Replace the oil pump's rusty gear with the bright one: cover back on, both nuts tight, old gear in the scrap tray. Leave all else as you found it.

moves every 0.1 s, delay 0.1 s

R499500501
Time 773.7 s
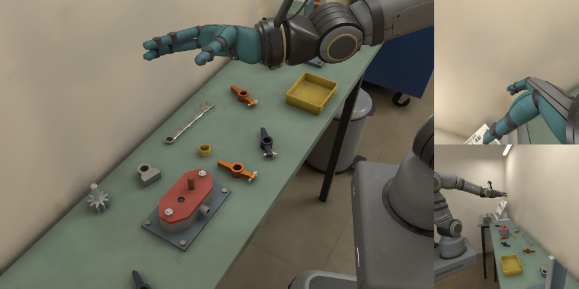C545 R483580365430488430430527566081t513490603i518589604m503590605e612570390

B497504500
B488514500
B478526500
B473532500
B476529500
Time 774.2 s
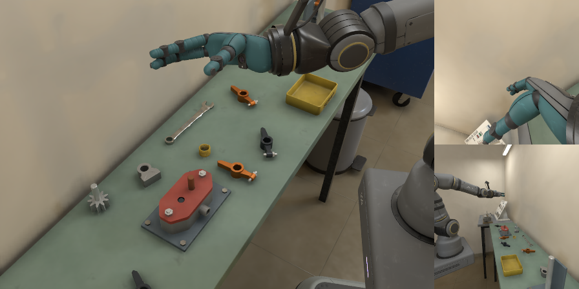C545 R489580356430487430430527566081t513490603i518589604m503590605e617570381

R499500501 B485518500
hold
hold
hold
hold
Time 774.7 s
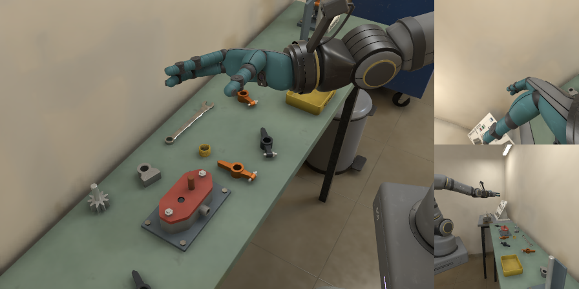C545 R492580351430488430430527566081t513490603i518589604m503590605e620570376

hold
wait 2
Rm500499500
Ri498500500m500484499
Ri496500500m500463488
Ri496500500m501452468
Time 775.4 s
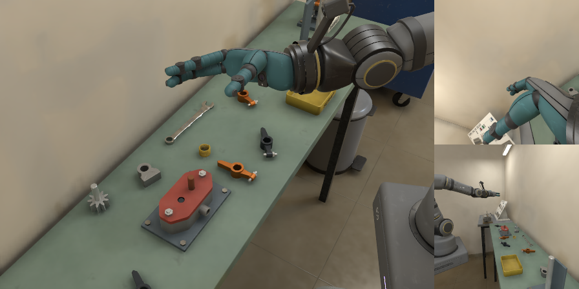C545 R492580351430488430430527566081t513490603i517589604m503581605e620570376

Ri497500500m502462463
Rm502482471
hold
Rm500498494
Rm500500496
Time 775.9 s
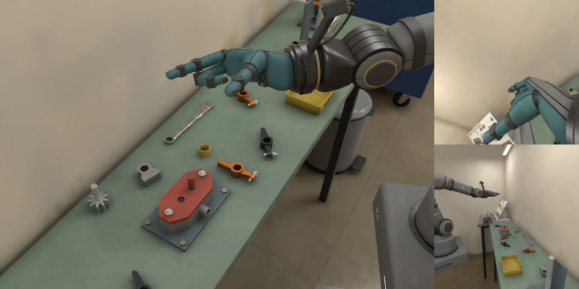C545 R492580351430488430430527566061t513490603i513589604m505537566e620570376

R498502500502500499500
R493512498508500494500
R486529496519501486500
R478552497532502476500
R474574505543503466500
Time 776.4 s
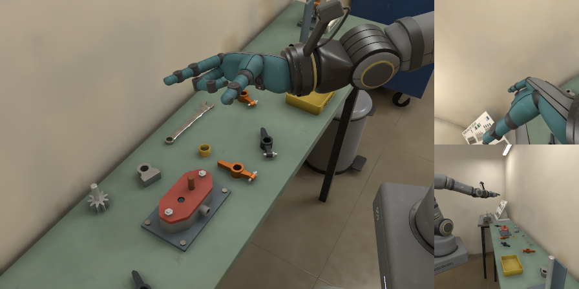C545 R489586350429502430432525569061t513489603i513589604m505537563e616568372

R476589518549505459500
R483593534549506455500
R491586545546508456500
R499570548538508460500
R503550541529507469500
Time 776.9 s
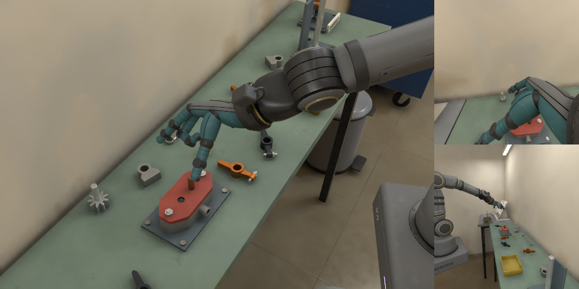C545 R482624361451579463448507585061t513489603i513589604m505537563e594566361

R504530528518505480500
R502514515510502490500
hold
R500500502501500499500
hold
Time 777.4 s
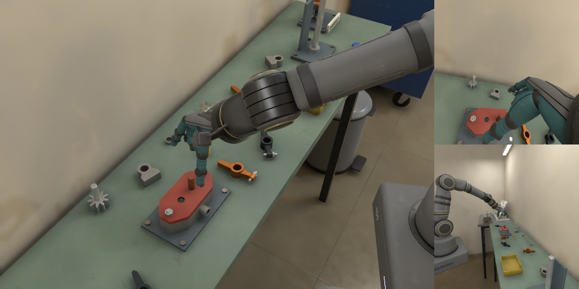C545 R484635371470594484453500588061t513489603i513589604m505537563e587568360

R500500500
Rt500503501i500497501
R499504499501497499500t500508501i499492501
R497508498503493498500t500511497i499489496
R495516495505485496500t500511493i500488491
R492522492507479494500t500511488i500488487
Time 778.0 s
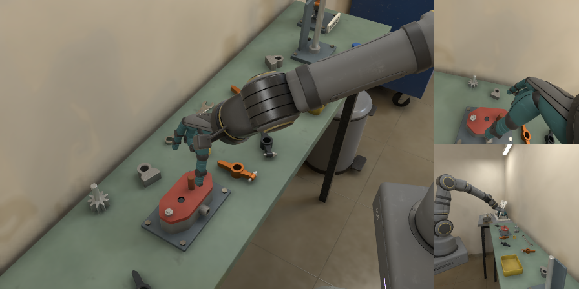C545 R484636371472595485450499586046t513499604i512578604m505537563e586568360

R491527490509474492500t500510488i500493491e484505504
R490529489510471491500t500507498i500495499m500500499
R490531489510470491500t500501498i500500498
R490531488510470491500t500502499i500499499
R490530489510471492500t500509497i501491496m500500498
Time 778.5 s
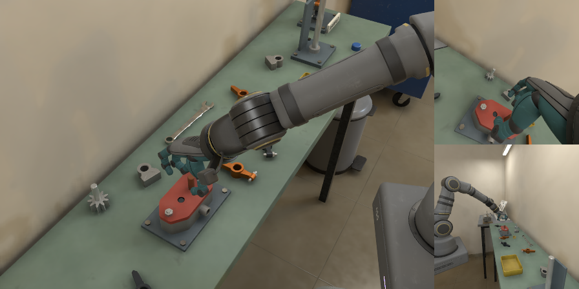C545 R480648366489599490420497560031t513509594i513568593m505537562e579570362

R491527490509474493500t499498499i500500499m500500501
R493521493507479494500t500502498i500498499m500500501
R495515494504486496500t500497499i499504500
R497508497502492498500
Ri500502500
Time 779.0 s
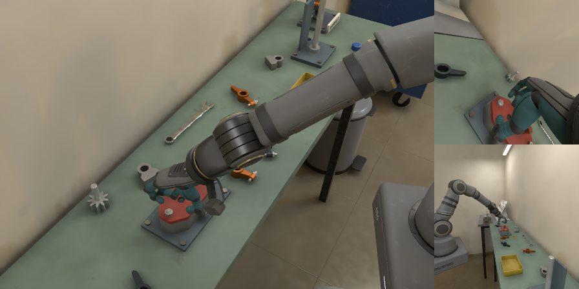C545 R478658363500600499405500532027t513512591i513566591m505537562e572573363

hold
hold
R500504501
R500508501
R500511501
R501511501
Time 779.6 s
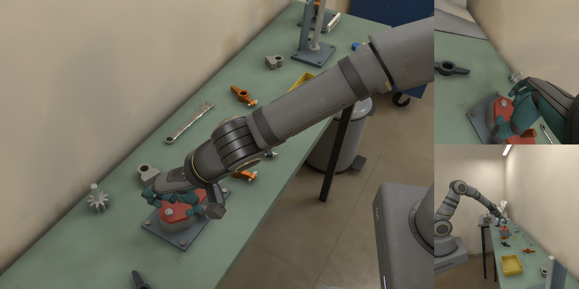C545 R477660363500600500405500530028t513511591i513568591m505537562e571574363

R503507500
R506504498
R509501493
R512500489
R514500487
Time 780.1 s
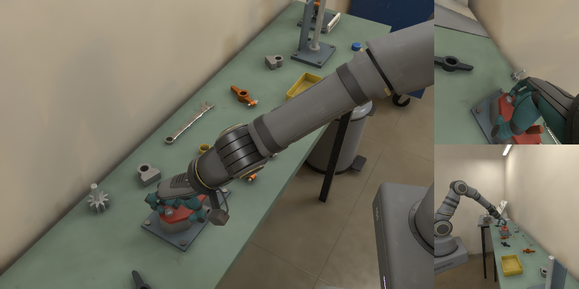C545 R479662362499600500405500531029t513511591i513569591m505537562e572573362

R517500490500500499500
R516501499i500494500
R511500508i500494500
R501501515
R493501518i499498500
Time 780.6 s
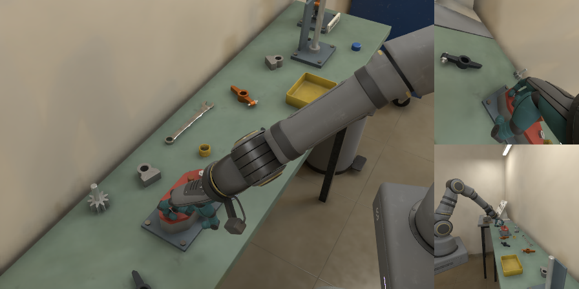C545 R485662359500600500405500530028t513511591i513567591m505537562e576572361

R487502517
R483502512i499502501
R485502502i499505501
R489502493i498506502
R498501485i499505501
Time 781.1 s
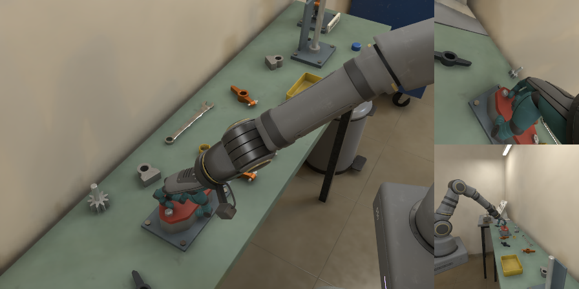C545 R480662364500600500405500531028t513511591i513566591m505537562e572574363

R506500484
R513501485i499501500
R516501490
R516501499i500495500
R512501508i500492499
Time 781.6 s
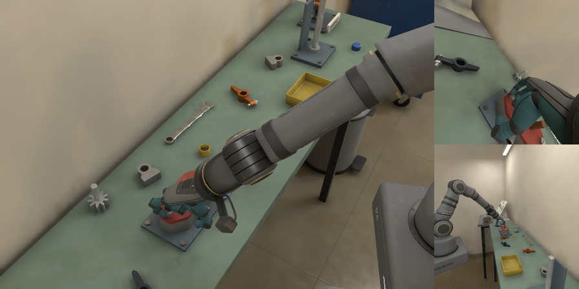C545 R483662358500600500405500530032t513511591i512575592m505537562e575572360

R503501516i500493500
R494501519i500496500
R487502518i499499500
R483502513500501499500
R485503504i498505502
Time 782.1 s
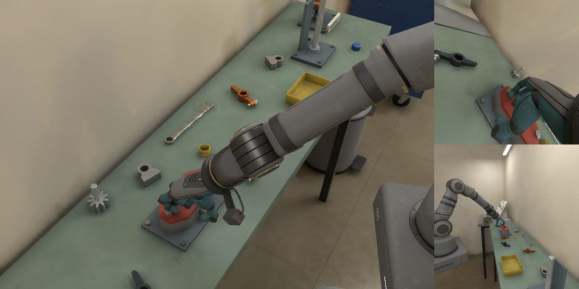C545 R483662363500600500405500530025t513511591i514561589m505537562e574573362

R489503494i498508503
R498503486i498509503
R505502482
R513501485i499502501
R516501490i499499500
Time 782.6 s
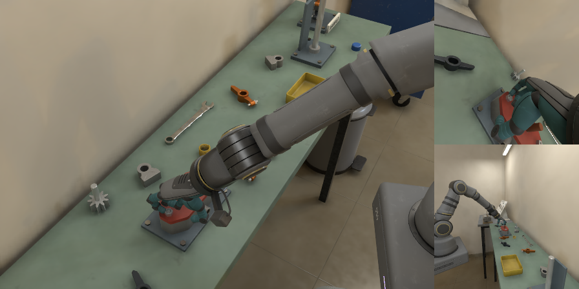C545 R480662361500600500405500531032t513511591i512574592m505537562e573573361

R515501498i500495500
R512501507i500491499
R504501516i500490499
R495501521i499493499
R487502520i499497500
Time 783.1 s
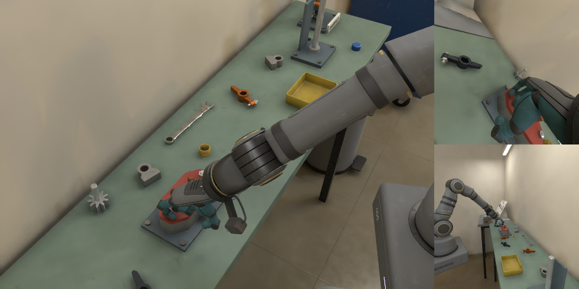C545 R484662360500600500405500530028t513511591i513566590m505537562e575572361

R483503514i499501501
R485503503i498505502
R490503494i498507503
R497502485i498508503
R506501482i498505501
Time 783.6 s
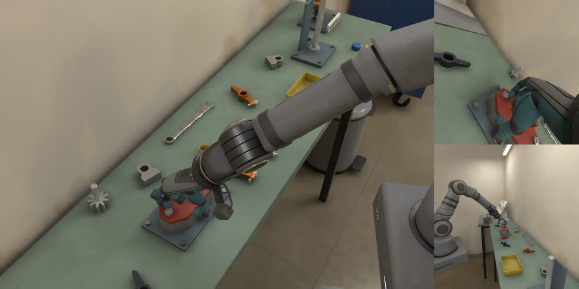C545 R480662363500600500405500531029t513511591i513568592m505537562e572574362

R513500485
R516501489
R515501498i500494500
R511501508i500492499
R503501516i500493499
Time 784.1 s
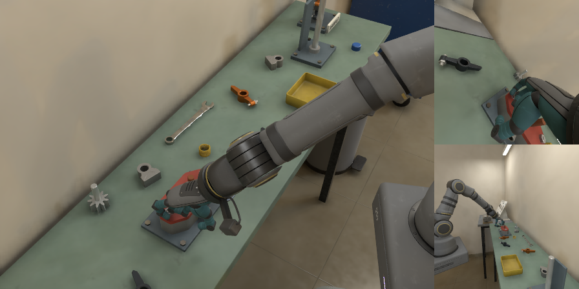C545 R484662358500600500405500530031t513511591i513572592m505537562e575572360

R495501521i499495499
R487502520
R483503515i499503502
R484503504i498506503
R489503494i497508503
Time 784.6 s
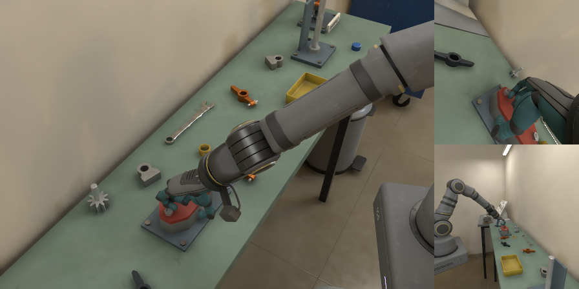C545 R481661365500600500405500531025t513511591i514561589m505537562e573573362

R497503485i497508503
R506500483i498504501
R514500486i499502500
R517501491
R515501500i500495499
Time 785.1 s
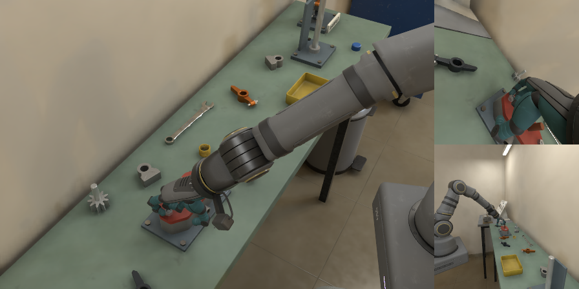C545 R481662359500600500405500531032t513511591i512575593m505537562e574573360

R511500508i500493499
R502500516i499494499
R494500520i499496499
R485502520
R479503516i498503501
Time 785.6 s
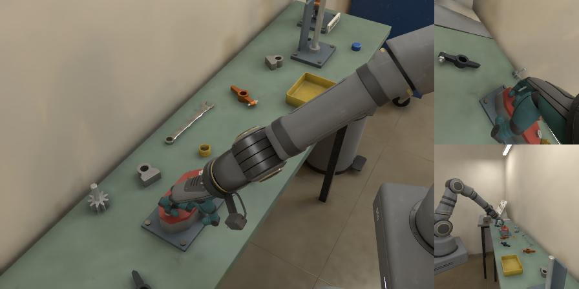C545 R484661362499600500405499530026t513511591i514563589m505537562e575572361

R480503506i498506503
R484502497i497510504
R491502493i497509503
Ri499502500
Ri500500499
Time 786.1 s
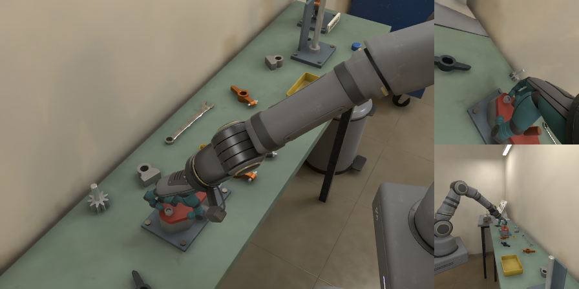C545 R478662363500600500405500531030t513511591i512570592m505537562e570574362

Ri500498499
hold
Ri500499500
hold
hold
R500499501
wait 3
R503500499
R506500497
R509500492
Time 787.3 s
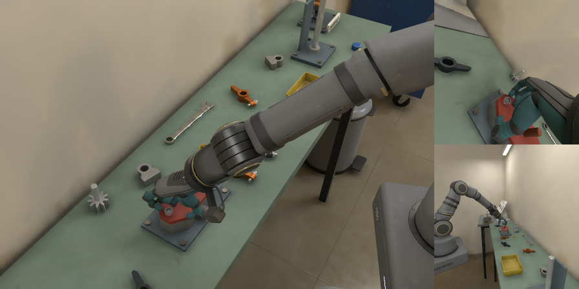C545 R478662363500600500405500531029t513511591i513568592m505537562e571574362

R511500488
R514500487
R517500491500500500500
R516500500i500495499
R511500508
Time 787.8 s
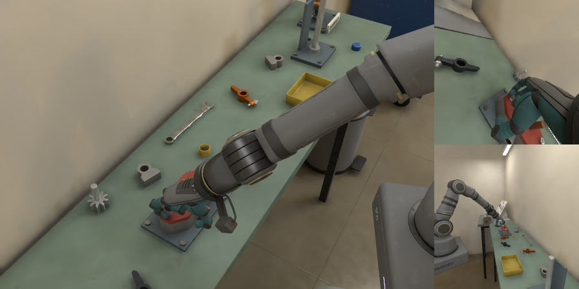C545 R483662358500600500405500530030t513511591i513570592m505537562e575572360

R501500516
R493501519
R486502517
R483503513
R485503503i499505502
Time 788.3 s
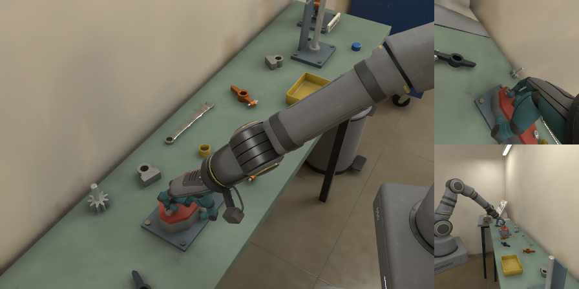C545 R483661364499600500405499530026t513511591i514562589m505537562e574572362

R489503493i498507503
R498502485i499507503
R506500483i499504501
R513499486
R516500491
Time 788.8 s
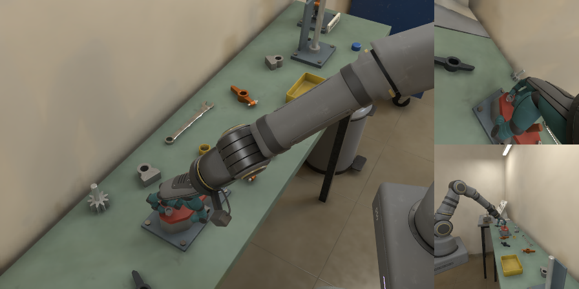C545 R480662360500600500405500531031t513511591i512573593m505537562e573573360

R515499500i500496499
R511500509i500494499
R502499516i500495499
R494500520i499496499
R485502520
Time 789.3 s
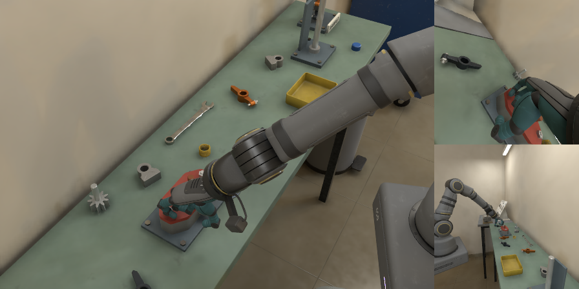C545 R484661360499600500405499530028t513511591i514566591m505537562e576572360

R479503516i498503501
R480503506
R484502496i498508503
R492500494i499503501
Ri500501500
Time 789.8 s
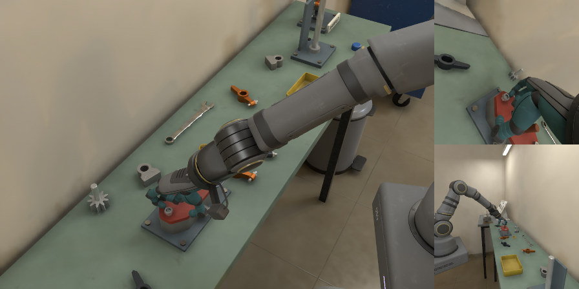C545 R478662363500600500405500531029t513511591i513568592m505537562e571574362

hold
hold
R497499502t500503500i500497500
R494499503500499500500t501506499i501495500
R491499504
R492499505t501504500i501495500
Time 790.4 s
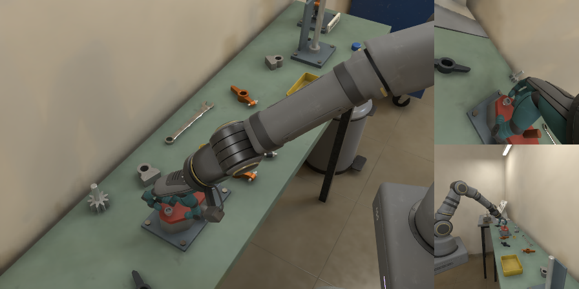C545 R476661363500600500405500530024t513514591i513565591m505537562e569575362

R494499504500499501500i500495500
Ri500495500
Rt499497500i500499500
R500500500500500500500t500503499i501495499m500500499
Rt500501500i500499500m500499500
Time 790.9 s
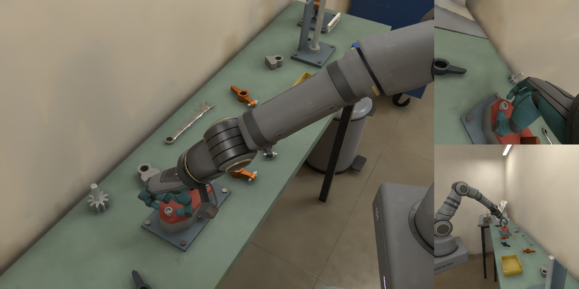C545 R474661364499600500404499529020t514516591i514560591m505537562e569575362

Rt501504500m500499500
Rt500504500i500496500m500500501
Rt500504500
Rt500504500
Rt501503500i501496500
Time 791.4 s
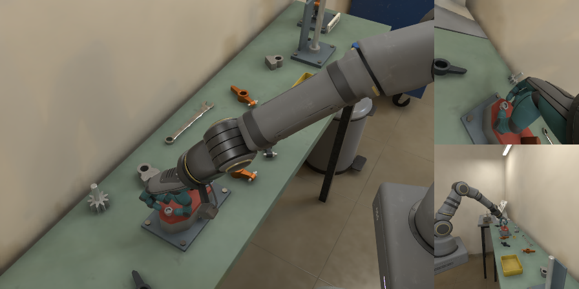C545 R474661364500600500404500529011t514521591i515554591m505536563e569575362

Rt501503500i501496501
Rt500503500i500496501
Rt500503500i500495500
Rt500503500i500495500
Rt500498500i501495500
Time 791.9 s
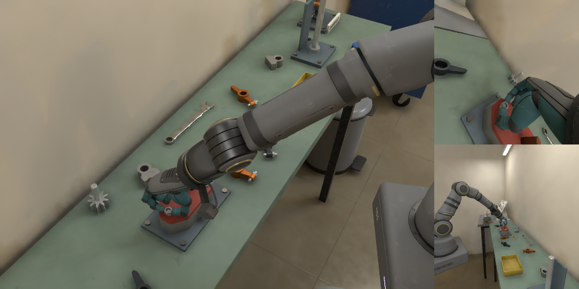C545 R474661364500600500404500529005t515526591i515549592m505537563e569575362

Rt500501499i500498499m500500499
Rt500504498i501496497m500500497
hold
Rt501506498i501495498m500500497
Ri501495498m500500497
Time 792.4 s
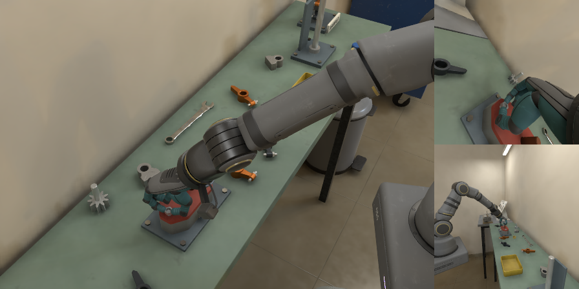C545 R474661364500600500404500529004t514526590i516548592m505537560e569575362

hold
Rm500500497
hold
hold
R500498501m500500498
R500496501
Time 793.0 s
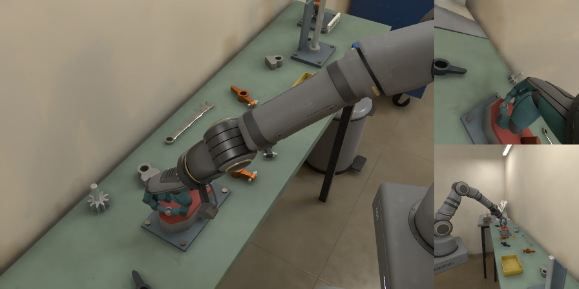C545 R474661364500600500404500529003t515526590i516547592m505537556e569575362

R500495501
R500494501m500500498
hold
hold
hold
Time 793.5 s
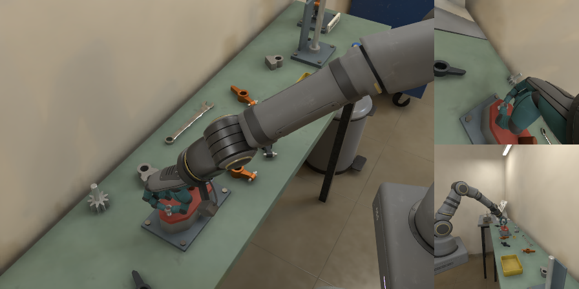C545 R475659364500600500404500529003t515526590i516547592m505537554e569575363

Rm500501499
hold
R500499500
R500494500
R500488499
R503481495
R508478488
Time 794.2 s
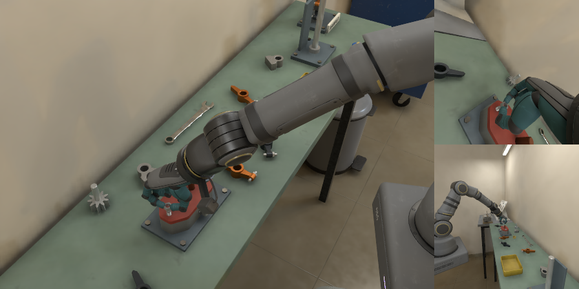C545 R475656364500600500404500529004t515526590i516547592m505538553e571574363

R517482474
R526490461
R532500452500501499500
R533508452
R525523464
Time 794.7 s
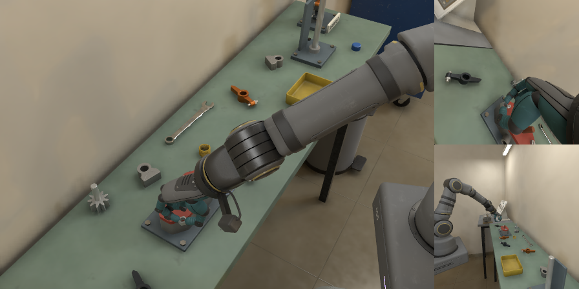C545 R485653348500600500405500530004t515526590i516547592m505538553e579570358

R515536479e491504493
R506545491e481508494
R501545497
R500536500
R500526501
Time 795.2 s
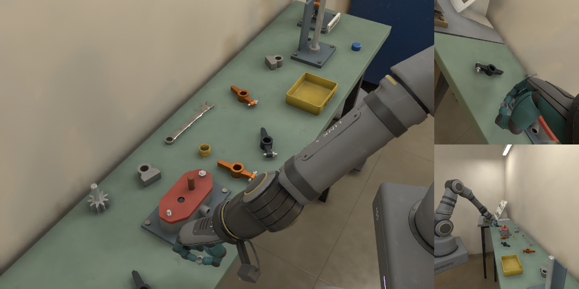C545 R488669343500600500405500530004t515526590i516547592m505538553e573573355

R500517501
R500513501
hold
R500504501
hold
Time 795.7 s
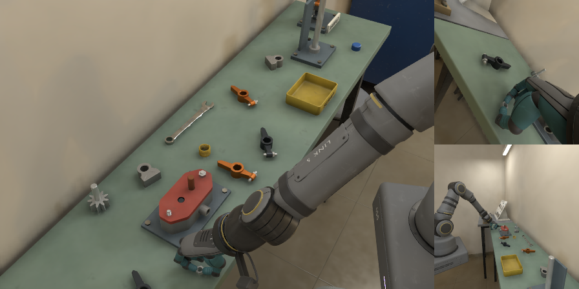C545 R488674343500600500405500530004t515526590i516547592m505538553e570575353

hold
hold
Rt500502499i500497498
Rt500500499i500499500
Rt500499500i500501500
Rt500498500i500502500
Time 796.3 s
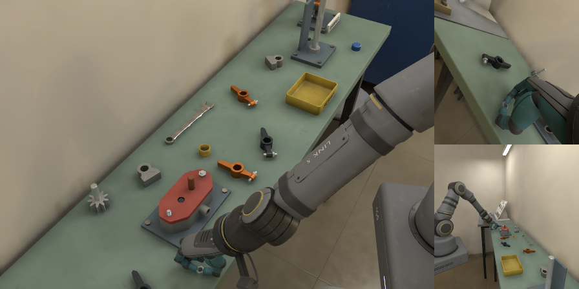C545 R489674343500600500405500530005t515525590i515548592m505538553e570575353

Rt500497500i500503500
Rt500497500i500503500
Rt499495500i499509499m500499504
Rt500498500i499507500m500500505
Rt499500500m500500505
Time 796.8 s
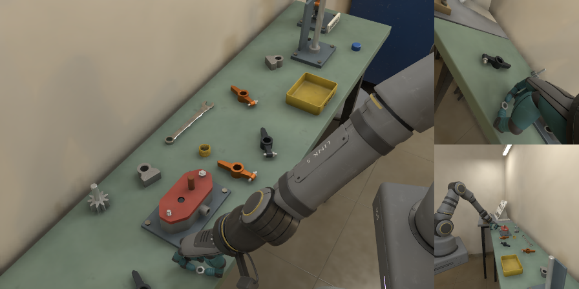C545 R488674343500600500405500530013t514520590i515556591m505537555e570575353

Rt500502500m500500505
Rm500500504
Rm500499504
hold
hold
R500494501t499494501i499506500
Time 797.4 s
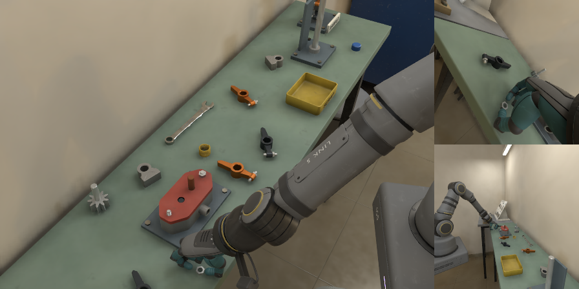C545 R488674343500600500405500530012t514522590i515557592m505536562e570575353

R500486501t499489501i498511500
R500472501t498490501
R500459501t498493499
R500447505
R501443513t500499499
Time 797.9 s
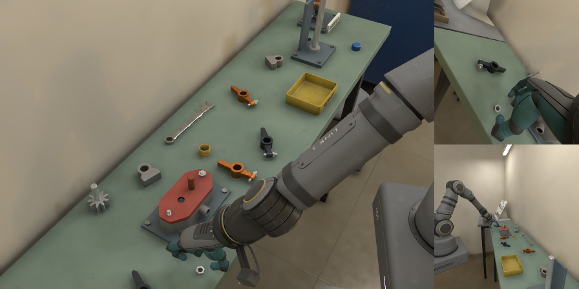C545 R488665343500600500405500530028t512511591i513567592m505536562e577571356

R502455531
R504473548
R504489562500500500500
R505496568
R505499569
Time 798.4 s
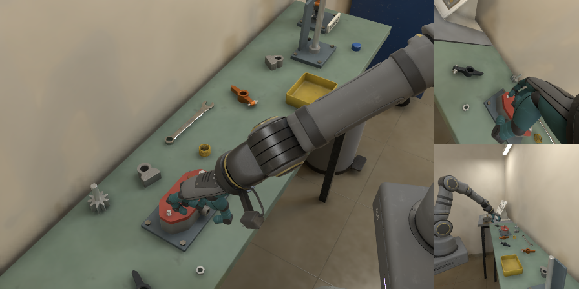C545 R490651359500600500405500530028t512511590i513568592m505536562e586568362

R505502568
R504509558
R503518546
R502522527
R501521513
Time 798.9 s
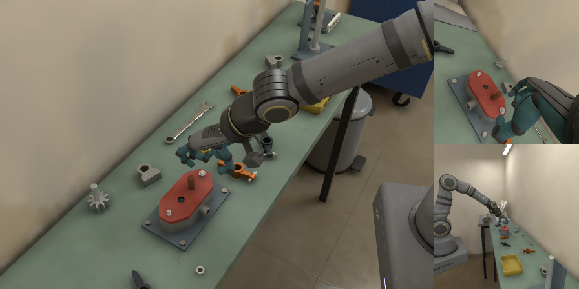C545 R491654383500600500405500530028t512511590i513568592m505536562e584569367

R501513504
hold
hold
hold
R499504500
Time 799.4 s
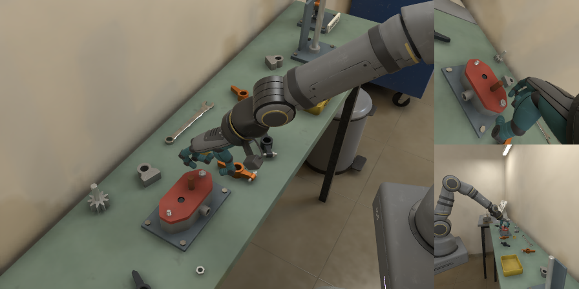C545 R492658385500600500405500530028t512511590i513568592m505536562e582569367

R499507500
R499511499
R500511499
R502508499
R505504498
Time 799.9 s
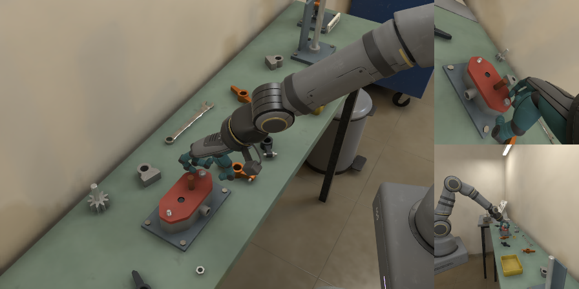C545 R492662385500600500405500530028t512511590i513568592m505536562e580570367

R509501493
R512500487
R514500487
R516501490i500498499
R515501499
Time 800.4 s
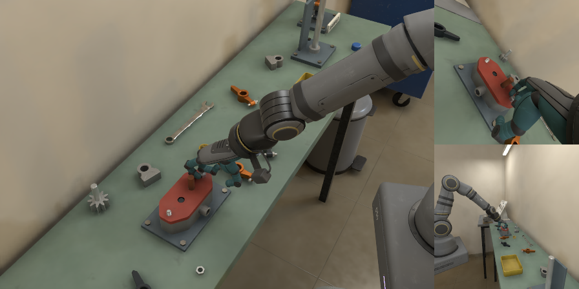C545 R496662381499600500405499530029t512511590i513569592m505536562e584568365

R510500508i500498499
R501500514i500499500
R493500517
R486501516
R482502512
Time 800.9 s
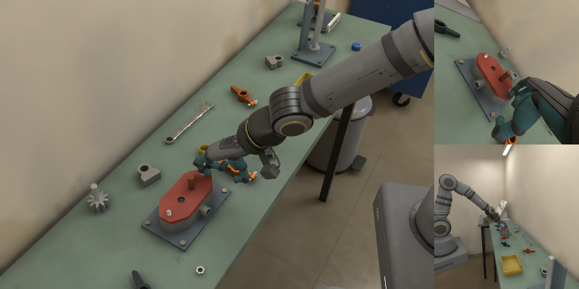C545 R497662385499600500405499530026t512511590i514562589m505536562e585568366

R483502503i499506502
R487501493i498510503
R497502484500500499500i498510503
R506502482i499506502
R513500486i500502501
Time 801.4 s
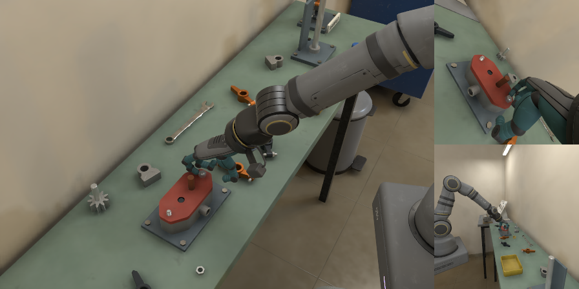C545 R494662383500600500405500531031t512511590i512572592m505536562e582569366

R515501490
R514501499i501496500
R510501507i500494499
R502501515i500495499
R493501518
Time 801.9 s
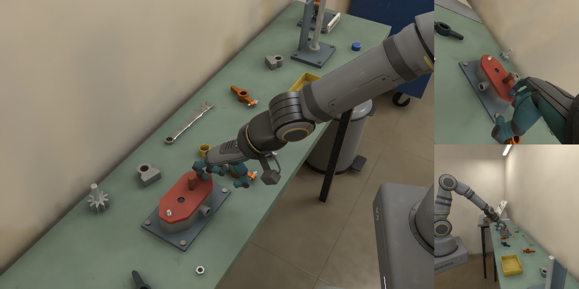C545 R499662382499600500405499530028t512511590i514568591m505536562e586568365

R486501518i499499500
R482502513i498503501
R484503504i498506503
R488502495i497512504
R495502485i497514504
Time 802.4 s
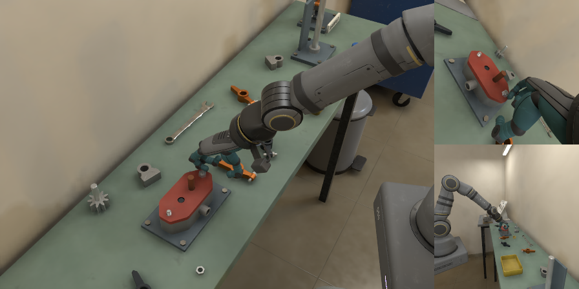C545 R495662387499600500405499531025t512511590i514561589m505536562e582569367

R502503478i497513503
R511502482i498506501
R515501490
R514501499i499498500
R509501507i500496500
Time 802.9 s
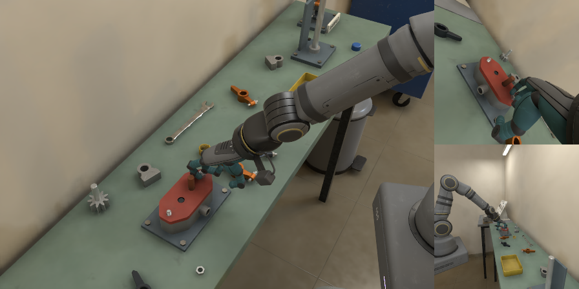C545 R497662380499600500405499530033t512511590i512577592m505536562e585568364

R502501515i500493500
R495501520i499492499
R489501520i498492499
R486501519i496494499
R488501513i495498500
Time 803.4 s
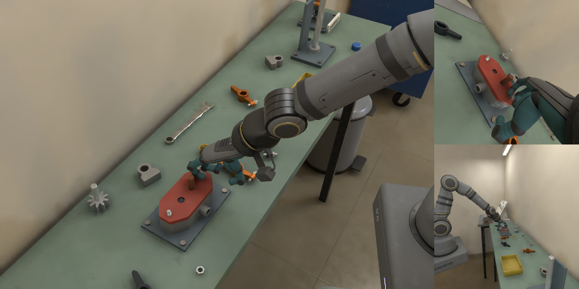C545 R495662383500600501404500528026t512511590i517564591m505536562e583569366

R492500506
R500500499i494507501
R507500494i494509502
R513500493i494510502
R516501495i495508501
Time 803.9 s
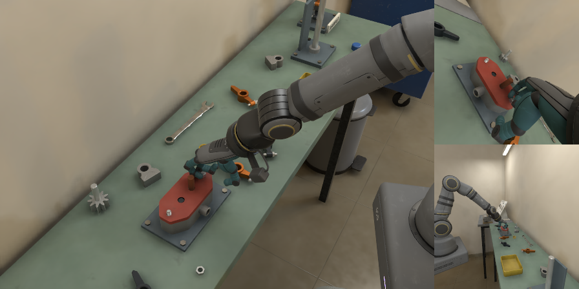C545 R495662381500600501404500530029t512511590i513568591m505536562e583569364

R514501501
R509500508i496501500
R501500515i496499500
R494500520i497498500
R487501520
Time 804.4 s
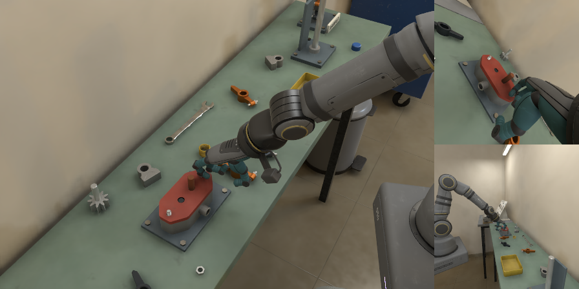C545 R498661383499600501404499530028t512511590i513566591m505536562e586568365

R482503515
R483503505i495508502
R487502494i494512503
R497503485i495510502
R506500483i497502500
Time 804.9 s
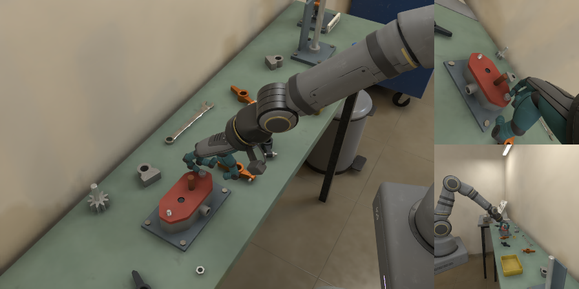C545 R493662384500600500405500531031t512511590i512572592m505536562e582569366

R512500486
R515500491i498497499
R513500500i499496499
R510500508i499494499
R501500515i499495499
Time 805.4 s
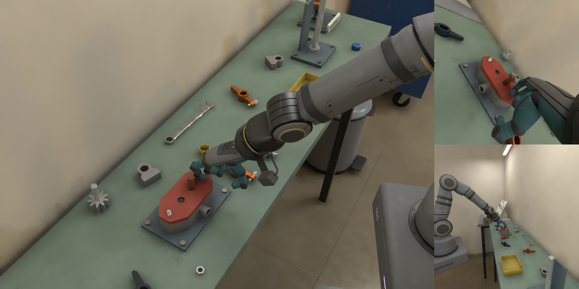C545 R498662381500600500405500530030t512511590i513570591m505536562e586568364

R494500519
R485501519
R479502515
R479502505i497507503
R482501497i496512504
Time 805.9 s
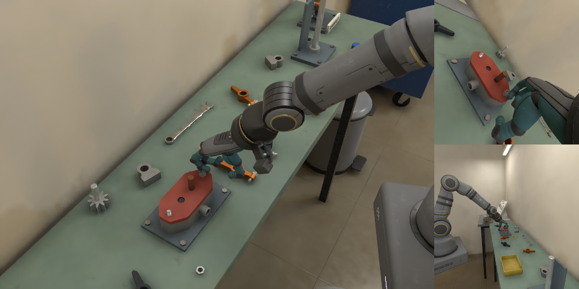C545 R494661387499600500405499531025t512511590i514560589m505536562e582569366

R489502491i496512503
Ri499504500
Ri500500499
R499499501i500497499
hold
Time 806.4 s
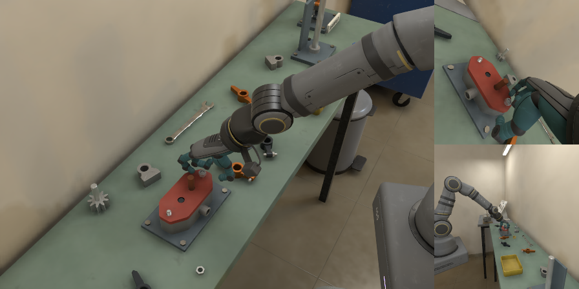C545 R491662385500600500405500531029t512511590i513570591m505536562e580570366

R500500501
R503500500
R506501498
R509500493
R512500488
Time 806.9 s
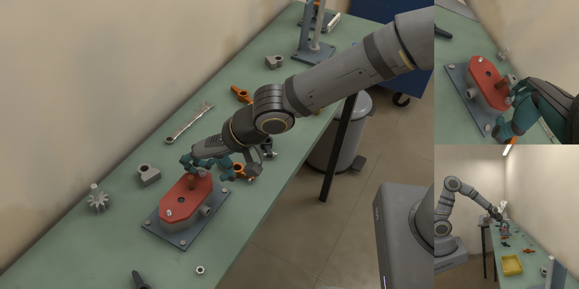C545 R493662384500600500405500530029t512511590i513568591m505536562e581569365

R514500488
R516500491i500498500
R515500500i501496499
R510499508i500497500
R501500515i500498500
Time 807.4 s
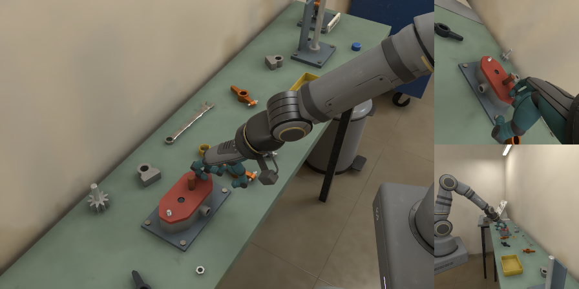C545 R498662381500600500405500530028t512511590i513568591m505536562e586568364

R493501517
R486502516
R483502512i499504501
R484502503i498507503
R488502494i498512504
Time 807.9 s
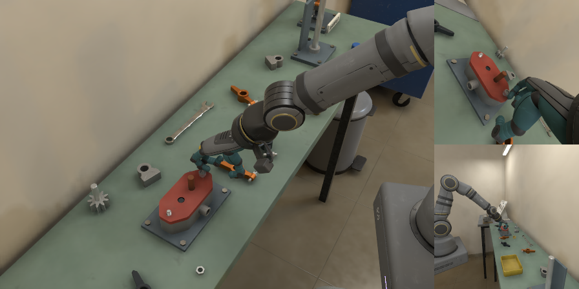C545 R495661387499600500405499531025t512511590i514561589m505536562e583569366

R496503485i498512503
R505502482i499508501
R512500485i500501500
R516499491i500497499
R514500500i501494499
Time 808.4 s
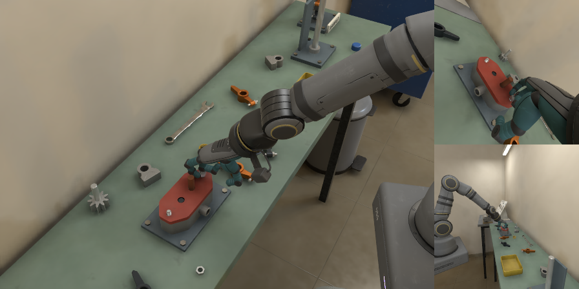C545 R496662381500600500405500530031t512511590i513573592m505536562e584568363

R509499508i500494499
R501500515
R493500518i499498500
R486501517
R482502513i499503501
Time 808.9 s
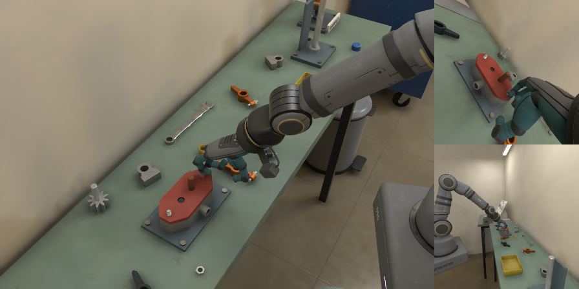C545 R497661385500600500405499530025t512511590i514561589m505536562e585568365

R484502503i498507502
R488502494i498511503
R497503485i498511503
R505502482i498507502
R512499486i499502501
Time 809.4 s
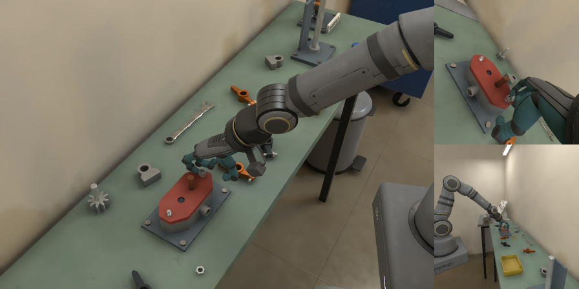C545 R494662383500600500405500531031t512511590i512572592m505536562e582569364

R515499490i500498500
R514499500i501495499
R510500508i501494499
R502500515i500495499
R494501519
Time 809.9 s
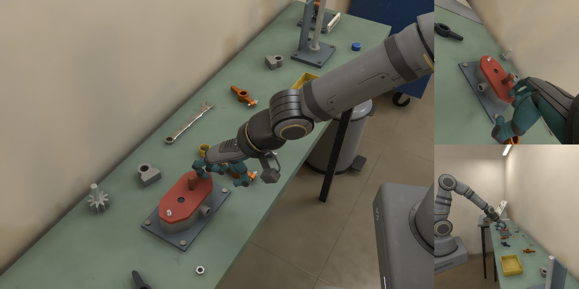C545 R499661382499600500405499530028t512511590i514567591m505536562e586568364

R486502517
R482502513i498503501
R484502503i498507502
R488502494i497511503
R497503485i498511503
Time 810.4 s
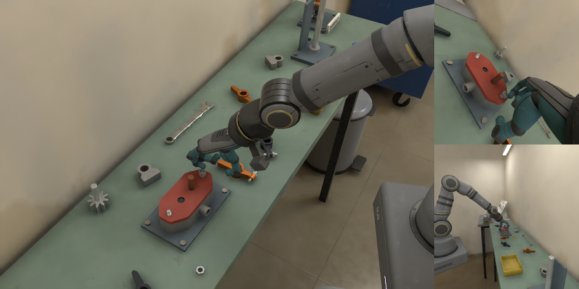C545 R494661386500600500405500531028t512511590i513566591m505536562e582569365

R505502482i498506502
R512499486i500501500
R515499491i500497499
R514499500
R509500508i500495499
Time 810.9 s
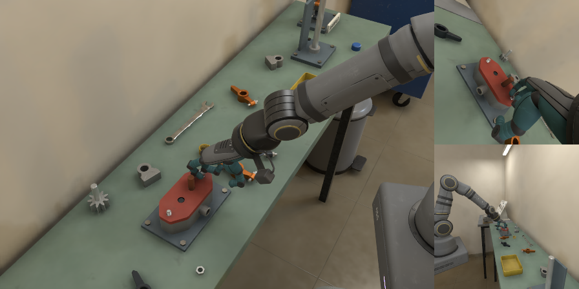C545 R497661380500600500405500530030t512511590i513570591m505536562e585568363

R502500515i500497500
R493501518i500498500
R487502517i499500501
R482503513
R484503504i498507503
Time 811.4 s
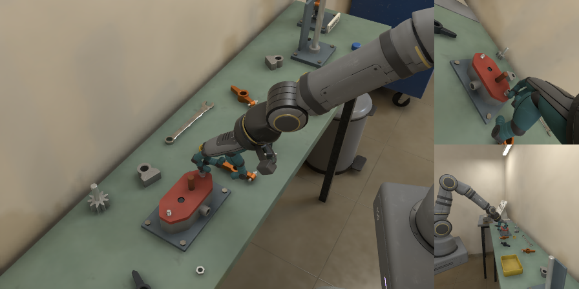C545 R496661386500600500405500530024t512511590i515558588m505536562e584569365

R487502495i497512504
R495503485i497514504
R505502482i498509501
R513500486i500501499
R516499491i501497499
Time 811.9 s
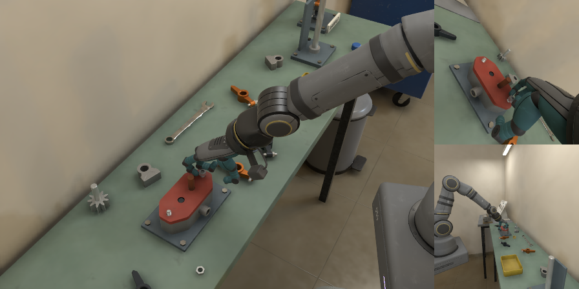C545 R495661382500600500405500530031t512511590i512573592m505536562e583569363

R513500500i501495499
R509499508i500496499
R501500514i500498500
R493500518
R484502517
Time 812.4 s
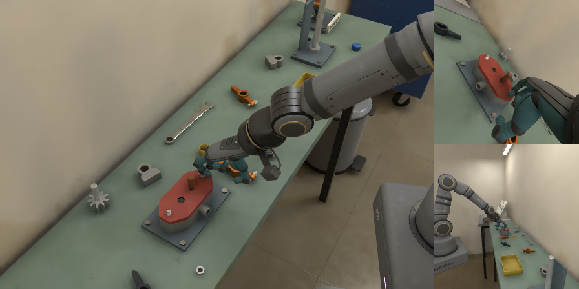C545 R498661384499600501405499530027t512511590i514564590m505536562e586568364

R478503513499500499500i499504501
R479502503i498507502
R484502495i498508503
R492499494i499503501
Ri500500499
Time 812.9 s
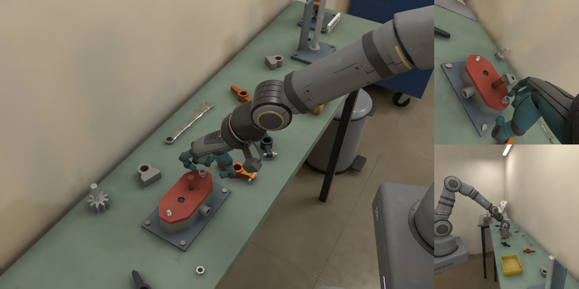C545 R492661385500600500405500530029t512511590i513570592m505536562e580570365

Ri500498499
hold
R500500500
R499500500500499500500t501502500i500498500
R497500501500494500500t501505500i500495500
R494500503500489500500i501495500
R493501504500485500500t501504500i501495500
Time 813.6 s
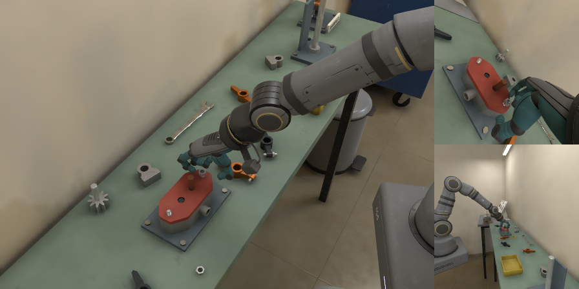C545 R491661385500600500404500527025t513513591i513565591m505536562e580570366

R492500504500484501500i501495500
R494499503500488501500t500502500i500496500
Ri500497500
Rt500502500
Rt501503500
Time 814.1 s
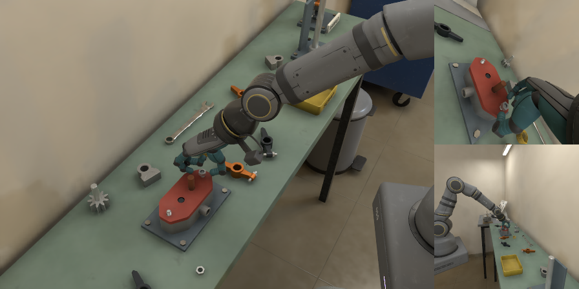C545 R489661386500600500401500510018t513517591i514559591m505536562e579571372

Rt500502499i500497499
Rt500501500i500498500
Rt500504500i500495500
hold
Rt501504500i501496500
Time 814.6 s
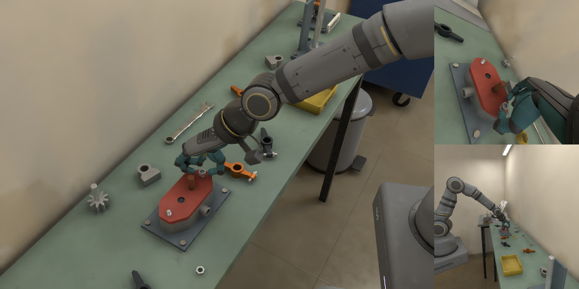C545 R488661386500600500401500510011t514522590i515555591m505536562e579571372

Rt501503500i501495500
hold
Rt500503500i500496500
Rt500503500i500495500
Rt500503500
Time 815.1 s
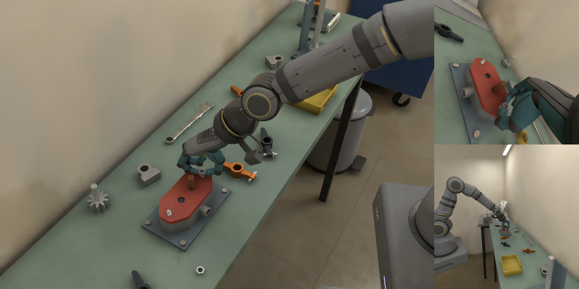C545 R489661386500600500401500510005t515526591i515549592m505536562e579571372

Rt500499500i500499500
Rt500501498i500498498m500500499
Rt500504497i501497497m500500497
hold
Rt501505499i501496499m500500497
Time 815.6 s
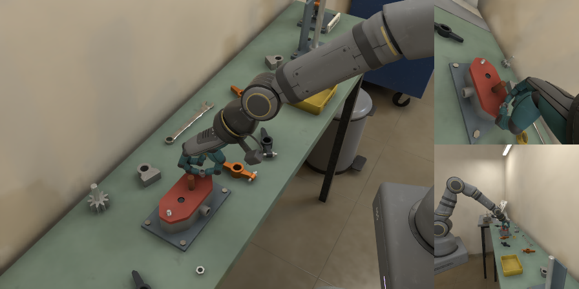C545 R489661386500600500401500510003t515526590i516548591m506536560e579571372

Rm500500497
hold
Rm500500497
hold
hold
R500499500m500500498
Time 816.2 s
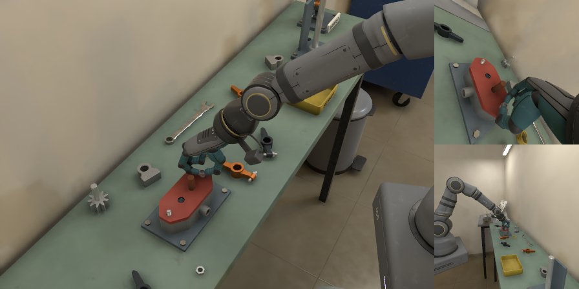C545 R489661386500600500401500510003t515526590i516548592m506536555e579571372

R500497500
R500495500
R500495500t500505498i500494497m500501499
hold
hold
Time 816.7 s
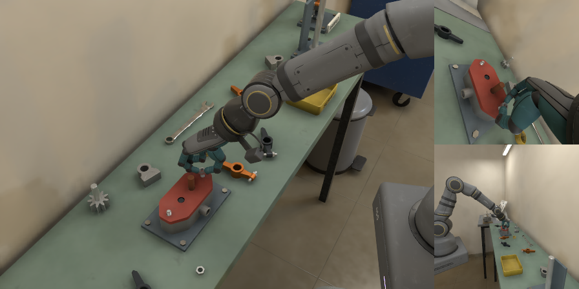C545 R489660386500600500401500510003t515526590i515548592m506537553e580571372

R499499501
hold
hold
R500493500
R500487498
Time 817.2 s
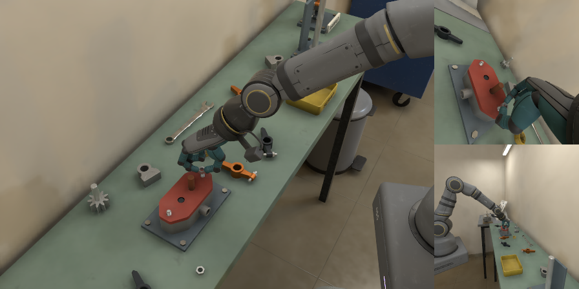C545 R488659386500600500401500510004t515526590i515548592m506537553e580571372

R502480491500501500500
R504478479500503500500
R508483461500507500500
R511491444500510500500
R512497433500512500500
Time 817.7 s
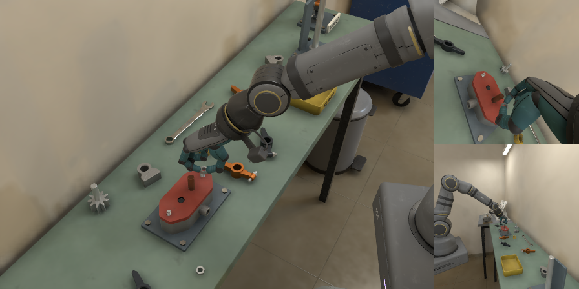C545 R491652375500600500401500517004t515526590i515548592m506537553e586568365

R512502432500512500500
R510514444500511500500
R507529459500508500500
R504543477
R501549490499502500500
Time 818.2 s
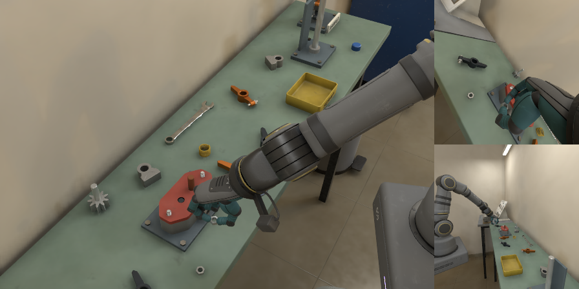C545 R495660353500600501404500530004t515526590i515548592m506537553e584568359

R501543498
R500533500
R500522500
R500515501
hold
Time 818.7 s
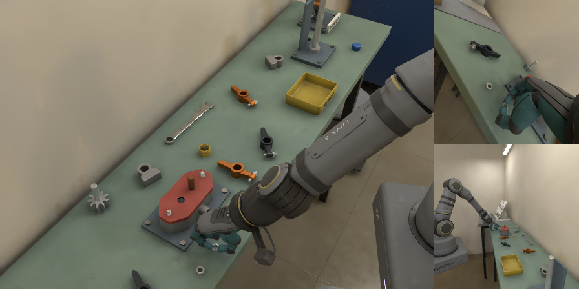C545 R495673352500600500405500530004t515526590i515548592m506537553e576572355

R500504501
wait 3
Rt501504499i501496498
Rt500501500i500498500
Rt500499500i500501500
Rt500498500
Rt500498500i500503500
Rt500497500i500503500
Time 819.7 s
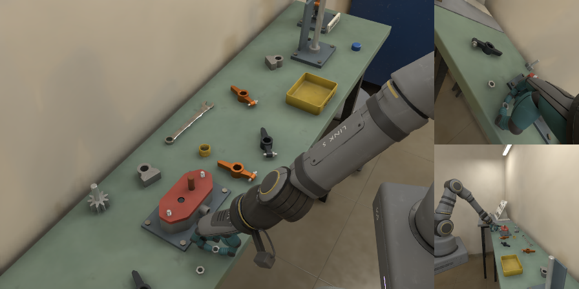C545 R495674352500600500405500530006t515524591i515549592m506537553e576572354

Rt499494500i499508500m500500501
Rt499496500i498509500m500499505
Rt500499500i499509500m500500505
Rt500502500i499506500m500500505
Rm500500505
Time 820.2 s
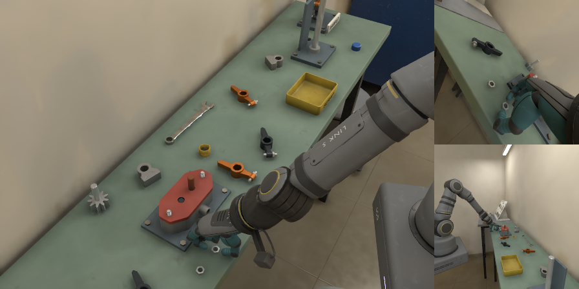C545 R495674352500600500405500530015t514521591i514559591m506537558e576572354

hold
Ri499500500
Ri500499500
Ri500498500
Ri500498500
R500499501t499495500i499503500
R500493501t499490500i499509500
R500485501t499487503i499514504
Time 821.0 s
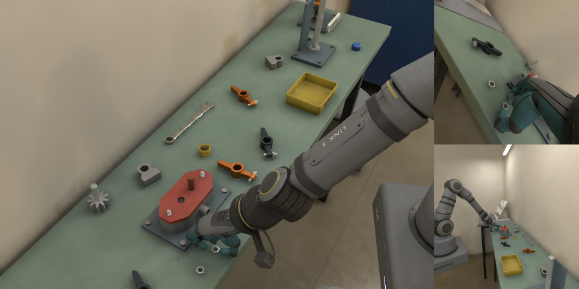C545 R495674352500600500405500530016t514520591i514560591m506537562e576572354

R500470500t499484509i499517511m500500501
R499456501t500484513i500518513
R498443504t502484511
R495438510500501500500t500489505
R486448524500507500500i500501500
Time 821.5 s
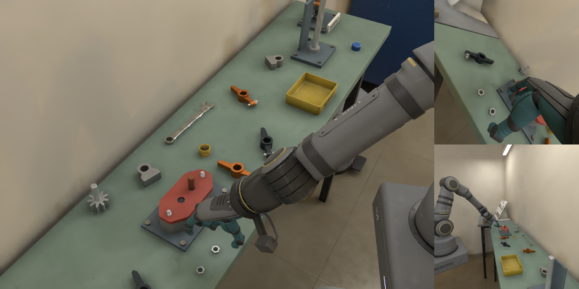C545 R494659353499600500405499530052t514496604i513585605m506536563e586568359

R477464539501514501500
R471483549501518501500
R471493549501518502500
R477498540501514502500
R484499528501510502500
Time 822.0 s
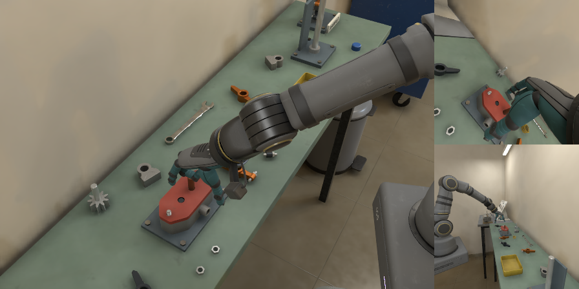C545 R485647369498600501412498548055t513493604i513585605m506536563e581569361

R491500515
R496500507
hold
hold
hold
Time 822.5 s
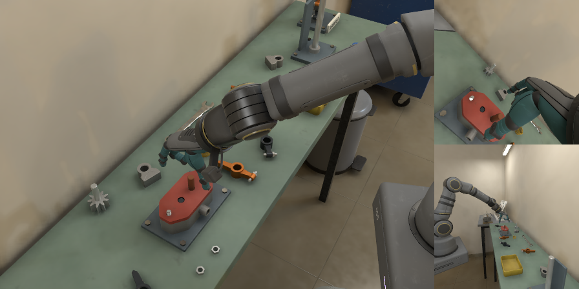C545 R482647375497600502416496554055t513493604i513586605m506536563e579570361

hold
Ri501501500m499500503
Rt500498500i503502500m499504519
Rt500497500i506503500m499524537
Rt500497499m500544538
Ri505501499m500545524
Rm502534508
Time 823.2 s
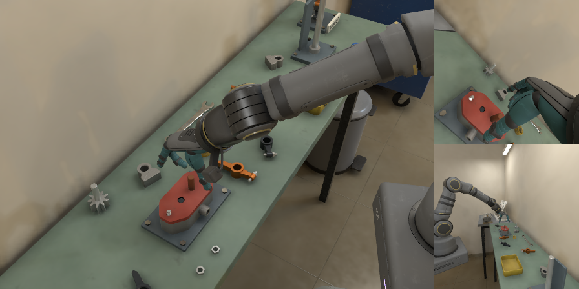C545 R482647374497600502416496554074t513490603i518589604m504564603e579570361

Rm501518500
hold
R500500500t500504501i500499500m500497500
R500505500t500506502m500498500
R500511500t500515503i500496501m500493501
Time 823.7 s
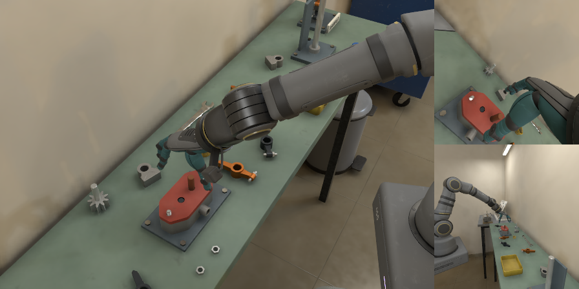C545 R482647374497600502416496554081t513492604i520584606m505587605e579570361

R500521500500500499500t500503500i500500499m500497500
R500527500t500506501i500502499m500497500
R500528501t500511501i500499500m500494500
R500525501t500496499i500504498m500500499
R500520500499500500500t500501500m500498500
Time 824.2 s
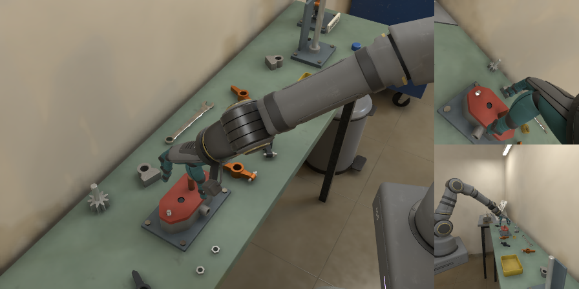C545 R482656374498600502416497554062t513504606i519578607m505581606e575572360

R500515500t500490498m500503500
R500509501t500494499i501505498
R500504501i501504498
hold
hold
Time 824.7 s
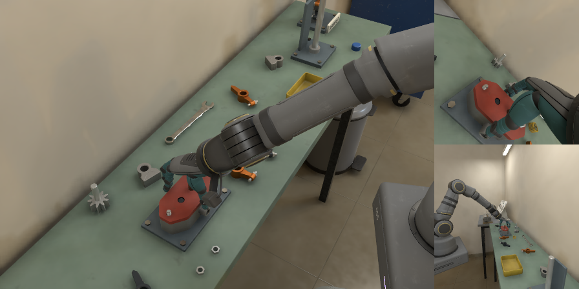C545 R482661374498600501416498554073t513495605i520580607m505583606e573573360

Rt500502500i500505499m500498500
Rt500504500i500503498m500496500
Rt500504500m500496500
Rt500504500i500501499m500496500
Rt500504500i500502499m500495500
Rt500504500m500495500
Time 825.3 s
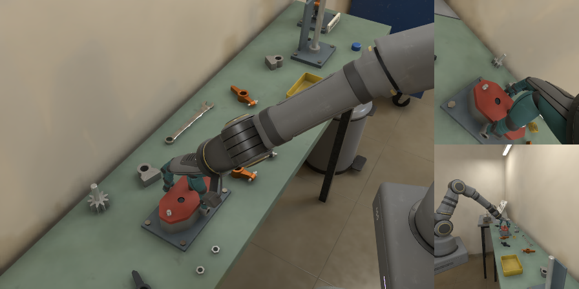C545 R482661374498600501416498554066t513500605i520580607m505578605e573573360

Rt500504500i500508498m500495500
Rt500499500m501500500
Rt500506500i500503499m500497499
Rt500513500i500496501m500494499
Rt501519499i500492502m500491499
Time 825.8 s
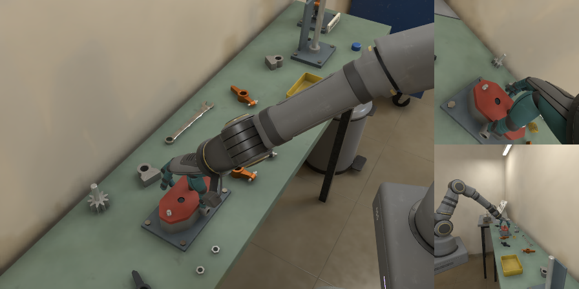C545 R482661374498600501416498554064t513504605i520584606m505576605e573573360

Rt501517499m500490499
Rt501517499i500494501m500488499
Rm500487499
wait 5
Rt500508500i500499500m500494500
Rt500501500i500499500m500499500
Rt500499500i500501500m500501500
Rt500499500i500502500m500502500
Rt500498500i500503500m500502500
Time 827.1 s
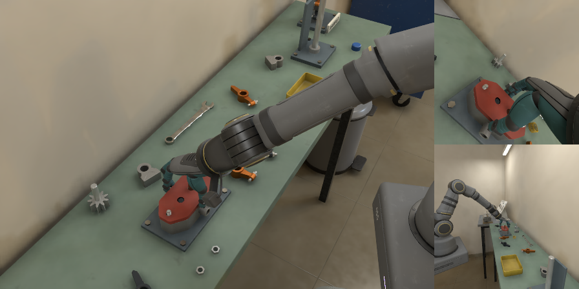C545 R482661374498600501416498554063t513503605i520580607m506578605e573573360

Rm500502500
Ri500499500
Rt500498500m500502500
Rt500496500i500501499
Ri500505499
Ri501506498
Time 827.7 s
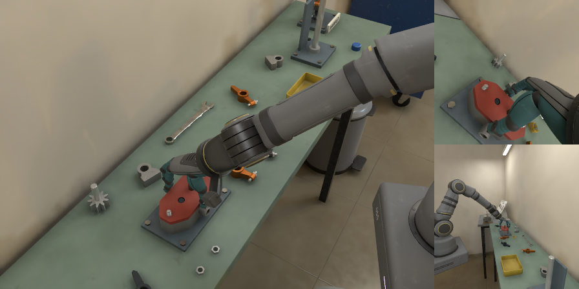C545 R482661374498600501416497554067t513500605i520578607m506581605e573573360

Ri500504498
Rt500504500i500502498m500495500
Ri500502499
Rt500504500i500503498
Rt500504500i501503498m500495500
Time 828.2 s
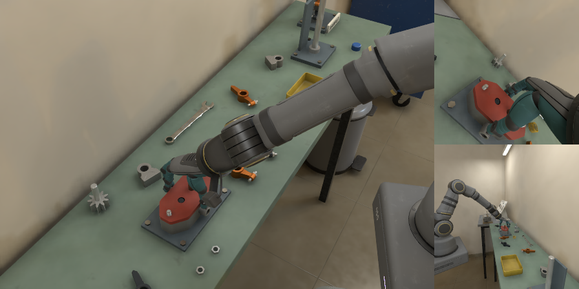C545 R482661374498600501416498554064t513502605i519579607m506577605e573573360

Rt500504500i501503498m499500500
Rt500499500i501504498
Rt500506501i500505499m500497500
Rt500512500i500501500m500492499
Rt500519499i499498500m500490499
Rt500517499m500490499
Ri500497501m500489499
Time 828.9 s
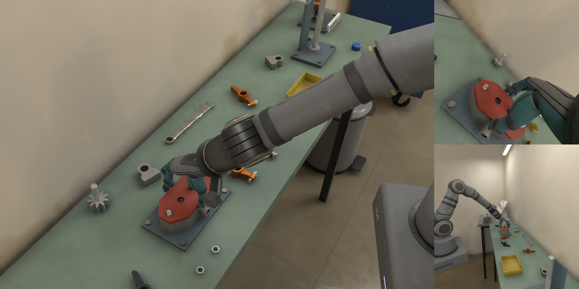C545 R482661374498600501416498554060t513506605i519579607m505577605e573573360

Rm500488499
Ri500497501
Rt500516499
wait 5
R499496501
R499491501
R499486501
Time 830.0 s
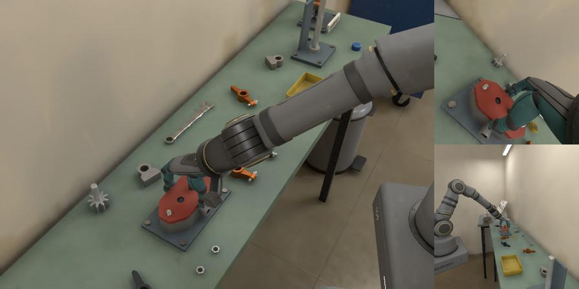C545 R482661374498600501416498554060t513505605i520579607m505577605e573573360

R500482501
R500478501
R501474501
R506473500
R515475499
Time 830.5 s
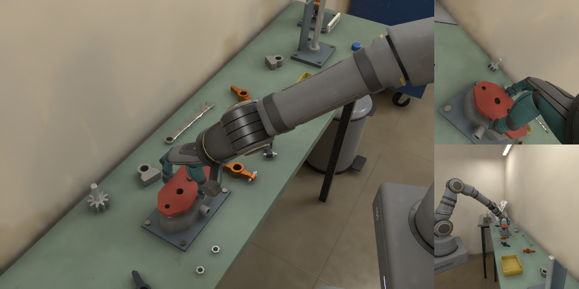C545 R482653374498600501416497554060t513505605i519578607m505577605e578571361

R534483497
R551491495
R563499494
R564506494
R550521496
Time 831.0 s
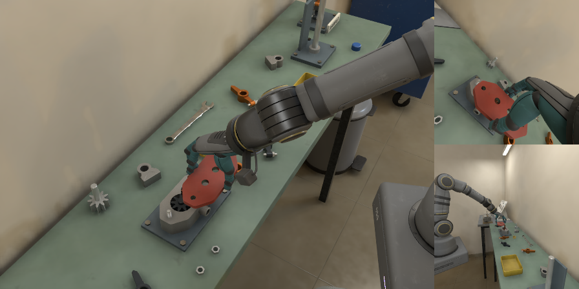C545 R499647372497600501416497554060t513505605i519578607m505577605e597566362

R532537497
R514548499
R505550500
R501542500
R501531499
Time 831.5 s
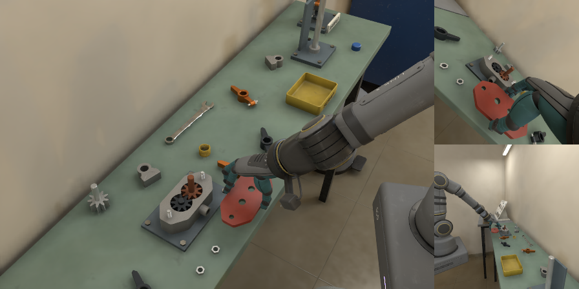C545 R510663372498600501416497554060t513505605i519578607m505577605e593566361

R500521500
R500514500
hold
R500503500
hold
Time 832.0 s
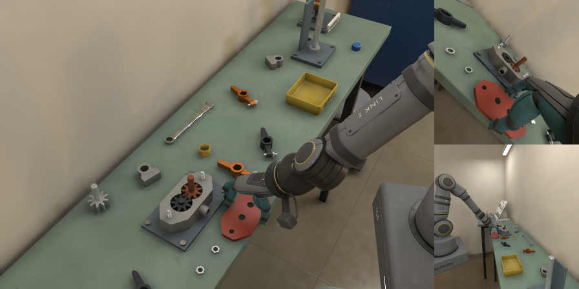C545 R510671371498600501416498554060t513505605i519579607m505577605e588567361

hold
R500500501
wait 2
Rt501512499i500499500m500491499
Rt500504500m500497500
Rt500499500i500501500m500501500
Rt500499500i500502500m500502500
Rt500499500m500502500
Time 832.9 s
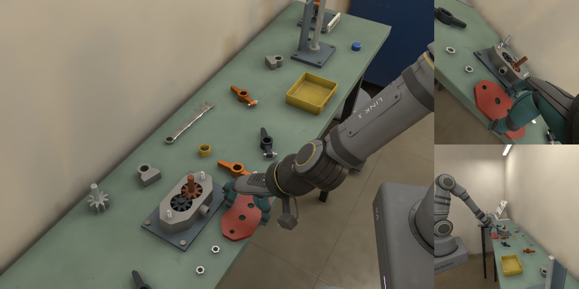C545 R510671371498600501416497554062t513503605i519579607m505578606e588567361

Rt500498500m500503500
hold
hold
Ri500502500
hold
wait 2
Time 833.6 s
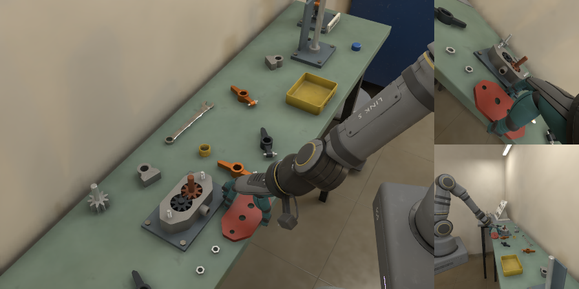C545 R510671371498600501416497554067t513501605i519581607m505581605e588567361

R500495500
R500491500
R500486500t500498500i500501500m500502500
R500486501t500495500i500504499
R499490501i500505499
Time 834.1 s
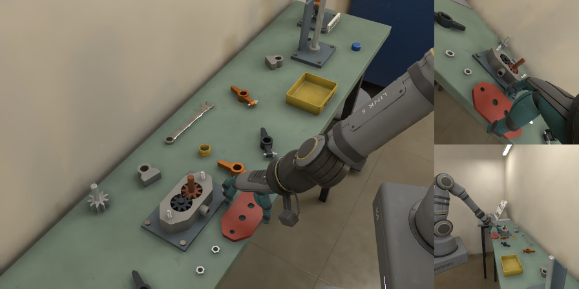C545 R510667371498600501416497554070t513499605i520582606m506582606e591567361

R499495501
Rt500498500i500501500
Ri501500500
Ri501498500
hold
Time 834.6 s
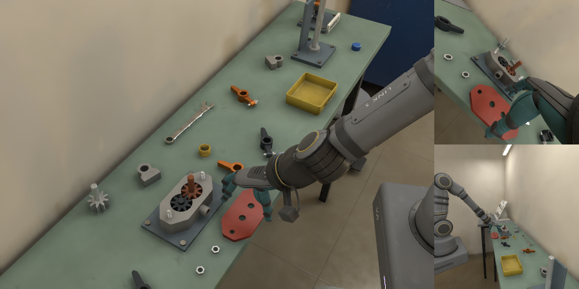C545 R510666371498600501416498554076t513495605i520584606m506583605e592567361

hold
hold
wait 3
Re500500504
hold
hold
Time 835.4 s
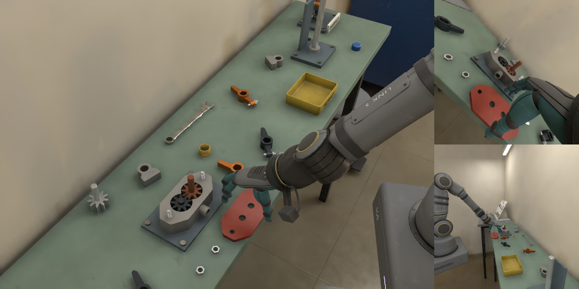C545 R510666371498600501416498554075t513495605i520583606m506583605e592567362

Re500500506
Ri500501500
R500496501499502501500t500505500i500495500m500494500
R500491501498503503500t500511500i500490500m500489500
R501482501496506506500m500489500
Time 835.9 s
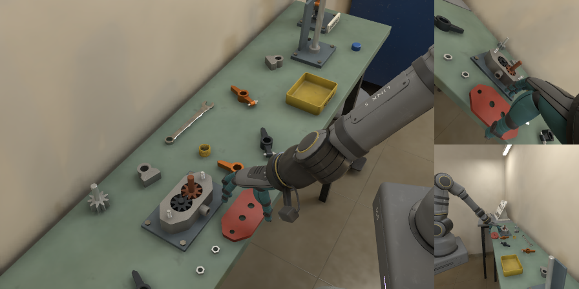C545 R510666371497600501416497555070t513498605i520580606m505580606e593566362

R501471502493510509500t500509499i500491499m500488499e529499469
R499462504489515513500t500509500i500490500m500489500
R494458506486518517500t500510500i500490500m500495500
R489464508484520519500t500504500i500495500m500495500
R484474510484521521500t500503500i500496500
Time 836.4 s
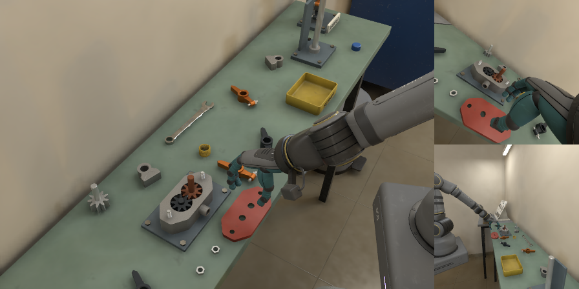C545 R509653372480597490428492569040t513513605i520565606m505565605e605567351

R480486513484522521500t500499500m500499500
R476494514484523521500t500505499i499496499m500498499
R473500515483522521500t500502500i499500500m500499500
R472504515483521520500t500505500i500498500m500498500
R476506514486518517500t500501500i500501500m500500501
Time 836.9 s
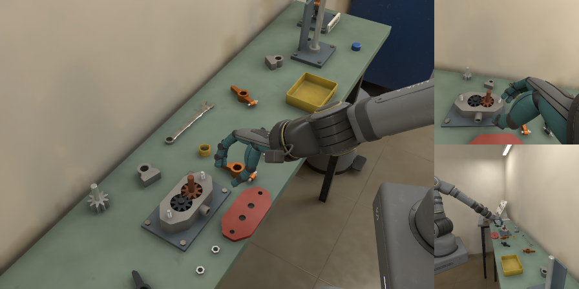C545 R499647377447582480456494590033t513516604i520562605m505562605e597571336

R482505511489514513500t499500500
R489503508494509508500t500499500m500501500
Ri500501500
R498500502499502501500
hold
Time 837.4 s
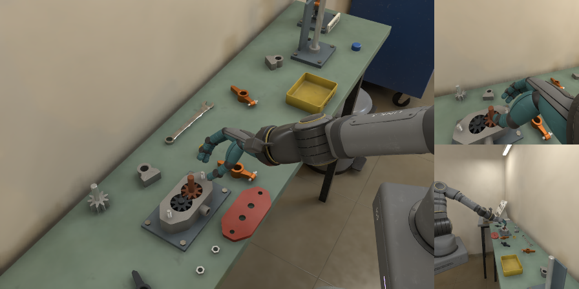C545 R492648380432571480472500596033t513517605i520562605m505563605e589576328

hold
R499500501
R496503500
R492507499
R488512498
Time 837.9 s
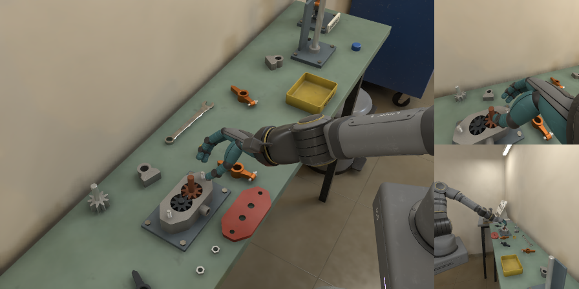C545 R491649380432571480472500596033t513517605i520562605m505563605e588577328

R485515497
R485515497
R487514498
R492509499
hold
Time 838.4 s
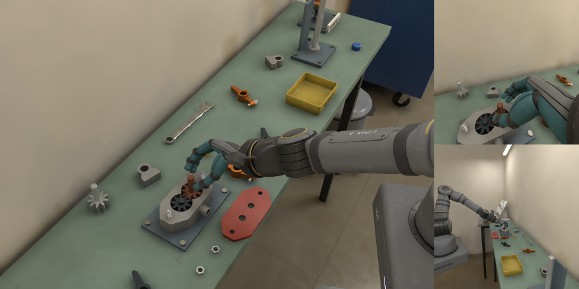C545 R486655379432571480472500596033t513517605i520562605m505563605e581582325

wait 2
Rt500503500i500498500m500497500
Rt500505500i500495500m500495500
Rt500505500
Rt500505500i500495500m500495500
Rt500504500i500495500m500495500
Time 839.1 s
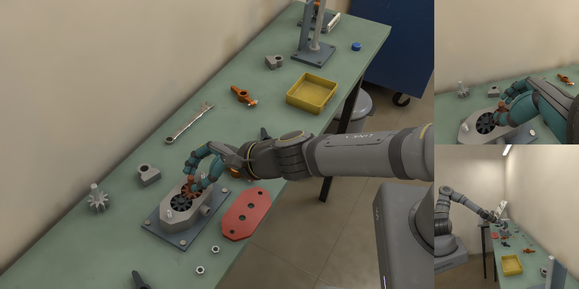C545 R486655378432571480472500596025t513521605i520558605m505558605e580582325

Rt500504500i500495500m500495500
Rt500504500i500495500m500495500
Rt500504500i500495500m500495500
Rt500504500i500495500m500495500
Rt500505500i500495500m500495500
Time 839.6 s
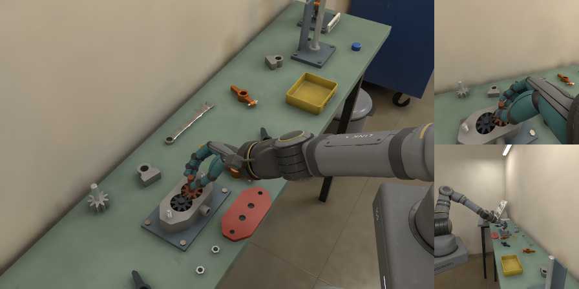C545 R486655378432571480472500596012t513526605i520551605m505551605e580582325

Rt500505500i500500499m500495500
Rt499500500i500501500m500495500
Rt500504499i500497499m500498499
Rt500508497i499494499m500497497
Rt500506498i499496499m500498498
Rt501506498
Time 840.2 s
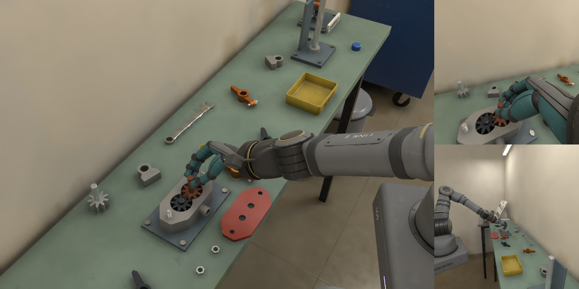C545 R486655378432571480472500596007t513529605i520549605m506548605e580582325

Rt501507498i499496499m499497499
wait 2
R500496501
R500492501
R500487501
R500483501
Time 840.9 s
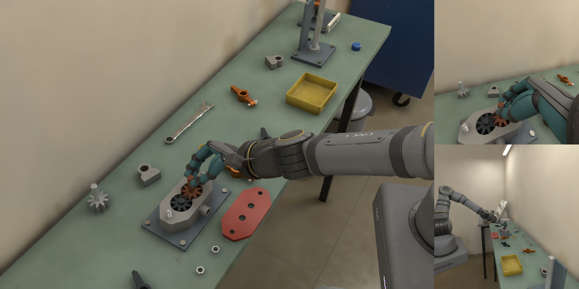C545 R486654378432571480472500596006t512529604i520549606m505548605e582580326

R500479501
R501475502t502508497i499495498m500496498
R505471508500502500500t502509497i499494498
R511470518500506500500t502510497
R522478535500511500500m500496498
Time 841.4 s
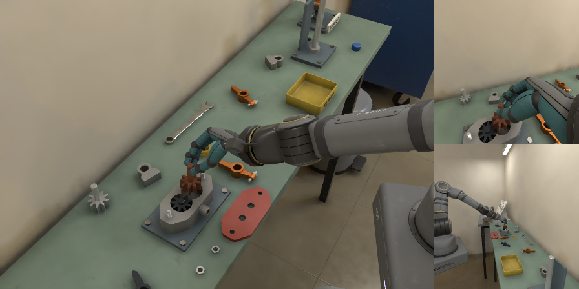C545 R486644379432571481473500596006t512529604i520549606m505547605e589574334

R532489550500516500500
R540497561500520500500
R543499565500521500500
R546500566500522500500
R548500566500522500500
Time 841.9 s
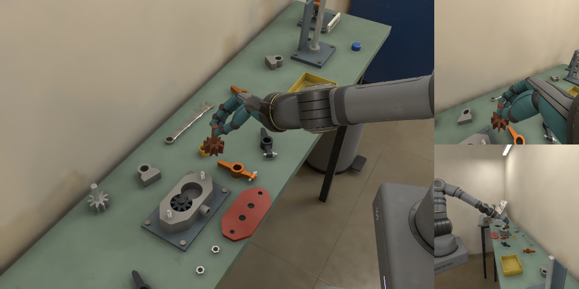C545 R501640402429571498497501600006t512530604i520549606m505547605e592572335

R550500565501523500500
R552499563501523500500
R554500560501522500500
R556499558500522500500
R558500556500521500500
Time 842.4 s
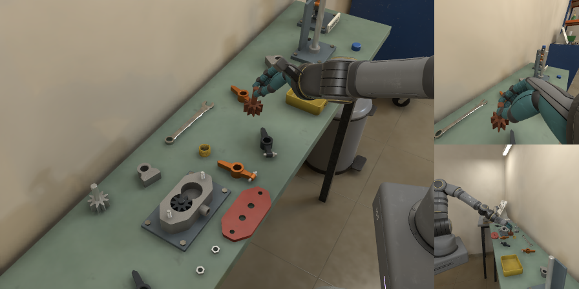C545 R522640429432571520529500596006t512530604i520549606m505547605e587573337

R559499555500522500500
R560500553500521500500
R557501551500521500500
R548509543500517500500
R536517533501514500500
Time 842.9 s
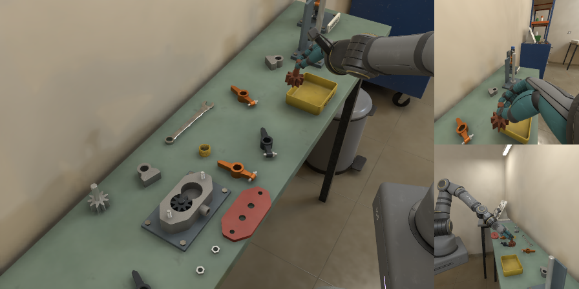C545 R547640452441571539556501583006t512530604i520549606m505547605e579572345

R521521519
R510520509500504499500
R503513503
hold
hold
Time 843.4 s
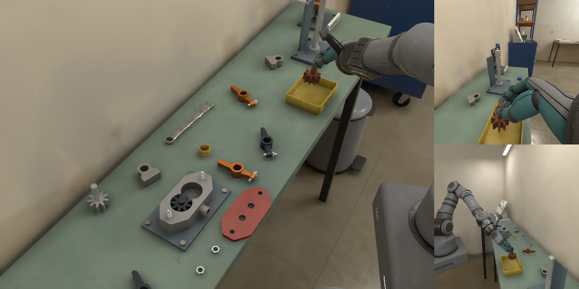C545 R555648459445571545563500577006t512530604i520549606m505547605e570576349

hold
R500504500500500499500
R500509499499500498500
R500517498498500496500t503510497i499493498
R500522498498500494500
R500522499498500494500
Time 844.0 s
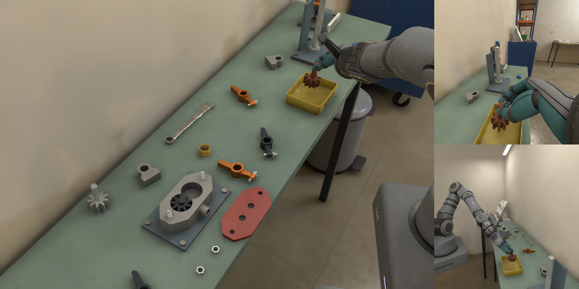C545 R555651458447573544564499577006t513530604i520549606m505547605e566578350

R501519499
R500514499499500498500e487509502
R501510499e489508501
R500506500e493505501
Re497503501
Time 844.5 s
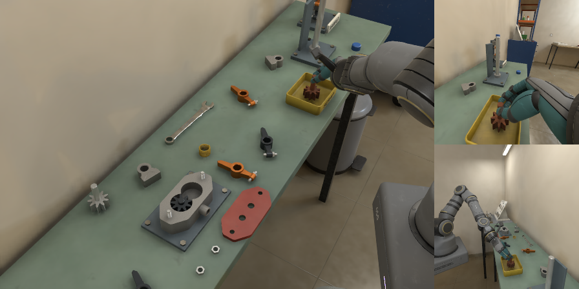C545 R555659458451576543563498577006t513530604i520549606m505547605e560582351

hold
Ri498493497m500497499
hold
Rt502508498i499495498m500498499
Rt500503500i500498500m500499500
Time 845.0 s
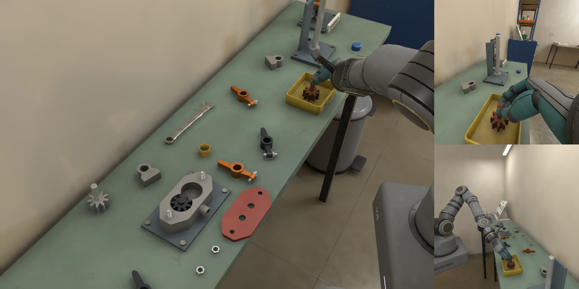C545 R555659458451576543563498577006t513529604i520549605m505547605e560582351

Rt500499500i501500500m500501500
Ri500501500m500502500
Rt500498500i500502500m500503500
Rt500498500i500503500m500503500
Rt500494500i500507500m500506500
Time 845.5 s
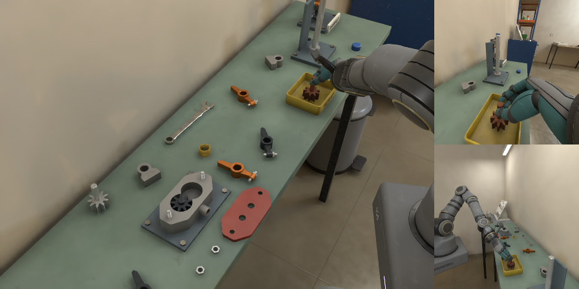C545 R555659458451576543563498577011t513527605i520551606m505549605e560582351

Rt500489499i500511499m500512500
Ri499510499m500512500
Rt500493500
Ri500503500
hold
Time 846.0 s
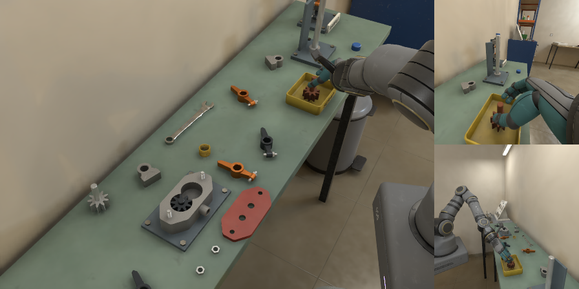C545 R555659458451576543563498577034t513516605i520562605m505562605e560582351

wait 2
R500494500
R499487500
R496475498500499500500
R489468494500497500500
R474474483500493501500
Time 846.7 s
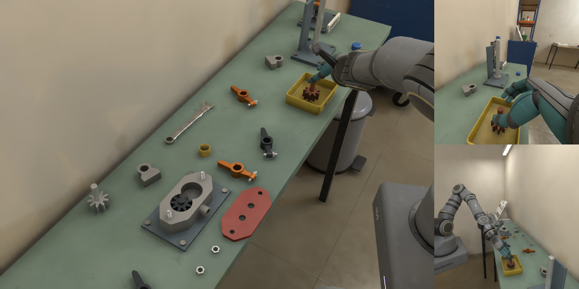C545 R554652457451576542563497578034t513516605i520563605m505562605e567578349

R459486471500489501500
R445497461500485501500
R439500457500483501500
R437501456499483502500
R437501455499483502500
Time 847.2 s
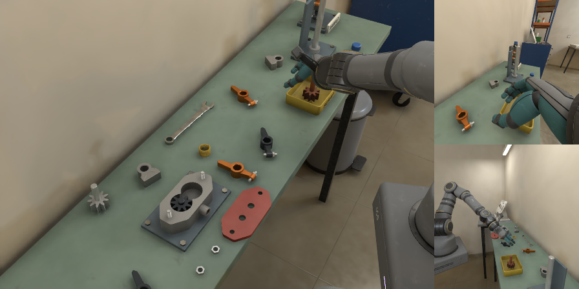C545 R533649442442575532546498589034t513516605i520563605m505562605e574576340

R436502455499482502500
R436502455500482502500
R436502455500482502500
R436502455500482502500
R437502455499482501500
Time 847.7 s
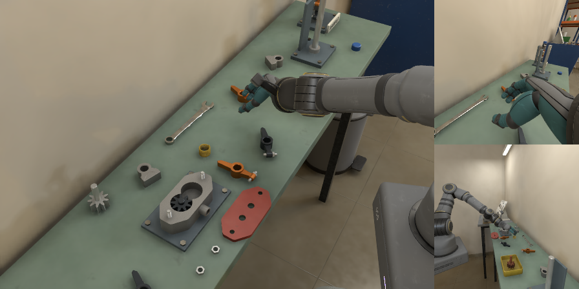C545 R506650422434574516523499597034t513516605i520563605m505562605e574579335

R437501456499482501500
R437501456499483502500
R436501456500482502500
R436501456500482502500
R436501456500482502500
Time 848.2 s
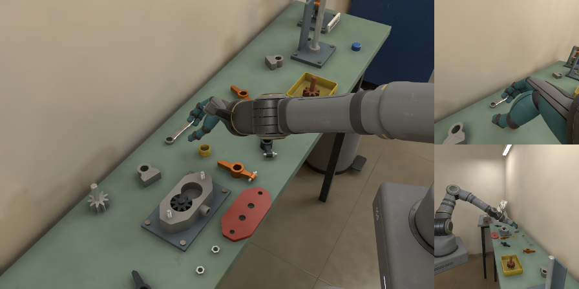C545 R479650403431573499498500600034t513516605i520563605m505562605e569581336

R436501456499483502500
R437501457499483502500e478509518
R443501461499484502500e478509520
R451501467500486502500
R463500475500490501500
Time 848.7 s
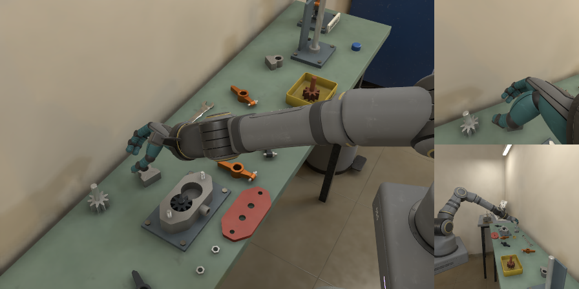C545 R454651384432571482475500597034t513516605i520563605m505562605e560585342

R475500484500493501500
R487499492
hold
R499500500
hold
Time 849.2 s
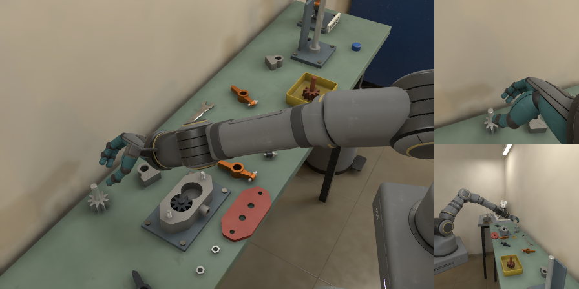C545 R448651380433570478469500595034t513516605i520563605m505562605e557587344

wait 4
Re499503495
Re499504492
Re499506490
Re499505491
Re499506491
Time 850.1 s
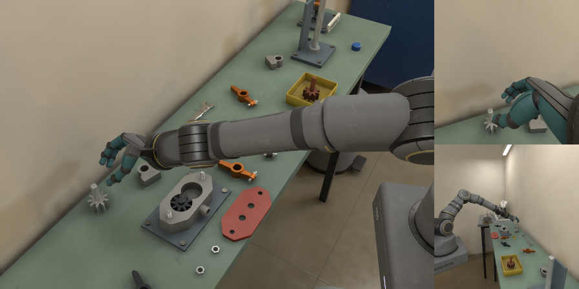C545 R448651380433570478469500595034t513516605i520563605m505562605e557589342

Re499506491
Re499506490
Re499507490
Re498508489
Re498510487
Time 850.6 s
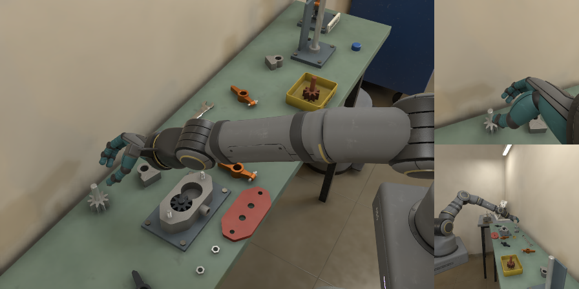C545 R448651380433570478469500595034t513516605i520563605m505562605e557591338

Re498512485
R500500501e497516482
Re497521479
Re496528475
R498501500500499500500e495528479
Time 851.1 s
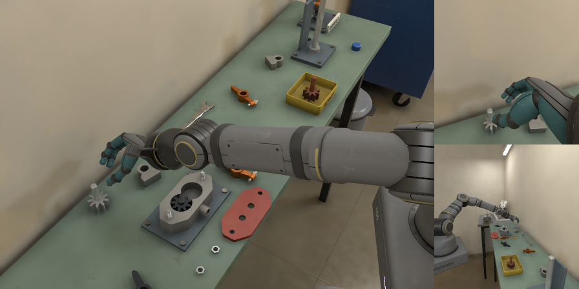C545 R448651380433571478469500595034t513516605i520563605m505562605e556598330

R496503500500496500500e495518491
R493508500500493500500
R490514501499490500500
R487517500499490500500e488501517
R487517499500492500500
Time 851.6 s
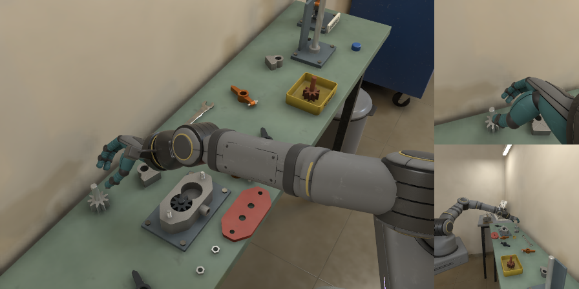C545 R445655379435571472461500592034t513516605i520563605m505562605e552602331

R488514498
R490512497
R492508497
hold
hold
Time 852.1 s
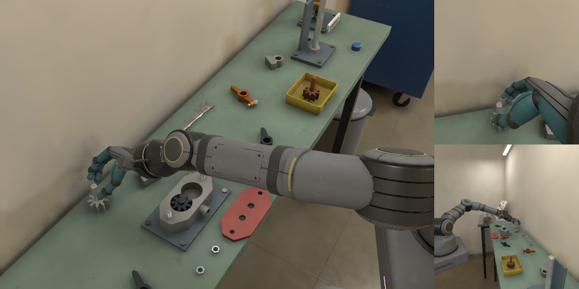C545 R441660378437571469456500590034t513516605i520563605m505562605e549606333

R500500501
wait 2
Rt500507500i500495500m500496500
hold
Ri500495500m500496500
Rt500506499i500495500m500496500
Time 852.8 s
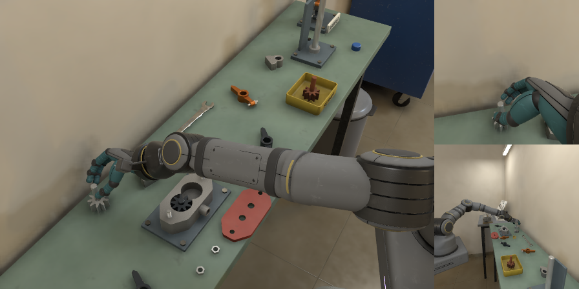C545 R441660378437571469456500590024t513522605i520558605m505559605e549606333

Rt500505500i500495500m500496500
Ri500495500m500496500
Rt500503500i500495500m500496500
Rt500504500i500495500m500496500
Rt500505500i500495500m500496500
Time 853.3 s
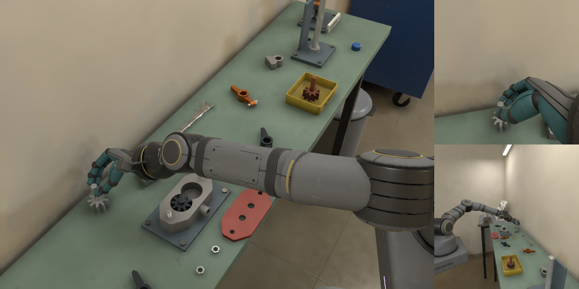C545 R441660378437571469456500590012t513527605i520551605m505553605e549606333

Ri500495500m500496500
Rt500499500i500498500m500496500
Ri499500499m500496500
Ri499500499m500496500
Rm500496500
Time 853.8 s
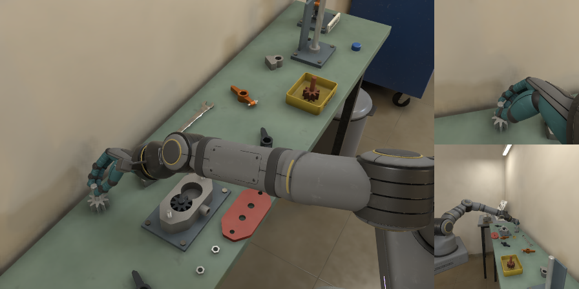C545 R441660378437571469456500590009t513527605i520549605m505547605e549606333

Rt500503499m500501500
Rt500507498i500498499m500499499
Rt500508498i500497499m500499499
Rm500498499
Rm500497498
Rt501507498i499496499m499496498
hold
Rt501508498
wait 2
R500494501
R500487501i499496499
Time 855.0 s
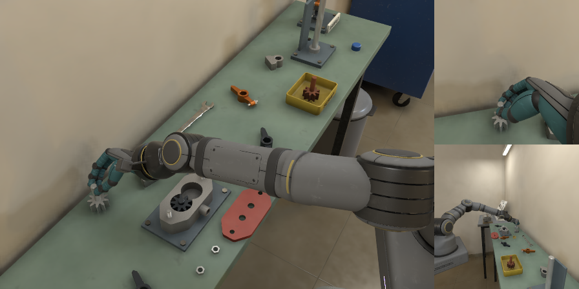C545 R441660378437571469456500590006t513529604i520549605m505547605e549606333

R500474500t501509497
R502462500i499495498m500496498
R509453500499501500500t502510497i499494498
R520450501499503500500m500495498
R543462501500508500500
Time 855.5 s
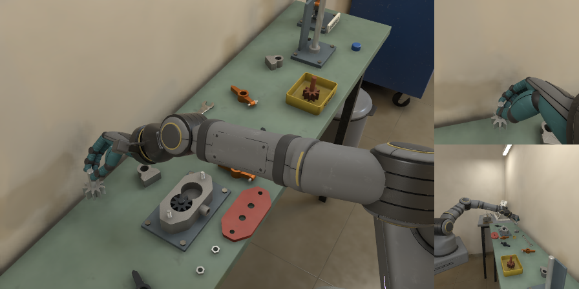C545 R443645378436571469457500590006t512529604i520549605m505547605e553601331

R564478501500512500500t502510497
R581492500500516500500
R586498501500516500500
R580501501500515500500e557499461
R568503502500513499500e548509466
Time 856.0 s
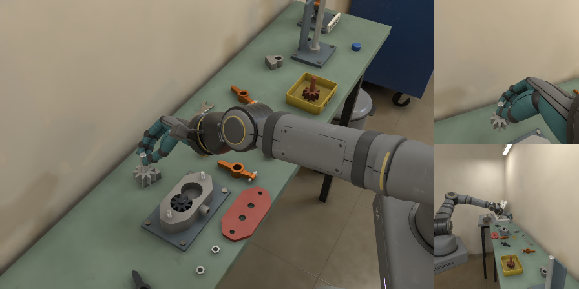C545 R473640378431570482475500597006t513529604i520549605m505547605e576591317

R549510501500510499500
R531516501
R515520502
R506520501
R502514502500501500500
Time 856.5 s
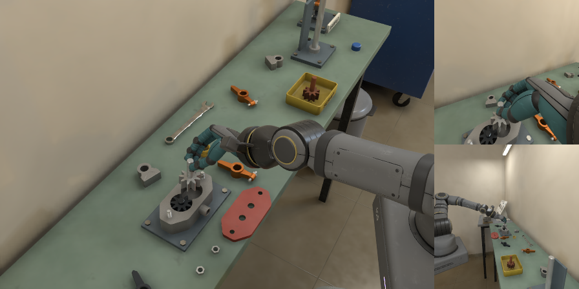C545 R486646379430571488484500599006t513529604i520549605m505547605e584592312

R501507501
hold
hold
hold
R497501500501502497500
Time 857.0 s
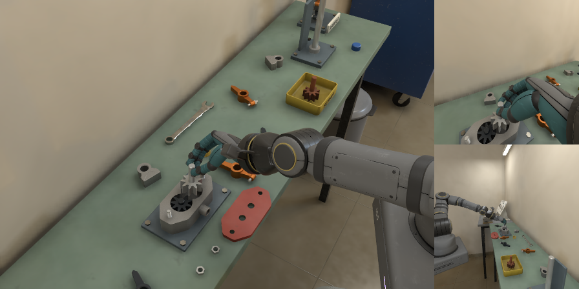C545 R487648379430571489484500599006t513529604i520549605m505547605e584592312

R496503500503504495500
R496505501504504494500
R498506501503504495500
R499506502
R500506501i498493498m500496498
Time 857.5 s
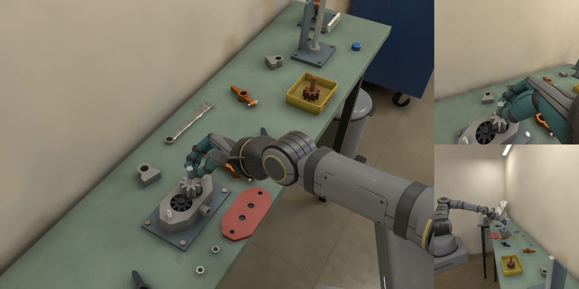C545 R485650379434575495489497599006t513529604i520549605m505547605e581603306

R500506501500500499500
R500506501
hold
hold
hold
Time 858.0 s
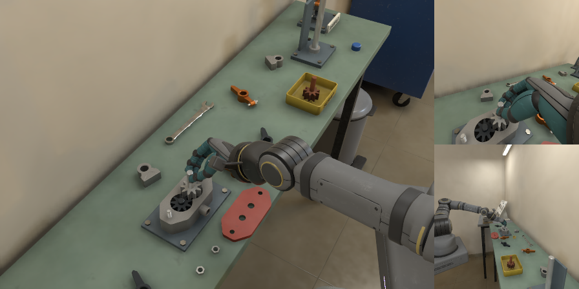C545 R485652379435576495489497599006t513529604i519549606m505546605e580604307

hold
R500502501
R500505501
R500508501
R500509501
hold
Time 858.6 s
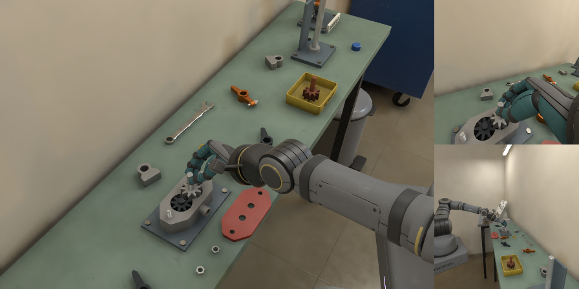C545 R485654379435576495489497599006t513529604i519549606m505546605e580603307

R500503501
hold
hold
hold
Rt501508498i500495498m500497499
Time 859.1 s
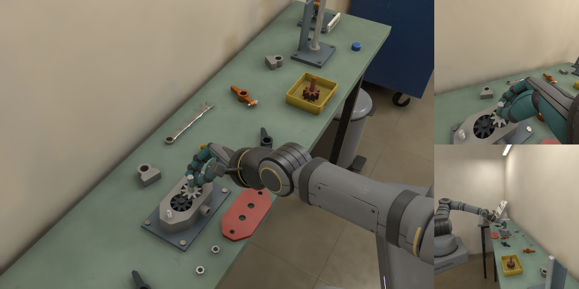C545 R486655379435576495489497599006t513529604i519548606m505546605e580603307

Rt500503499i500498499m500499499
Rt500499500i500501500m500501500
Rt500499500i499502500m500502500
Rt500498500i499502500m500503500
Rt500498500i500503500m500503500
Rt501494500i500506500m500507500
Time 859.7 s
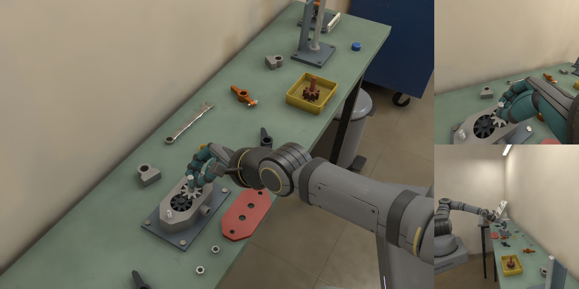C545 R485655379435576495489497599010t512527605i519550605m505548605e580603307

Rt501493500i501508500m500509501
hold
Rt500497500
Rm500502500
hold
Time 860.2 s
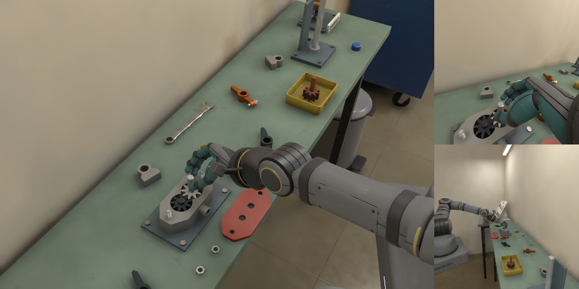C545 R485655379435576495489497599026t513520605i520559605m505558605e580603307

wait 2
R503495501t500498500i500502500m500502500
R507489501t500493500i500507500m500508500
R513482501501497498500t500487500i500513500m500513500
R518478499503494496500t500483500i500517500m500517500
R524482497506487490500t500481500i500518500m500518500
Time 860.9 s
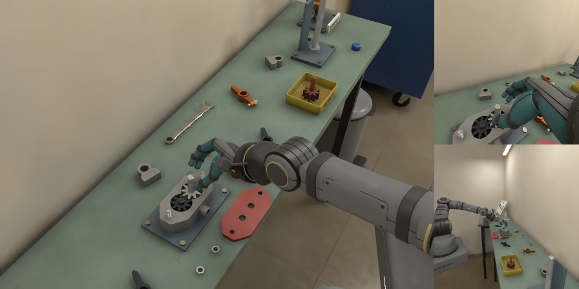C545 R489650378436577494487496599049t513509605i520570606m505570605e584600307

R527489494509480484500m500513500
R528495492510475480500
R528498491511473479500
R527500491511472479500i500501500m500501500e523476516
R526502491512472479500e520481514
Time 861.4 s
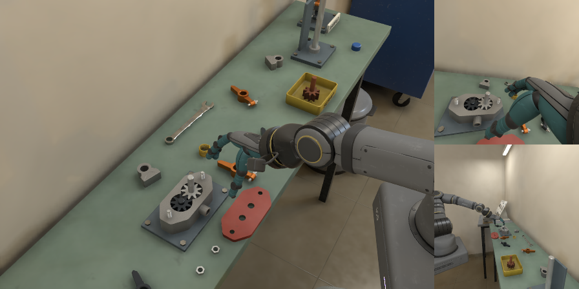C545 R502648375461591489453490588075t513495605i520583606m505583605e595588313

R522508492511473479500
R519515493511474479500
R512526495510476481500
R506534497509478483500
R501532499507484487500
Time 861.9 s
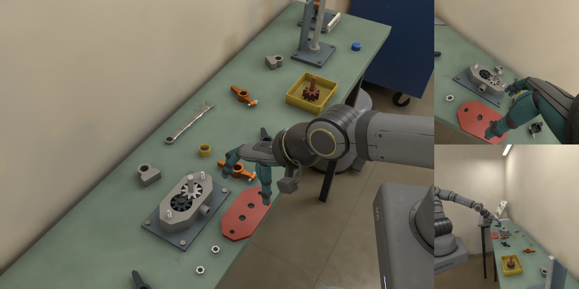C545 R510656372492600496422496563075t513495605i520583606m505583606e597581320

R499525500505489491500
R499513500
R500506500501497498500
R500501501
hold
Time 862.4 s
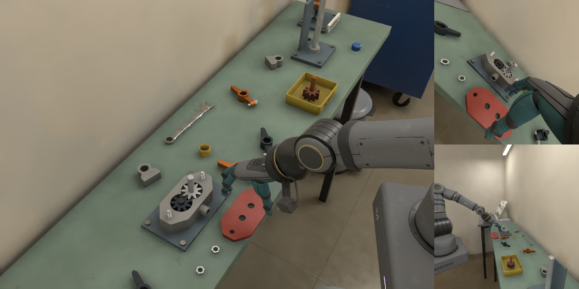C545 R510662372500600500416500554075t513495605i520583606m505583606e593578324

hold
R499506501500500501500
R500512500501500502500
R500519500
R500520500501500502500
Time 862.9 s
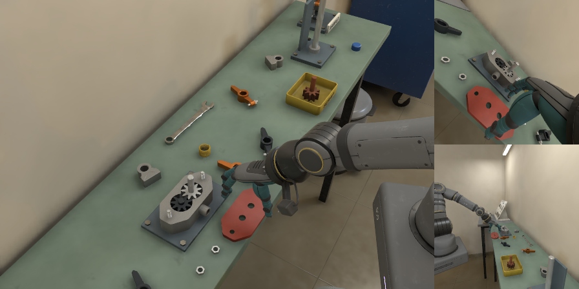C545 R510665372499600501416498554075t513495605i520583606m505583606e592578326

R500519501
R499516501
R499510501
hold
hold
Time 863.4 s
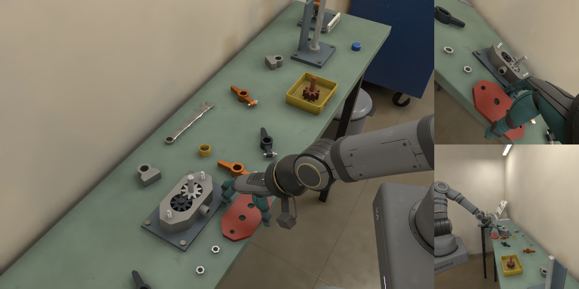C545 R510671372497600501416497554075t513495605i520583606m505583605e588576330

Rm500501500
hold
Rt500502500i500498500m500498500
Rt500504500i500496500m500495500
hold
Rt500503500i500497500m500495500
Rt500503500i500497500m500495500
Rt500503500i500497500m500495500
Rt500503500i500497500m500495500
Rt500503499i500497499m500495500
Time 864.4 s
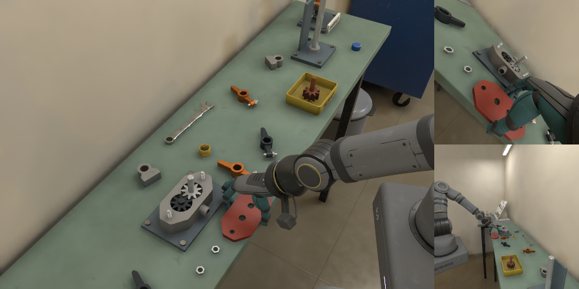C545 R510671372497600501416497554063t513501605i520577606m505577605e588576330

Rt500498500i500497500m500495500
Rt499500500i500501500m500499500
Rt500508501i500498501m500497500
Rt501516500i500495500m500494499
Rt501519500i499492500m500491499
Rm500490499
Rt500517499i499491500m500489499
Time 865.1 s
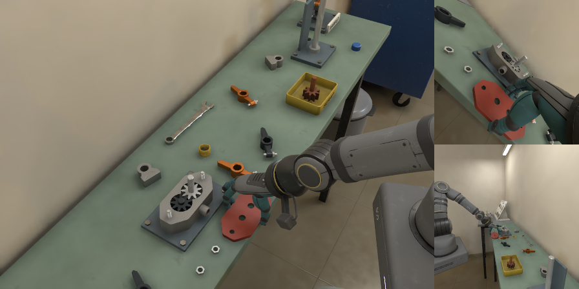C545 R510671372497600501416497554059t513503605i520575605m505575605e588576330

hold
Ri500491500
hold
R500499501
R500495501
R500489501
R500477501
R500466500
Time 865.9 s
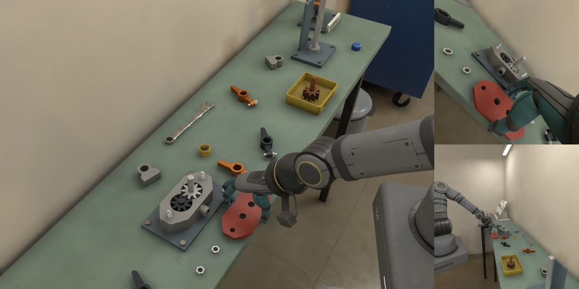C545 R510668372498600501416497554059t512503605i520574605m505574605e590576328

R500453500e524513475
R497446500
R485449502
R470460504
R454476507
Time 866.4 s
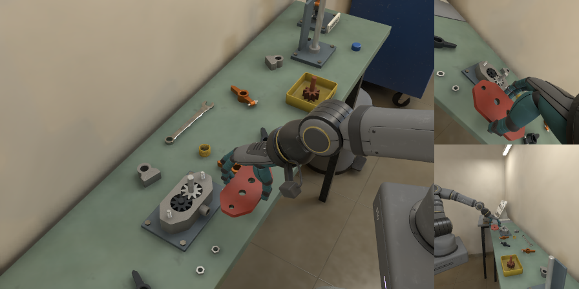C545 R506649372497600501416497554059t512503605i520574605m506574605e595581321

R444489507
R442497507e449510510
R446500506e453514509
R461505505
R476509504
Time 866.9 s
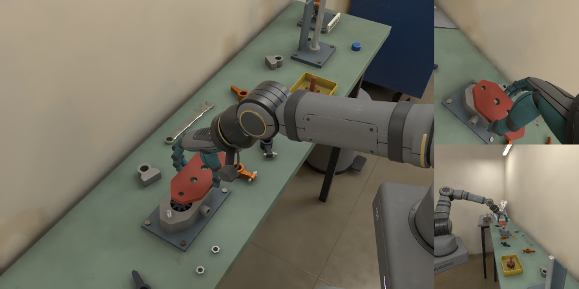C545 R485646374498600501416498555059t512503605i520574605m506574605e576585324

R490509502
R496505501t502518499
hold
hold
hold
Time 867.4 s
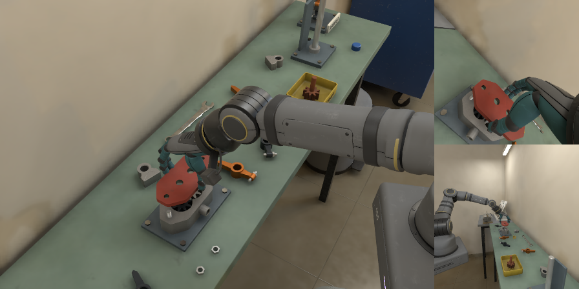C545 R482649375498600501416497554059t514503605i520574605m506574605e573586325

R500502500501499500500
R499505500
R499507500
R499508501501500500500
R500507501t499518499
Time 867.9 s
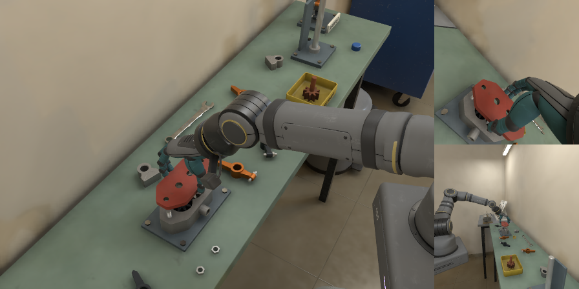C545 R481651374498600502416497554059t514503605i520574605m506574605e573586325

R500506501
R500504501
hold
hold
hold
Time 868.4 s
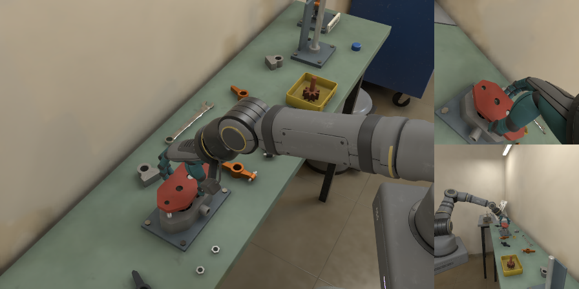C545 R481653375498600503416496554059t512503605i520574605m506574605e572587324

R500502501
R500505501
R500508501
R500508501
hold
hold
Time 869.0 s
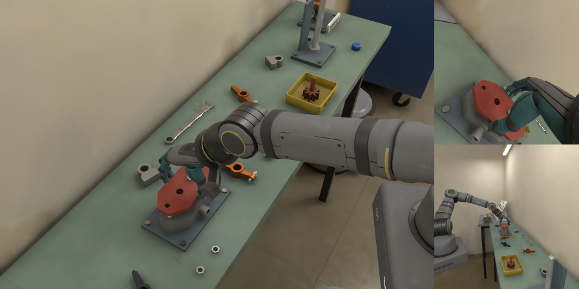C545 R481656375498600503416496554059t512503605i520574605m506574605e571587324

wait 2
R501502501
R501504501500501499500
R501505501
R500505501
R500505501
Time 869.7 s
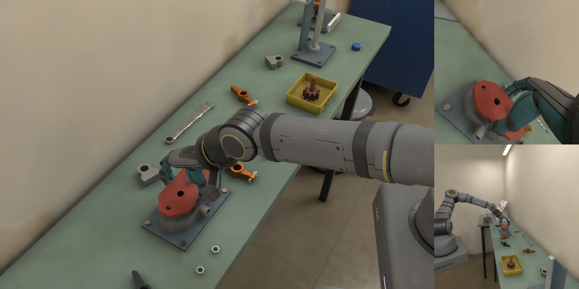C545 R482657375498600503416497554059t512503605i520574605m506574605e571588324

R500505501
R500504501t501518499
hold
hold
hold
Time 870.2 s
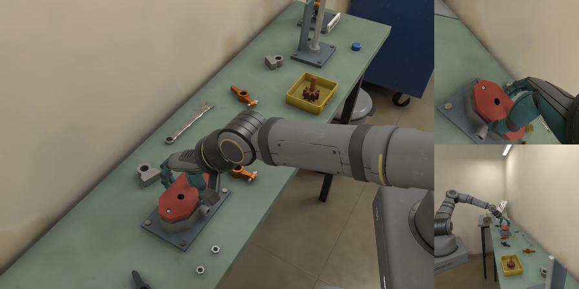C545 R482659375498600503416497554059t513503605i520574605m506574605e570588324

R500501501
R500504501
R500506501
R501506501
R501504501
hold
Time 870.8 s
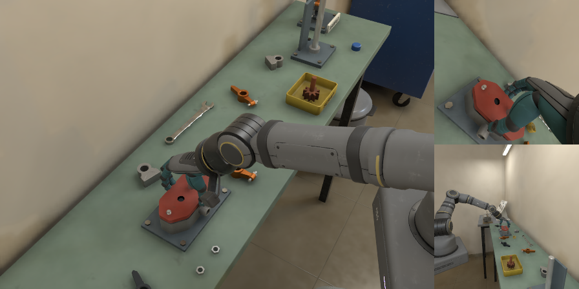C545 R482661375499600503416497554059t513503605i520574605m506574605e570588324

hold
R500501501t501514500i499494500m499493499
Rt500505500i500498500m500497500
Rt500499500i500501500m500501500
Rt500499500i500501500m500501500
Rt500498500i500502500m500502500
Rt500498500i500502500m500502500
Rt500495500i500506500m500507500
Rt500494500i500507500m500508500
Rm500506500
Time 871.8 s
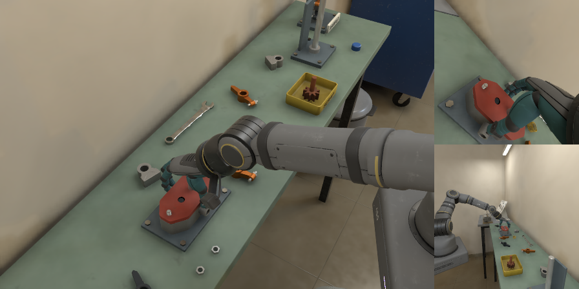C545 R482662375499600503416497554070t513498604i520580605m506580605e570589324

Rt500498500
hold
hold
R500494501
R500486501
R500472500
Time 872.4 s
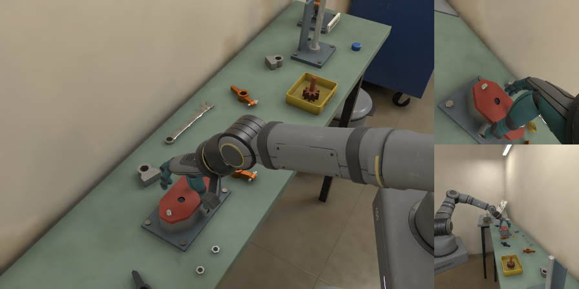C545 R482660375498600503416497555077t513494604i520584605m506584605e570588324

R501464496500499500500
R504467482499495500500
R507478464499491499500
R511492448498487499500
R513501440498486498500
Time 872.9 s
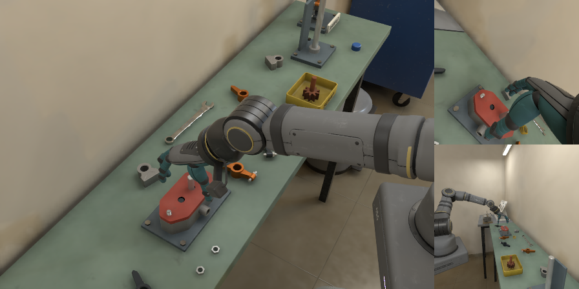C545 R484649365499600502412498547077t513494604i520584605m506584605e578585322

R513506441498486499500
R512507447499487498500
R509505460499490499500
R506503473499493499500
R503501486
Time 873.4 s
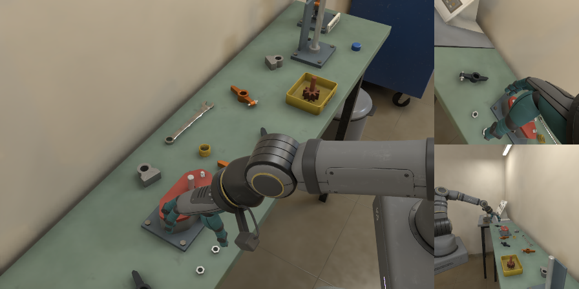C545 R489651344500600501405500532077t513494604i520584605m506584605e587583319

hold
R500500499
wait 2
Ri499501500m500499500
Rt500499500i498502500m499487498
Rt500497499i495503499m498465487
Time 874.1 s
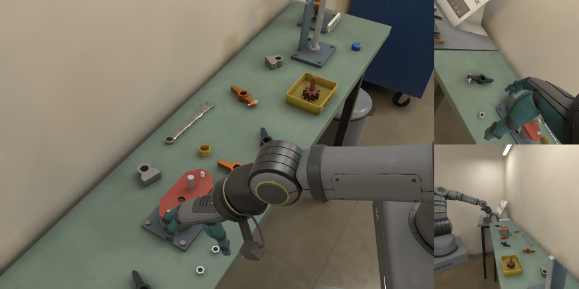C545 R489651343500600500405500531077t513494604i519585605m505581605e588583319

Rt500496499i494504499m499456467
Rt500496499i495503499m501467462
Rm501485470
hold
Rm500499495
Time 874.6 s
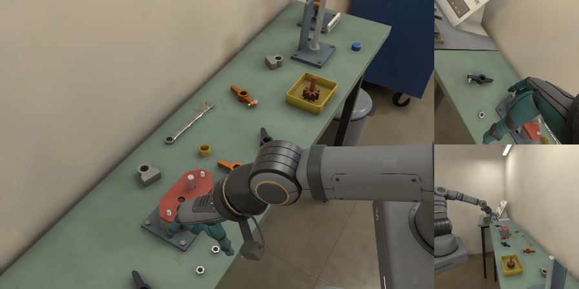C545 R489651343500600500405500531061t513489603i513589604m505537564e588583319

hold
R500502501t500505501i499495501
R500505501t500509500i499490497
R500508501t500512495i500488493
R500509501t500513489i500490490
R500510501t500512487i500491488
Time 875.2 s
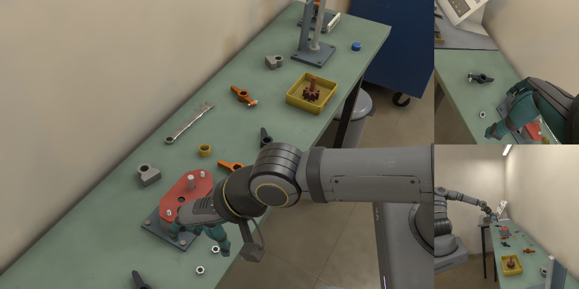C545 R489653343500600500405500531043t513500602i513575601m505537563e587584319

R499511501t500511490i500490492
R499511501t501512495i501490495
R499511501t501511498i501491499
R500511501t500503499i500498499m500500499
R500511502t500507498i501493498m500500497
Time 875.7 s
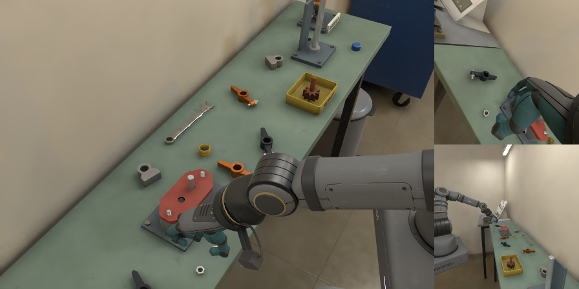C545 R489658343500600500405500531019t514517591i514561591m505537563e586584319

R500511501t500499500i500498500m501500500
R500511501t500500501m500500501
R500511501t500499501i500500501m500500501
R500511501t500506499i501493498m500500499
R500511501t500501500i500500501m500499500
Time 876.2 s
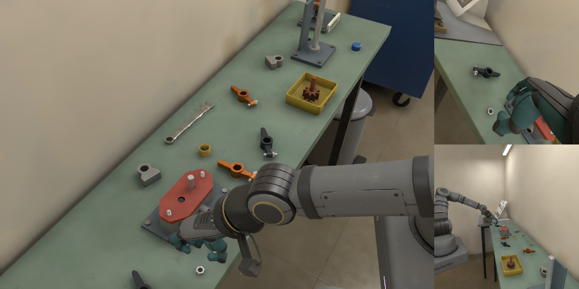C545 R489663343500600500405500531017t514518591i514559591m505537562e584585319

R500511500t501501500i500501501m500500501
R500511501m500500501
R500511501t500499500
R500510502
R500510501
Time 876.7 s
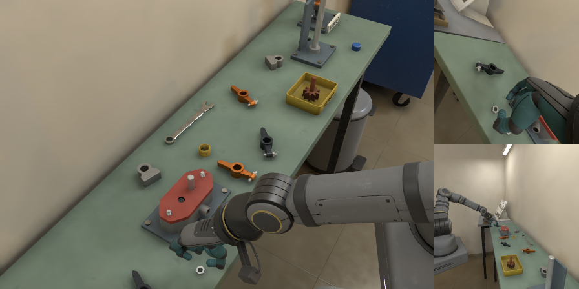C545 R489667343500600500405500531015t514520590i514558592m505536563e582585320

R499507501
R500505501
hold
R500500501
hold
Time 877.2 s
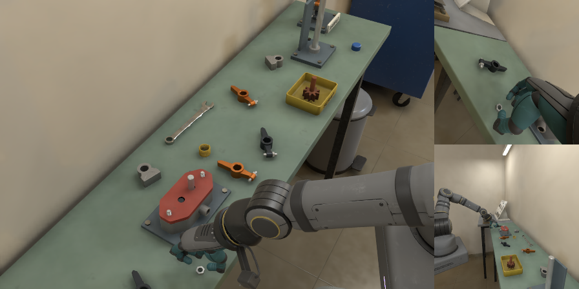C545 R489670343500600500405500531015t514520590i514558592m505536563e581586320

hold
R499503501
R499506501
R499509501
R499510501
R500510501
R500508500
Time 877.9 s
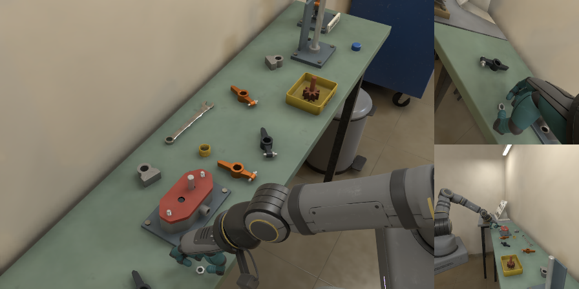C545 R489673343500600500405500531015t514520590i514558592m505536563e579586320

R500505501
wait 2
Ri500501500
hold
Rt500503500i500497500
Rt500505500i500495500
hold
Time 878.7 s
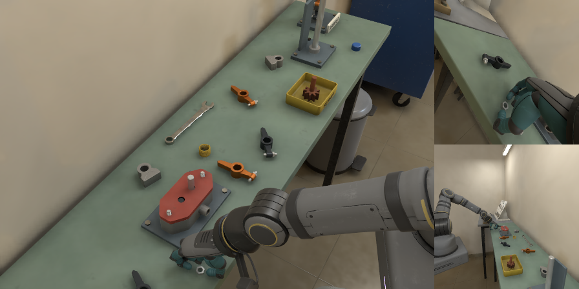C545 R489674343500600500405500531013t514521590i514557591m505536563e579587320

Rt501503500i501495500
Rt501502500i501495500
Ri501495500
Rt500502500i500495500
Rt500503500i500495500
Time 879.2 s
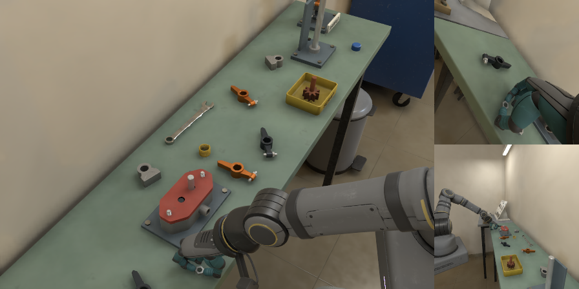C545 R489675343500600500405500531005t515525590i515550591m505536563e579587320

Rt500499500i499500500
Rt500501499i500498499m500500499
Rt500503498i501497498m500500497
hold
Rt501505498i501495498m500500497
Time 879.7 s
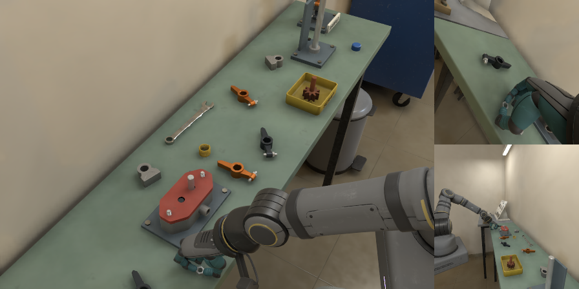C545 R489675343500600500405500531004t515526590i515548591m505536561e579587320

Rm500500497
hold
Rm500500497
hold
hold
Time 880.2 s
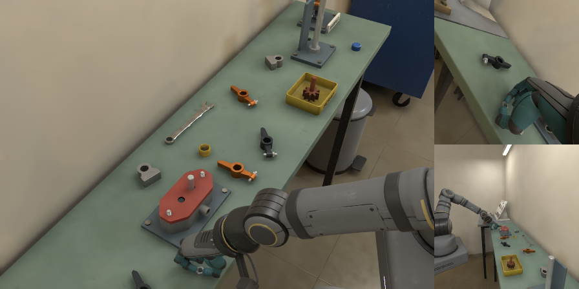C545 R489674343500600500405500531003t515526590i516548591m505537556e579587320

R500496501m500500498
R500492501
R500487501
R500482501m500501498e509501494
R499472501e513499494
R499461501e515497495
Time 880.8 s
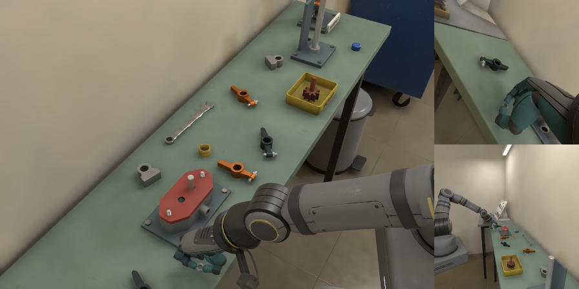C545 R489670343500600500405500531004t515526590i516548592m505537554e582586319

R497452505500499500500
R493450511500497501500
R484464525500492501500
R475480538500486502500
R469493548500483502500
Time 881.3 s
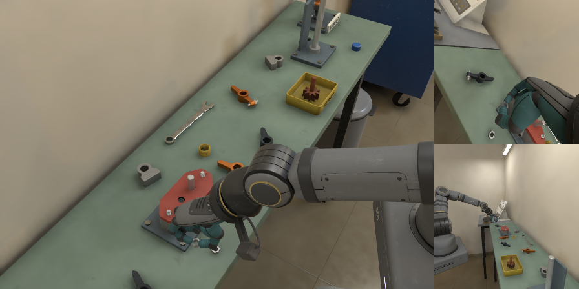C545 R486653347499600500403499526004t515526590i516548592m505538553e582581325

R469498549500483503500
R475505539500486503500
R483513527500490503500
R491518514
R496518507
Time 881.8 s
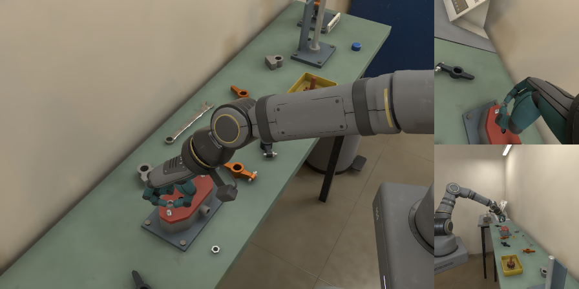C545 R475655363496600500400496505004t515526590i516548592m505538553e570578341

R499513502
R500507501500500500500
hold
hold
hold
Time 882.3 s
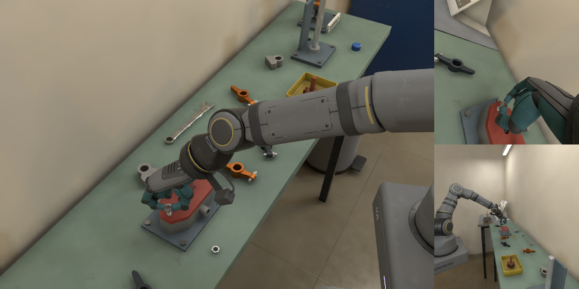C545 R474659364496600500400496504004t515526590i516548592m505538553e569579342

R500501501
R501503501
R501505501e498503496
R501505501e498504494
R500505501
R500504501
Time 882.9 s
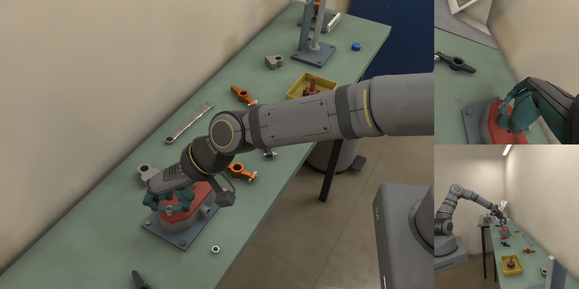C545 R475660364496600500400496504004t515526590i516548592m505538553e568580340

R500503501
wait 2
Rt499504499i501494497
hold
Rt500503500i501496498
Rt500501499i500498499
Rt501499500i500501500
Ri500501500
Rt500498500i500502500
Rt500497500i500502500
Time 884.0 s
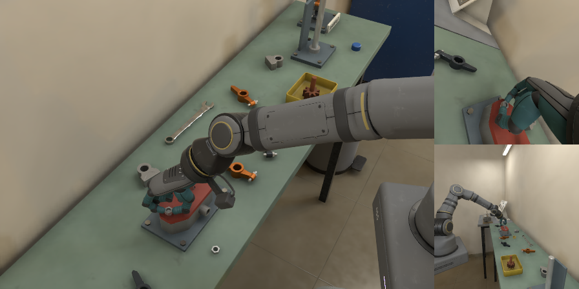C545 R475661364496600500400496505006t515526590i515550592m505538553e568580340

Rt499494500i499507500m500500501
Rt498490501i498513499m500499505
Rt498487501i498516499m500500505
Rt498491500m500500505
Rt499494500m500500505
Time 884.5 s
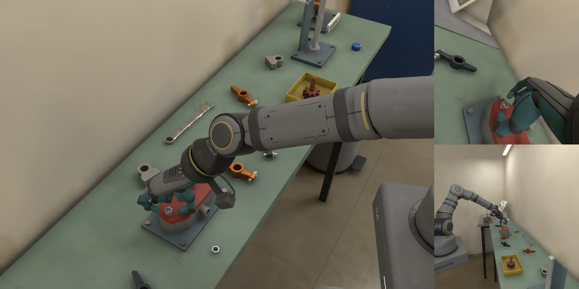C545 R475661364496600500400496504026t513513591i513566591m505537558e568580340

hold
Rt500499500
Rm500500502
Rm500500501
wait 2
R501500500500504500500
R503500499500508499500
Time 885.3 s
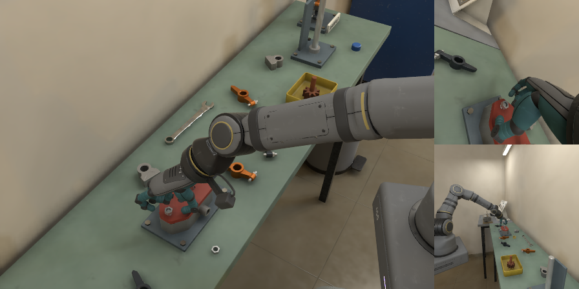C545 R475661364496600500400496505029t513511591i513568591m505537562e568580340

R505501498500514498500
R506500497500517497500
R506500497500517497500
R505499497500515498500
R506499498
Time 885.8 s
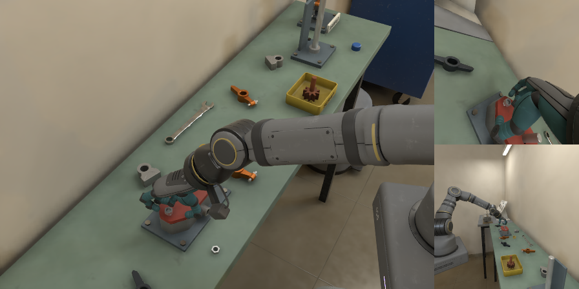C545 R477661363499600500404499526029t513511591i513568591m505537562e570584330

R508500499500505499500
R513500502
R517500505
R519500503
R520500500i500496500
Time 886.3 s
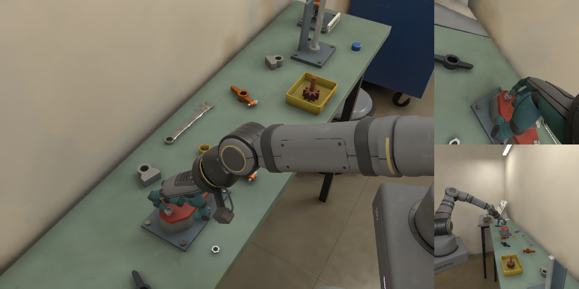C545 R482661363500600500405500531031t513511591i513573591m505537562e573583328

R514500493i500494500
R504500488
R493501488i500497500
R484501490
R480502495
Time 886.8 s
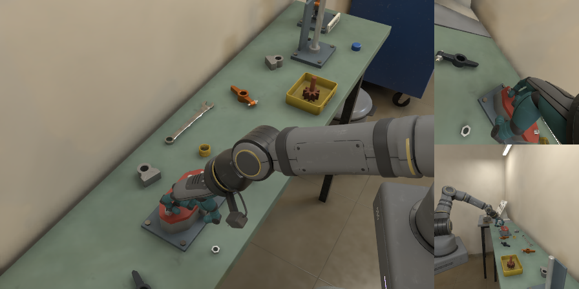C545 R484661360499600500405499531027t513511591i513564591m505537562e576583326

R479503501i499503501
R487503508i499504501
R496501513i499505501
R507500513
R515499511i500502500
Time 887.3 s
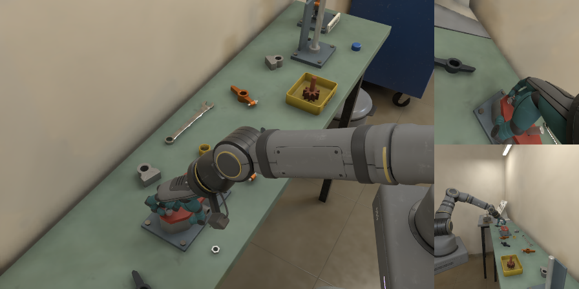C545 R479662362500600500405500531030t513511591i513569592m505537562e571585327

R519500506
R520500500
R513500493i500495500
R504500488
R493500488i500496500
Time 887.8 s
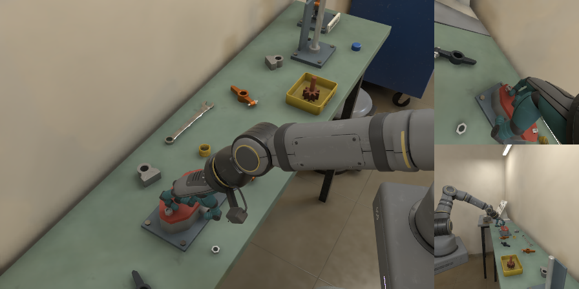C545 R485661362500600500405500531029t513511591i513568591m505537562e576582328

R485502489i500498500
R480502494
R479503501i500503501
R486503507i499505501
R496502513i499506501
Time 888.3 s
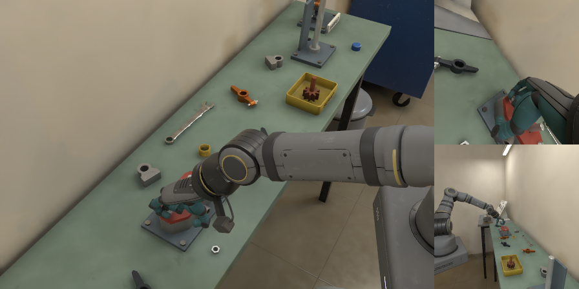C545 R479662360500600501405500531028t513511591i514566591m505537562e572586326

R507500513
R515499510i500501500
R519499505
R519500499i500497500
R513500493i501494500
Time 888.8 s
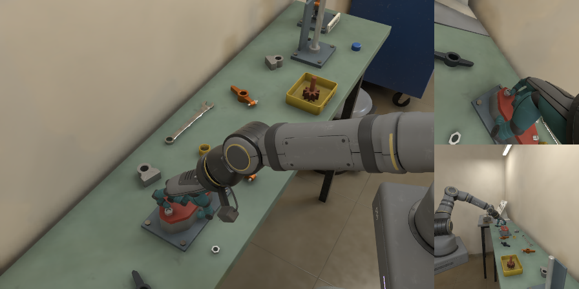C545 R484662363500600500405500531031t513511591i512572592m505537562e575582329

R504500488
R493501488i501496500
R485502489i500498500
R480502495
R479503501i499503501
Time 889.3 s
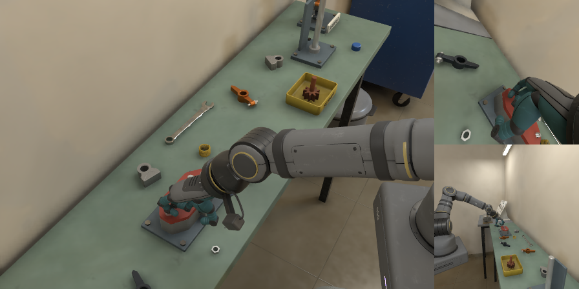C545 R482661359499600501405499531026t513511591i514563590m505537562e574584326

R486502507i499505501
R496502512i499506502
R507500513i499506501
R515500512
R519500505
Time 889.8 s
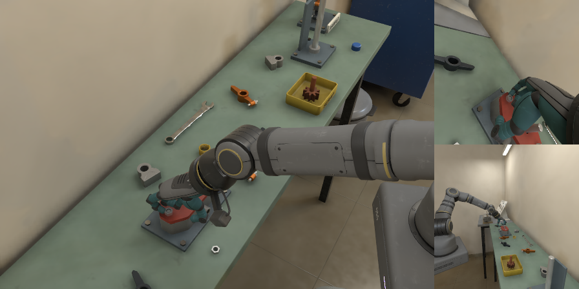C545 R480662363500600500405500530031t513511591i513572592m505537562e572584328

R519500500
R513500493i500496500
R504500488i501495499
R493500487i501496499
R485501488i500497499
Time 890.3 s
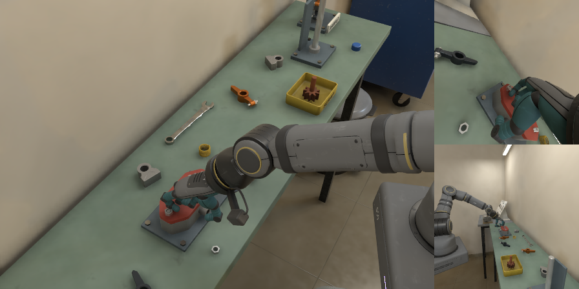C545 R485661361499600500405499531029t513511591i513567591m505537562e576582327

R479502494
R479502501
R486502508i499504502
R496501513i499505502
R507500513i499504502
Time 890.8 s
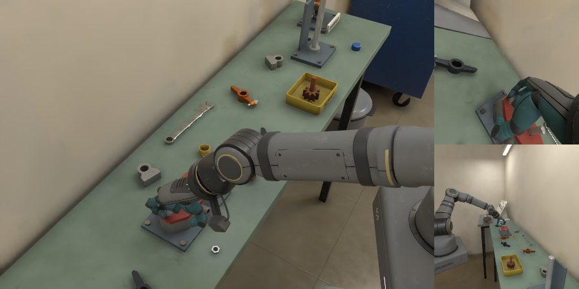C545 R479662361500600500405500530029t513511591i513567591m505537562e571585327

R515500510i499502501
R519500505
R519500499
R513500493i501496500
R504500488i501495499
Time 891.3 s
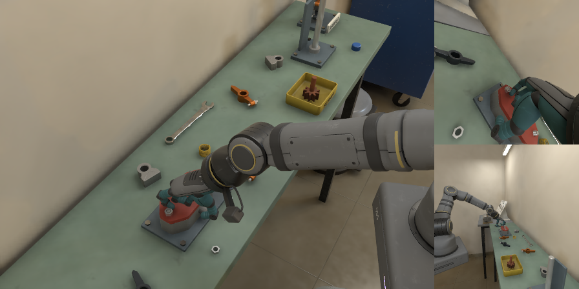C545 R485662363500600500405500531030t513511591i512571592m505537562e576581329

R493500488i501496499
R484501489
R478502495
R475502501
R482502509i499505502
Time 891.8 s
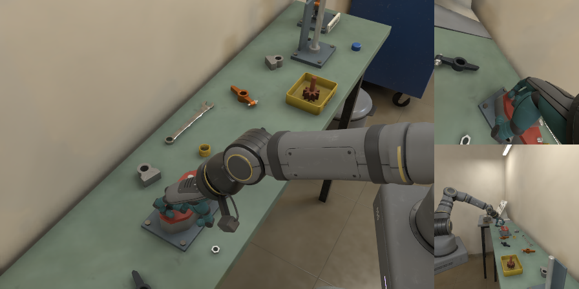C545 R480662359500600501405500530027t513511591i514563590m505537562e572585326

R490500513
R498499511
Ri500501500
hold
hold
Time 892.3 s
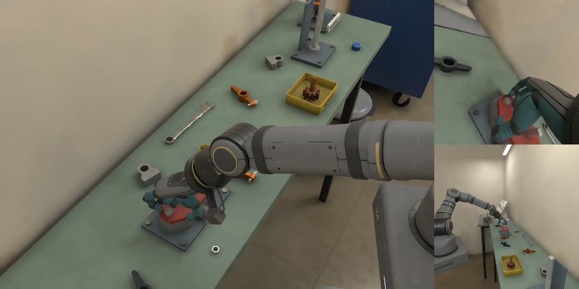C545 R478662363500600500405500531029t513511591i513568592m505537562e570586328

R503500500
R506501500
R512501502499499500500
R517501505
R519501503
R519501500500500500500i500497499
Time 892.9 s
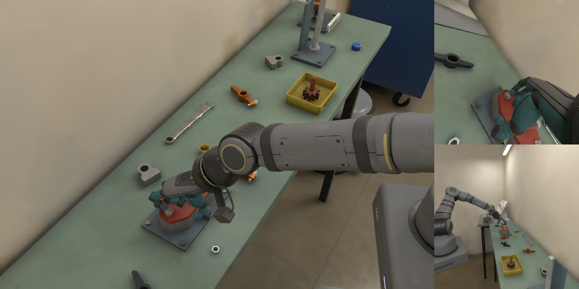C545 R482662364500600500405500530031t513511591i512572592m505537562e573582330

R513500493i501495499
R505500489i501495499
R493500488i500497500
R485501490
R480502495
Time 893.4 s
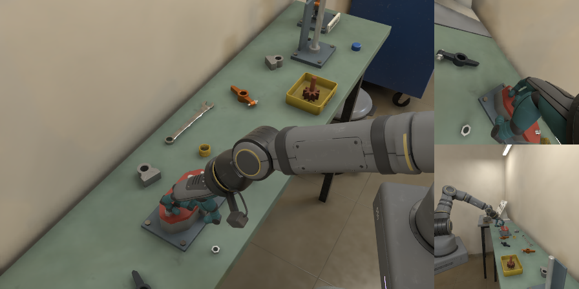C545 R484662360499600500405499530027t513511591i514564590m505537562e575582327

R479502501
R486502509i499504502
R496501513i499505502
R508500514i499505501
R516500511
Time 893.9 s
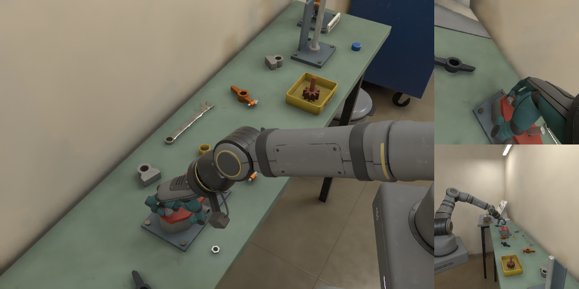C545 R479662362500600500405500530030t513511591i513569592m505537562e571584328

R519500506
R519500500
R513500493i500496500
R504500489i501495500
R493501488i500496500
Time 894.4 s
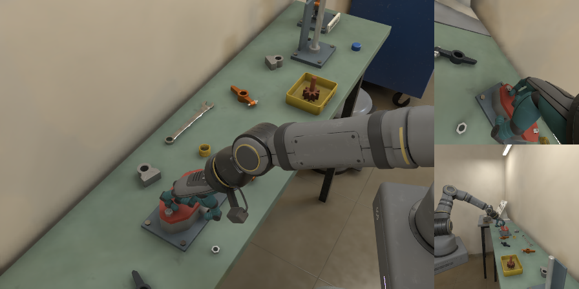C545 R486662362499600500405500530030t513511591i513569592m505537562e576581329

R484501490
R479502495
R479502501
R486502509i499505501
R496501513i499506501
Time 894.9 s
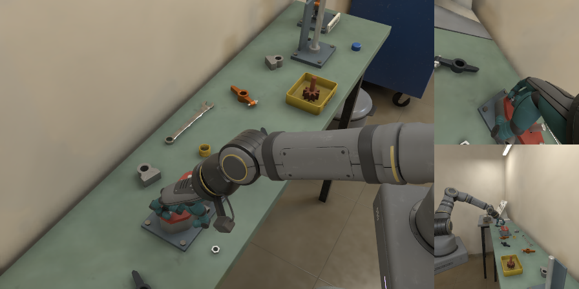C545 R479662360500600500405500530027t513511591i513565591m505537562e572585327

R507500514i499505501
R515500511
R519500505i500501500
R519500499
R513500493i500497500
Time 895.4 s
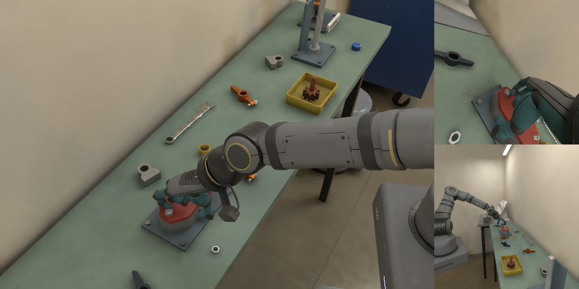C545 R484662364500600500405500530031t513511591i512572592m505537562e574581330

R504500489i501496500
R493501489i500497500
R484501490
R479501495
R478502501
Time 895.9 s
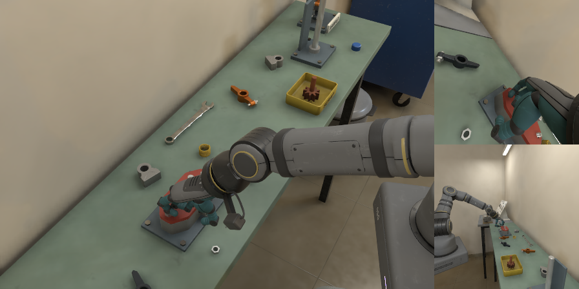C545 R482662359499600500405499530027t513511591i513564591m505537562e574583327

R486501509
R495501514i499506501
R507500513
R515500510i500502500
R519500505
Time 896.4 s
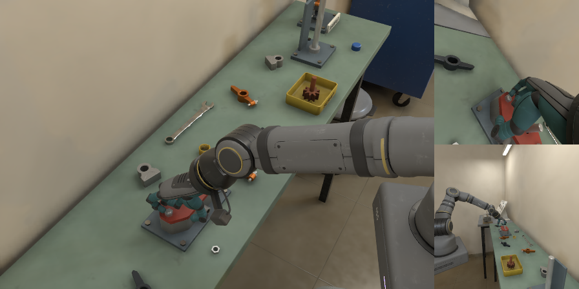C545 R480662363500600500405500530031t513511591i513571591m505537562e572583329

R519500499i500498500
R513500493i500497500
R504500489i500497500
R493500489i500497500
R484501490
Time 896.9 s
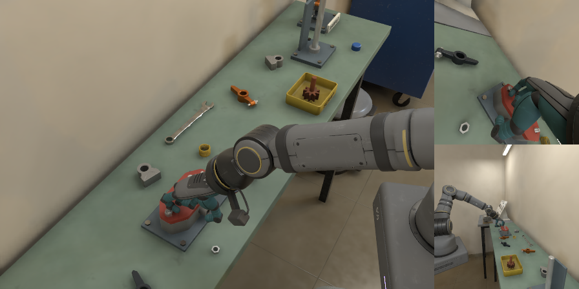C545 R485662361499600500405499530029t513511591i513568591m505537562e576581328

R477501496
R475502503
R482501510i499505501
R491500515i499506501
Ri500502500
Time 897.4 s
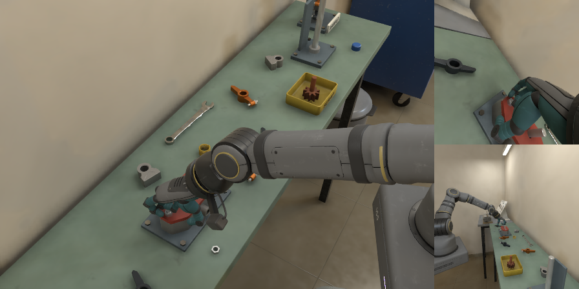C545 R478662361500600500405500530029t513511591i513568591m505537562e570586328

R500499506
hold
hold
R503499501
R506500501
R512500503
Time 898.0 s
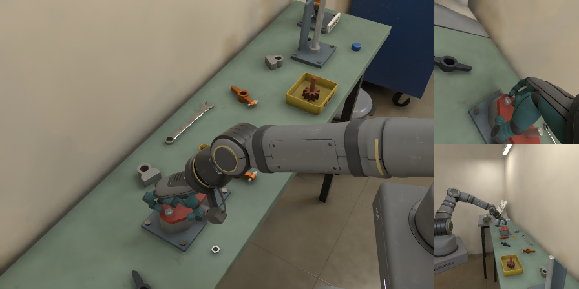C545 R478662363500600500405500530029t513511591i513569591m505537562e570585329

R517501505
R519500503500501500500
R519500498i500498500
R512500492i500497500
R503500490
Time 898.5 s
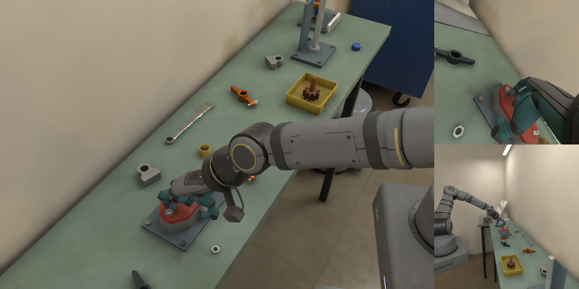C545 R485662363499600500405500531029t513511591i513568591m505537562e576581329

R493500490
R484500491
R478501496i500501500
R476502503i500503501
R481500510i499507502
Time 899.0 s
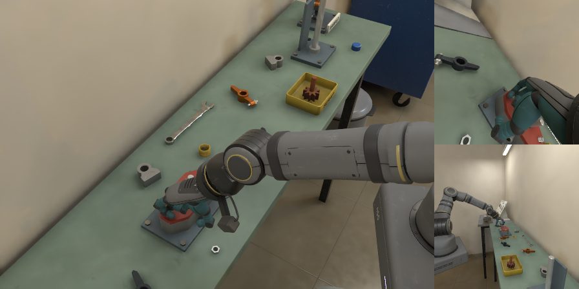C545 R480662359500600500405500531026t513511591i514561590m505537562e572585326

R489500514i499509502
R497499511
R500499506i500500499
hold
Ri500498500
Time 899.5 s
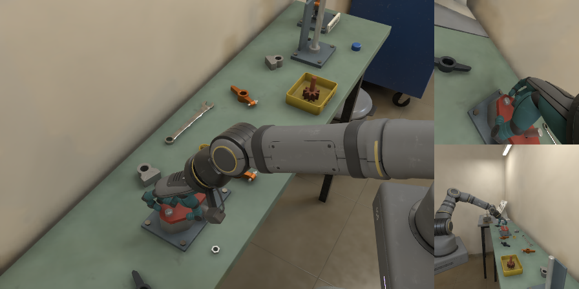C545 R477662363500600500405500531029t513511591i513568591m505537562e569585328

hold
R501499501t500503500i500498501
R502495500t501506500i501495500
R505489499
R510479497i501495500
R517473495i500495500
R528478486i500495500
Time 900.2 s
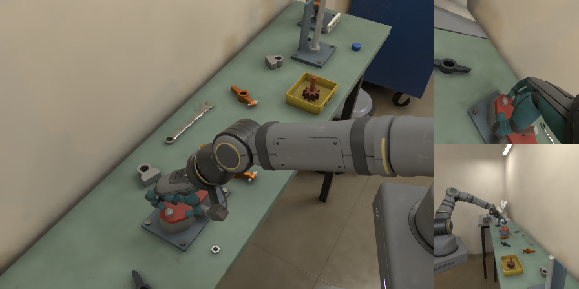C545 R479658362500600500405500531021t514516591i514563592m505537562e574583327

R537489479t499498499i500498499
R539509475t500505498i501493497m500500498
R534524478t500503500i500499500m499500500
R522536486i500500501m500500501
R511540493t500503500i500498500m500500501
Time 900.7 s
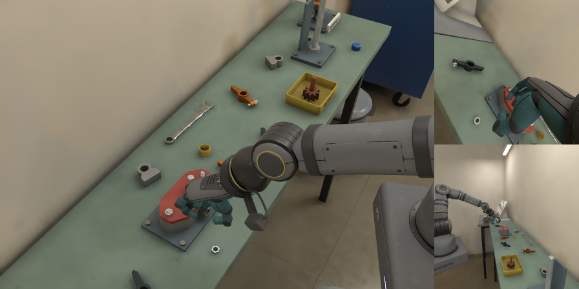C545 R493658354499600500405499531015t514519590i514557590m505537561e587580324

R504534499t500501500i500501500
R501525501i500501500
R500513501t500499500
hold
hold
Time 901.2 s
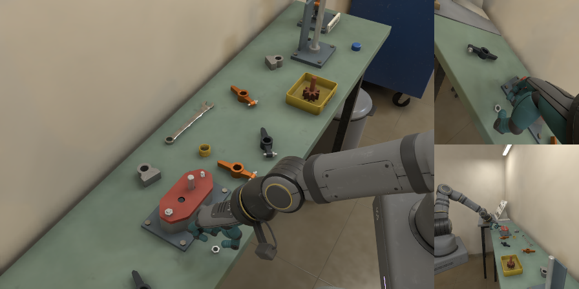C545 R495670353500600500405500531014t514521590i514558591m505537562e583580326

hold
R500503501
R499506501500501500500
R499510500
R499510500
R500510500
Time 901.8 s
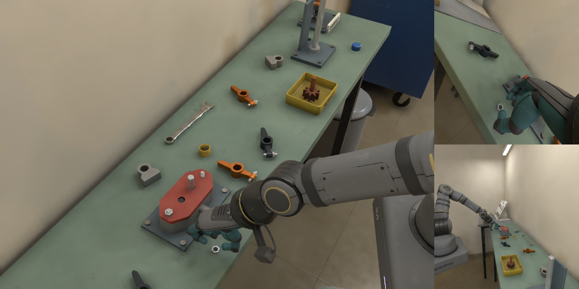C545 R495672353500600500405500531015t514520590i514558591m505537562e581580326

R500508501
hold
R500502501
hold
R500500501
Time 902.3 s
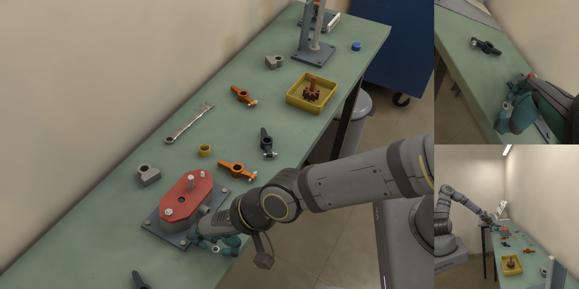C545 R495675353500600500405500531015t514520590i514558591m505537562e580580327

hold
Rt501502500i500498500
Rt501505500i500496500
hold
Ri500496500
Ri500496500
Rt500501500i501496500
Rt500502500i501496500
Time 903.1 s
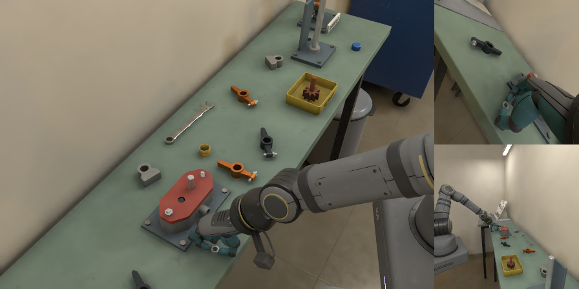C545 R495675353500600500405500531007t515525590i515553591m505537562e580580328

Rt500502500i500496500
Rt500503500i500496500
Rt500498500i499500500
Rt500501499i500499499m500500499
Rt500503498i500497498m500500497
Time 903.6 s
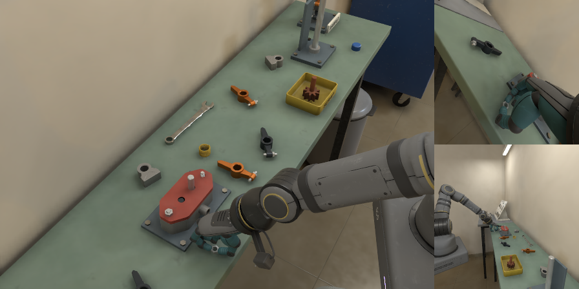C545 R495675353500600500405500531005t515526590i515550591m505537562e580580328

Ri501497498
Rt501504499i501496499m500500497
Rm500500497
hold
Rt500504498i500496498m500500497
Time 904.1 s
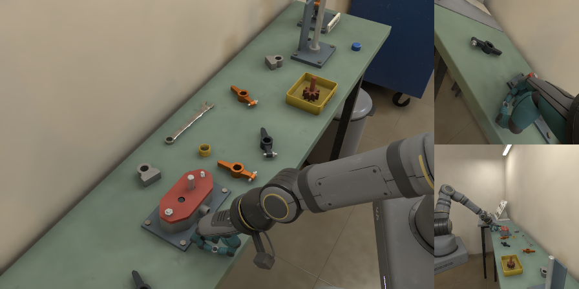C545 R495675353500600500405500531003t515527590i516549591m505537558e580580328

Ri500495498
hold
R500496501m500500498
R500493501
R500488501
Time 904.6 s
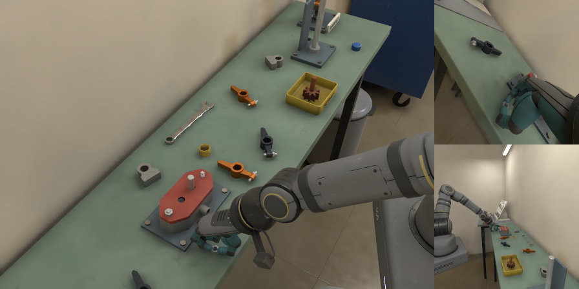C545 R495674353500600500405500531003t515527590i515549591m505537555e580580327

R500483501m500501498
R500473500
R499463501e519503486
R499453504e520502489
R498450511
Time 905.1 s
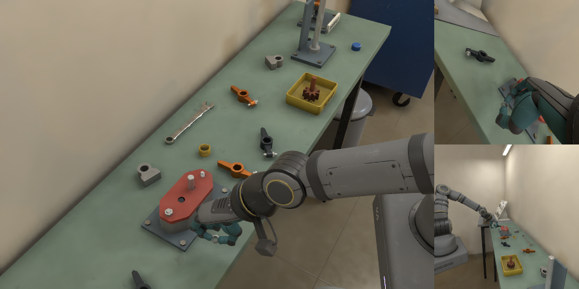C545 R495662353500600500405500531004t515527590i515549591m505538553e587580323

R495461527500498500500
R492477543500497501500
R490492555500496502500
R489498559501495502500
R489499559501495502500
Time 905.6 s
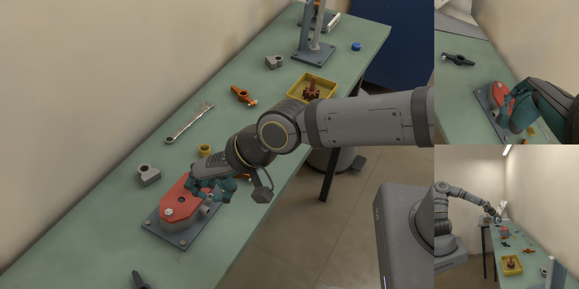C545 R492652369498600500404498527004t515527590i515549591m505538553e584574335

R490500556501496502500
R492507545500497502500
R495515531500498502500
R497519516
R499518507
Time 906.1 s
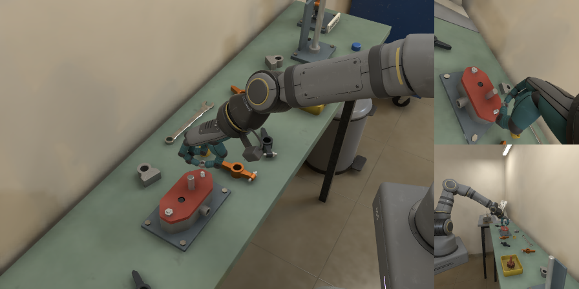C545 R489656386496600501403496523004t515527590i515549591m505538553e576573348

R500512502
hold
hold
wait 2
R500502499
R501504499
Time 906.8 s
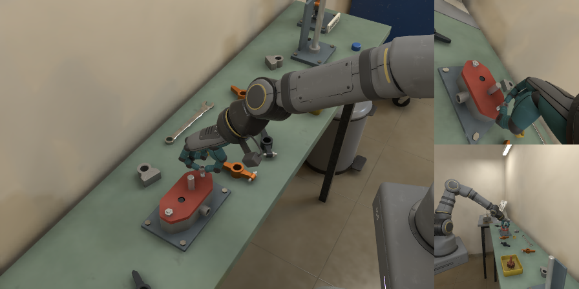C545 R489659387496600501403496523004t515527590i515549591m505538553e575573349

R501505499
R501505500
R500505500
R500505500
hold
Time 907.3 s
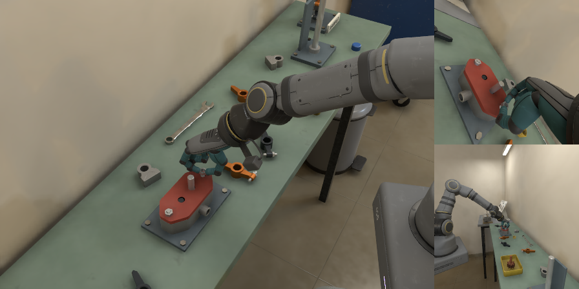C545 R489661386496600501403496523004t515527590i515549591m505538553e574573350

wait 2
Rt501503500i501495497
hold
Ri501496498
Rt500501499i500499499
Rt500500499i500501500
Rt500498499i500501500
Rt500497500i500502500
Rt500497501i500502500
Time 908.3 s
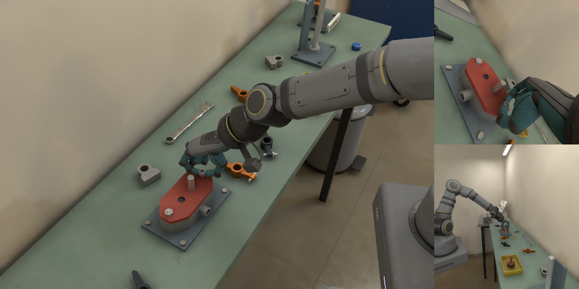C545 R489661386496600501403496523005t514527589i515551592m505538553e574573350

Rt499494501i499507499m500500501
Rt499490501i498512500m500499505
Rt498487501i498515499m500498506
Ri499511500m500499506
Rt499494500m500500505
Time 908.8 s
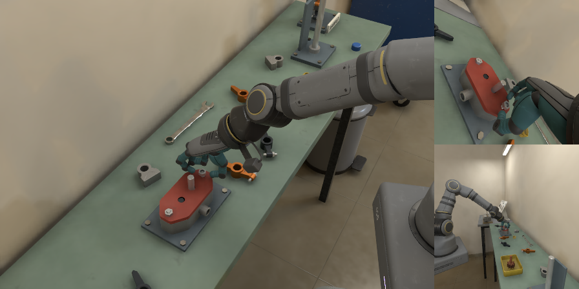C545 R489661386496600501403496523023t513515591i513564591m505536557e574573350

hold
Rm500500503
hold
Rm500500501
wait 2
R502500500500502499500
R505500499500504497500
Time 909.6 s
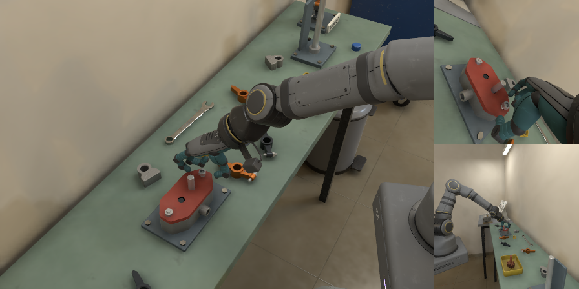C545 R489661386496600501403496523029t512511591i513568591m505536562e574573350

R507500498499506496500
R507500497499506496500
R508500497
R509500498
R513500501
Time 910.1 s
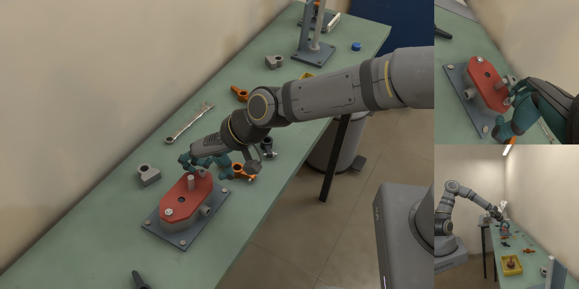C545 R492661385500600500404500530029t512511591i513568591m505536562e576574345

R517500504
R519500503
R520501500
R514501493i500493499
R504500488i501494499
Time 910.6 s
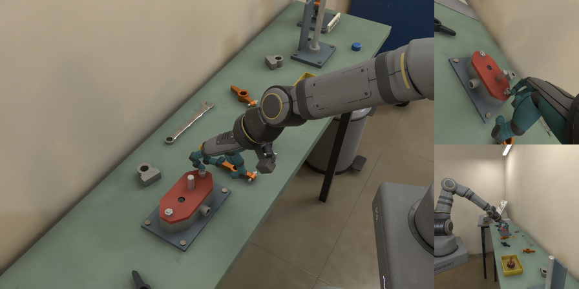C545 R499662385500600500405500530030t512511591i513571592m505536562e582571348

R492500488i500496499
R484501489i500498500
R480502494i500501501
R479503501i499503502
R487502508i499505502
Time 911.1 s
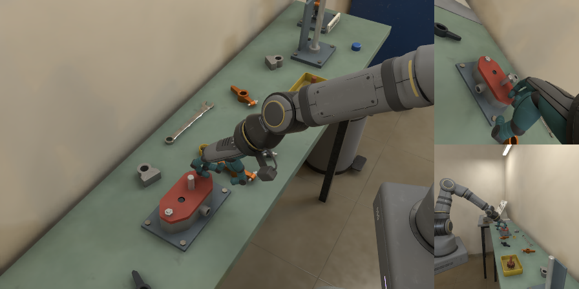C545 R495661381500600500404500530026t512511591i514564590m505536562e578573344

R496501512i499504501
R508499512
R515500510
R519500506
R520500500
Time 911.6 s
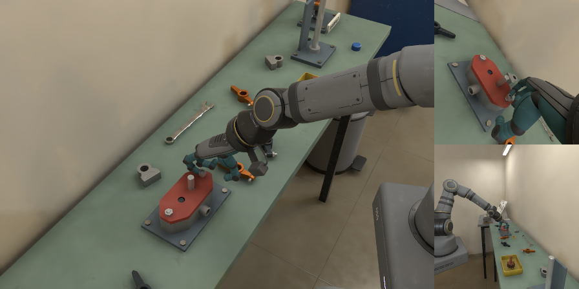C545 R495662385500600500404500530031t512511591i512573592m505536562e579572347

R513500492i500495499
R504500488i501495499
R492500487i500496499
R485502489i500498500
R480502494
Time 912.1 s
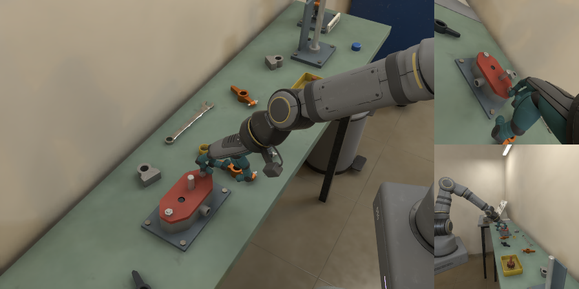C545 R499661383499600500405499530027t512511591i513565590m505536562e581571346

R479503501i499503502
R486503507
R496502512i499505502
R508500512
R515499510i500501500
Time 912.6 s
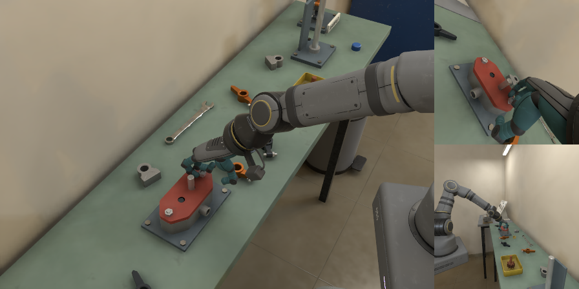C545 R493662384500600500404500529029t512511591i513568592m505536562e576574345

R519500506i500499499
R519500499
R514500492i501494499
R505500488500500500500
R493500488i500496499
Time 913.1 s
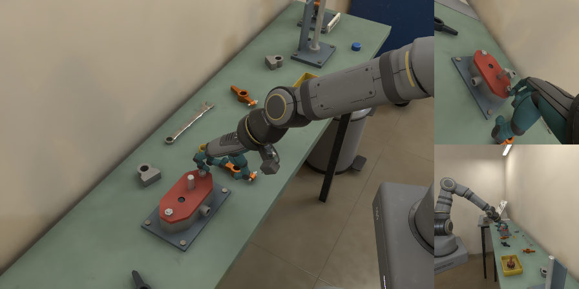C545 R500662385500600500405500530029t512511591i513569591m505536562e582571348

R484502489
R479502494
R479503500i499503502
R487502507i499505502
R496501512i499505502
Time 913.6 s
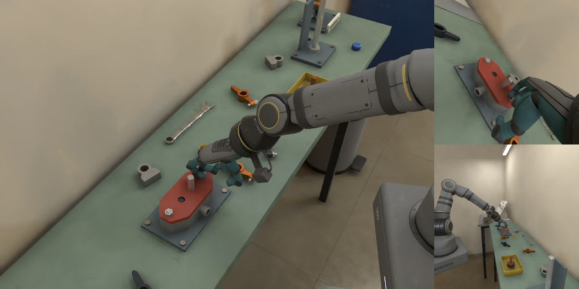C545 R494662382500600500405500530027t512511591i513565590m505536562e577574344

R508500512
R515500510
R519500505
R519500500i500496499
R513500492i501494499
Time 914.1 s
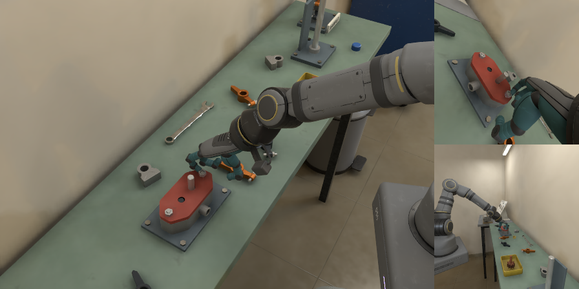C545 R497662386500600500405500530031t512511591i512573592m505536562e580571348

R504500488i501494499
R493500487
R485502489
R480502495
R479503501
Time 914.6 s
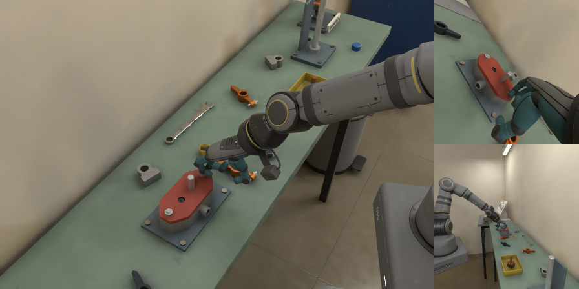C545 R497661382499600500405499530026t512511591i514564590m505536562e580572345

R486502507i499504502
R496501512i499505502
R508500512i499504501
R515500510i500502500
R519500505
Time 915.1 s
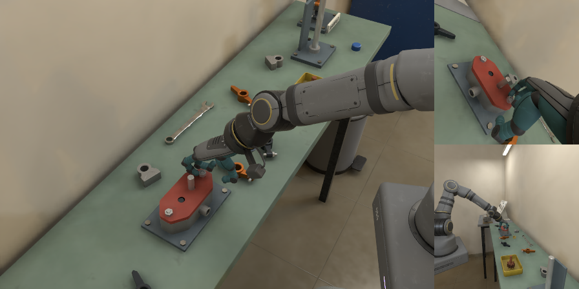C545 R494662384500600500405500530030t512511591i513570592m505536562e577573346

R519500500i500496499
R513500493i500494499
R504500488i501493499
R493500488
R485501489
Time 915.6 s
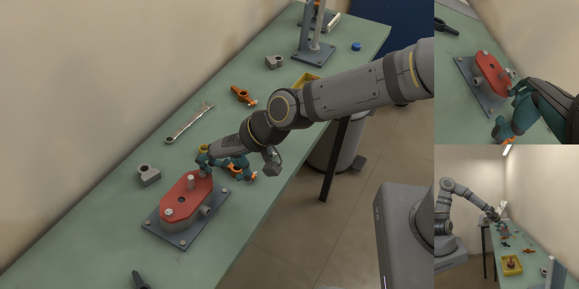C545 R499662384500600500405500530028t512511591i513566591m505536562e582571347

R478502495
R475502501i499503502
R482502509i499505502
R491500513i499505502
R498499510i500502500
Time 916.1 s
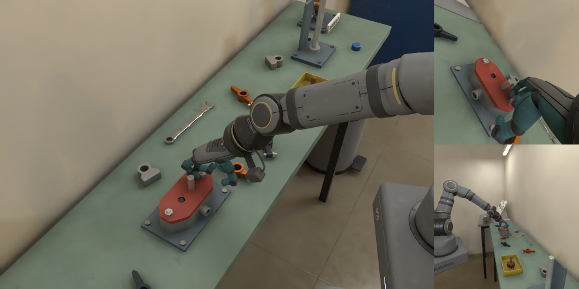C545 R492662383500600500405500530028t512511591i513567592m505536562e575575344

Ri500501500
R500499502
hold
hold
R503500500
R507501499
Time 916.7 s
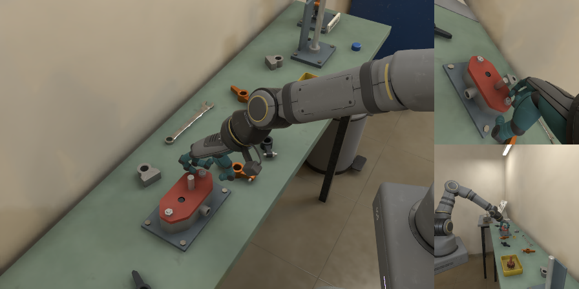C545 R492662385500600500405500530029t512511591i513568592m505536562e575574345

R512501502
R517501504
R519500503
R520501500
R514501493i501494499
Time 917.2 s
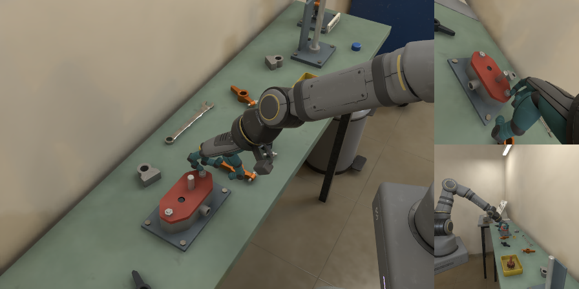C545 R498662386500600500405500530031t512511591i512572592m505536562e580571348

R504500488i501494499
R492500488
R484501490
R480502495
R480502502
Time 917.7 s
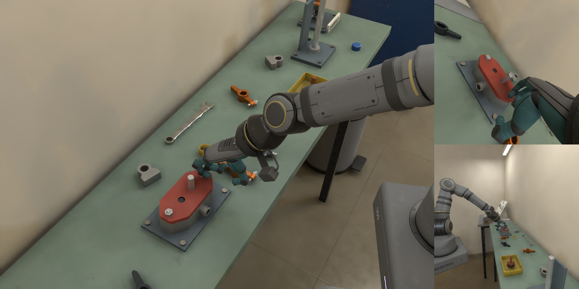C545 R496662381500600500405499530026t512511591i514563590m505536562e579572345

R487502508i499504502
R496501513i499505502
R507500512
R515500510
R519500505
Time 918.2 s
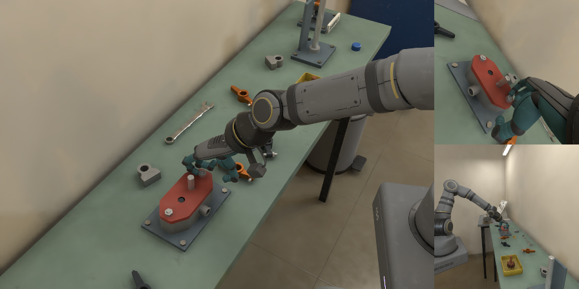C545 R495662385500600500405500530030t512511591i513571592m505536562e577573346

R520501500i500497499
R514501493
R505501488i501494499
R493500488i500496500
R484501489i500498500
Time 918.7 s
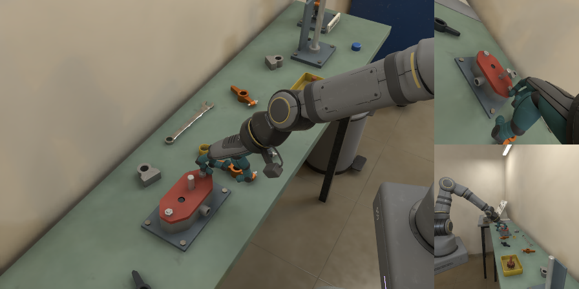C545 R499662383499600500405499530028t512511591i513566591m505536562e582571347

R479501495
R479502501
R486502508i499504502
R496501512i499506502
R507500512i499505501
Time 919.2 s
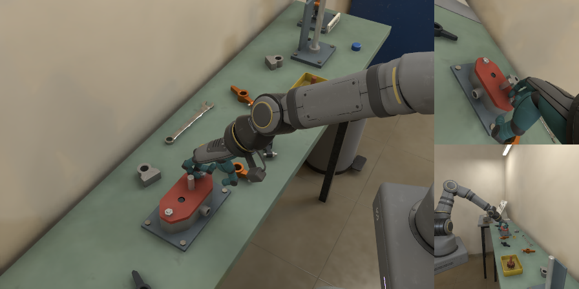C545 R493662383500600500405500530028t512511591i513567591m505536562e576574344

R515500510
R519500506
R519500500
R513500493i500495500
R504500488i500494500
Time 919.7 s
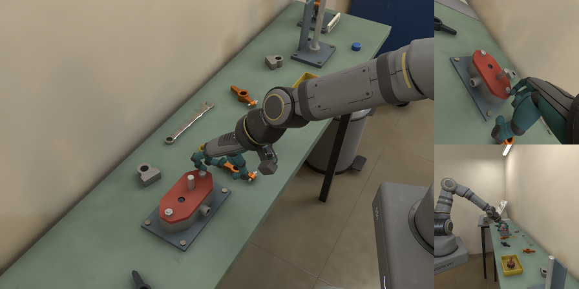C545 R499662385500600500405500530030t512511591i512571592m505536562e581571348

R493500488i500496500
R485501490i500498500
R480502495
R479502501
R486502507i499505501
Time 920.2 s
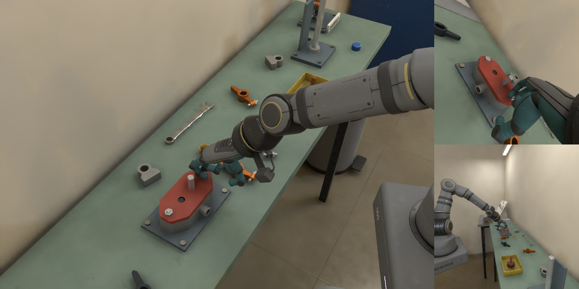C545 R495662381500600500405500530026t512511591i514562590m505536562e578573344

R495501512i498507502e494501507
R507500513i499505501e503495512
R515500510e511492513
R519500505e515491510
R519501499i500497500e516492507
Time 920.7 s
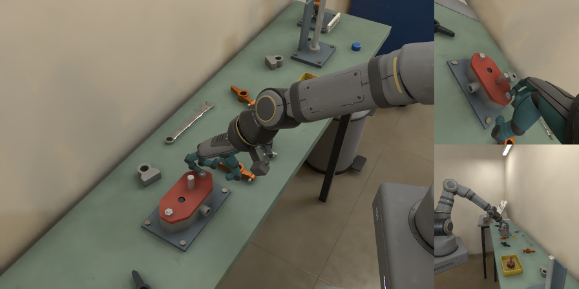C545 R496662386500600500405500530031t512511591i512573592m505536562e579572348

R513501492i501495499e512495501
R504500488i501494499e506499495
R492500488e496504490
R484501490i500498500e489508488
R480501496e483510489
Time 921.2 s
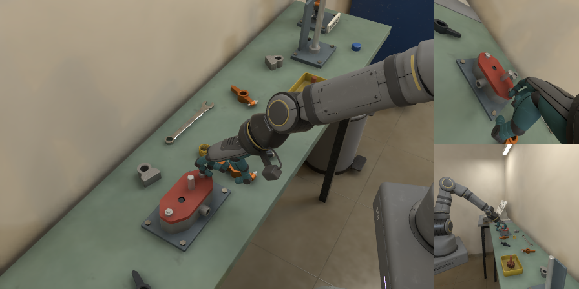C545 R498662382500600500405500530027t512511591i513565590m505536562e581571346

R479502502i499502501e481510493
R486501508e486506499
R496500512i499504501
R508499512
R515500510i499503501
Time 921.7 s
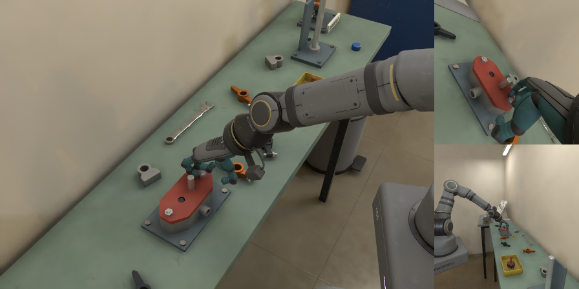C545 R493662384500600500405500530029t512511591i513569591m505536562e576573346

R519500506
R519501500i500498500
R513501493i501495500
R504501488i501494499
R493500487
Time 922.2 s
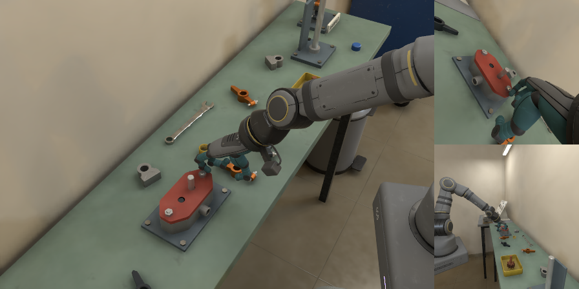C545 R499662384499600500405499530029t512511591i513568591m505536562e582571348

R485501489i500498500
R478501495
R476501502i500502501
R481500510
R491500513i499504501
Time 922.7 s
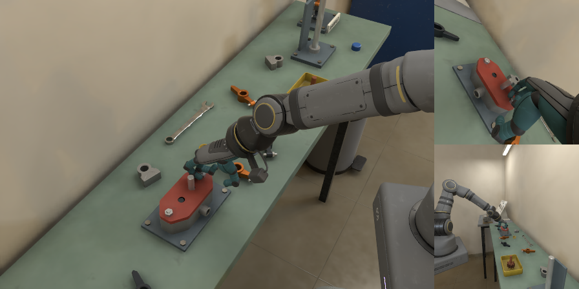C545 R492662382500600500405500530028t512511591i513566591m505536562e576574344

R498499510
hold
hold
hold
R503501500500501500500
R507501500
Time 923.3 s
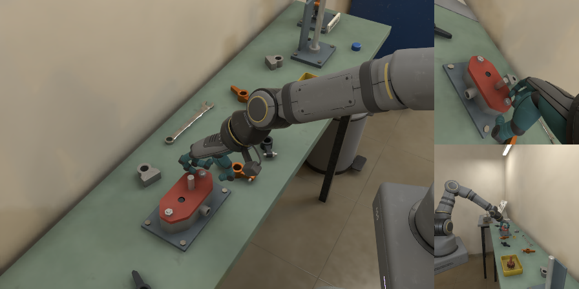C545 R492662385500600500405500530029t512511591i513568592m505536562e575574345

R512501502
R517500504
R519500503
R519501499i500497499
R513501493i501495499
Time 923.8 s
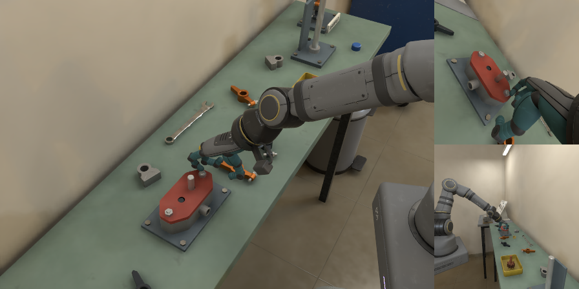C545 R498662386500600500405500531030t512511591i512571592m505536562e580571348

R504501489
R493500489i500498500
R485501490
R480501495
R479502501i500502501
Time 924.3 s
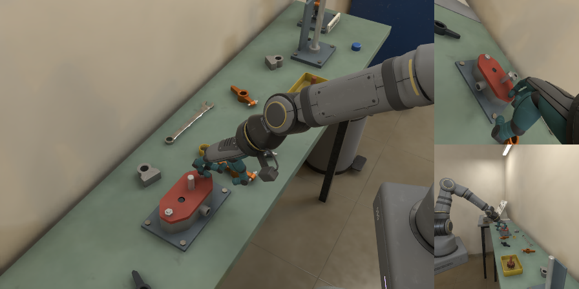C545 R496662381500600500405500531026t512511591i514563590m505536562e579572345

R486501509i499505501
R496500513i499505501
R507500513
R515500510
R519500505
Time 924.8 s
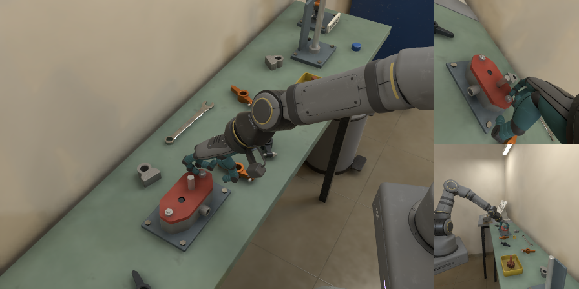C545 R495662385500600500405500531030t512511591i513571591m505536562e577573346

R519500499
R513501492
R503500488i500496500
R492500488
R484501490
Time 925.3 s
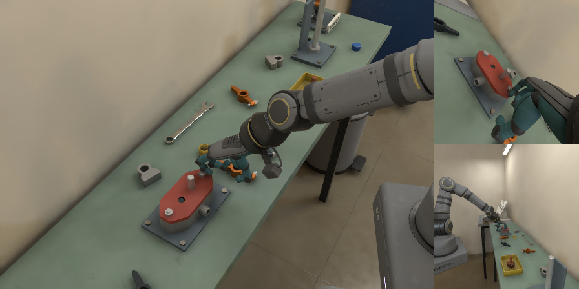C545 R499662383499600500405499531028t512511591i513567591m505536562e582571347

R478502496
R476502503
R481500510i499505502
R491499514i499505501
R498499510
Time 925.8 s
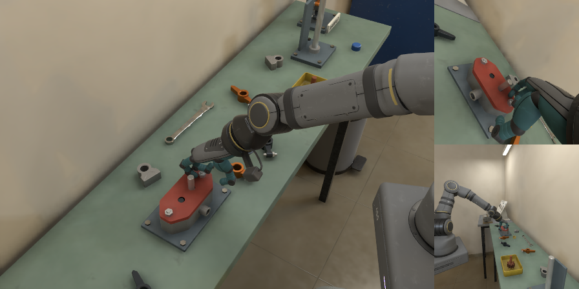C545 R491662384500600500405500531028t512511591i513567592m505536562e575575344

hold
hold
hold
R500494501t501503500i501497500
R500488501t501505500i501491500
R500476501i501490500
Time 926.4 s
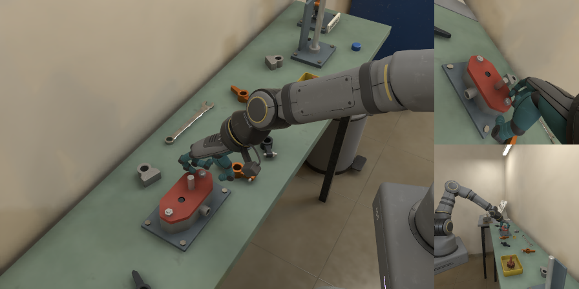C545 R492661385500600500405500531027t513512591i513568592m505536562e575574344

R500469501t501504500i501495500
R500469501i500496500
R500476501i500498500
R500486501t499498499i500498499
Rt500505498i501492497m500500498
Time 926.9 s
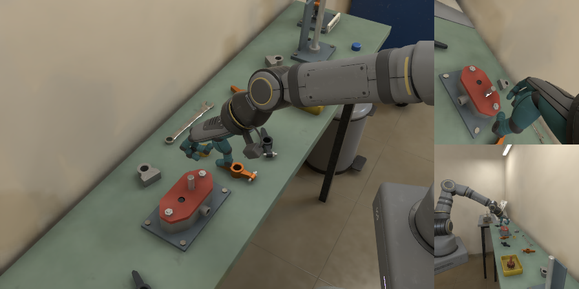C545 R492650385500600500405500531018t514517591i514559592m505536562e579573342

Rt500504500i500500499m500501500
Rt501505499i501497499m500500499
Rt500501501i499504502m500500501
hold
R499497501
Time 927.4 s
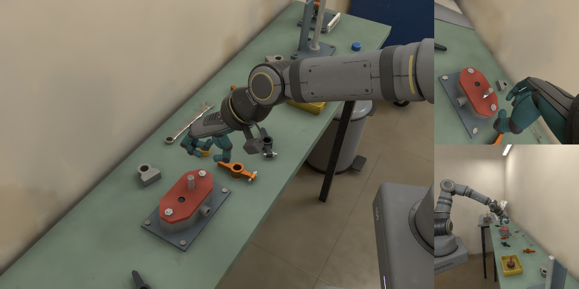C545 R492650385500600500405500531014t514521590i514557591m505536562e579573342

R497489502500500502500i500501500e505496504
R495477503501500505500e511494507
R493464506501500509500
R493453509501501511500
R493445514500502513500e524489516
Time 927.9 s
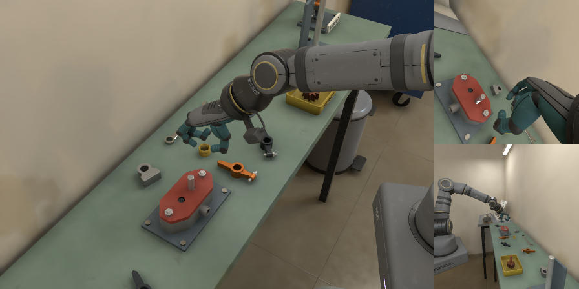C545 R490639387492600501405492531014t514520591i514558592m505536562e584571345

R495442519499503514500e526488522
R497443526497504515500e526488530
R500450534495505514500e523490535
R501461542494506511500e518493540
R501478549493507508500e510497544
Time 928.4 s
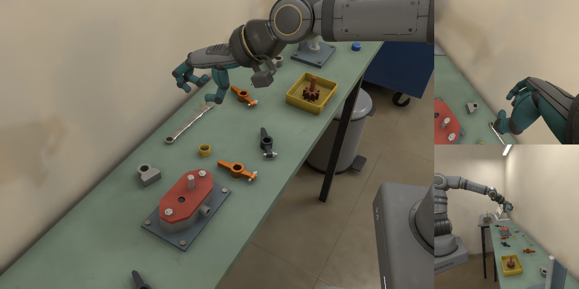C545 R488617397472596498411475537014t514520591i514558592m505536562e594566356

R500497553493509504500e502500546
R498515554493509500500e493504545
R497532552495509496500e485507542
R496547549497508493500e477511537
R497555544499508490500e472513531
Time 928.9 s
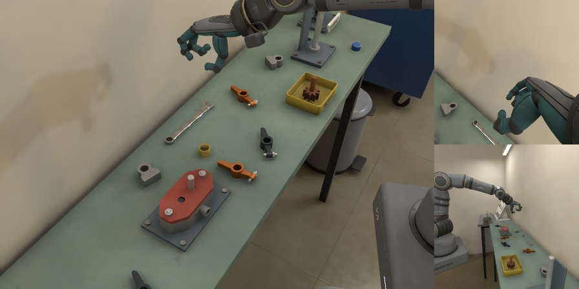C545 R487623419472596493416479550015t514520591i514558592m505536562e591568375

R497558538501507488500e469514523
R498556531504505487500e468514516
R500551526506504488500e469514510
R501543520506503489500e473512505
R502533516506502491500
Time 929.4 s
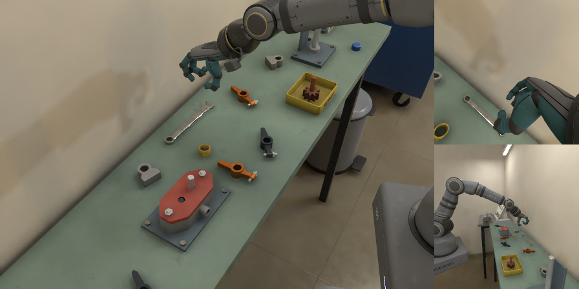C545 R487646432489599498417491555015t514520591i514558592m505536562e578574382

R501524511505501493500
R501514507
R500507503502500498500
hold
R500500500
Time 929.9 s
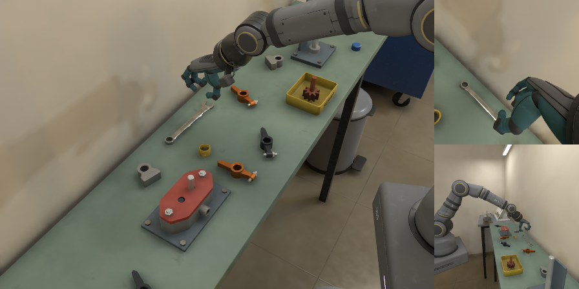C545 R488652435495600503417494556015t514520591i514558592m505536562e574576383

hold
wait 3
R498503502
R495508504
R489517507
R484526510
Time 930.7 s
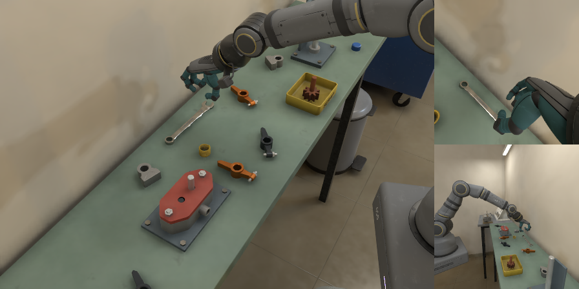C545 R487654436495600503417494556015t514520591i514558592m505536562e572577384

R484533510
R487535509
R492530505
R496522502
hold
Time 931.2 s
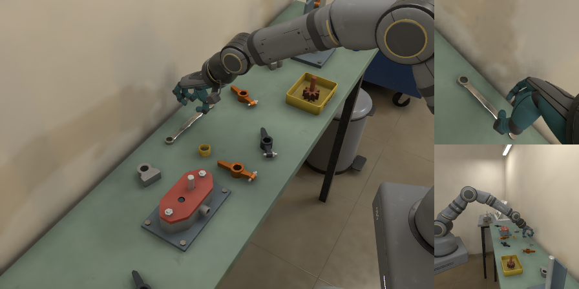C545 R481667439495600503417494556015t514520591i514558592m505536562e565585388

R500505500
hold
hold
hold
R500504500500501500500
R500508499
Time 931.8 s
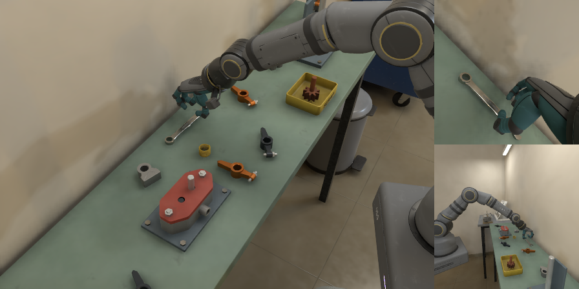C545 R481669439495600503417494556015t514520591i514558592m505536562e565585388

R500512499500501499500
R500513499500501499500
R500513500
R500511500
hold
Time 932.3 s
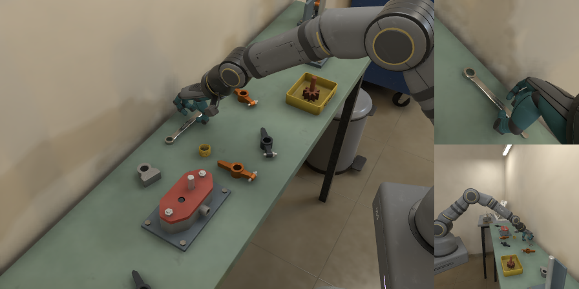C545 R481674439496600503418495557015t514520591i514558592m505536562e562587388

R500503500
hold
Rt501500500
hold
Rt501503500i500497500
Rt501505500i501495500
hold
Ri500495500
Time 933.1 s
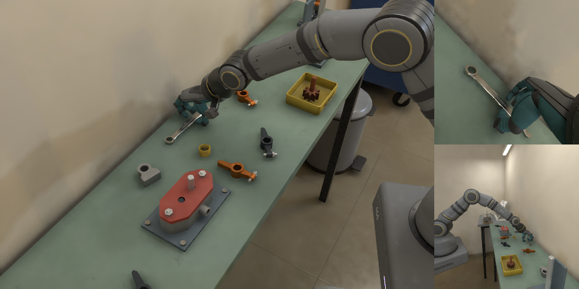C545 R482674439496600503418495557010t514523590i515555592m505536562e562587388

Rt500502500i500495500
Ri500495500
Rt500502500i501495500
Rt500503500i501495500
Rt500500499i500499499
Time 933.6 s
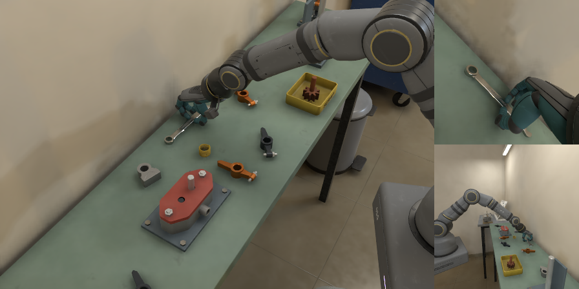C545 R481675439496600503418495557004t515526590i515549592m505536562e562587388

Rt500502499i500497498m500500498
Rt500502498m500500497
Rt501504499i501496498
Rm500500497
Rm500500497
hold
Rt500503499m500500497
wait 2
R500500499m500501498
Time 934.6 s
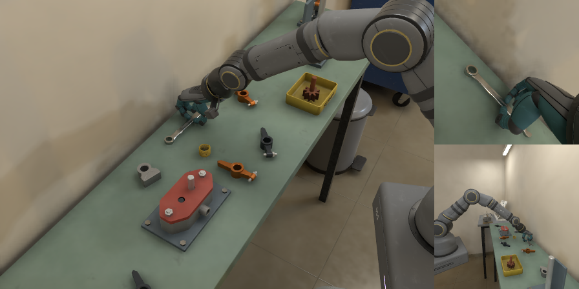C545 R482674439496600503418495557003t515527590i516548591m506537555e562587388

R500501499
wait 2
R500497500
R500494500
R500490500
R500488500
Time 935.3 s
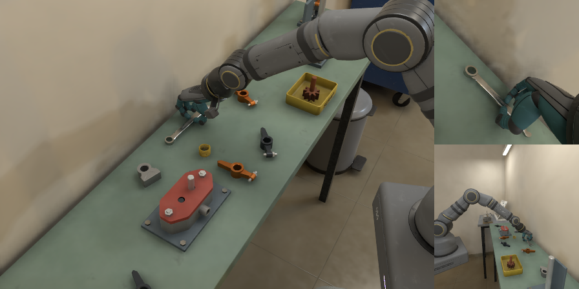C545 R482673439496600503418495557004t515527590i516548591m505538554e562587388

R500484500
R499481500
R499480500
R500482500
R500488500
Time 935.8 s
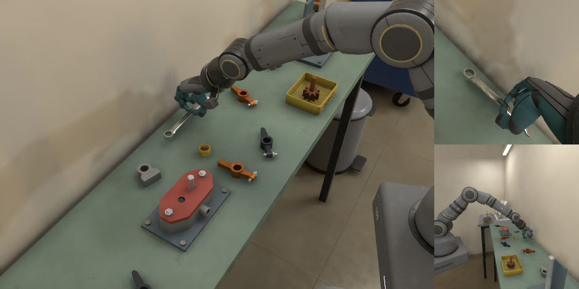C545 R481666439496600503418495557004t515527590i516548591m505538554e565584387

hold
hold
hold
R500493501
R500486501
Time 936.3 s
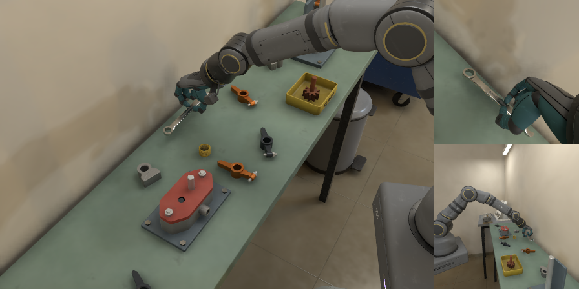C545 R481665439496600503418495557004t515527590i516548591m505538554e565584387

R500472500499500501500
R500463496499499501500
R500461484500492500500
R501468470500485499500
R501481455500477499500
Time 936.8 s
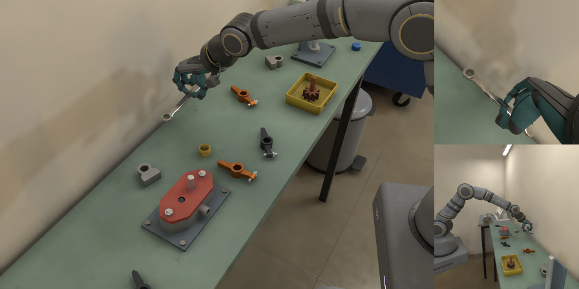C545 R481652434495600503414495551004t515527590i516548591m505538554e571579384

R501491446499473499500
R501497441499471499500t501504498i500496499
R501499439500470498500
R501500439500470498500
R501500439500470498500
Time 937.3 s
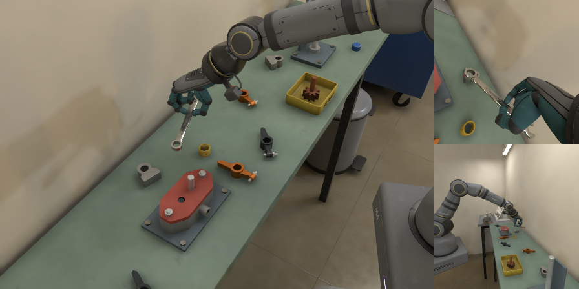C545 R482649411497600502401496513004t515527590i515548592m506538554e578575384

R501500439499470498500
R501500439499470498500
R501500439499470498500
R501500440499470499500
R501501442499471499500
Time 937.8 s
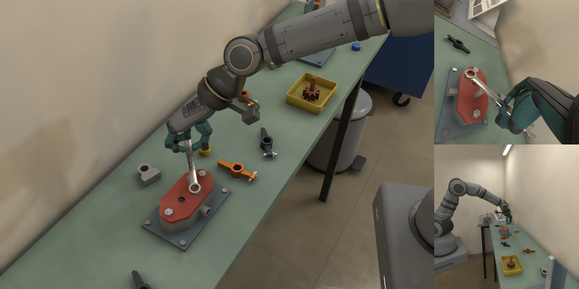C545 R483649385499600501404499471004t515527590i515548592m506538554e579574384

R501503446499473499500
R501513460499480499500
R500524475499488499500
R500529489
R500527496
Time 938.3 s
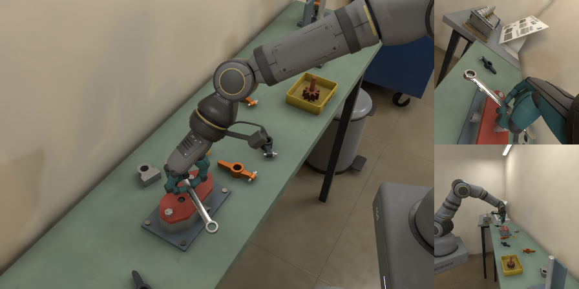C545 R483656369500600499416500446004t515527590i515548592m506538554e575577386

R500520499500499500500
R500515501
R500508501
hold
hold
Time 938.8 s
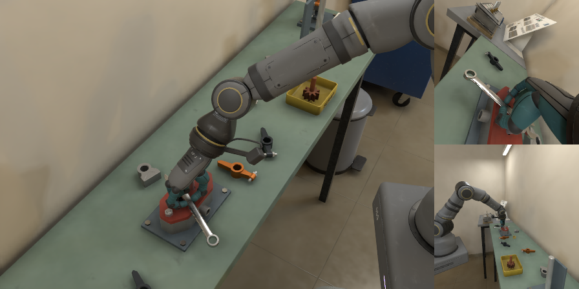C545 R483662369500600499416500446004t515527590i515548592m506538554e573579388

hold
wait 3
R500499501
hold
hold
Rt500503499
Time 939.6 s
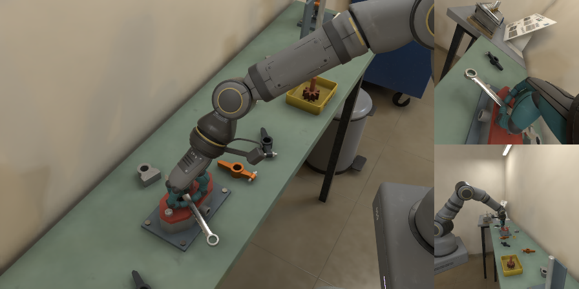C545 R483662369500600499416500446004t515527590i515548592m506538554e573579388

Rt500501500i500499500
Rt500499500i500501500
Rt500498500i500502500
Rt500498500i500503500
Rt500497500i500504500
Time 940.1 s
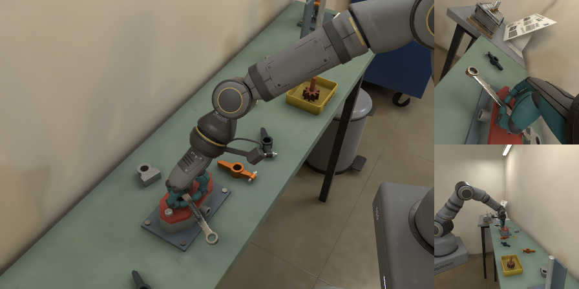C545 R483662369500600499416500446005t515525590i515549592m506538554e573579388

Rt499494500i499509499m500499504
Rt499496500i499507499m500500505
Rt499498500m500500505
Rm500500505
hold
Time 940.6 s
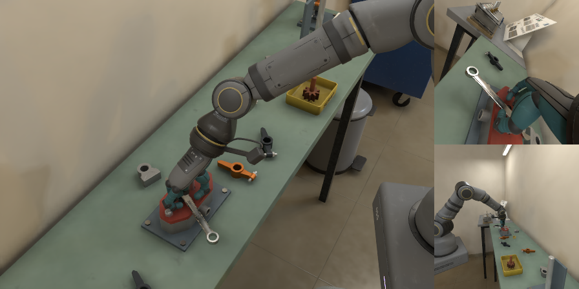C545 R483662369500600499416500446014t514521590i514557591m505537559e573579388

hold
R500496501m500500501
R500492501m500500501
R500484501
R500478500
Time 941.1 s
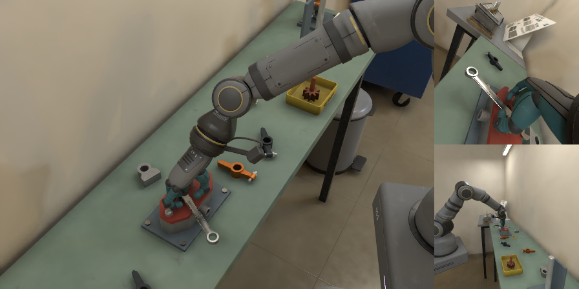C545 R483660369500600499416500446014t514521590i514558591m505537562e574578388

R500478500
R500482500
R500490500
hold
hold
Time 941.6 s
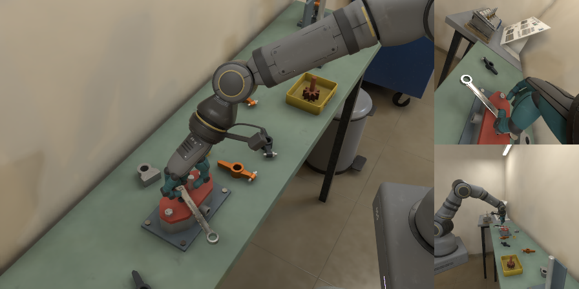C545 R483653369500600500416500446014t514521590i514558591m505537562e576576386

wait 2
Rt500498504i500504505m500500504
Rt500490511i500513512m499504519
Rt500479514i502524513m498523537
Rt500475510i505524508m498544537
Rt500478503i505518501m499544524
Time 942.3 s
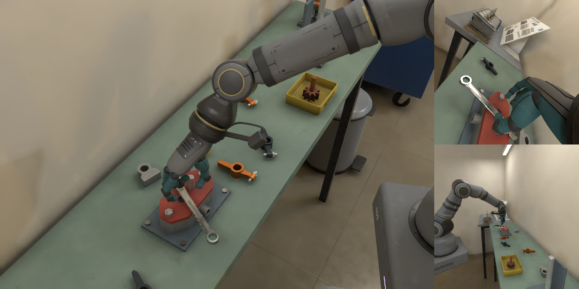C545 R483653369500600499416500446040t514508603i515576605m503545590e576576386

Rt499487499i504508499m502535508
Rt498493499i502504499m502518501
hold
hold
R500499500497505497500t500510501i500491501m501494500
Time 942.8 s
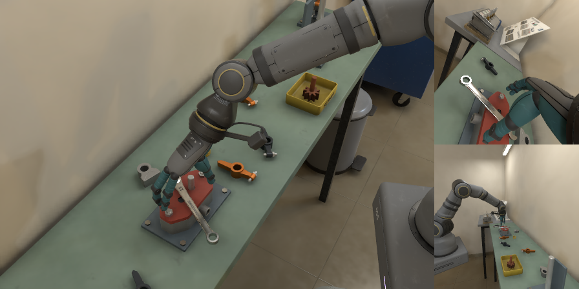C545 R483653369500600499416500446081t513490603i520589604m505589605e576576386

R502499500493511494500t500515501i500485501m500488500
R504499500486521489500t500515501i500485501m500488500
R506499500481528485500t500512500i500487500m500488500
R507499500478533482500t500512500i500487500m500488500
R508499499477535480500t500513500i500488500m500488500
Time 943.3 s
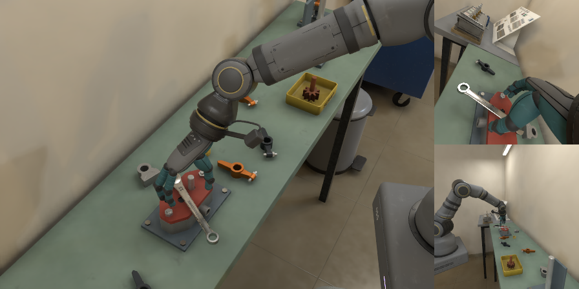C545 R485653369511598482406504467054t513507605i520571605m505575605e576576384

R508499499476535480500t500513500i500488500m500488500
R509500500476536480500t500511500i500493500m500488500
R509500500476535480500t500503500i500495500m500492500
R510500499476536480500t500503500i500497500m500494500
R511500499476535480500t500502499m500498499
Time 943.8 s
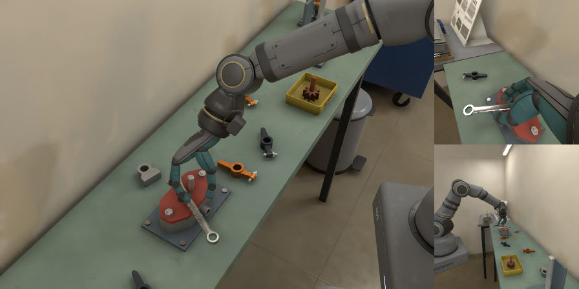C545 R489652367518580443405529512025t513521605i520558605m505559606e576575383

R511501499476536480500t501510497i500495499m500496498
R512501498476535480500t500502500i500499500m500499500
R512501497476536480500t501506499i500497499m500496499
R512501497476535480500t501510497i499495498m500494498
R512501497476536480500t500497501i500501501m500500501
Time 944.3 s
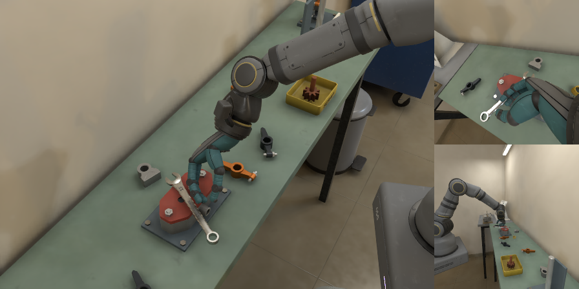C545 R493651365499551414433563539015t513527604i520554605m505554604e580573380

R512502497476535480500i501503501
R511504496476535480500m500504502
R510507496476535480500
R509511496476535480500
R507516495476535480500
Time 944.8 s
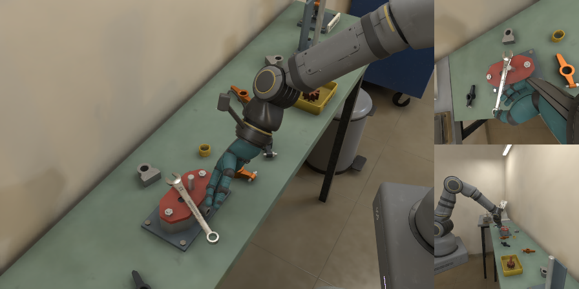C545 R496652363463525411476590535020t513523605i520556605m505555605e583571377

R504521495478533481500
R502520496482527485500
R500516497487520489500
R500508499493512494500
hold
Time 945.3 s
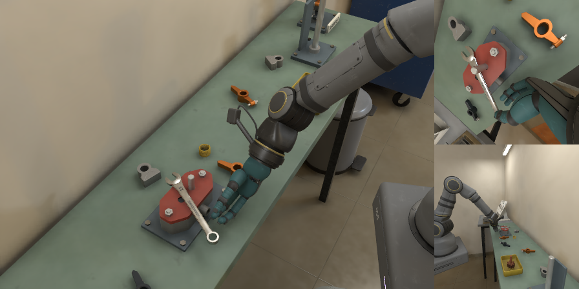C545 R497659362433514427508599512020t513523605i520556605m505556605e582571378

R500501500499501499500
hold
hold
R497500499500501500500
R495500496
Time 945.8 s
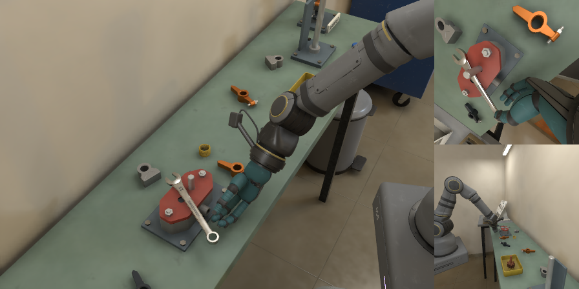C545 R497660362432514428510599510020t513523605i520556605m505556605e582571378

R492501493500502500500
R491502492500502500500
R491502492500502500500
R493502493500502500500
R495501495
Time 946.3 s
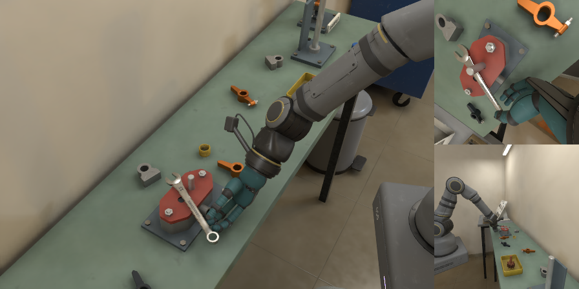C545 R494660359430514430510599510020t513523605i520556605m505556605e580572378

hold
hold
hold
hold
Rt500506500i500495500m500495500
hold
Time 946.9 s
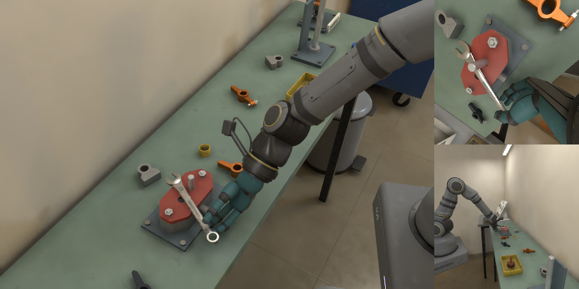C545 R493661358429514431510599510019t513524605i520555605m505555605e580572378

Rt500506500i500495500m500495500
Rt500505500i500495500m500494500
Rt500505500i500495500m500495500
Rt500505500i500495500m500494500
Rt500505500i499494500m500494500
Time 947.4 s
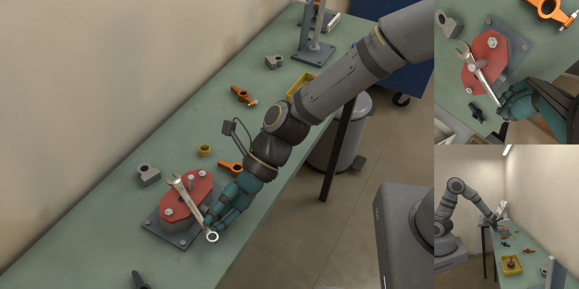C545 R493661358429514431510599510003t513532605i521547606m505547606e580572378

Rm500499499
Rt501513495i498494497m499494496
Rt503525488i497489494m499490493
Rt504531482i496485492m499486492
hold
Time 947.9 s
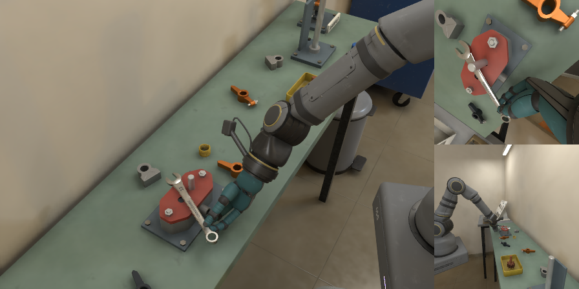C545 R493661358429514431510599510000t513535604i521546605m505545605e580572378

Rt504529483i495484492m499486492
hold
hold
Rt501516494i495492497m500493497
Rt500499500i500500501m500499500
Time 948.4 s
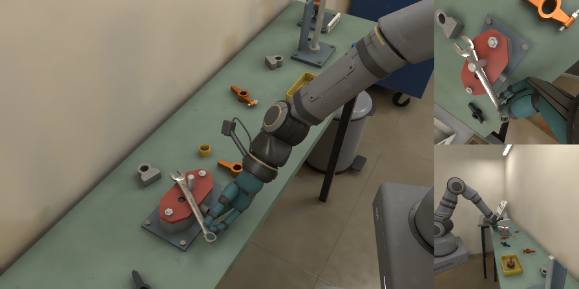C545 R493661358429514431510599510000t514535604i524545605m504544605e580572378

Ri500501500m500501500
Rt500498500i501501499m500502500
Rt500498500i501502499m500503500
Rt500498500i500502499m500504500
Rt500492500i499508500m500508501
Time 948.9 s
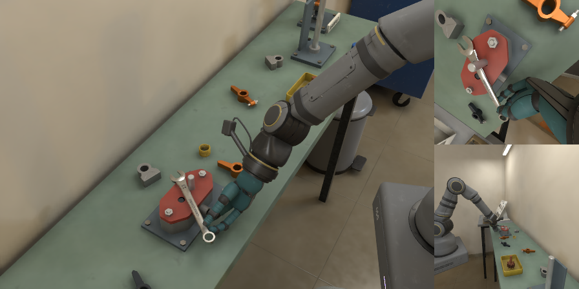C545 R493661358429514431510599510003t513532604i525549605m504547605e580572378

Ri497508499m501507500
Rt499494500i497505500
Ri497501500m501502500
hold
Ri498499500
hold
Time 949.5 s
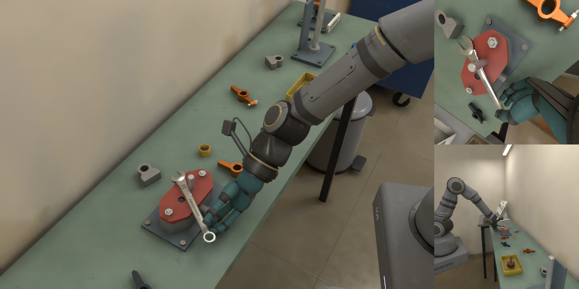C545 R493661358429514431510599510017t513525604i520554605m505554605e580572378

hold
R499500500500505500500
R497501499500511500500
R496501498500515500500
R496502497500516500500e505498497
R498502499500511500500
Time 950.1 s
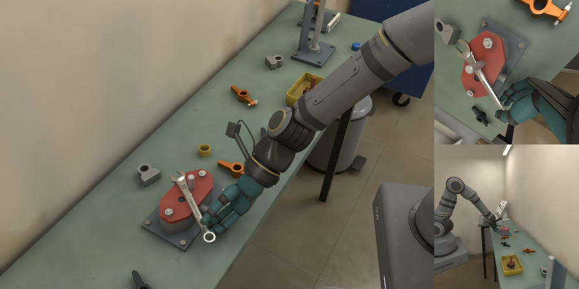C545 R491661357420514441511599508017t513525604i520554605m505554605e581571376

R499501500
hold
hold
Rt500502500i500498500m500497500
Rt500505500i500496500m500495500
hold
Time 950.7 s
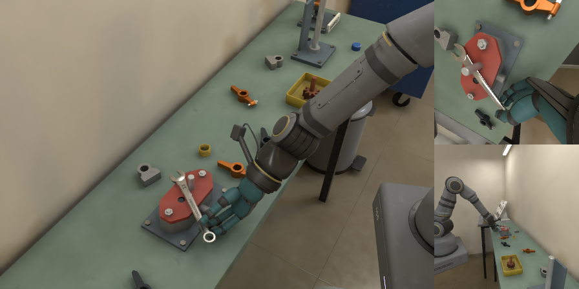C545 R491661357417514445512599508013t513526604i520553605m505552605e582571377

Rt500504500i500496500m500495500
Rt500504500i500496500m500495500
Rt500504500i500496500m500495500
Rt500504500i500496500m500495500
Rt500499500i500495500m500500499
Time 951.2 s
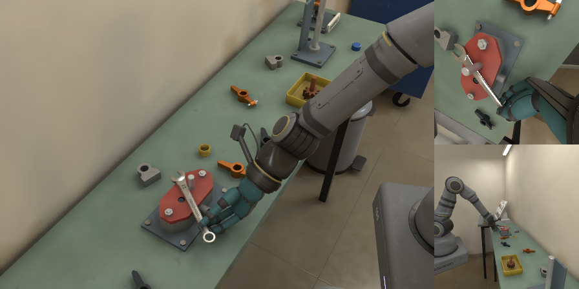C545 R491661358417514445512599508003t513531605i520547605m505546606e582571377

Rt500499500i500495500m500500499
Rt500503499i500498500m500497499
Rt501516495i499496498m499492497
Rt503527488i497491495m499487494
Rt504533483i496486493m498484491
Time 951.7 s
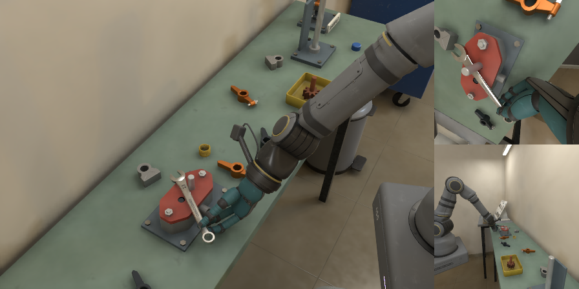C545 R491661358417514445512599508000t512533604i520545605m504545605e582571377

Rt505531483
Rm501484490
Rt505529484i499486493
hold
hold
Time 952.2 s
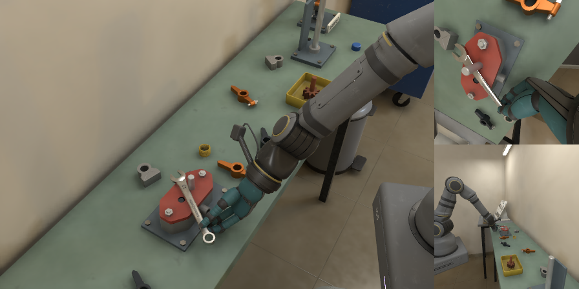C545 R491661357417514445512599508000t512534604i515544605m506544605e582571377

R497496498
R495491494
R495488484
R499489475500497500500
R508492475500489500500
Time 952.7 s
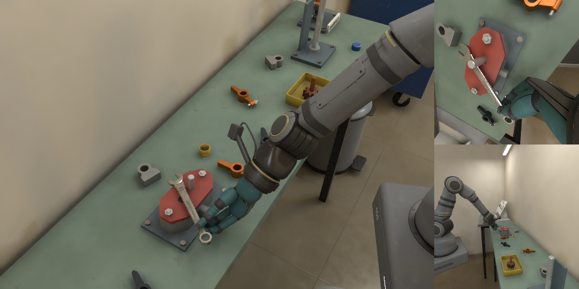C545 R490658353418514445512599508000t513534604i515545605m505544605e583570374

R519496483500480500500
R528498491500473500500t502529484i502485493
R532499495499470500500
R533500496499469500500
R531500497499470499500
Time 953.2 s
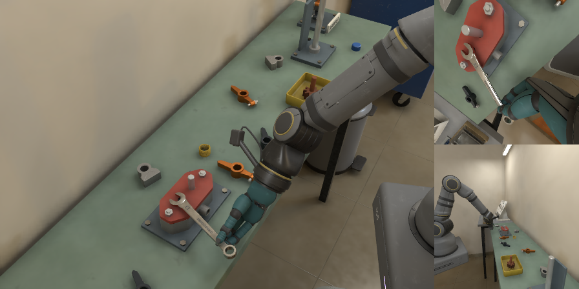C545 R501657347441514420508599511000t513534604i516545605m506544605e584570374

R521503500499476498500
R510507503498483497500
R501511505497491496500
R498512504497496495500
R498509502
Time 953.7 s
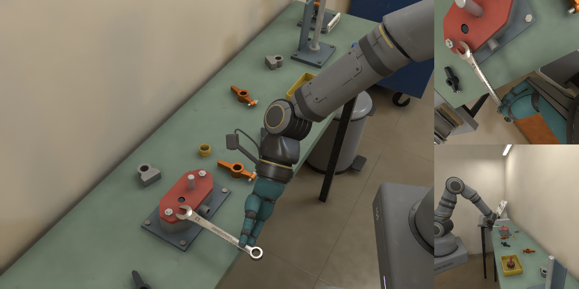C545 R507660347462513408509599510000t512533604i516544605m506544605e580572379

Rt501529484i500487493m498483490
hold
hold
hold
R500500502499495499500
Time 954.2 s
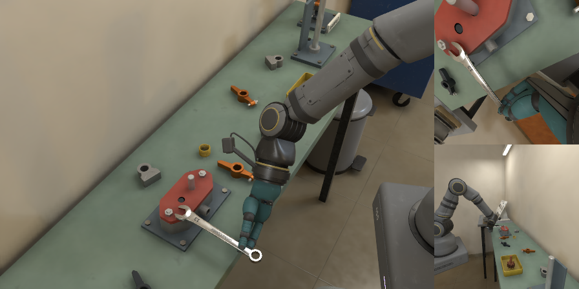C545 R507661347463513408511599510000t511533604i516544604m505544605e579573380

R501500503499491499500
R499500504499490499500
R496499504499493500500
R494499503
R493499503
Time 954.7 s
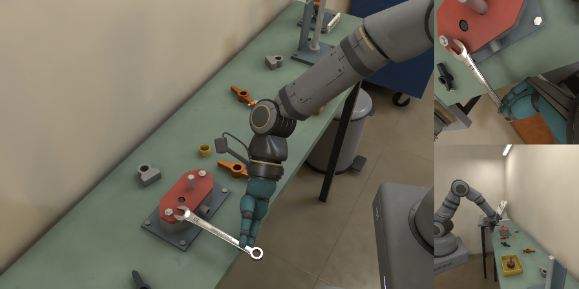C545 R506661348472512405510599510000t511533604i516544604m505545606e576575383

R495500501
hold
Rm499482488
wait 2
R498500502
R495500503
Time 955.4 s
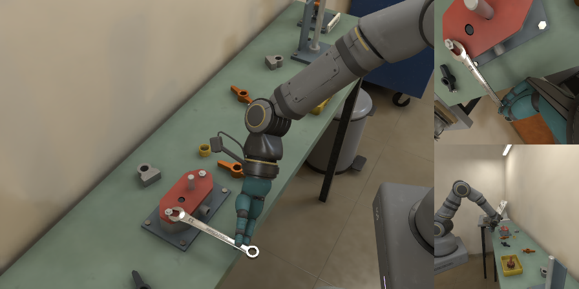C545 R505661349472512405510599509000t511533604i516544604m505544605e575576383

R493500505
R493500505
hold
R497499501500501500500
R495499494500507500500
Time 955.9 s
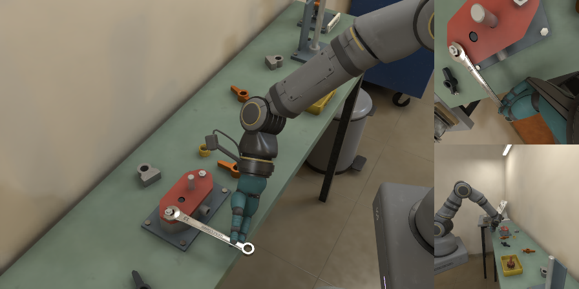C545 R503661350472512405510599509000t511533604i516544604m505544605e574577384

R493499487500514500500
R491500481500519500500
R489500480500521500500
R488500481500522500500
R487500482500522499500
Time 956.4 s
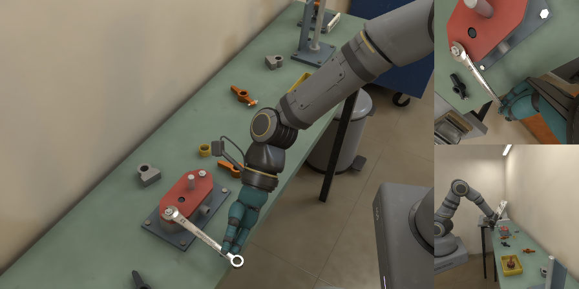C545 R498661344450512414512599506000t511533604i516544604m505544605e576574379

R486500483500522499500
R484500483500522500500
R483500485500522500500
R482500486500522500500i501487494m499481487e497501498
R481499487500522500500e494502499
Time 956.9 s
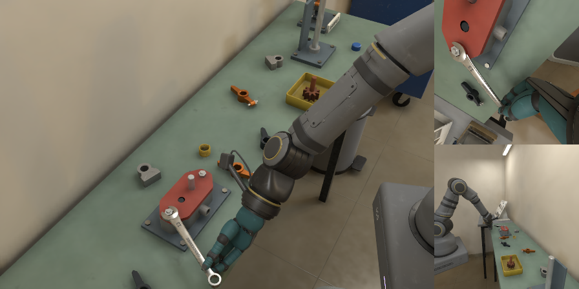C545 R491661337425512435513599502000t511533604i516544604m505544605e577573376

R482500489500521500500t502529485i501488495
R487500493500515499500i500491496
Ri499494498
R497500499i497499499
Ri497497499
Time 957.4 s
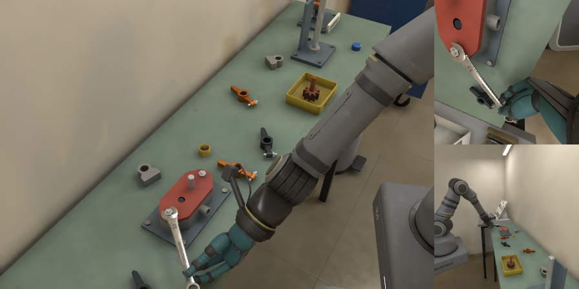C545 R486661335414512450514599500000t510534604i521544605m505545605e575573374

Rt503529485i498495498
R500500500t503528485i498492497
R503500502499496500500
R507500503499492500500
R510500500499491500500e504503516
R512500494e505500508
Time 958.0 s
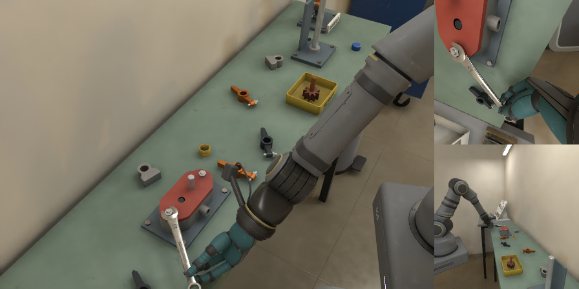C545 R487661335417512446514599500000t511534604i521545605m505545605e576573377

R513500493500494500500e505499503
R515500496500492500500e507497501
R520500507499483500500t504528485m499480486
R525499516499475500500
R528500526500468499500
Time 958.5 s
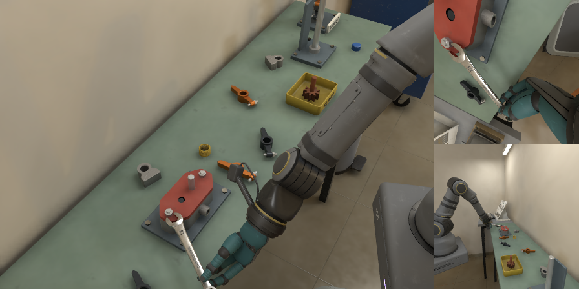C545 R494661334425511435513599502000t511534604i521545605m505545605e579573379

R528501532500465499500
R525501536500464499500
R522501539500464499500
R517500541500464500500
R513500542500464500500
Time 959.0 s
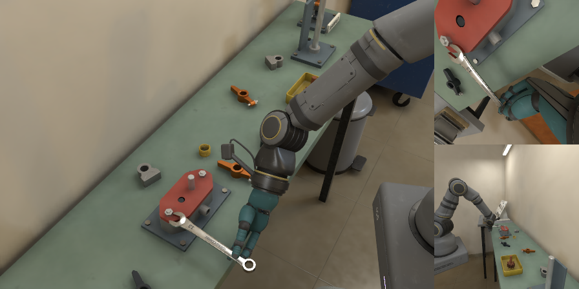C545 R506661346465512407511599508000t511534604i521545605m505545605e578576385

R509500540500467500500t505528485
R505501535500471499500
R501501524500479499500
R497501514500487500500
R494500505
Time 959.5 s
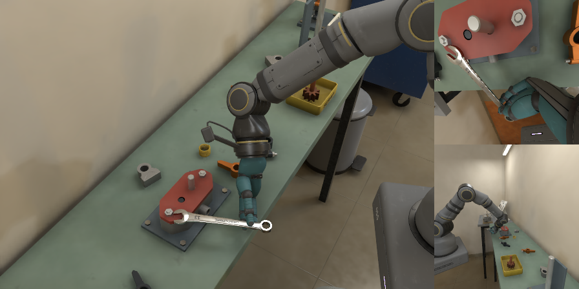C545 R510661360506512401507599512000t511534604i521545605m505545605e570584393

R493499501
R493499500
hold
Rt507528485i497492496
hold
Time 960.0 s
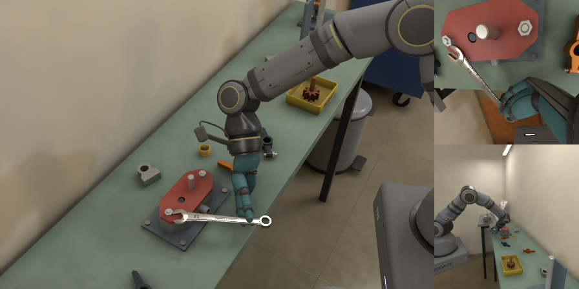C545 R509661361510512401507599513000t509534604i520544605m504545605e569585393

hold
R498499501500501502500
R500499501501501504500t509528485i498491496
R502498502501501504500
R504498502501501503500
R503500501500500499500
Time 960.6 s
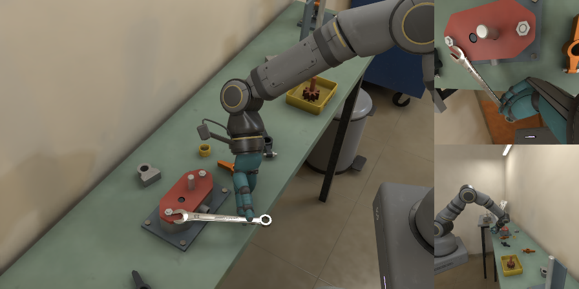C545 R510661361509513401503599514000t511534604i520545605m505544605e571583392

R502501500499500496500
R500502500
hold
hold
hold
R500500503500501499500
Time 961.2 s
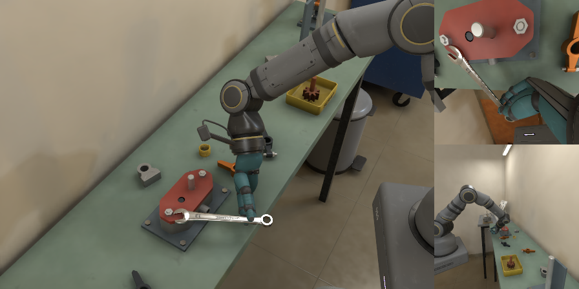C545 R510661361509512401506599513000t511533604i519544604m505544605e570584393

R499500505500502499500
R497500505
R495500502
R493500500
R493500500
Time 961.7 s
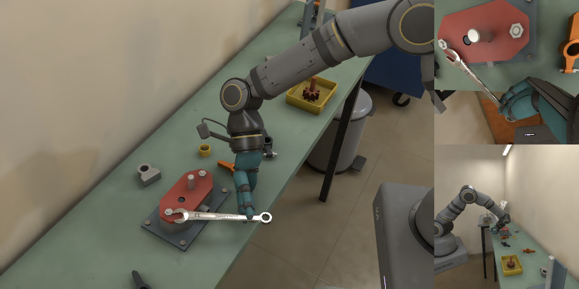C545 R510661362508512401507599513000t510533604i519544604m505544605e570584393

R493500501
hold
R494500501
Rt510529484i498491496m499480486
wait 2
R497499502501501502500
R499498503501501504500
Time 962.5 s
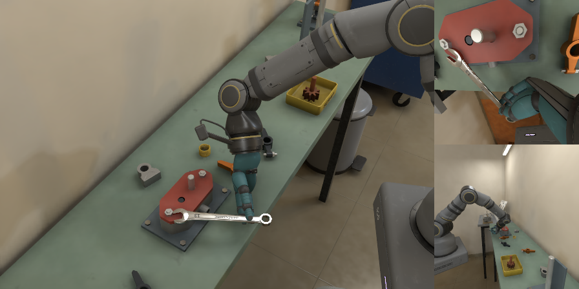C545 R509661362508512401507599513000t509533604i519544604m505544605e569585393

R501498503501501505500
R502498502
R502500501500500500500
R501501501500500496500
R500502501500500495500
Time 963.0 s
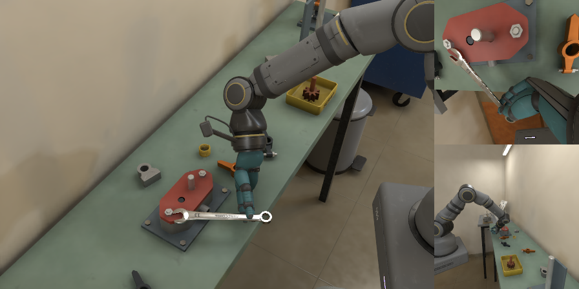C545 R510661362507513401504599513000t511533604i519544604m505544604e571583393

hold
hold
hold
R501498500500500503500
R502497501500501505500t510530484
R503498502500503505500
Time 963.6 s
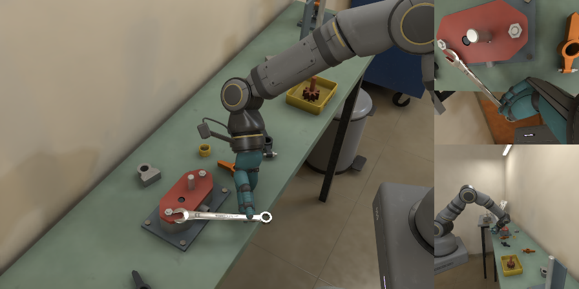C545 R510661362507513401505599514000t511533604i519544604m505544604e571583392

R502500503500506504500
hold
R500500501500504501500
hold
hold
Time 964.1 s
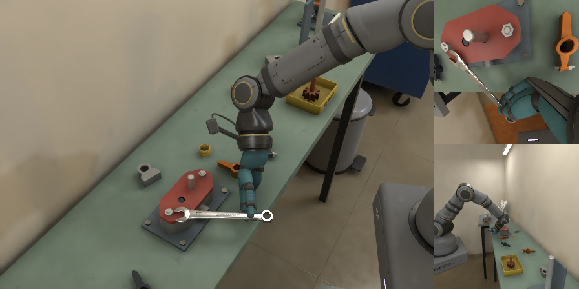C545 R511661363501513401501599513000t512533604i519544604m505544604e574581392

R500500500500500499500
hold
hold
R500499501500500501500
R500497501500500502500
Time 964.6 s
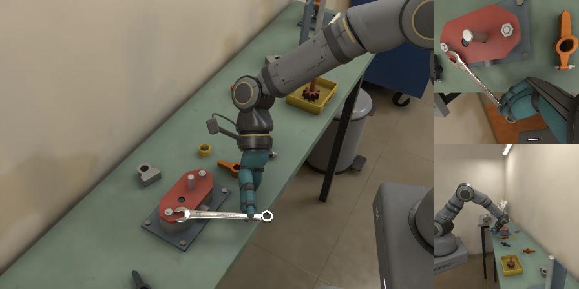C545 R511661363501513401502599513000t512533604i519544604m505544604e574581392

R500496501501500503500
R500496500501500503500e506497501
hold
hold
hold
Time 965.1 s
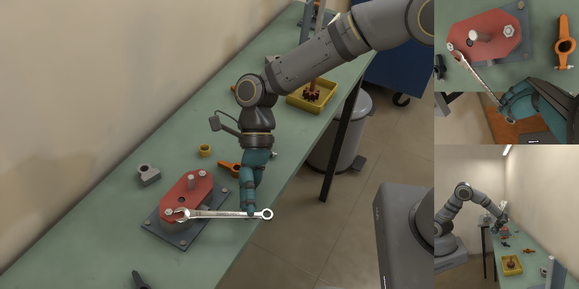C545 R511660363501514401498599514000t513533604i519544605m505543604e575580392

Rt507530484
hold
R500500501499500501500
R500500500496501502500
R500501499492502503500
R501502498488503504500
R501503498486503504500
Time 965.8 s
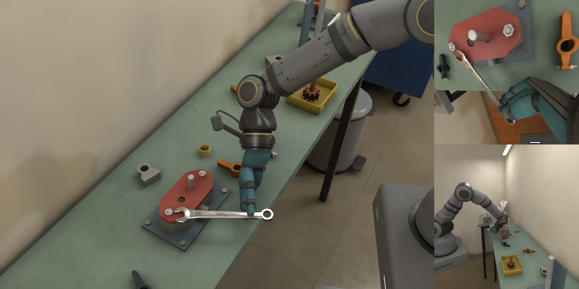C545 R511660362499507400495600507000t513533604i519545605m505543604e575582395

R501503498485503505500
R501503498486503504500t506530484m499483489
R500502502490503503500
R500501505
R499500505498501501500
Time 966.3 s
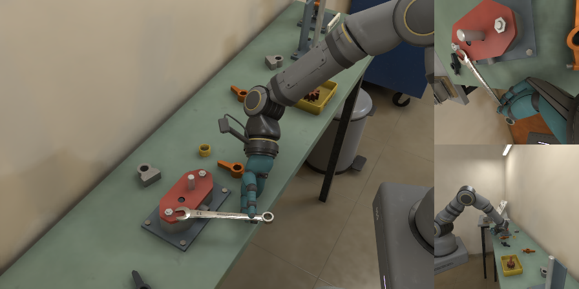C545 R511661362495490401489599491000t513533604i519545605m505543604e576586401

hold
hold
hold
R499501499503501501500
R498503499506501502500
R496503498506501502500t505530484
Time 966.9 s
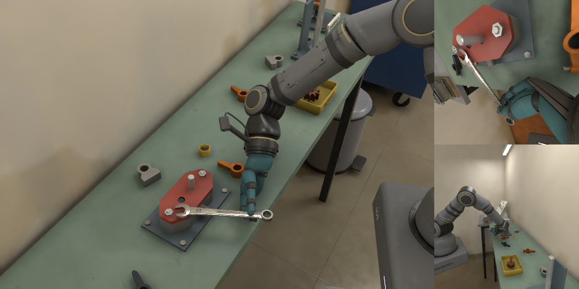C545 R511661363495491401488599491000t513533604i519545605m505543604e576586400

R495502498504501501500
R494500498
R493500499
hold
hold
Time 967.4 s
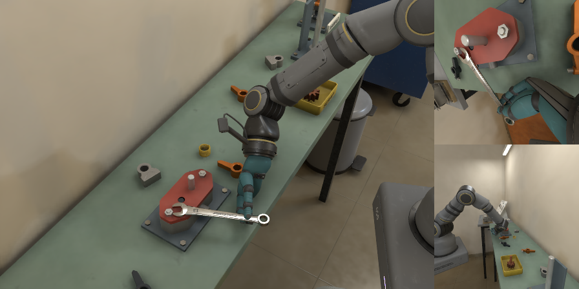C545 R509662362494495400487599496000t512533604i519545605m505543604e575586400

hold
R499500502501498500500
R501500502501497500500
R503500501500496500500
R505500498500497500500
hold
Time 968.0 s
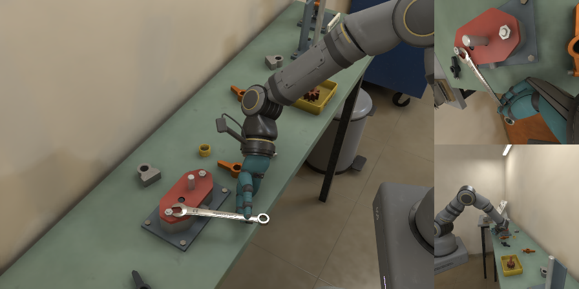C545 R510662362497496400487599496000t513533604i519545605m505543604e575586400

hold
R501500500
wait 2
R498500499t504530484m499484490
R496499498
R494499497
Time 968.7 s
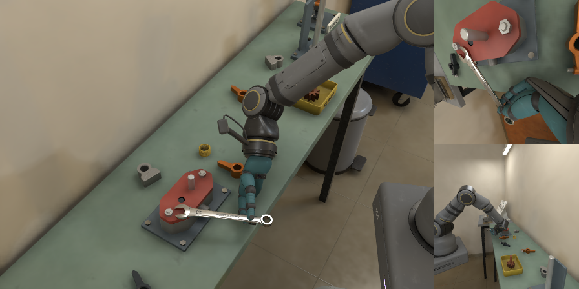C545 R510662362498496400487599496000t513533604i519545605m505543604e575586399

R494499498
R495500499
hold
hold
hold
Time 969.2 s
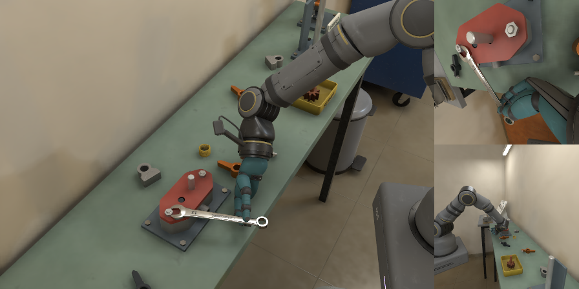C545 R508662361498496400487599496000t512533604i519545605m505543604e574586399

R498499500501500498500
R496499500503500497500
R493498499506501495500
R493498499507501494500
R494498498508501492500
R496498499508500491500
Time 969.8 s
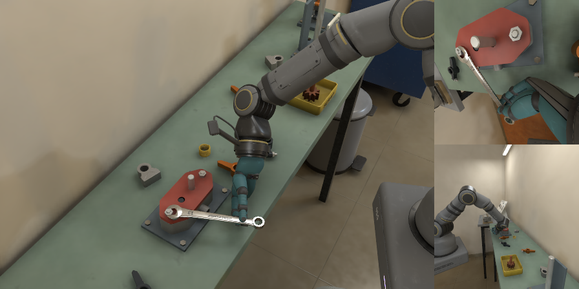C545 R506662361497502400492600503000t512533604i519545605m505543604e572585396

R498498499509500491500m499483489
R498498498508501492500
R498499492505507495500
R498499485502513497500
R497500480501519499500
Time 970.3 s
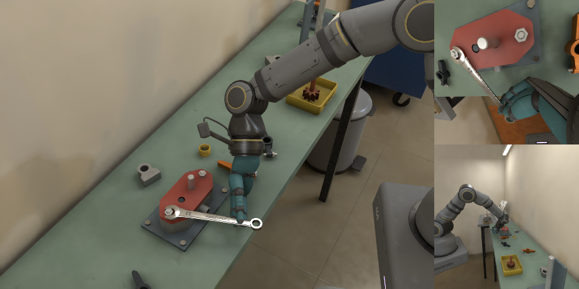C545 R506661359494513401503599513000t511533604i519544605m504544605e572581391

R496500478500521500500
R495500477500521500500
R493500477500521500500
R492500478500521499500
R490500478500522500500
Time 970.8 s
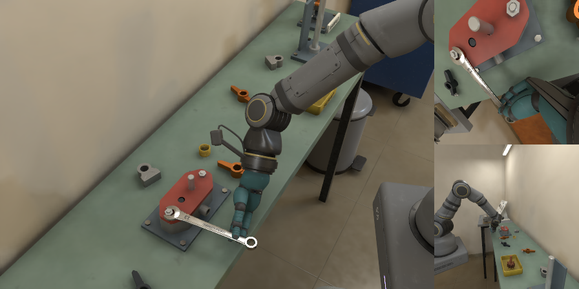C545 R503661351466513407507599511000t511533604i519544605m504544605e578575385

R489500479500522500500
R487500479500522500500
R486500480500521499500
R485500481500521500500
R484500482500521500500e499499497
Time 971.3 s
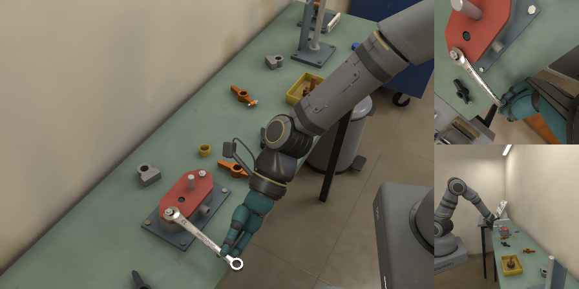C545 R498661343439513422510599509000t510533604i519544605m504544605e580572379

R482500483500521500500
R481500485500521500500
R481500486500520499500
R481502487500520499500t508529484m499482488
R480502488500520499500
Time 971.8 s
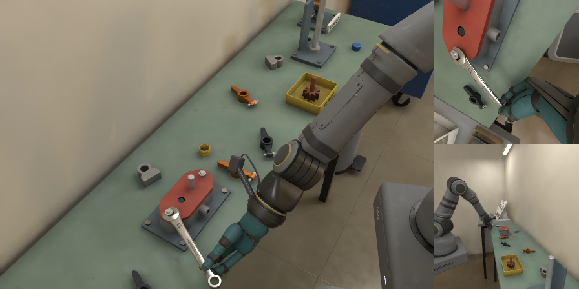C545 R491661337419513443512599505000t510533604i519544605m504544605e578573378

R483499491500516500500
R487498495t507530484m499481487
R492498498
hold
hold
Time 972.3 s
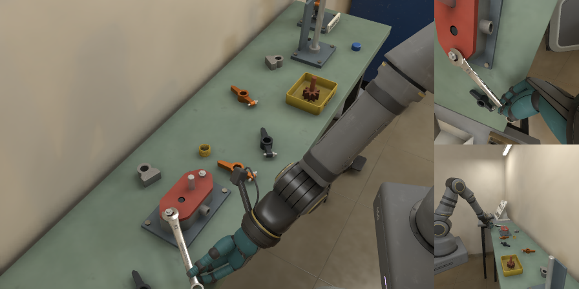C545 R487662335411514457514599503000t511533604i519544604m505544605e577571368

R499500502499496500500
R503500503500492500500
R507500502500490501500
R511500498502490502500
R514499496504491505500
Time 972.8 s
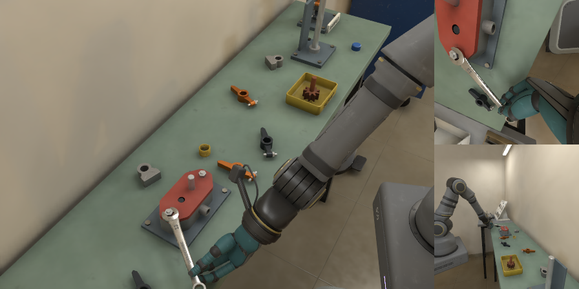C545 R489661335414513451513599505000t511533604i519544604m504544605e577572373

R517498497506489509500
R519496505507485511500
R522495515508478511500
R524495523506473508500m499482488
R525497528504469504500
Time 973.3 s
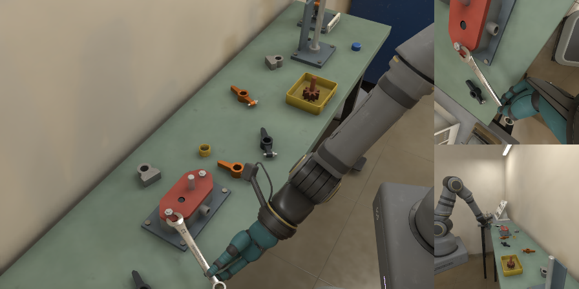C545 R497660336425508434498599515000t513533604i519545605m504543604e583569371

R523499531502468501500
R520500534501467500500
R517501537500467500500
R513501539500467499500
R510501540500467499500
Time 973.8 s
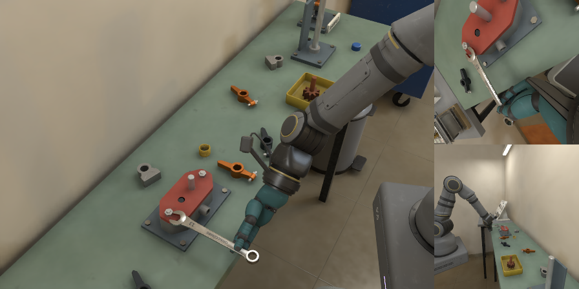C545 R507659348462509408488598514000t514533604i519546605m505542604e581572380

R507501539500469499500
R504501532500474500500
R502501524500481500500
R500500514500489500500
hold
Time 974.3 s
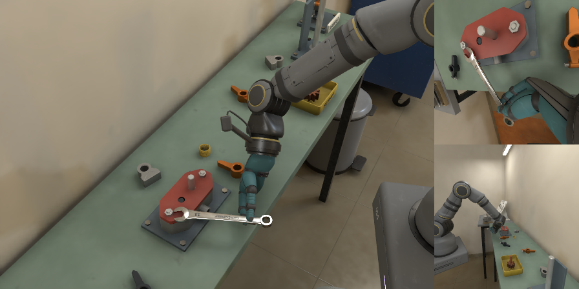C545 R511660362499509400484598509000t514533604i519546605m505542604e574579389

Rt503529484i498488495
R500500500
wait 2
R500502501499500500500
R499504501498501500500
R498504501498501499500
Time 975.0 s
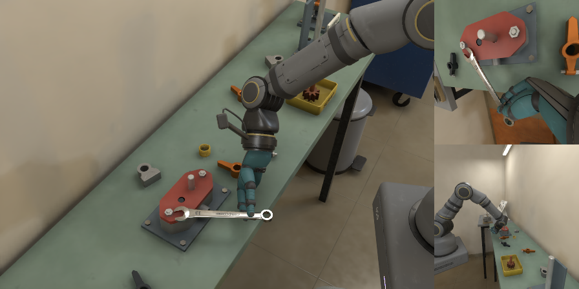C545 R511660362502508400484598508000t513533604i519546605m505542604e573580390

R497503500499501498500
R497502500
hold
hold
hold
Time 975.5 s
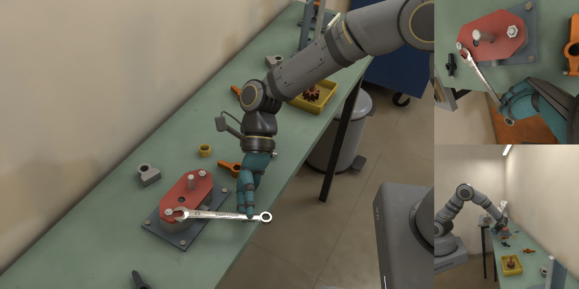C545 R510661362501507400485599507000t512533604i519545605m505543604e572581390

R500500501
R502500502t503530484i498490495m499484489
R502500504
R501500505
hold
hold
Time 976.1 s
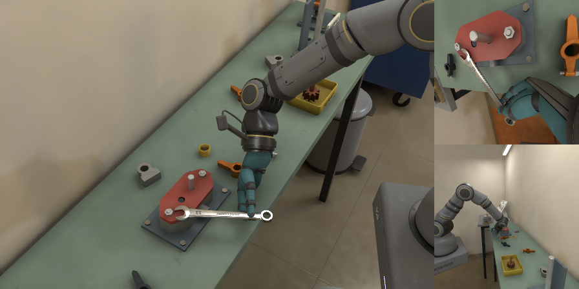C545 R511661364501507400485599507000t512533604i519545605m504543604e573581391

hold
hold
R499500498
R499499496
R497499495
R495499497499500499500
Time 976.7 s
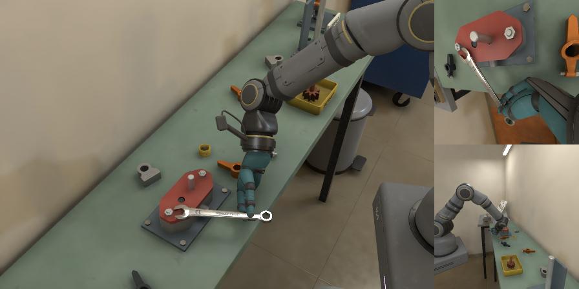C545 R510661363501507400485599507000t512533604i519545605m504543604e573580390

R494500498499500498500i498489495m499484490
R494500499
hold
hold
hold
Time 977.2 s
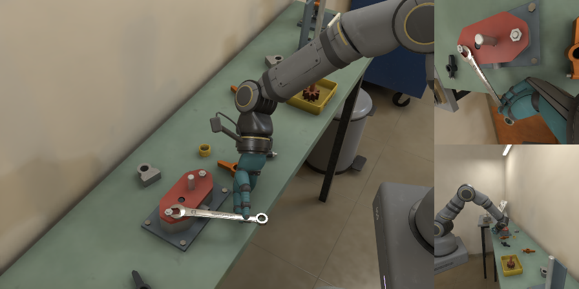C545 R508661362501506400487599506000t512533604i519545605m505543605e571582391

hold
R497500500502500498500
R495500500503500495500
R493499499504501493500
R493499498504501491500
R494499496504502490500m498483488
R495499495504502490500
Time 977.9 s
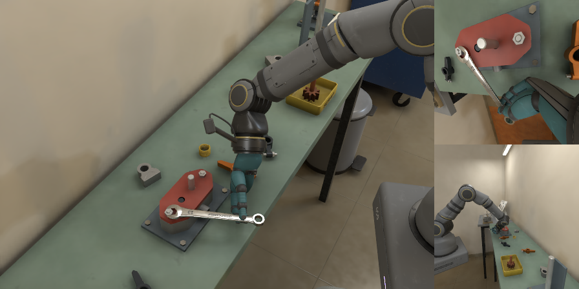C545 R506661362501510401495599510000t511533604i519545604m505544605e569582389

R496499491503507493500
R497499486502513496500
R496499482500517499500
R495500478500519500500
R494500476500519500500
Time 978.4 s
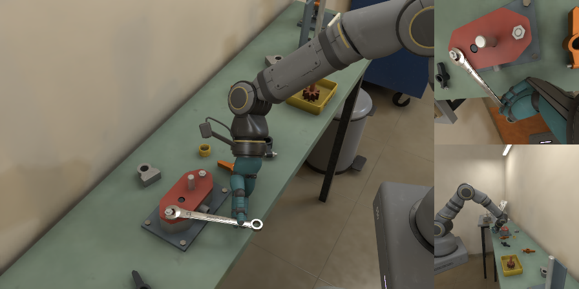C545 R505661358488513402505599513000t510534604i518544604m505544605e572578385

R493500476500519500500t507529485i499490496m498481488
R492500477500519500500
R491500477500519500500
R489500478500519500500i499491496
R489500479500518500500
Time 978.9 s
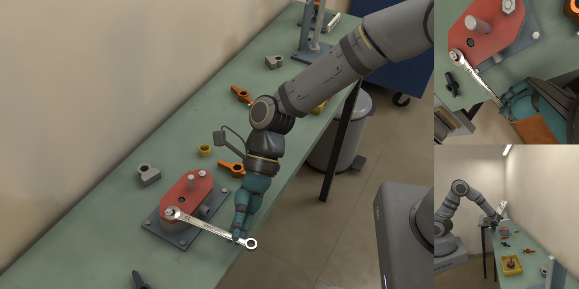C545 R503661350462513409508599511000t509534604i520544605m505544605e577574379

R490500484500513500500
Rt508529485i497493497
Rt504521487i496490495m499488493
hold
hold
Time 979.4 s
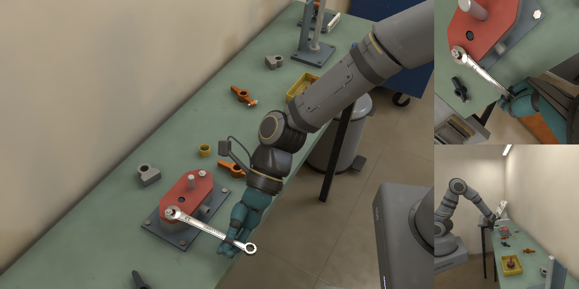C545 R500661345450514415509599510000t513543601i520542604m505540603e578573377

hold
R499500497500498500500
R498500493500496501500
R496500489501493501500t503514493i498492497m499492496
R496500487501492501500t501506496i500497499m500495498
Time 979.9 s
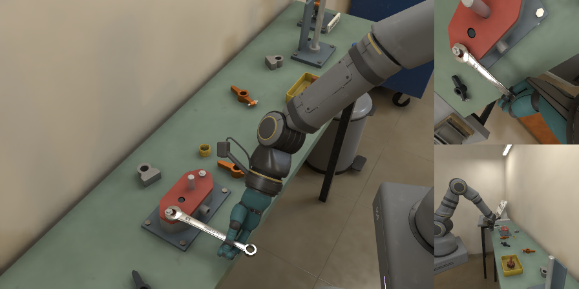C545 R499661343453513413508599511000t513543601i519542604m505540603e577573377

R496501486501491501500t499498499i501500500m499499500
R495501486500492501500t497495501i501501501m498500501
R495501486500492501500m499501501
R494500486500493501500t498496501
R495499489501498500500m499501501
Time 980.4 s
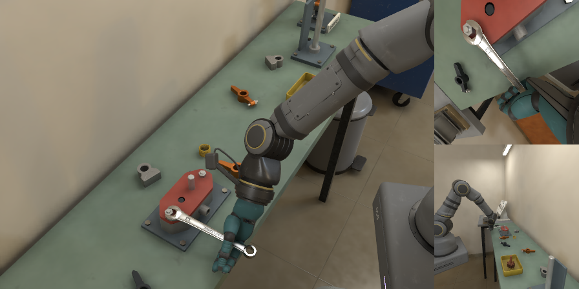C545 R498662337463514408505599512000t513539602i521545606m505540604e573575378

R494499491501502500500
R494499493500506500500
R493499492500507500500i499499500
R492498492500507500500
R491498490500507500500i499499499
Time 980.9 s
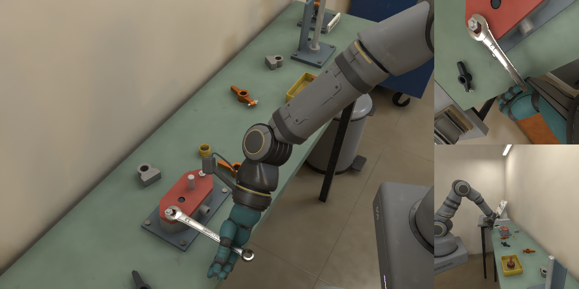C545 R496662336457514411506599513000t513538602i521545606m504540605e573575376

R490498489500507500500
R490498488500507500500i500499499
R490498489500506500500m501501500
R490498489500505501500
Ri499498500
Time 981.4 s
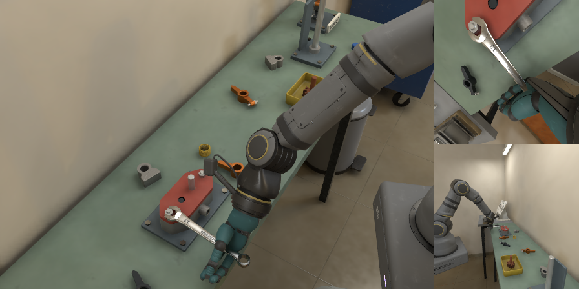C545 R493661334448514416508599512000t513538602i521545605m504540605e573574375

R494499492500502500500
hold
hold
hold
R492499492500502501500
R488499490500505501500
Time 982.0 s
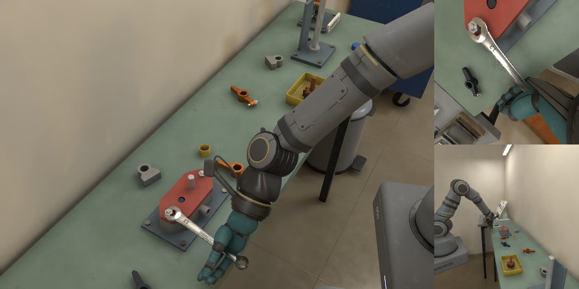C545 R492661334446514417508599512000t513537602i520544606m505540604e574574374

R484499489500508501500
R484499488500509500500m499501501
R487499491
R491499493500503500500t499499500
hold
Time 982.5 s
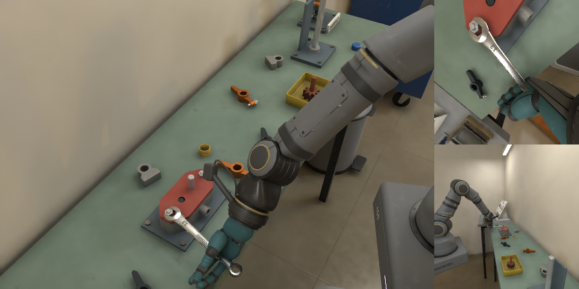C545 R488661332436514424509599511000t513537602i520544606m504541605e573574374

Rt499499500
hold
Rm501500500
R493499495500500500500
R489499493500504500500
R488499493500505500500t499500501
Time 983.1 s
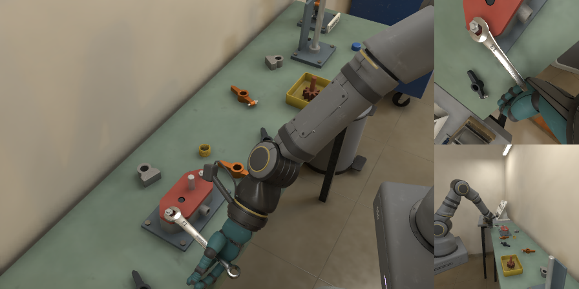C545 R488661332435514425510599511000t513537602i520544606m504541605e573574373

hold
hold
hold
R494499495500499501500
hold
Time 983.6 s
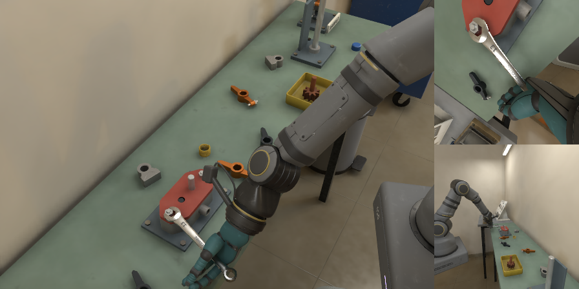C545 R486661331432514428510599510000t513537603i520544606m505541605e572574373

hold
hold
R490500494500502500500
R487500493500505500500
hold
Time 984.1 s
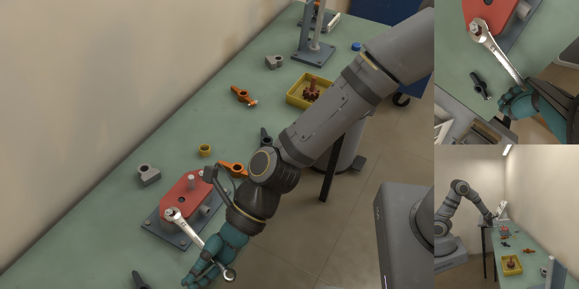C545 R485661331429514431510599509000t513537603i520544606m505541605e572574373

R490499494
hold
hold
R495499494500496501500
R498499495500494501500t498496500i500502500m500504500
R502499497500491501500t498490501i501506500m500510501
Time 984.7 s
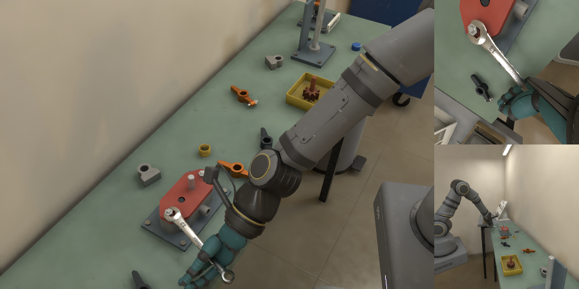C545 R485661331428514432511599509000t513537603i520544606m505541605e572574373

R505500499500490500500t498486501i500507500m500514501
R508500502501491500500t499488501i501509500
R510501505501492501500i500507500m500506500
R512501508t501498501i500504500
R514502511502497502500
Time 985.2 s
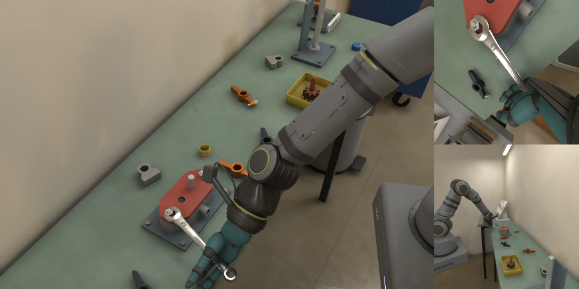C545 R488661331436514424509599511018t511523604i521554606m505555606e574574374

R514502513
R514503512502500502500t501501500m501500499
R513503512
R512503511502500501500
R511502510502500501500
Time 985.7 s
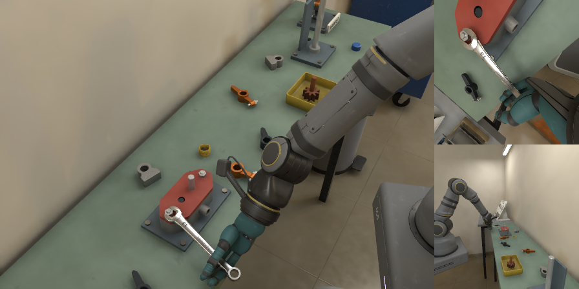C545 R494662336437514424506599513018t512524604i520554606m505555605e578572374

R509502510502500501500
R508501509501500501500
R507500508501500501500
hold
hold
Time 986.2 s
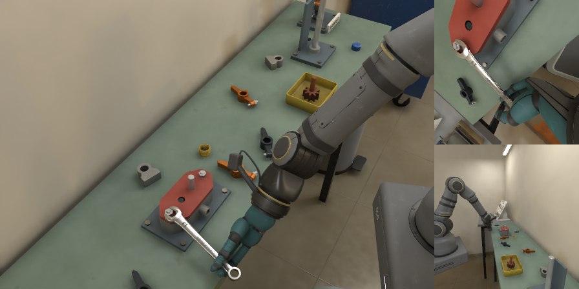C545 R498663340436515424505599516018t512524604i520554606m506555605e580571373

R500500501
hold
hold
R499497500499498499500
R499494500498495498500
R499491501496493497500
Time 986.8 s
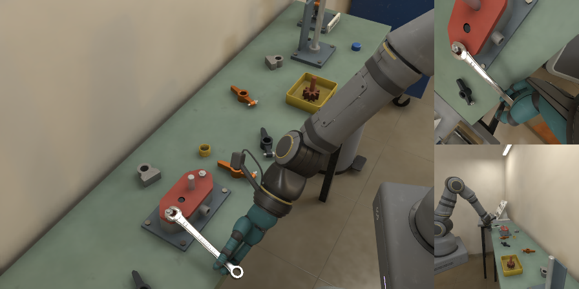C545 R498662340437515424505599515018t512524604i520554606m506555605e580571373

R499491502496492496500
R499492503497494497500
R499495503498496498500
R500497504499497499500
R502499506
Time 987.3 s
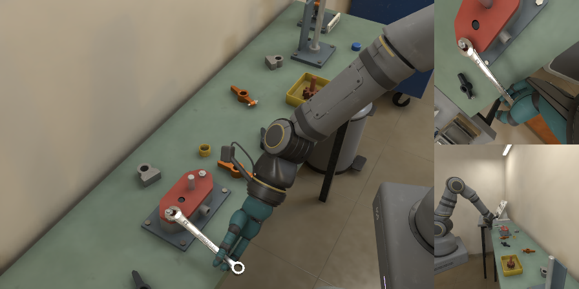C545 R498659340445514418508599512018t512524604i520555606m506555605e579571374

R503500507500497500500
R504501508m500499500
R504501507500497500500
R504500506
R502500504
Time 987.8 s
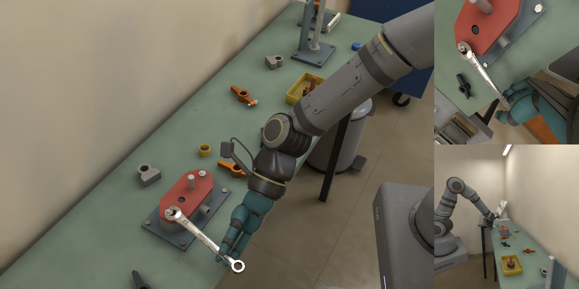C545 R499660343448514416507599512018t512524604i520555606m506555605e580571375

hold
hold
hold
Rt500504500i500494500m500495500
R500501500
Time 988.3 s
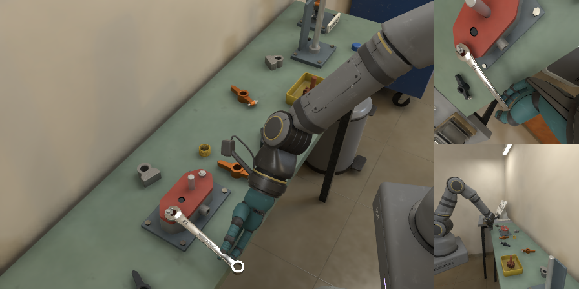C545 R500660343448514416507599512017t512524604i520554606m506554605e580571375

R500502500t500504500i500494500m500495500
Rt500504500i499493499m500494499
R500502500t500504500i499499499m500495500
Rt500504500m500495500
Rt500504500m500495500
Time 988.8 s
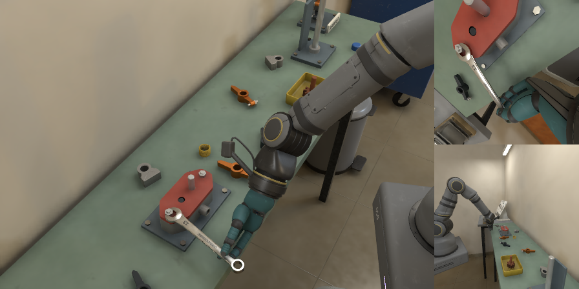C545 R500660343448514416507599512004t512531604i520548605m506546606e579572375

R499501501t500504500m500499499
Rt501504499i500499500m499497499
Rt502516493i499493497m499491495
Rt504525487i498487495m498485492
R500499500t504528485i498487494m498483490
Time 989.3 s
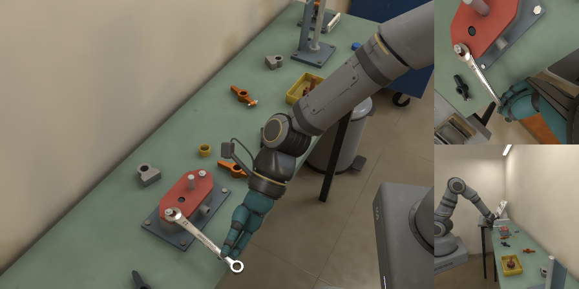C545 R500661343448514416507599512000t513534604i519546604m506546606e579572376

hold
Ri497488495m497483490
hold
hold
R504500499500500501500
R508500497501499502500
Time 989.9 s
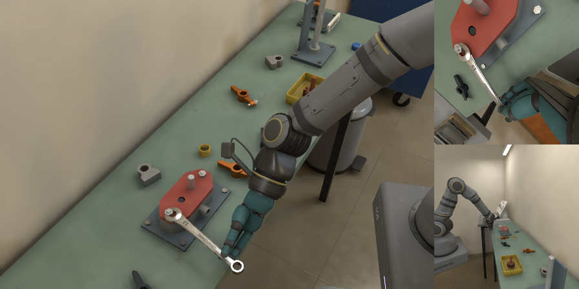C545 R500661343448514416507599512000t513534604i518546604m506545606e579572376

R510498498503498507500
R511496501506497511500
R514493510507493512500
R517492518507489511500
R519492525505486507500
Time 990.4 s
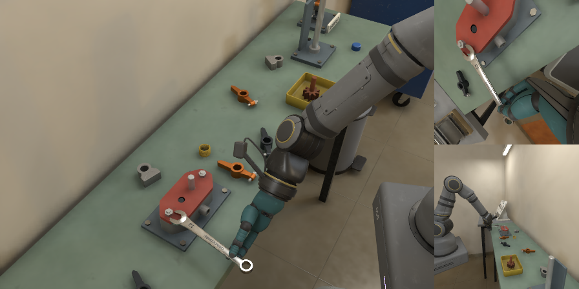C545 R504659344451514414495598518000t514534604i518546605m505544605e584569373

R519495528502486504500
R516497525501489501500
R513499521500491500500t501527485i499486494m499487492
R508499513
hold
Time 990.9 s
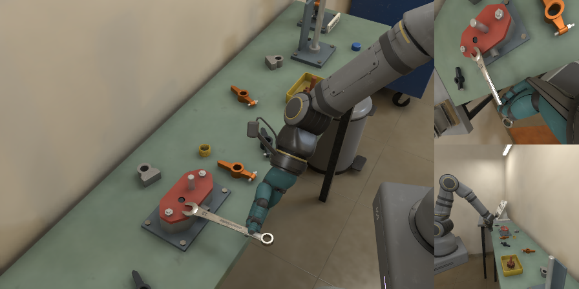C545 R512658354465514407487597520000t514534604i520547605m505543605e586569375

hold
hold
R502500504500499500500
R506500509
R513501518500497500500
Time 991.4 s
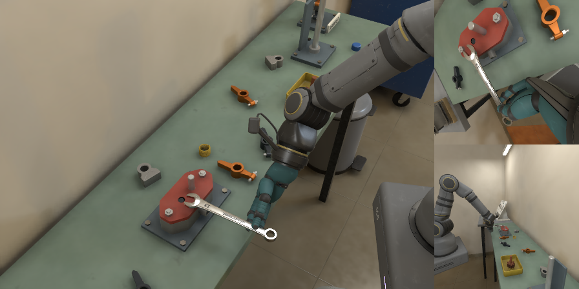C545 R513658355467514407487597520000t515534604i522546605m504543605e586569375

R518501525499496500500
R520501530499494501500t499527485e504503513
R519501533499493500500
R517501534500492500500
R515502533500491500500
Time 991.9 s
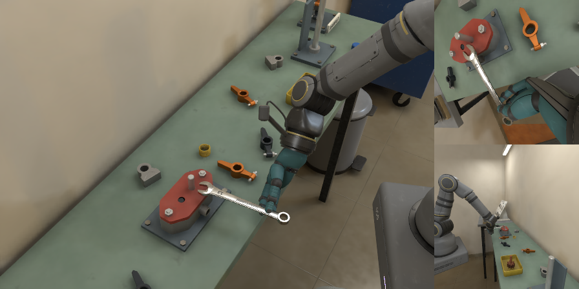C545 R521658366473513405485597518000t514534604i522546605m504543605e587570380

R510504530500493500500
R506505524500494500500
R501506518
R499506511i495486493
hold
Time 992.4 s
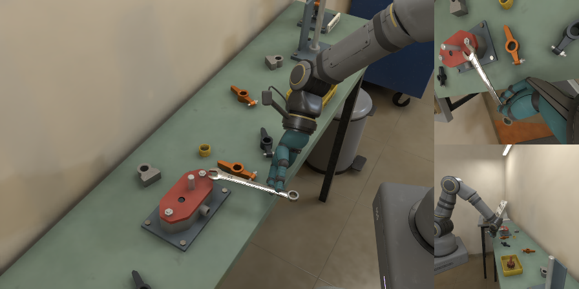C545 R524660376482513403484597516000t514534604i522546605m504543605e585573386

hold
hold
R500500500
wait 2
R499499501500499497500
R499499501499498494500i493487493m500485491
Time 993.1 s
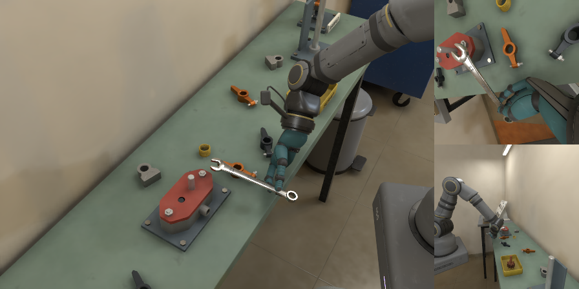C545 R524661377482514403484597517000t513533604i524544604m504544605e585574387

R499498501499497490500
R500498502498497488500
R499498501498497487500i501488494
R499499501498498488500
R499502501499498491500
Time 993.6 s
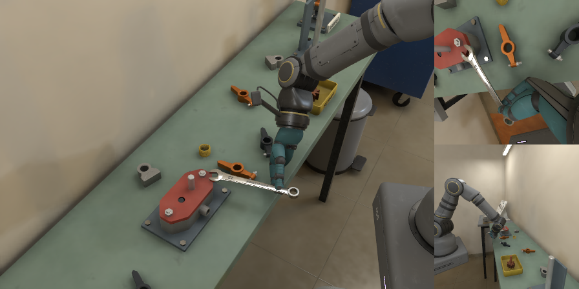C545 R524660378488514402498599514000t512534604i516545604m504544605e581575388

R499504501
hold
hold
hold
hold
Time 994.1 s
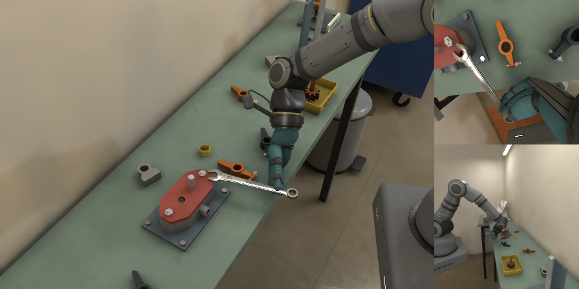C545 R524661378490514401503599514000t512534604i518545604m505545606e580576389

R498500499
R496499498500501500500
R494499498
R494499499
R494500500
R495500501
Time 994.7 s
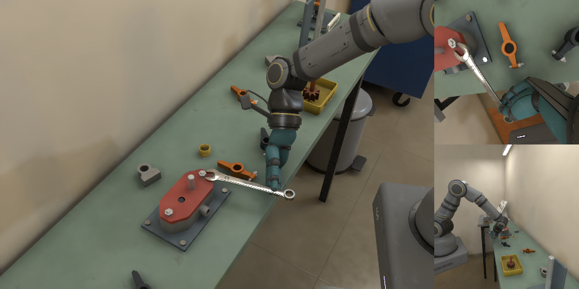C545 R522661377489514402503599514000t512534604i518545604m505545606e579577389

R496500501
hold
hold
hold
R497500500499501500500t501527486i499489495m499484490
R495501500
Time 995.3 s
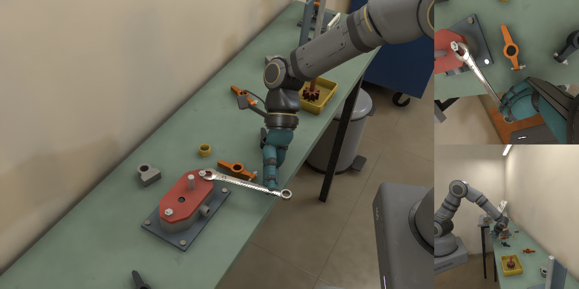C545 R521661377489514402503599513000t512534604i518545604m505545606e579577389

R493501500499502499500
R493501501
R494500501500502499500
R496500499500502499500
R497499493500508499500
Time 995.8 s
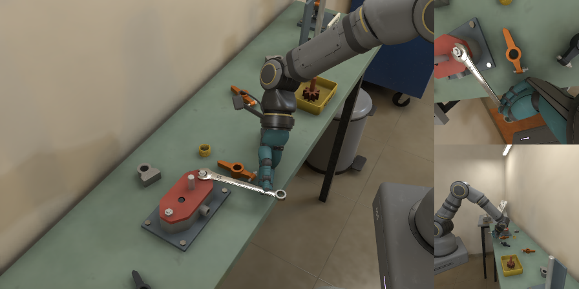C545 R518661377487513402504599513000t512534604i518545604m506545606e578578390

R496499486500514500500
R495499482500519500500
R493500480500520500500
R492500480500521500500
R490500480500521500500
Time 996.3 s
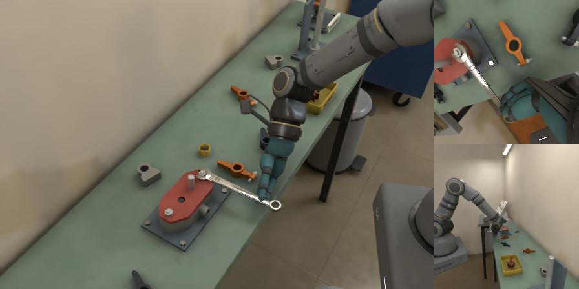C545 R516661371464513408507599511000t512534604i518545604m506545606e582573384

R489500481500521500500
R488500482500521500500
R487500483500521500500
R486500484500521500500
R485500485500520500500
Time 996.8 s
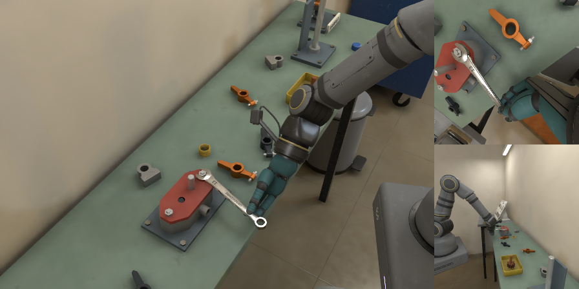C545 R510661363437513423510599508000t512534604i518545604m506545606e586570376

R484500486500521500500
R483500486500521499500
R482500487500521500500
R481500488499521500500
R480500490499521500500
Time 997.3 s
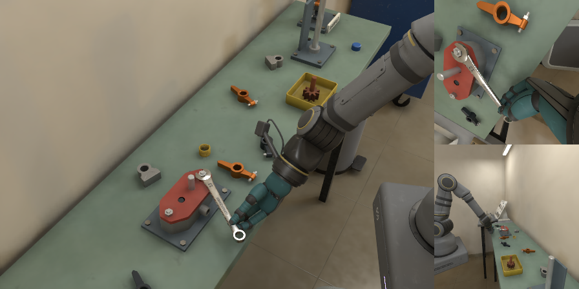C545 R502661358417513445512599505000t512534604i518545604m506545606e588568371

R479499491500521500500
R481500492500520500500
R486500495500514499500
hold
hold
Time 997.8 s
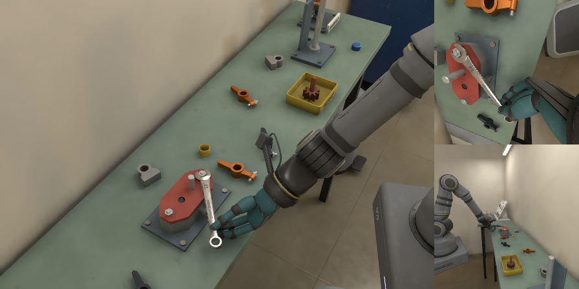C545 R496661356407513467514599502000t512534604i518545604m506545606e586568369

Ri499490496
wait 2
R502499502500496501500
R506499503500492501500
R509500499501491501500
R511500495502492500500
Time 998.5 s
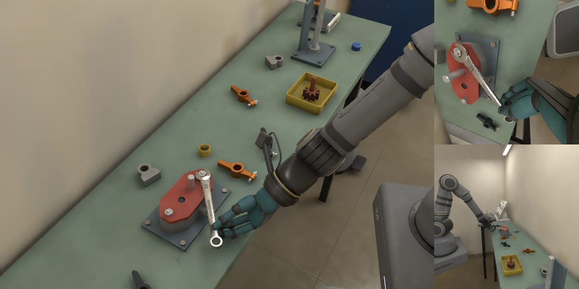C545 R497661356409513461513599503000t512534604i519545604m506545606e587568369

R514500492503492500500
R518499495503490501500
R522498504502484501500
R526498512501477501500
R528499520500471500500
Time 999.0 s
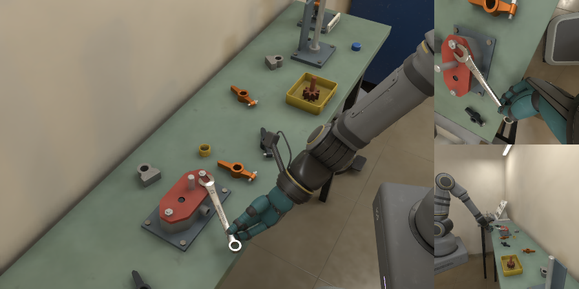C545 R505661355417513446510599509000t512534604i519545604m506544606e591567367

R528500524500469499500
R527500528500468499500
R524500530500468500500
R521500533500468500500e488510534
R518501534500468500500
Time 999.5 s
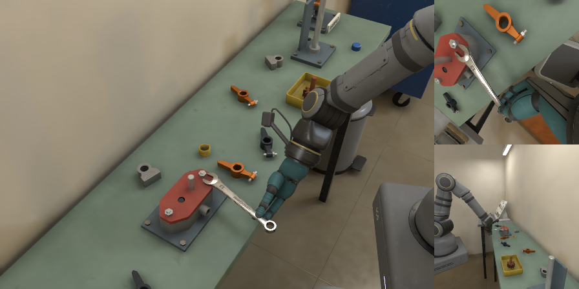C545 R517661365449514415506599512000t512534604i519545604m506544606e588569376

R515500536500468500500
R512501535500469499500
R508501530500474499500
R505501522500481499500
R503500512m498483489
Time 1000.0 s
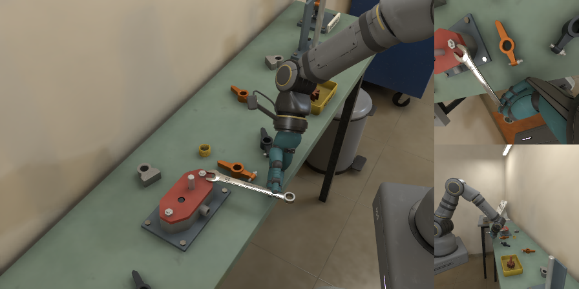C545 R523661378487514402501599514000t512534604i519545604m506544606e581576389

R501500505
R500500501500499500500
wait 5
R499500500
hold
hold
R497499500499498499500
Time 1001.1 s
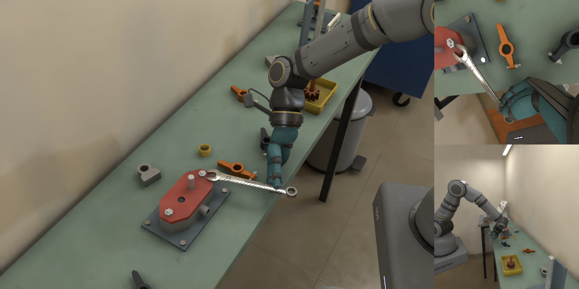C545 R524661379491514401501599514000t512534604i519545604m505544606e580577390

R495499500499497499500
R493499500
R493499500
hold
R497500500
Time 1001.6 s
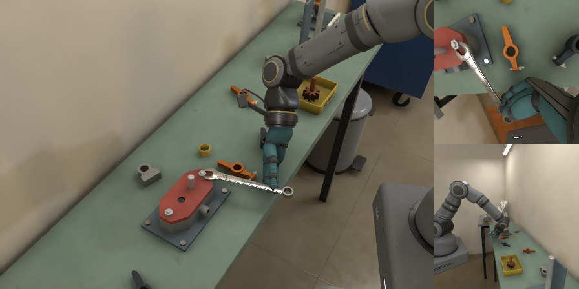C545 R521661379493513401501599513000t512534604i519545604m505544606e579578391

hold
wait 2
R497500500500501499500
R495500500
R493500500500502498500
R492501500
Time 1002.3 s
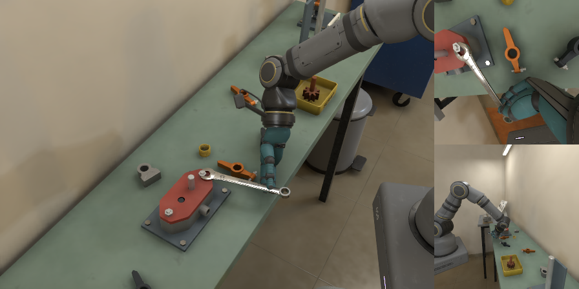C545 R520661378492513401502599513000t512534604i519545604m505545606e578578391

hold
R497500499499502499500
R498500494499507499500
R497500487500513500500
R495500482500518500500
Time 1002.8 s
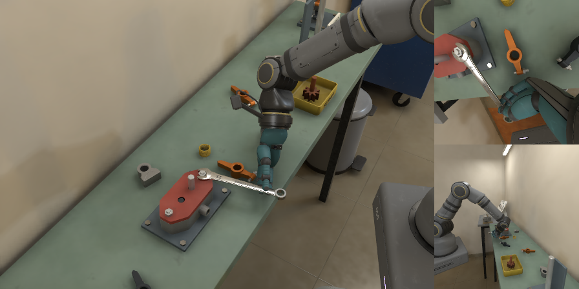C545 R518661377486513402505599512000t511534604i519545604m505545606e578578390

R494499480500520500500
R492499479500520500500
R491499479500520500500
R490500479500520500500
R488500480500520500500t502526486i498490495m498482488
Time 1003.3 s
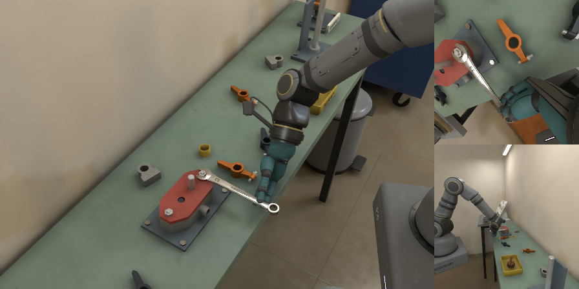C545 R515661369458513410508599511000t511534604i519545604m505545606e583572383

R487500481500520500500
R486500481500520500500
R485500482500520500500
R484500483500520500500
R482499484500520500500
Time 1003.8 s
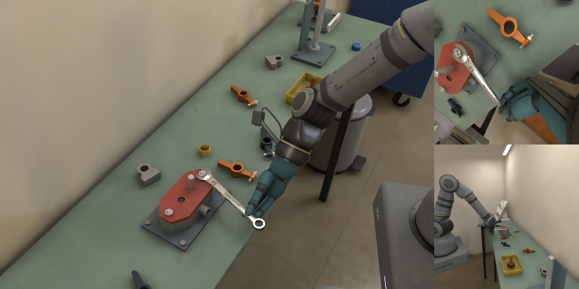C545 R509661363434513426510599508000t511534604i519544604m506544605e587569376

R481499485500520500500
R480499486500520500500
R481500487500519500500
R485500491500514500500
hold
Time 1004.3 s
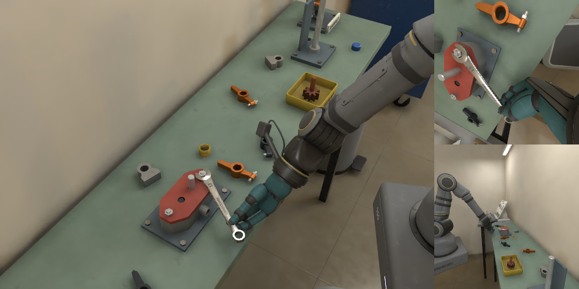C545 R502661358417513446512599505000t511534604i519545604m506544605e588568371

hold
Rt503527486m498483489
hold
R495500498499501500500
R490499496499506500500
R484499493499511500500
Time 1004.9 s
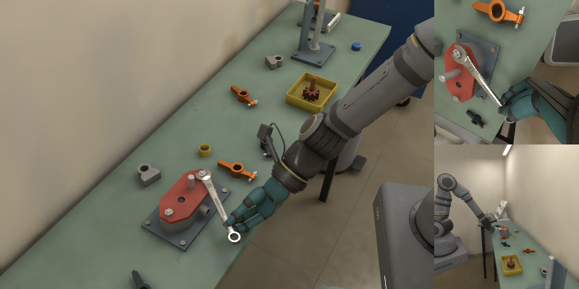C545 R502661358415513450512599504000t511534604i519545604m505544605e588568370

R480499492500516500500
R479500492500516500500
R484500495500512500500
R489500497
hold
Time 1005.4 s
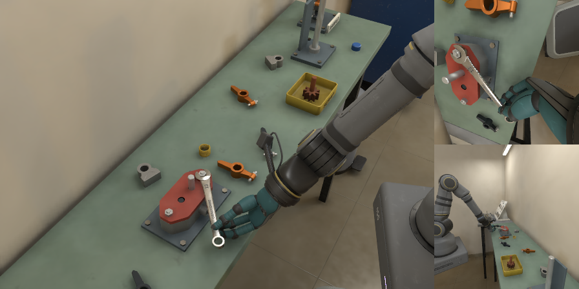C545 R496661356407513466513599502000t511534604i519545604m505544605e586568369

R494499499500501500500
hold
hold
R498499501500495500500
R503499502500491500500
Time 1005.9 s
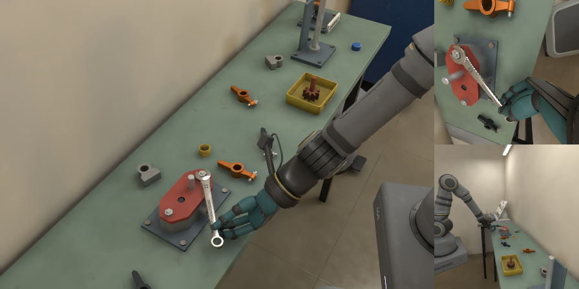C545 R496661356407513466513599502000t511534604i519545604m505544605e586568369

R507499500500489501500
R511499497501490501500
R514499494502491501500
R517499493503490501500
R520499501503485501500
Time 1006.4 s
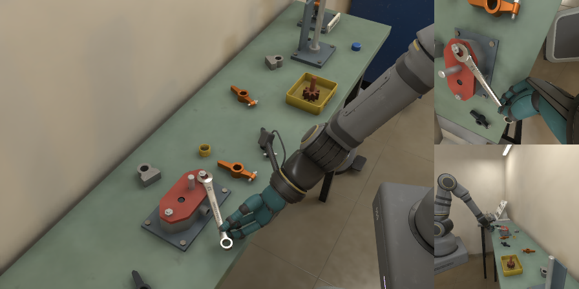C545 R501661355412513454512599506000t512534604i519545604m505544605e589567368

R525499509502478501500
R527499519501472500500
R529499524500469500500
R527500529500467499500
R525500531500467500500
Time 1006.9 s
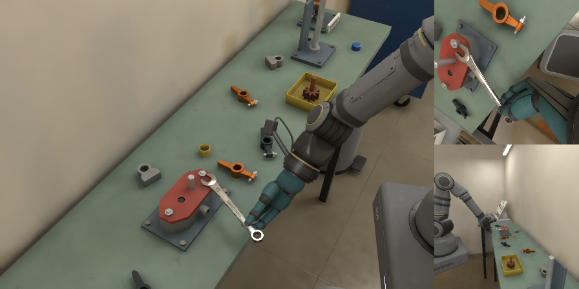C545 R513661360435513425507599512000t512534604i519545604m505544605e590568372

R521500534500467500500e488511536
R518500536500467500500
R514501537500467499500
R511501536500468499500
R508501531500474499500
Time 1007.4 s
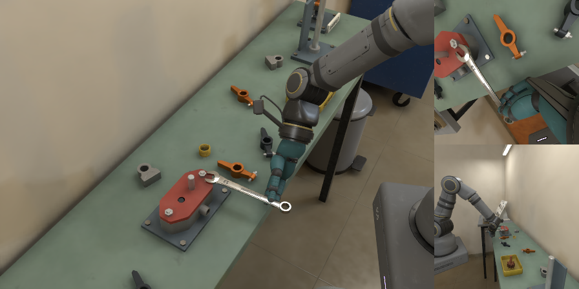C545 R522661374477514404502599514000t512534604i519545604m505544605e584574386

R505501523500481499500
R503501513500489499500
hold
hold
hold
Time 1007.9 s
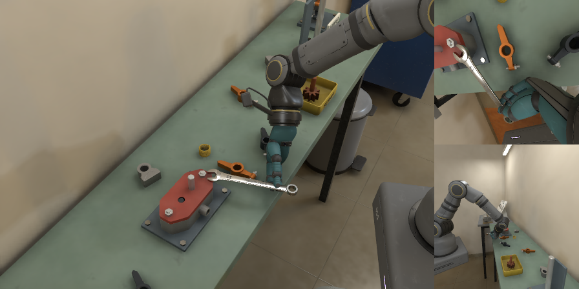C545 R524661380494514401500599514000t512534604i519545604m505544605e580577392

R498499502500498500500
R497499503500496499500
R495499503
R495499501
R494499500
R495499499
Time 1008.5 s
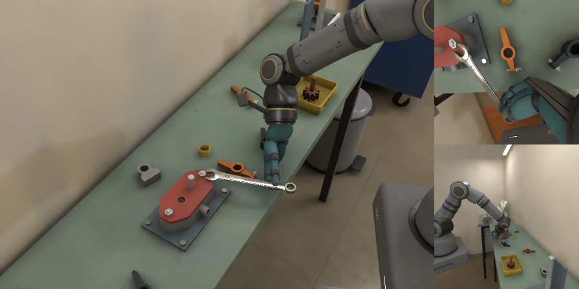C545 R523661380498514401501599514000t512534604i519545604m505544605e579579392

R496500500
hold
hold
hold
R497500500499501499500
R495500499
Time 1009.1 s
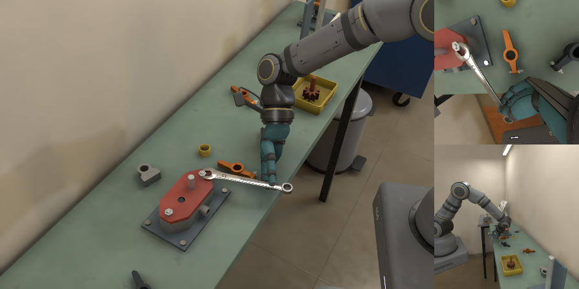C545 R522661380498514401501599514000t512534604i519545604m505544605e578579393

R493501498499503498500
R493500497500503499500
R494500496500505499500
R496500495500505500500t503527486m498482488
R497500494500506500500
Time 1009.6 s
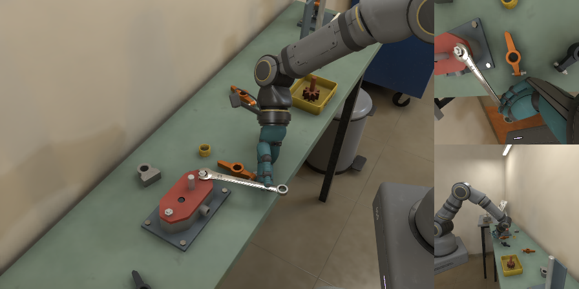C545 R519661379494513401503599513000t512534604i519545604m505544605e578579393

R498500495500506500500
R498500496500505499500
hold
hold
hold
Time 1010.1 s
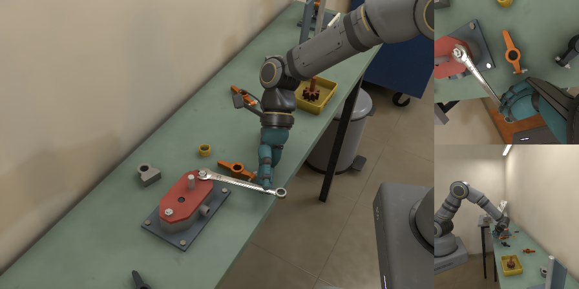C545 R519661378487513402504599513000t512534604i519545604m506544605e579578391

R498498498500501501500t501514494i499495498m499491495
R499497497501502502500t501500500i500499500m500499500
R498496495501502503500t500499500i500501500m500501500
R498496492501502502500t500499500i500502500m500502500
R497496488t500499500i500502500
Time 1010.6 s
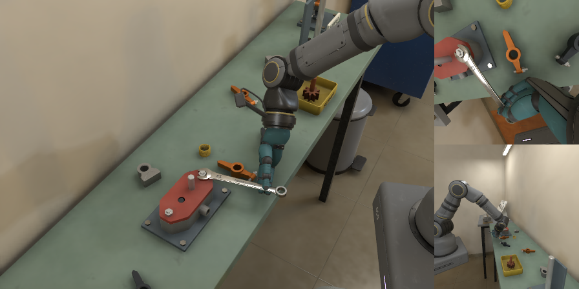C545 R518660377485514402502599514002t512532604i520547604m506546606e580577390

R497495486t500498500i500503500m500502500
R496495484t500496500i500503500m500503500
R496496483t500497500i500503500
R496497482
R497499483
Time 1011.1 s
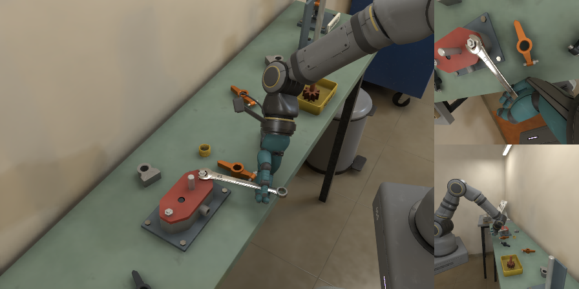C545 R517659370484514402502599514009t512529604i520551604m506549605e580575387

R497500483
R497501484500501500500i500500499
R496501484500503500500
R496501486500505500500
R494500488500507500500
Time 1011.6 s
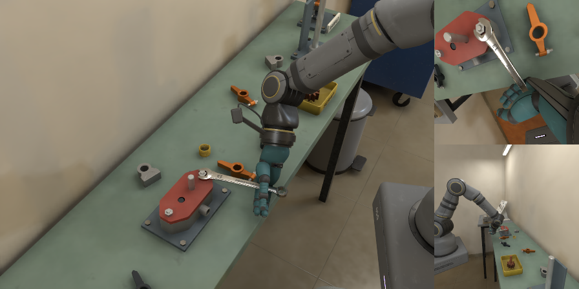C545 R515659364481514403502599514009t512528604i520551604m506549605e581574384

R493499488500509500500i500499500
R491499487500510500500
R490499486500510500500
R490500485499510500500
R490500485499510500500i500500501
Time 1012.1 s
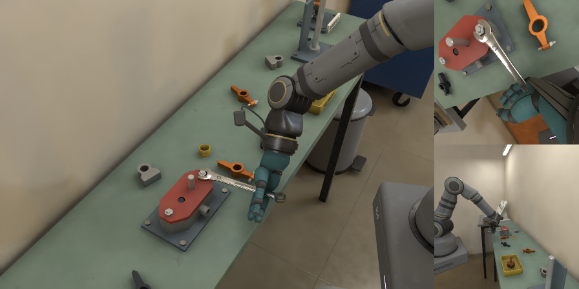C545 R512659361467514407504599513009t512528604i520550604m506549605e582572381

R489500485500510500500
R489499486500510500500
R488499486500510500500
R488500486499509500500
R488500487500509500500
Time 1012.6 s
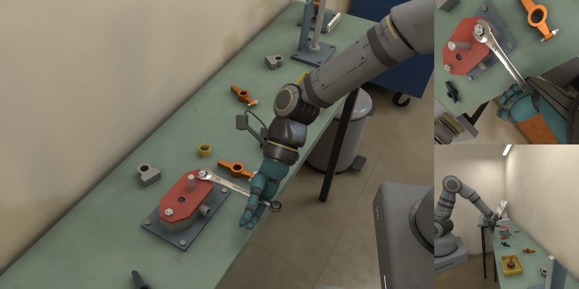C545 R508659358453514413506599513009t512528604i520550605m506549605e584571378

R489500488500508500500
Ri499499500
hold
hold
Ri500500499
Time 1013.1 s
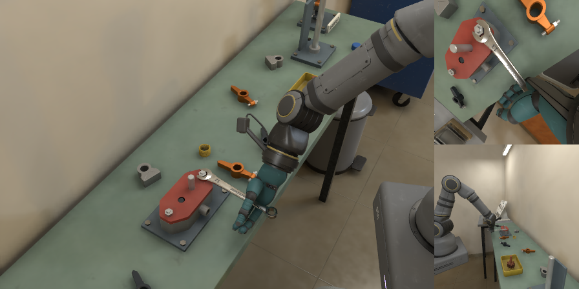C545 R506659357447514417507599512008t512528604i519550604m506549605e584570377

hold
R496500493
R493499491499502501500
R490499490499505501500i501500500
R490499490500505500500
R492500492500503500500
hold
Ri500501501
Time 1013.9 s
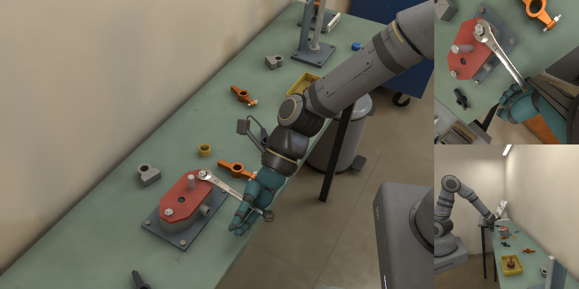C545 R504659355442514420508599512008t512528604i520550604m506549605e584570376

hold
hold
R492499492500502500500
R489499491500505500500
R489499490500505500500
Ri500499500
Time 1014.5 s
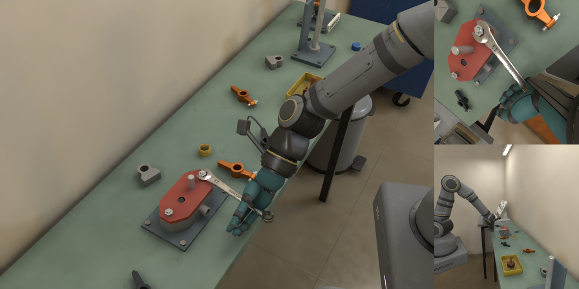C545 R503659355438514423509599511009t512528604i520551605m506549605e585570375

R494500493
hold
Ri499500499
hold
R492500492500502501500
R489500491500505501500
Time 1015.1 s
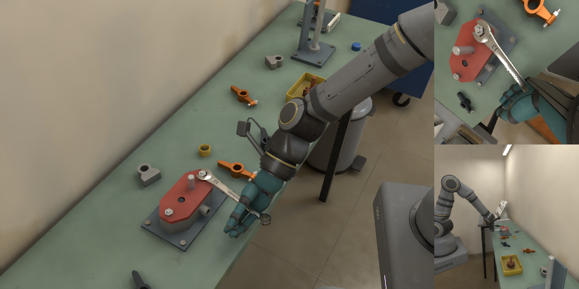C545 R502659355436514424509599511009t512528604i519550604m506549605e585570375

R489500491500505500500
hold
R493499493499500500500
Ri501500501
hold
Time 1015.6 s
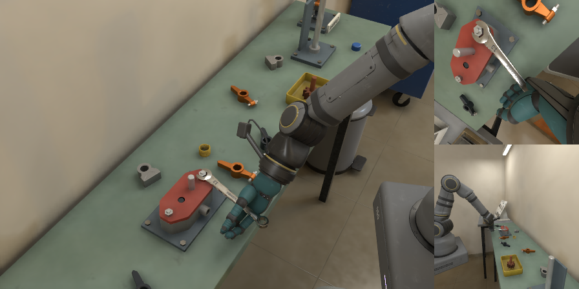C545 R500659354432514428510599511009t512528604i519550604m506549605e585569374

R493499493
R490499492500502501500
R487500491500505501500
R488500491500505501500
Ri500499499
hold
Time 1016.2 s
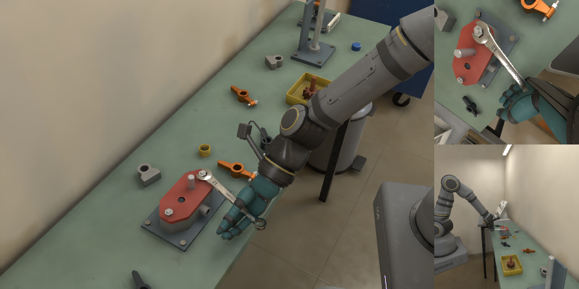C545 R499659354428514432510599510009t512528604i520550605m506549605e585569374

hold
R489499491500502500500
R486499491500505500500
R486499491i500501500
R489499493499503501500
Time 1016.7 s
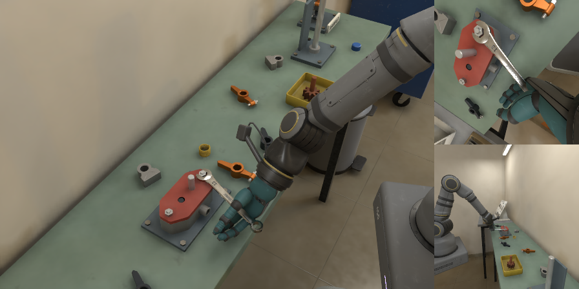C545 R497659353425515436511599510008t512528604i520549604m506549605e584569373

R492499494
hold
Ri499500501
R493499494500499500500
R490499493500502500500
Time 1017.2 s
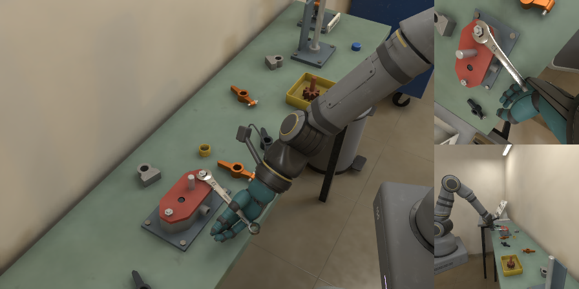C545 R496659353424514437511599509009t512528604i519550605m506549605e584569373

R487499493500505500500
R487499493
hold
hold
Ri501500499
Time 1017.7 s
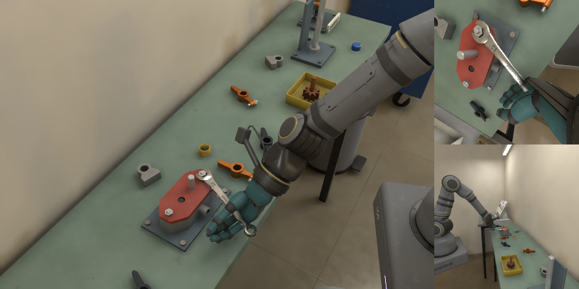C545 R495659353420515441512599509009t512528604i519550604m506549605e584569373

hold
R492499494500500501500
R489499494500502501500
R486499493500505501500
R486499493
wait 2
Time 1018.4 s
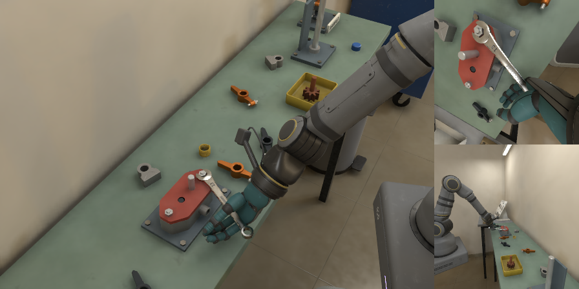C545 R493659352417514446512599508009t512528604i520550604m506549605e583570373

hold
R488499495499503501500
R485499495499506501500i500500501
hold
R488499494
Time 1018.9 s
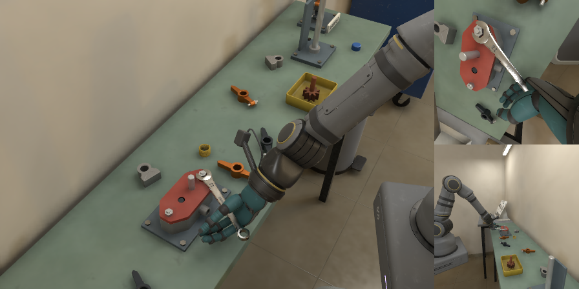C545 R491659353414514451512599507009t512528604i520550605m506549605e583570373

Ri499500500
R489499493500499501500
hold
hold
hold
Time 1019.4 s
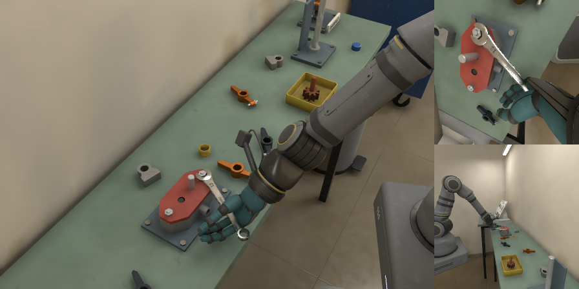C545 R491659353413514452512599507009t512528604i519550605m506549605e583570373

R492498494500496501500t500497500i501503500m500505500
R495498495500493501500t501496500i501506500m499505500
R498498496500491501500i501507501
R501499497499490501500i501507501
R503499500499490501500i500503501
R506499504500491500500
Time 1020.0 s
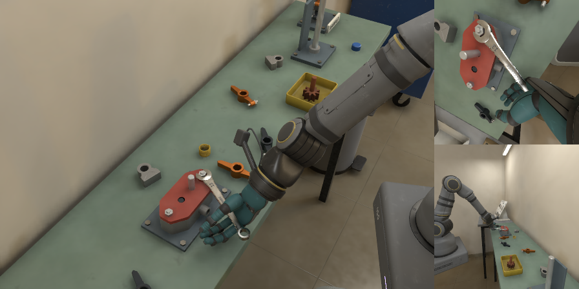C545 R492659352418514445511599508019t513525604i520558605m505554605e583570373

R509499509500492500500i500499500
R511498513500494500500
R513498515500495500500
R513498515500496500500i500499500
R512499515500496500500
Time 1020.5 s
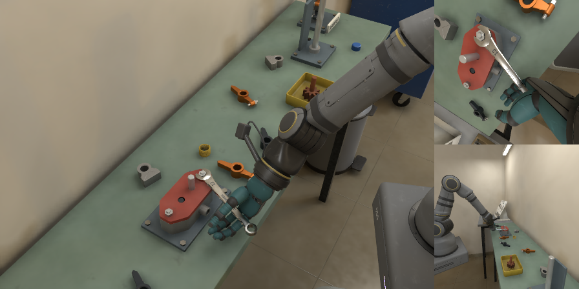C545 R497658356423514437510599509019t513525604i520558606m505554605e586569373

R511500514500496500500
R511500514500496500500
R510501513500497500500
R509501512500497500500
R507501510
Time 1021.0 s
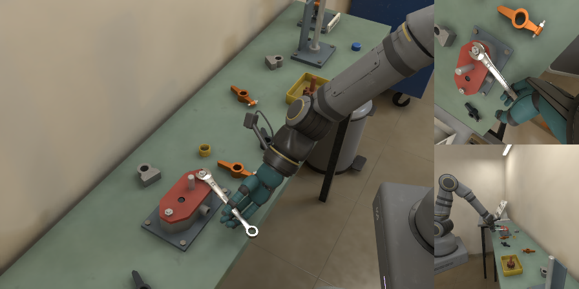C545 R502658361426514434510599510019t513525604i520557606m505554605e587569374

R506501509
R505501508500499500500
R505501507i500499500
R504500506500499500500i500497500
R503500504m500499499
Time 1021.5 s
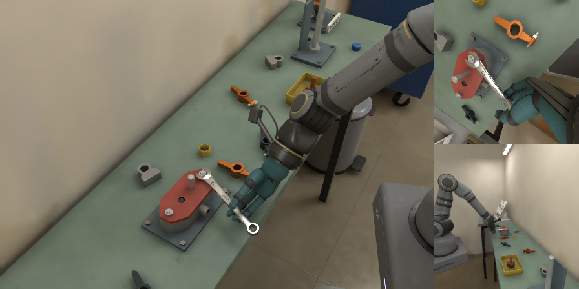C545 R504659365428513432509599510019t513525604i520557606m505555606e588569374

hold
hold
hold
R500501501t500501501i500496500m500497500
Rt500503501i500494500m500495500
R500502501i500494499
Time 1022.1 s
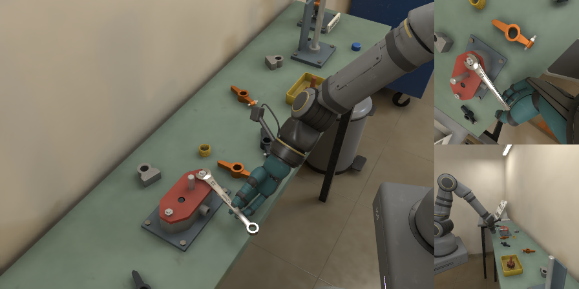C545 R505659365428513432509599510016t513525604i520553606m505554605e587569374

R500502501t500505500i500497500m500495500
R500502501t500506500i500500499m500495500
R501502501t500506500m500495500
Rt500506500m500499500
Rt500506499
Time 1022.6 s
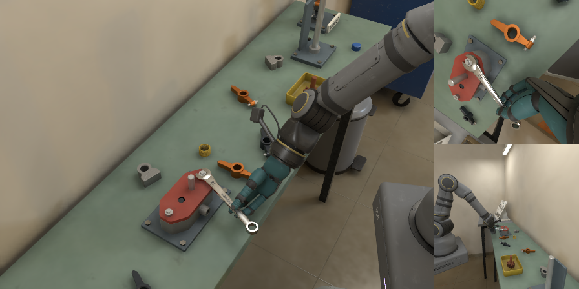C545 R505660365428513432509599510004t513532605i520550605m506547606e587569375

Rt501511496i499495499m499494497
Rt502520490i498490497m499487493
Rt504528484i497485494m498481490
Rt504527484
hold
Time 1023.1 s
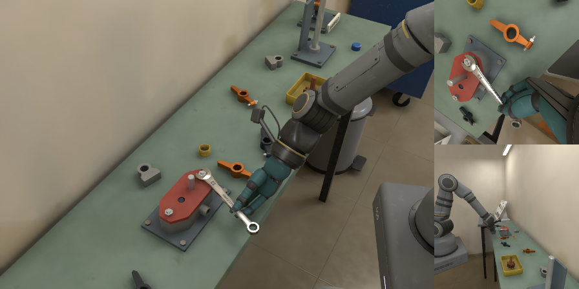C545 R505660365428514432509599510000t513536604i520547604m507547606e587569375

hold
Rm497483490
Rt503526485
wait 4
R500500501
hold
hold
R501500498500501500500
R502499495500503500500
R506499491
R510498488500503499500
R509491492
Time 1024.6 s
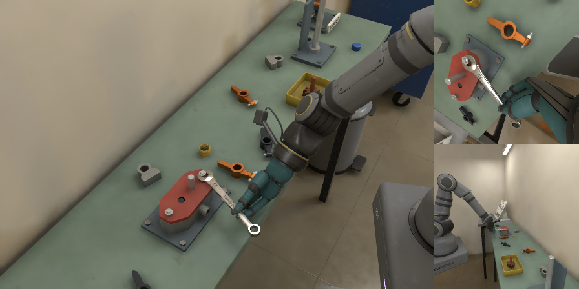C545 R507660363426514434510599510000t513536603i520547604m506547605e589568373

R505482498500503498500
R498473509500505496500
R491469519500508493500
R485474532500516487500
R480482542500524481500
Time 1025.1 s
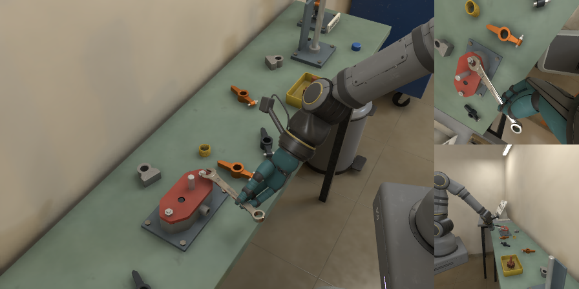C545 R506651367422520441518598509000t514536604i520548605m506545605e595566365

R477490550501531476500
R474494554501534474500
R472496557502535473500t501526486
R471496559502536473500
R471498558502536473500e458520534
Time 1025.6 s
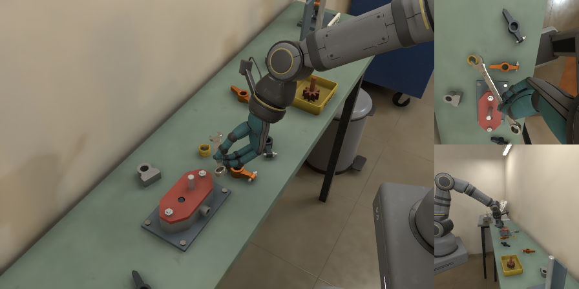C545 R495649390416551480553585493000t515536604i520548605m506545605e587569373

R471500556502534475500
R474507553502528480500
R476513549502520485500
R478519547501514490500e458534519
R479522545500510492500e460537516
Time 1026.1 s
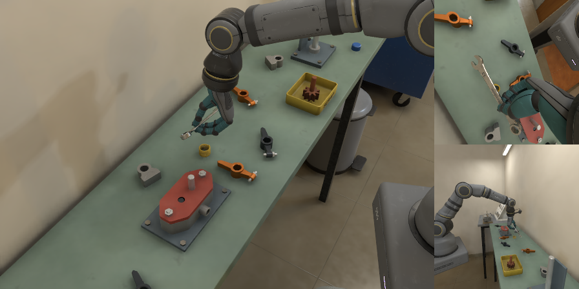C545 R485652413432573510568567472000t514536604i520548605m506545605e568581385

R480523543500508494500e462540514
R481523540501507495500t500526486e465543513
R485518532501506496500e472539511
R489513522501504497500e480531507
R494506512
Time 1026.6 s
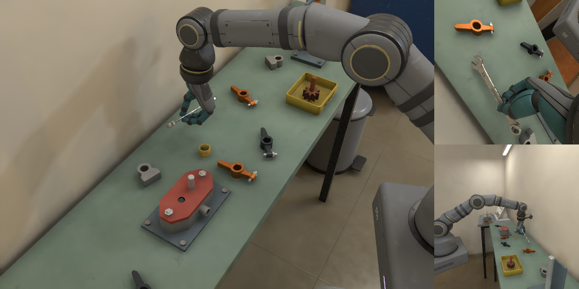C545 R478661429440578517570562465000t514536604i520548605m506545605e555597391

hold
hold
hold
R500504500
R500509500t499525486i498486494
R500513500
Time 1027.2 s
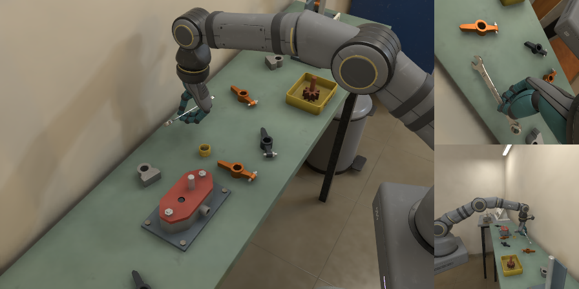C545 R477663430440578517570562465000t514536604i520548605m506545605e553600391

R500513500
R501511500
R501509500t499526486i496489495
R501508500
R500508500
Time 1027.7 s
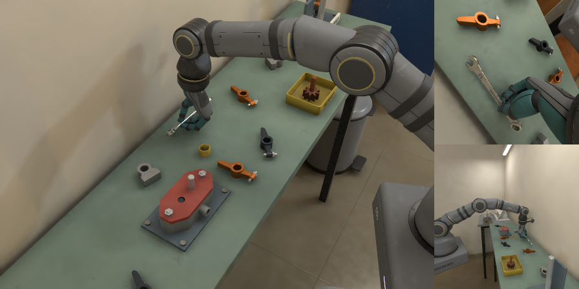C545 R477668430440578517570562465000t513535604i520547604m506545605e553600391

R500508500i498488494
R500508500
hold
hold
Rt501527486i497490496
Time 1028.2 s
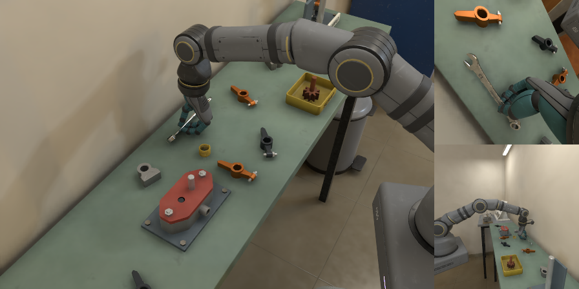C545 R477670430440578517570562465000t512535604i520546604m506545605e553601391

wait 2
R500500500t500514494i499495498m499492496
R500499500t501500500i501500500m500499500
R501498500t500499500i501501500m500501500
R501498500t500499500i501502500m500502500
R501497499t499499499i500502499m500503499
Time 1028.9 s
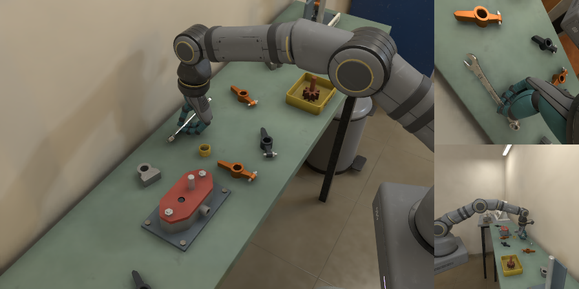C545 R478670430440578517570562465002t513532605i520547604m506546606e553601391

R501497499t499498499i500503499m500503499
R501497499t500492500i500508501m500508500
R501497500t500492500i500510501m499507500
Ri500510501m500505500
Ri500506501m499503501
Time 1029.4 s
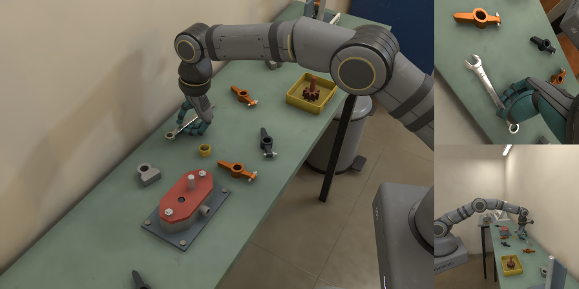C545 R478669430440578517570562465017t513525604i520556605m506553605e553600391

Rt500499500
Ri500504501
Rm500499500
R500500500t500496501i500510501m500504500
R502496498t500490500i499517500m500510499
R505491497t500485500i499525499m500515499
R508484495t500482500i499532497m500517500
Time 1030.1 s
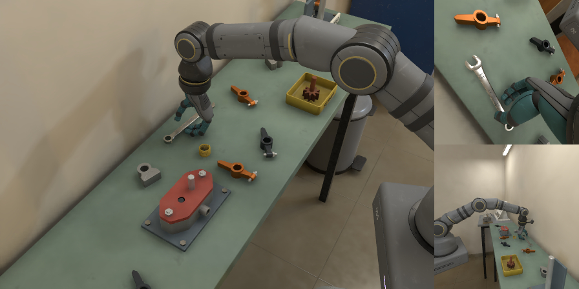C545 R478668430440578518570562465031t512518605i519563605m505561605e554599391

R510476494t500481500i499535494m500518500
R513465492t501483500i499532490m500518500
R516455490t500485499i500516493m500516500
R522449486500498500500i502495502m500510500
R528449483500496500500t500495499i502489506
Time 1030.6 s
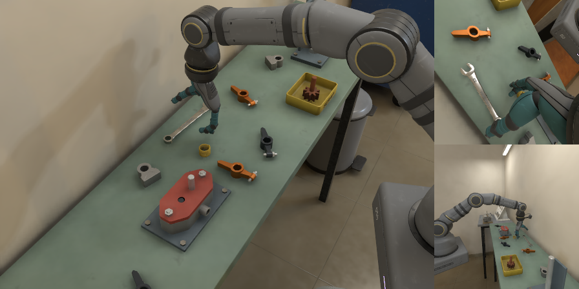C545 R483655427440578517570562465081t513493604i518601599m506587605e560588387

R535452479500493500500i502491505
R540455476499492500500
R543457474499490499500i500498501
R542458473500490499500
R539461475500490499500
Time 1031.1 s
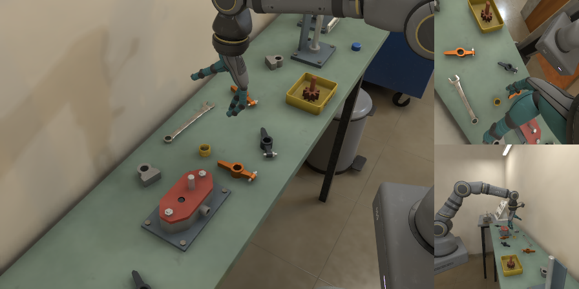C545 R498635417438578511573562472081t513490603i520588605m506590605e577573377

R535466478500492499500
R527474484499494499500
R518483489499496499500
R509491495
hold
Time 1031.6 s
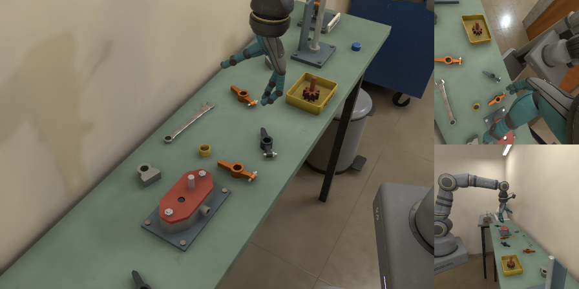C545 R511624409437578505576562479081t513490603i520589604m506590605e587568371

R501499500500499500500
hold
hold
hold
hold
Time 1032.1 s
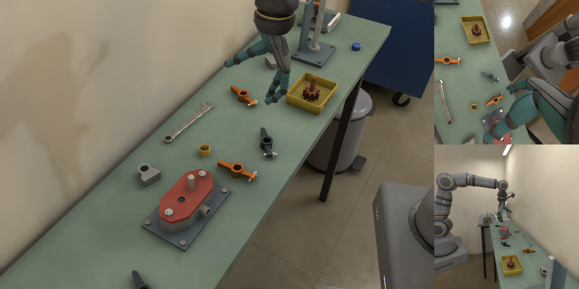C545 R511623409437578504576562480081t513490603i520589604m506590605e588568370

hold
hold
hold
hold
hold
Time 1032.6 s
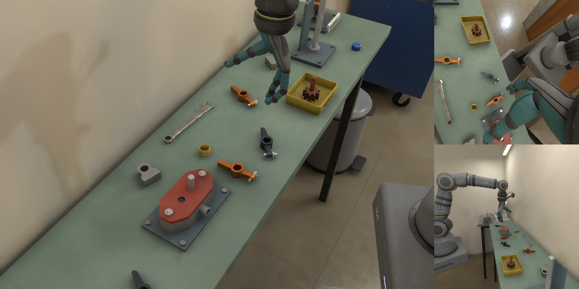C545 R511623409437578504576562480081t513490603i520589604m506590605e588568371

hold
hold
hold
hold
hold
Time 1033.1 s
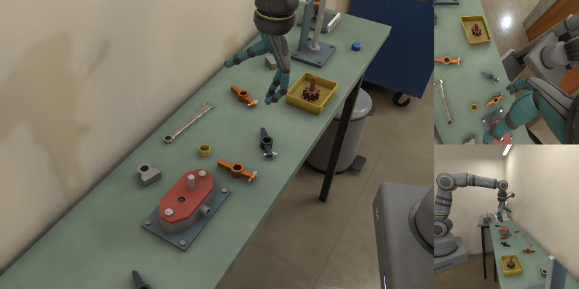C545 R511623409437578504576562480081t513490603i520589604m506590605e588568371

done
